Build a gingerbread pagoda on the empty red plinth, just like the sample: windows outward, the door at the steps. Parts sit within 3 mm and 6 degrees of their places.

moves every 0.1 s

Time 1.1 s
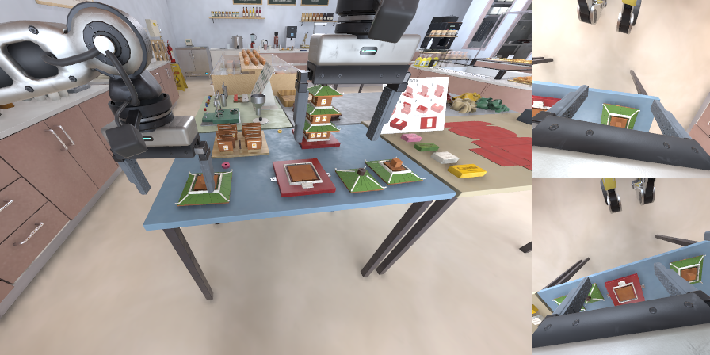C539 R528533315500600500400500496110e591490283 L459557310500600500400500495110e395515281

hold
B504500503
B515500512
B529501524
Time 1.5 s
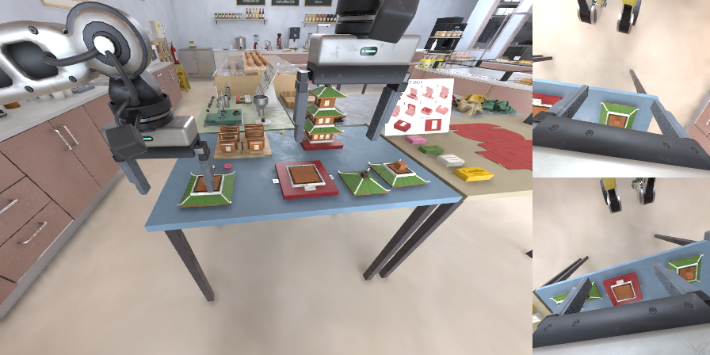C539 R528533315500600501400500496110e592490281 L459556310500600500400500495110e395515281

B543501536
R499501502 B553502544
B559502549
R499500501 L499500500 B561503550
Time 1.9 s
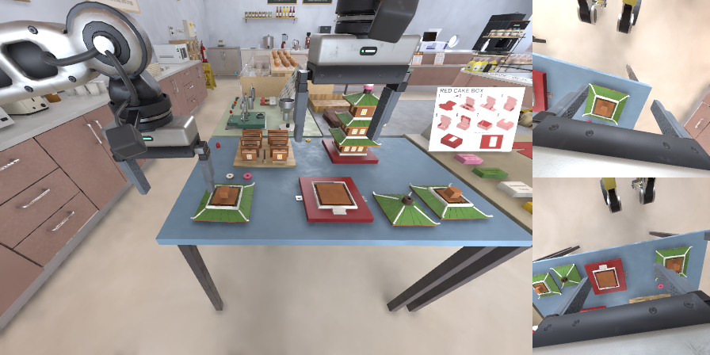C539 R528533315500600500400500496110e593490278 L459557310500600500400500495110e396515279

B559503549
B553503544
B544502537
B531501526
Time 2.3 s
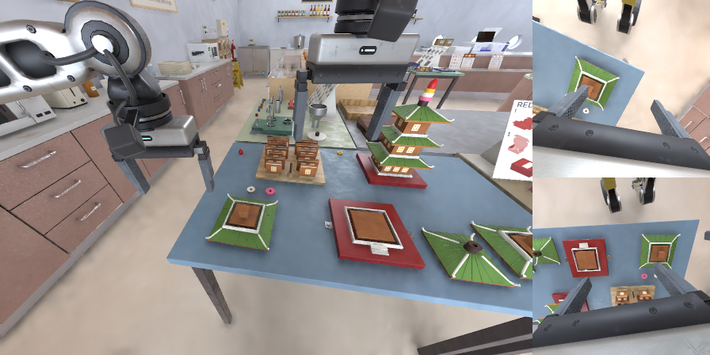C540 R528533315500600500400500496110e592490280 L459557310500600500400500495110e395515279

B517500514
L501500499 B509500500
R501499498 B515500483
B530499467
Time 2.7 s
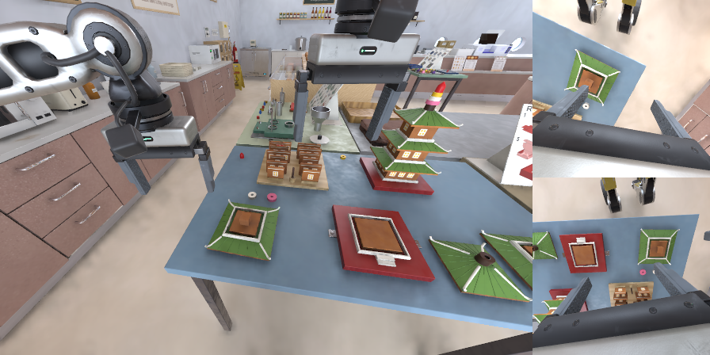C539 R528532315500600500400500496110e591490284 L459556310500600500400500495110e395515281

R502502503 L501501503 B543498457
B545498456
B536499464
B520500481
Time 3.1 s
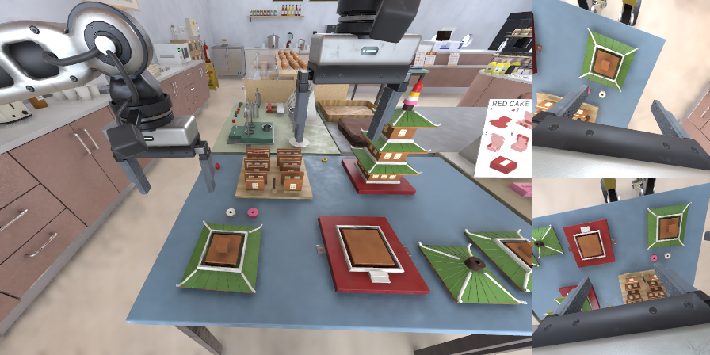C540 R528533315500600500400500496110e591490282 L459557310500600500400500495110e394515278

B505500492
R498499498 B498500492
B498500483
R501500500 B500500472
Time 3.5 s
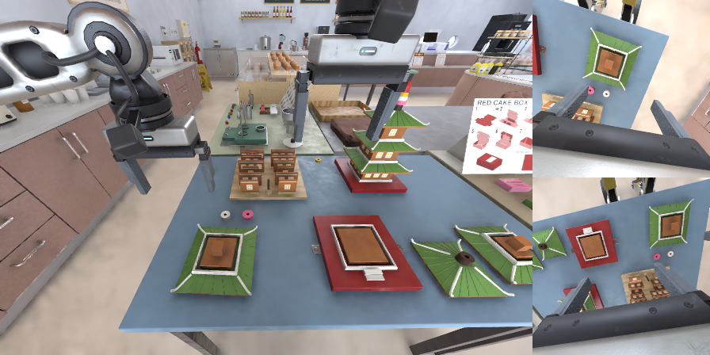C539 R528533315500600500400500496110e591490284 L459557310500600500400500495110e394515280

B500500463
B500500455
B500500448
L501500500 B501500440
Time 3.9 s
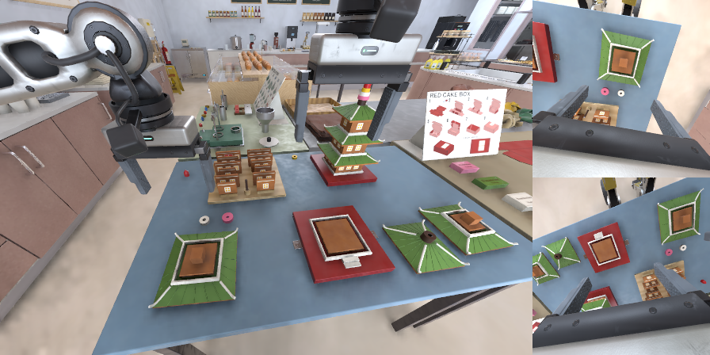C539 R528533315500600500400500496110e592490283 L459557310500600500400500495110e395515281

B501500434
R501500500 B501500429
B500500425
B500500422
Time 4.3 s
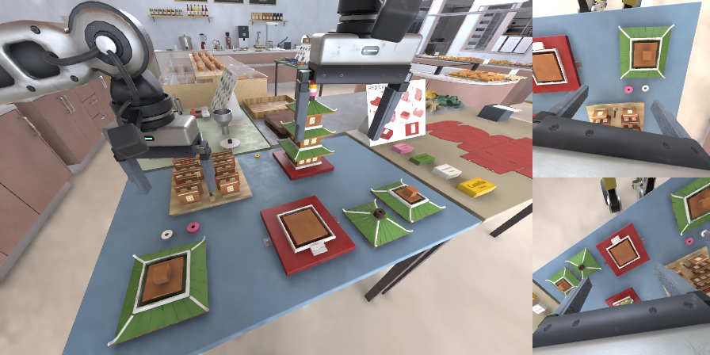C540 R528533315500600500400500496110e590490285 L459557310500600500400500495110e393515278

B500500419
B500500417
B500500416
B500500417
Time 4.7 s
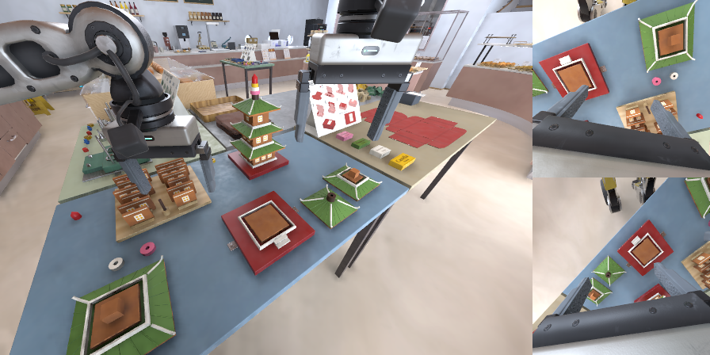C539 R528533315500600500400500496110e590490285 L459557310500600500400500495110e393515277

B500500419
B500500421
L500500500 B500500425
B500500429
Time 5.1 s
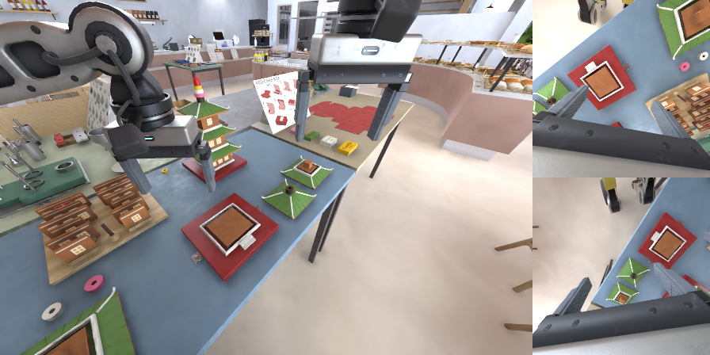C539 R528533315500600500400500496110e592490283 L459557310500600500400500495110e395515281

B500500435
B501500441
B501500447
B500500455
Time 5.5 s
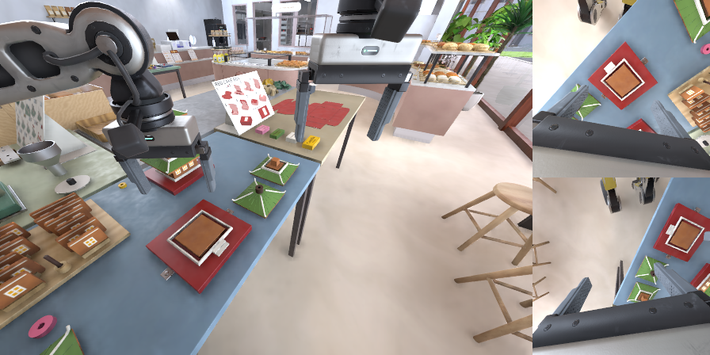C539 R528533315500600500400500496110e592490283 L459557310500600500400500495110e395515281

B500500463
R499500500 B500500472
L499500500 B500500480
B500500490
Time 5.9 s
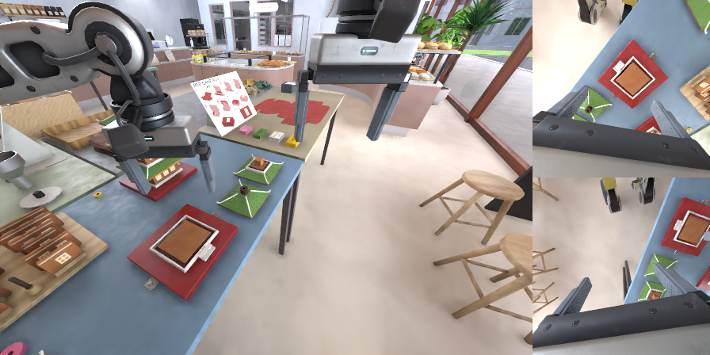C540 R528533315500600500400500496110e591490283 L459557310500600500400500495110e395515280

R499500500
R499500500 L499500500
hold
hold
hold
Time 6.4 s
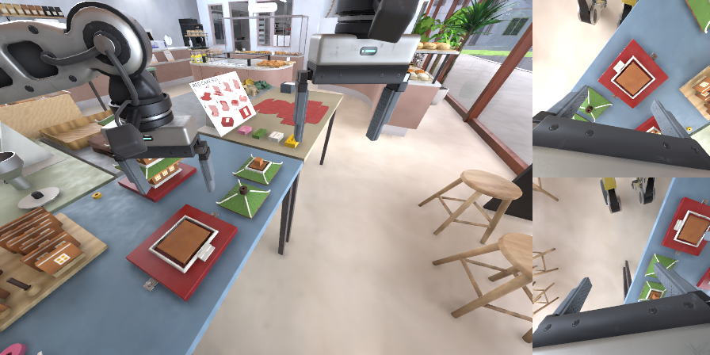C539 R528533315500600500400500496110e591490283 L459557310500600500400500495110e395515281

L489503499501493500460
L476506498502484500460
L460509496503473501460
L450512494504466502460
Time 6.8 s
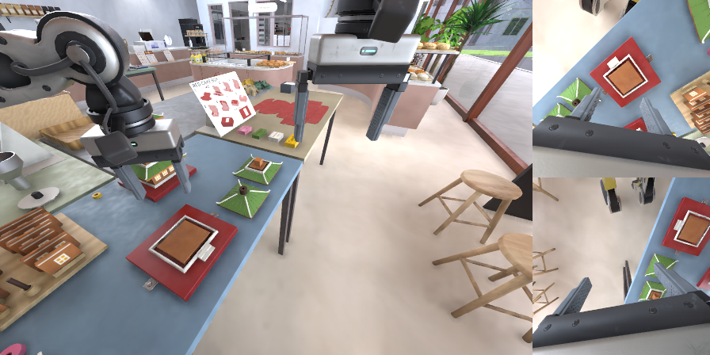C539 R528533315500600500400500496110e591490283 L452558309500600502402500480070e388517274

L443513494505461502460
L441514494505460503486
L440514493504460504500
L440514492503460505500
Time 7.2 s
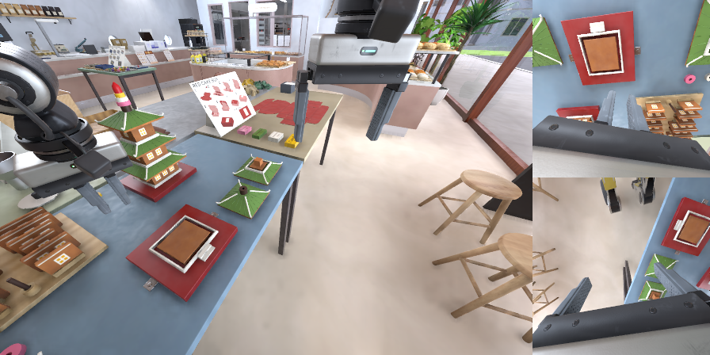C539 R528533315500600500400500496110e592490283 L425565306492599507434500425022e376523256

L440513492502460505500
L440513492502460505500
L439514492501460506500
L440514491500460506500
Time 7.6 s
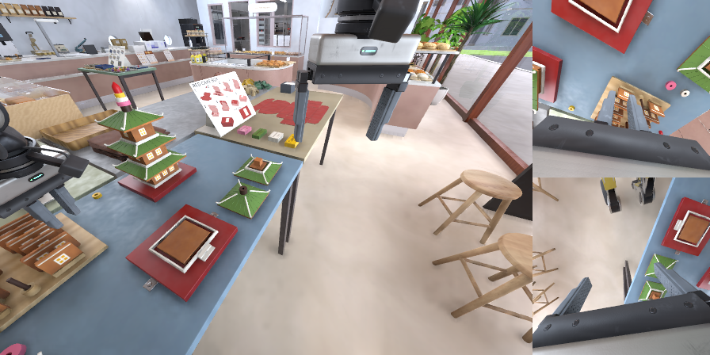C539 R528533315500600500400500496110e591490283 L399571303482598502488500401022e371528241

L441514491500460506500
L441513490499459506500
L441513490498460505500
L442513490498460505500
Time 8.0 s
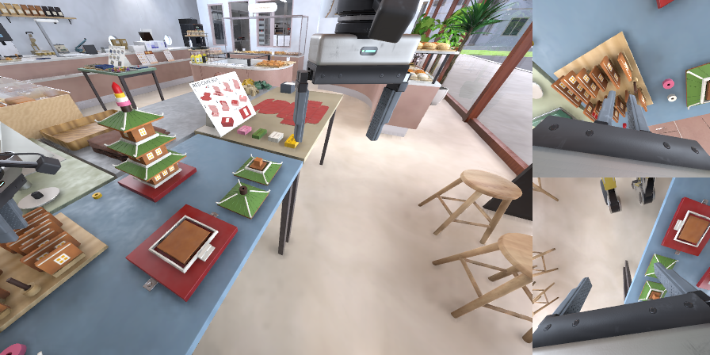C539 R528533315500600500400500496110e591490283 L377576299477597489540499408022e370531235

L443514490497460505500
L446514491496462504500
Re500500500 L458516494497471503500e502497512
L473517496498480502500
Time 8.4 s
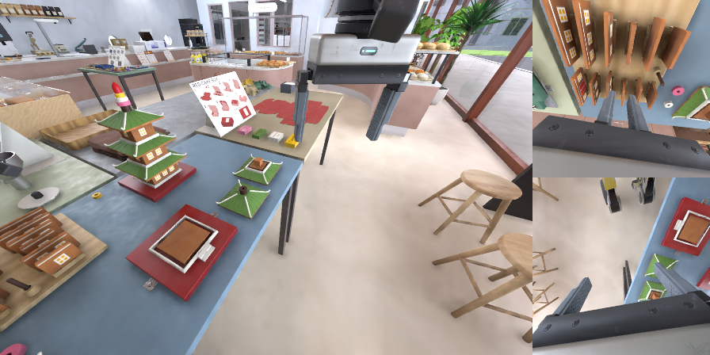C539 R528533315500600500400500496110e592490283 L352583294483594471585499448022e371531238

L487513499499490501500
L496510500
L500506501
hold
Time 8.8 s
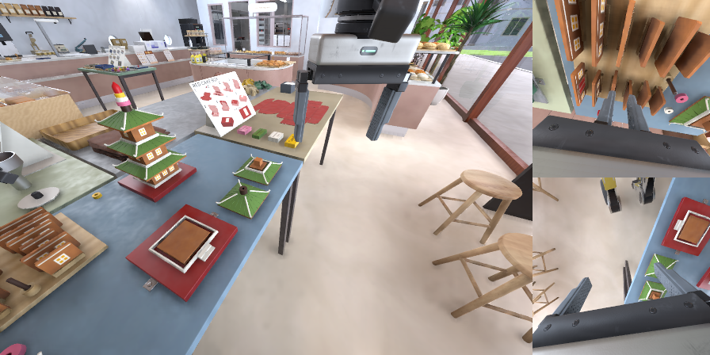C539 R528533315500600500400500496110e591490283 L348587294485594469590499456022e371531240

hold
hold
hold
L490500500
L480501499
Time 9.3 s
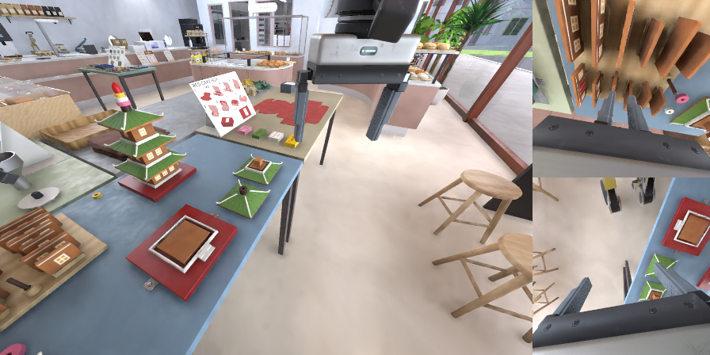C539 R528533315500600500400500496110e591490283 L347587294485594469590500455022e371531241

L470502498
L463502498
L460501498
L461501498501501501500
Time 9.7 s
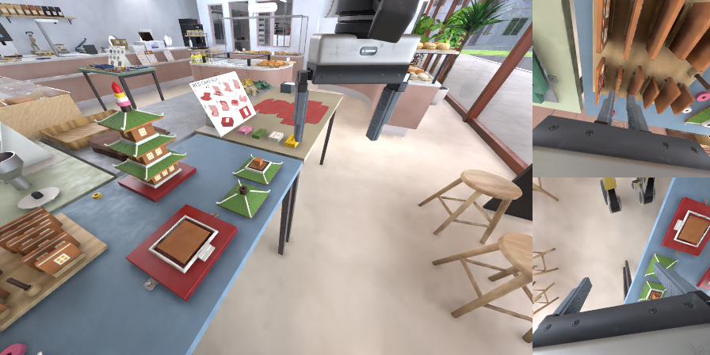C539 R528533315500600500400500496110e591490283 L332588293486594469590499456022e372531245

L465502498
L471504499
L483506500
L494506500
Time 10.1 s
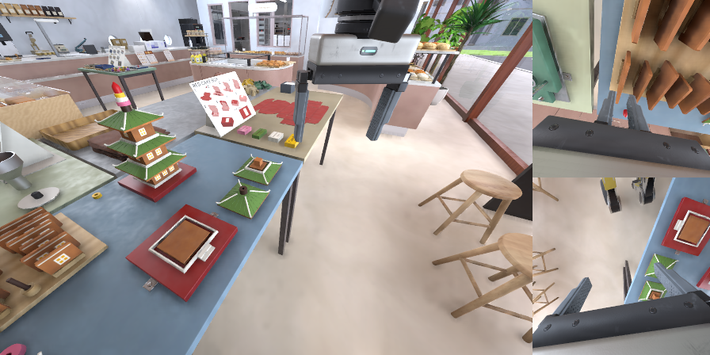C540 R528533315500600500400500496110e591490283 L321590292485594470589500455022e374532253

L499504500
L500503500
hold
hold
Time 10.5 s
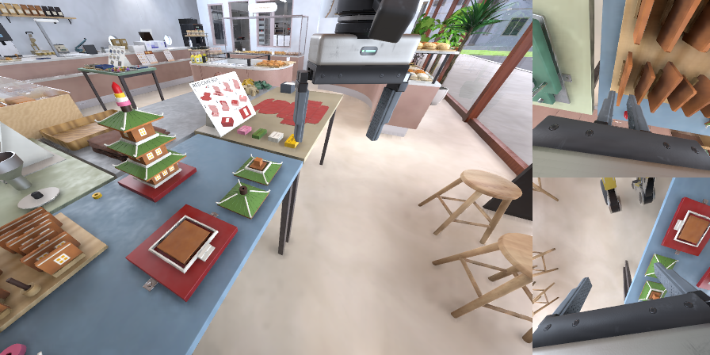C539 R528533315500600500400500496110e591490283 L320591292485594470589500455022e375532253

hold
L500508500500499500500
L500516500
L500520500
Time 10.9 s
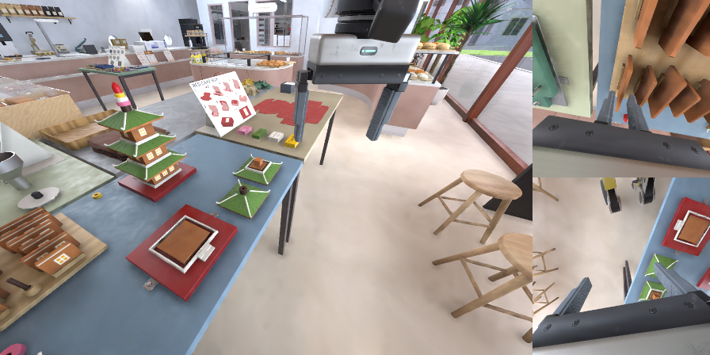C539 R528533315500600500400500496110e591490283 L320594292485594469590500456022e375533254

L500518500
L500511500
L500504500
hold
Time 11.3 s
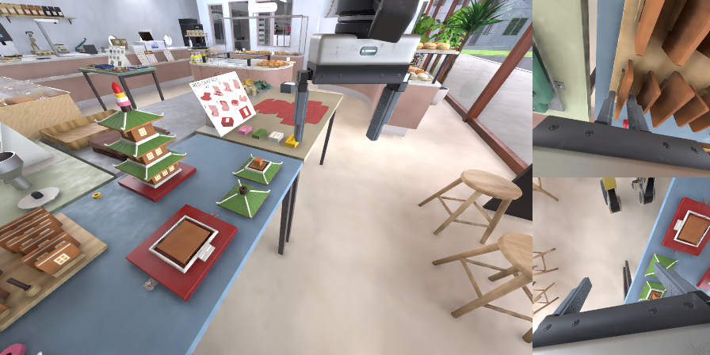C539 R528533315500600500400500496110e591490283 L320600292485594470590500456022e375535255

L500500500500500500485
hold
hold
L500500500500500500497
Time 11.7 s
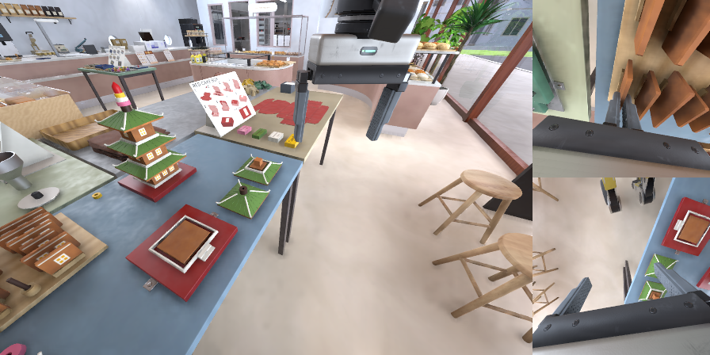C539 R528533315500600500400500496110e591490283 L320599292485594469590500456006e375535255

hold
hold
L500500500500500500506
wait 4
L500489500
L501476500
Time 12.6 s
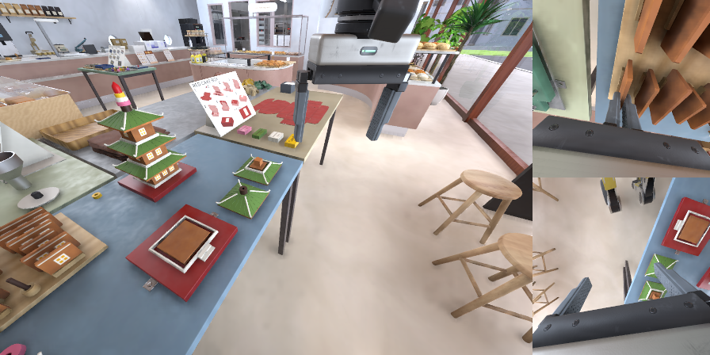C539 R528533315500600500400500496110e592490283 L320598292485594469590500456006e375535255

L502463500
L507457501
L523460502
L540468504
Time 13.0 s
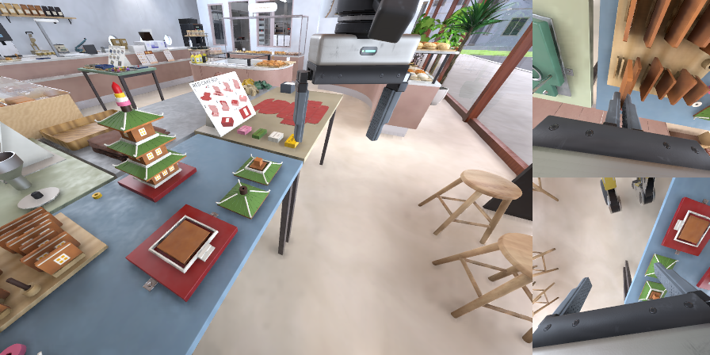C539 R528533315500600500400500496110e591490283 L327580293484594470589501455006e373529249

L552481505
L559493506
L562502506499499499500
L563506506
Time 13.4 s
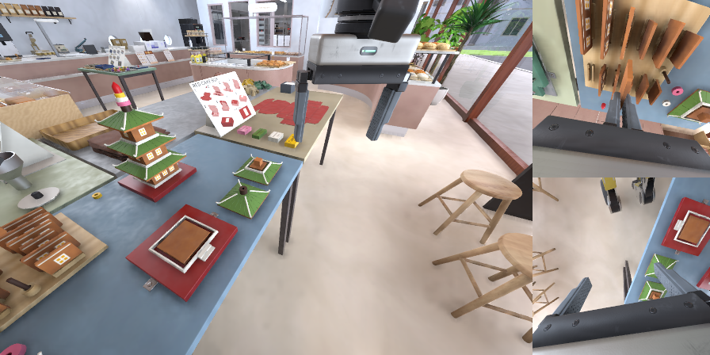C539 R528533315500600500400500496110e591490283 L348577295484594470590501455006e371530241

L563507507
L563507507e502497506
L563508507e503496511
L563508506e504496516
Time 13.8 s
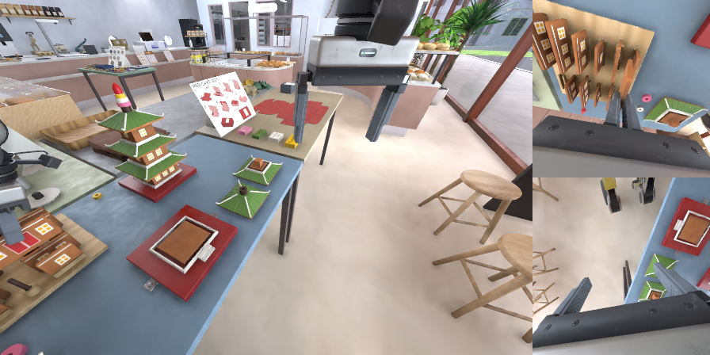C539 R528533315500600500400500496110e591490283 L377580298484594469590501456006e372529243

L563508506
L564507507
L564508507
L563508507
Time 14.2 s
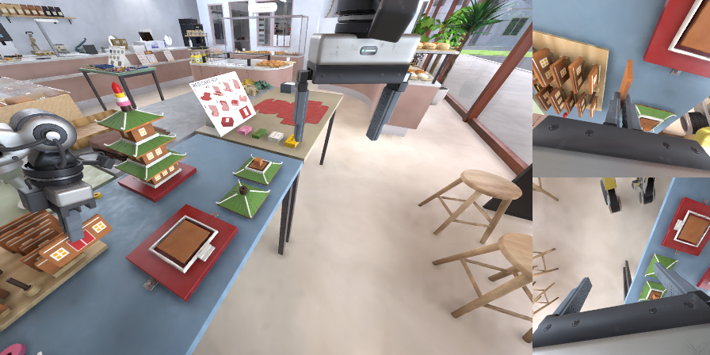C539 R528533315500600500400500496110e591490283 L404582301484594469590501456006e375528254

L562507506
L563507506e521498539
L563507506e525496540
L562507507
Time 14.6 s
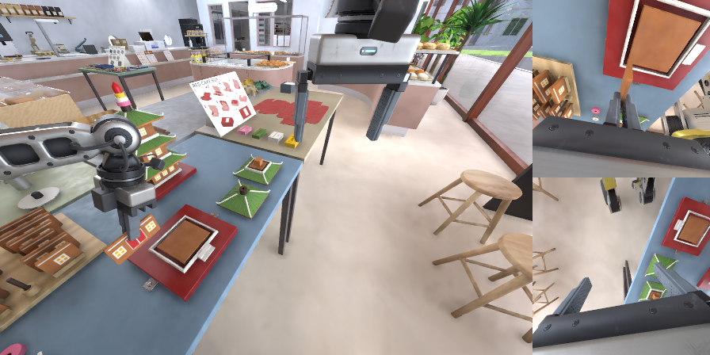C539 R528533315500600500400500496110e591490283 L430585304484594469590501456006e384527271

L560507507
L559508506
L550509505
L537509504
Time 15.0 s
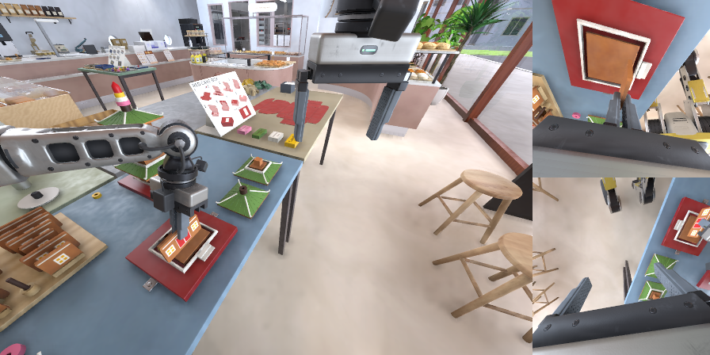C539 R528533315500600500400500496110e591490283 L453589306484594469590500456006e398528286

L520509502
L507509501
L500506500
L499503500
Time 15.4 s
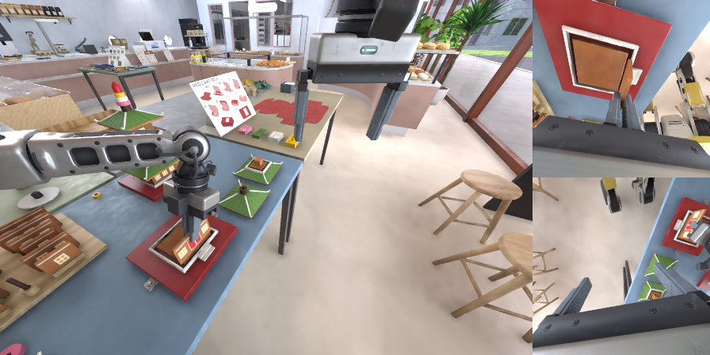C539 R528533315500600500400500496110e591490283 L457592306485594469590500456006e402530289

hold
hold
L500500500
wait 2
L500503500
L500507500
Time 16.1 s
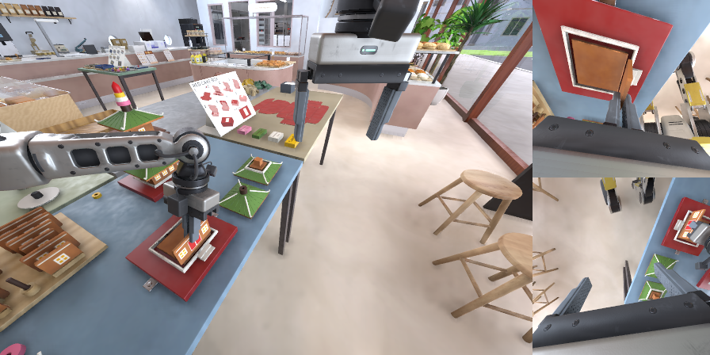C539 R528533315500600500400500496110e591490283 L456593306485594469590500456006e402531289

L500509500
L500509500
L500508500
L500507500
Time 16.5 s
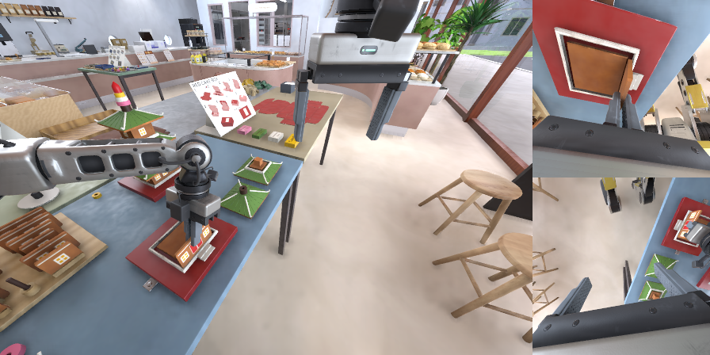C539 R528533315500600500400500496110e591490283 L456596306485594469590500456006e402532289

L500504500
L500502500
hold
hold
L500500500500501500513
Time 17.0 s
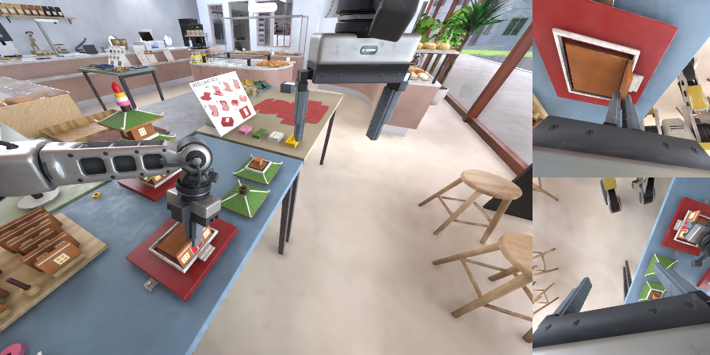C539 R528533315500600500400500496110e591490283 L456597307485594469590500456006e402533289

hold
L500500500500500500500
hold
hold
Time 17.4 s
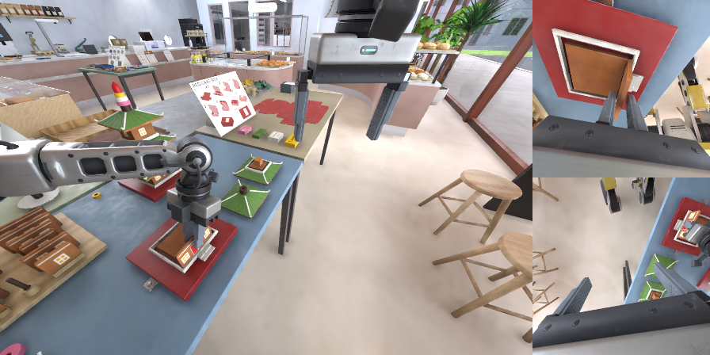C539 R528533315500600500400500496110e591490283 L457597306485594469590500456019e403533289

hold
L500487500
L497474500
L482466502502500499500e483481487
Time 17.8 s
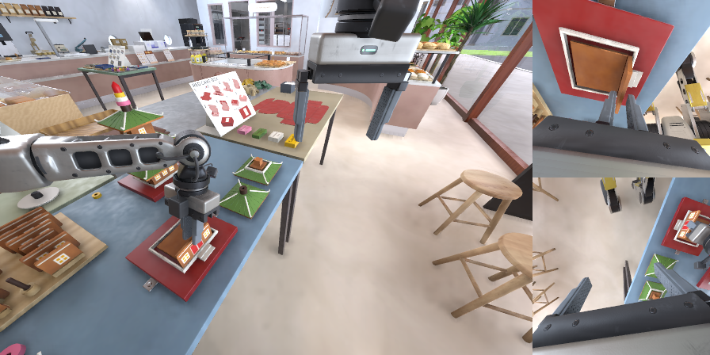C539 R528533315500600500400500496110e591490283 L456592307485594469590500456019e402531289

L464467504503500498500e471481476
L448477505504500498500
L440491506504500498503
L436500506504500498500
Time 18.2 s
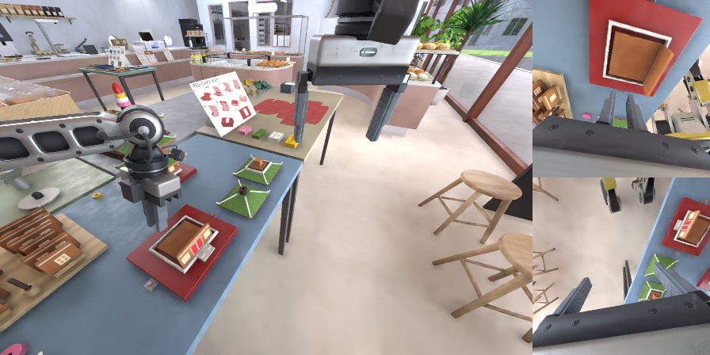C539 R528533315500600500400500496110e592490283 L436583309488596475590500456022e388526276

L436503506505500498500
L436504506505500498500
L436504507505500498500
L436504507506500498500
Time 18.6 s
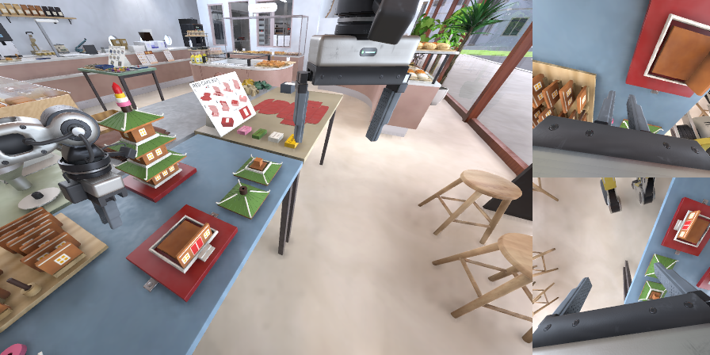C539 R528533315500600500400500496110e592490283 L409584311492598482590499456022e377529259

L436504507506500498500
L436504507505500498500
L436505507505500498500
L436504506505500498500
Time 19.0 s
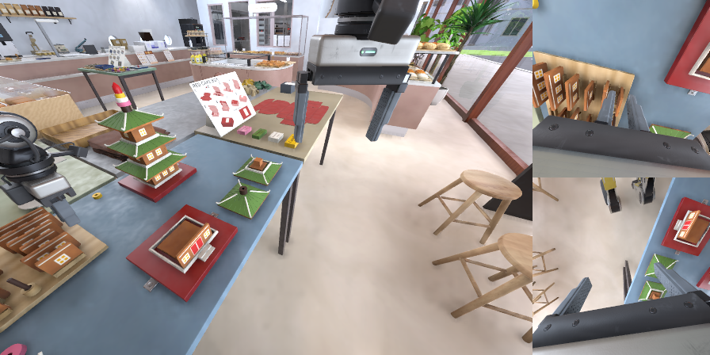C539 R528533315500600500400500496110e592490283 L381586314495599489590499456022e373531249

L436504506506500498500
L437505507506501498500e501499501
L439506507505501498500e503499508
L449507507504500499500e505500513
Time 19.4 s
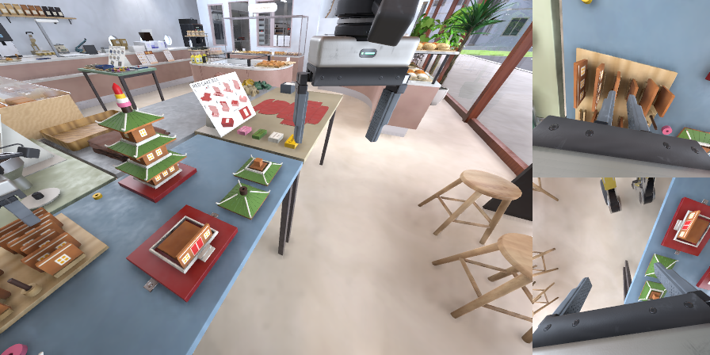C539 R528533315500600500400500496110e592490283 L354588316499600497590499456022e373531248

L463509505504500499500e504501513
L480508504e503501509
L494508502
hold
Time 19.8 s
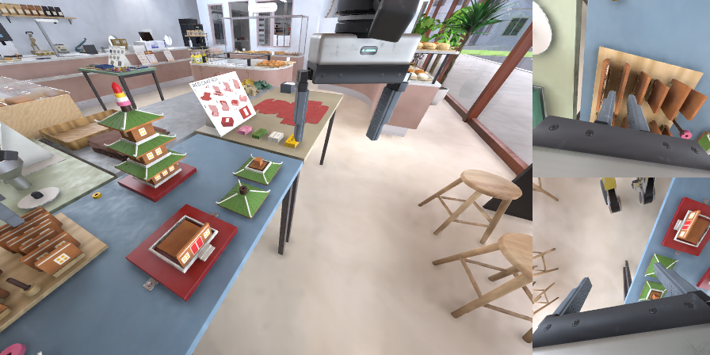C539 R528533315500600500400500496110e591490283 L344591317501600500590499456022e374531252

L501502501
hold
hold
hold
L500509500
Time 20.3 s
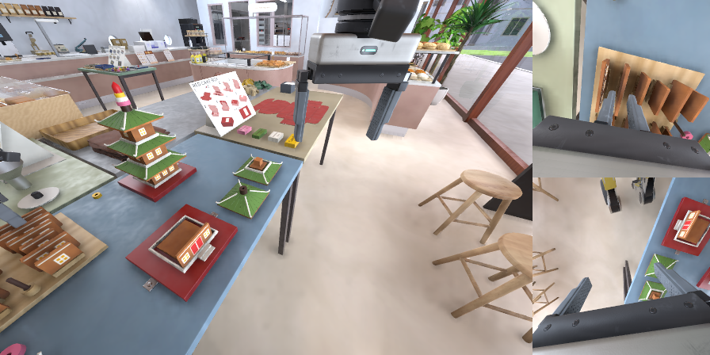C539 R528533315500600500400500496110e591490283 L344592317500600500590500456022e374531252

L500517500
L500521500
L500518500
L500511500
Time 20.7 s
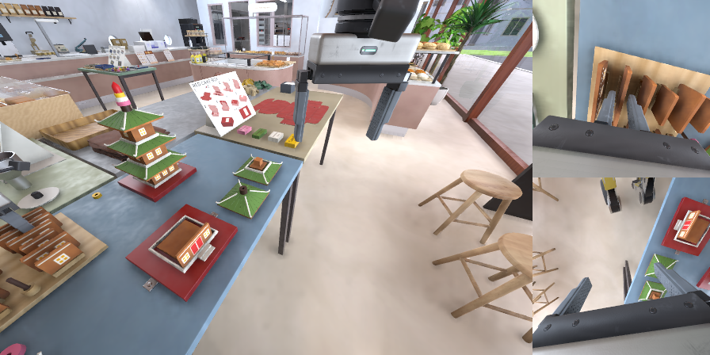C539 R528533315500600500400500496110e591490283 L344599318500600500590500456022e374533253

L500504500
hold
L500500500500500501485
hold
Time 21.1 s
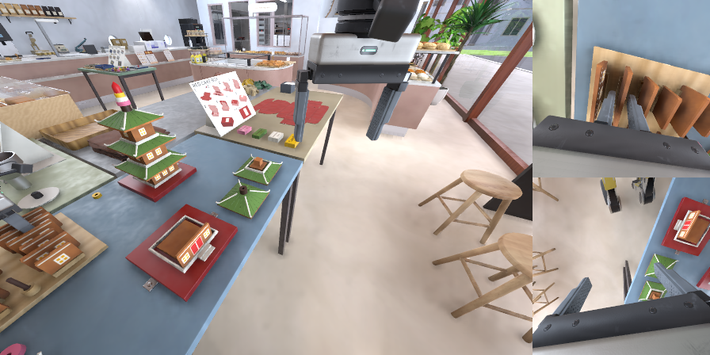C539 R528533315500600500400500496110e591490283 L344601318500600500590500456013e374534253

hold
L500499500500500500497
hold
L500500500
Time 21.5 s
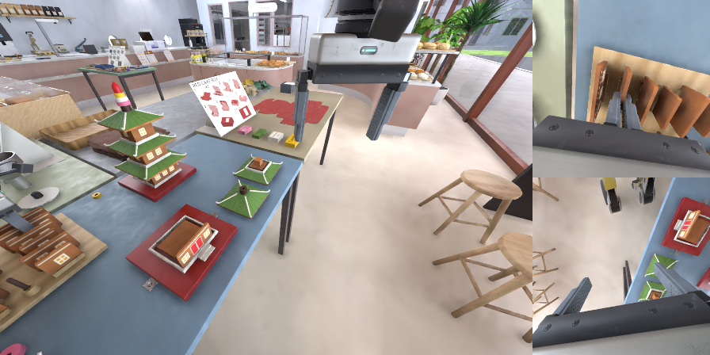C539 R528533315500600500400500496110e591490283 L344600318499600500590501456005e374534253

L500500500500500500506
hold
L500500500
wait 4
L500489500
L500476500
L502463500500499500500
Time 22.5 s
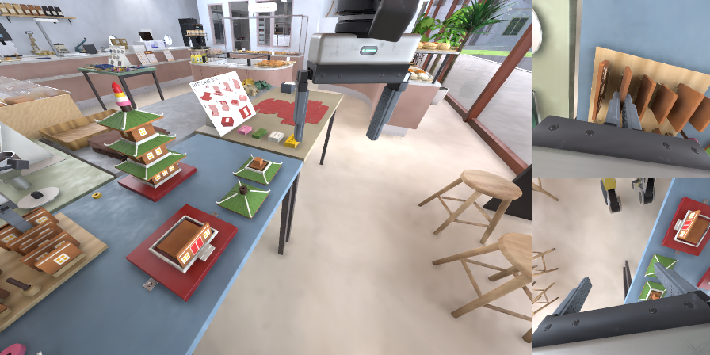C539 R528533315500600500400500496110e591490283 L344596318499600500590501456006e374532252

L507457500499497500500
L522458501499491499500
L539464503500484499500
L551476504500479500500
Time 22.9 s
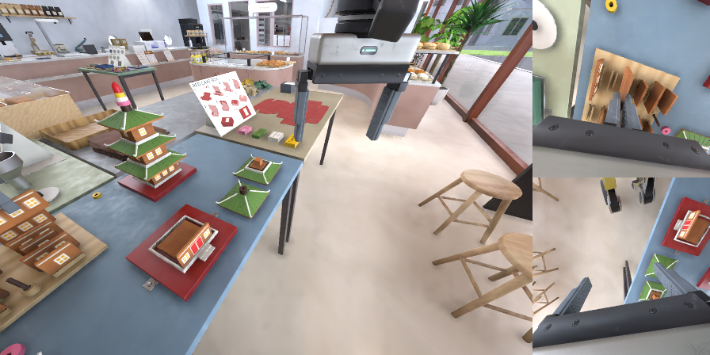C539 R528533315500600500400500496110e591490283 L353579318500600500595500468006e373528249

L557487504500476500500
L561496504500475499500
L562500504500474499500
L562502504499474499500e503497509
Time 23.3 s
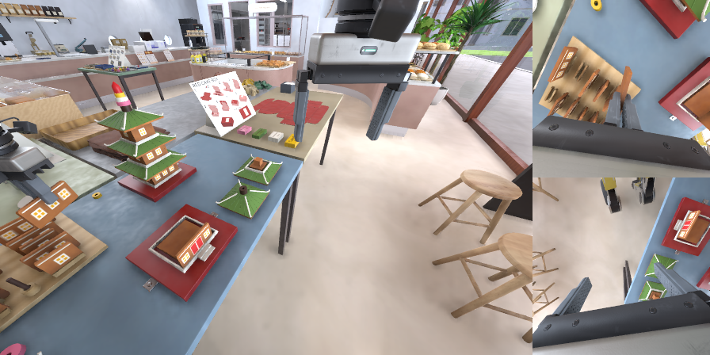C539 R528533315500600500400500496110e591490283 L375575320499600500600501498006e373528248

L562502505499474499500e505493514
L562501505500474499500e507493519
L561501504500474499500e509497523
L561501504500474499500e511496525
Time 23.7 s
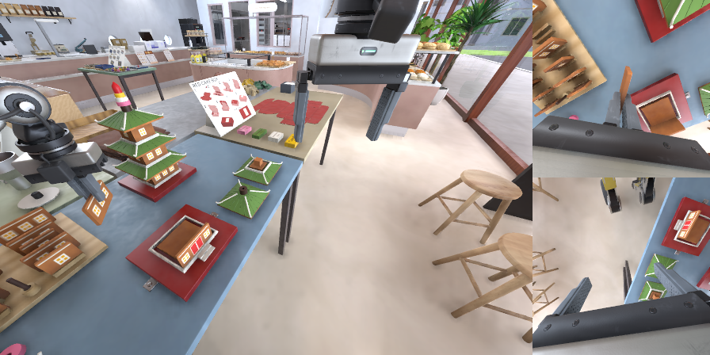C539 R528533315500600500400500496110e591490283 L404576322500600500592500540006e376526256

L561502504500474500500
L561501504500474500500
L561501504500474499500
L560502504500474499500
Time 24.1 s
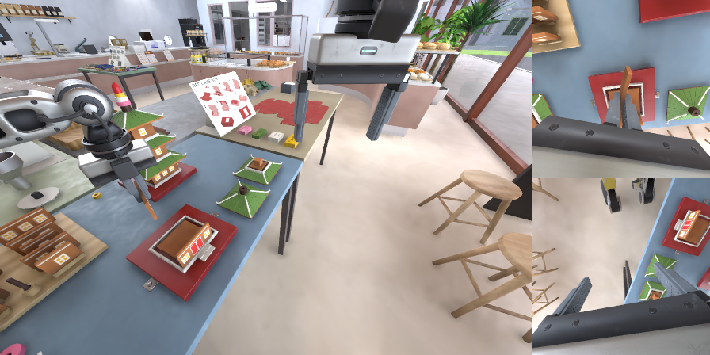C539 R528533315500600500400500496110e591490283 L427576323500600500574500567006e383524269

L558503504500475500500
L548505503500480500500
L535507503500485499500
L518508502500491499500
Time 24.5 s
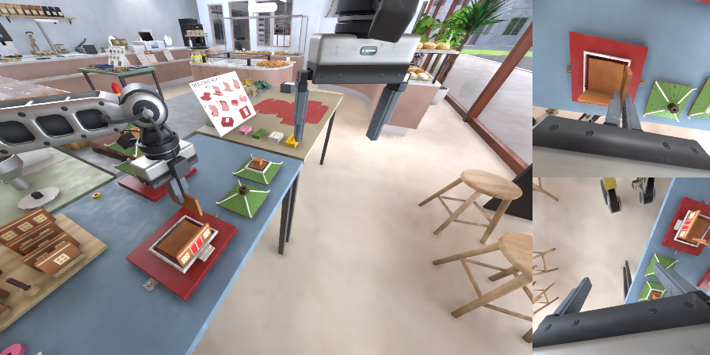C539 R528533315500600500400500496110e591490283 L451578325500600500547500588006e393523281

L506507501
L500505500
hold
hold
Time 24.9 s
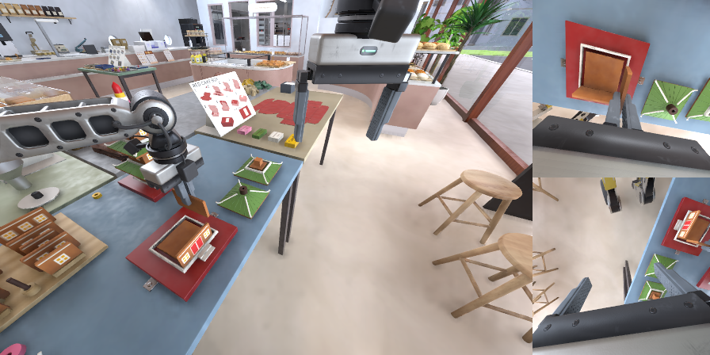C539 R528533315500600500400500496110e591490283 L452581325500600500544500590006e394524282

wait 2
L499504500
L499509500
L499513500e501502501
L500515500
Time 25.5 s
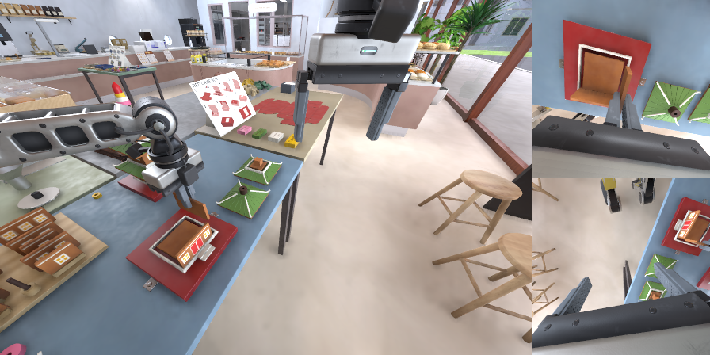C539 R528533315500600500400500496110e591490283 L452584325500600500544500590006e394525282

L500519500
L500524500
L500524500
L500521500
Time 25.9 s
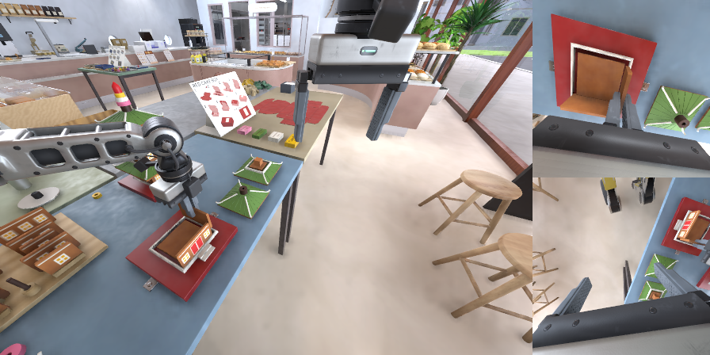C539 R528533315500600500400500496110e591490283 L452593325500600500544500590006e394529283

L500516500
L501511500
L500506500
hold
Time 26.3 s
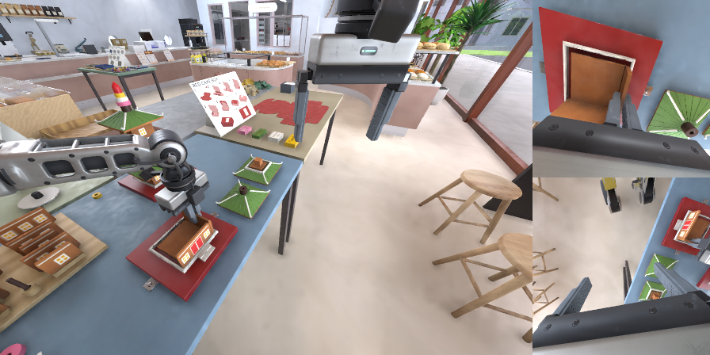C539 R528533315500600500400500496110e591490283 L452598325500600500544500590006e395531283

hold
hold
L500500500500500500513
hold
hold
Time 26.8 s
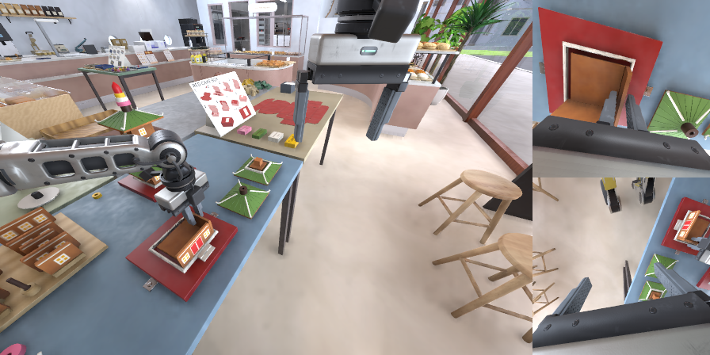C539 R528533315500600500400500496110e591490283 L452598325500600500544500590018e394531283

hold
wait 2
L500487500
L496475500500499500500
L478470499500492499500
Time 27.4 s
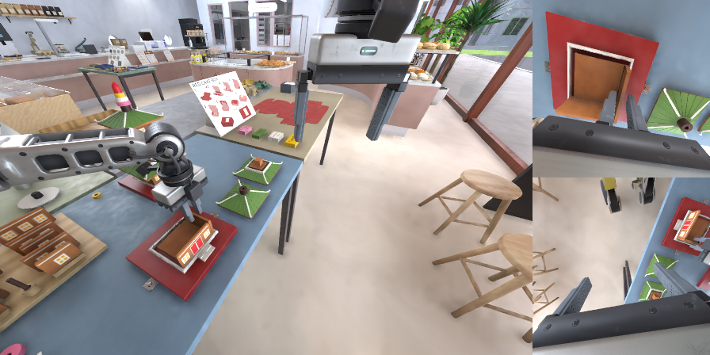C539 R528533315500600500400500496110e591490283 L451593325500600500544500590019e394529282

L457474498499483498500
L443484498499478497500
L438493498499476497503e472499462
L436499498499475497500e475500461
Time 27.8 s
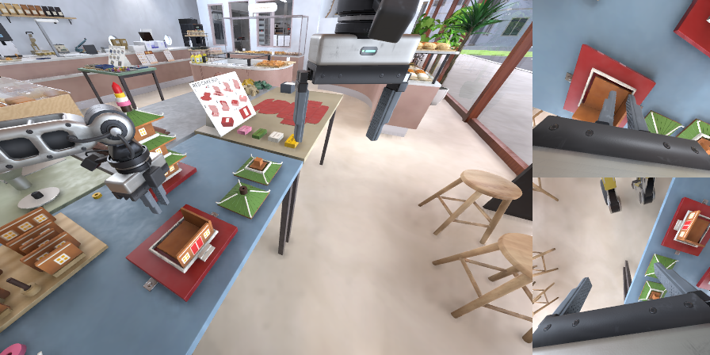C539 R528533315500600500400500496110e592490283 L430586324504600500516500599022e382528268

L435501499499474497500
L435502498500474497500
L435502498500475498500
L435501499501475498500
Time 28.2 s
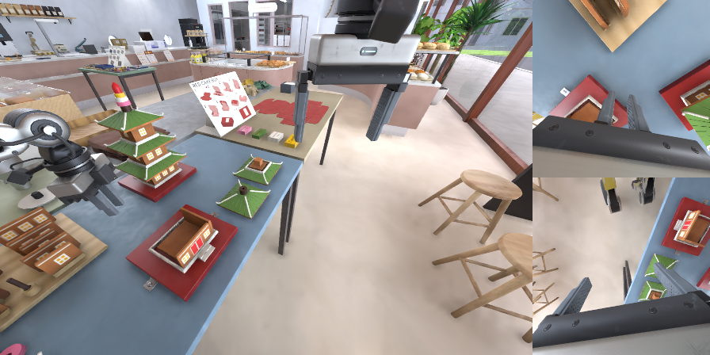C539 R528533315500600500400500496110e592490283 L402586324509600502478500598022e375529254

L435501499501475497500
L434502499501475497500
L435501499501475498500
L435501499502474498500
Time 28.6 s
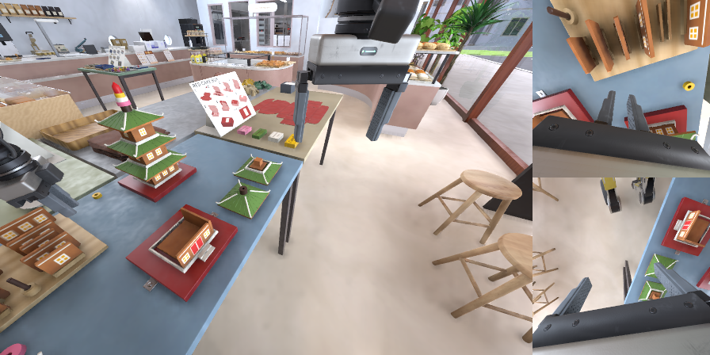C539 R528533315500600500400500496110e592490283 L374587323512599507444501583022e373531247

L435502499502474499500
L434502500502475499500
Re500500500 L437502501503476499500e505498517
L447505500503480499500
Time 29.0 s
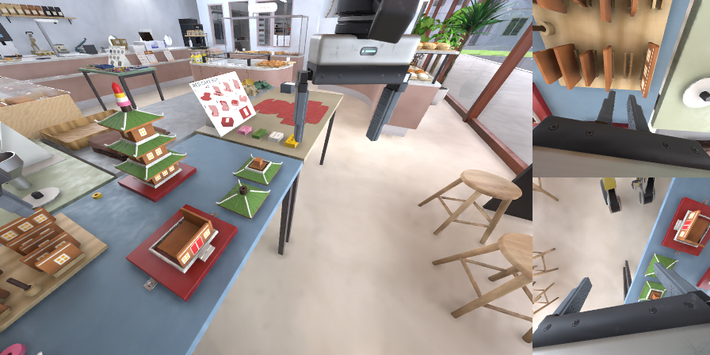C539 R528533315500600500400500496110e592490283 L346588322511598514418501557022e374531250

L460507501502485500500
L479509501501492501500
L494508502
L499505501
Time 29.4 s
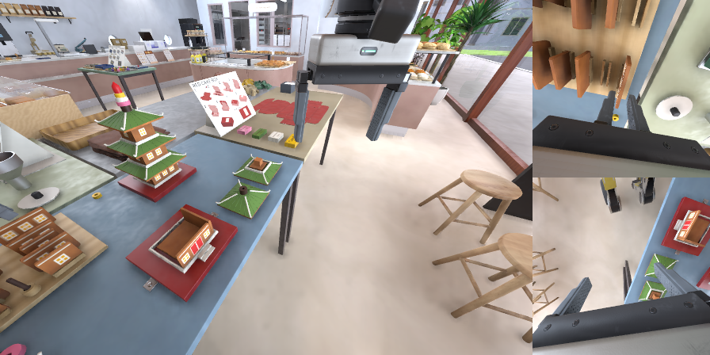C540 R528533315500600500400500496110e592490283 L336591322509598518410500544022e376532256

L500502501500500500500
hold
hold
hold
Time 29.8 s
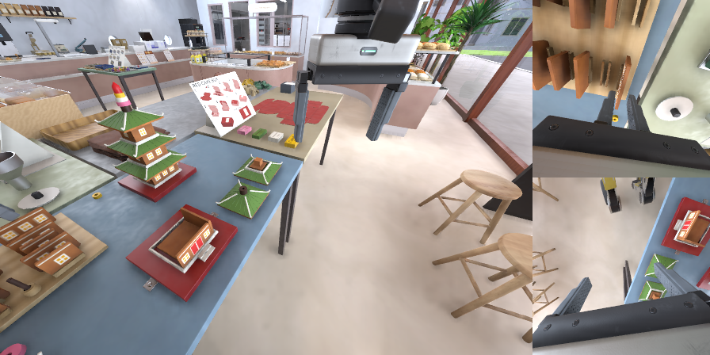C539 R528533315500600500400500496110e591490283 L335591323509598518410500544022e376533257

L501509500
L501517500
L500521499
L500518500
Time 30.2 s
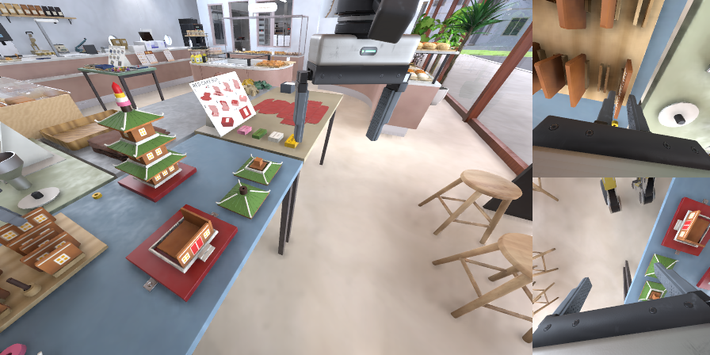C539 R528533315500600500400500496110e591490283 L336598322509598518410500544022e376535257

L500511500
L500504500
hold
L500500500500500500485
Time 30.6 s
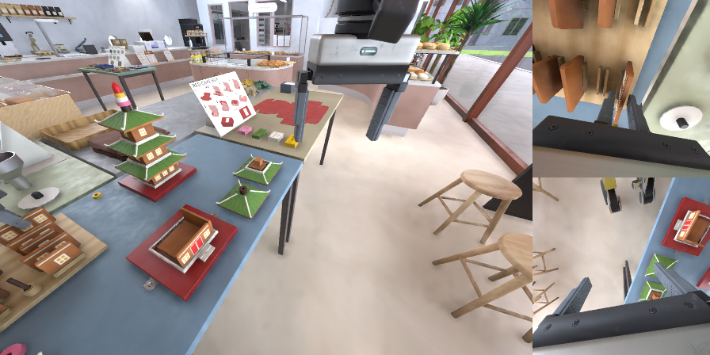C539 R528533315500600500400500496110e591490283 L336600322509598518410500544022e376536257

hold
L500500500
L500500500500500500497
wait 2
L500500500500500500506
hold
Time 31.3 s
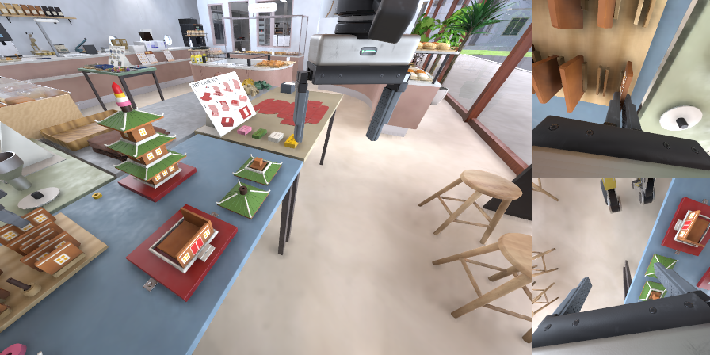C539 R528533315500600500400500496110e591490283 L336600323509598518410500544006e376536258

hold
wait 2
L500488500
L502476500500502500500
L514466499500512500500
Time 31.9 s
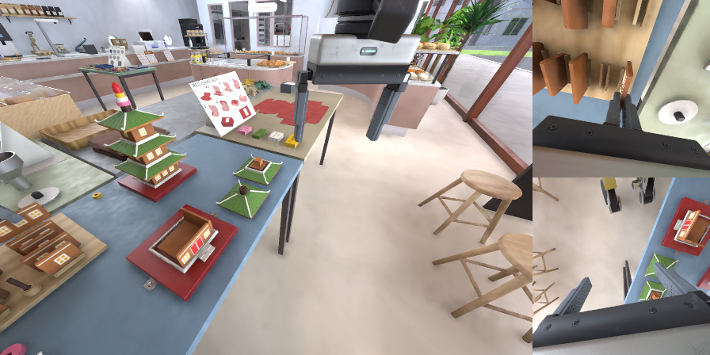C539 R528533315500600500400500496110e591490283 L337594322509598518412500547006e376534256

L529463499500525500500
L539470499500534500500
L545481499500539500500
L547491498499541499500
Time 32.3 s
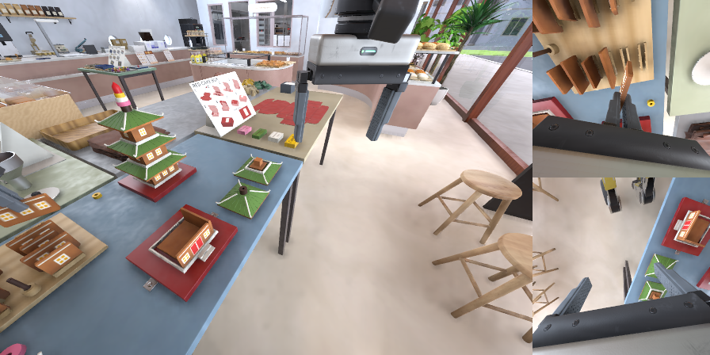C539 R528533315500600500400500496110e591490283 L354583322516598511446499584006e373530250

L547494498499541499500
L547496498500541499500
L546497498500542500500
L546497497500542500500e502497506
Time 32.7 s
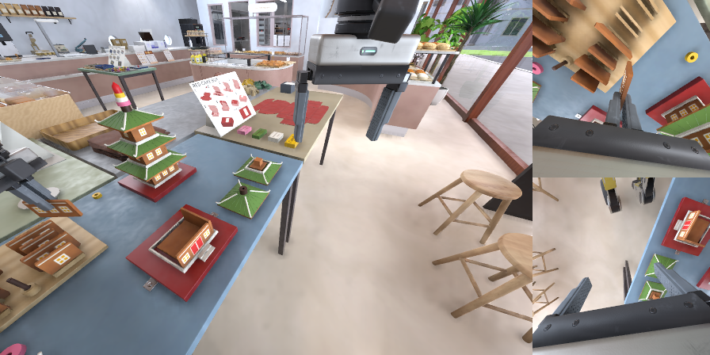C539 R528533315500600500400500496110e591490283 L373581321519598499505500600006e373530250

L546497498500541499500e503496508
L545496498500541499500e504496510
L544497498500541500500e505498514
L544497498500541500500e507496518
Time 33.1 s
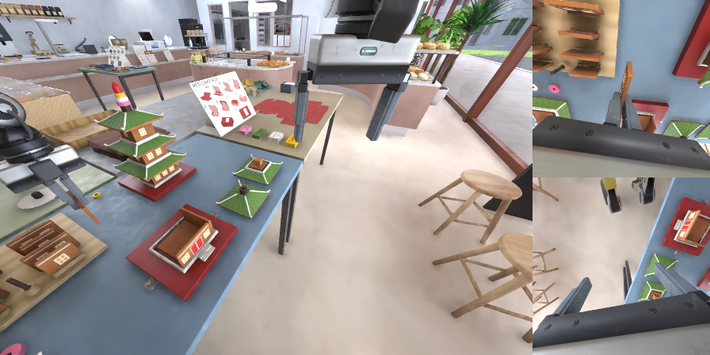C539 R528533315500600500400500496110e591490283 L392579320515598488561500579006e375528254

L544497499499541499500
L544496499499541499500
L544497499500541500500
L543497499500541500500
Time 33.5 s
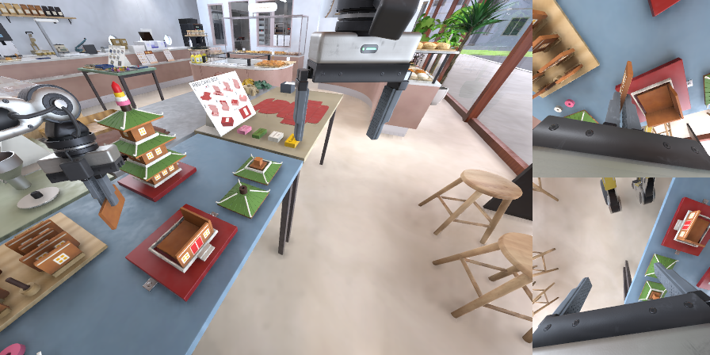C539 R528532315500600500400500496110e591490283 L411578320505598481596501529006e379526263

L543497500500541499500
L543498500500540499500
L542499500500539500500
L535501500500533500500
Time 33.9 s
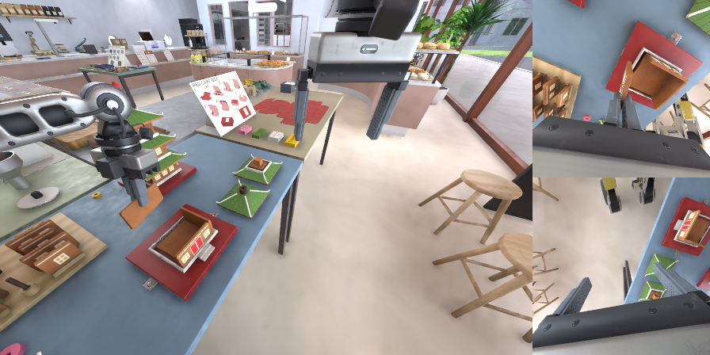C539 R528532315500600500400500496110e591490283 L429577320494598481596500471006e386526273

L526504500500525500500
L514507500500513499500e507498508
L505508500500504499500
hold
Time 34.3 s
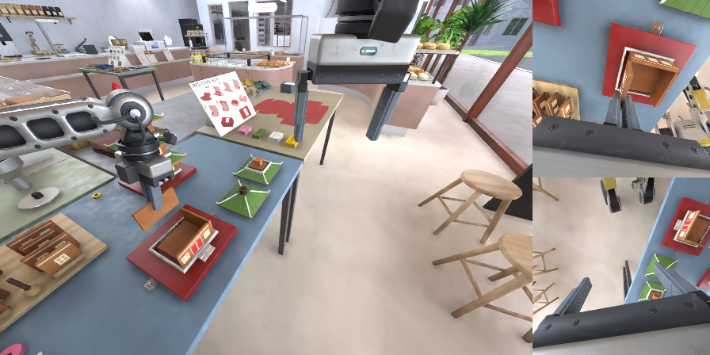C539 R528533315500600500400500496110e591490283 L434580320491598482589500455006e389526278

L499503500
hold
hold
hold
L500504501
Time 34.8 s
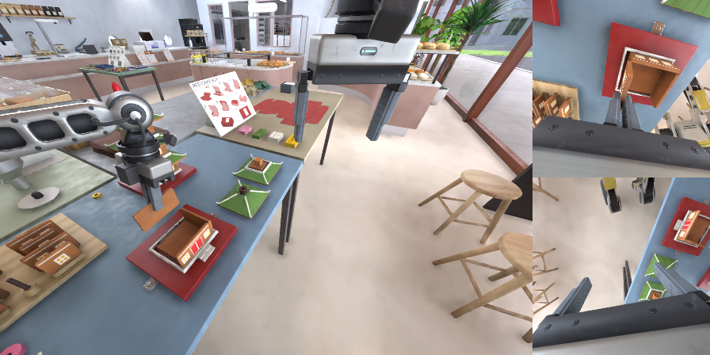C539 R528533315500600500400500496110e591490283 L434581320491598482590500456006e389526277

L500508501
L500512501
L500514501
L500520500
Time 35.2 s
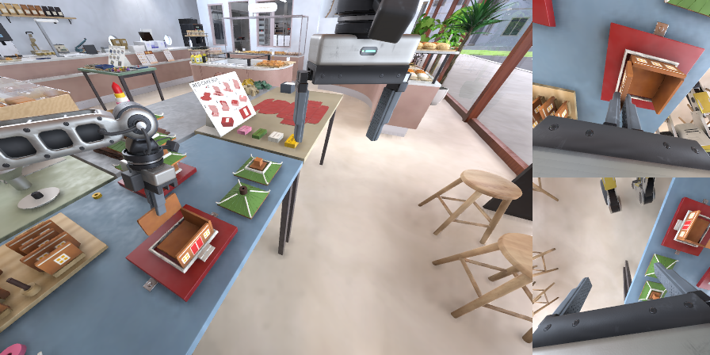C539 R528533315500600500400500496110e591490283 L434586320491598482590500456006e389528278

L501524500501500500500
L500524500
L500521500
L500516500
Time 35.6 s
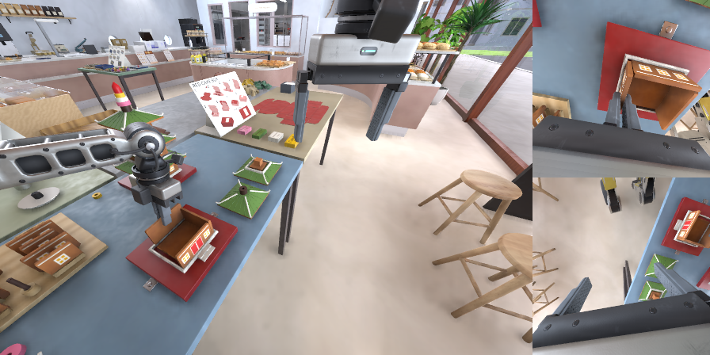C539 R528533315500600500400500496110e591490283 L434596320491598482590500456006e390532278

L500511500
L500506500
hold
hold
L500500500500500500513
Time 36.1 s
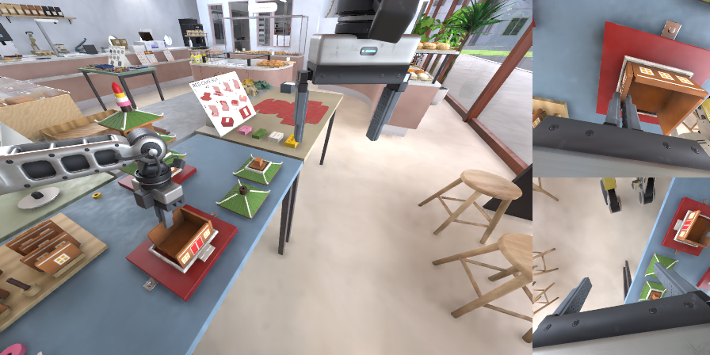C539 R528533315500600500400500496110e591490283 L434598320491598482590500456006e390533278

hold
hold
hold
hold
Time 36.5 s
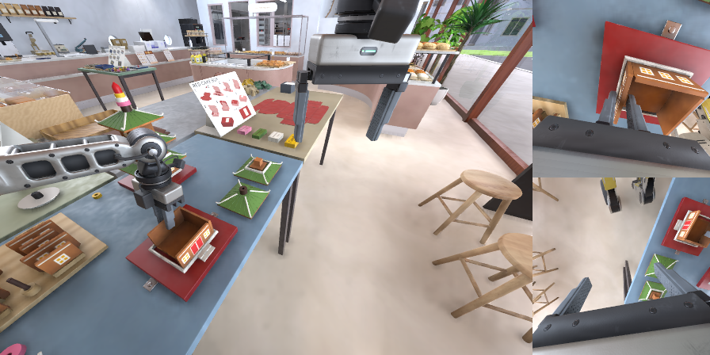C539 R528533315500600500400500496110e591490283 L434598320491598482590500456019e390533278

hold
hold
hold
L500487500
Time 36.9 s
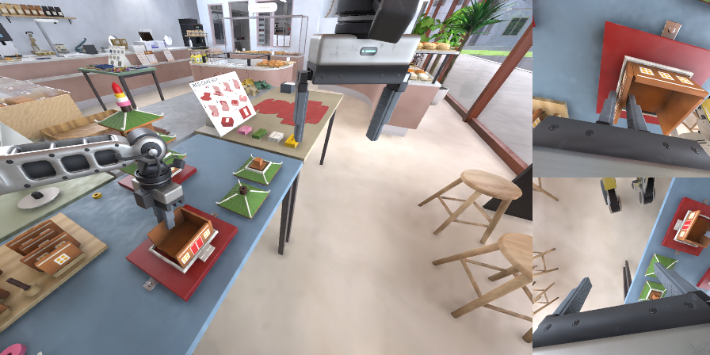C539 R528533315500600500400500496110e591490283 L434598320491598482590500456019e390533278

L496474499
L479470493501500500500
L459474484502500499500
L445483479503500498500
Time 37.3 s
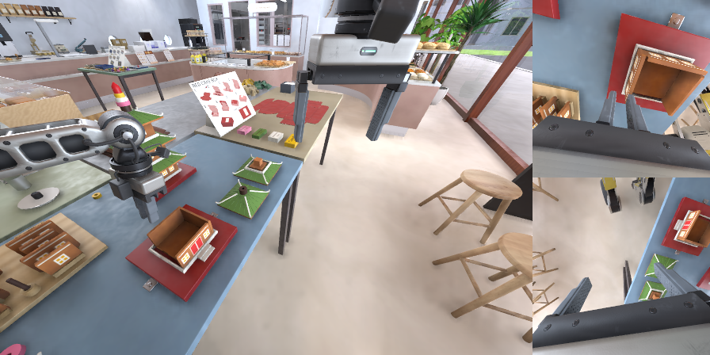C540 R528533315500600500400500496110e591490283 L425587317492598484590500456019e383529270

L440492477503500498503
L439498477503500499500
L439499477503500499500
L439500477503500499500
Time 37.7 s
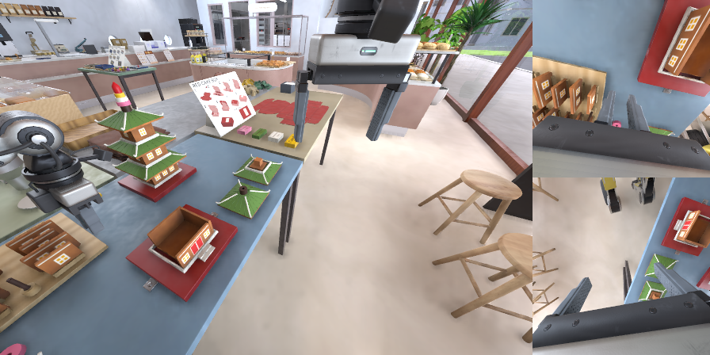C539 R528533315500600500400500496110e592490283 L400585307494599489590500456022e373530248

L438501477503500499500
L438501477503500499500
L439500477503500498500
L439500477503500499500
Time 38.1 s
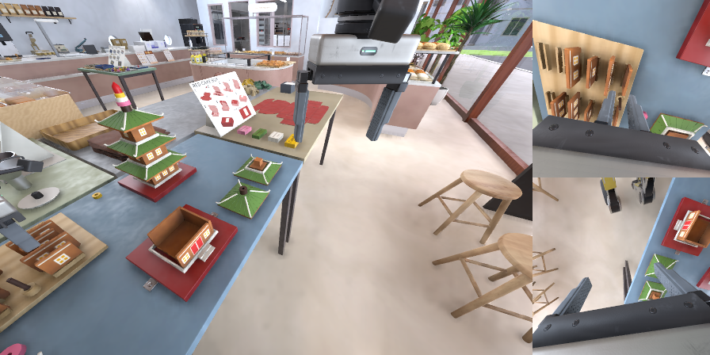C539 R528533315500600500400500496110e592490283 L374585297497600494590500456022e370532229

L439501477503500499500
Re500500500 L439503477503500499500e501505480
L441505477503500499500
L453510482503500499500
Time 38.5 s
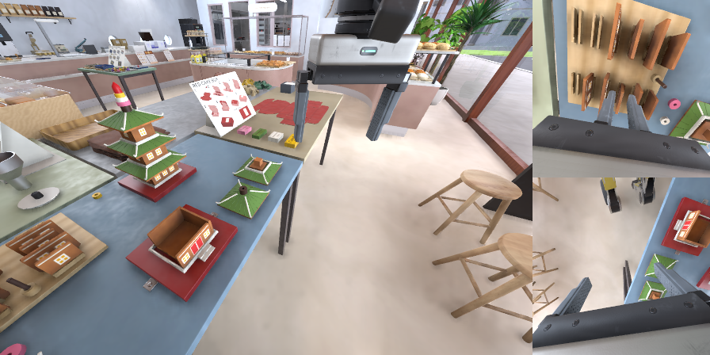C539 R528533315500600500400500496110e592490283 L348586287500600498590500456022e371533220

L467515488
L483514494
L494510498
L500505501
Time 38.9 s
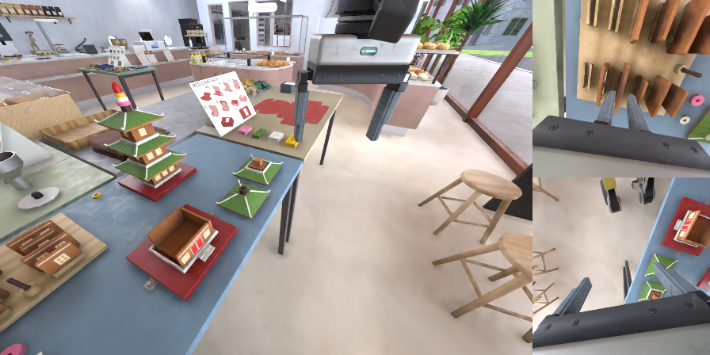C539 R528533315500600500400500496110e592490283 L339591284500600500590500456022e371533219

L501502501
hold
hold
hold
L500509500501501500500
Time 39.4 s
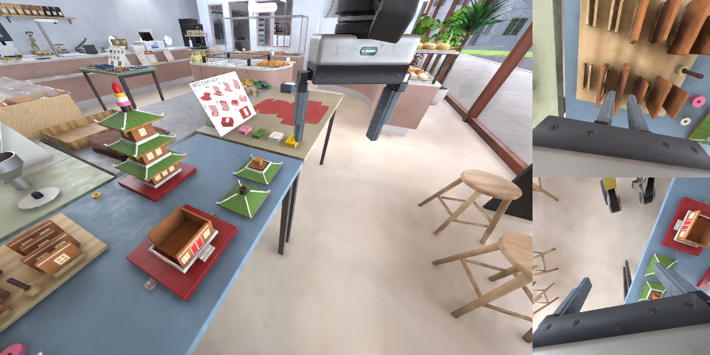C539 R528533315500600500400500496110e591490283 L339592284500600500590500456022e371533219

L500517501
L500520500
L500518501
L500512500
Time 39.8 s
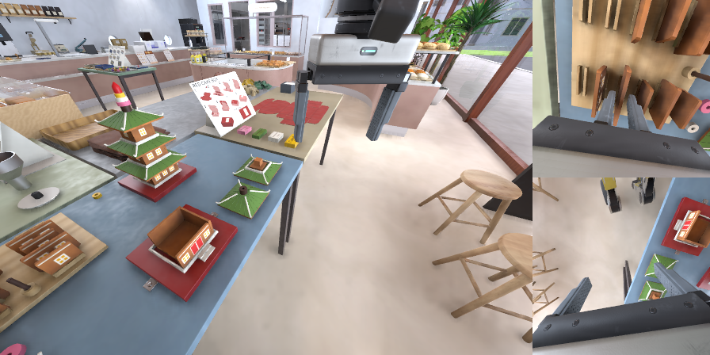C539 R528533315500600500400500496110e591490283 L339600284500600500589500455022e370533220

hold
hold
L501500500500500500485
hold
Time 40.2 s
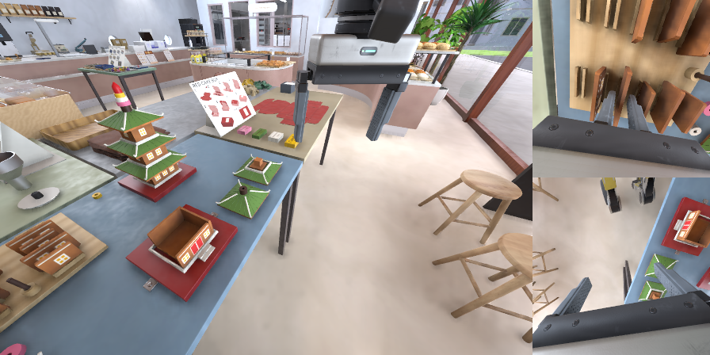C539 R528533315500600500400500496110e591490283 L339601284500600500589500455016e370533220

L500500500
L500500500500500500497
hold
hold
L500500500500500500506
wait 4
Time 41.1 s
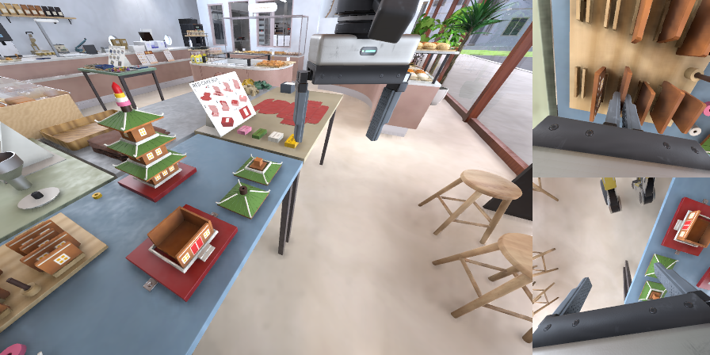C539 R528533315500600500400500496110e591490283 L339601284500600500589500455006e370533220

L500489500
L501476500
L510463502500504500500
L521457504500510500500
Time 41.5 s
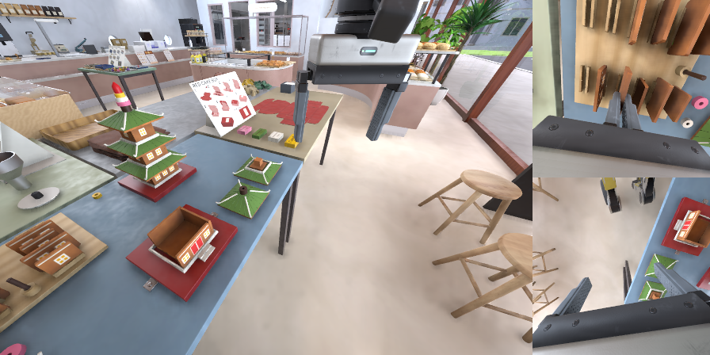C539 R528533315500600500400500496110e592490283 L341592284500600501589501453006e371533218

L537463507499517500500
L550474509499522499500
L557486511500525499500e501502501
L559493511500527499500e500502504
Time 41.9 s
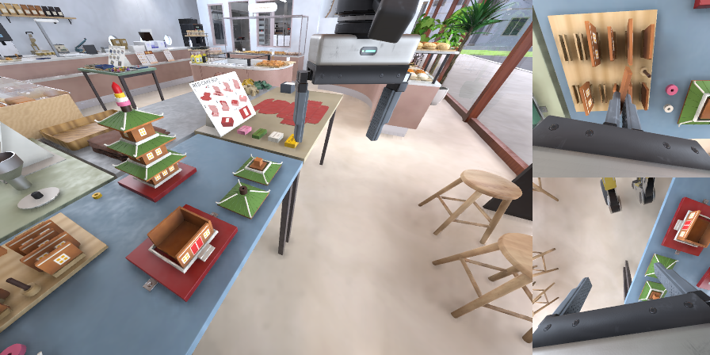C539 R528533315500600500400500496110e591490283 L360579288500600500571500429006e371533217

L561497512500528499500e500500510
L562499512500527499500e498498515
L561499511500527500500
L561499511500527500500
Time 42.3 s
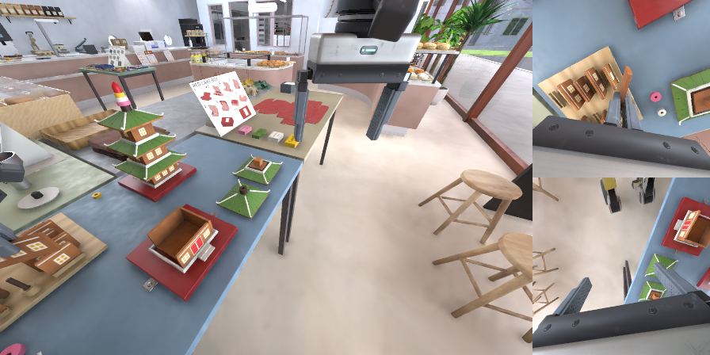C539 R528533315500600500400500496110e591490283 L385578293499600500538501407006e370532223

L561498512499527499500
L560499512499527499500
L560499511500527499500
L560498511500527499500e508491545
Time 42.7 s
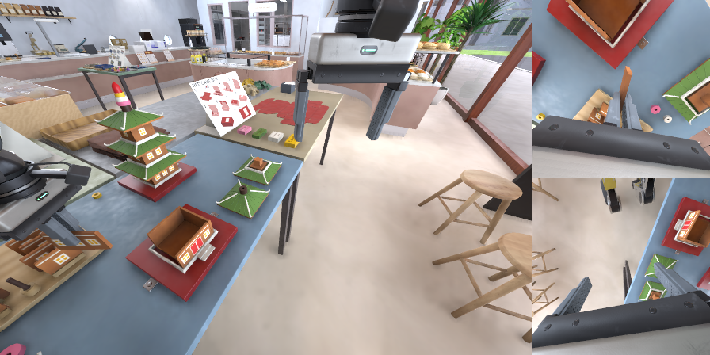C539 R528533315500600500400500496110e591490283 L411578298500600500498500400006e371530238

L560499511500527499500e512488549
L557500511500526500500
L547503509500521500500
L535505507500515499500
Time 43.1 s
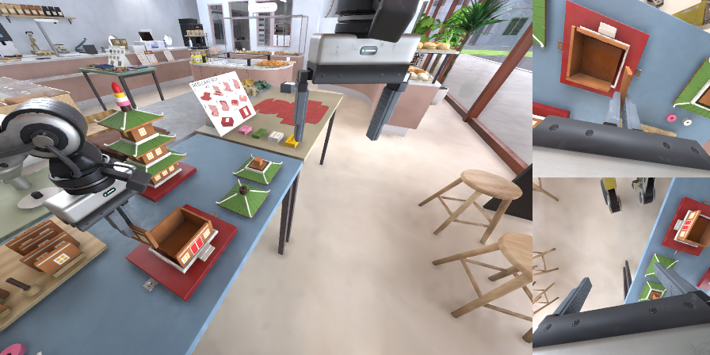C539 R528533315500600500400500496110e591490283 L432578302499600499465499406006e377526259

L519507504501508499500
L506507501
L500505500
hold
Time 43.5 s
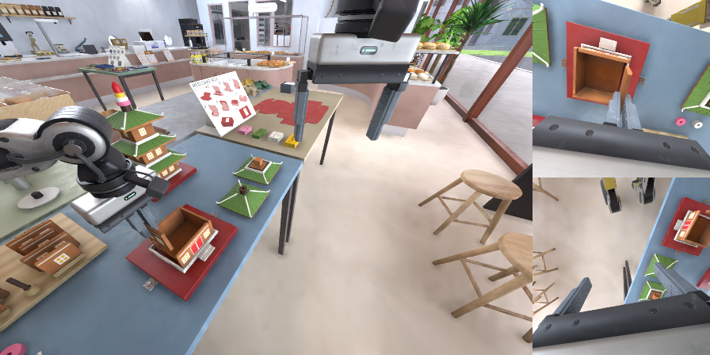C539 R528533315500600500400500496110e591490283 L439580303500600500456500410006e379527263

hold
hold
hold
L500504499499500500500
L500509499
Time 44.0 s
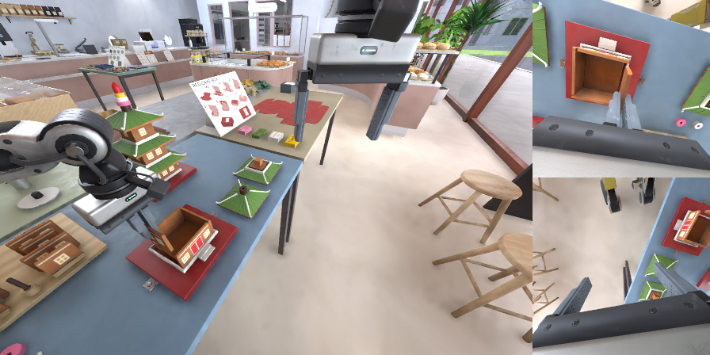C539 R528533315500600500400500496110e591490283 L439582303500600499456500410006e379527263

L500513500
L500514500
L501519500
L501524500
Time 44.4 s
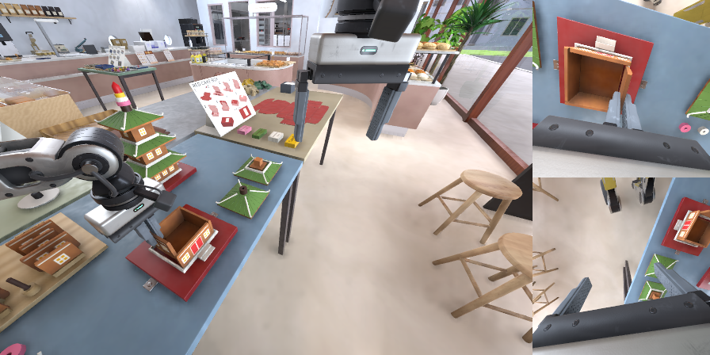C539 R528533315500600500400500496110e591490283 L439589303500600499456499410006e379530264

L500525500
L499521500
L500516500
L500511500
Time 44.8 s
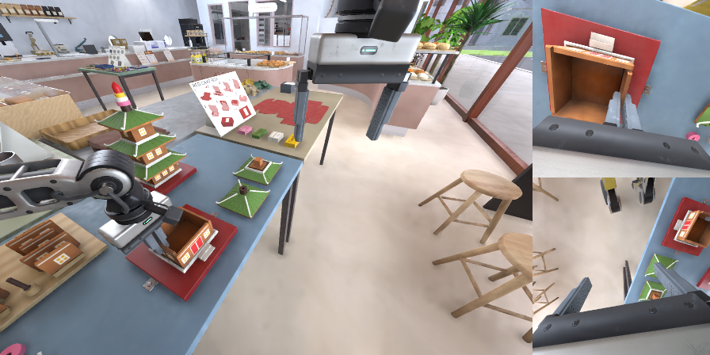C539 R528533315500600500400500496110e591490283 L439598303500600499456499410006e379533264

L500505500
hold
hold
L500500500500500500513
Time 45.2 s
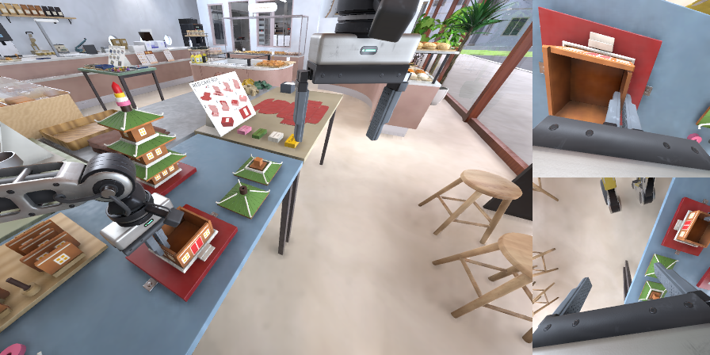C539 R528533315500600500400500496110e591490283 L439598303500600499456500410007e379534264

hold
hold
hold
hold
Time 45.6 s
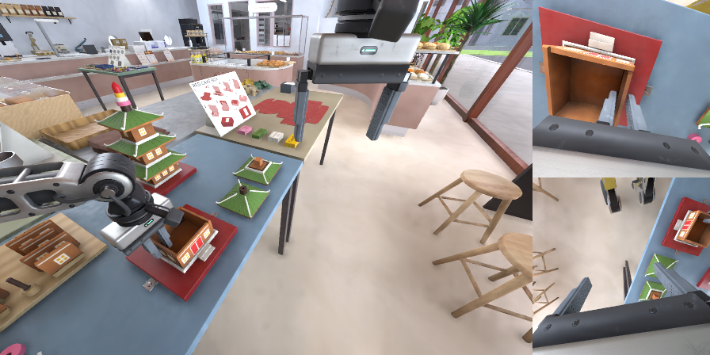C539 R528533315500600500400500496110e591490283 L439598303500600499456500410019e379534264

hold
hold
L500491500
L500480500
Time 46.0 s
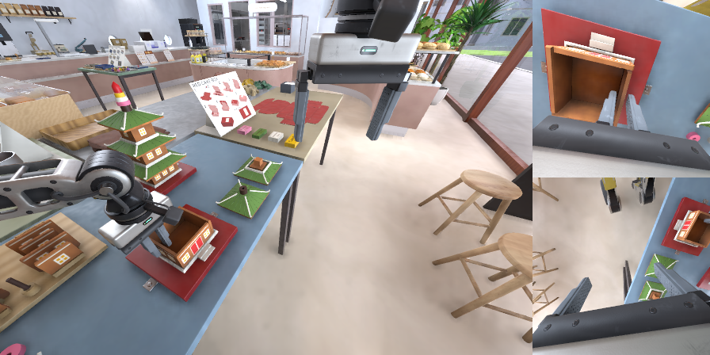C539 R528533315500600500400500496110e591490283 L439596303500600499456500410019e379533264

Re501500500 L500469500e499486498
L500464500
L500468500
L500477500
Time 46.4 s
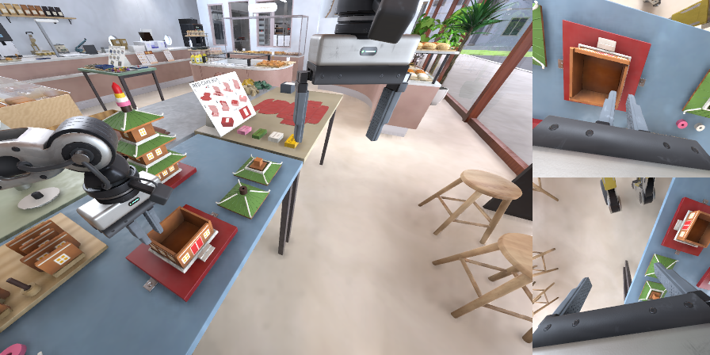C539 R528533315500600500400500496110e591490283 L439582303500600500456500410019e379528263

L500487500
hold
hold
hold
B500500504
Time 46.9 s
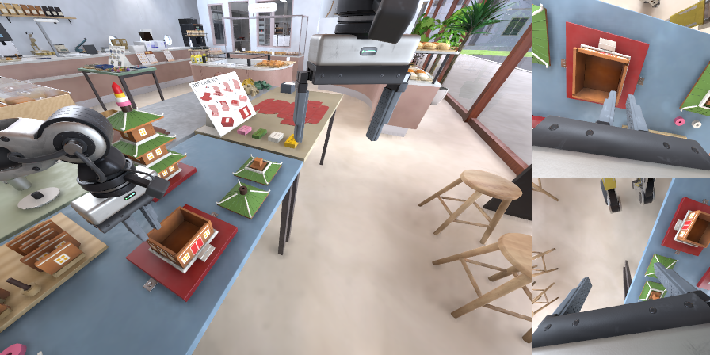C539 R528533315500600500400500496110e592490283 L439580303500600499456500410019e379527263

B500500514
B501500528
R499500500 L499500500 B501500542
B501500554
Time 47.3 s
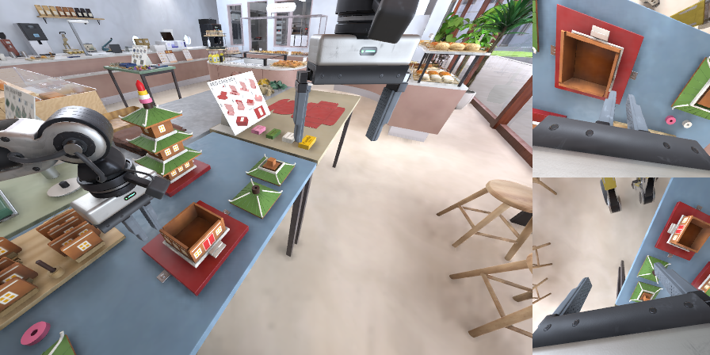C540 R528533315500600500400500496110e593490281 L439580303500600499456500410019e380527266

R499500500 L499500500 B502500564
R499500500 L499500499 B502500571
B502500574
B502500574
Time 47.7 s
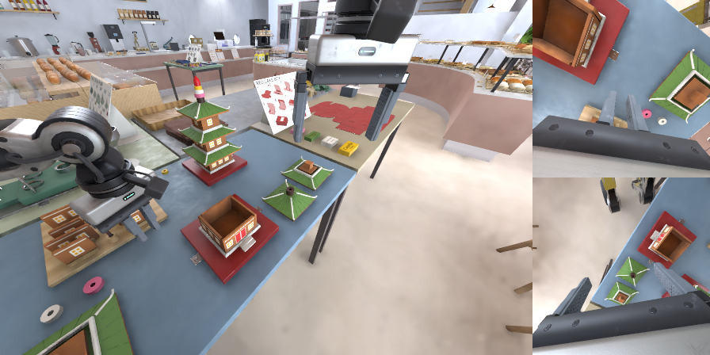C539 R528533315500600500400500496110e593490280 L439580303500600500456500410019e380527266

B502500570
B501500563
B501500553
B501500542
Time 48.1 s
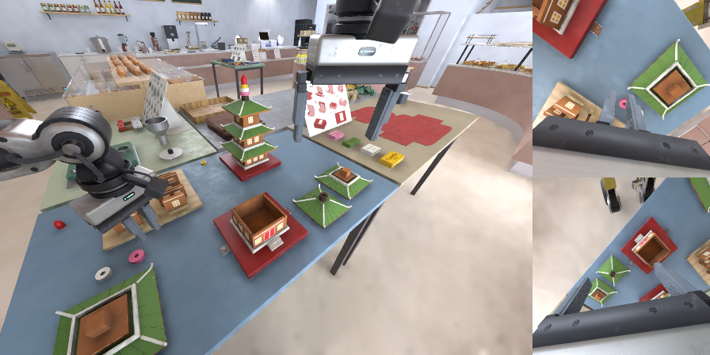C539 R528533315500600500400500496110e592490282 L439580303500600500456500410019e380527265

B501500528
R501500500 L501500501 B500500513
hold
hold
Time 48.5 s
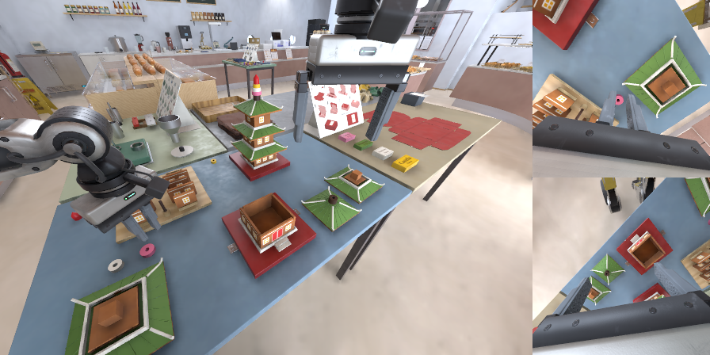C539 R528533315500600500400500496110e591490283 L439580303500600500456500410019e379527263

hold
R500500500
hold
hold
R509498493 L497498492499504497527
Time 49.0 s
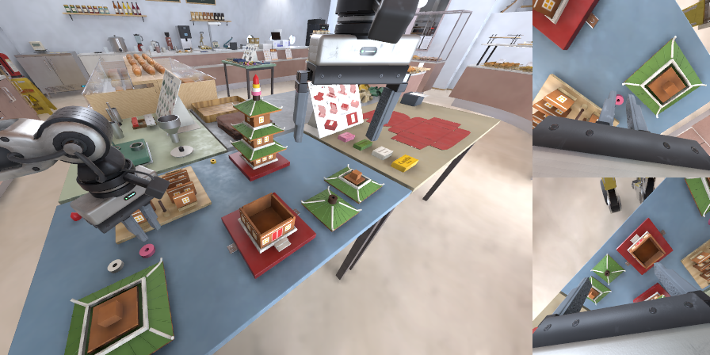C539 R528533315500600500400500496110e591490283 L439580302501600499455500411020e379527263

R519498484 L494497482497510494500
R532507474 L489503467493517490500
R540518469 L485512456490523487500
R536519472 L482518450488526486500
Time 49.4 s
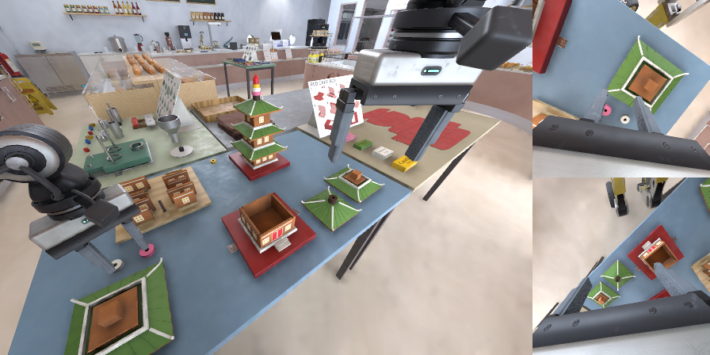C539 R540536306500600500400500496110e604495275 L435582290513599489436499423046e373530249

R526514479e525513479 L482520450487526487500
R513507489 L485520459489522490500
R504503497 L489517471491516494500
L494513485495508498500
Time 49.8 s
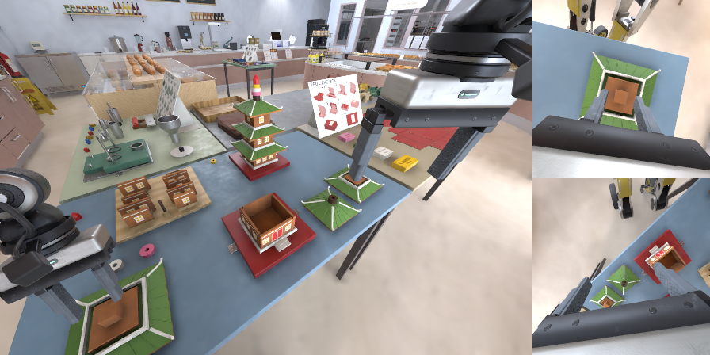C539 R547540300500600500400500496110e611499270 L428591272520592467415500448046e370533236

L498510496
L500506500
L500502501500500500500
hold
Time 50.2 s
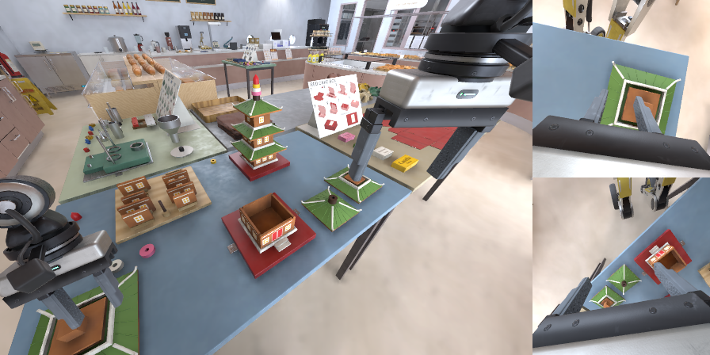C539 R547540300500600500400500496110e611499270 L428593272520592466414500448046e370533236

L500500500
hold
hold
L489498496500501500500
L477496492
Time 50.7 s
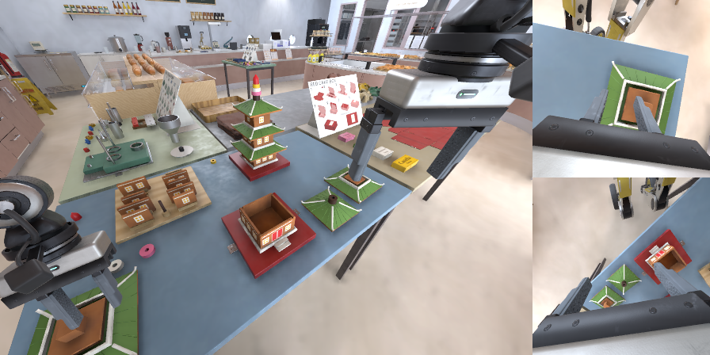C540 R547540300500600500400500496110e611499270 L427593271520592466414500449046e370533234

L470495489500501500500
L471496489
L482501493500501500500
L493505497
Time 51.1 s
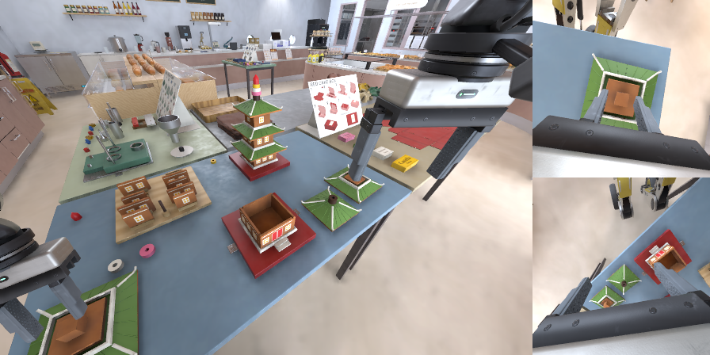C539 R547540300500600500400500496110e611499270 L416592267520592466413500450046e370532223

L499505500
L500503500
hold
hold
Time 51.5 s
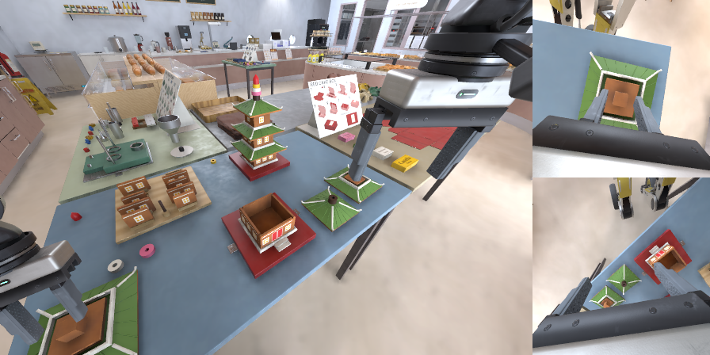C539 R547540300500600500400500496110e611499270 L415593267520592466413500450046e370532223

hold
L499508500
L498517499
L499521499
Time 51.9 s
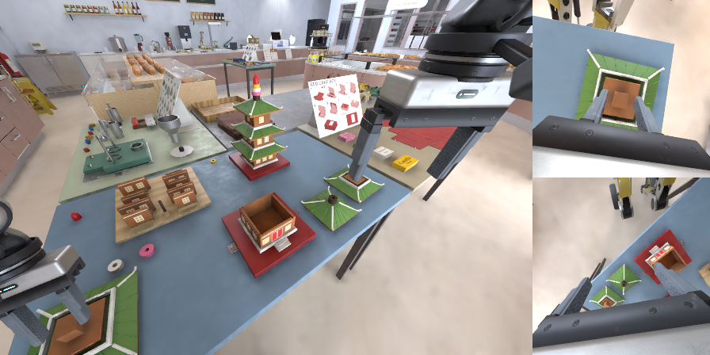C539 R547540300500600500400500496110e611499270 L415598267520592466413500450046e370532223

L500520500
L500512501
L500504500
hold
L500500500500500500478
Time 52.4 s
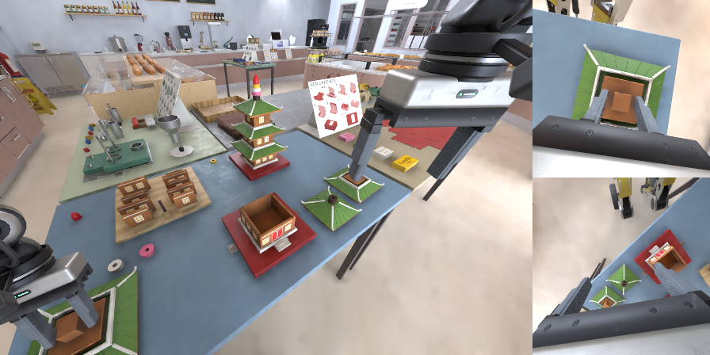C539 R547540300500600500400500496110e611499270 L415602267520592466413500450046e370533225

hold
hold
hold
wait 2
L503489502500500500497
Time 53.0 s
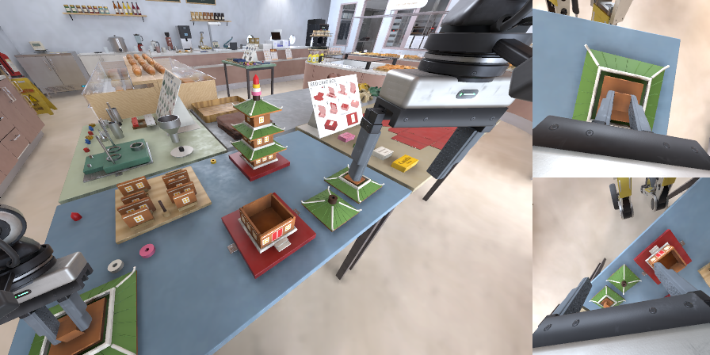C539 R547540300500600500400500496110e611499270 L415602267519592466413500450025e370533225

L508479506
L521474516
L533473526500499500497
Re500500500 L542477533e506499555
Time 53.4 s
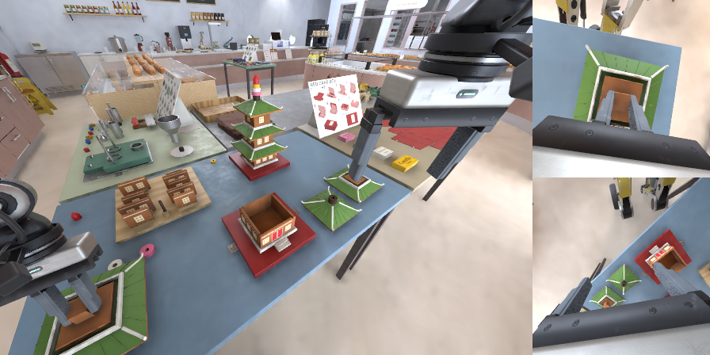C539 R547540300500600500400500496110e611499270 L423592273520592466414500450025e370533234

L546482535500498500500e511496561
L547485536
L548487536
L548488537500499499500
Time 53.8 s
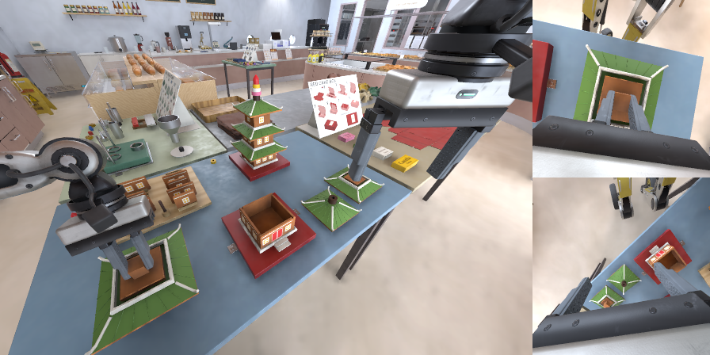C539 R547540300500600500400500496110e611499270 L443586288520592466414499448025e377532260

L548488537500498499497
L547487537e535492547
L547487536501499500500
L547488536501499500500
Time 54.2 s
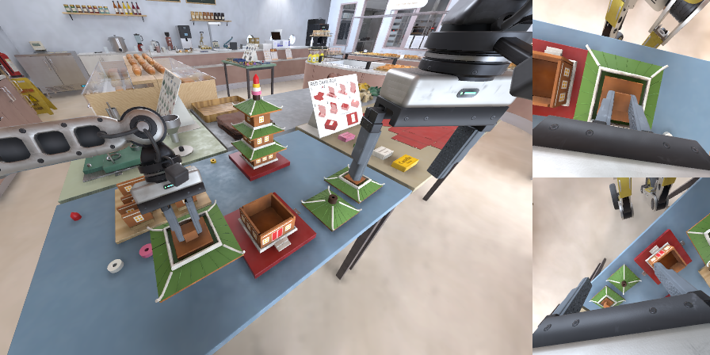C540 R547540300500600500400500496110e611498270 L463580304521592467415499447024e393529281

L548488536500498500500
L547488537
L546490536501499499500
L538494530501499499500
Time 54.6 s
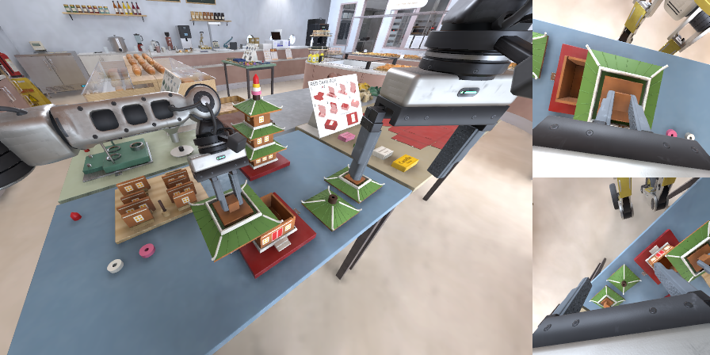C540 R547540300500600500400500496110e611498270 L483576319521592467416499445024e413527295

L528499522
L514503512
L504506504
L499505501
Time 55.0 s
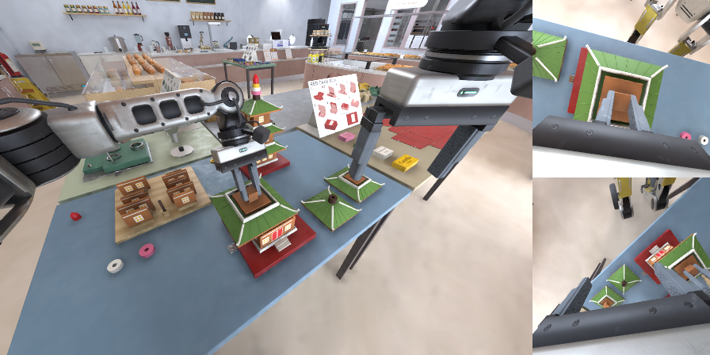C540 R547540300500600500400500496110e611498270 L491577325522592467417500444024e422528299

hold
hold
hold
hold
L508501501e507497502
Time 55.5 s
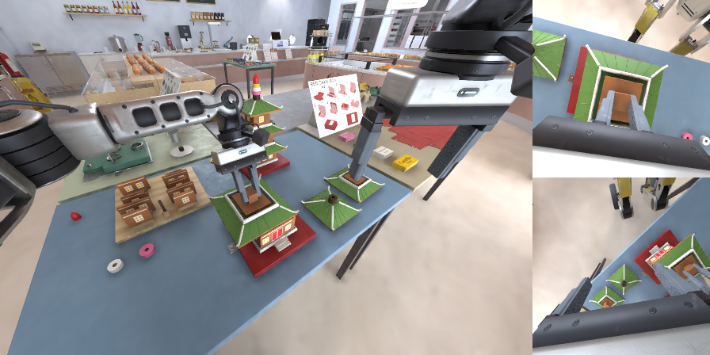C539 R547540300500600500400500496110e611498270 L491577325522592467417500444024e422528299

L518502502
L523502502
L522504502
L514506501
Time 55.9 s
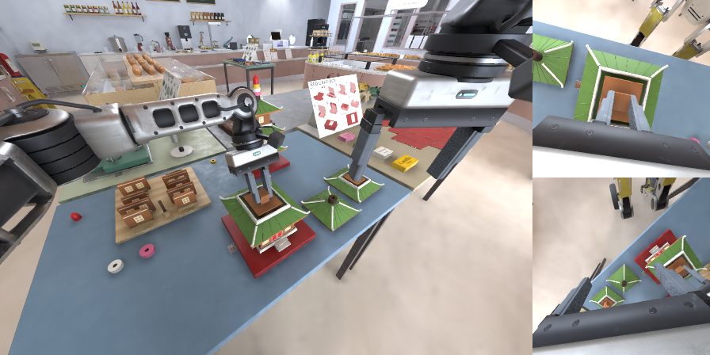C539 R547540300500600500400500496110e611499270 L499579326522592467417500445024e429529301

L506509500
L500510500
L499508500
L499504500
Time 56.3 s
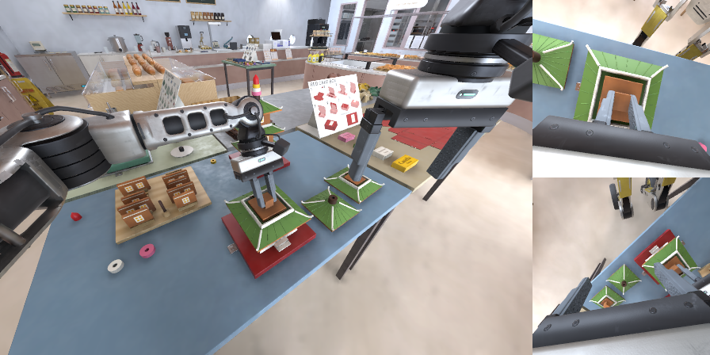C540 R547540300500600500400500496110e611499270 L501583326522592467417500444024e431531301

L500501500
hold
hold
L500500500500500500513
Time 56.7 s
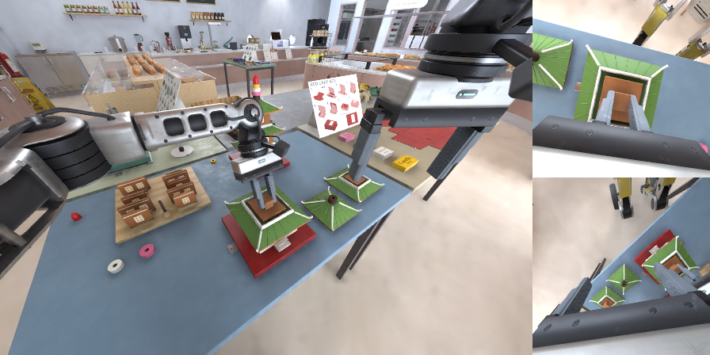C539 R547540300500600500400500496110e611499270 L501584326522592467417500444024e431531301

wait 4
L500500500
hold
hold
R508495500 L500490500
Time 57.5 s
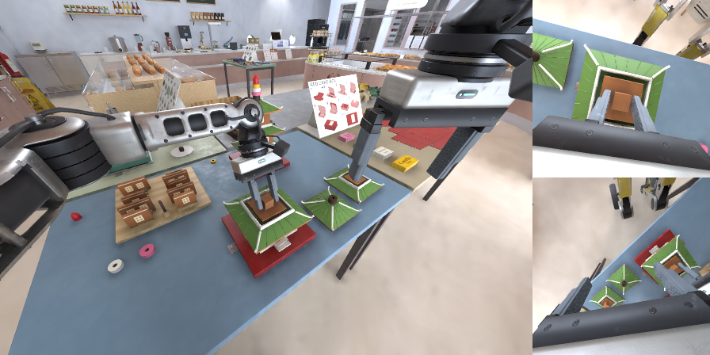C539 R547540300500600500400500496110e611499270 L501584326522592467417500444037e431531301

R519491501 L498479501500498500500
R533495501 L487471507502491502500
R542503502 L473472513504482503500
R538506501 L459484519505473505500
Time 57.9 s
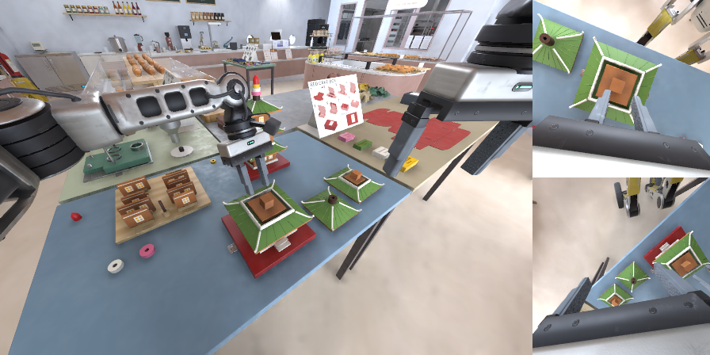C539 R562539301499600500400499496110e618505264 L493573330524594475428500430037e425525300

R528505501 L450499523505467506484
R514503501 L445510525504465507500e462493483
L445514524504465508500
L446516523503465509500
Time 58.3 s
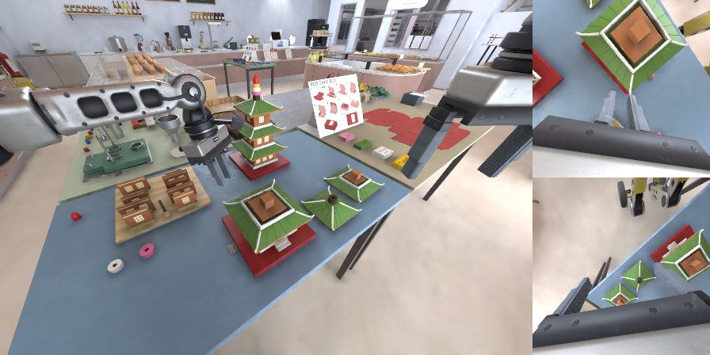C539 R567540301500600500400500496110e621509260 L473576339523597492466500406021e409522293

L446516523502465509500
L445517523500466509500
L445517522499466509500
L446517521498466509500
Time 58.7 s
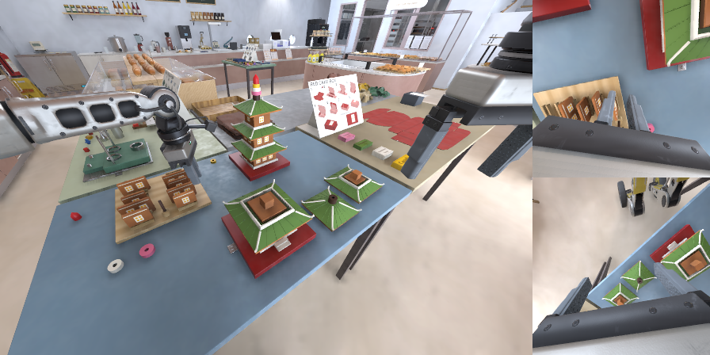C539 R567540301500600500400500496110e621509260 L450583348511599501517499401021e402523289

L449516520498467509500
L458516515498474507500
R501500500 L470514511498482505500
L484512506499490503500
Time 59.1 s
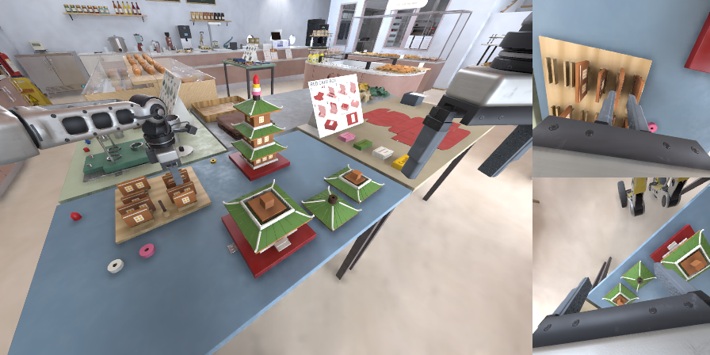C539 R567540301500600500400500496110e621509260 L431590355500600500555500416021e403525289

L496509502
L500505500
hold
L500501500
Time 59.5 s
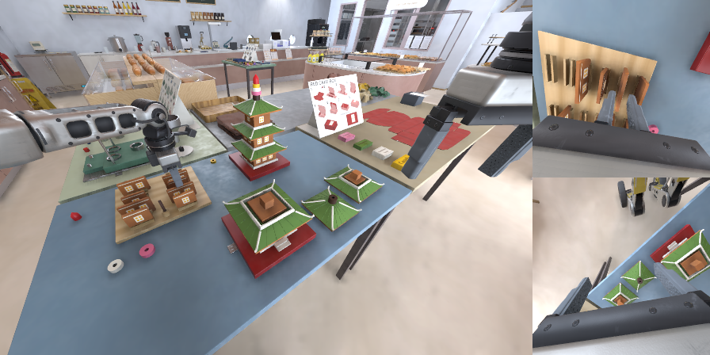C539 R567540301500600500400500496110e621509260 L430592355500600500556500417021e403526289

hold
hold
hold
L500508500
L500516500
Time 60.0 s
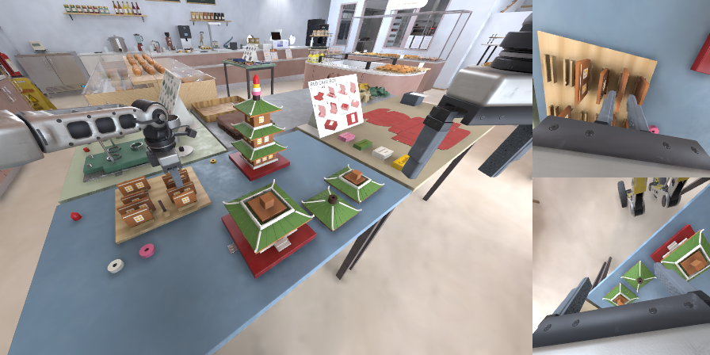C539 R567540301500600500400500496110e621509260 L430593355500600500556500417021e403527290

L500521500
L500518500
L500512499
hold
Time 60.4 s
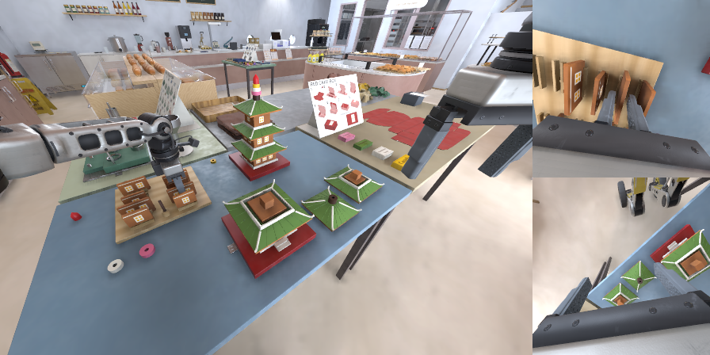C539 R567540301500600500400500496110e621509260 L430600355500600500556500417021e403530290

hold
L500500500500500500485
hold
hold
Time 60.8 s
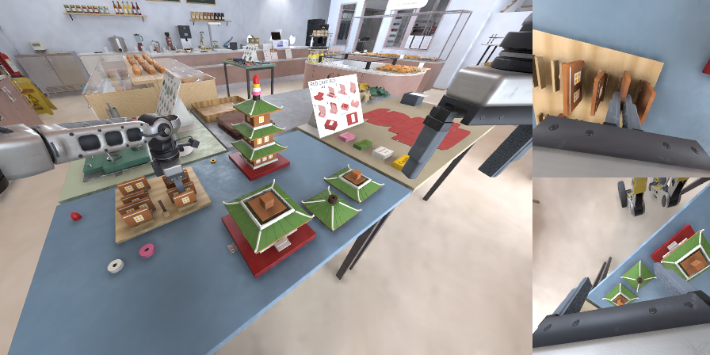C539 R567540301500600500400500496110e621509260 L430601355500600500556500417006e403531290

L500500500500500500497
hold
hold
L500488500500500500506e500491500
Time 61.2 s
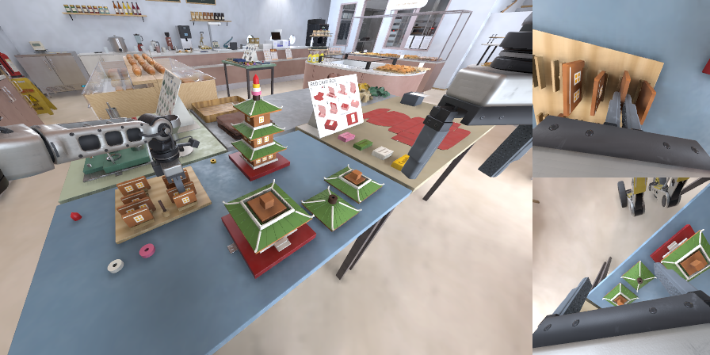C539 R567540301500600500400500496110e621509260 L430600355500600500556500417005e403531290

L501476500
L508462496
L518455491
L530457485
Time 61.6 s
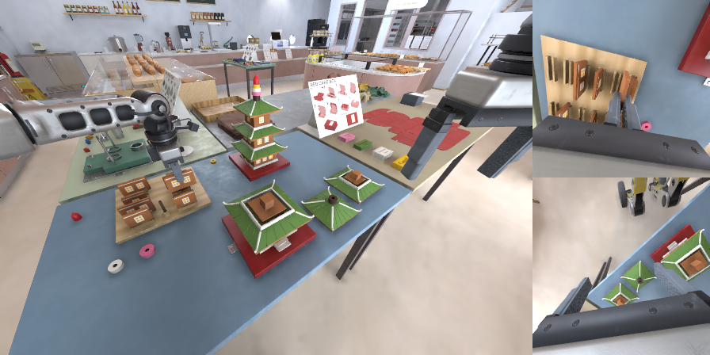C539 R567540301500600500400500496110e621509260 L436584353500600501556501417006e403523289

L541466479
L549476476499500499500
L552482474
L553486473e517486507
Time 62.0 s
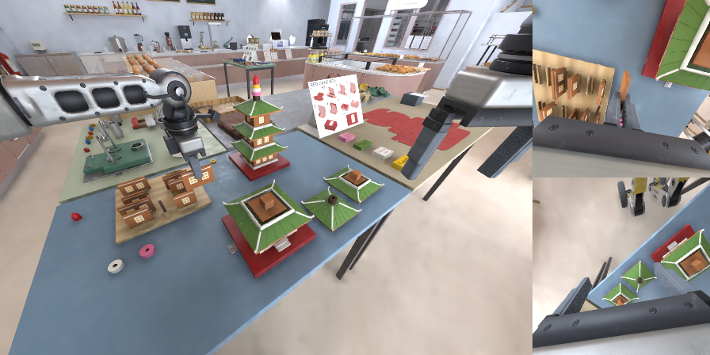C539 R567540301500600500400500496110e621509260 L456574342500600500556500417006e406517290

L553487473e521485508
L553488473
L553488473
L553488474
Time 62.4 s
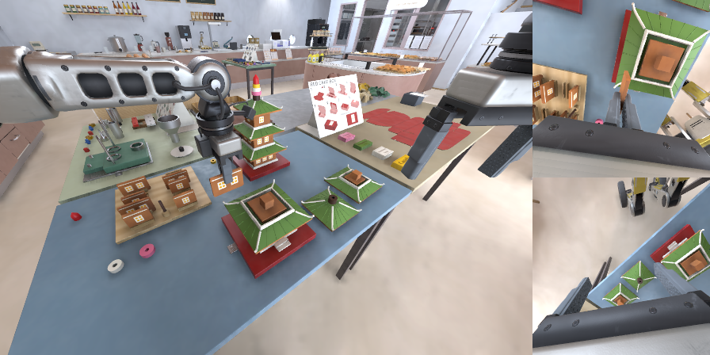C539 R567540301500600500400500496110e621509260 L479569331500600500556500417006e415511293

L554489473
L553494473
L550500475
L538510481500500500500
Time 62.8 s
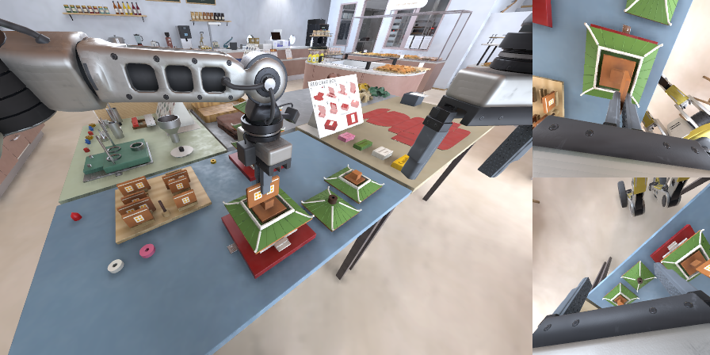C539 R567540301500600500400500496110e621509260 L501567320500600500556500417006e430508297

L525517488
L511517495
L503511498
L500505500
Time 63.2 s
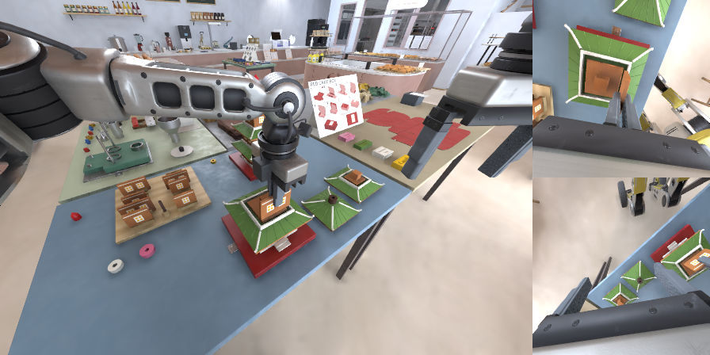C539 R567540301500600500400500496110e621509260 L505573318500600500556500417006e436510299

L499502501
hold
hold
L500500500
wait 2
L501503499
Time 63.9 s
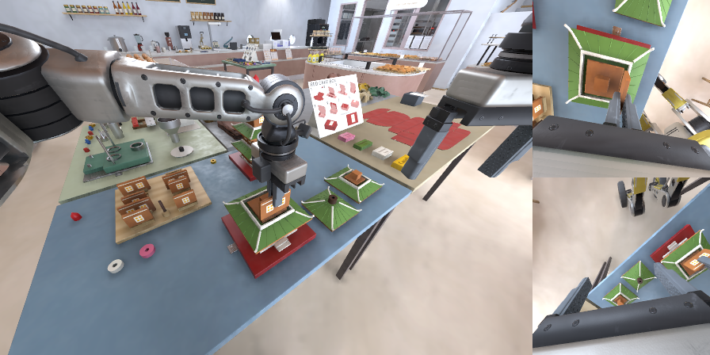C539 R567540301500600500400500496110e621509260 L505574318500600500556500417006e436511299

L501507499e502499500
L501509500
L500508500
L500508500
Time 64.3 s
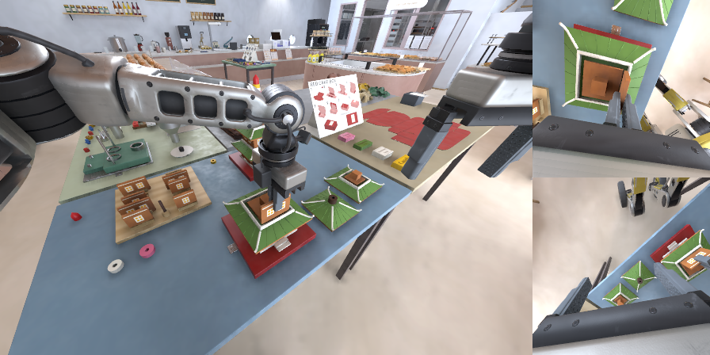C539 R567540301500600500400500496110e621509260 L505577318500600500556500417006e436511299

L500508500
hold
hold
L500500500
hold
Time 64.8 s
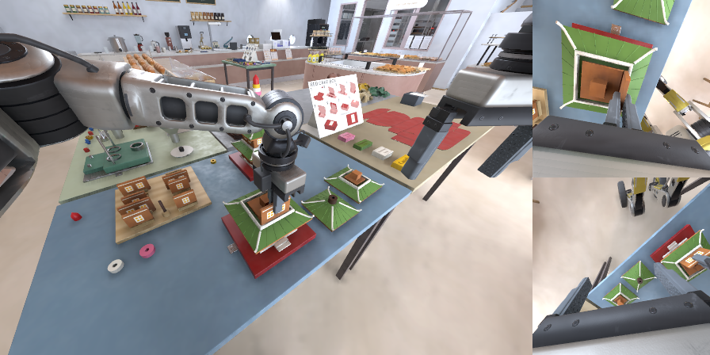C539 R567540301500600500400500496110e621509260 L505579318500600500556500417006e436512299

L500500500500500500513
hold
hold
hold
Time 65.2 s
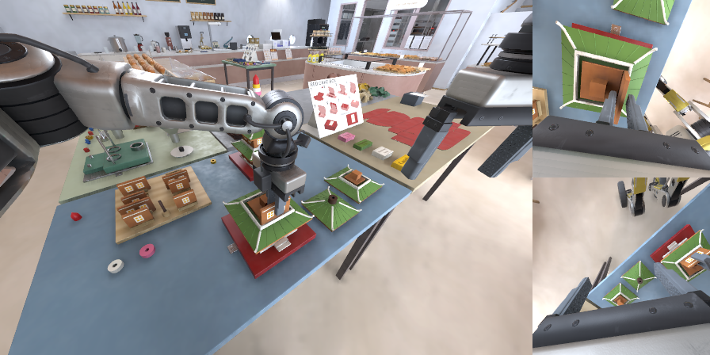C539 R567540301500600500400500496110e621509260 L505579318500600500556500417019e436512299

hold
hold
hold
hold
L500489500
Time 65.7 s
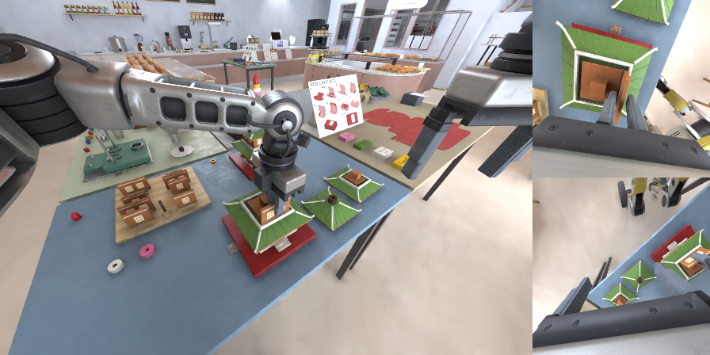C539 R567540301500600500400500496110e621509260 L505579318500600500556500417019e436512299

L497477500
L484470503
L468471507
L453483509
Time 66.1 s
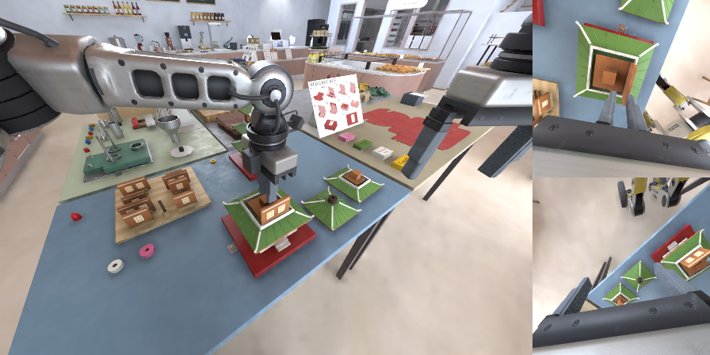C539 R567540301500600500400500496110e621509260 L498568319500600500556500417019e430507297

L444498511500500500503
L441510511
L441514511
L442515511
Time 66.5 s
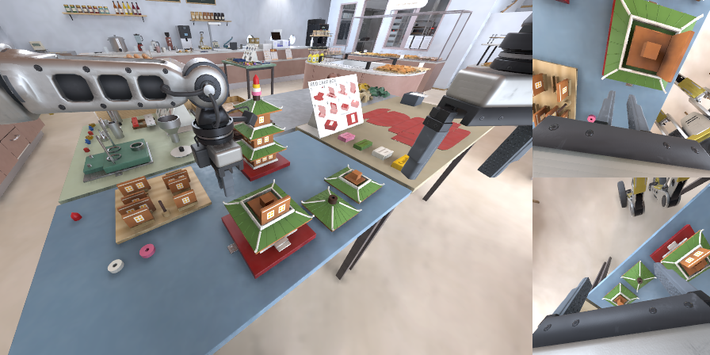C539 R567540301500600500400500496110e621509260 L474570324501600500556500417022e410511290

L442515512e463510479
L442515512e466508477
L441515511
L441515511
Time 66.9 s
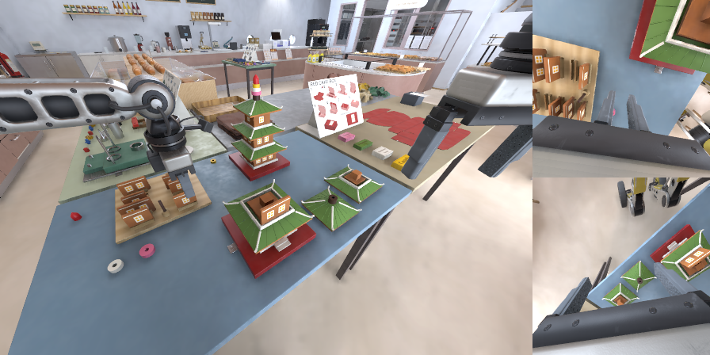C539 R567540301500600500400500496110e621509260 L449576328501600500556500417022e395515281

L442515511
L442515512
L442515511
L442516511
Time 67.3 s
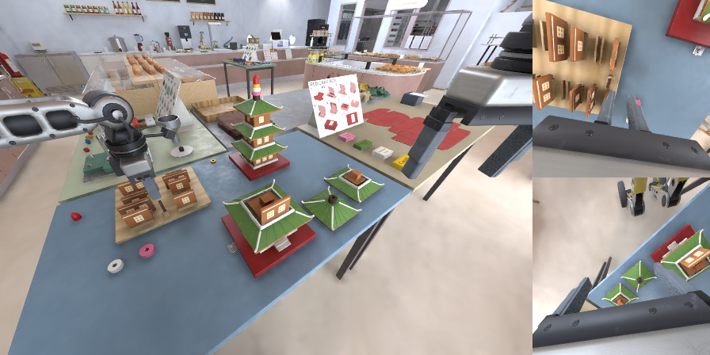C539 R567540301500600500400500496110e621509260 L424583333501600500556499417022e386521272

L445516511
L454515509e494504492
L467514506e497502496
L483511504e499503499
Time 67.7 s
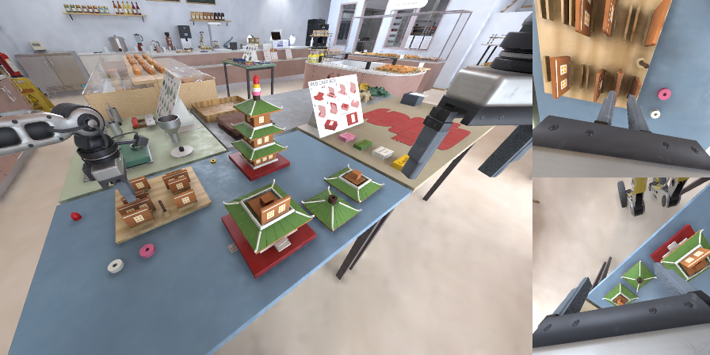C539 R567540301500600500400500496110e621509260 L405589337501600500556499417022e383524269

L495510501e500505501
L500505501
hold
hold
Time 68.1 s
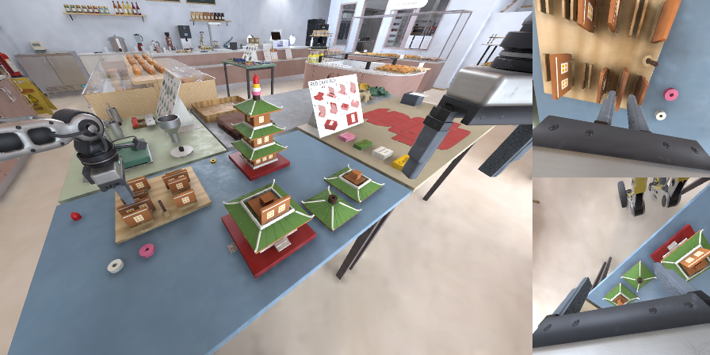C539 R567540301500600500400500496110e621509260 L403592337500600500556500417022e383525269

L500501500
hold
hold
hold
L501508500
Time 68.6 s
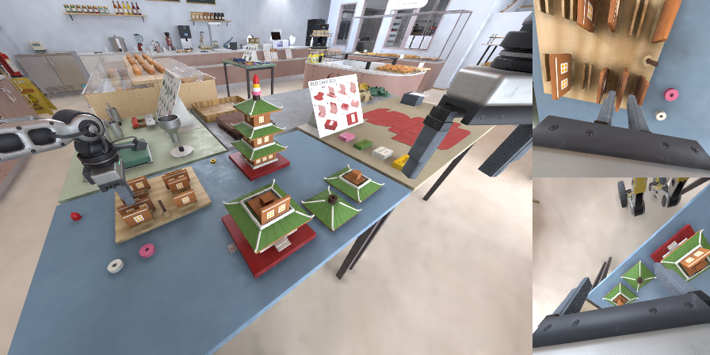C539 R567540301500600500400500496110e621509260 L403592337500600500556500417022e383525269

L501516500
L500520500
L500518500
L500512500
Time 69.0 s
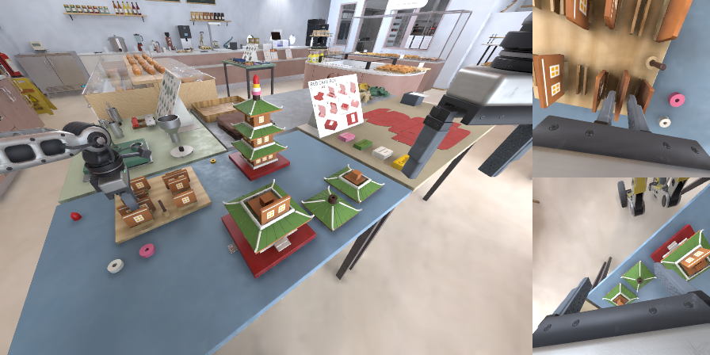C539 R567540301500600500400500496110e621509260 L403599337500600500556500417022e383528270

hold
hold
L500499500500500500485
hold
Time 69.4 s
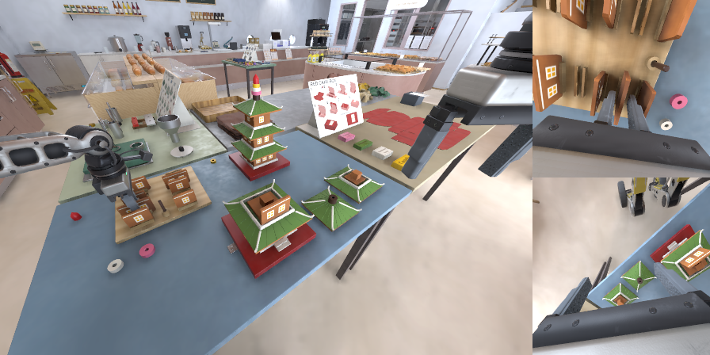C539 R567540301500600500400500496110e621509260 L403600337500600500556500417016e383528270

hold
L500500500500500500497
hold
hold
L500500500500500500506
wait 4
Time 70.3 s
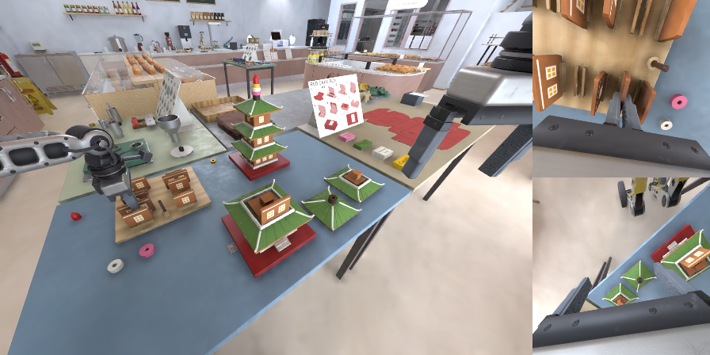C539 R567540301500600500400500496110e621509260 L403600337500600500556500417006e383528270

L500488500
L502474500
L512459500500496500500
L524453499500490500500
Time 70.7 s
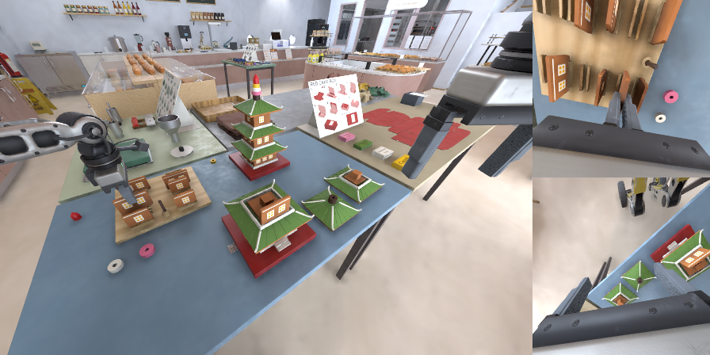C539 R567540301500600500400500496110e621509260 L404593337500600500556500417006e383525269

R500500500 L539456498500483500500e508479507
L551466497500478500500
L559477497499475500500
L562483497499474500500
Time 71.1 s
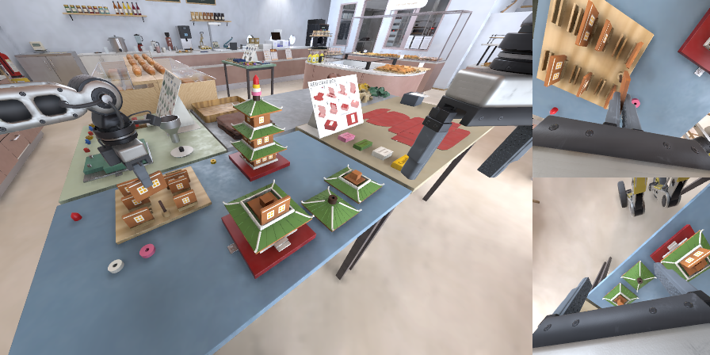C539 R567540301500600500400500496110e621509260 L422577336500600501576500435006e388518274

L563485497500473500500
L563486496500473500500e529483522
L563487496500473499500
L563487497500472499500
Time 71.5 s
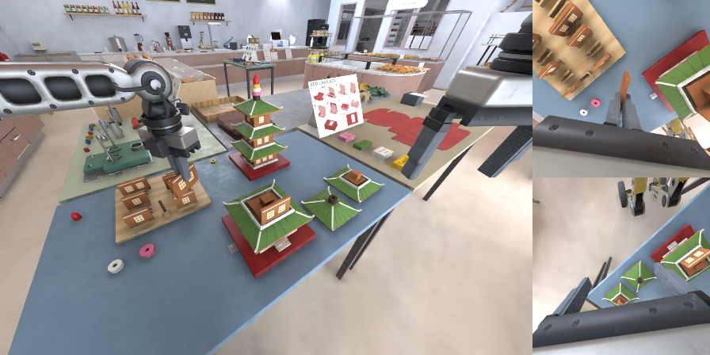C539 R567540301500600500400500496110e621509260 L452570335500600500596500473006e401511284

L563487497500472500500
L563486497500473500500
L563486497500473499500
L562487497500473499500
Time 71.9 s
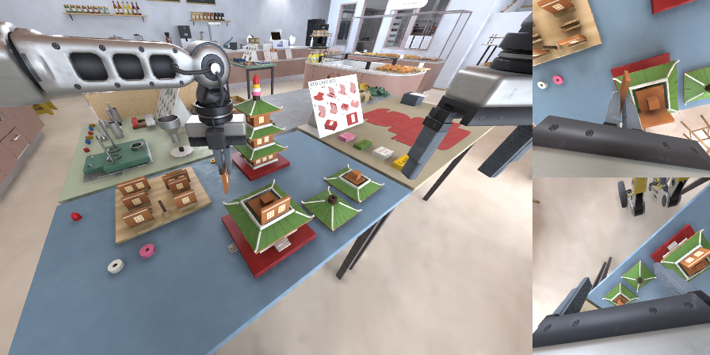C539 R567540301500600500400500496110e621509260 L479564333500600500599500513006e419506293

L562487497500473500500
L561488497500474500500e555488505
L551493497501477500500
L538499498501483500500
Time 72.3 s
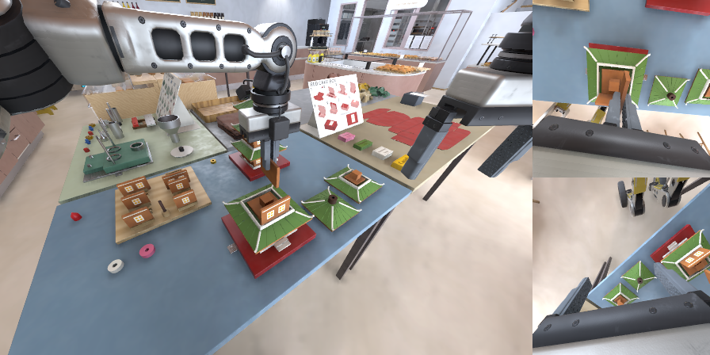C539 R567540301500600500400500496110e621509260 L504559332499600500588501548006e442502296

L521504499500491499500
L507506500
L500505500
L499503500500500500500
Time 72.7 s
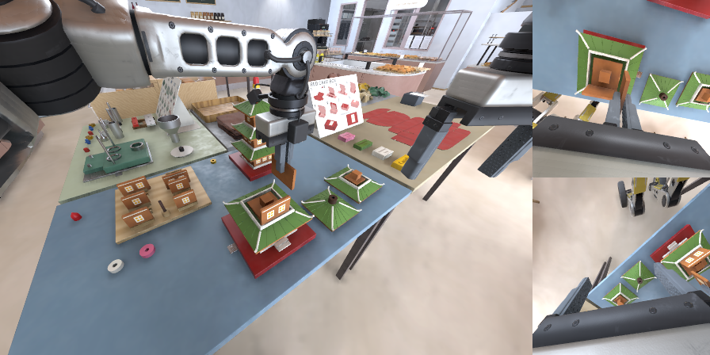C539 R567540301500600500400500496110e621509260 L510561332500600500583500555006e447503296

hold
hold
hold
L499504500
L499508500
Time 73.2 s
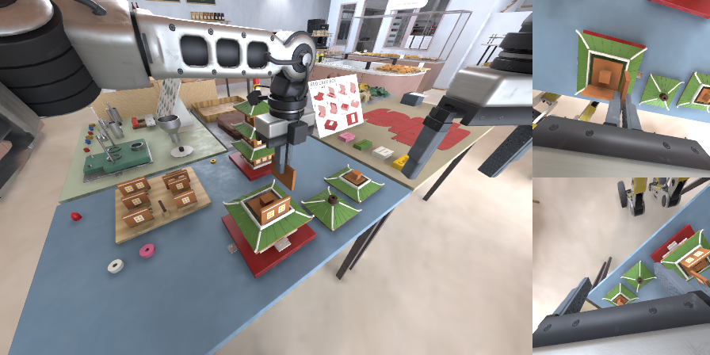C539 R567540301500600500400500496110e621509260 L509561332500600500583500555006e447503297

L499512500
L500515500
L501520500
L500524500
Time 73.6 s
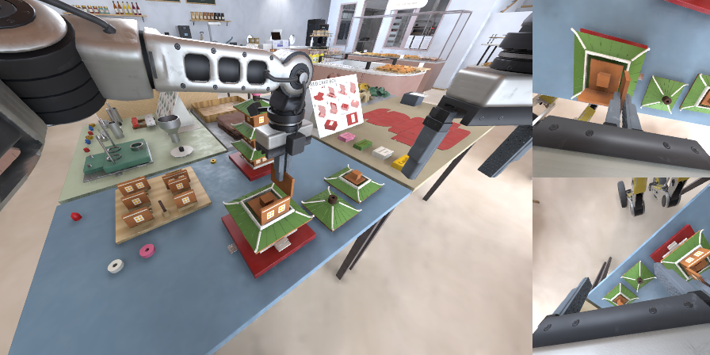C539 R567540301500600500400500496110e621509260 L509568332500600500583500555006e446506298

L500524500
L500521500
L500516500
L500511500
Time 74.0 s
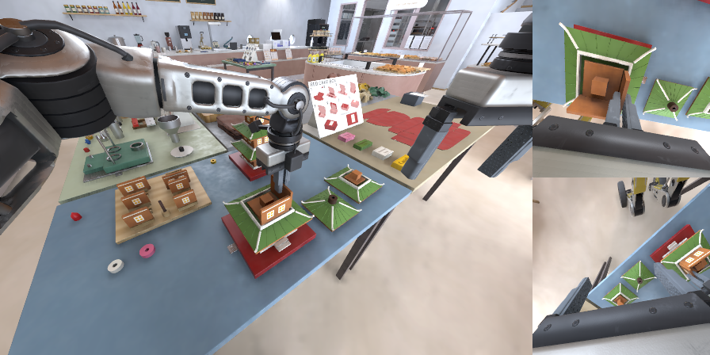C539 R567540301500600500400500496110e621509260 L509577332500600500583500555006e446510299

L500506500
hold
hold
L500499500500500500513
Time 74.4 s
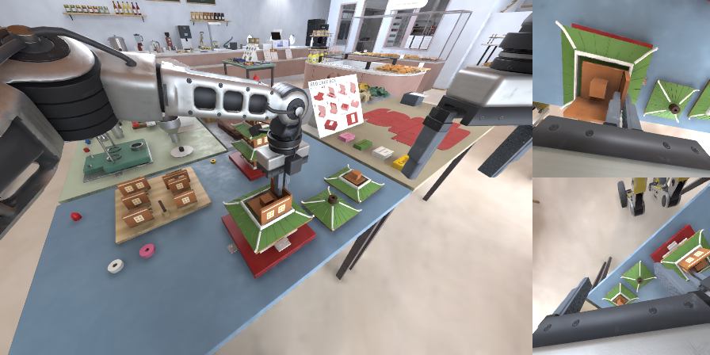C539 R567540301500600500400500496110e621509260 L509579332500600500583500555006e446511299

hold
hold
L500500500
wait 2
L500488500
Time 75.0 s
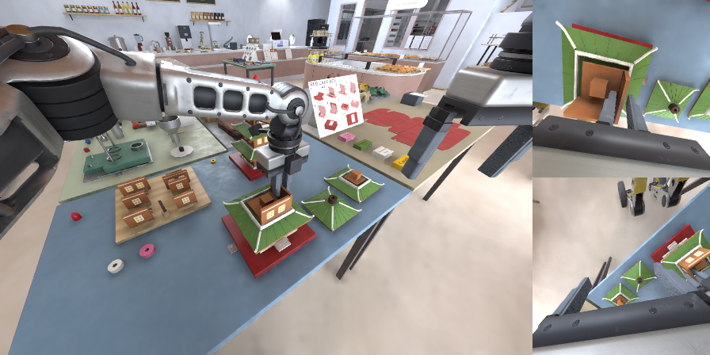C539 R567540301500600500400500496110e621509260 L509579332500600500583500555019e446511299

L497475501500498500500
L482469508499491499500
L464473515497482498500
L450487521496475496500
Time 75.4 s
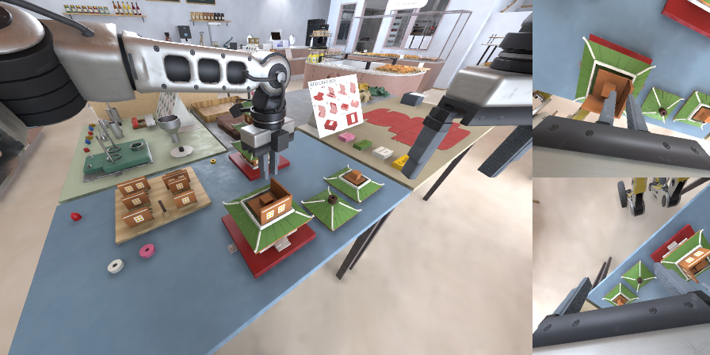C539 R567540301500600500400500496110e621509260 L499567336503600498572500569019e440506298

L445502524495472495503
L443513525495471495500
L443516526497471495500
L443517525498471494500
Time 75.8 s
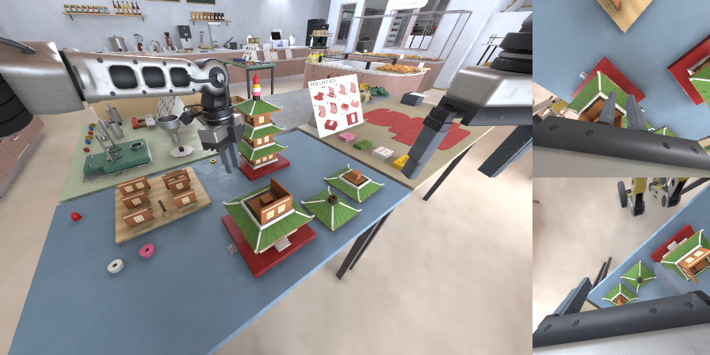C539 R567540301500600500400500496110e621509260 L475572347512599495537500593019e423510296

L443516526498471494500
L443516526499471494500
L444516527500471494500
L443517527500471494500
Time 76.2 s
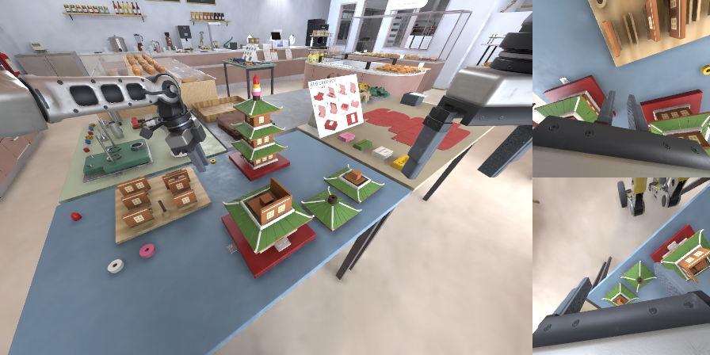C539 R567540301500600500400500496110e621509260 L454578356522598500499500600022e410516292

L443516528501471494500
L443517527502472494500
L445517526503473494500
L454517522502477495500
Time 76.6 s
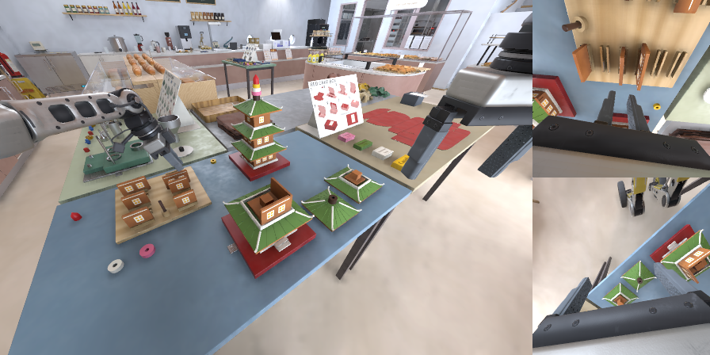C539 R567540301500600500400500496110e621509260 L427586369529595514455500589022e404524290

L466515517502483497500
L483512510502491499500
L494509503501497500500
L500505501
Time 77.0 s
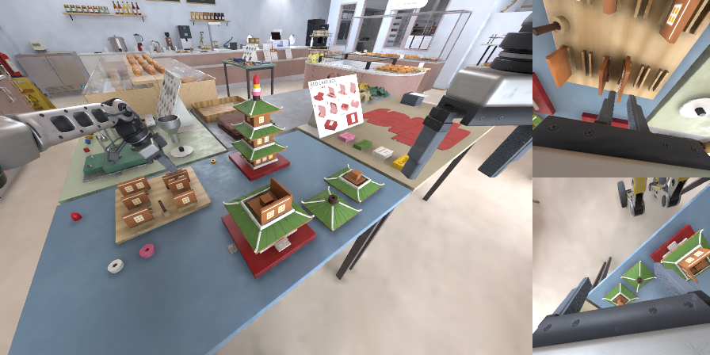C539 R567540301500600500400500496110e621509260 L420591372529594519444500583022e404529291

hold
L501501500
hold
hold
hold
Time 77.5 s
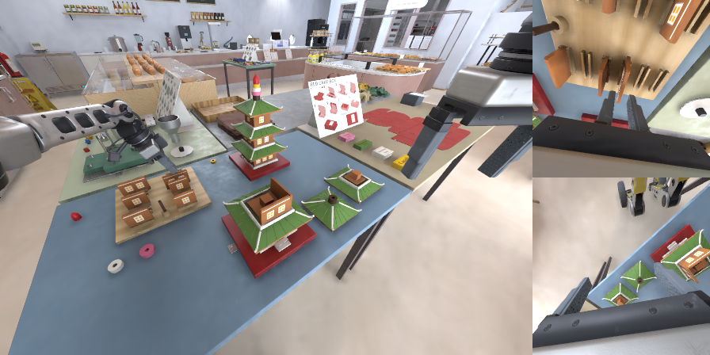C539 R567540301500600500400500496110e621509260 L420591373529594519445500583022e404529291

L500508499
L500516499
L500521499
L500518500
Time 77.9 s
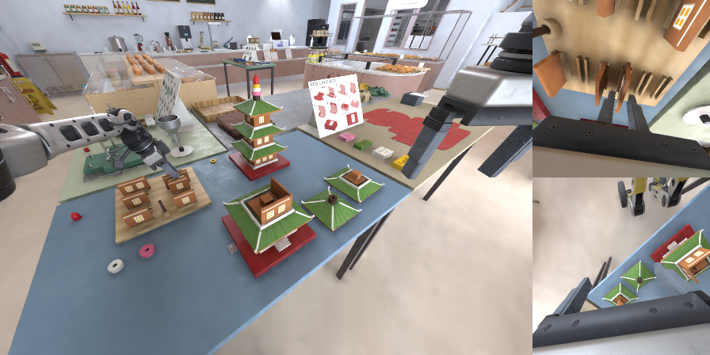C539 R567540301500600500400500496110e621509260 L420597372529594519445500583022e405532291

L500511500
hold
hold
L500500500500500500485
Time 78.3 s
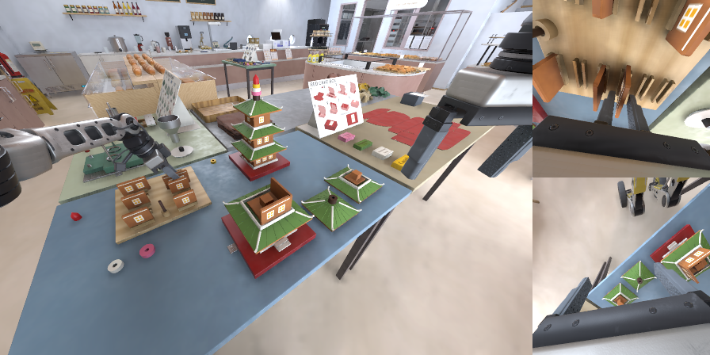C539 R567540301500600500400500496110e621509260 L420600372529594519445500583021e405533291

hold
hold
L500500500500500500497
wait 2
L500500500500500500506
hold
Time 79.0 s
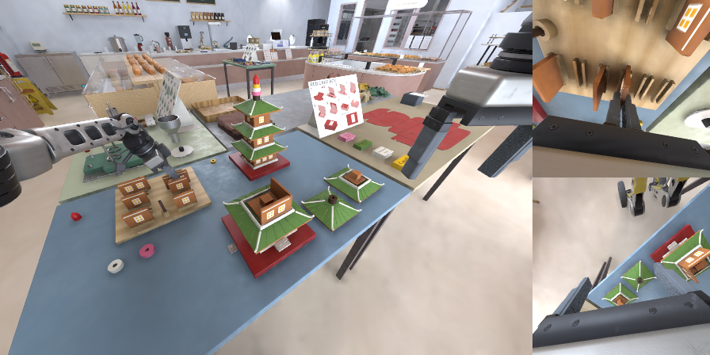C539 R567540301500600500400500496110e621509260 L420600372529594519445500583006e405533291

hold
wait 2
L500489500
L502475499500501500500
L510460495500510500500
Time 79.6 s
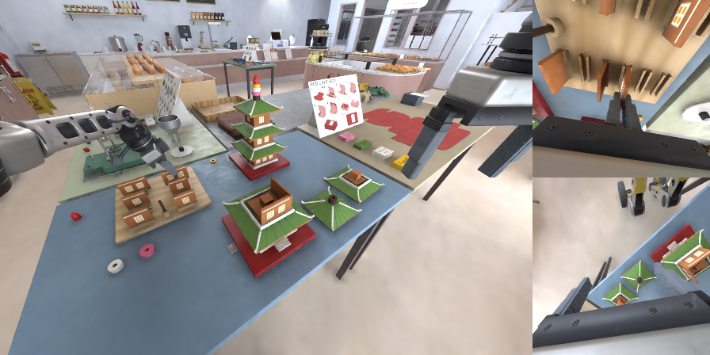C540 R567540301500600500400500496110e621509260 L420595372529594519445500584006e404531291

L519453490499521500500e505475501
L529458486500531500500
L535468483500538500500
L537478481499542500500
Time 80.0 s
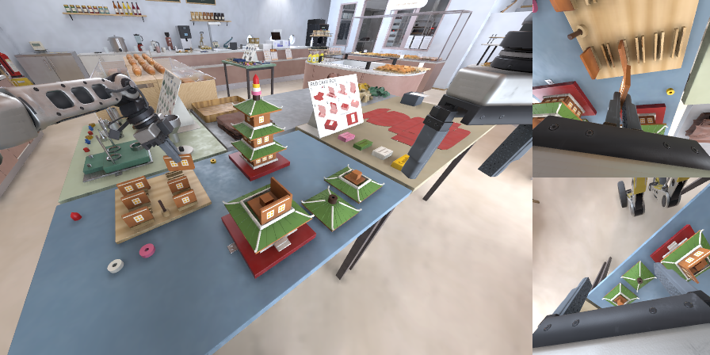C539 R567540301500600500400500496110e621509260 L433576366534594503492500600006e407522292

L536483481499542500500
L536487480500542500500
L535488480500542499500
L535490481500542499500
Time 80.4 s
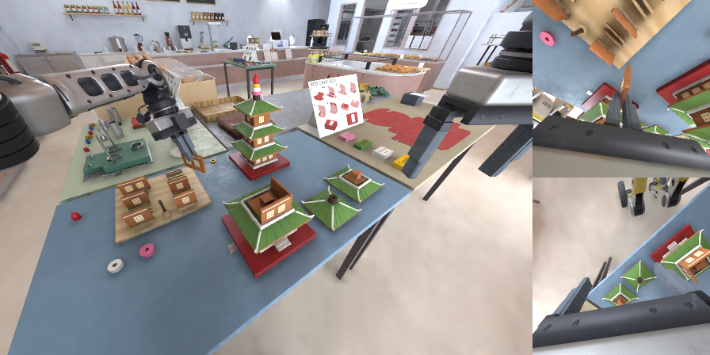C539 R567540301500600500400500496110e621509260 L449571357530594482551500586006e416520296

L534490482500542500500
L534490482500542500500
L533489482500541500500
L533490482500541500500
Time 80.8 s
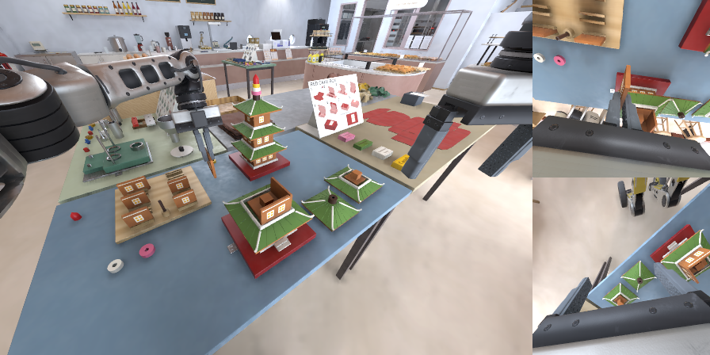C539 R567540301500600500400500496110e621509260 L463566350514594468591500540006e428518299

L533489483500542500500
L533489484500542500500
L532490484500542500500
L532490485500542500500
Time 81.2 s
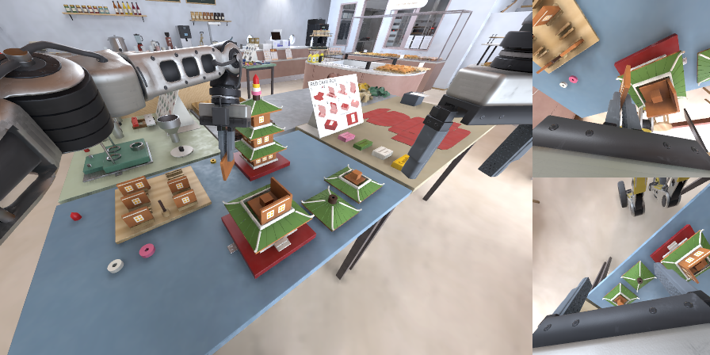C539 R567540301500600500400500496110e621509260 L477562343492594466598501479006e441515300

L533490486500541499500
L533491486500541499500e529484496
L531492486500540500500e527483494
L527495489500534500500e522489494
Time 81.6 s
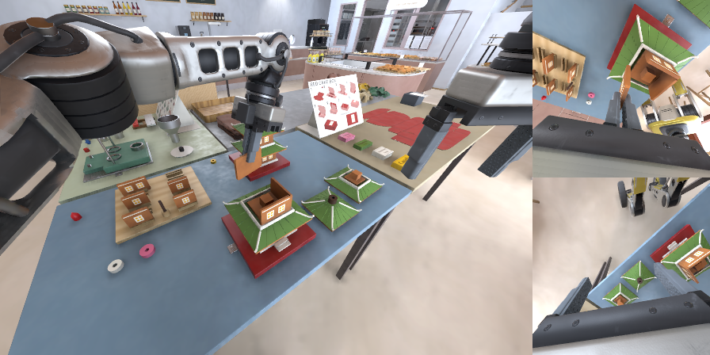C539 R567540301500600500400500496110e621509260 L490558337475594476569500428006e453509299

L521500493500525500500
L511504497500514500500
L503506499
L500505500
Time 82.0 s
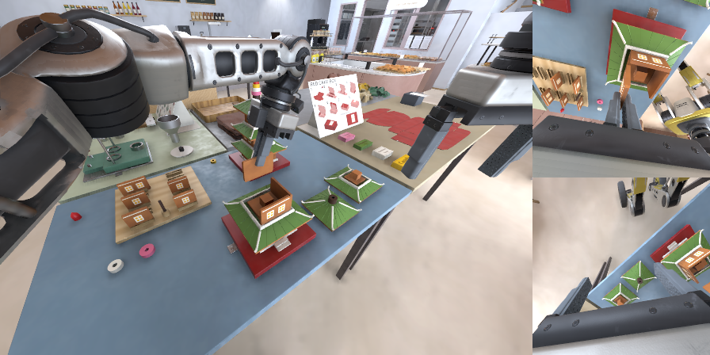C539 R567540301500600500400500496110e621509260 L495560336471594481555500417006e457509298

L500503500
hold
hold
L499500500
hold
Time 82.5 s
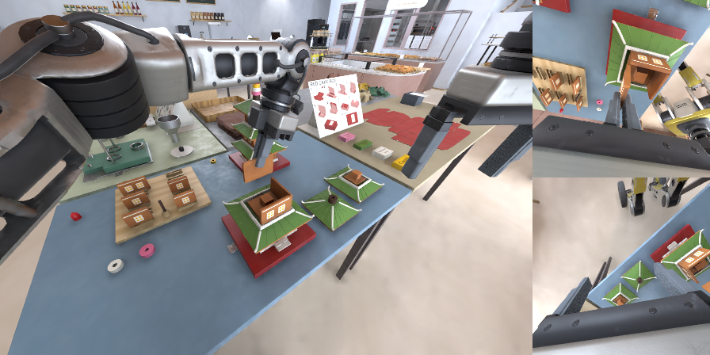C539 R567540301500600500400500496110e621509260 L495560336471594481556500417006e457509298

hold
hold
L500504500
L500508501
L500512501
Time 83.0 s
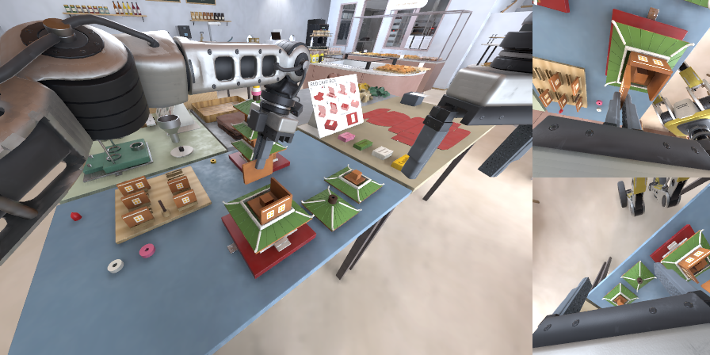C539 R567540301500600500400500496110e621509260 L494562336471594481556500417006e456510298

L501515500
L500520499
L500524500
L500524500
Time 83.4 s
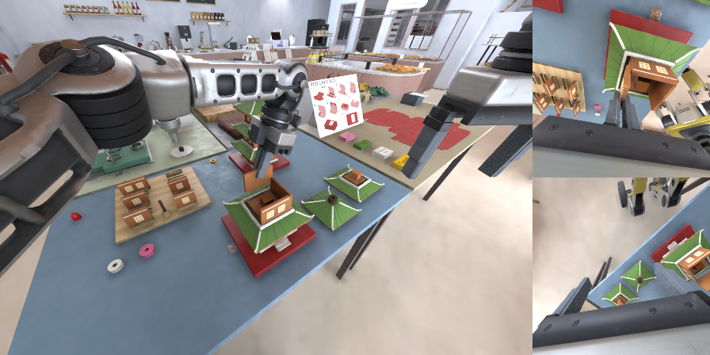C539 R567540301500600500400500496110e621509260 L495570336471594481556500417006e456514299

L500521500
L500516500
L500511500
L500506500
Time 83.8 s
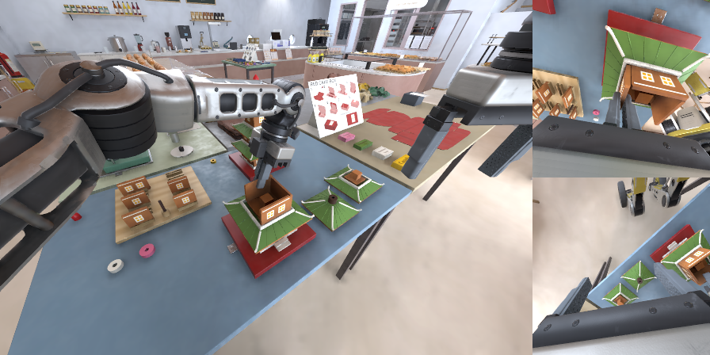C539 R567540301500600500400500496110e621509260 L495577336471594481556500417006e455517300

hold
hold
hold
L500500500500500500513
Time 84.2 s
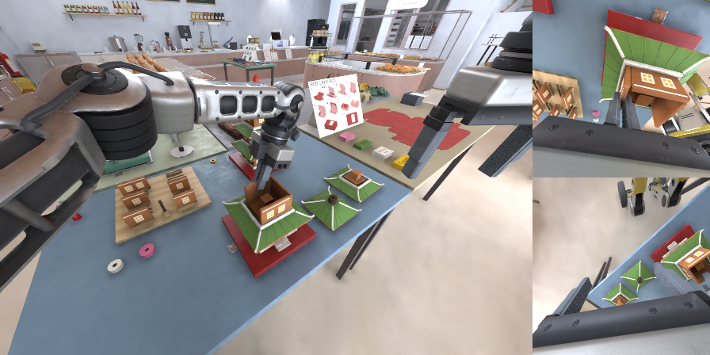C539 R567540301500600500400500496110e621509260 L494578336471594481556500417007e455517300

hold
hold
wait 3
L500487500
L497474501500500499500
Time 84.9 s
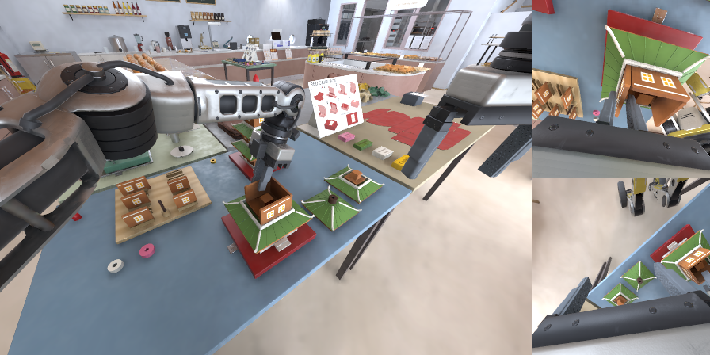C540 R567540301500600500400500496110e621509260 L494576336471594481556500417019e455517300

L481469505501500497500
L463473509503500495500
L448486513504500494500
L441501515505500493503
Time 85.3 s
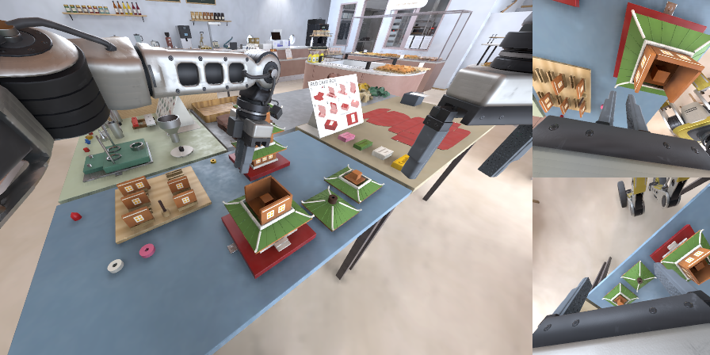C539 R567540301500600500400500496110e621509260 L484566338476596484556500417019e440510299

L439512516505500493500
L439515515505500493500e446503487
L439515515505500493500
L439514515505500493500
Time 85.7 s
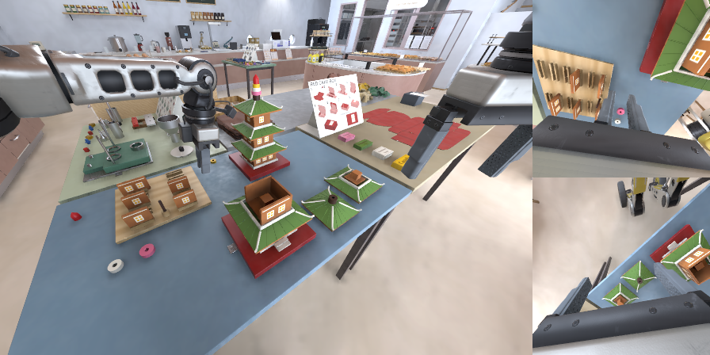C539 R567540301500600500400500496110e621509260 L455571346488599492556500417022e417511294

L439516515505500492500
L440516515505500492500
L440515515505500493500
L440514516505500493500
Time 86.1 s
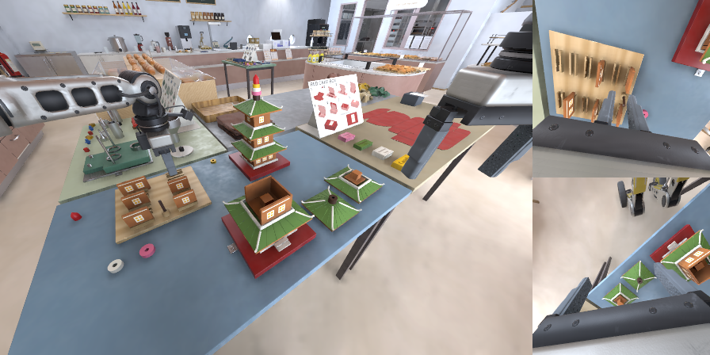C539 R567540301500600500400500496110e621509260 L429578352499600499556500417022e401518286

L439514516505500493500
L439514515505500493500
L440515515505500493500
L442516515505500493500
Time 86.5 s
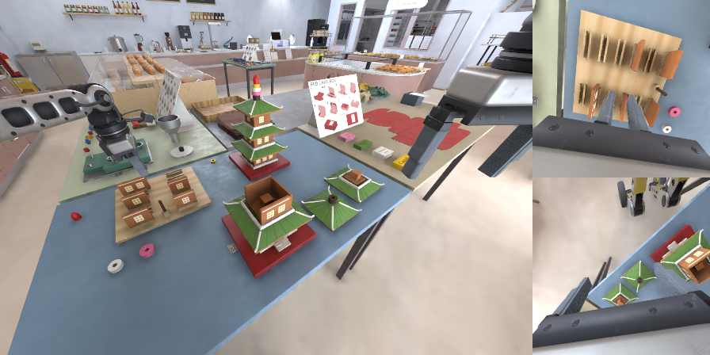C539 R567540301500600500400500496110e621509260 L403584358510599506556499417022e395525283

L452516512504500495500
L465515509503501496500
L483512506502501498500
L495509503
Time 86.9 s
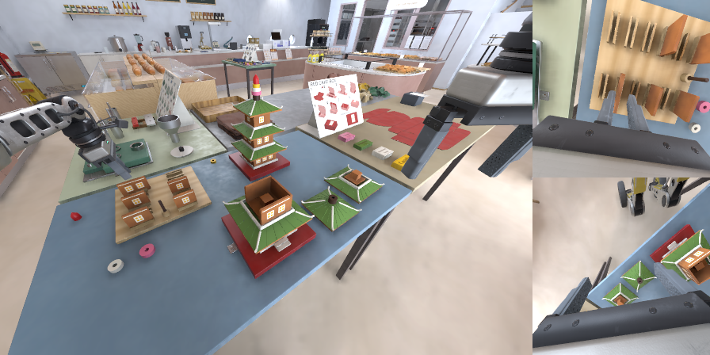C539 R567540301500600500400500496110e621509260 L387590362517598510555499417022e401532288

L499505501
hold
hold
hold
hold
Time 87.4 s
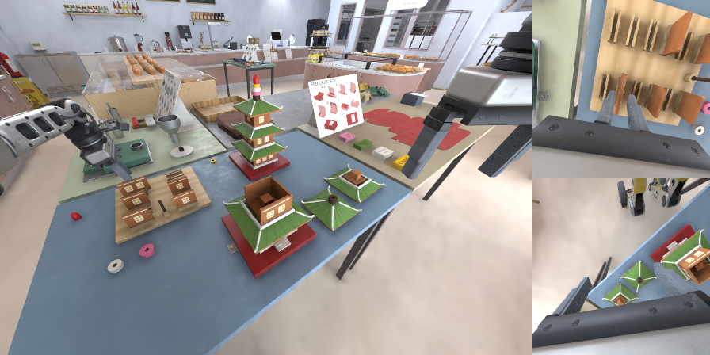C539 R567540301500600500400500496110e621509260 L387592362517598511555500417022e401533288

L501508500
L501517501501499500500
L500521501
L500518500
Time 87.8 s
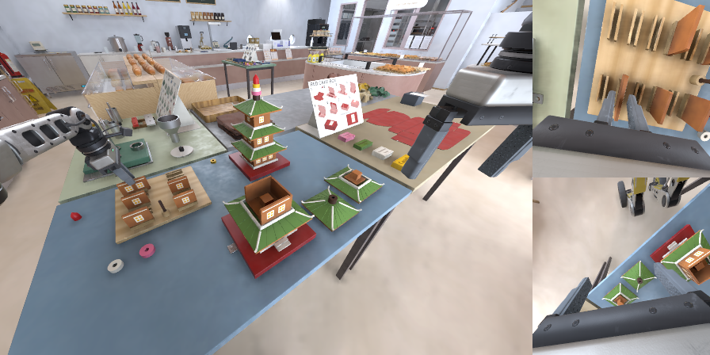C539 R567540301500600500400500496110e621509260 L387597363516598511556500417022e401535288

L501511500
hold
hold
L500500500500500500485
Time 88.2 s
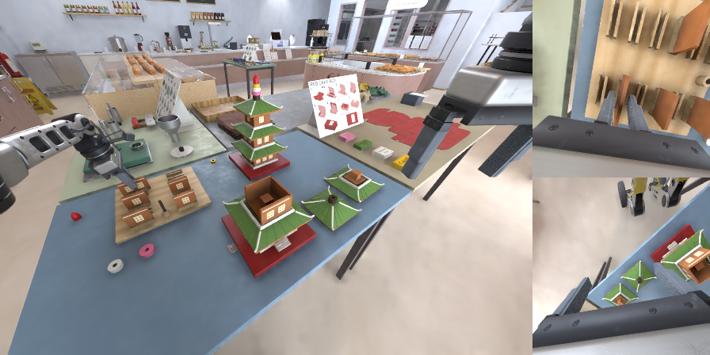C539 R567540301500600500400500496110e621509260 L387600362517598511556500417022e401537288

hold
hold
L500500500500500500497
hold
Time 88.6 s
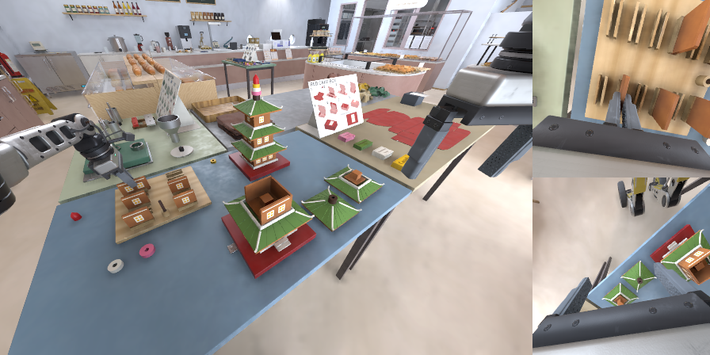C539 R567540301500600500400500496110e621509260 L387600362517598511556500417006e401537288

hold
L500500500500500500506
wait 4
L500487500
L502475499500501500500
L514469495500506500500
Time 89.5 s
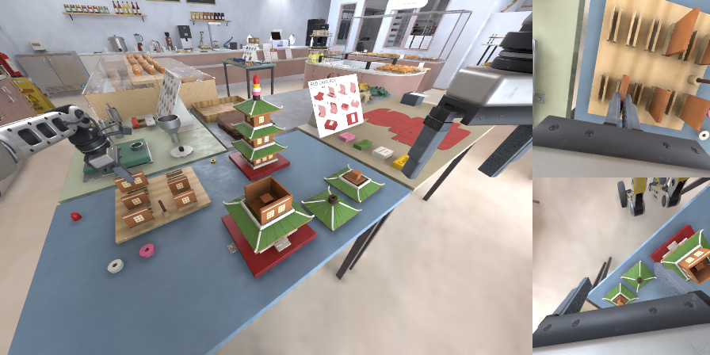C539 R567540301500600500400500496110e621509260 L388593362517598511555500416006e400534287

L527470489500512500500e480475485
L538471485500516500500e481476483
L548475481499521500500
L557479478499524500500
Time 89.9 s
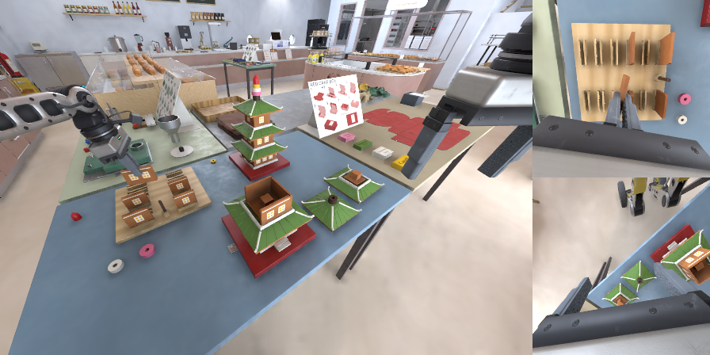C539 R567540301500600500400500496110e621509260 L406582356518598506531501405006e392525281

L560481476499526499500
L560482476500526499500
L560483477500526499500
L560483477499526500500
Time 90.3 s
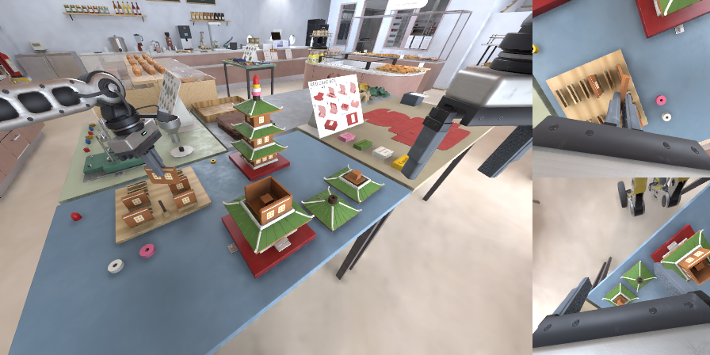C539 R567540301500600500400500496110e621509260 L431575346520598499494501400006e391521279

L560483477499526500500
L560483477500526499500e517488513
L559483476500526499500
L558482476500525500500
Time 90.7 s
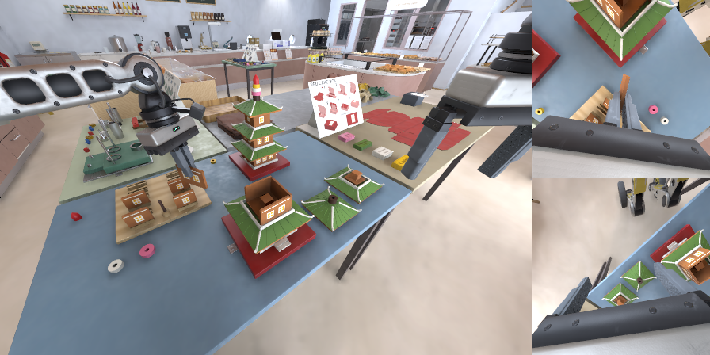C539 R567540301500600500400500496110e621509260 L456567335518598492457500410006e398517284

L558483477499525500500
L558484477499526500500
L558484477500526499500
L553487479500523499500e537489515
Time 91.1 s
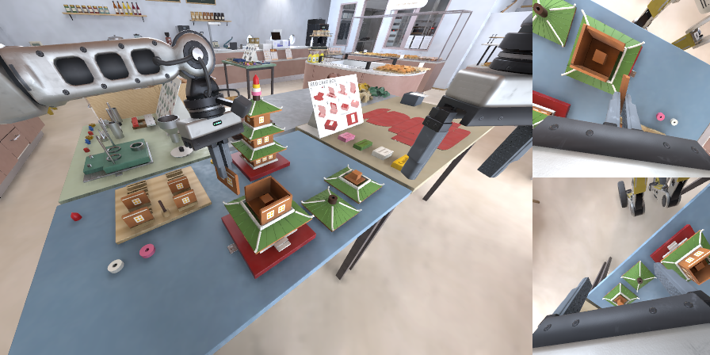C539 R567540301500600500400500496110e621509260 L478561327514598486429500429006e412513292

L544492483500518500500
L530498489500513500500
L514504495
L503506499
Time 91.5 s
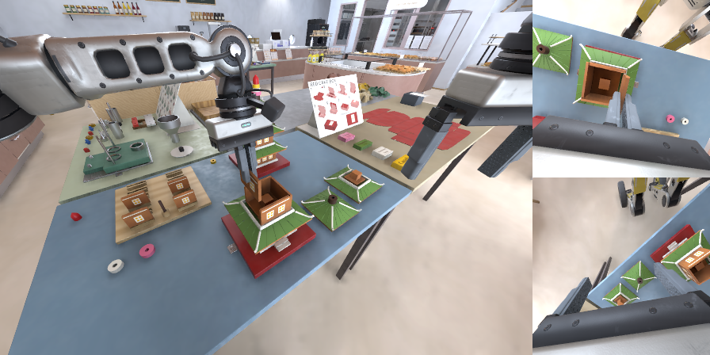C539 R567540301500600500400500496110e621509260 L491560322511598483417500445006e422511296

L499505500
hold
hold
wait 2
L500504500
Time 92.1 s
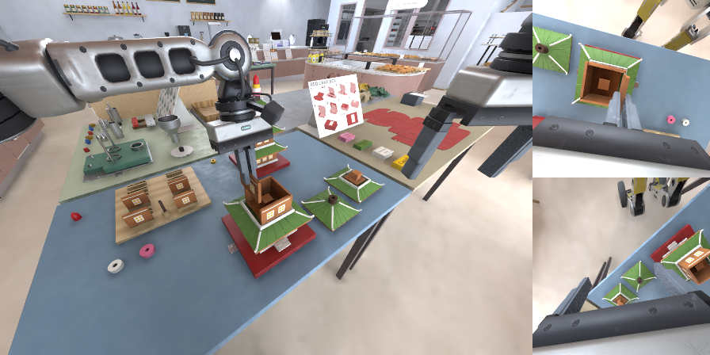C539 R567540301500600500400500496110e621509260 L491561322511598484417500444006e422511296

L500508499
L500512499
L500515500
L500520500
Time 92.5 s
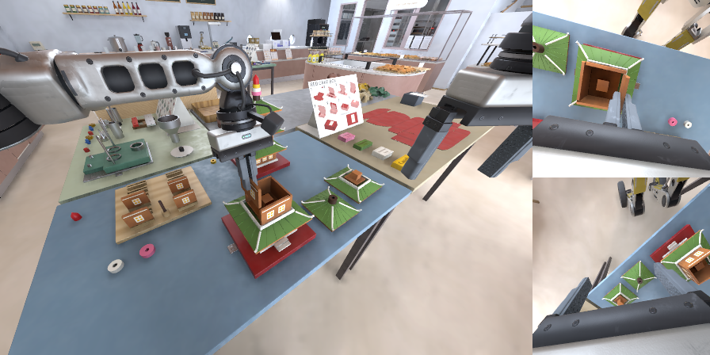C539 R567540301500600500400500496110e621509260 L491566321511598484417500444006e422514297

L500524500
L500524500
L500521500
L500516500
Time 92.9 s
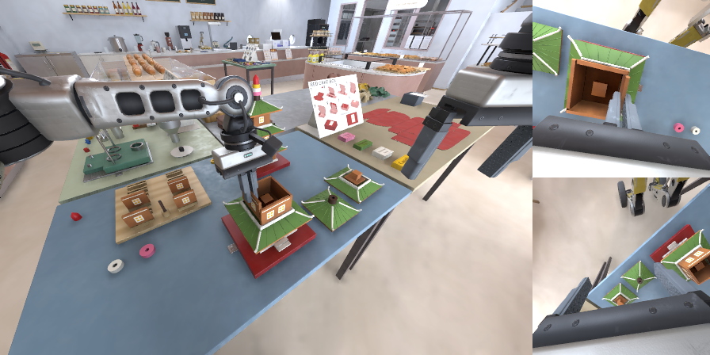C539 R567540301500600500400500496110e621509260 L491576321511598483417500444006e421519297

L500511500
L500506500
hold
hold
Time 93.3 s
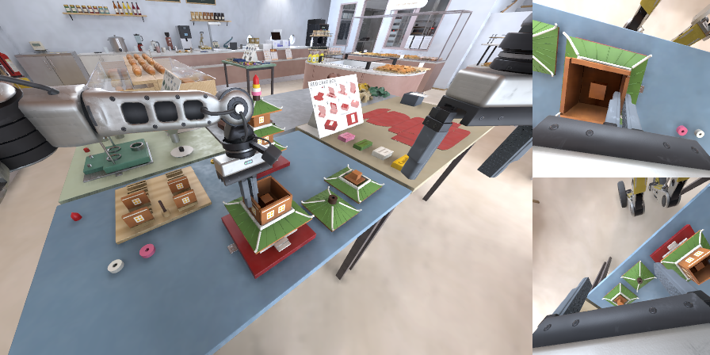C539 R567540301500600500400500496110e621509260 L491579321511598483417500444006e421520298

hold
L500499500500500500513
hold
L500500500
hold
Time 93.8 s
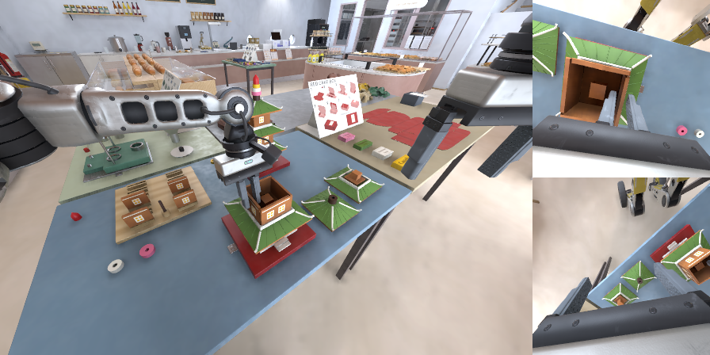C539 R567540301500600500400500496110e621509260 L491579321511598484417500444019e421520298

hold
hold
hold
R502502510501504500460 L500488500
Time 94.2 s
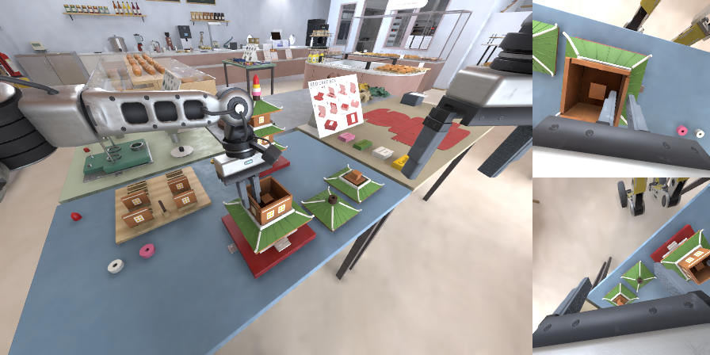C539 R567540301500600500400500496110e621509260 L491579321511598484417500444019e421520298

R504505523501508500460e496496506 L498476502500498500500
R507516537502513500460e495497509 L485469508501487501500
R509526547504517500474 L470472515502475502500
R510533551504519499500 L458485521503466503500e472485484
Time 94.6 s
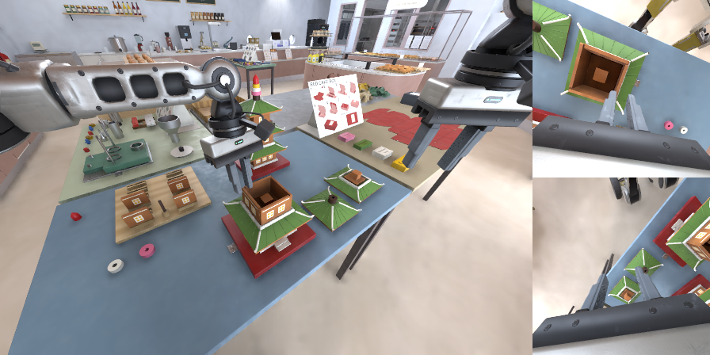C539 R570546315500600503401500514045e619509264 L485567325512598487429500430019e416514295

R510536553504519499500 L452500523503461504500
R510537553505520499500 L449509524502459505500
R510537553505520498500 L449513524501458505500
R511537553504519498500 L449515524501458506500
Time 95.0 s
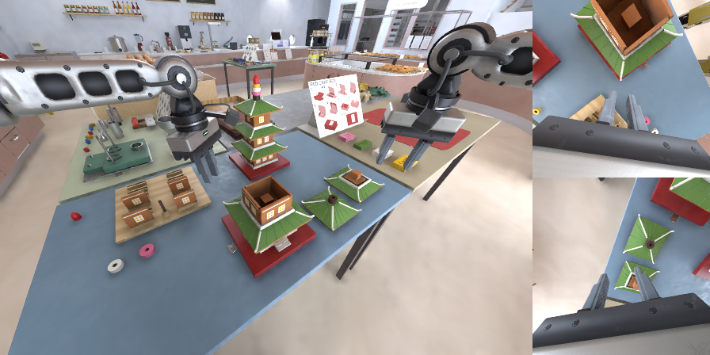C539 R574561337504600508409500541045e614511274 L464570335510599497480500402019e405513288

R511537553504519498500e477505531 L448515523500459506500
R511537553504520498500 L449514523499460505500
R511536552504520497500 L452513521499462505500
R511538551504519497500 L463511516499470504500
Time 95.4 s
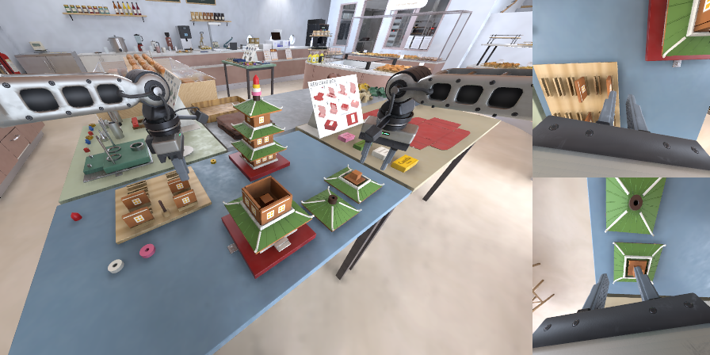C539 R579577359510599510424501565045e603515288 L443576344503600500539499408019e400515285

R510537549504518497500 L475507511499479503500
R508533540503515498500 L487504505499489502500
R505527529502511498500
R503518516502506499500 L500500500
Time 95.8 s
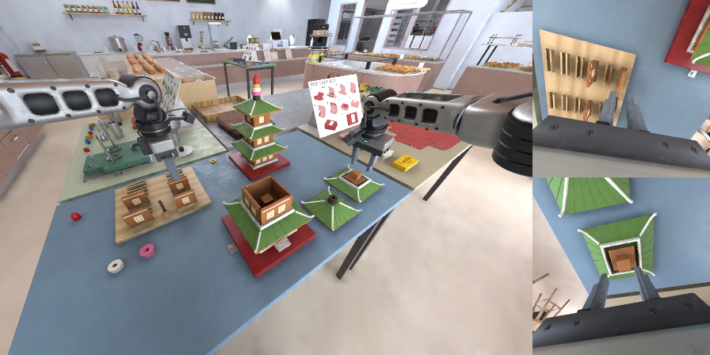C540 R582589375515598511439501579045e587525300 L436578347500600499556499417019e400516285

R500511506
R500505501
R500503500
hold
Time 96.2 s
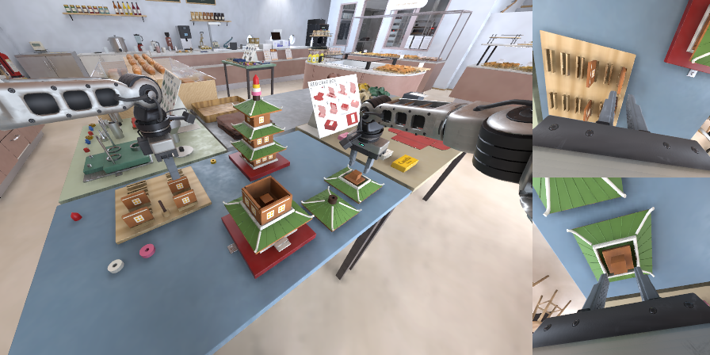C539 R583593378516598512442500581045e585527301 L436578347500600499556500417019e400516285

hold
hold
R499509499
R499517498500501500500
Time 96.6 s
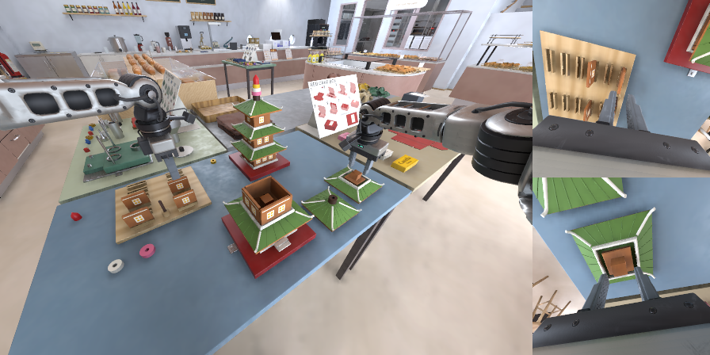C539 R583595378516598512442500581045e585528301 L436578347500600500556500417019e400516285

R500521498
R500518499
R500512500
hold
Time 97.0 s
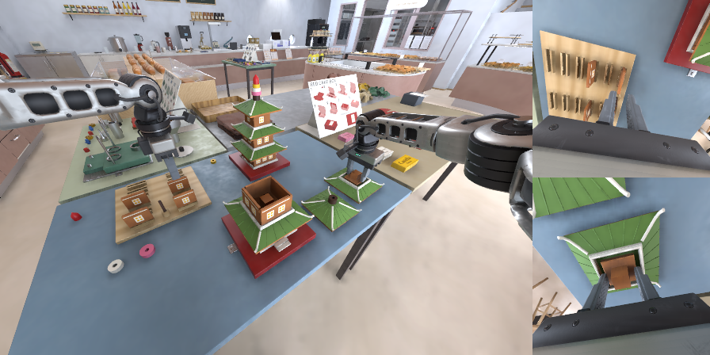C539 R583602377516598511442500582045e585532301 L436578347500600499556500417019e400516285

hold
R499500500500500500478
hold
hold
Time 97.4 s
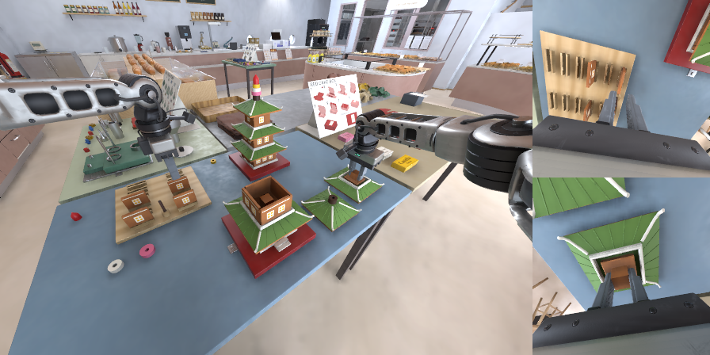C539 R582603377516598512442500582025e585532301 L436578347500600499556500417019e400516285

hold
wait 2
R498489498500500500497
R493478496
R482467489
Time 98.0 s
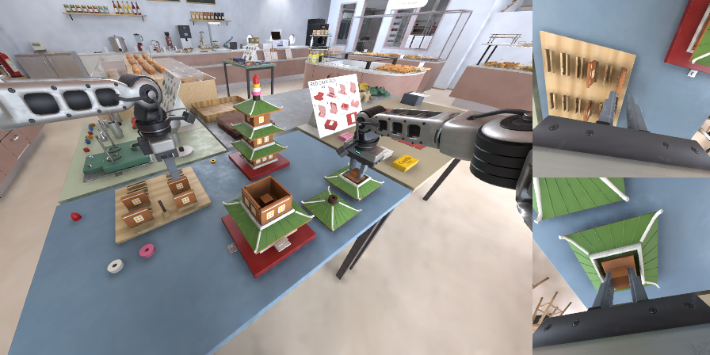C540 R581598376516598511442500582025e586529301 L436578347500600499556500417019e400516285

R469463481
R460463476500500500497e507468492
R456467473
R454470472499501500500
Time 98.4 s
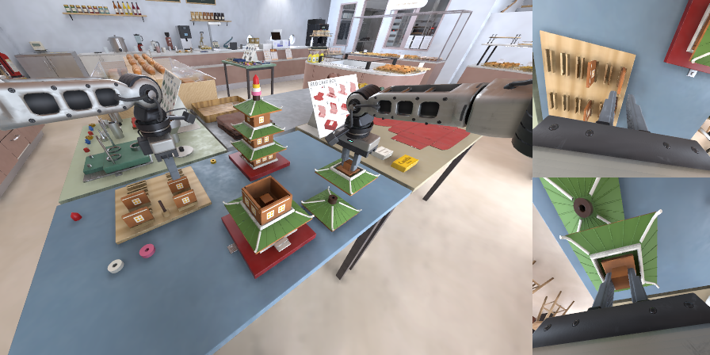C539 R566584367517598512442500582024e590517297 L436578347500600499556500417019e400516285

R453471471
R452471471
R452472471
R453472472500501501500
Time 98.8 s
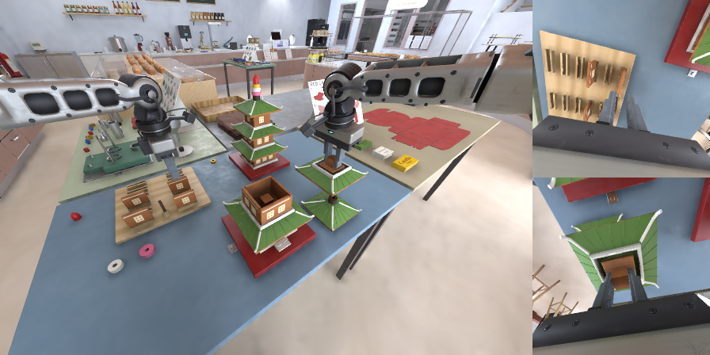C539 R546572355517598511443501582024e586509297 L436578347500600499556500417019e400516285

R453472472
R453472472e477479500
R453472472 Le501495499
R453473471
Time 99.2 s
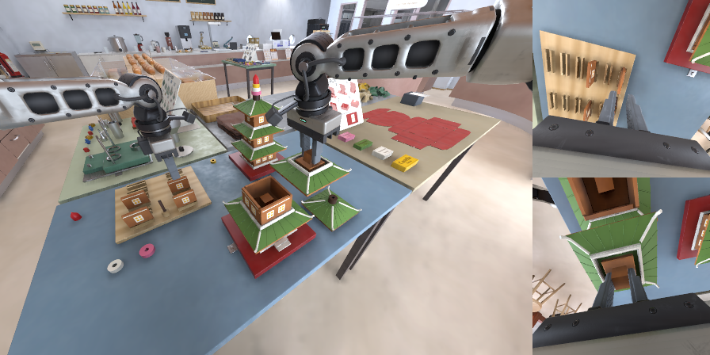C540 R526560343516598511444500583024e577500297 L436578347500600499556499417019e400515285

R453474471
R452481471500501500500
R453490472
R466507479
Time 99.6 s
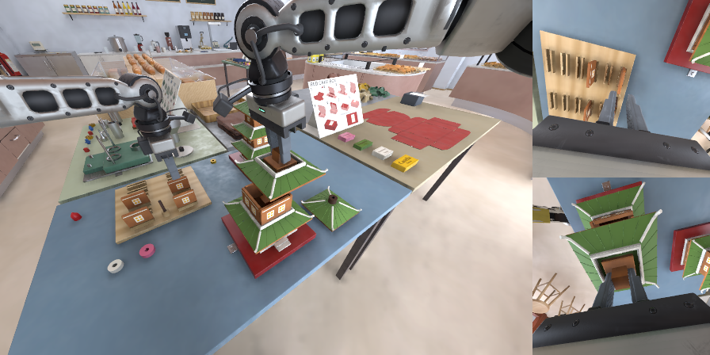C539 R506552330517598511444500583024e563495297 L436578347500600499556500417019e400515285

R481519488
R493520496
R498512499
R500505500
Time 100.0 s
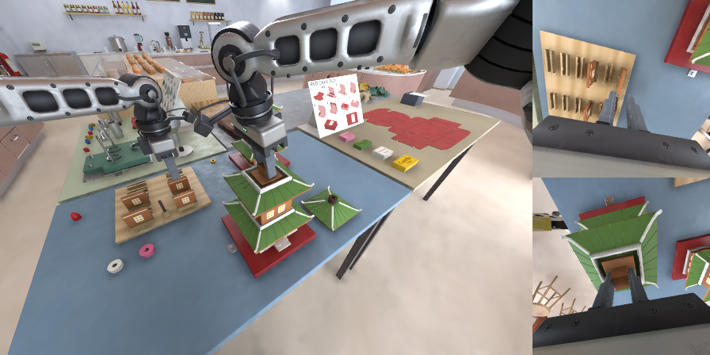C540 R501559327517598511444500583024e560497298 L436578347500600499556500417019e400515285

hold
hold
hold
hold
R500504500
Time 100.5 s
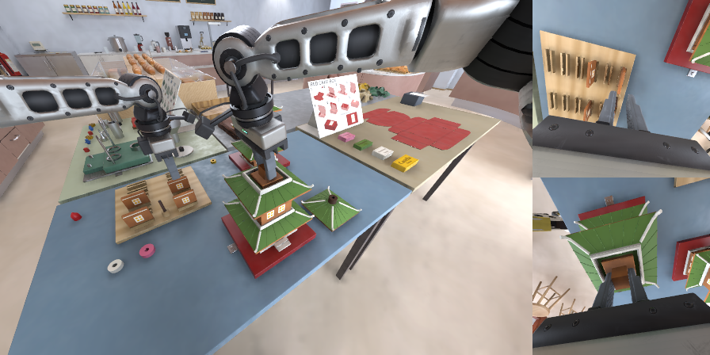C539 R501560327516598511444500583024e560497299 L436578347500600499556500417019e400515285

R501509500
R501512500
R500510500e498501501
R500506500
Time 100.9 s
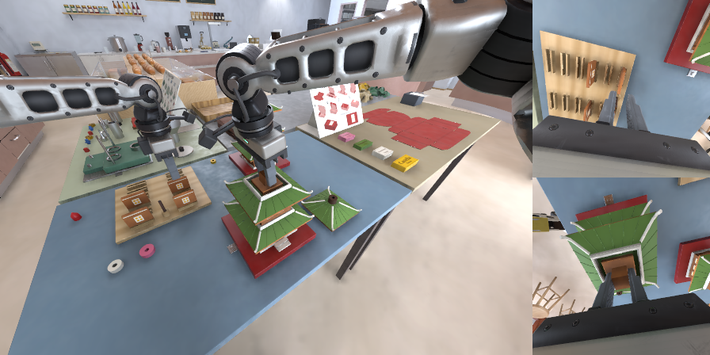C540 R501564327516598511444500583024e560499299 L436578347500600499556500417019e400515285

hold
hold
hold
R500500500500500500513
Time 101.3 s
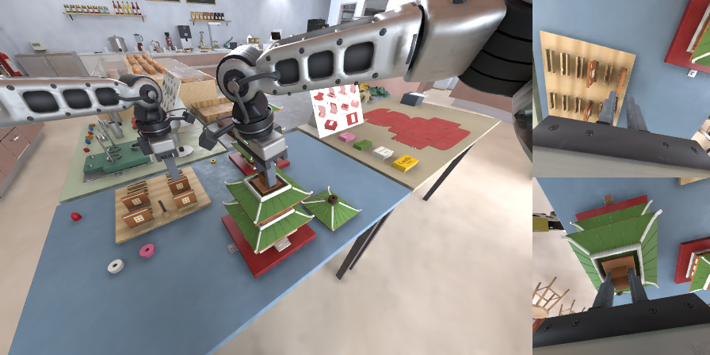C539 R501565327516598511444500583024e560499299 L436578347500600499556500417019e400515285

hold
hold
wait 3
R500488500
R503476499
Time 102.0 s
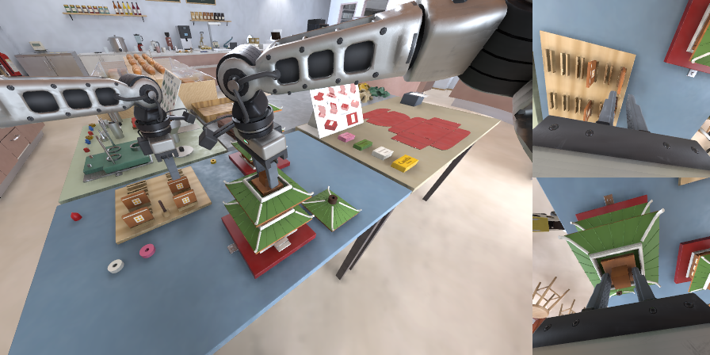C540 R501563327516598511444500583037e560498299 L436578347500600499556500417019e400515285

R517468498499500501500
R534470497498500502500 L500502500500500500503
R549481496497500504500 L501511500
R557496494497500504500e559503483 L501521500
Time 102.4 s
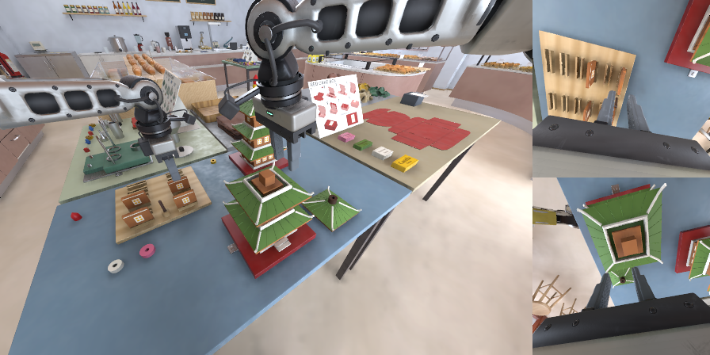C539 R511552326514599510444500583037e574495295 L436579347500600500556500417022e400516285

R561506494497500504500e560509480 L501528500
R561510494497500504500e558515477 L501529500
R561511494497500504500e555519473 L500522500
R560511494496500504500e550521470 L500513501501500500500
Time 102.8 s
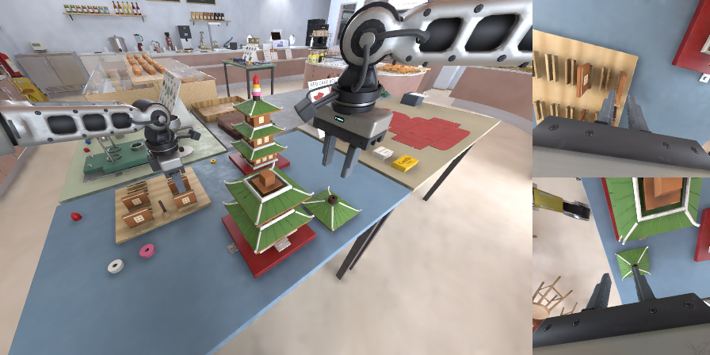C539 R540555323507600505444500583037e599500285 L436591347500600499556499417022e400520287

R559510494497500504500 L499506500
R555510495497500504500 L500502500
R544508495497500503500
R530505497
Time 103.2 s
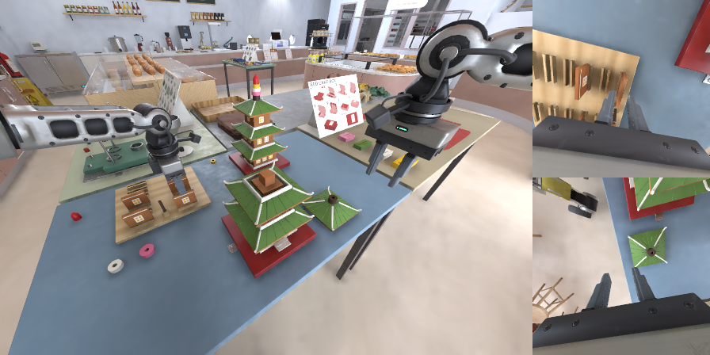C539 R562559321500600500444500583037e615510272 L436592347500600500556500417022e400521287

R515502499
hold
R500500500500500500500
hold
L500502500
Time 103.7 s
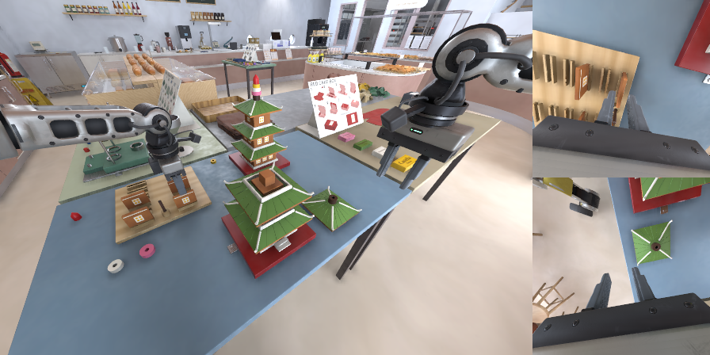C539 R566560321500600500444500583037e617512270 L436592347500600500556500417022e400521287

L500508500
L499515500
L499519500
L500518500
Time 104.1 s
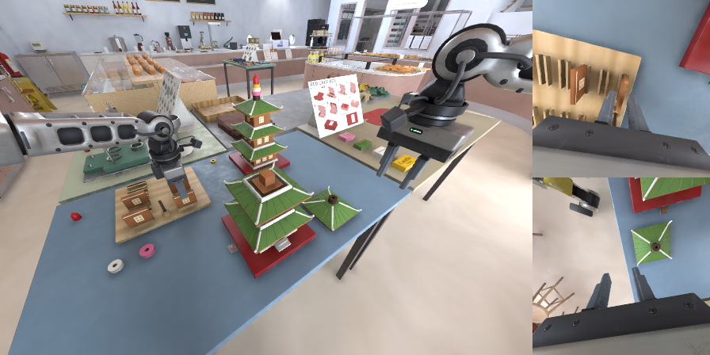C539 R566560321500600500444500583037e617511270 L436597347500600500556500417022e400523287

L500511500
hold
hold
L500499500500500500485
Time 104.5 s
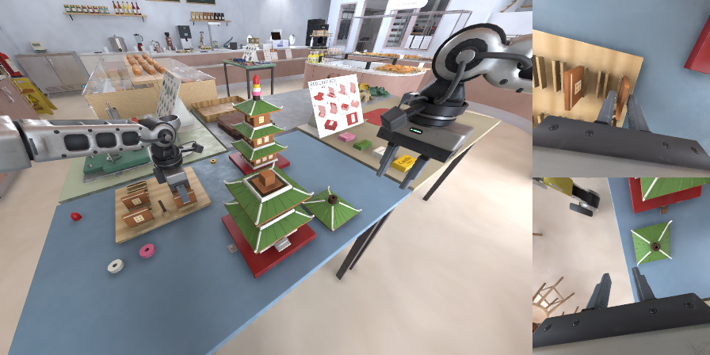C539 R566560321500600500444500583037e617511270 L436600347500600500556500417022e401525288

hold
hold
L500500500500500500497
hold
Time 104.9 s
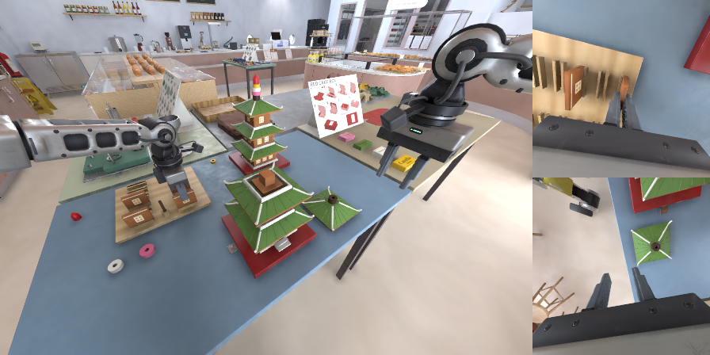C539 R566560321500600500444500583037e617511270 L436600347500600500556500417005e401525288

hold
L500500500500500500506
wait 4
L500488500
L501475500
L502461499
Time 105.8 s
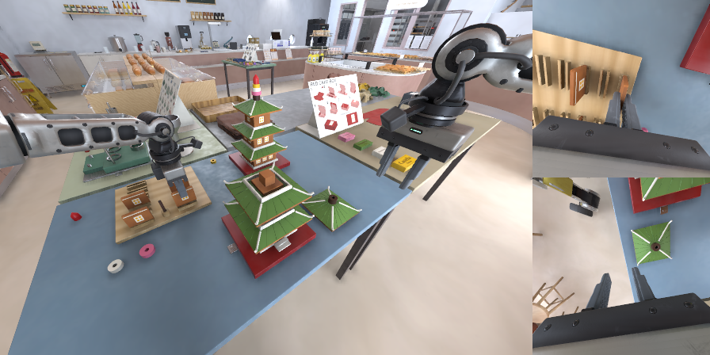C540 R566560321500600500444500583037e617511270 L436597347500600500556500417006e400522287

L506454497
L517450493
L529450489
L540455484
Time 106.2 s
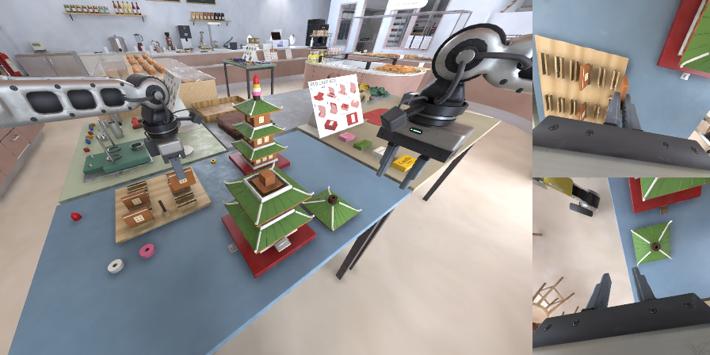C539 R566560321500600500444500583037e617511270 L441577345500600500556500417006e401514286

L546462481e518476504
L551468480
L552472479
L553473479
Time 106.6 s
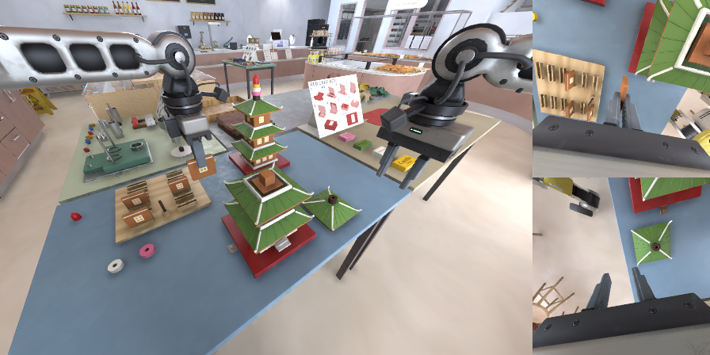C539 R566560321500600500444500583037e617511270 L464560336500600500556500417006e410504288

L553472478
L553473479
L553475479e537481504
L555481478e540483503
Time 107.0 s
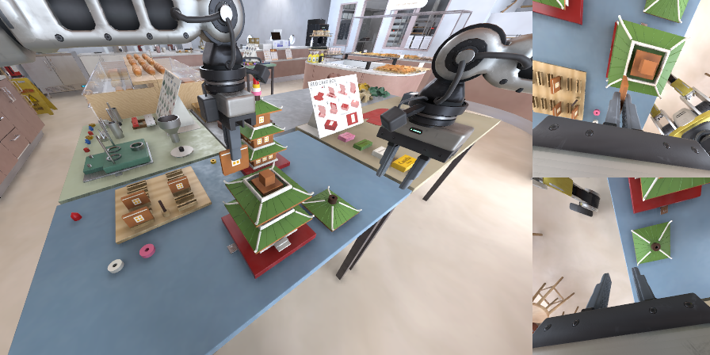C539 R566560321500600500444500583037e617511270 L486549327499600500556500417006e424497290

L553490479
L539507484
L523520491
L509520496
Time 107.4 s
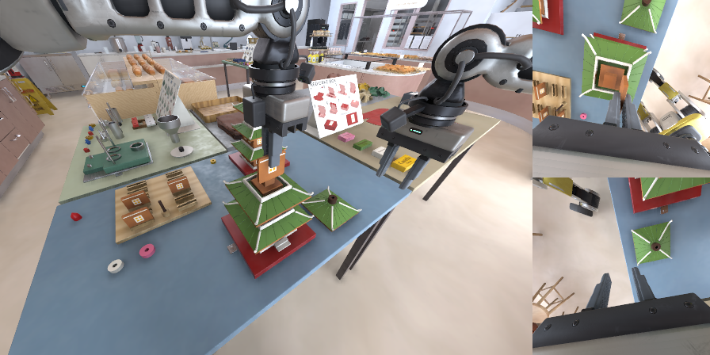C539 R566560321500600500444500583037e617511270 L502549320499600500556501417006e437495292

L502512499
R500500500 L500506500
hold
hold
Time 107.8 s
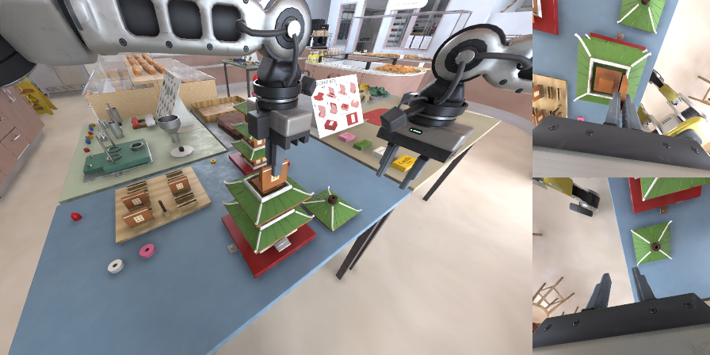C539 R566560321500600500444500583037e617511270 L504554320500600500556500417006e437497293

hold
hold
L499504501
L500507501
L500509500
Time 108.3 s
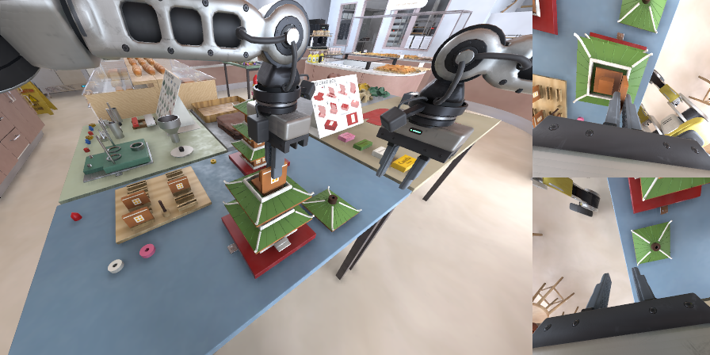C539 R566560321500600500444500583037e617511270 L504556320500600500556500417006e437497293

L500509500
L500508500
L500507500
L500505500
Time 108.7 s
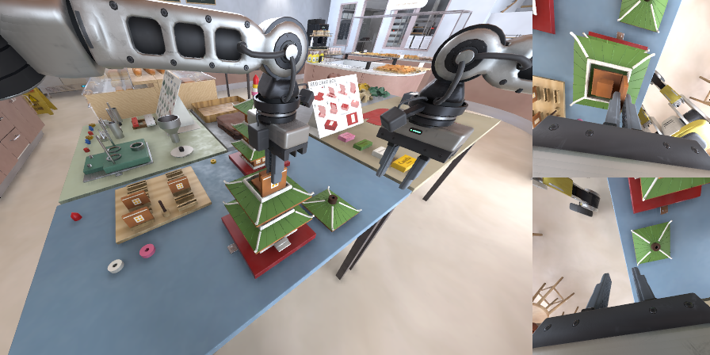C539 R566560321500600500444500583037e617511270 L504559320500600500556500417006e437499294

hold
hold
hold
L500499500499500500513
hold
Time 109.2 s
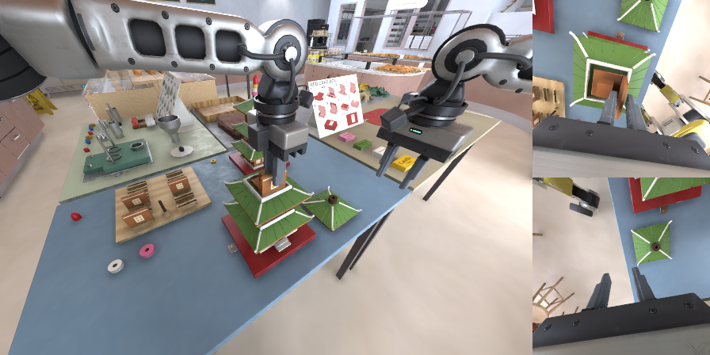C539 R566560321500600500444500583037e617511270 L504559320500600500556500417017e437499294

L500500500500500500500
hold
hold
hold
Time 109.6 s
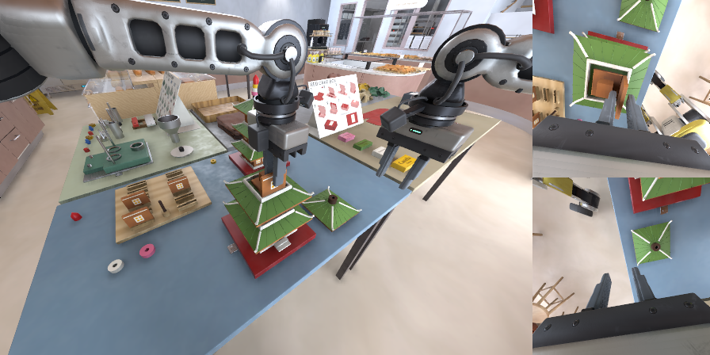C539 R566560321500600500444500583037e617511270 L504559320500600500556500417019e437499294

hold
L500488500
L497477502
L482475510
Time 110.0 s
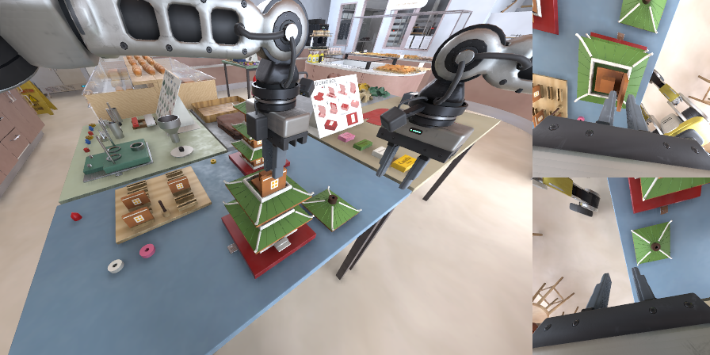C539 R566560321500600500444500583037e617511270 L503553321500600500556500417019e436497294

L464483519
L453500526
L450517528500500500503e467512497
L449527529e469515497
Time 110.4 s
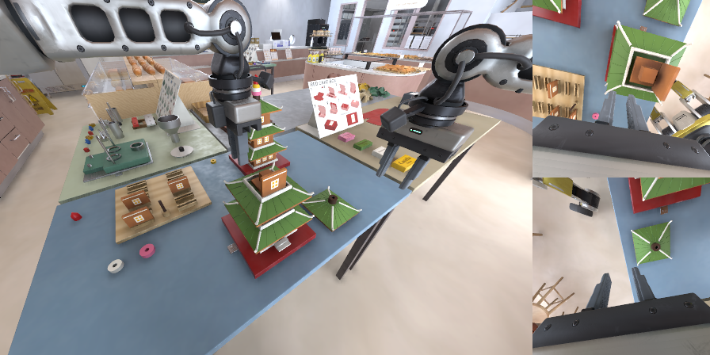C539 R566560321500600500444500583037e617511270 L486553330500600500556500417020e425499292

L449529528
L449529528
L450529528
L450529528
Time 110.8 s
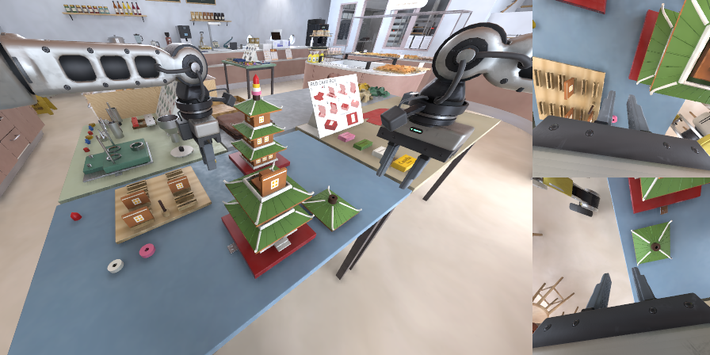C539 R566560321500600500444500583037e617511270 L464565342500600499556499417022e413507291

L450529528
L450529528
L451528528
L451529527
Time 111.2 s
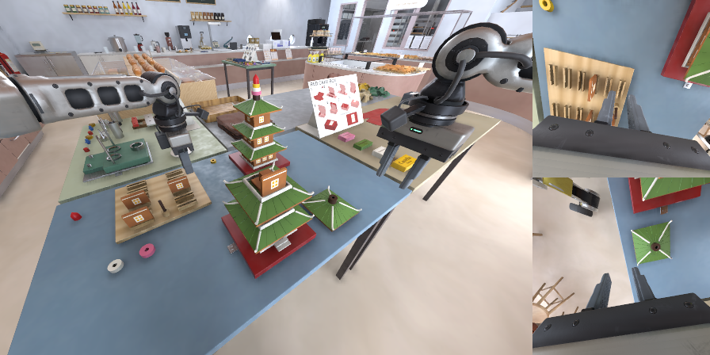C539 R566560321500600500444500583037e617511270 L443578354500600499556499417022e408516291

L453529526
L461527522
L472522516
L486516508
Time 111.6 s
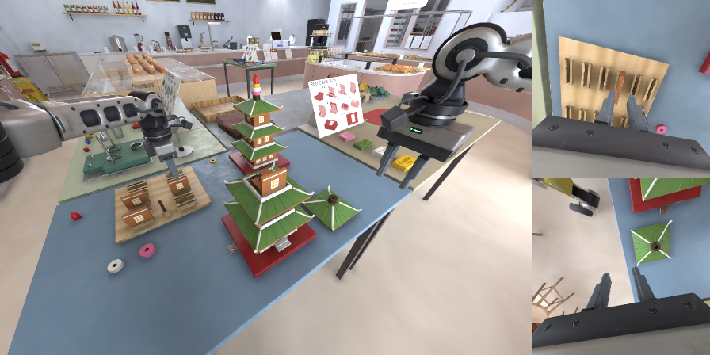C539 R566560321500600500444500583037e617511270 L425590363500600499556499417022e410525293

L496510503
L501505501
hold
hold
L500500500
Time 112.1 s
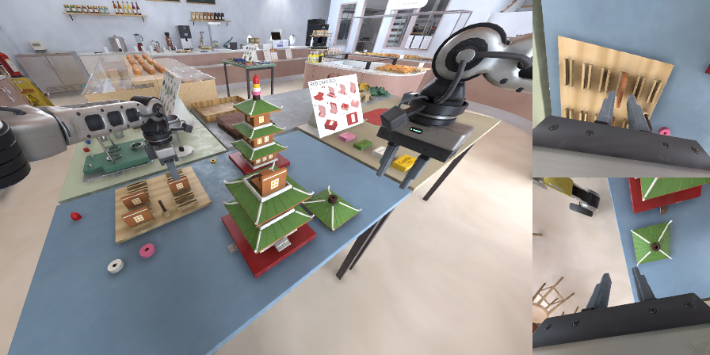C539 R566560321500600500444500583037e617511270 L425592364500600500556500417022e410527294

hold
hold
L500508500
L501515500
L501519500
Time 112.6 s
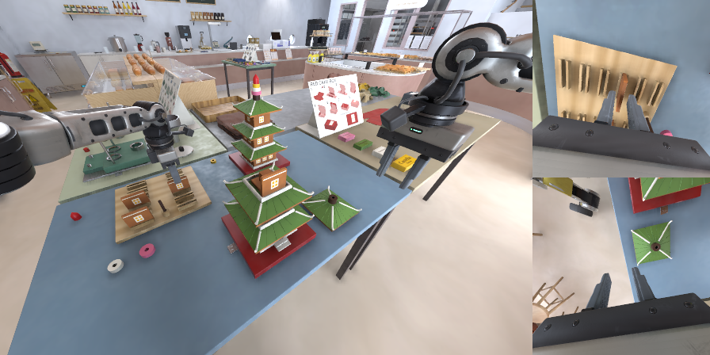C539 R566560321500600500444500583037e617511270 L425596364500600500556500417022e411528294

L500517500501500500500
L500511500
hold
L500500500
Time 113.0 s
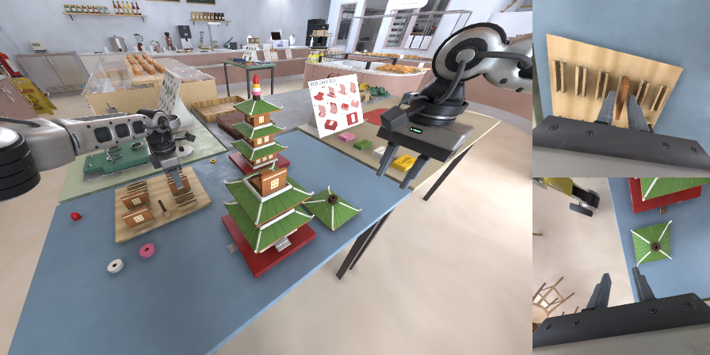C539 R566560321500600500444500583037e617511270 L425600364500600500556500417022e411531294

L500500499500500500485
hold
hold
L500500500500500500497
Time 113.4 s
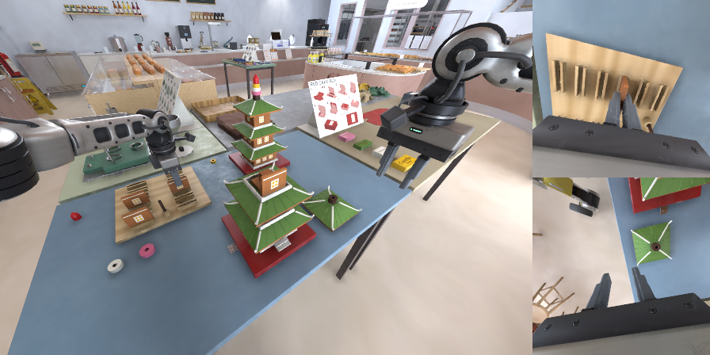C539 R566560321500600500444500583037e617511270 L425600364500600500556500417006e410531294

hold
hold
L500500500500500500506
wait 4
L500487500
L503473499500498500500e498483498
L516461494500491500500e498473497
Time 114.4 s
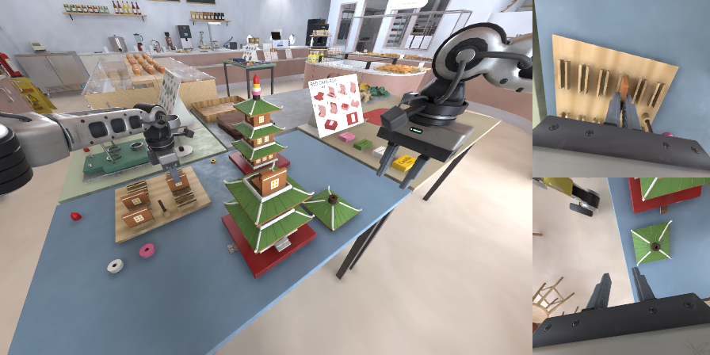C540 R566560321500600500444500583037e617511270 L425595363500600501557501418006e410527294

L530456488499484500500
L542457483499478500500
L549462481500474500500
L552466479500471500500
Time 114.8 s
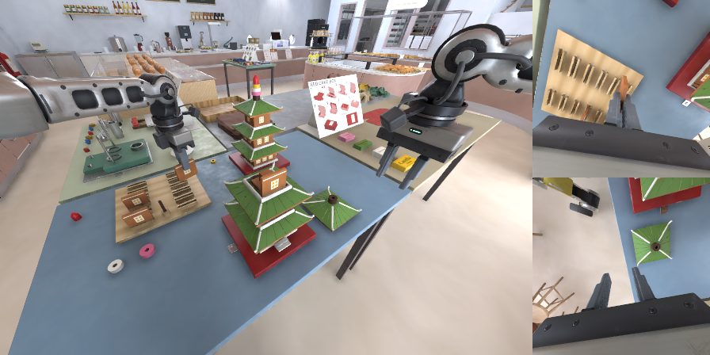C539 R566560321500600500444500583037e617511270 L442577357499600501578501438006e411516292

L553467478499470499500
L553468478499470499500
L553468479500471500500
L554468479500471500500
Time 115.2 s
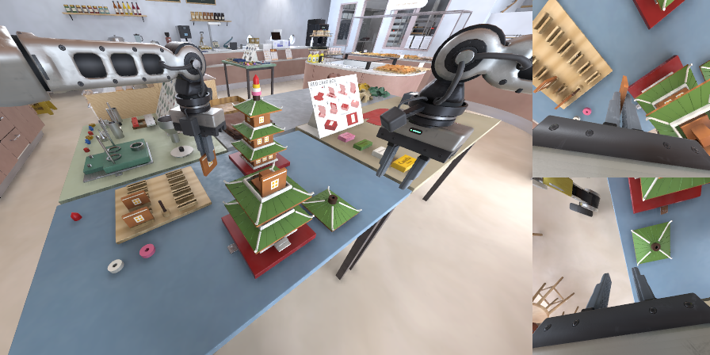C539 R566560321500600500444500583037e617511270 L464563348500600500597500476006e418506293

L554468478500470500500e531475500
L553468479500470500500e534475498
L553468479500470499500e537477497
L553469479499470499500
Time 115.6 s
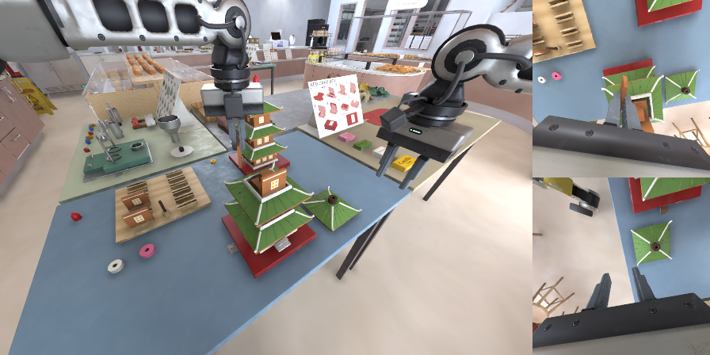C539 R566560321500600500444500583037e617512270 L484552340499600500599501514006e432496292

L552471479499471500500
L544478482500475500500
L534486486500481500500
L518496493500489499500
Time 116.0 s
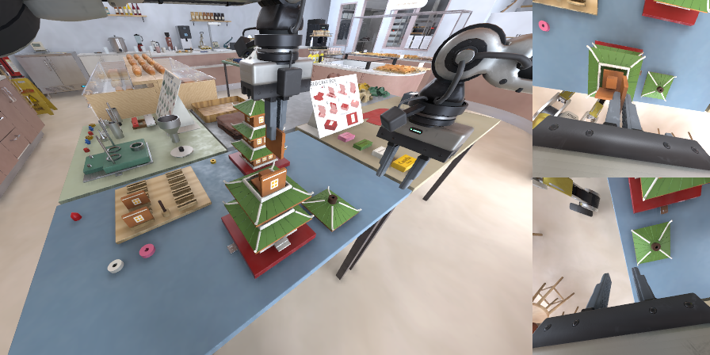C539 R566560321500600500444500583037e617511270 L506540331499600500585501553006e447490290

L506504498
L500506500
hold
hold
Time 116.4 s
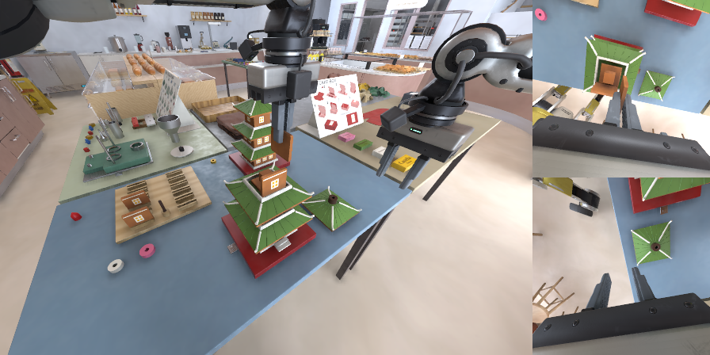C539 R566560321500600500444500583037e617511270 L508541330500600500583500556006e448490290

hold
hold
L500504500
L500509500
L499513500
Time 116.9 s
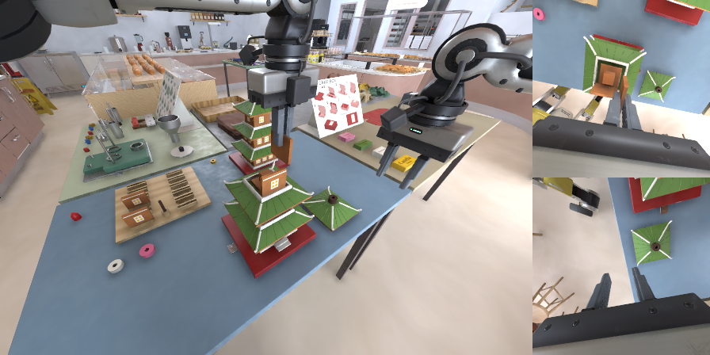C539 R566560321500600500444500583037e617511270 L508543330500600500583500556006e448491290

L499515501
L500520500
L500524500
L500524500
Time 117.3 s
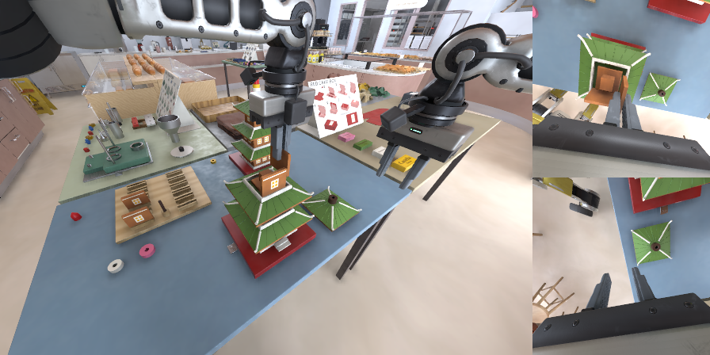C539 R566560321500600500444500583037e617511270 L507553331500600500583500556006e446493292

L500521500
L500516500
L500511500
L500506500
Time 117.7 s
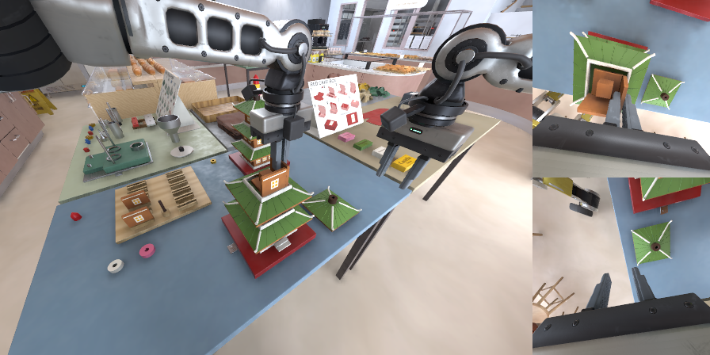C539 R566560321500600500444500583037e617511270 L507559331500600500583500556006e446496293

hold
hold
hold
L500499500500500501513
hold
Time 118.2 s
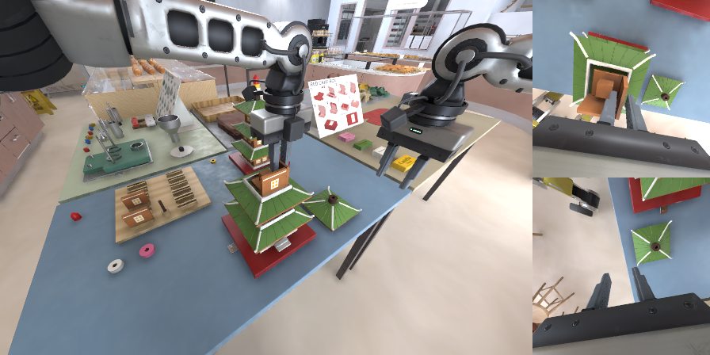C539 R566560321500600500444500583037e617511270 L507559331499600500583501556019e446496293

hold
hold
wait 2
L500489500
L497479500500499499500
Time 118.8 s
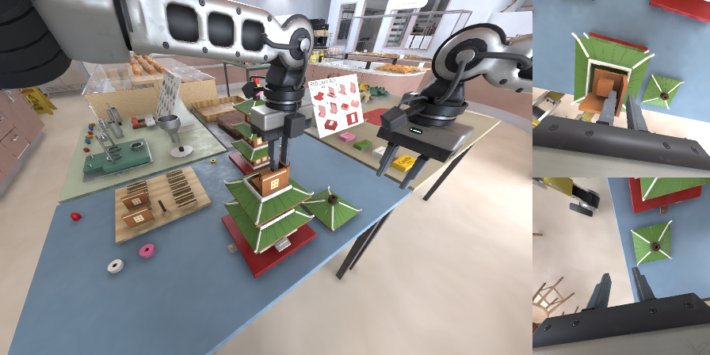C540 R566560321500600500444500583037e617511270 L507556331500600500583500556019e446496293

L483473502500493500500
L466477505500486500500
L452492507500481500500
L445509508500478500500e459495491
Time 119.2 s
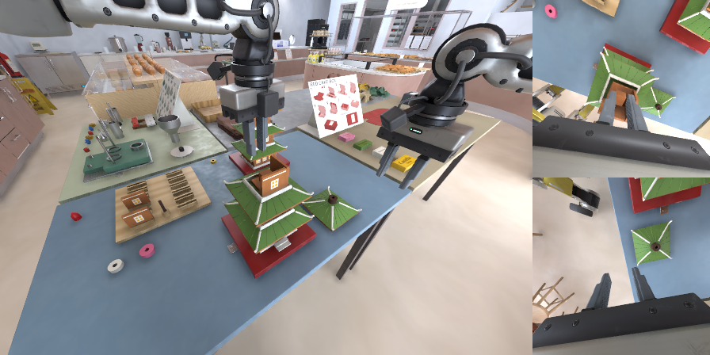C539 R566560321500600500444500583037e617511270 L492550333500600500569500572019e436491290

L443519508500477500500
L444522507500477500503
L444523507499477500500
L445523508499477500500
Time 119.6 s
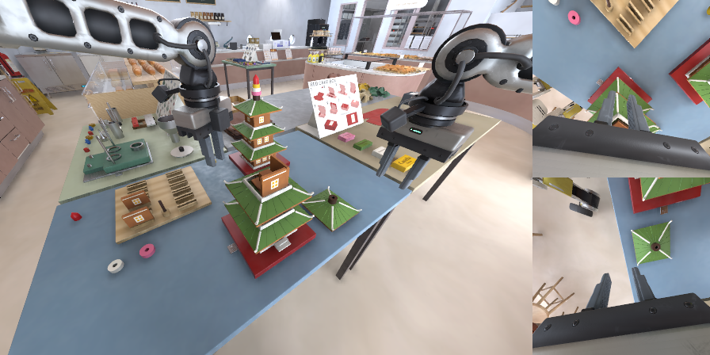C539 R566560321500600500444500583037e617511270 L468559336500600500540500592022e419493286

L445523508500477500500
L445523508500477500500
L445523507500477501500e468519491
L445523508500477501500e468526492
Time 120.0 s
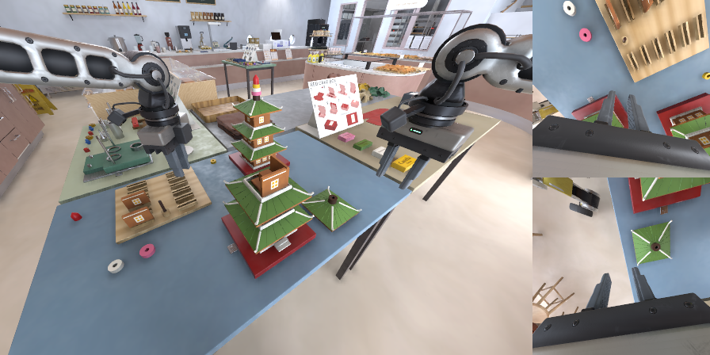C539 R566560321500600500444500583037e617512270 L444569339500600500507500600022e405499282

L444523508500477500500e471524490
L444523508500477500500e474526490
L445522508500478501500e478524491
L445523507500478501500e483519492
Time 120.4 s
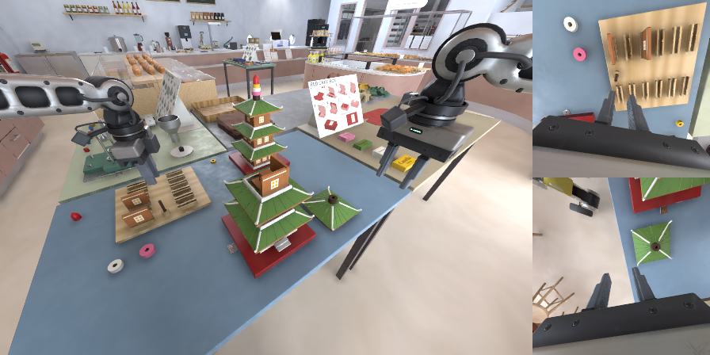C539 R566560321500600500444500583037e617512270 L420579342500600500474500597022e394510278

L446523508500478500500e486520493
L448524507500478500500e489521495
L457522506500482500500e493517497
L470518504501488501500
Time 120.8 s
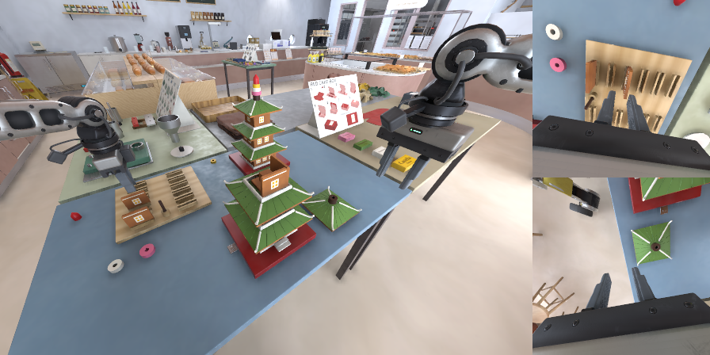C539 R566560321500600500444500583037e617512270 L400589345501600500447501585022e389518276

L485514503501494501500
L495510501
L500505500500500500500
L501502500
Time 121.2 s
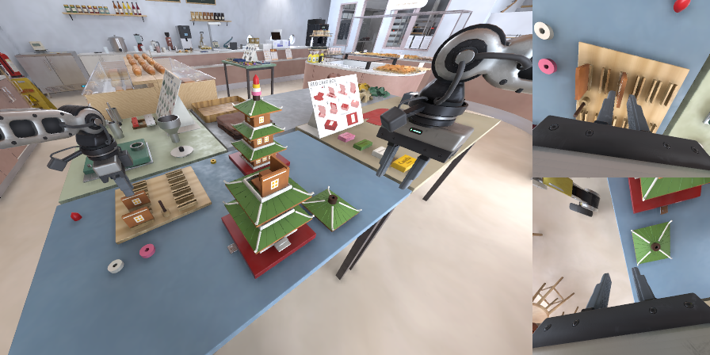C539 R566560321500600500444500583037e617511270 L398592345500600500444500583022e389520276

hold
hold
hold
L500508500
L500516500
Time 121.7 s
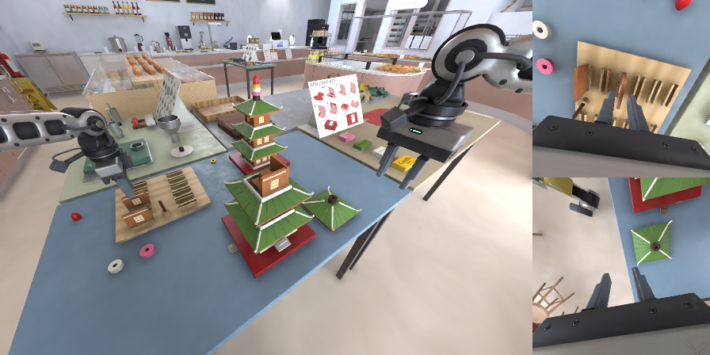C539 R566560321500600500444500583037e617511270 L398595345500600500445500583022e389520276

L500519500
L500517500
L500510500
L500504500
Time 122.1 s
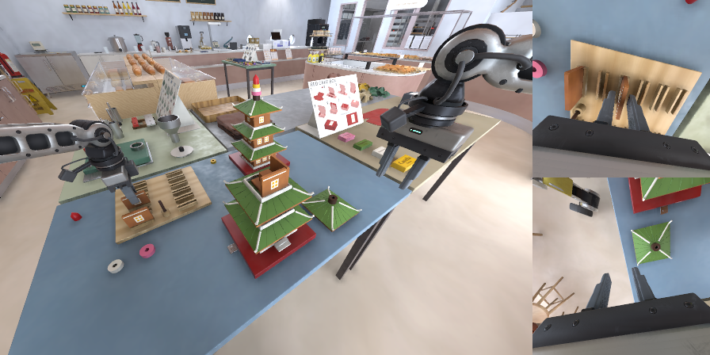C539 R566560321500600500444500583037e617511270 L398600345500600500445500583022e389523277

hold
L500500500500500500485
hold
hold
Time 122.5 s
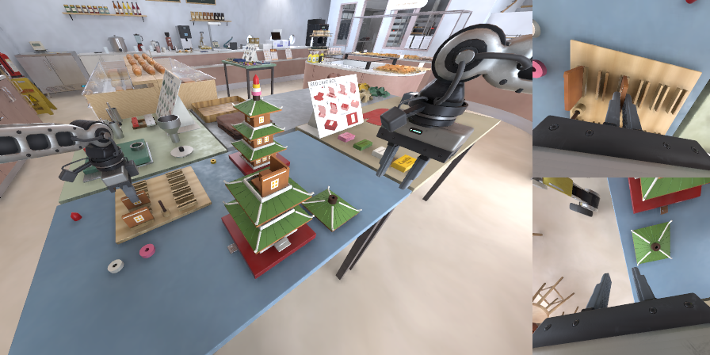C539 R566560321500600500444500583037e617511270 L398600345500600500445500583006e389523277

L500500500500500500497
hold
hold
L500500500500499500506
hold
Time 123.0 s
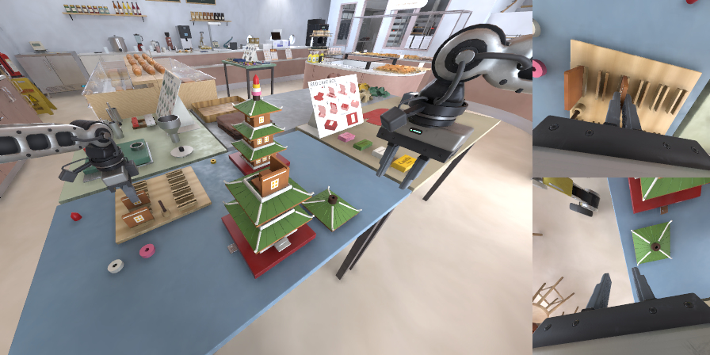C539 R566560321500600500444500583037e617511270 L398600345500600500444500583006e389523277

L500500500500500500500
hold
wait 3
L500488500
L503476500500503500500
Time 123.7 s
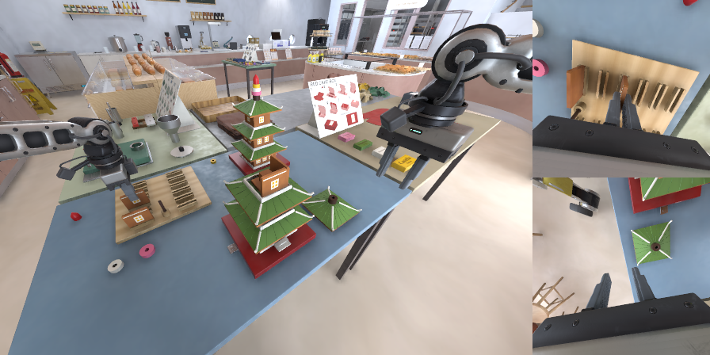C540 R566560321500600500444500583037e617511270 L398597345500600500444500583006e389523277

L517468498500515500500
L532467496500529500500
L541469495500537500500
L544472495500540500500
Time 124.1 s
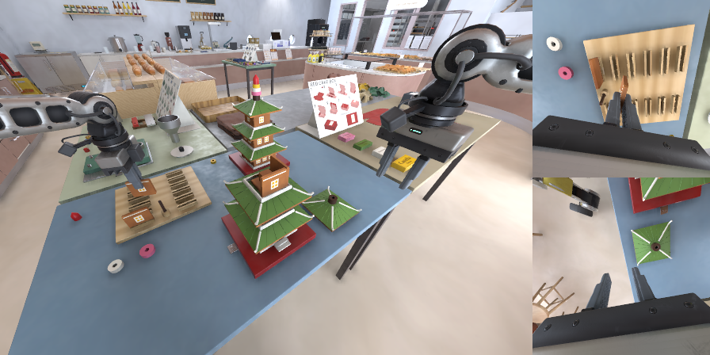C539 R566560321500600500444500583037e617511270 L412584344500600500484500599006e389517276

L545475495499541500500
L545475495499540500500e512486507
L545476495500540500500e514486509
L544476494500541500500e514488509
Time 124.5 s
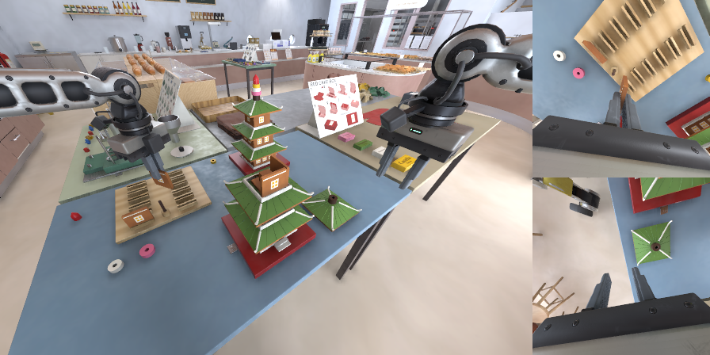C539 R566560321500600500444500583037e617511270 L428574342500600500536500593006e394511279

L544477495500541499500e516489510
L544477495500540499500
L544476495500540500500
L544475495500541500500
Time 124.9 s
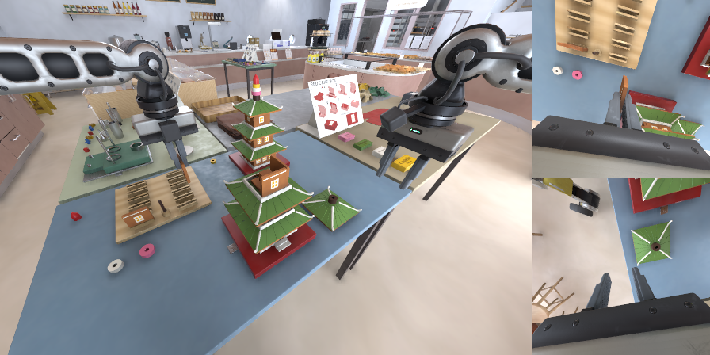C539 R566560321500600500444500583037e617511270 L450563340500600500587500550006e402507284

L544476495500541500500
L544477495500540500500
L545477495500540500500
L544476495500541500500
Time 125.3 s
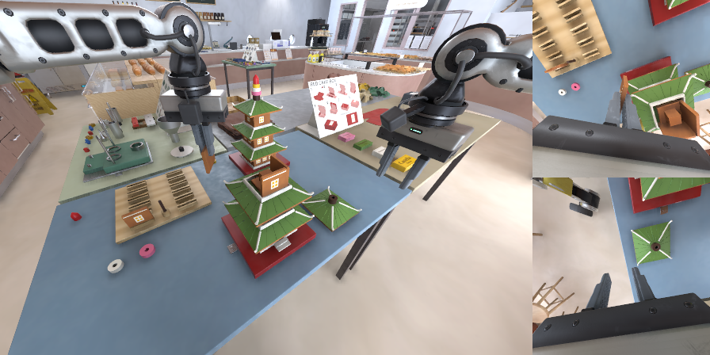C539 R566560321500600500444500583037e617511270 L466554338500600500600500500006e413503289

L544476495500541500500
L544477495500541499500
L544478494500540499500
L542479495500539500500
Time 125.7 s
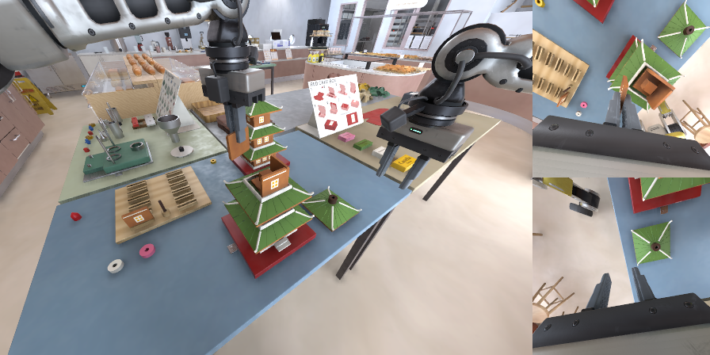C539 R566560321500600500444500583037e617511270 L487543335500600500578500437006e427501293

L536485496500533500500
L527492497500525500500
L514500498500513500500
L504505499500504500500
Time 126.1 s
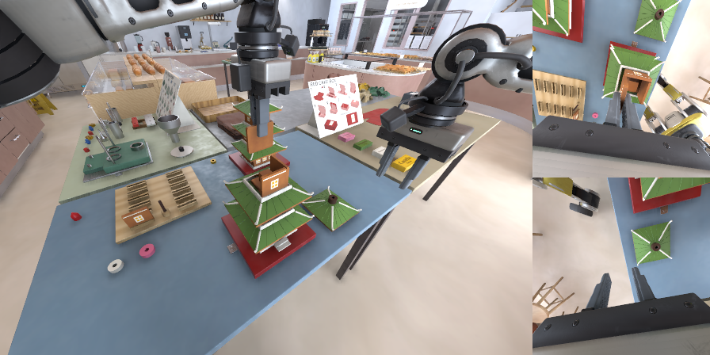C539 R566560321500600500444500583037e617511270 L497540334500600500556500417006e438500295

L500506500
L499503501
hold
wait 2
L500504501
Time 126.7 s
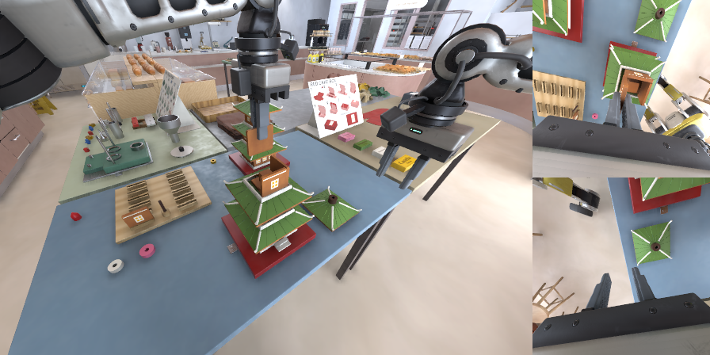C539 R566560321500600500444500583037e617511270 L497541334500600500556500417006e438501295

L500508501e498500500
L500512501
L500514500
L500521500
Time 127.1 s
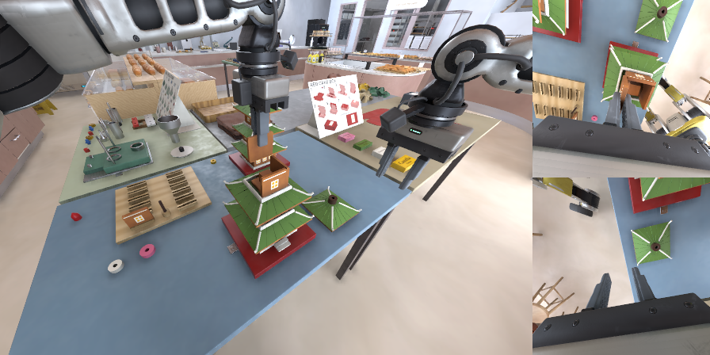C539 R566560321500600500444500583037e617512270 L497546334500600500556500417006e437502296

L500525500
L500524500
L500521500
L500516500
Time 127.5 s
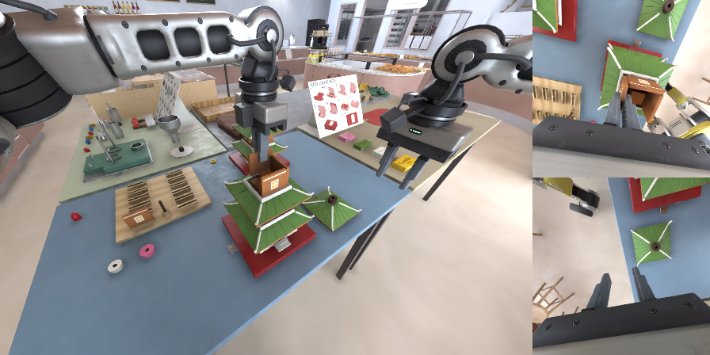C539 R566560321500600500444500583037e617512270 L497556334500600500556500417006e435506297

L500511500
L500505500
L500502500
hold
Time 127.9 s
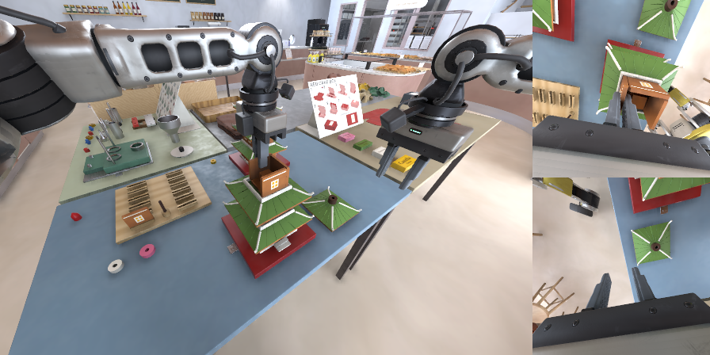C539 R566560321500600500444500583037e617512270 L497559334500600500556500417006e435508298

L500500500
L500500500500500500513
hold
hold
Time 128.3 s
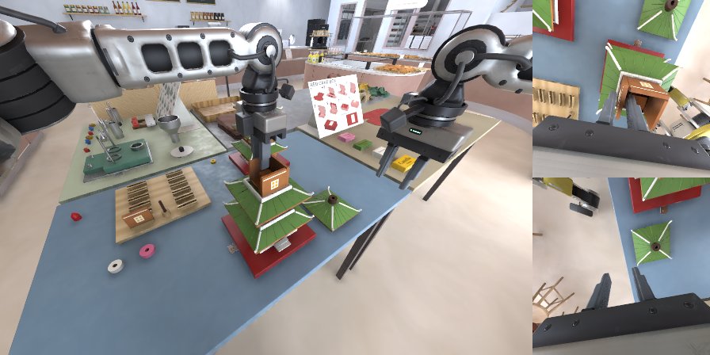C539 R566560321500600500444500583037e617512270 L497559334500600500556500417019e435508298

hold
hold
hold
hold
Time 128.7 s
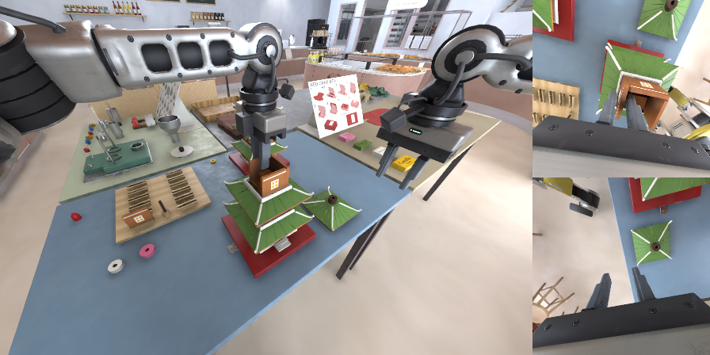C539 R566560321500600500444500583037e617512270 L497559334500600500556500417019e435508298

hold
hold
hold
hold
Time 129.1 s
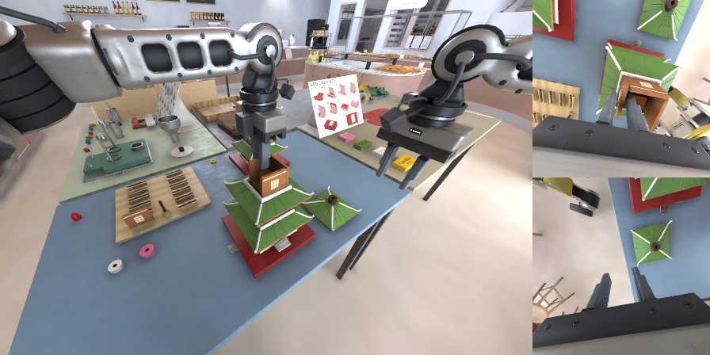C539 R566560321500600500444500583037e617512270 L497559334500600500556500417019e435508298

hold
hold
hold
hold
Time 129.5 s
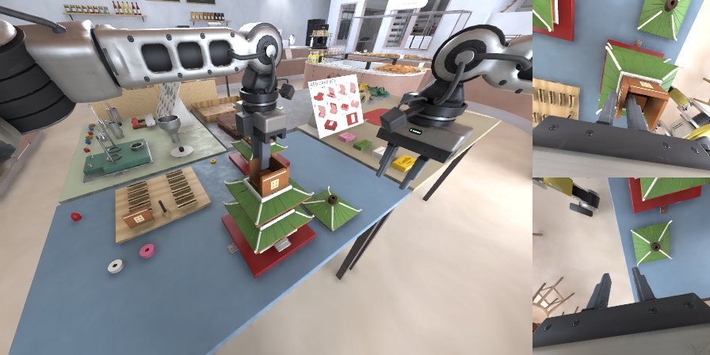C539 R566560321500600500444500583037e617512270 L497559334500600500556500417019e435508298

hold
hold
L500498500
L500488500
L497478500
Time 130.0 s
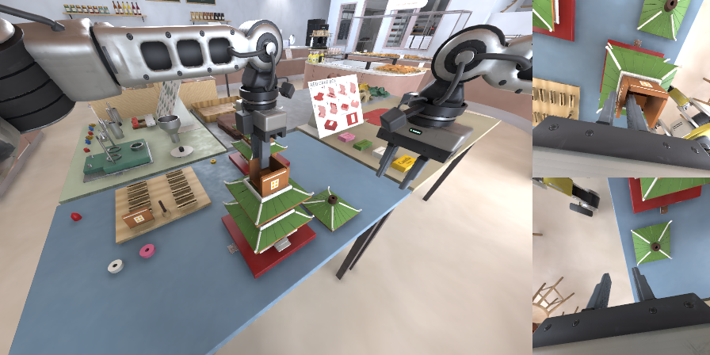C539 R566560321500600500444500583037e617512270 L497557334500600500556500417019e435507297

L481476499
L461483498
L448499497
L444516496500500500503
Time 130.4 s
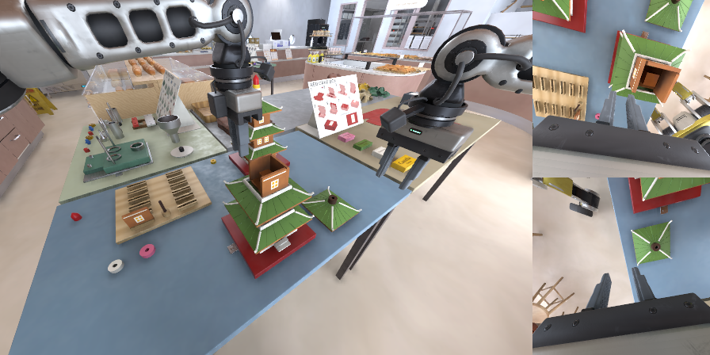C539 R566560321500600500444500583037e617512270 L483551334500600500556500417019e423505294

L443526496
L444529497e454514481
L444529497
L444529497
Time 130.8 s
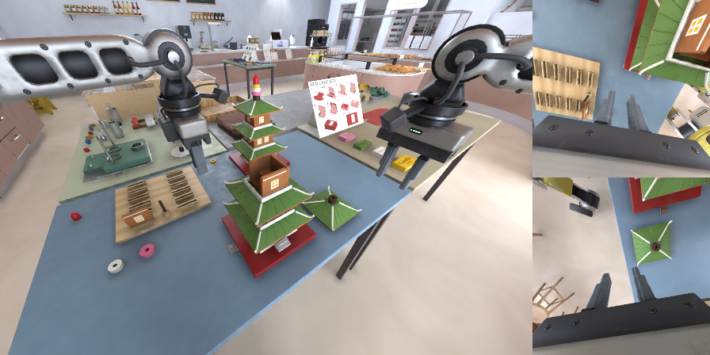C539 R566560321500600500444500583037e617512270 L459562332500600500556500417022e403511286

L444529496
L444529496
L444529497
L445529497
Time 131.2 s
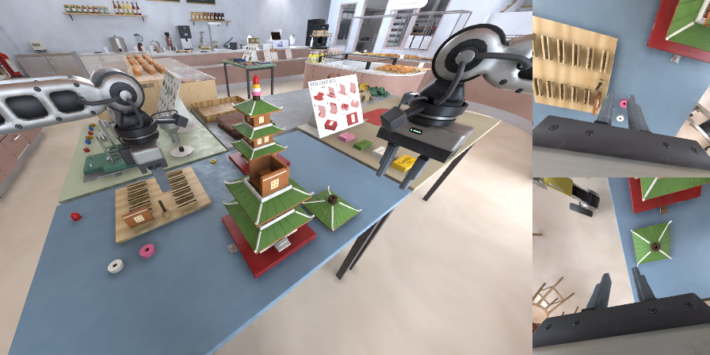C539 R566560321500600500444500583037e617511270 L438573331500600500556500417022e388519275

L446529497
L447529497e482511476
L456526497
L469522498
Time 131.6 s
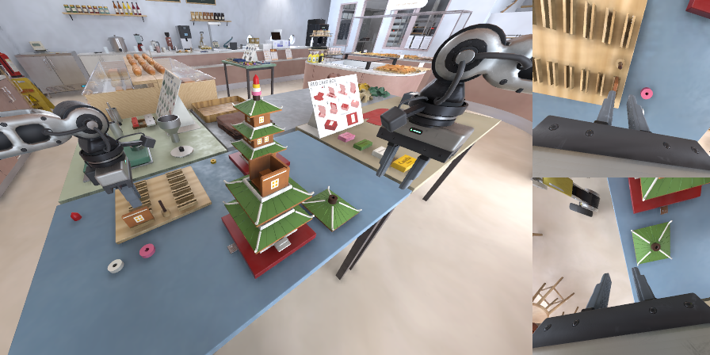C539 R566560321500600500444500583037e617511270 L415586329500600500556500417022e381525265

L484516499
L495510500
L500505500
hold
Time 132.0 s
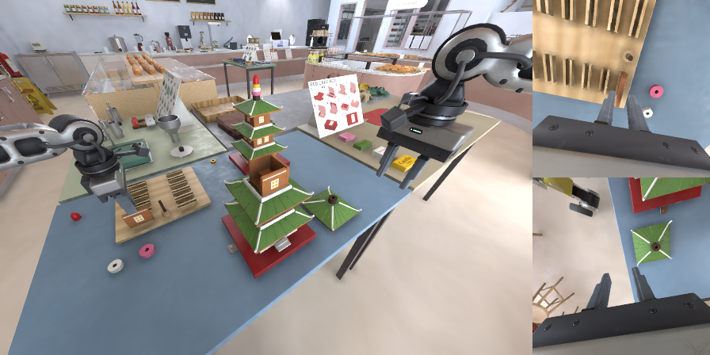C539 R566560321500600500444500583037e617511270 L409592329500600500556500417022e379527264

hold
hold
hold
L500508501
L500516501
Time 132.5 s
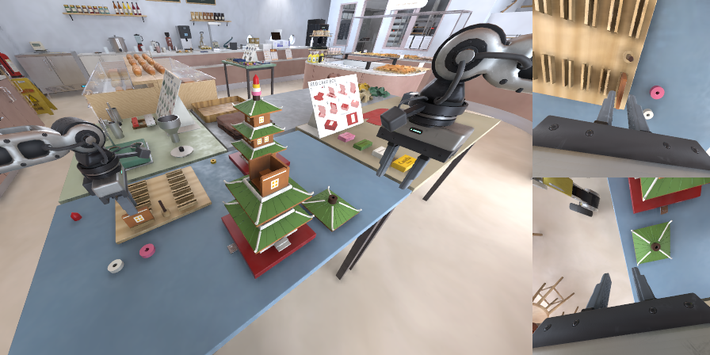C539 R566560321500600500444500583037e617511270 L409594329500600500556500417022e380527264

L499520500
L500517501
L500511500
hold
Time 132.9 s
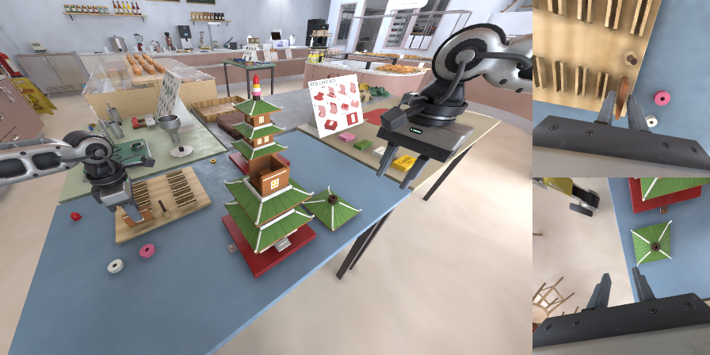C539 R566560321500600500444500583037e617511270 L409600329500600500556500417022e380529265

hold
L500500500500500499485
hold
hold
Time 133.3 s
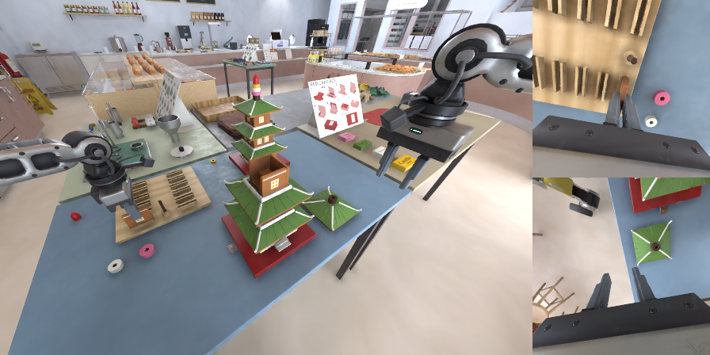C539 R566560321500600500444500583037e617511270 L409600329501600500556500417006e380529265

L500500500500501500497
hold
hold
L500500500500500500506
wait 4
L500488500
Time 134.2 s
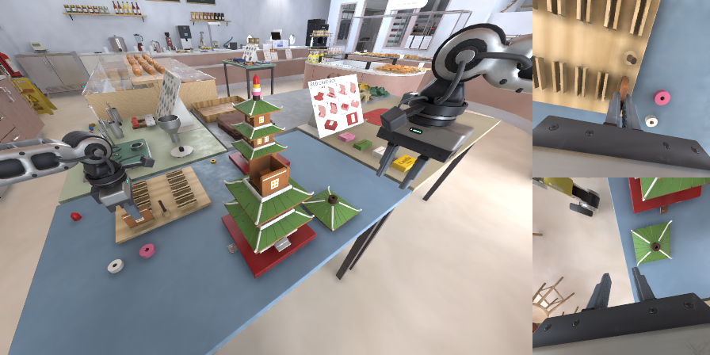C539 R566560321500600500444500583037e617511270 L409600329501600500555500417006e380529265

L503475500500501500500
L518465499500509500500
L535462498500519500500
L547462497500525501500e512482516
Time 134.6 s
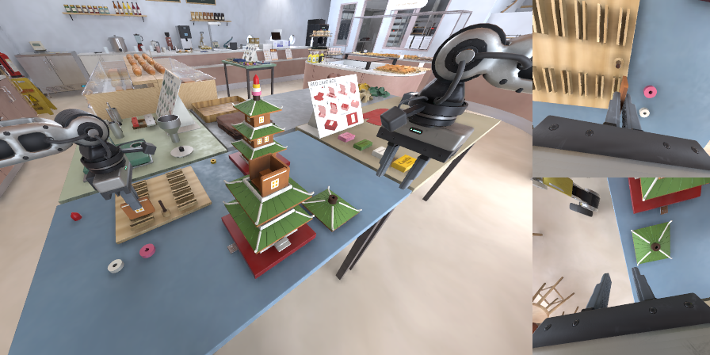C539 R566560321500600500444500583037e617511270 L417587329501600500543500410006e381525266

L551464496500527500500e515482519
L553465496500528500500e519482522
L553466497500528500500e522484524
L553466497500529500500e525483524
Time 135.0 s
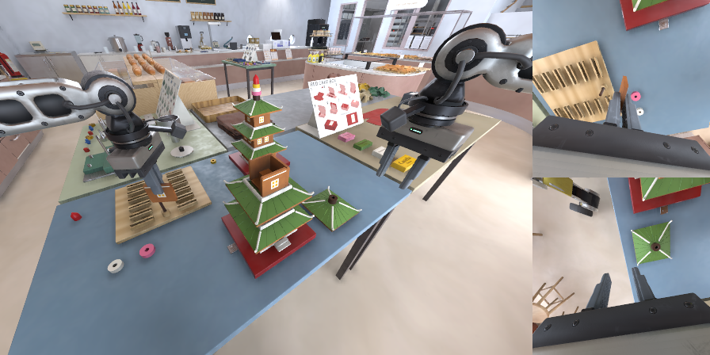C539 R566560321500600500444500583037e617511270 L439572327500600500504500400006e389518275

L554467496500529499500e529482524
L554466496500528499500e532481523
L553466497500528500500
L553466497500528500500
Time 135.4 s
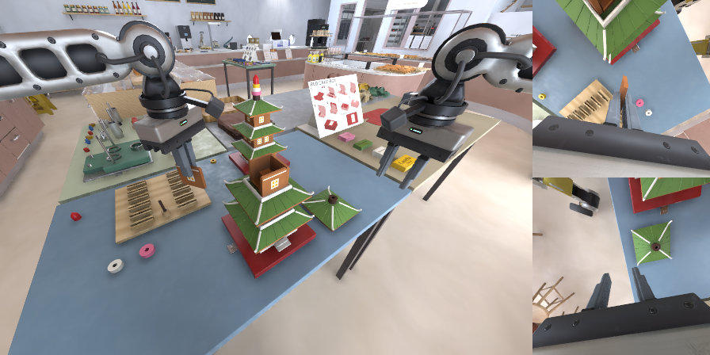C539 R566560321500600500444500583037e617511270 L459559326500600500467500406006e402510285

L553467497500528500500
L553467497500528500500
L551469496500528500500
L544476497500524500500
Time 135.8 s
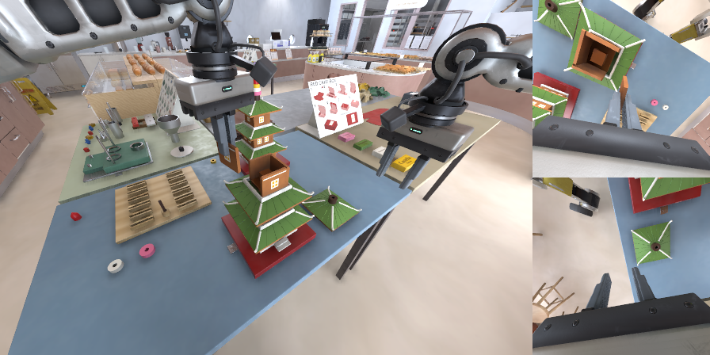C539 R566560321500600500444500583037e617511270 L484543324500600500428500431006e421503292

L534486498500518499500
L519497499500510499500
L506504500e503499500
L500505500
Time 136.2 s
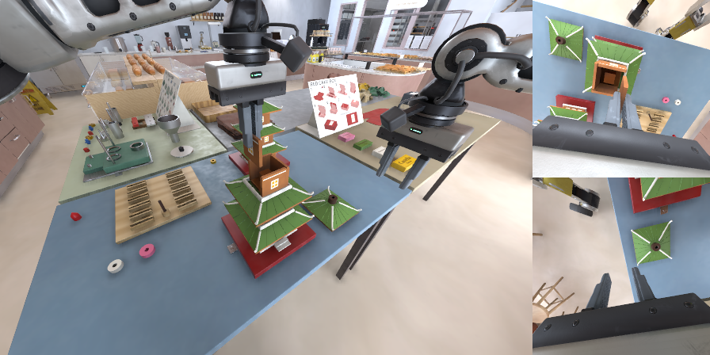C539 R566560321500600500444500583037e617511270 L493540324500600500417500445006e429502294

hold
L499501500
hold
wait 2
L500504500
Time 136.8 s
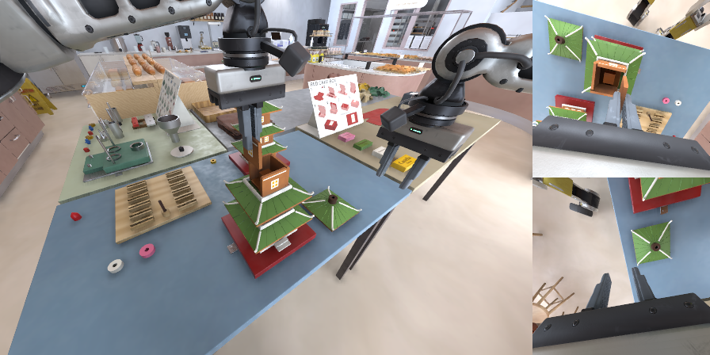C539 R566560321500600500444500583037e617511270 L493541324500600500417500444006e429502294

L500508499
L500512499
L500515500
L500520500
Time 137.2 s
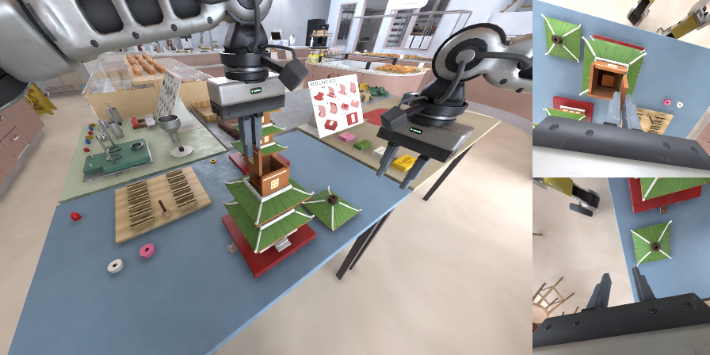C539 R566560321500600500444500583037e617511270 L493546323500600500417500444006e428504295

L500525500
L500525500
L500521500
L500515500
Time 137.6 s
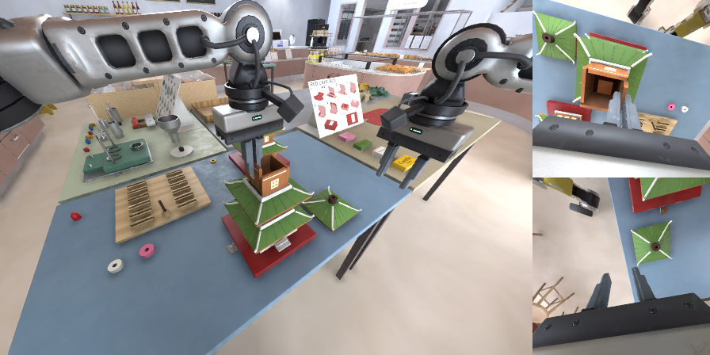C539 R566560321500600500444500583037e617511270 L493556323500600500417500444006e427509296

L500511500
L500506500
hold
hold
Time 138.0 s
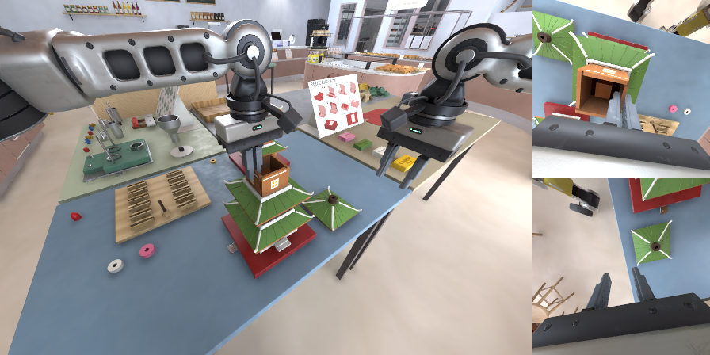C539 R566560321500600500444500583037e617511270 L493559323500600500417500444006e426510297

L500499500500500500513
hold
hold
hold
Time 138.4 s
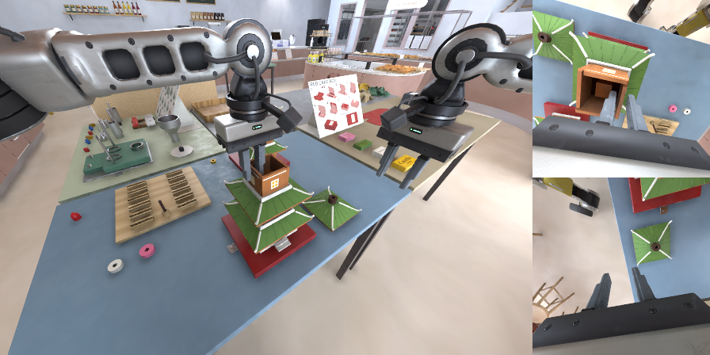C539 R566560321500600500444500583037e617511270 L493559323500600500417500444019e426510297

hold
hold
hold
hold
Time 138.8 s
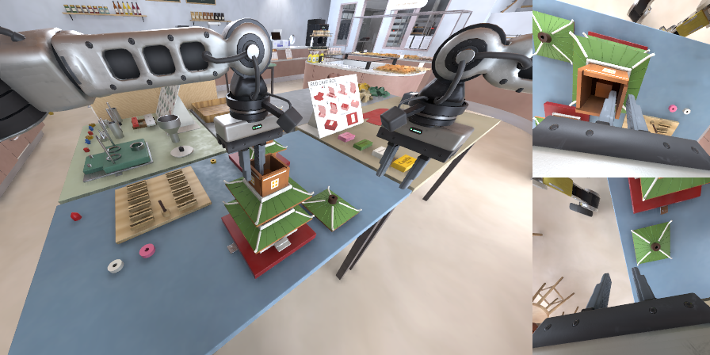C539 R566560321500600500444500583037e617511270 L493559323500600500417500444019e426510297

R497502506500500500508 L500489500
R493507514 L497479500
R488519522e486497519 L483475504
R485532527 L465480508
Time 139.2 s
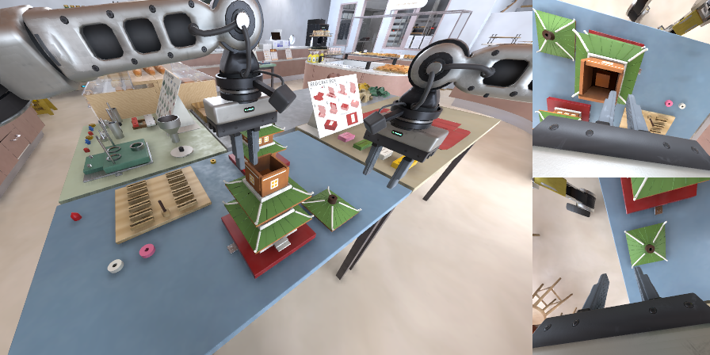C539 R562565328500600500444500583045e613511275 L488551324500600500417500444019e424507295

R483540530 L452495510
R482543531 L446513511e460509486
R482543531 L445523512
R483542530 L446525511
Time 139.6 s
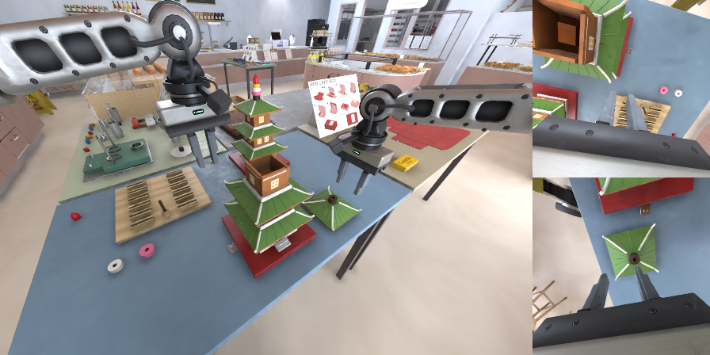C539 R556581339500600499444501583045e604515287 L469554329501600500417501444019e409510289

R488536524 L446526511
R492528516 L446527511
R496518508 L447526511
R498511503 L447525511
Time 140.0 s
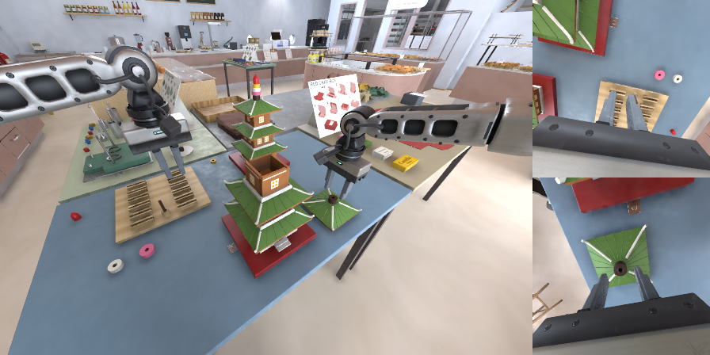C539 R552594346500600500444500583045e598521293 L443567334501600500417500444019e395518282

R500506500 L448525511
L451524510e484509485
L462519508
L474512505
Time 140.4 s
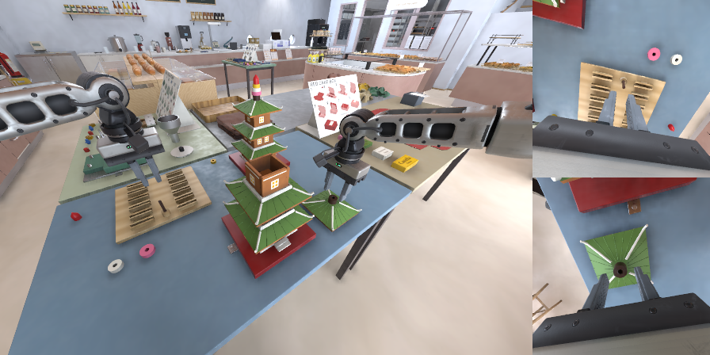C539 R552595346500600500444500583045e598522294 L424576337501600500417500444019e388523276

L487506503
hold
hold
hold
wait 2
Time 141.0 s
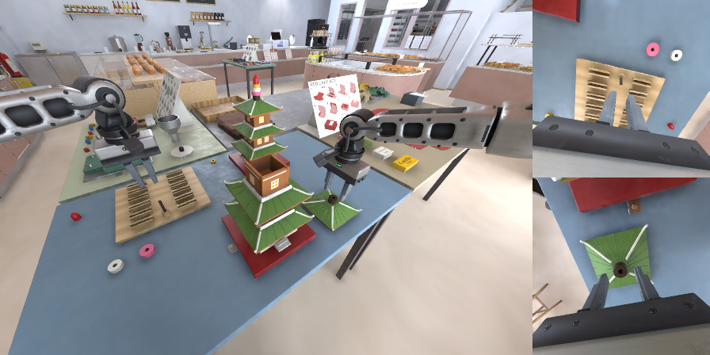C539 R552595346500600500444500583045e598522294 L422577338500600500417500444019e387524275

R500507499
R501514499500501500500
R501518499
R500515500
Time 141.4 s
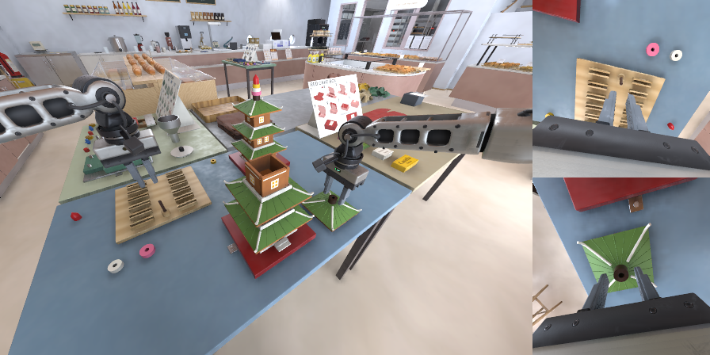C539 R552600346500600500445500583045e597524294 L422577338500600500417500444019e387524275

R499509500e497500502
hold
R500500500
R500500500500500500478
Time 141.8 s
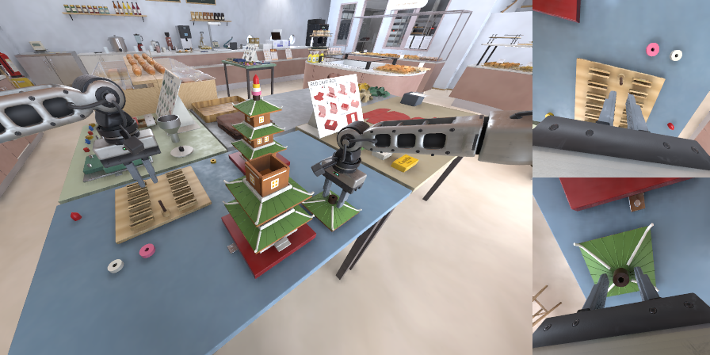C539 R552602346500600500445500583045e597524294 L422577338500600500417500444019e387524275

hold
hold
hold
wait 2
R500487500500500500497
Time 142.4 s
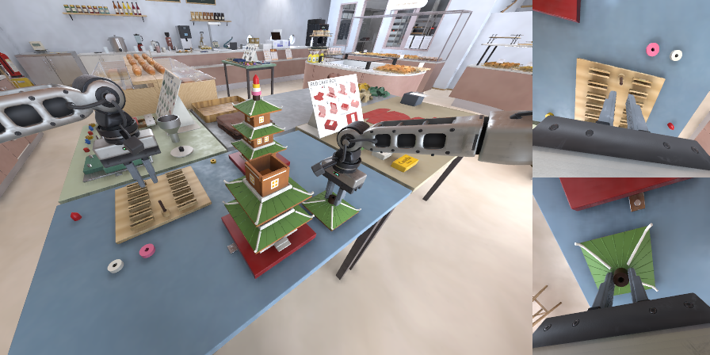C539 R552602346500600500445500583025e597524294 L422577338500600500417500444019e387524275

R500473500
R500461500
R500456500500500500497
R500452500
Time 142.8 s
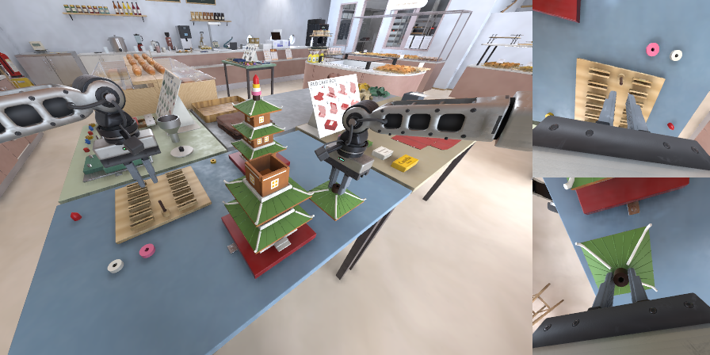C539 R552588346500600500445500583024e598518292 L422577338500600500417500444019e387524275

R500452500
R500453500
R498452500e496479496
R492448497e491475497
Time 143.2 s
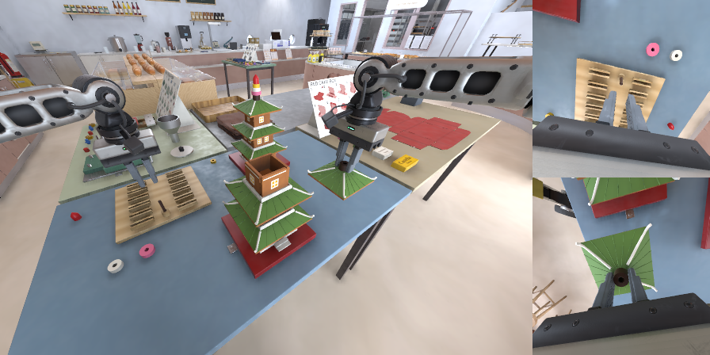C539 R552570346500600500445500583024e598510290 L422577338500600500417500444019e387524275

R483446494
R469451489
R456459484
R448467480500500500497
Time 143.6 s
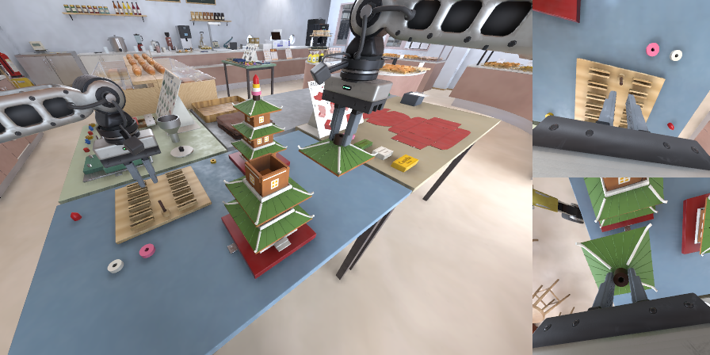C539 R540547341500600500445500583024e590500291 L422577338500600500417500444019e387524275

R444473479
R442478479e462481506
R443482480500499500500e461483504
R453492483e467489504
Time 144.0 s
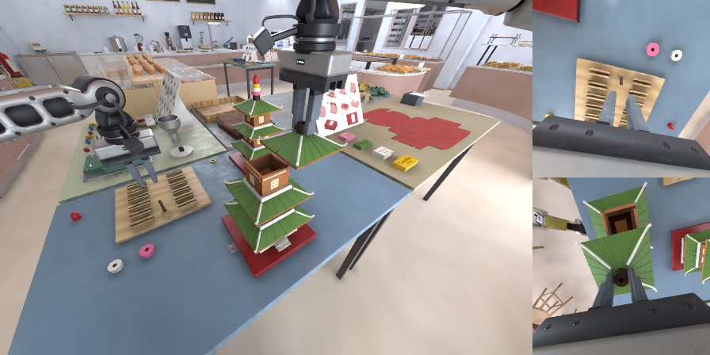C539 R516537333500600500444500583024e575492293 L422577338500600500417500444019e387524275

R466502487
R482507493
R494508498
R500505500
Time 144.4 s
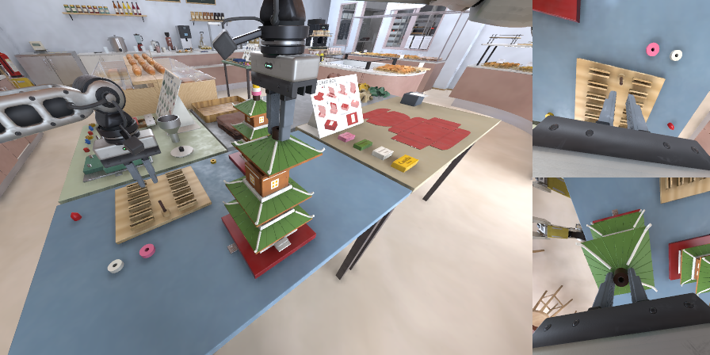C539 R506539329500600500444500583024e569492294 L422577338500600500417500444019e387524275

R501502500
hold
hold
R500500501
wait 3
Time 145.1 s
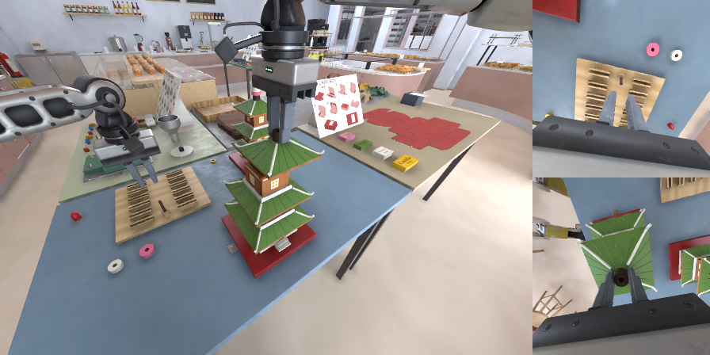C539 R506540329500600500444500583024e569492295 L422577338500600500417500444019e387524275

R493500497
R487501495
R485504494
R489506495
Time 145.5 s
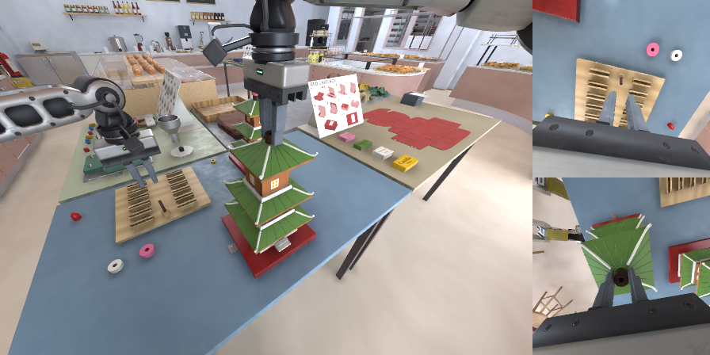C539 R503540328500600500444500583024e566492295 L422577338500600500417500444019e387524275

R494508497
R498508499
R500507500
R500506501
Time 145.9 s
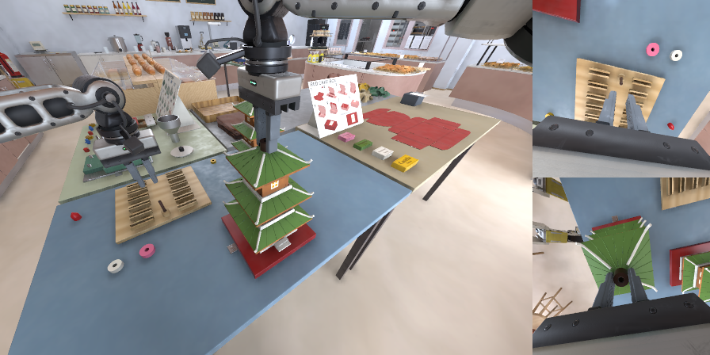C539 R500543327500600500444500583024e565493296 L422577338500600500417500444019e387524275

R500504500
hold
hold
hold
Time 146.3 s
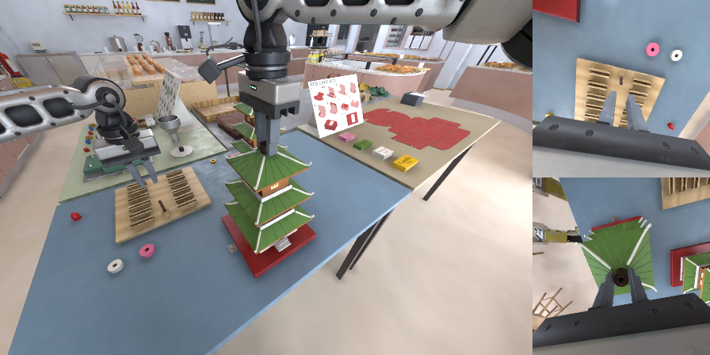C539 R500545327500600500444500583024e566494296 L422577338500600500417500444019e387524275

R500499500499500500514
hold
R500500500
hold
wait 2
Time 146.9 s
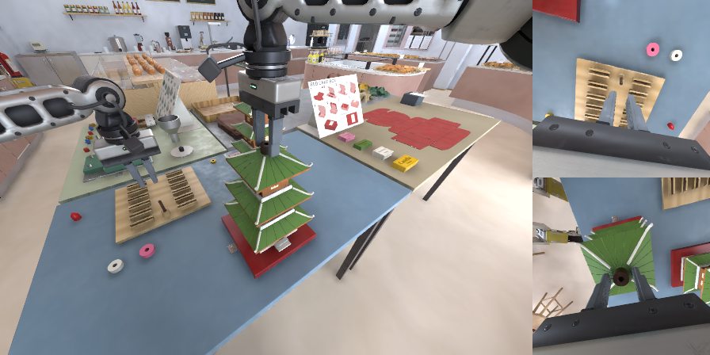C539 R500545327500600499444501583038e565494296 L422577338500600500417500444019e387524275

R501487500
R505476497
R522480487
R541494477e545493484 L500502500500500500504
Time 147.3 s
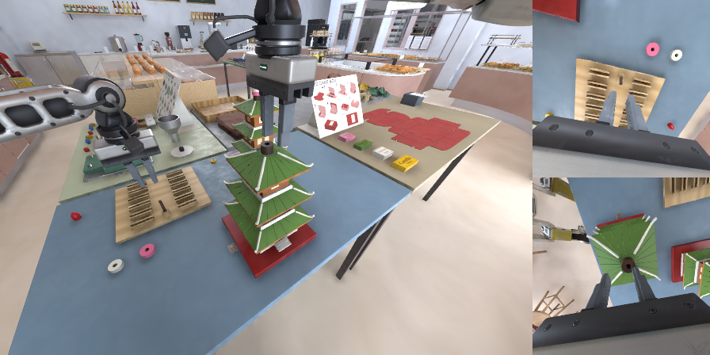C539 R507538323500600500444500583038e569492294 L422577338501600500417500444020e388524275

R552511471e557501481 L501510500
R552525470e558510480 L501519500
R551533471 L500527500
R550534471 L500527500
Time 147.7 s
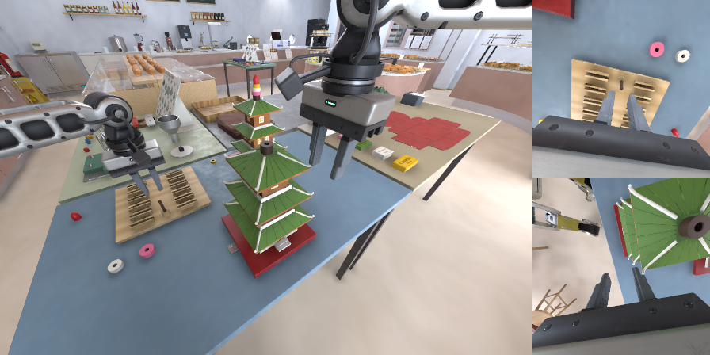C539 R529548311500600500444500583038e593495286 L422586338500600499417500444023e387526275

R547538472500501500500 L500521499
R543543475 L500512500
R534550480e532528480 L500505501
R524553486e521525487 L500502500
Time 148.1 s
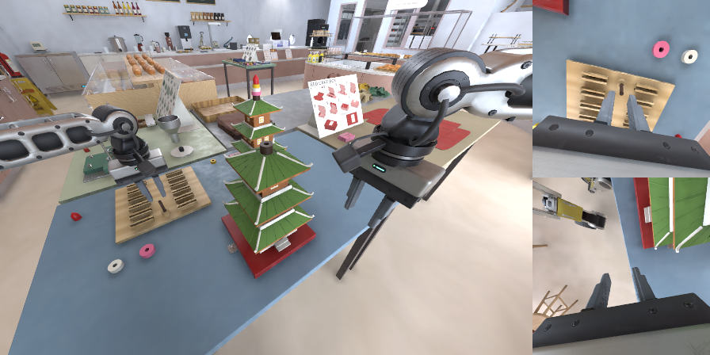C539 R545568301500600500445500583038e611507276 L422590338500600500417500444023e387529275

R512546492e511519496
R504533497
R500517500
hold
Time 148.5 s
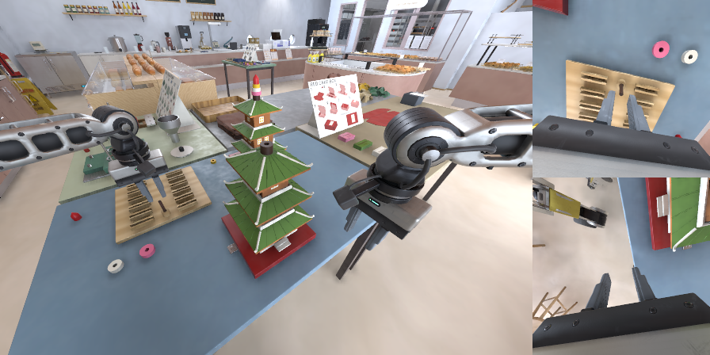C539 R547580300500600500445500583038e614513275 L423591338500600500417500444023e387529275

R500500500
hold
L500502500
L500509500501500501500
L500517500
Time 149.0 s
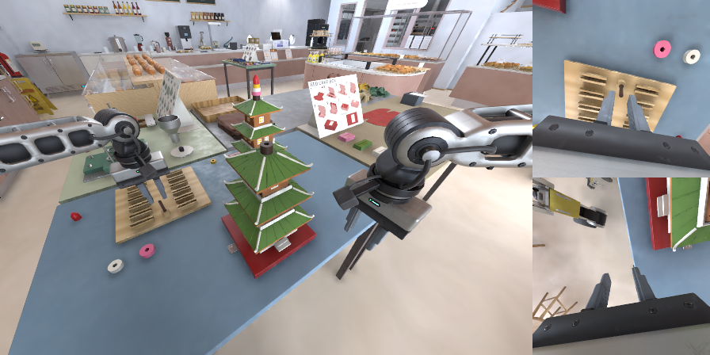C539 R547580300500600500445500583038e614513275 L422593338500600500417500444023e387530275

L500520500
L500519501
L500512501
L500504500
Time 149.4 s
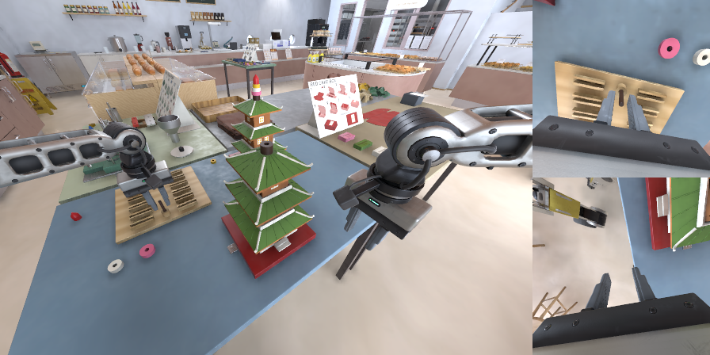C539 R547580300500600500445500583038e614513275 L422600338499600500417500444023e388532276

hold
L500500500500500500485
hold
hold
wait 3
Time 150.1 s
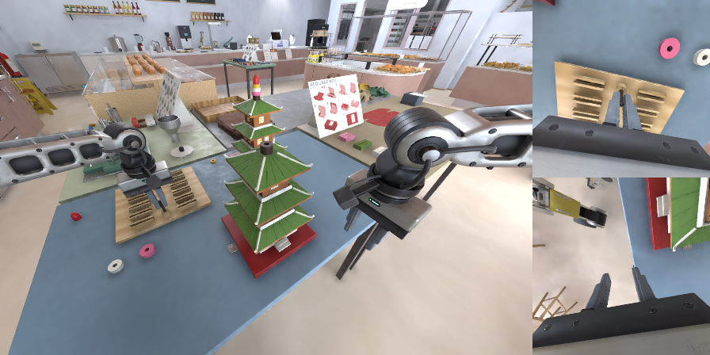C539 R547580300500600500445500583038e614513275 L422600338499600500417500444007e388532276

L500487500
L500474500
L500462500
L500456500
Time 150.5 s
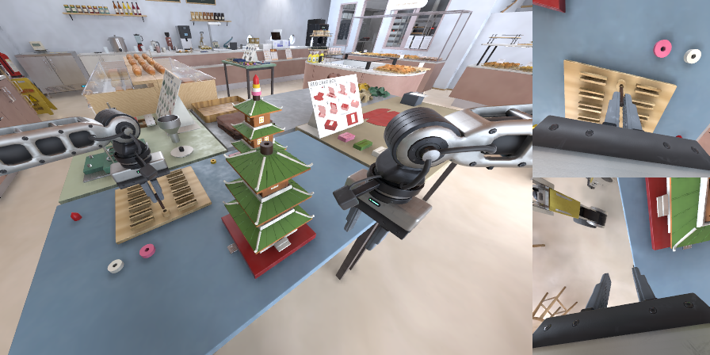C539 R547580300500600500445500583038e614513275 L422590338499600501417500444007e387529275

L505450499e502479500
L512447498e505476502
L525447497
L537450495
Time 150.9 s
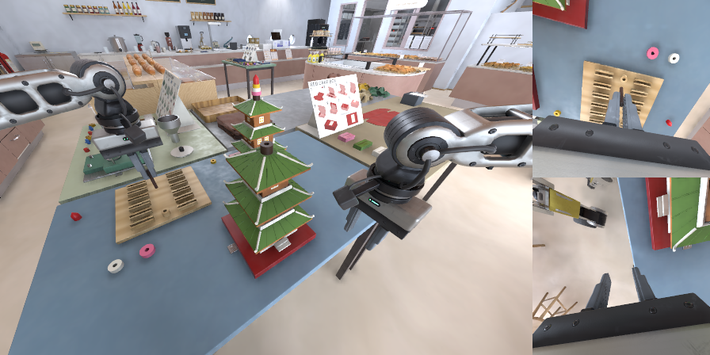C539 R547580300500600500445500583038e614513275 L428568337500600501417500444007e389520276

L546456493
L551462492
L554466492
L556467493
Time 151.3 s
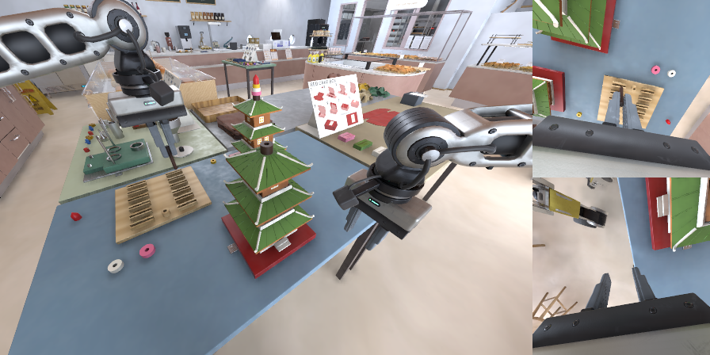C539 R547580300500600500445500583038e614513275 L449551334499600501417500444007e400512284

L556468493e537477516
L556468492e540476514
L556468492e543471508
L556468492e546470505
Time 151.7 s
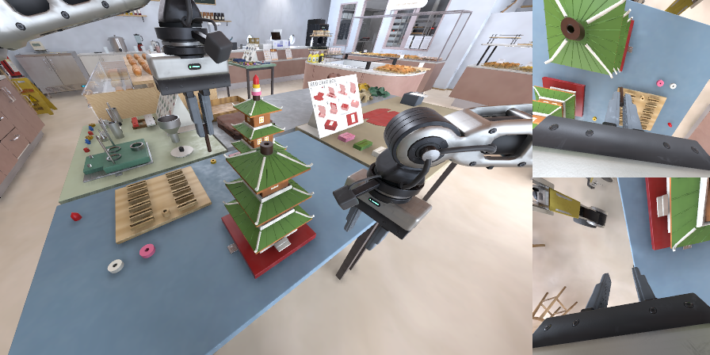C539 R547580300500600500445500583038e614513275 L473537331499600500417500444007e417501290

L556469492e549475503
L555472492
L547484493
L535495495
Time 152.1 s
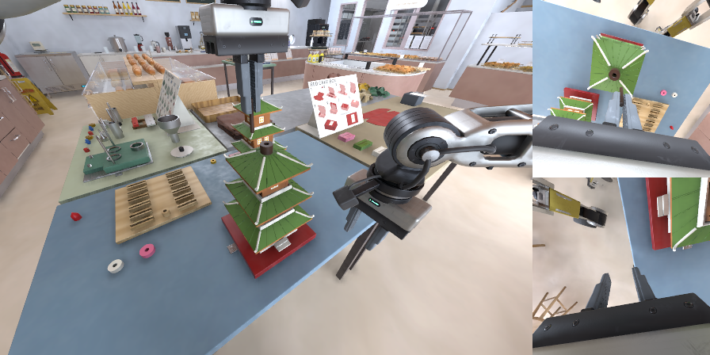C539 R547580300500600500445500583038e614513275 L493526328499600500417500444007e437493291

L518504498
L506506500
L500506500
hold
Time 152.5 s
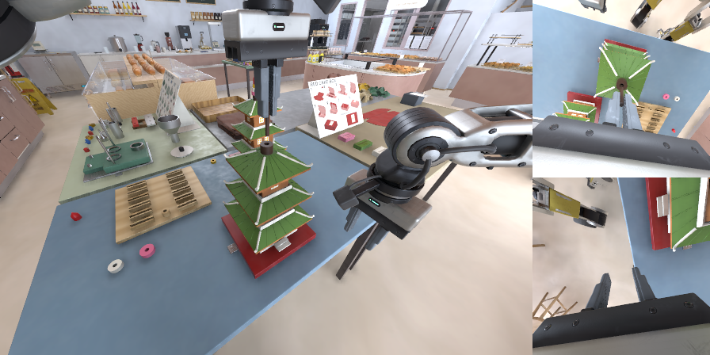C539 R547580300500600500445500583038e614513275 L500527327499600501417500444007e441493291

hold
hold
hold
L500504500
L500508500
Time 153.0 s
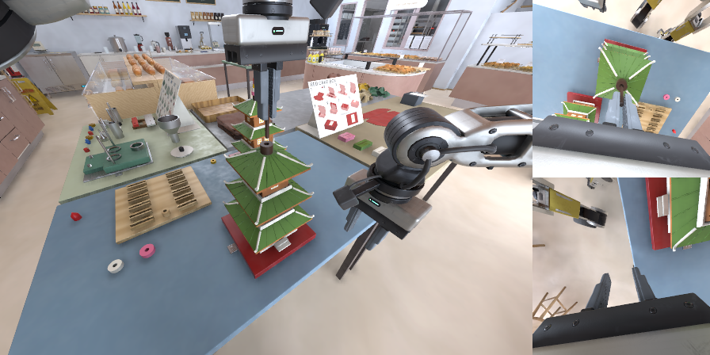C539 R547580300500600500445500583038e614513275 L500529327499600501417500444007e441494292

L500510500
L500509500
L500509500500500499500
L500510500
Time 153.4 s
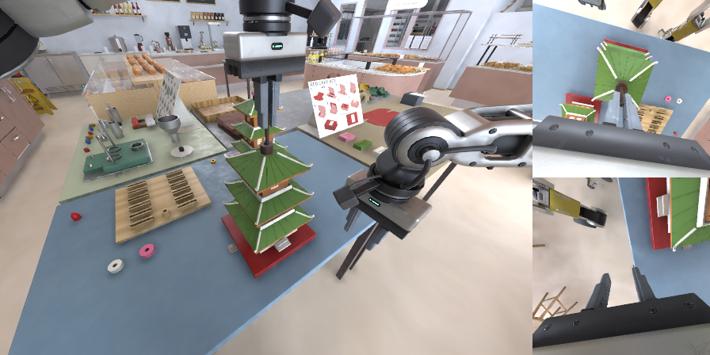C539 R547580300500600500445500583038e614513275 L500533327500600501417501444007e439495293

L500510500
L500509500
hold
hold
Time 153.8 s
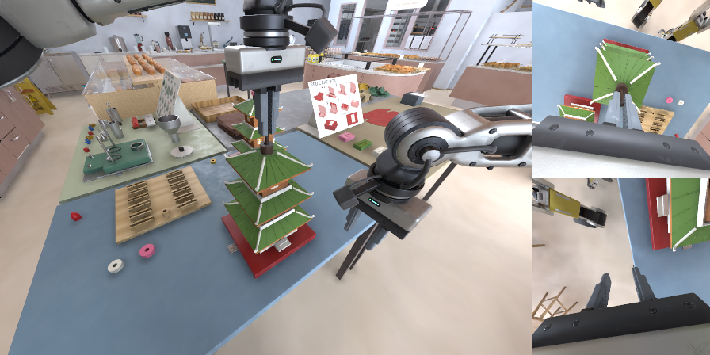C539 R547580300500600500445500583038e614513275 L500536327500600500417501444007e438497293

L500500500
hold
L500500500500500500513
hold
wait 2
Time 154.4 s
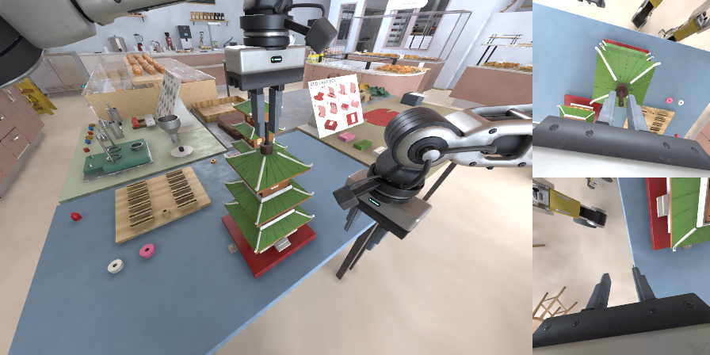C539 R547580300500600500445500583038e614513275 L500536327500600501417501444020e438497293

hold
hold
hold
hold
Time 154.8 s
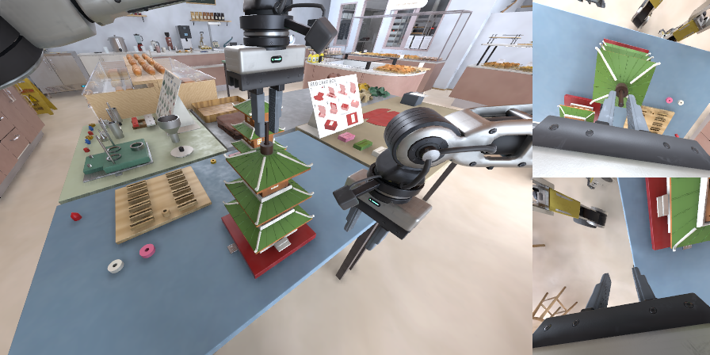C539 R547580300500600500445500583038e614513275 L500536327500600501417501444020e438497293

hold
hold
hold
hold
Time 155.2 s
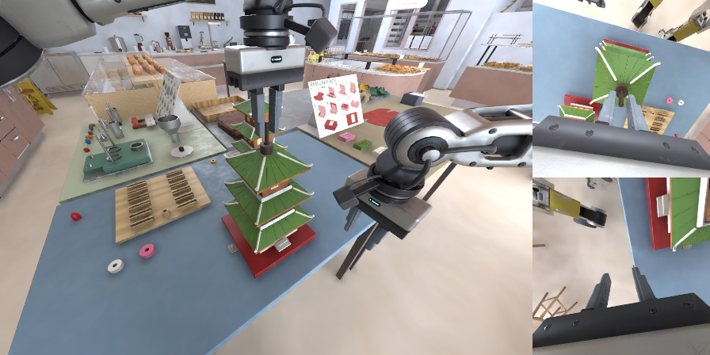C539 R547580300500600500445500583038e614513275 L500536327500600501417501444020e438497293

hold
hold
L500487500
L497475499
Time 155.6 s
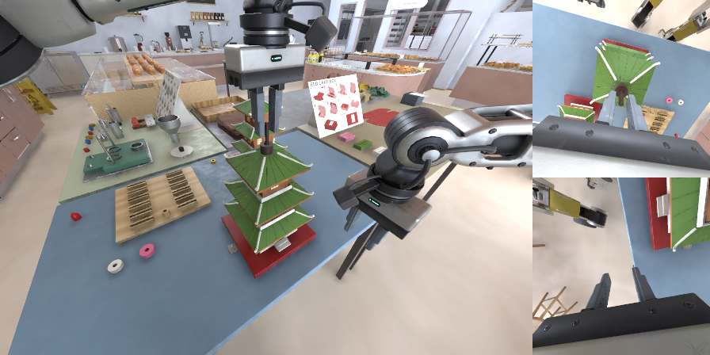C539 R547580300500600500445500583038e614513275 L500536327500600500417500444020e439496293

L483473496
L466482493500501500500e472486487
L454505491500502500500e455492485
L450528489500502500534e446507489
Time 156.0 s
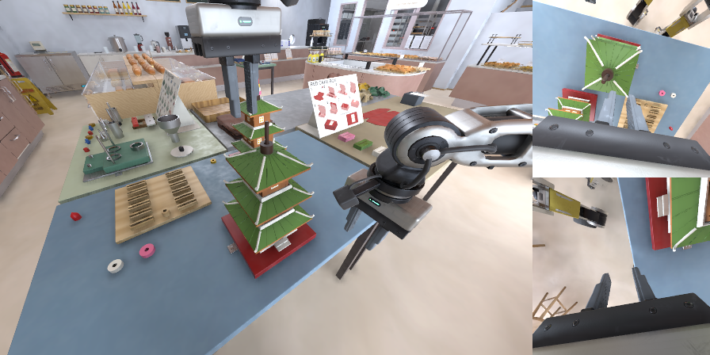C539 R547580300500600500445500583038e614513275 L488528324500600501416501445020e428491288

L450542489e445519491
L451545489499501500500e449523489
L453544489499502501500e453524485
L453544489e456525482
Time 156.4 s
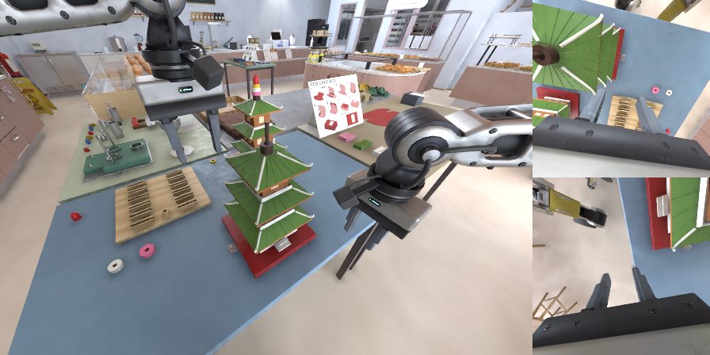C539 R547580300500600500445500583038e614513275 L467546320500600500415500447054e405500283

L452544489500502500500e457527478
L452544489e460527475
L452544490500502500500
L453544490
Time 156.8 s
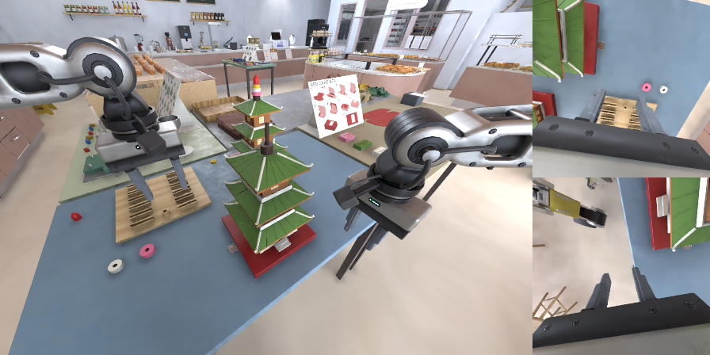C539 R547580300500600500445500583038e614513275 L447565315500600501414501450054e388512272

L454545490499501501500
L455546490500501501500
L459550491500502500500
L466552492
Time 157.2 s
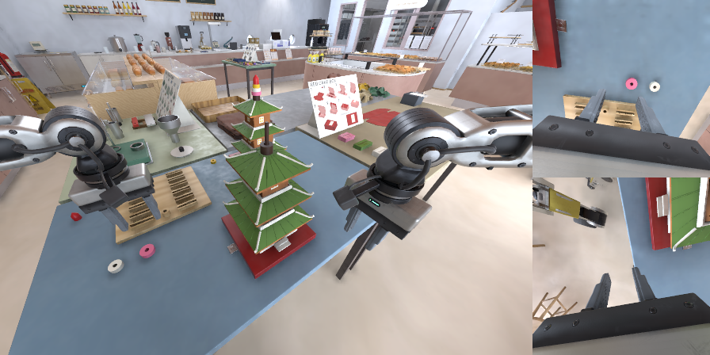C539 R547580300500600500445500583038e614513275 L428586311500600500413501451054e377524259

L477547495e493514487
L488538497e497508495
L495524499
L498513500
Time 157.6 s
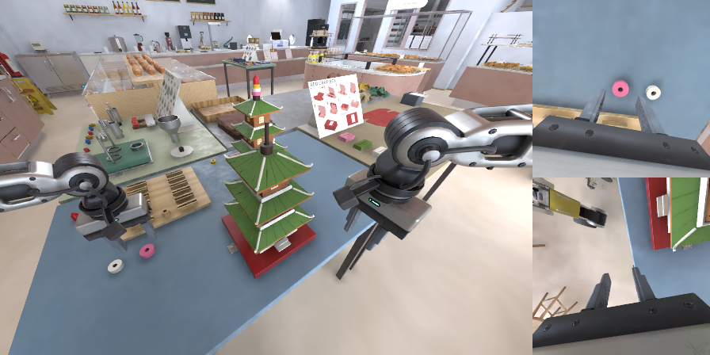C539 R547580300500600500445500583038e614513275 L421602309500600500412500452054e376529256

L500505500
L501502500
hold
hold
hold
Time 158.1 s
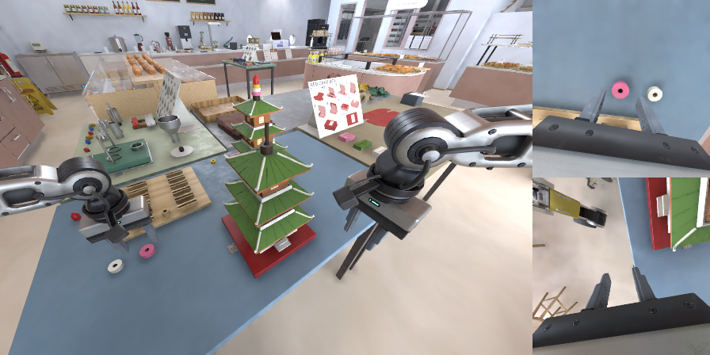C539 R547580300500600500445500583038e614513275 L421604309500600500412500452054e376529256

L502508500
L503517500
L502521500
L501519500
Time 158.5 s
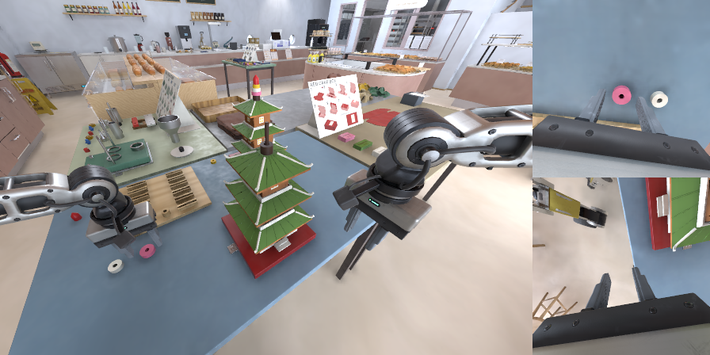C539 R547580300500600500445500583038e614513275 L422609309500600500412500452054e376531258

L500512500
hold
hold
L500500500500501501475
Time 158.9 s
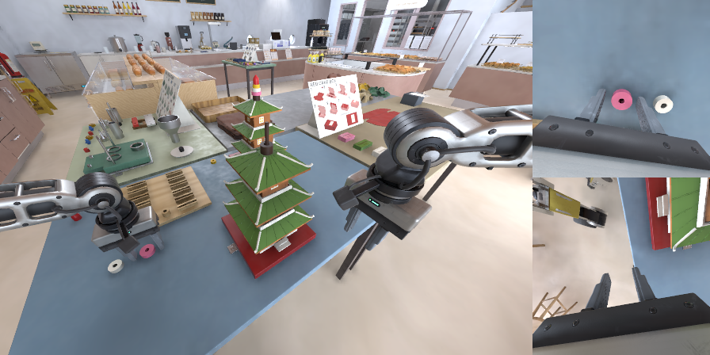C539 R547580300500600500445500583038e614513275 L422612309500600500412500452054e377532259

hold
L500500500500500500500
hold
hold
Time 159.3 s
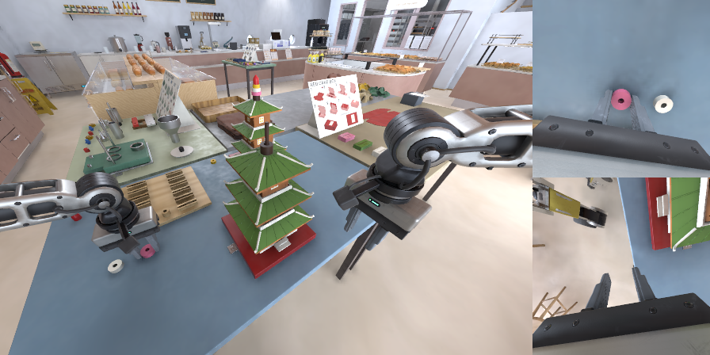C539 R547580300500600500445500583038e614513275 L422612309500600500412500452032e377532259

L500500500500500500496
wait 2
L504488501
L509475502
L521461505500499500500
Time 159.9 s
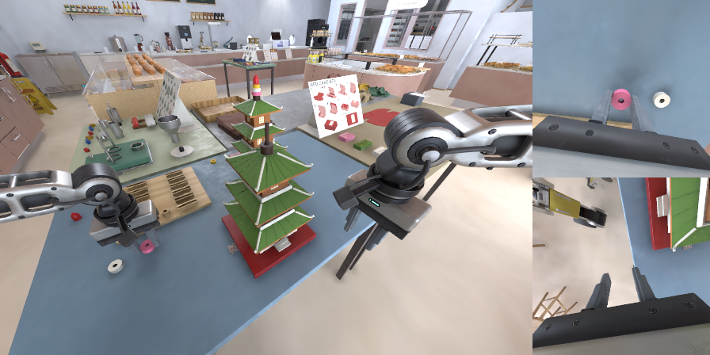C539 R547580300500600500445500583038e614513275 L424607310500600500412500452031e377530259

L532454507e511481519
L539450509500499500500e516476525
L541450509500498500500
L542450509
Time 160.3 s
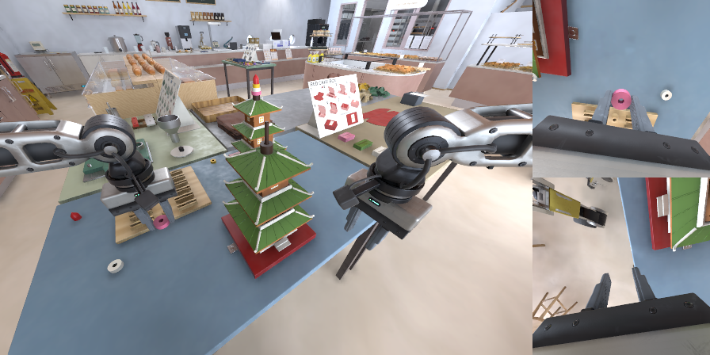C539 R547580300500600500445500583038e614513275 L441584313499600501413500450031e383521268

L542450510499499500500
L542450510499499500500
L542451510500498500500
L542451509e534471520
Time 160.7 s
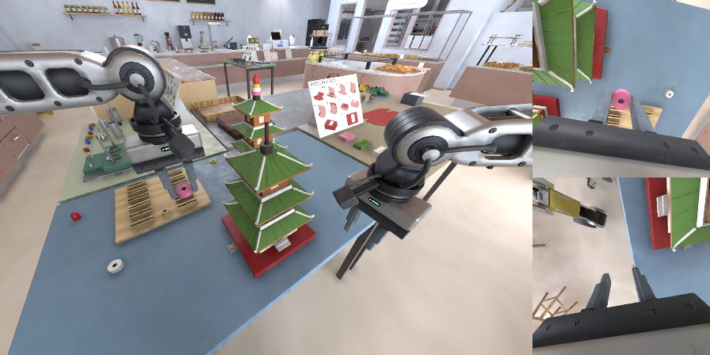C539 R547580300500600500445500583038e614513275 L459563318499600500415499448031e395511280

L542451509500499499500e537471517
L542451510500499499500e539473515
L542451510500498500500e542475513
L542450510e545475510
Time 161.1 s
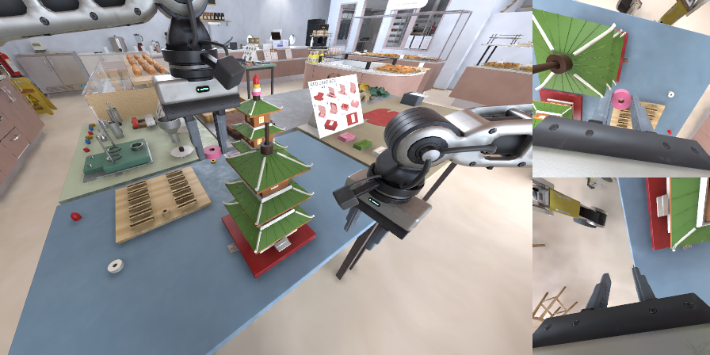C539 R547580300500600500445500583038e614513275 L477541322499600500416499446031e413499287

L542451509501499500500e548476506
L542451510501499499500e551478503
L541453510500498500500e554481500
L535462508e550483497
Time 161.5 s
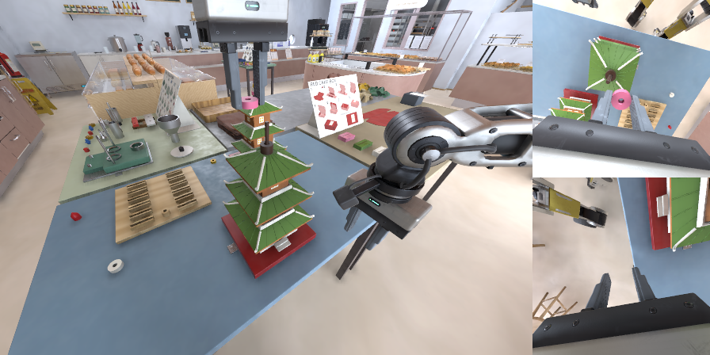C539 R547580300500600500445500583038e614513275 L495521325499600499417499445031e435490288

L528474506e540486492
L515490504e521492494
L505502502e505499498
L499505502
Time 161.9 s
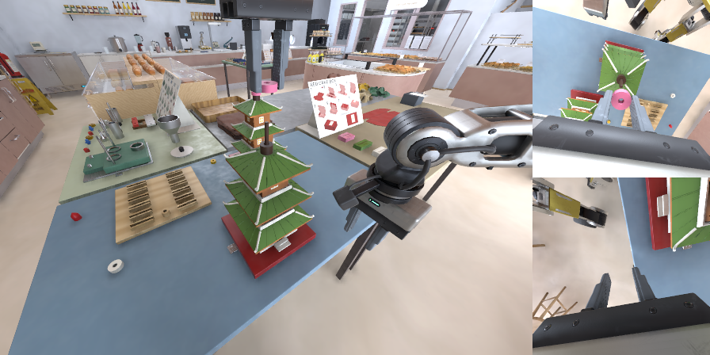C539 R547580300500600500445500583038e614513275 L500517327499600500417499445031e446486287

L499503501
hold
hold
hold
L500504500
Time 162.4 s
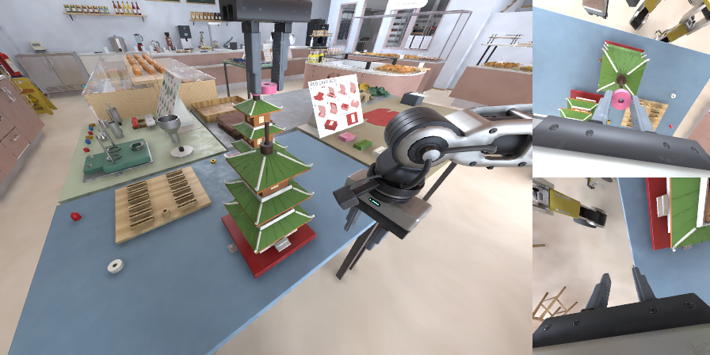C539 R547580300500600500445500583038e614513275 L500518327499600500417499445031e445486287

L500509500
L500511500500499499500
L500511500
L500511500
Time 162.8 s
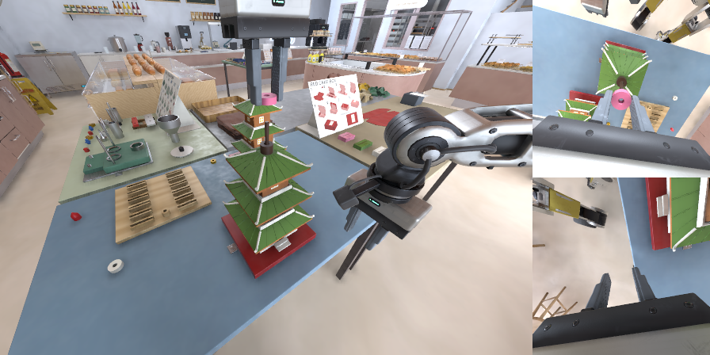C539 R547580300500600500445500583038e614513275 L500523327500600500417500444031e443488288

L500511500
L500510500
L500510499
L500511500
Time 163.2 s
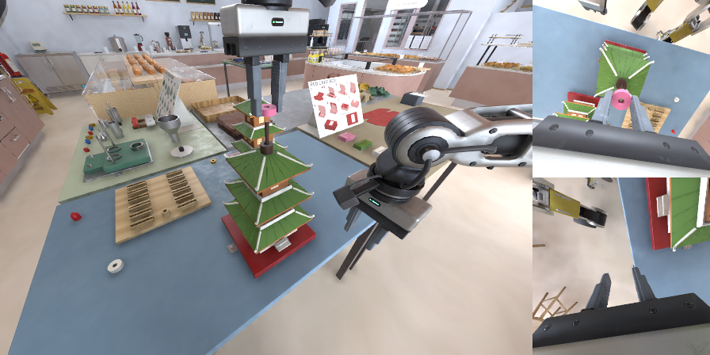C539 R547580300500600500445500583038e614513275 L500527327500600500417500444031e441489289

L500511500
L500511500
L500511500
L500513500
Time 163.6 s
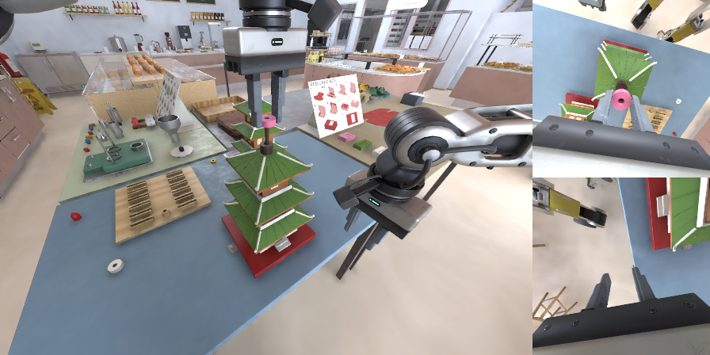C539 R547580300500600500445500583038e614513275 L500532327500600500417500444031e440491290

L500516500
L500518500
L500517500
L500514500
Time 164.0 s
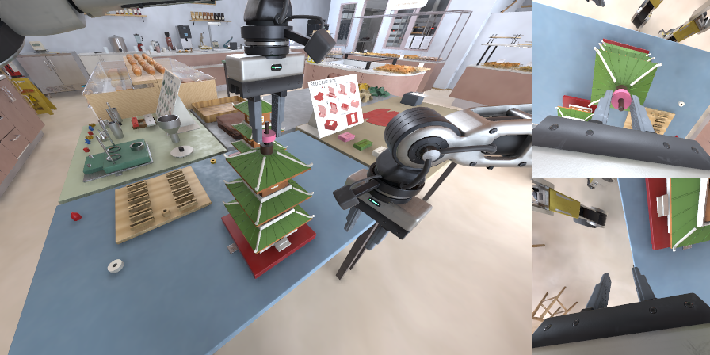C539 R547580300500600500445500583038e614513275 L500539327500600500417500444031e438494291

L500510500
L500506499
hold
hold
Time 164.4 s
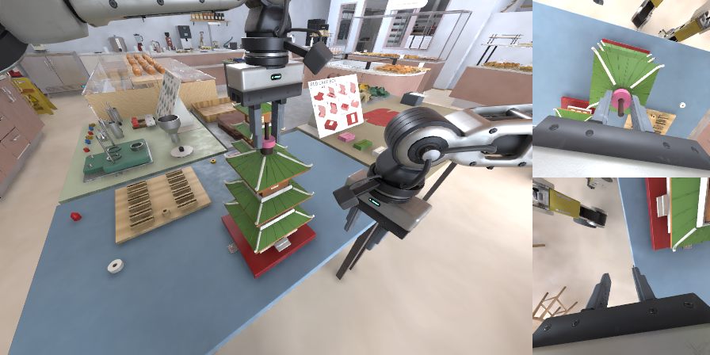C539 R547580300500600500445500583038e614513275 L500541327500600500417500444031e437495292

hold
L500500500500500500514
hold
hold
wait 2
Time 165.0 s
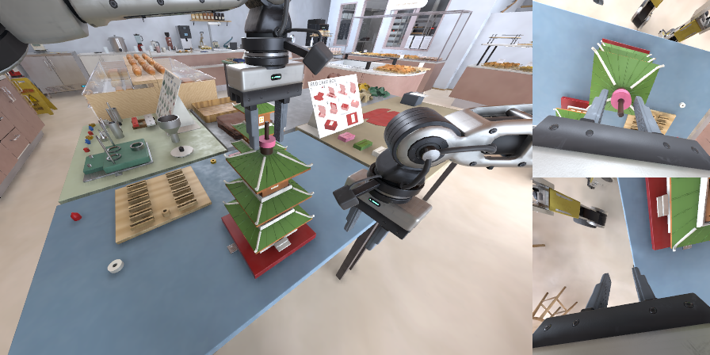C539 R547580300500600500445500583038e614513275 L500541326500600500417500444045e437495292

hold
L500488501e503493496
L500476501e506488493
L499463499
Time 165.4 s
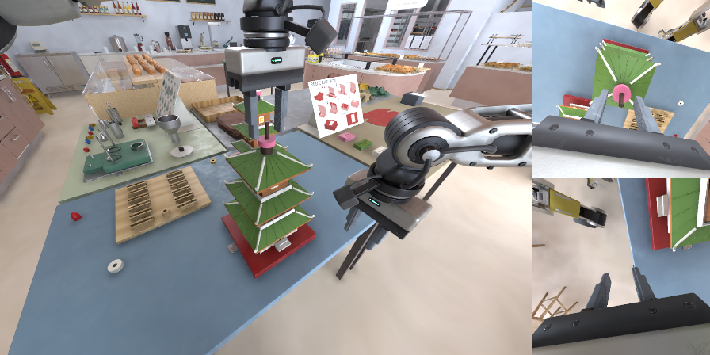C539 R547580300500600500445500583038e614513275 L500535327500600500417500444045e439492291

L493460497
L475476492500501500500
L457499488
L450521487500501500500
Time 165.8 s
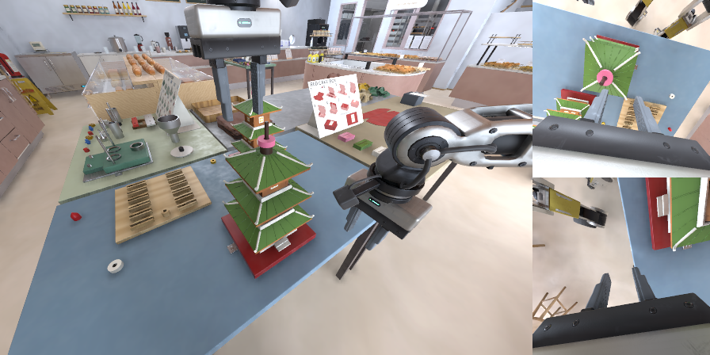C539 R547580300500600500445500583038e614513275 L488528323501600500417501445045e430489287

L452534486500502500503e445513490
R500500500 L454539486e449516488
L454540486e452520486
L455541487499501500500e455523484
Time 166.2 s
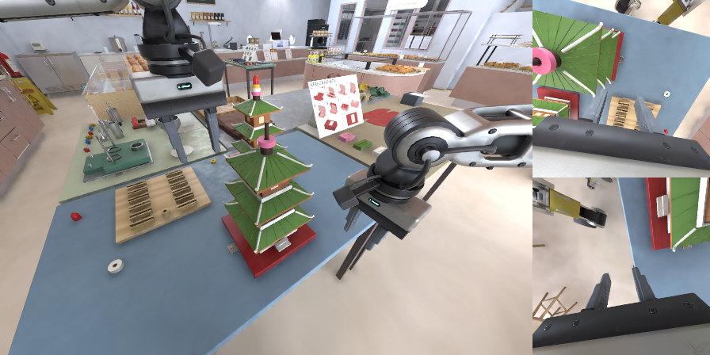C539 R547580300500600500445500583038e614513275 L470542318501600501416501446048e408496282

L455540487500502500500
L455540487500502501500
L455540487
L455540487499501500500
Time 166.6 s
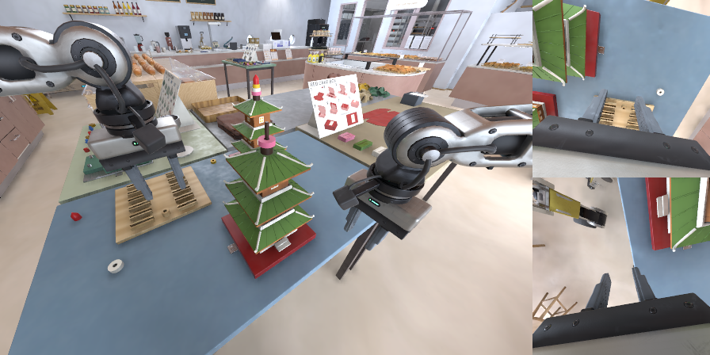C539 R547580300500600500445500583038e614513275 L451560312500600501415500448048e391507273

L455540487
L455540487500502500500e472524466
L455539487
L455539486500501501500
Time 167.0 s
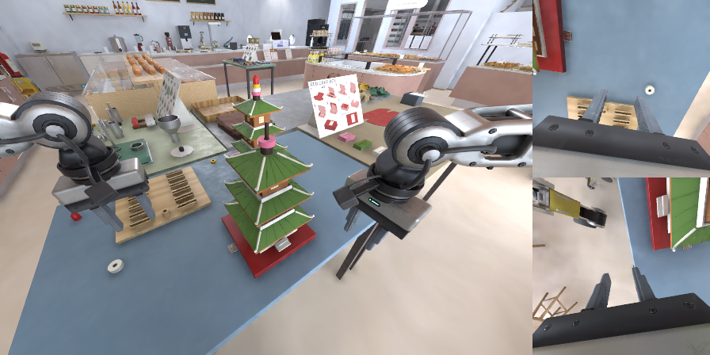C539 R547580300500600500445500583038e614513275 L432577307501600500413501450048e378518258

L455540486500501501500
L456540487
L458539488500501500500
L466535490
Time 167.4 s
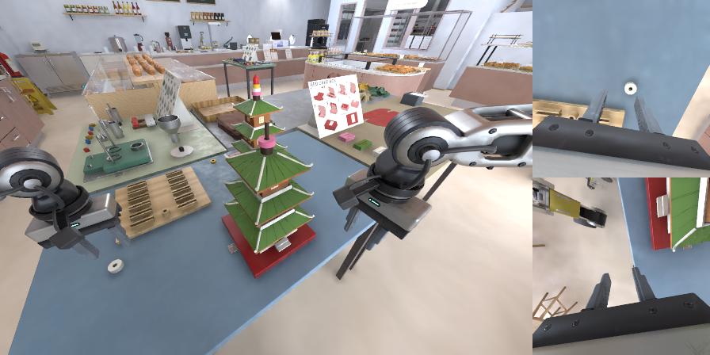C539 R547580300500600500445500583038e614513275 L411596300501600500413501451048e372528243

L475528493500501501500
L487518497
L496511499
L500505500
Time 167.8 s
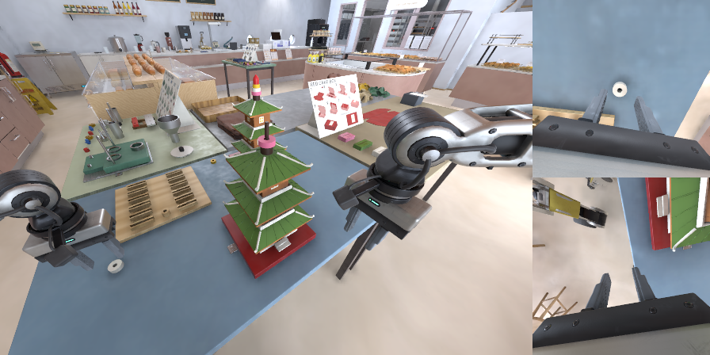C539 R547580300500600500445500583038e614513275 L406603299500600500412500452048e371531238

hold
hold
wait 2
L502509501
L503518501
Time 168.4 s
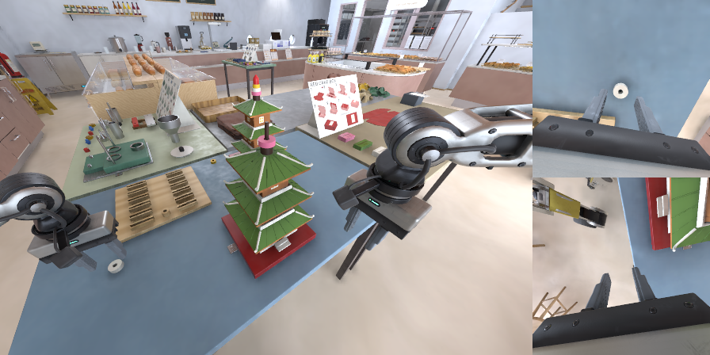C539 R547580300500600500445500583038e614513275 L407604299500600500412500452048e371531239

L502522501
L500519500
L500511500
L500504500
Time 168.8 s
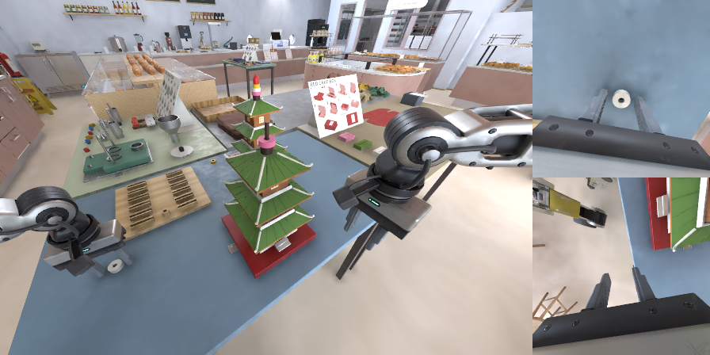C539 R547580300500600500445500583038e614513275 L407612299500600500412500452048e371532242

hold
L500500500500500500476
hold
hold
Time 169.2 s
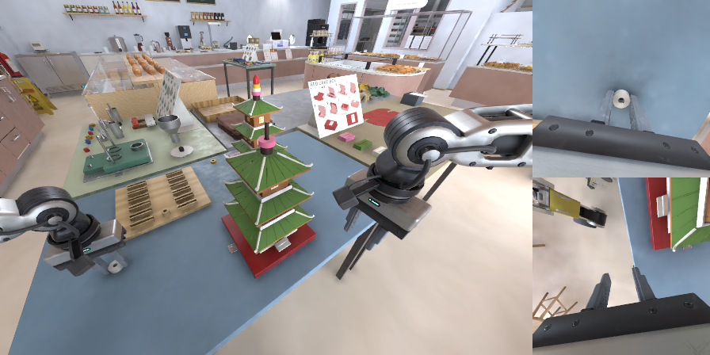C539 R547580300500600500445500583038e614513275 L407612299500600500412500452027e371532242

hold
hold
L500500500500500500497
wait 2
L504489501
L510476503
L522464507e503489510
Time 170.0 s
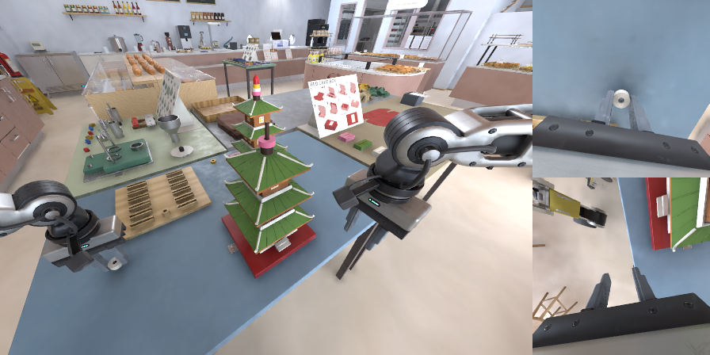C539 R547580300500600500445500583038e614513275 L409607300500600500412500452026e371531242

L534458510500499500500e505484521
L541454513e510479531
L544455513500499500500
L544455513500498500500
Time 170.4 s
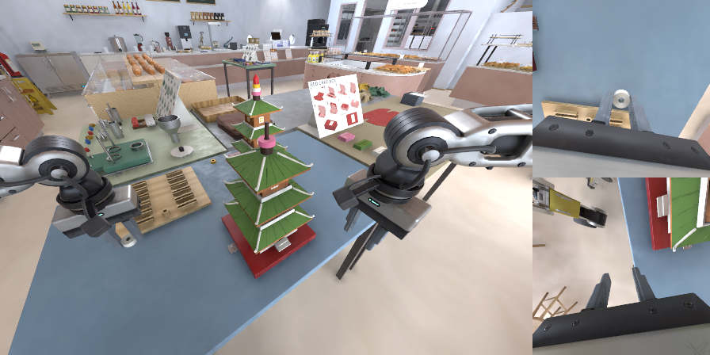C539 R547580300500600500445500583038e614513275 L423591304500600500413500451026e375523254

L545455513
L545455513
L545456513500499499500
L545456514500498499500e532471530
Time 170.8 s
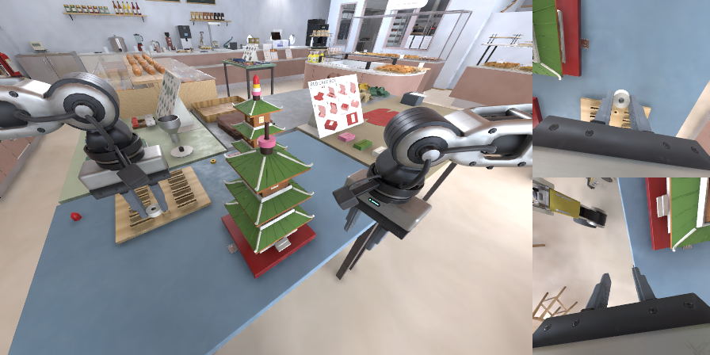C539 R547580300500600500445500583038e614513275 L444569310500600501414500449026e385513269

L545456514e535469527
L545455513500499500500
L544456513500499500500
L544456513500499500500
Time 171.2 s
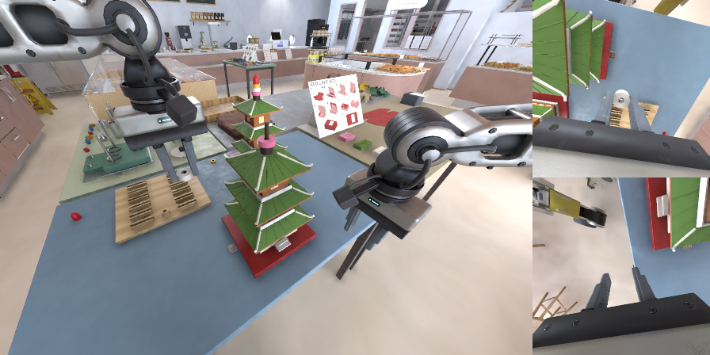C539 R547580300500600500445500583038e614513275 L464550316500600500415500447026e402500280

L545456513500499500500
L545455514500499500500
L544456514500498499500e550478508
L544456513e553479505
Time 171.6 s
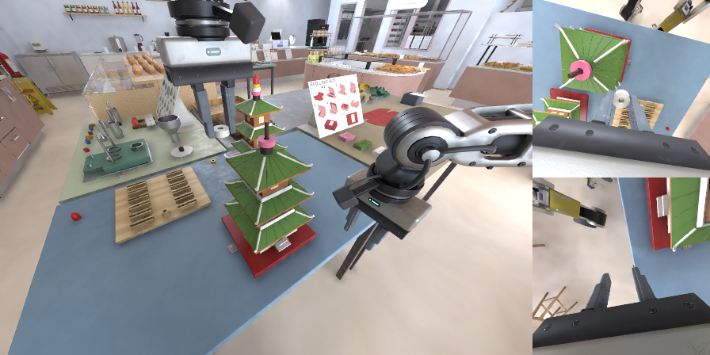C539 R547580300500600500445500583038e614513275 L483531322500600500416500446026e422491286

L543458513501499500500e556483503
L538467511e552490501
L530478509500499500500e542495499
L516492506
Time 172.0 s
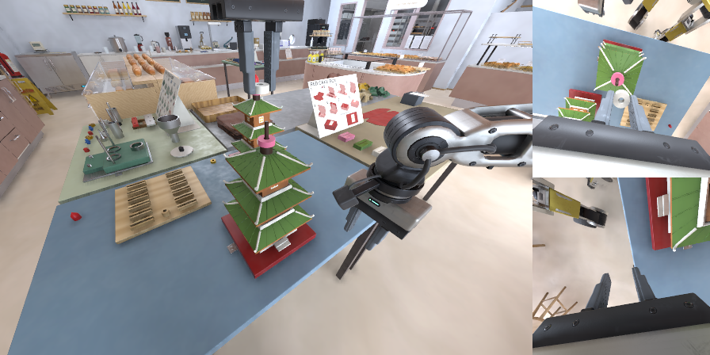C539 R547580300500600500445500583038e614513275 L499517326500600500417499445026e444486286

L505502503
L499506501
L499503501
hold
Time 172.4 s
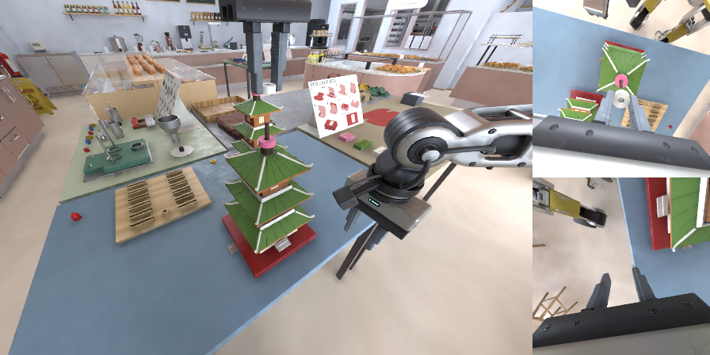C539 R547580300500600500445500583038e614513275 L500518327500600500417500444026e445486287

hold
hold
L500505500
L500509500
L500511500
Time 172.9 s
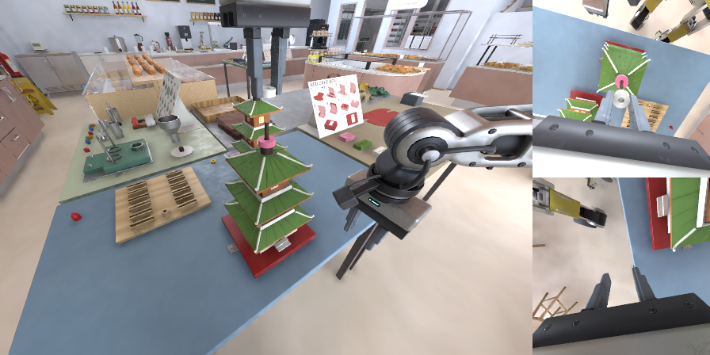C539 R547580300500600500445500583038e614513275 L500520327500600500417500444026e444487287

L500511500
L500512500
L500512500
L500511500
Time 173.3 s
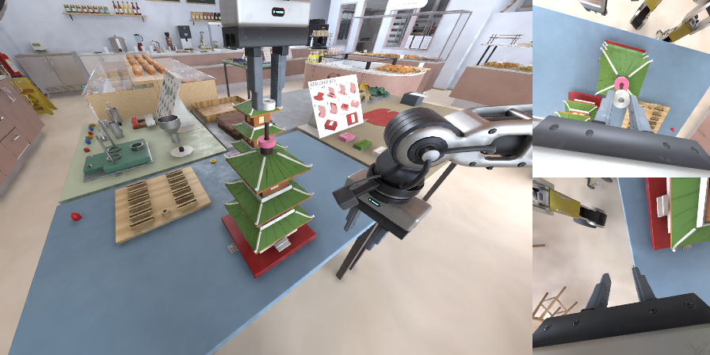C539 R547580300500600500445500583038e614513275 L500525327500600500417500444026e442489288

L500511500
L500511500
L500511500
L500511500
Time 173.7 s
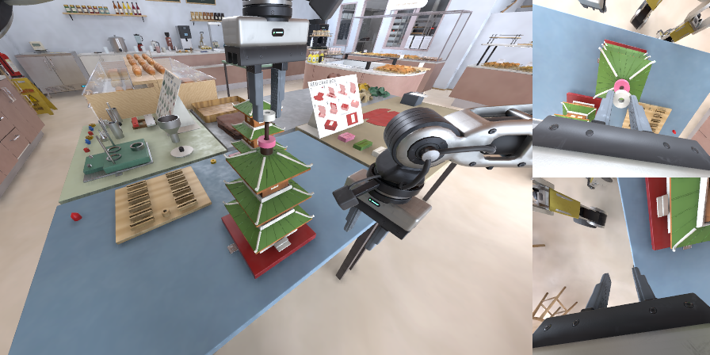C539 R547580300500600500445500583038e614513275 L500529327500600500417500444026e441490290

L500512500
L500515500
L500516499
L500515499
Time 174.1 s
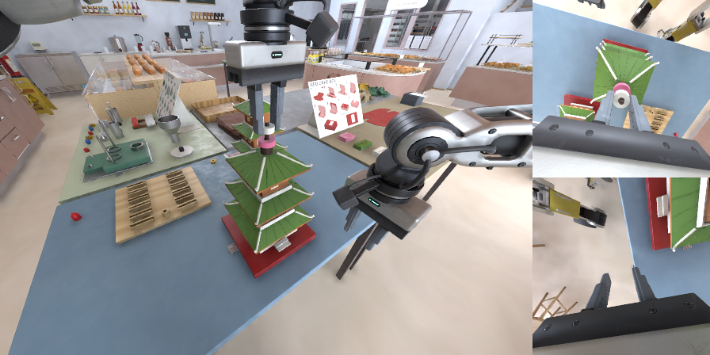C539 R547580300500600500445500583038e614513275 L500536327500600500417500444026e439492291

L500511500
L500506500
L500502500
hold
hold
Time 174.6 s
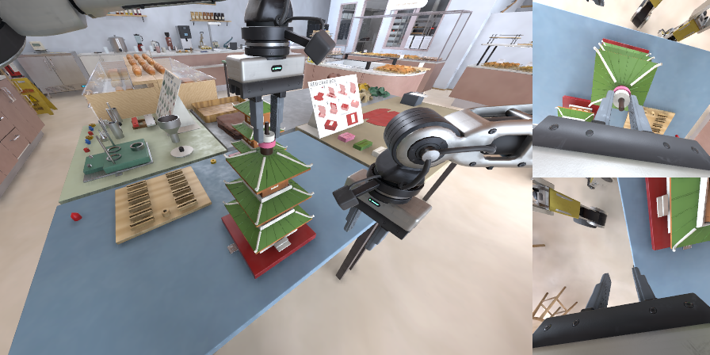C539 R547580300500600500445500583038e614513275 L500539327500600500417500444026e438494292

L500500500501500499514
hold
L500500500500500500500
hold
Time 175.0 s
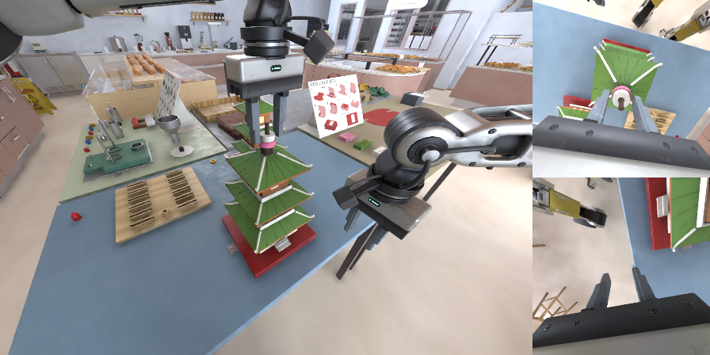C539 R547580300500600500445500583038e614513275 L500539327500600501417501444040e438494291

hold
hold
L500489500
L500477500
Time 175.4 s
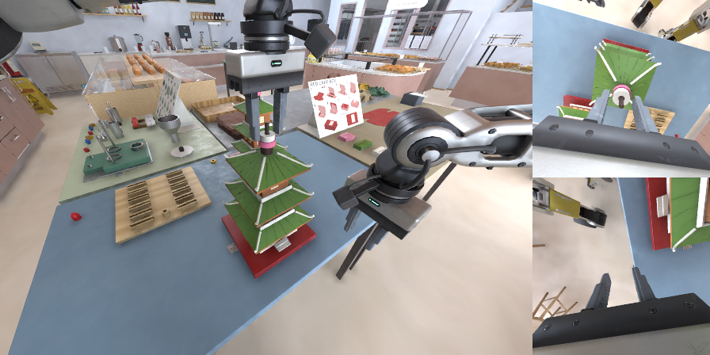C540 R547580300500600500445500583038e614513275 L500536327500600500417500444040e438493291

L500465500
L500460500e513484490
L500464500
L500473500
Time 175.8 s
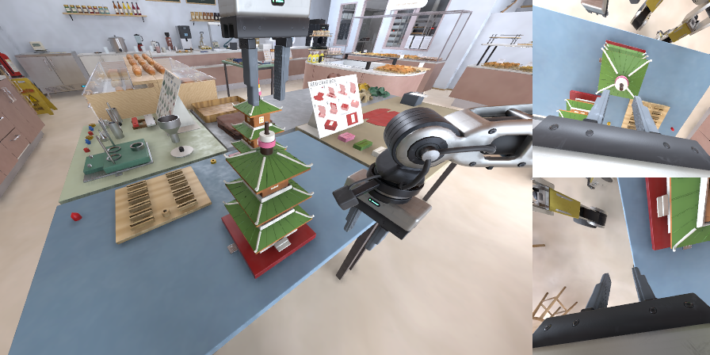C539 R547580300500600500445500583038e614513275 L500522327500600500417501444040e443487288

L500486500
hold
hold
hold
B500500496
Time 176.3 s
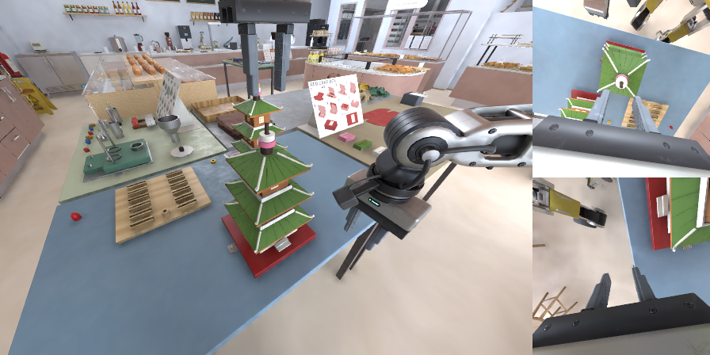C539 R547580300500600500445500583038e614513275 L500518327500600500417501444040e444486287

B500500486
B499500472
R501500500 L502500500 B498500457
B498500445
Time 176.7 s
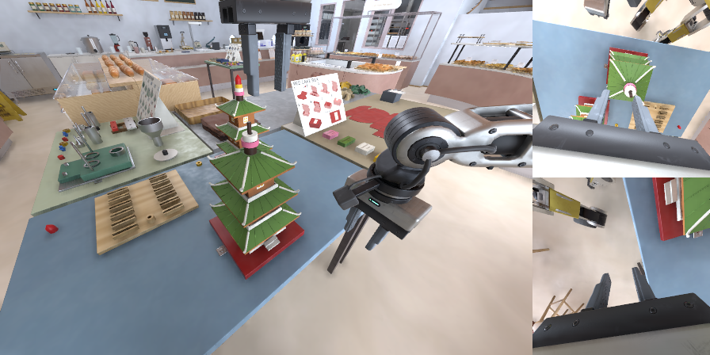C539 R547580300500600500445500583038e613513278 L501518327500600500417501444040e443486286

B498500436
B498500430
R500500499 B498500426
R501500499 B498500427
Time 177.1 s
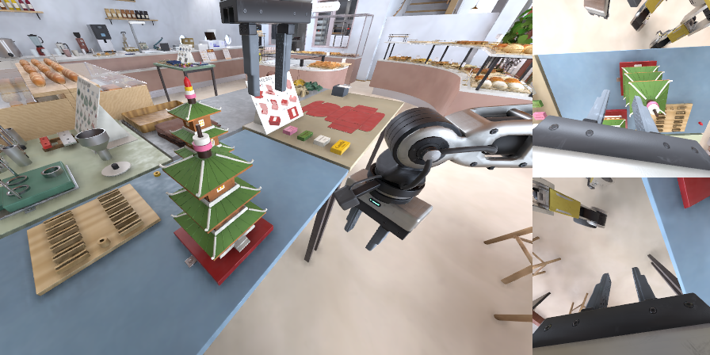C539 R547580300500600500445500583038e612513278 L501518327500600500417500444040e443486285

B497500431
L500500500 B498500438
R499500500 B498501448
B499501461
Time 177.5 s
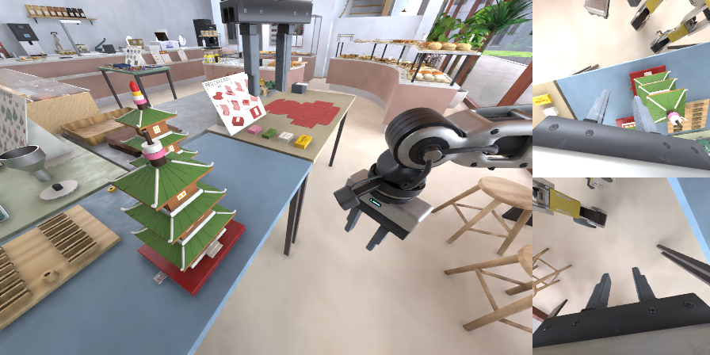C539 R547580300500600500445500583038e614513275 L501518327500600500417500444040e445486287

B499500475
L499500500 B500499489
R499500501 L499500500
hold
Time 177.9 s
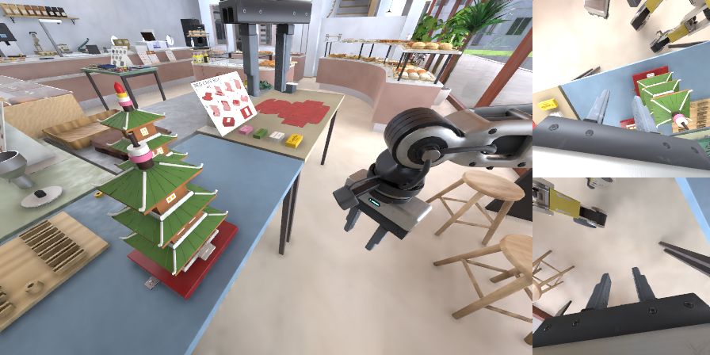C539 R547580300500600500445500583038e614513275 L500518327500600500417500444040e445486287

hold
L500500500
hold
hold
L490498503501499501503
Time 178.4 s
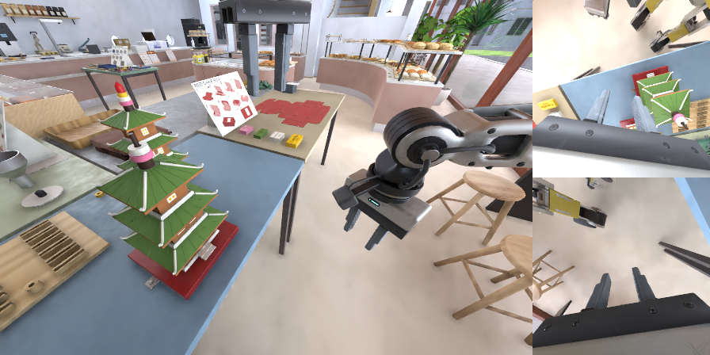C539 R547580300500600500445500583038e614513275 L500518327500600501417500444040e444486287

L477498506503498502500
L461504510506497504500
L449512513507496505500
L442517515508495506500
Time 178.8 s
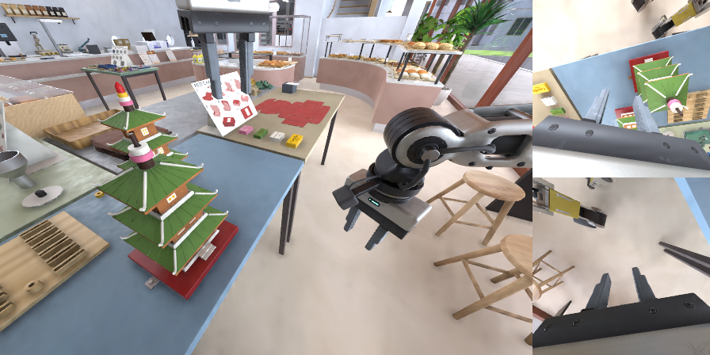C539 R547580300500600500445500583038e614513275 L485520331495600508419501441043e432486286

L440519515508495506500e456505490
L441520515508495506500e459506488
L441519515508496507500e462508488
L441520515507496507500e464510488
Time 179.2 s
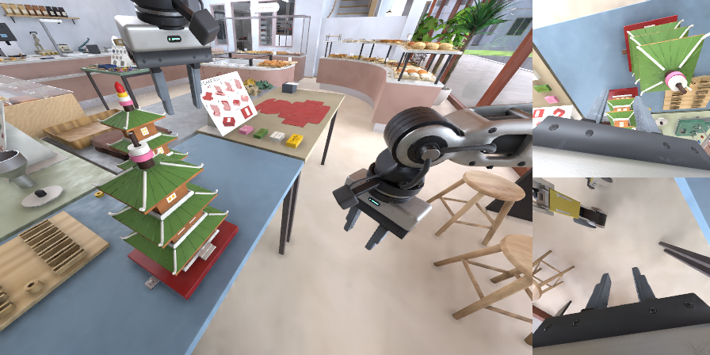C539 R547580300500600500445500583038e614513275 L457529338484597520424501435043e414489281

L441520515507495507500
L441520515507495507500
L441519514507495507500
L441519514507495507500
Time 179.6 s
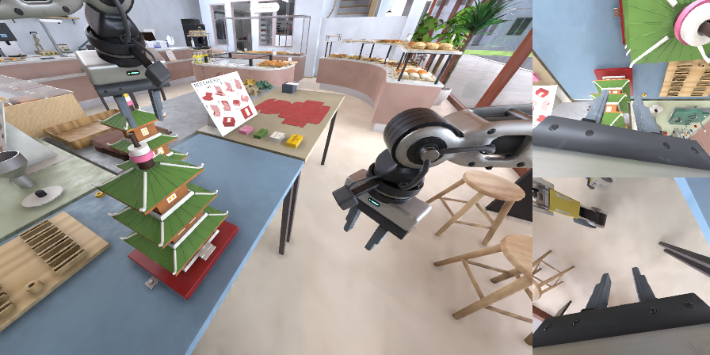C539 R547580300500600500445500583038e614513275 L435537343474593527428500430043e401495276

L441519514508495508500
L441520514507495508500e479513486
L441519515507495508500
L441518515507495508500
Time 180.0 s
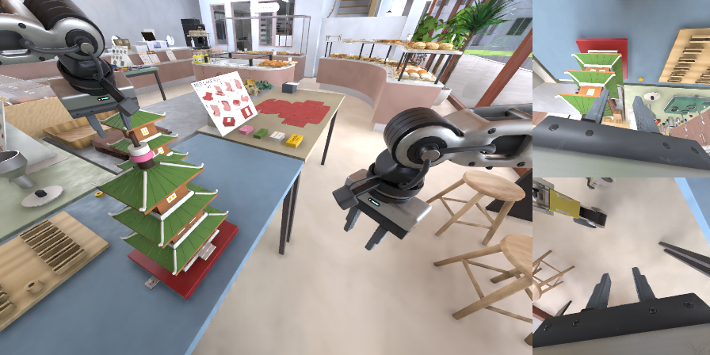C539 R547580300500600500445500583038e614513275 L406546350460585535434500425043e391501270

L441519514507496508500
L440519514507495508500
L441519514506495508500
L441519514506495508500
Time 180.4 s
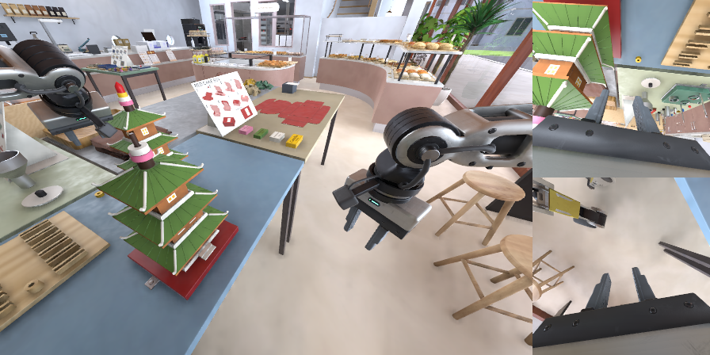C539 R547580300500600500445500583038e614513275 L384553356450577539439500421043e386509267

L441520513506496508500
L443523513506496508500
L446527512506495508500
L454536511505496507500
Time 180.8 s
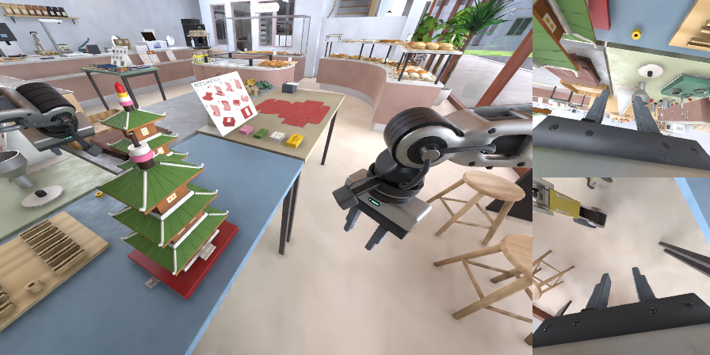C539 R547580300500600500445500583038e614513275 L357565361437566541445500416043e384516268

L463544509504497506500
L478546506
L491545503502499501500
L499542502
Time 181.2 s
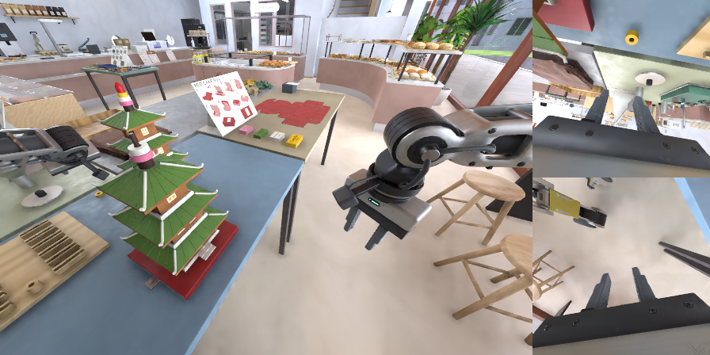C539 R547580300500600500445500583038e614513275 L348585363434562541447500415043e385525272

L501541501e503524506
L501537501
L501533500
L502521501
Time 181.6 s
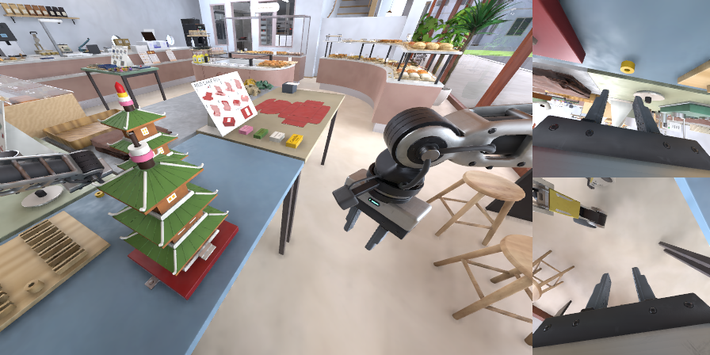C539 R547580300500600500445500583038e614513275 L349598364434562542447500415043e387534275

L501512499
L500505500
L500502500
hold
L500500500
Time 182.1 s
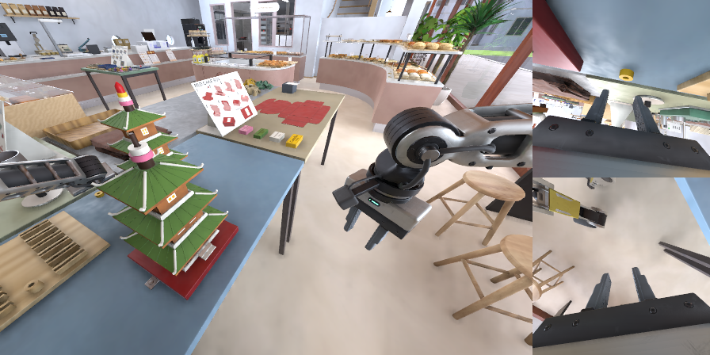C539 R547580300500600500445500583038e614513275 L349602363434562542447500415043e388535276

hold
hold
hold
L502508499
L503517498
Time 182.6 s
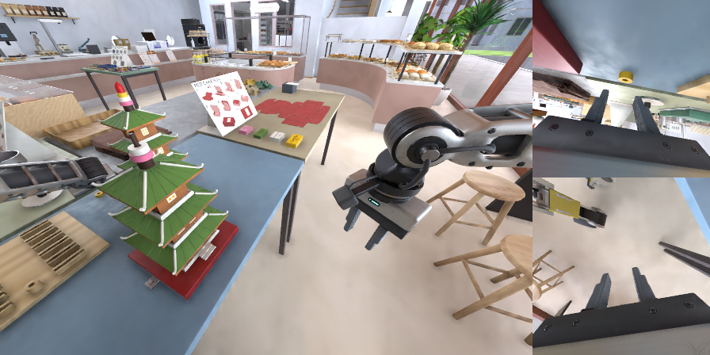C539 R547580300500600500445500583038e614513275 L349603363434562542447501415043e388536276

L502521499
L501519500
L501512500
hold
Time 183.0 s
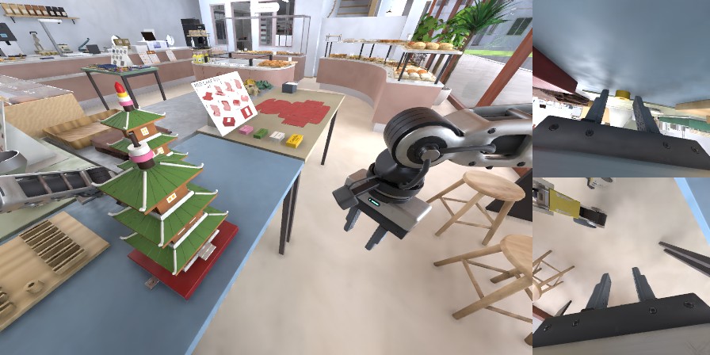C539 R547580300500600500445500583038e614513275 L350610363434562542447500415043e390540278

hold
L500500500500501500477
hold
hold
hold
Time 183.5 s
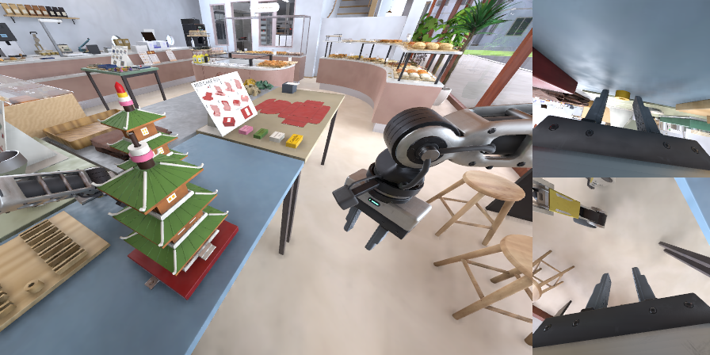C539 R547580300500600500445500583038e614513275 L350610363434562542446500416035e390540278

hold
hold
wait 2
L500488500500500500497
L500475500
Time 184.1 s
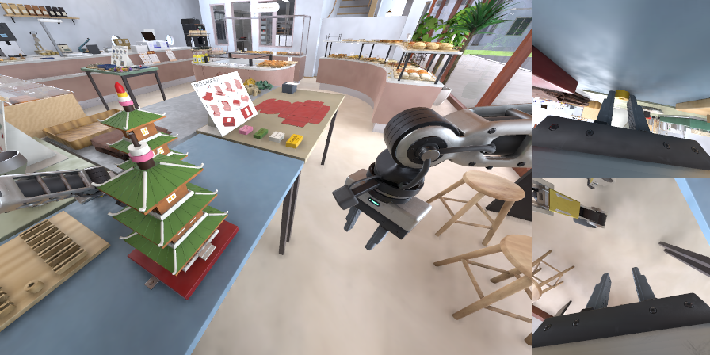C540 R547580300500600500445500583038e614513275 L350609363434562542446500416022e389539277

L500463500
L499458500
L499455500
L500454500
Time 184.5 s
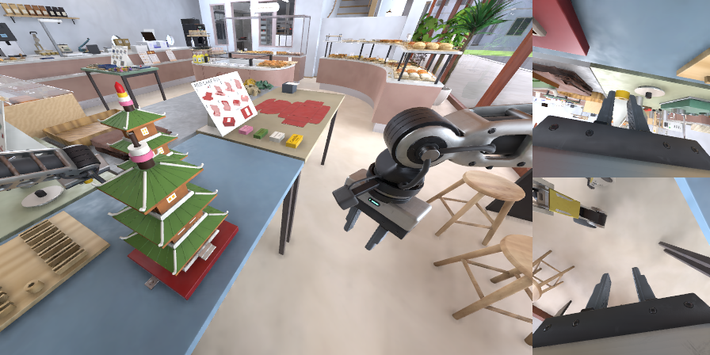C539 R547580300500600500445500583038e614513275 L350591363434562542446501416022e385531273

L500454500
L500455500
L499455500
L500455500
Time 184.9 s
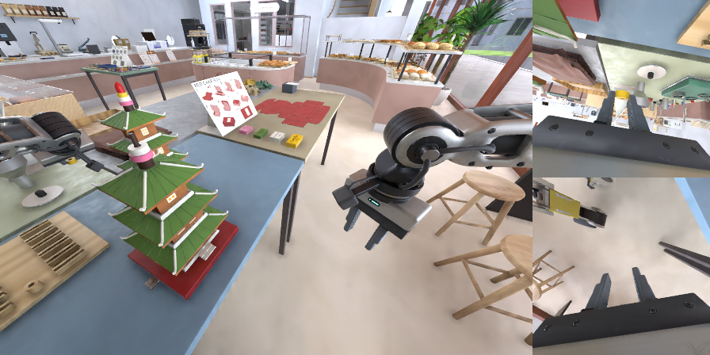C539 R547580300500600500445500583038e614513275 L349572363434562542446500416022e383524269

L501454500e501481497
L503453498
L513451493500499501500
L526451487
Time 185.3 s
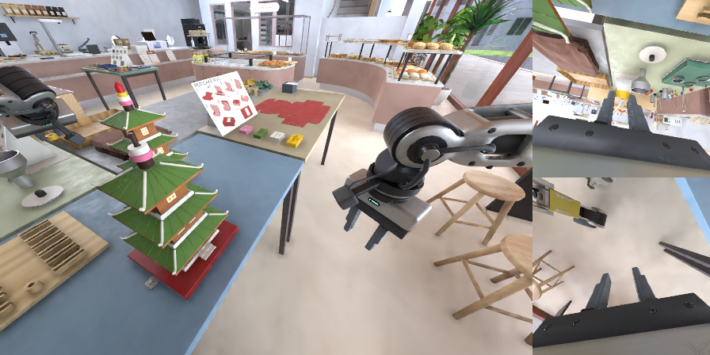C539 R547580300500600500445500583038e614513275 L352552362434562542447500415022e383516267

L539458481500499500500
L547467477500498500500
L552475474
L554480473499498500500
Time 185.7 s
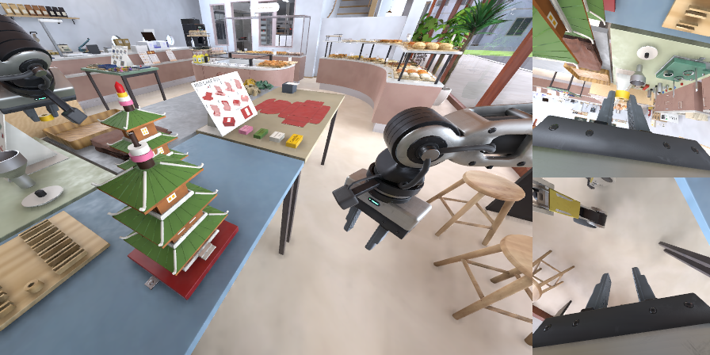C539 R547580300500600500445500583038e614513275 L371536352433562541448500415022e382510263

L555482473499498500500
L556483474500498500500e510482505
L556483473500498499500e513479506
L556483473500498499500e519471506
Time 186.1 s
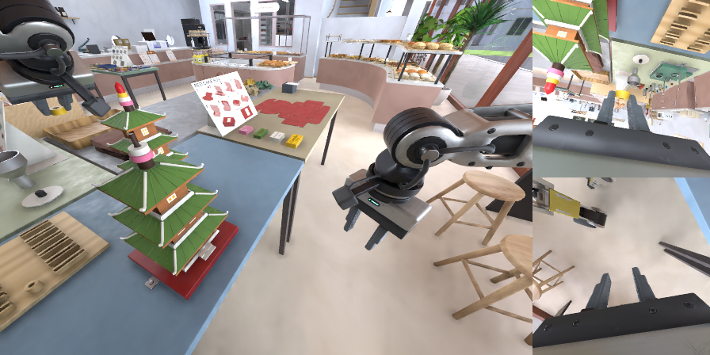C539 R547580300500600500445500583038e614513275 L394529341432562539450500413022e386503264

L556483473499498500500e526461503
L556482473499498500500e534452499
L555482473500498499500e537456498
L555483473500498499500e540460497
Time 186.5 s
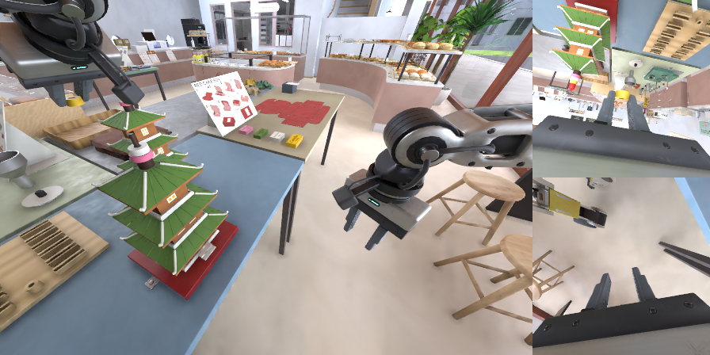C539 R547580300500600500445500583038e614513275 L417521329431562538452500412022e399485264

L555484473499498500500e543464496
L553485473500498500500e544467494
L545490477500498499500e537477496
L534496483
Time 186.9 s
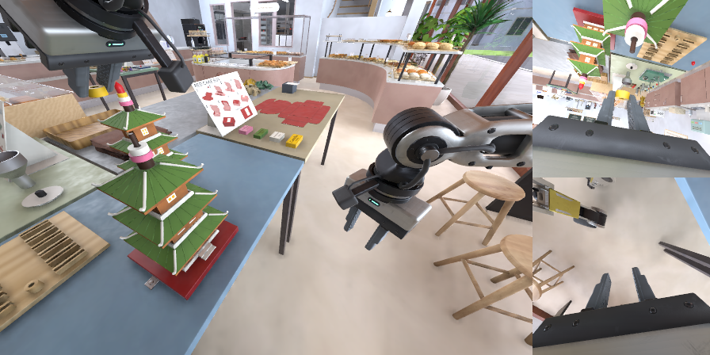C539 R547580300500600500445500583038e614513275 L437515319430561536454500411022e416472262

L519502492
L507506498
L500506500
hold
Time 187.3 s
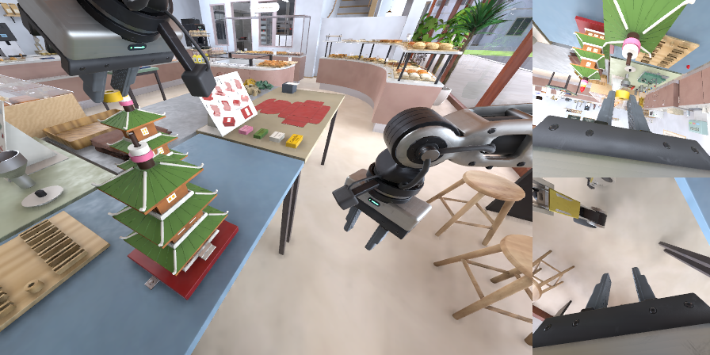C539 R547580300500600500445500583038e614513275 L444516316430562536455500411022e419471263

hold
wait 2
L500505500
L501509500
L501511500
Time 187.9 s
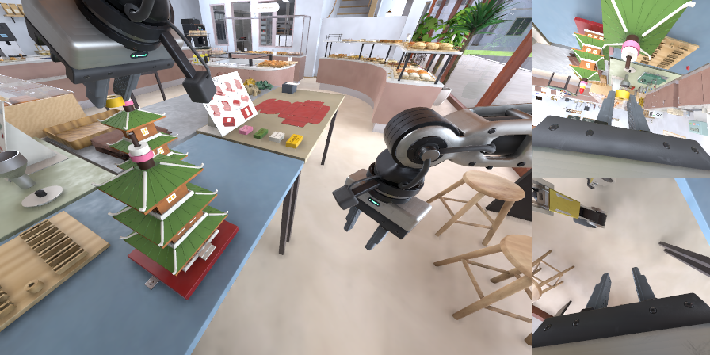C539 R547580300500600500445500583038e614513275 L444517316430562535455500411022e419471263

L501510500
L500510500
L500511500
L500511500
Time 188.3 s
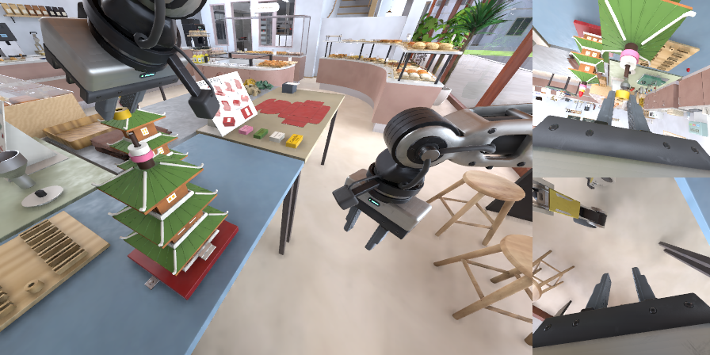C539 R547580300500600500445500583038e614513275 L444522316430562536455500411022e419472265

L501510500
L501510500500499500500
L500511500
L500511500
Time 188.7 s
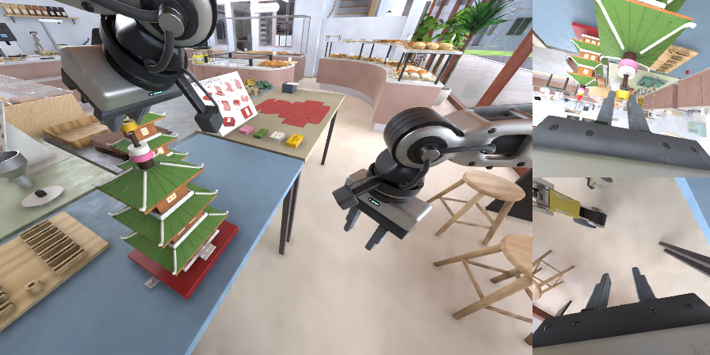C539 R547580300500600500445500583038e614513275 L444527316430562535455500410022e420473267

L500511499
L500510499
L500510500
L501510501
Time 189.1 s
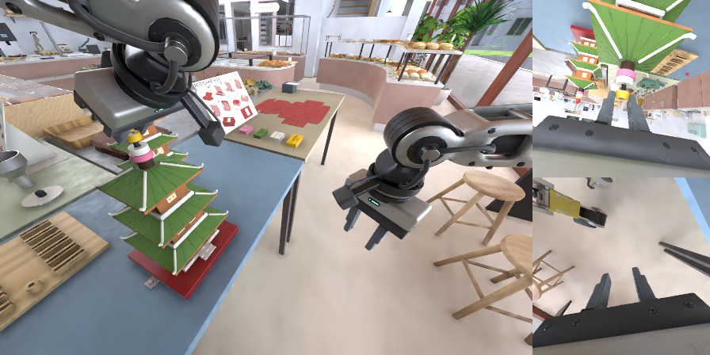C539 R547580300500600500445500583038e614513275 L444531316430562535455500410022e420475269

L501509500e504500502
L501506500
hold
hold
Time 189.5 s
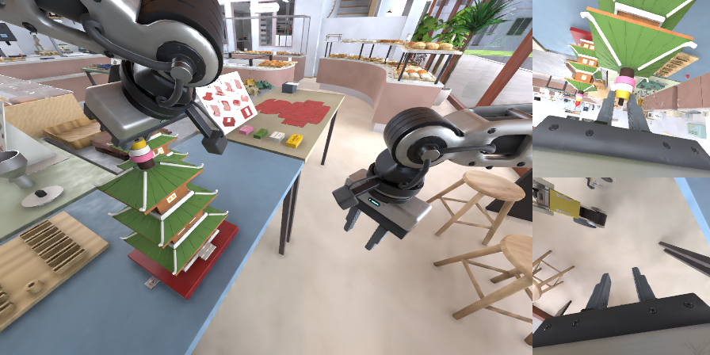C539 R547580300500600500445500583038e614513275 L445534316430562535455500410022e421475270

L500500500500500500514
hold
hold
hold
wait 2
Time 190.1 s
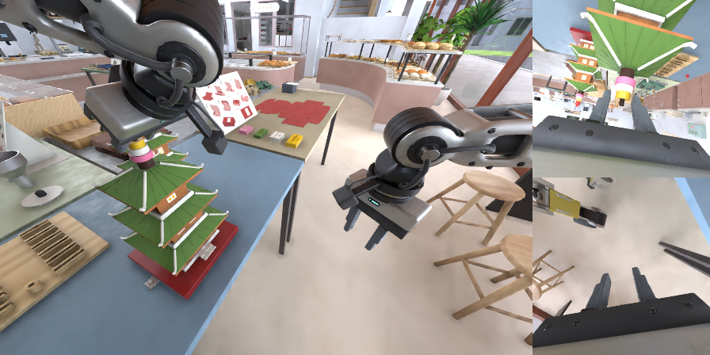C539 R547580300500600500445500583038e614513275 L445534316430562535455500410036e421475270

L500491500
L500481500
L500470500
L500465500
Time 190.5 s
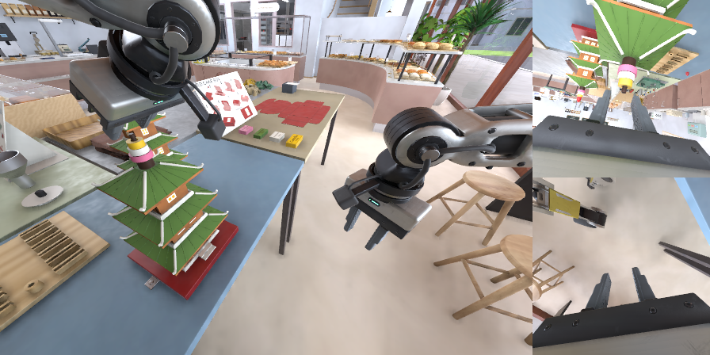C539 R547580300500600500445500583038e614513275 L445527316430562535455500410036e420473267

L499468500
L499476500
L500487500
hold
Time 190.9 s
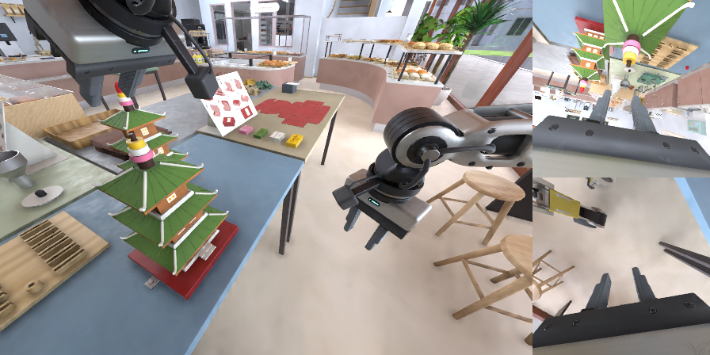C539 R547580300500600500445500583038e614513275 L445516316430562535455500410036e420471263

hold
hold
B500500504
B500500516
B500500534
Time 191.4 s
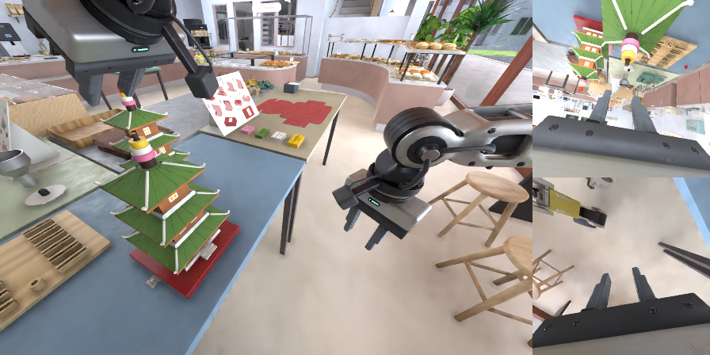C539 R547580300500600500445500583038e614513275 L445516316430562535455500410036e420471263

R499500500 B500500550
L498500500 B500500561
R499500501 B500500566
B500500567
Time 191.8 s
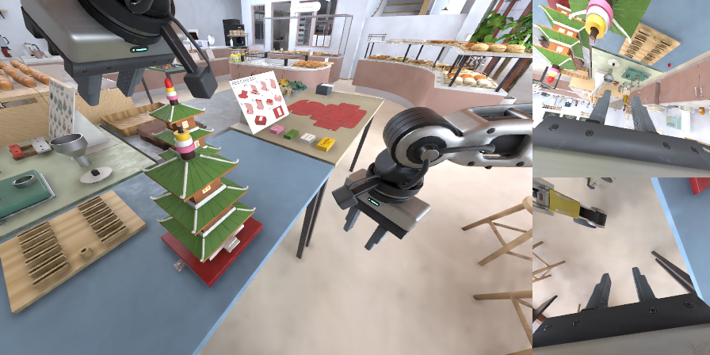C539 R547580300500600500445500583038e612513278 L444516316430562535455500410036e418471261

B500500562
B500500552
B500500537
R501500499 L501500500 B500500519
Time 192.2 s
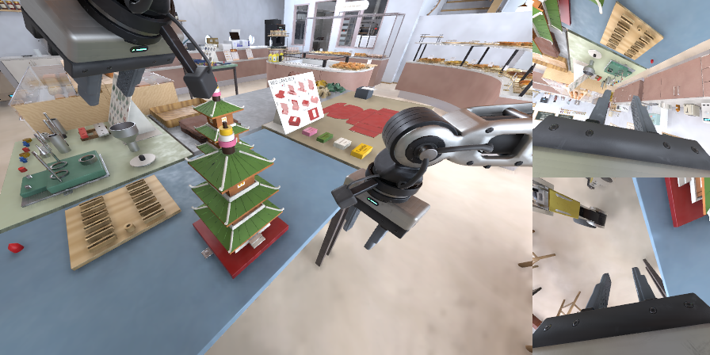C539 R547580300500600500445500583038e613513277 L444516316430562535455500411036e419471263

hold
L502500500
hold
R500500500
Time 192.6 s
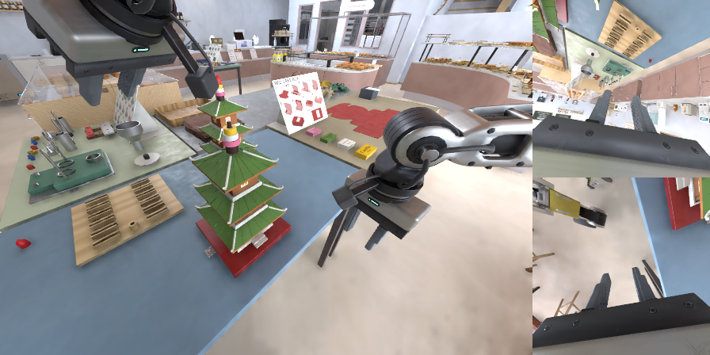C539 R547580300500600500445500583038e614513275 L445516316430562535455500410036e420471263

hold
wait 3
L499501502500500498500
L497503507499499495500
L492507514497497490500
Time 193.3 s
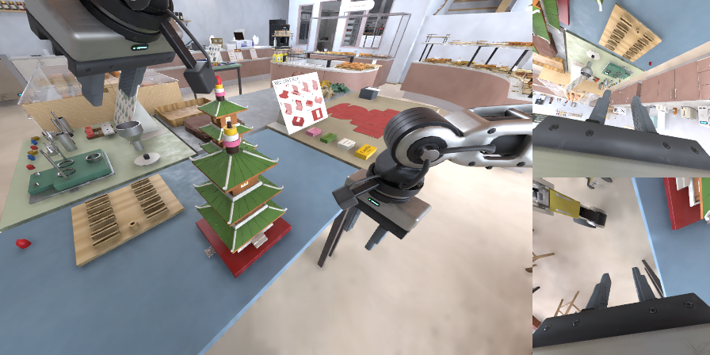C539 R547580300500600500445500583038e614513275 L444517318433566534456501410036e419472264

L487512521495495485500
L480516527495493481500e475523513
L472521532495490478500e470529514
L462526535495488475500e467534512
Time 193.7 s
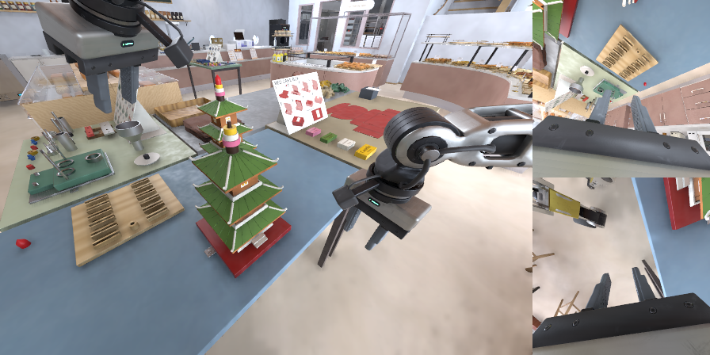C539 R547580300500600500445500583038e614513275 L436523328449583523467505406036e409481269

L450533535496485474500e464538508
L437541533497482474500e463542504
L425549527498480476500e464545499
L414556516499477479500e465546493
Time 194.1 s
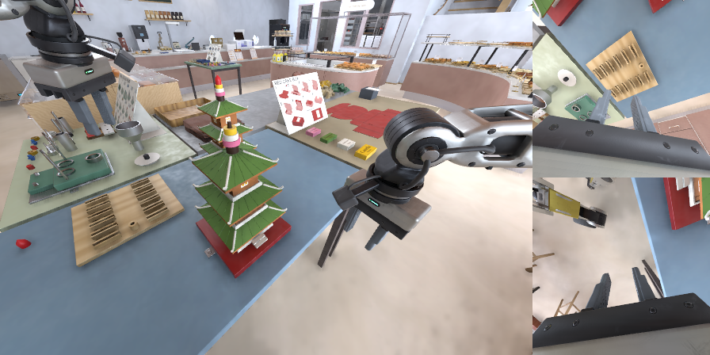C539 R547580300500600500445500583038e614513275 L410540342480598508494507400036e394498271

L406561503499475483500
L401563488500474487500
L402562474500475491500
L408557462499476494500
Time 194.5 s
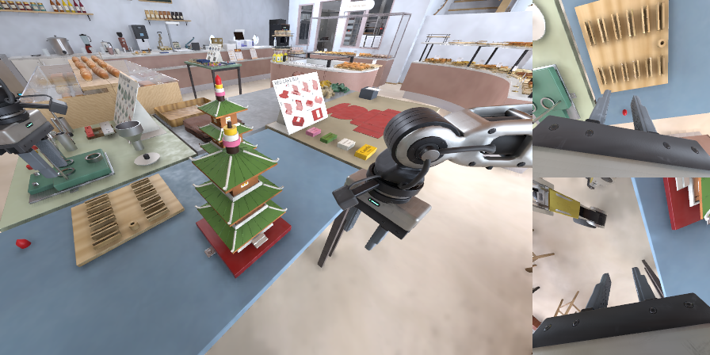C539 R547580300500600500445500583038e614513275 L365570335500600503536503407036e382516265

L419549455499478497500
L432540454499482500500
L446530458498486501500
L462520467498490501500
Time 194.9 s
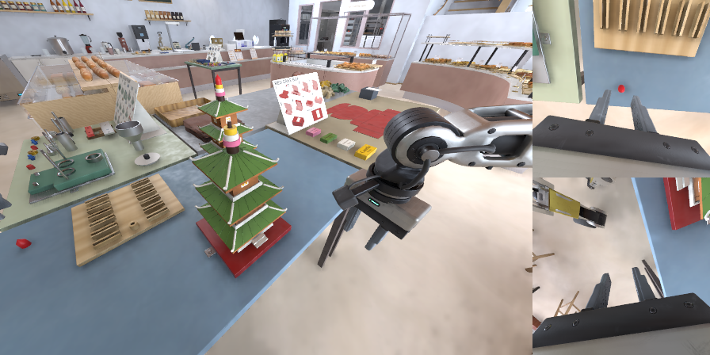C539 R547580300500600500445500583038e614513275 L338585317501600500559500419036e376525256

L479510480499494501500
L492503493
hold
L501500501
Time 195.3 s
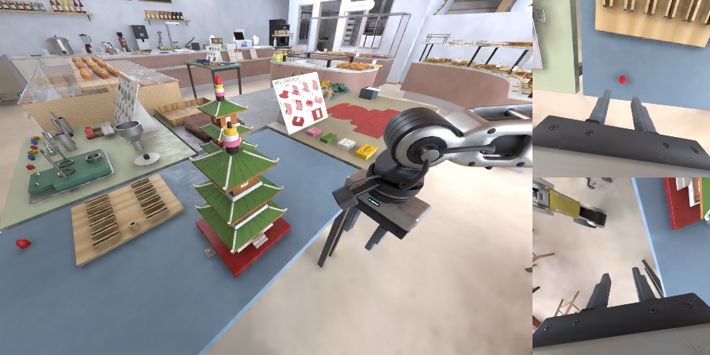C539 R547580300500600500445500583038e614513275 L334587314500600500561500421036e375527254

hold
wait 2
L500500500
L500505500500500500504
L500516500
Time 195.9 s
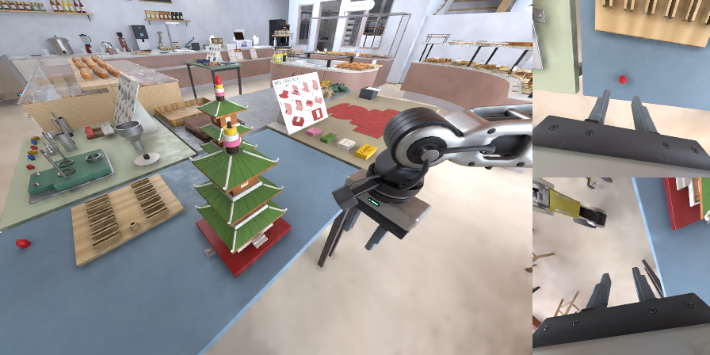C539 R547580300500600500445500583038e614513275 L334588313500600500561500421040e375527254

L501526500
L500531500
L500527500
L500518500
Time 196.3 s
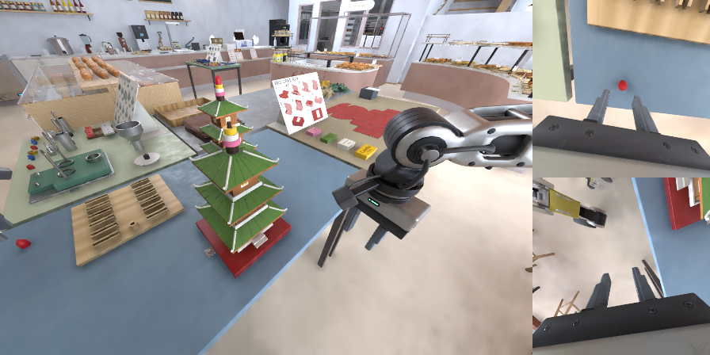C539 R547580300500600500445500583038e614513275 L334599313500600500561500421040e375531256

L501509501
L500504500
L500501500
hold
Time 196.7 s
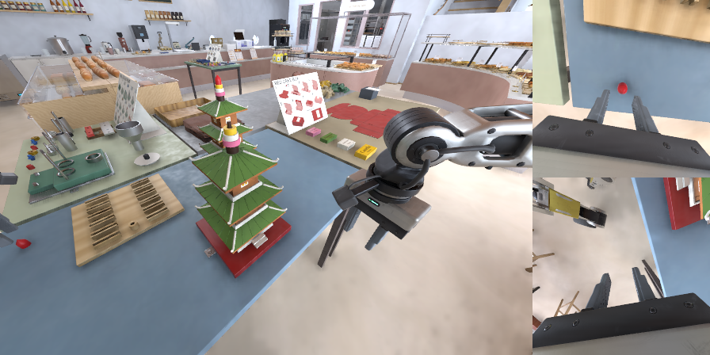C539 R547580300500600500445500583038e614513275 L334602313500600500561500421040e376532256

hold
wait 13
L502506500
L503512501
L503517501
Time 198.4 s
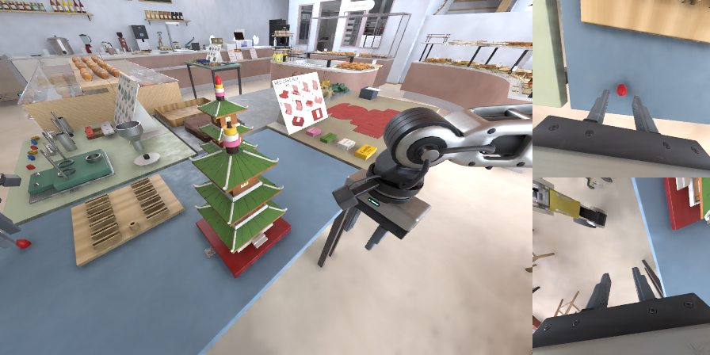C539 R547580300500600500445500583038e614513275 L335604313500600500561500421040e376533256

L501517500
L500517500
L500514500
L500509500
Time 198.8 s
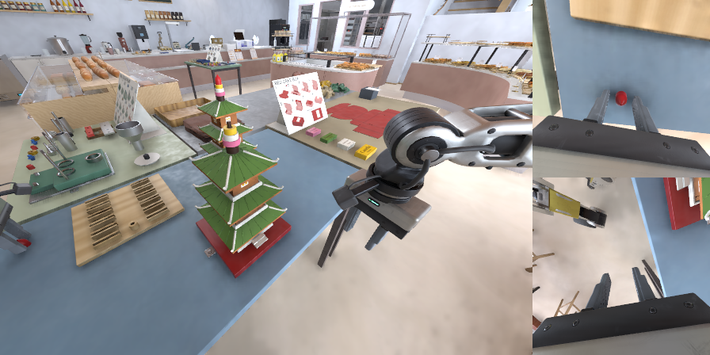C539 R547580300500600500445500583038e614513275 L336611314500600500561500421040e377536258

hold
L500500500
L500499500500500501477
hold
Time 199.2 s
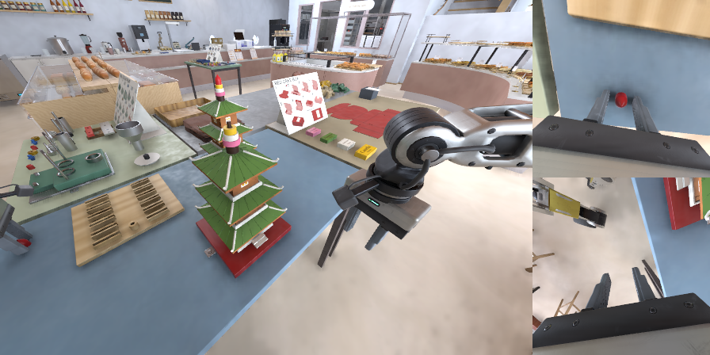C539 R547580300500600500445500583038e614513275 L336612314500600500561500421040e377536258

hold
hold
hold
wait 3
L505490500500500500497
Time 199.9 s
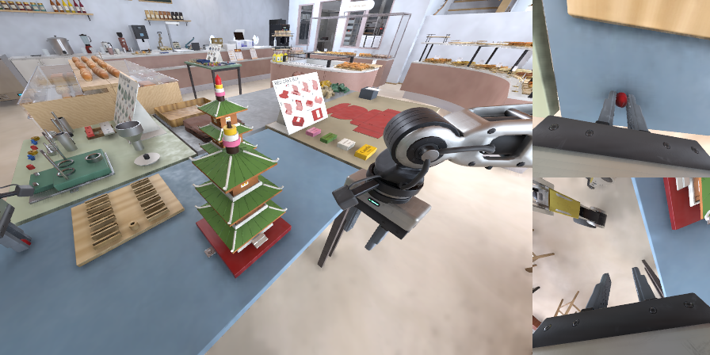C539 R547580300500600500445500583038e614513275 L336612313499600500561500421019e376536258

L512479501
L528470503500499499500
L542467504
L551465505500499500500
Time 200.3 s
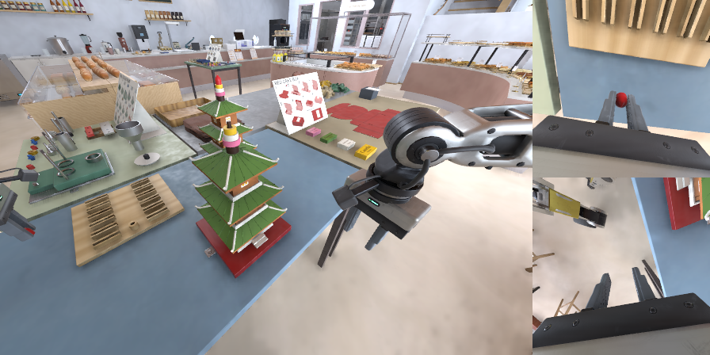C539 R547580300500600500445500583038e614513275 L349599315500600500562500421019e373530249

L553466505500499500500
L555467505500499500500
L555467505
L555467506500499499500
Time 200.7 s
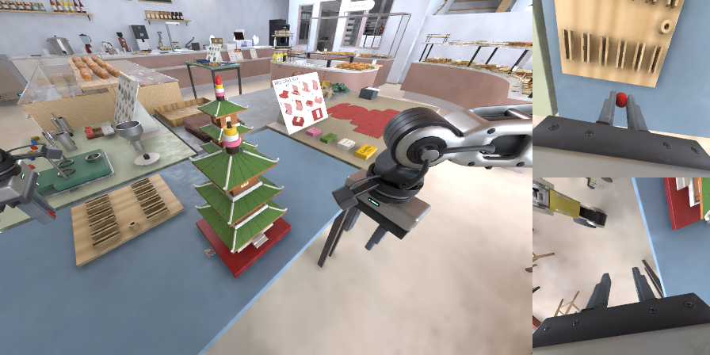C539 R547580300500600500445500583038e614513275 L369586317499600501563501422019e372528244

L555467506499499499500e503489508
L556467505499499499500e505486514
L555467505e507484517
L555468505499499499500
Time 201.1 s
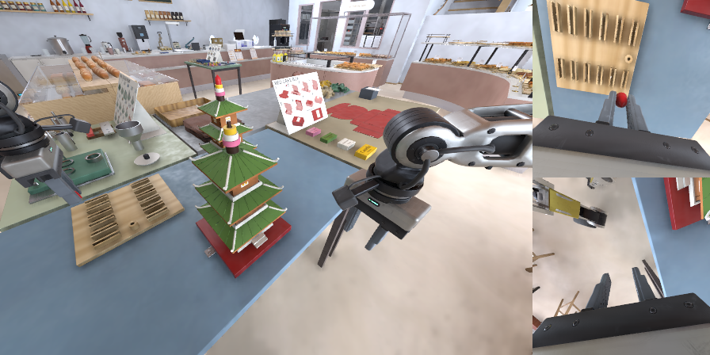C539 R547580300500600500445500583038e614513275 L395570319499600500564501423019e374522249

L555468505
L555468505500499500500
L554467505500498500500
L554467505e520477527
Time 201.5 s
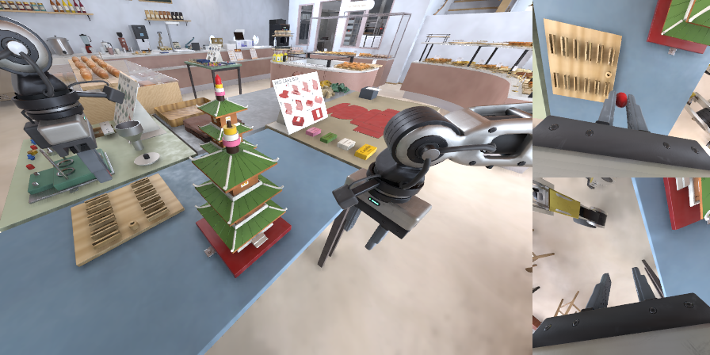C539 R547580300500600500445500583038e614513275 L419556322499600500566501425019e380514260

L555467506e524474527
L555468505500499499500e528474527
L554467505e531475526
L554467506500499500500e535475525
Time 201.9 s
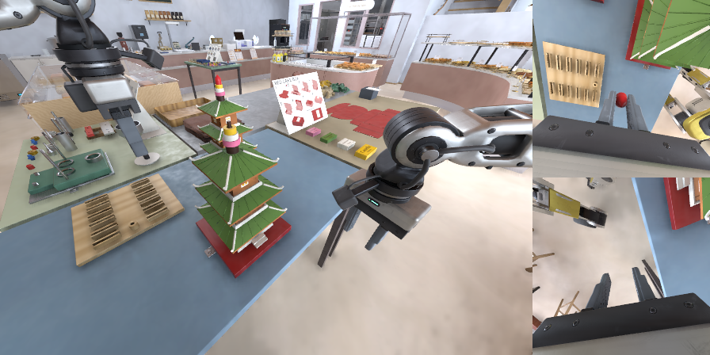C539 R547580300500600500445500583038e614513275 L442542324499600500567500425019e391503272

L554467506500499500500e539476524
L554468505e542477521
L554468505500499499500e544478518
L554468505
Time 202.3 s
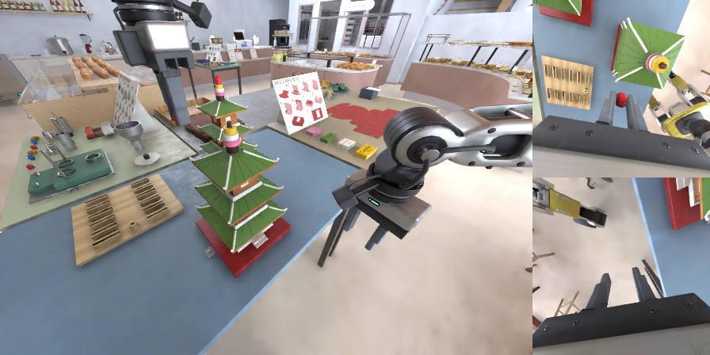C539 R547580300500600500445500583038e614513275 L462530326499600500568500426019e409493281

L553470505500499500500
L545478504
L535486503
L519496502
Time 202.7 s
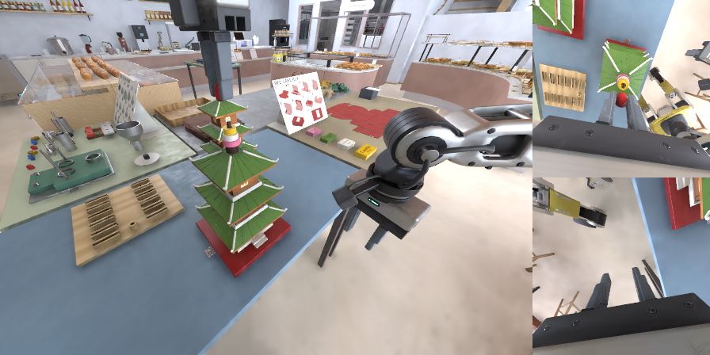C539 R547580300500600500445500583038e614513275 L483520328499600499568500427019e428488286

L506504501
L499506501
hold
hold
hold
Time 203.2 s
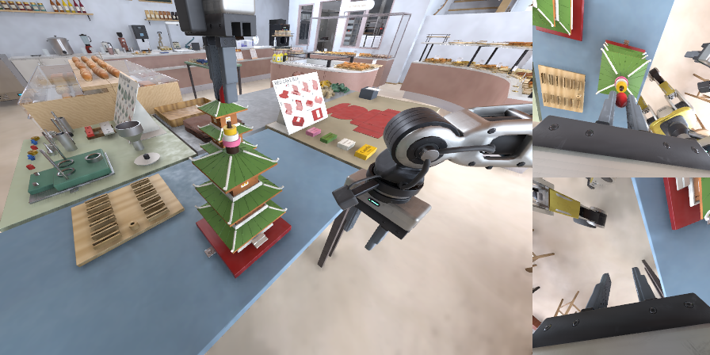C539 R547580300500600500445500583038e614513275 L483521328499600500568500427019e429488286

hold
L500505500
L500509500
L499511500
L499511500
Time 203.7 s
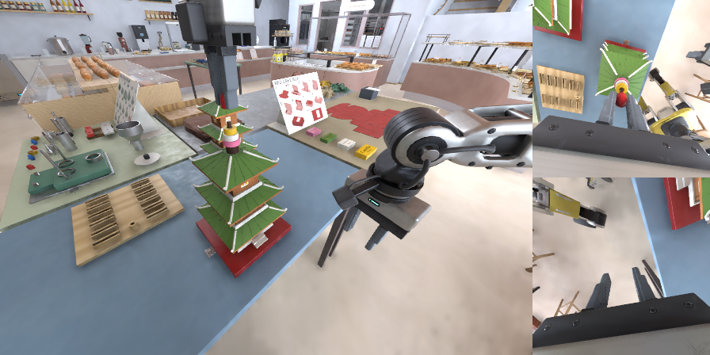C539 R547580300500600500445500583038e614513275 L483524328499600500568500427019e428489287

L500511500500499500500
L500511500
L500511500
L500511500
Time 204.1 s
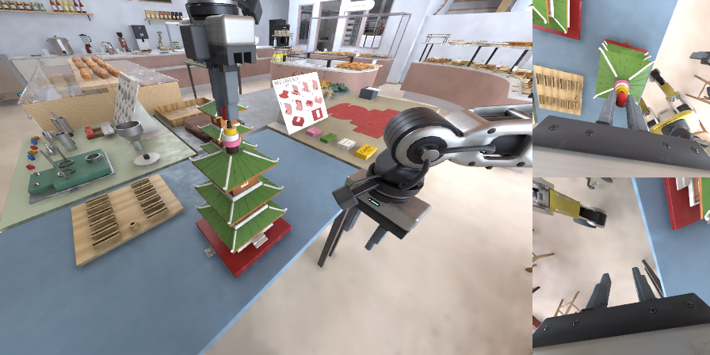C539 R547580300500600500445500583038e614513275 L483529328499600500569500428019e426491287

L500510500
L501509500
hold
hold
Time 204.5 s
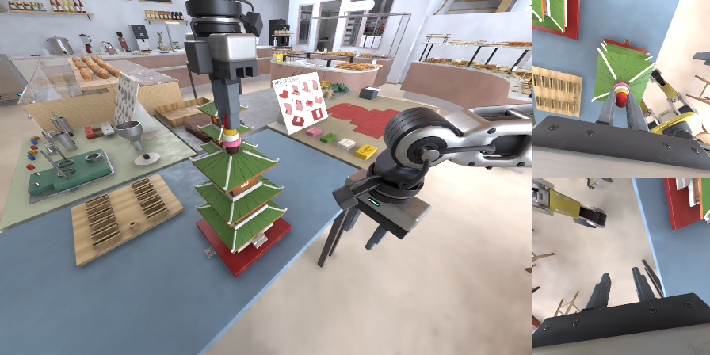C539 R547580300500600500445500583038e614513275 L483533328499600500569500428019e425492288

L500500500
hold
L500500500500500500513
hold
hold
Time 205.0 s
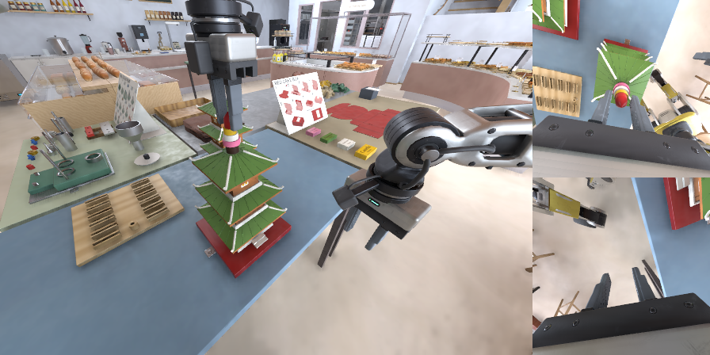C539 R547580300500600500445500583038e614513275 L483533328499600500569500427032e425492288

hold
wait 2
L500489500
L498477498
L487474488e490487487
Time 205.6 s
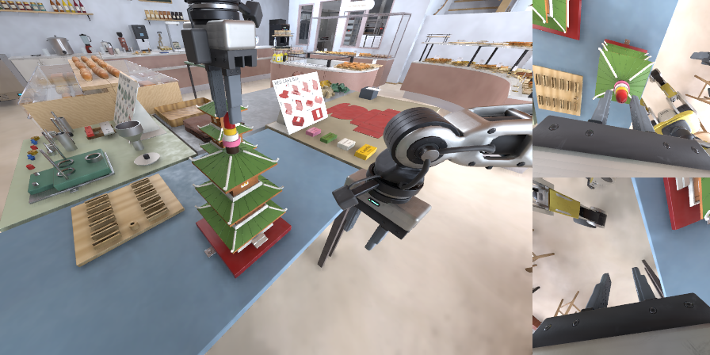C540 R547580300500600500445500583038e614513275 L483528328499600500569500428032e426491287

L473480476
L461493466
L456507461500500499540
L454515460500500500540
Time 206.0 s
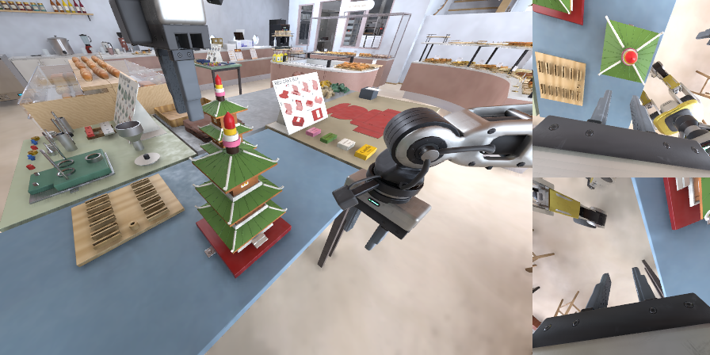C539 R547580300500600500445500583038e614513275 L471524317500600500569500427033e409489278

L455519460500500500540
L457522461499500500538
L461525465e460521468
L474525477
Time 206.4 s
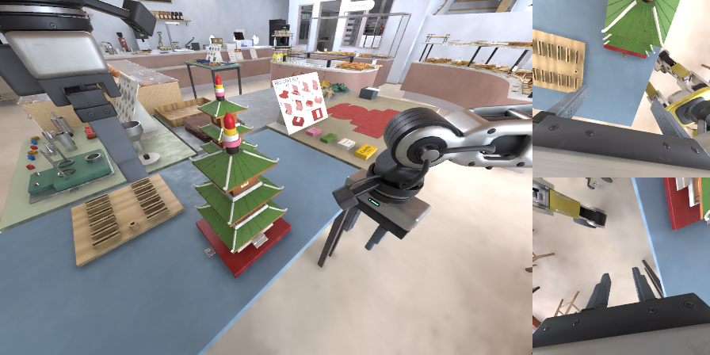C539 R547580300500600500445500583038e614513275 L452532300500600500569500427110e389498265

L487523488
L496515496
hold
hold
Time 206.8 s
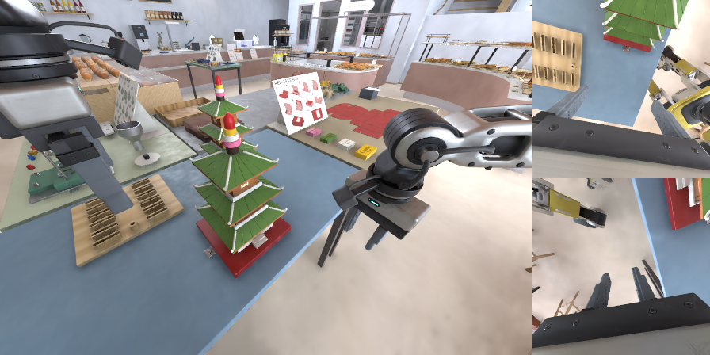C539 R547580300500600500445500583038e614513275 L447540295500600500569500427110e385502262

hold
hold
hold
hold
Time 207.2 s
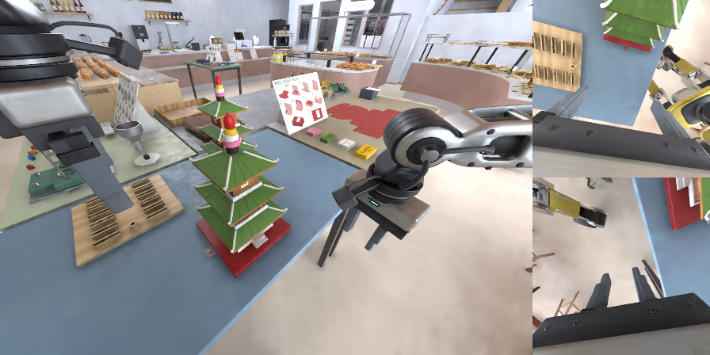C539 R547580300500600500445500583038e614513275 L447540295500600500569500427110e385502262

hold
hold
hold
hold
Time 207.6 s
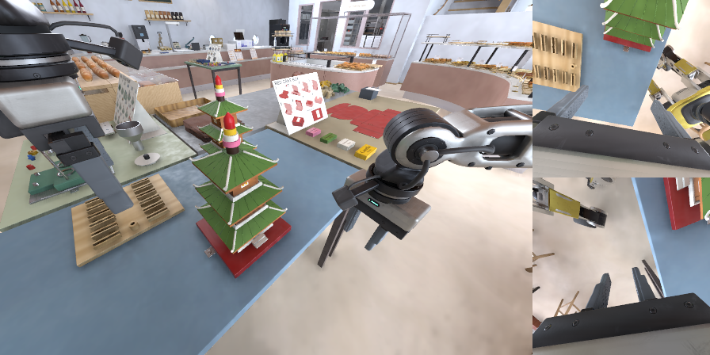C539 R547580300500600500445500583038e614513275 L447540295500600500569500427110e385502262

done
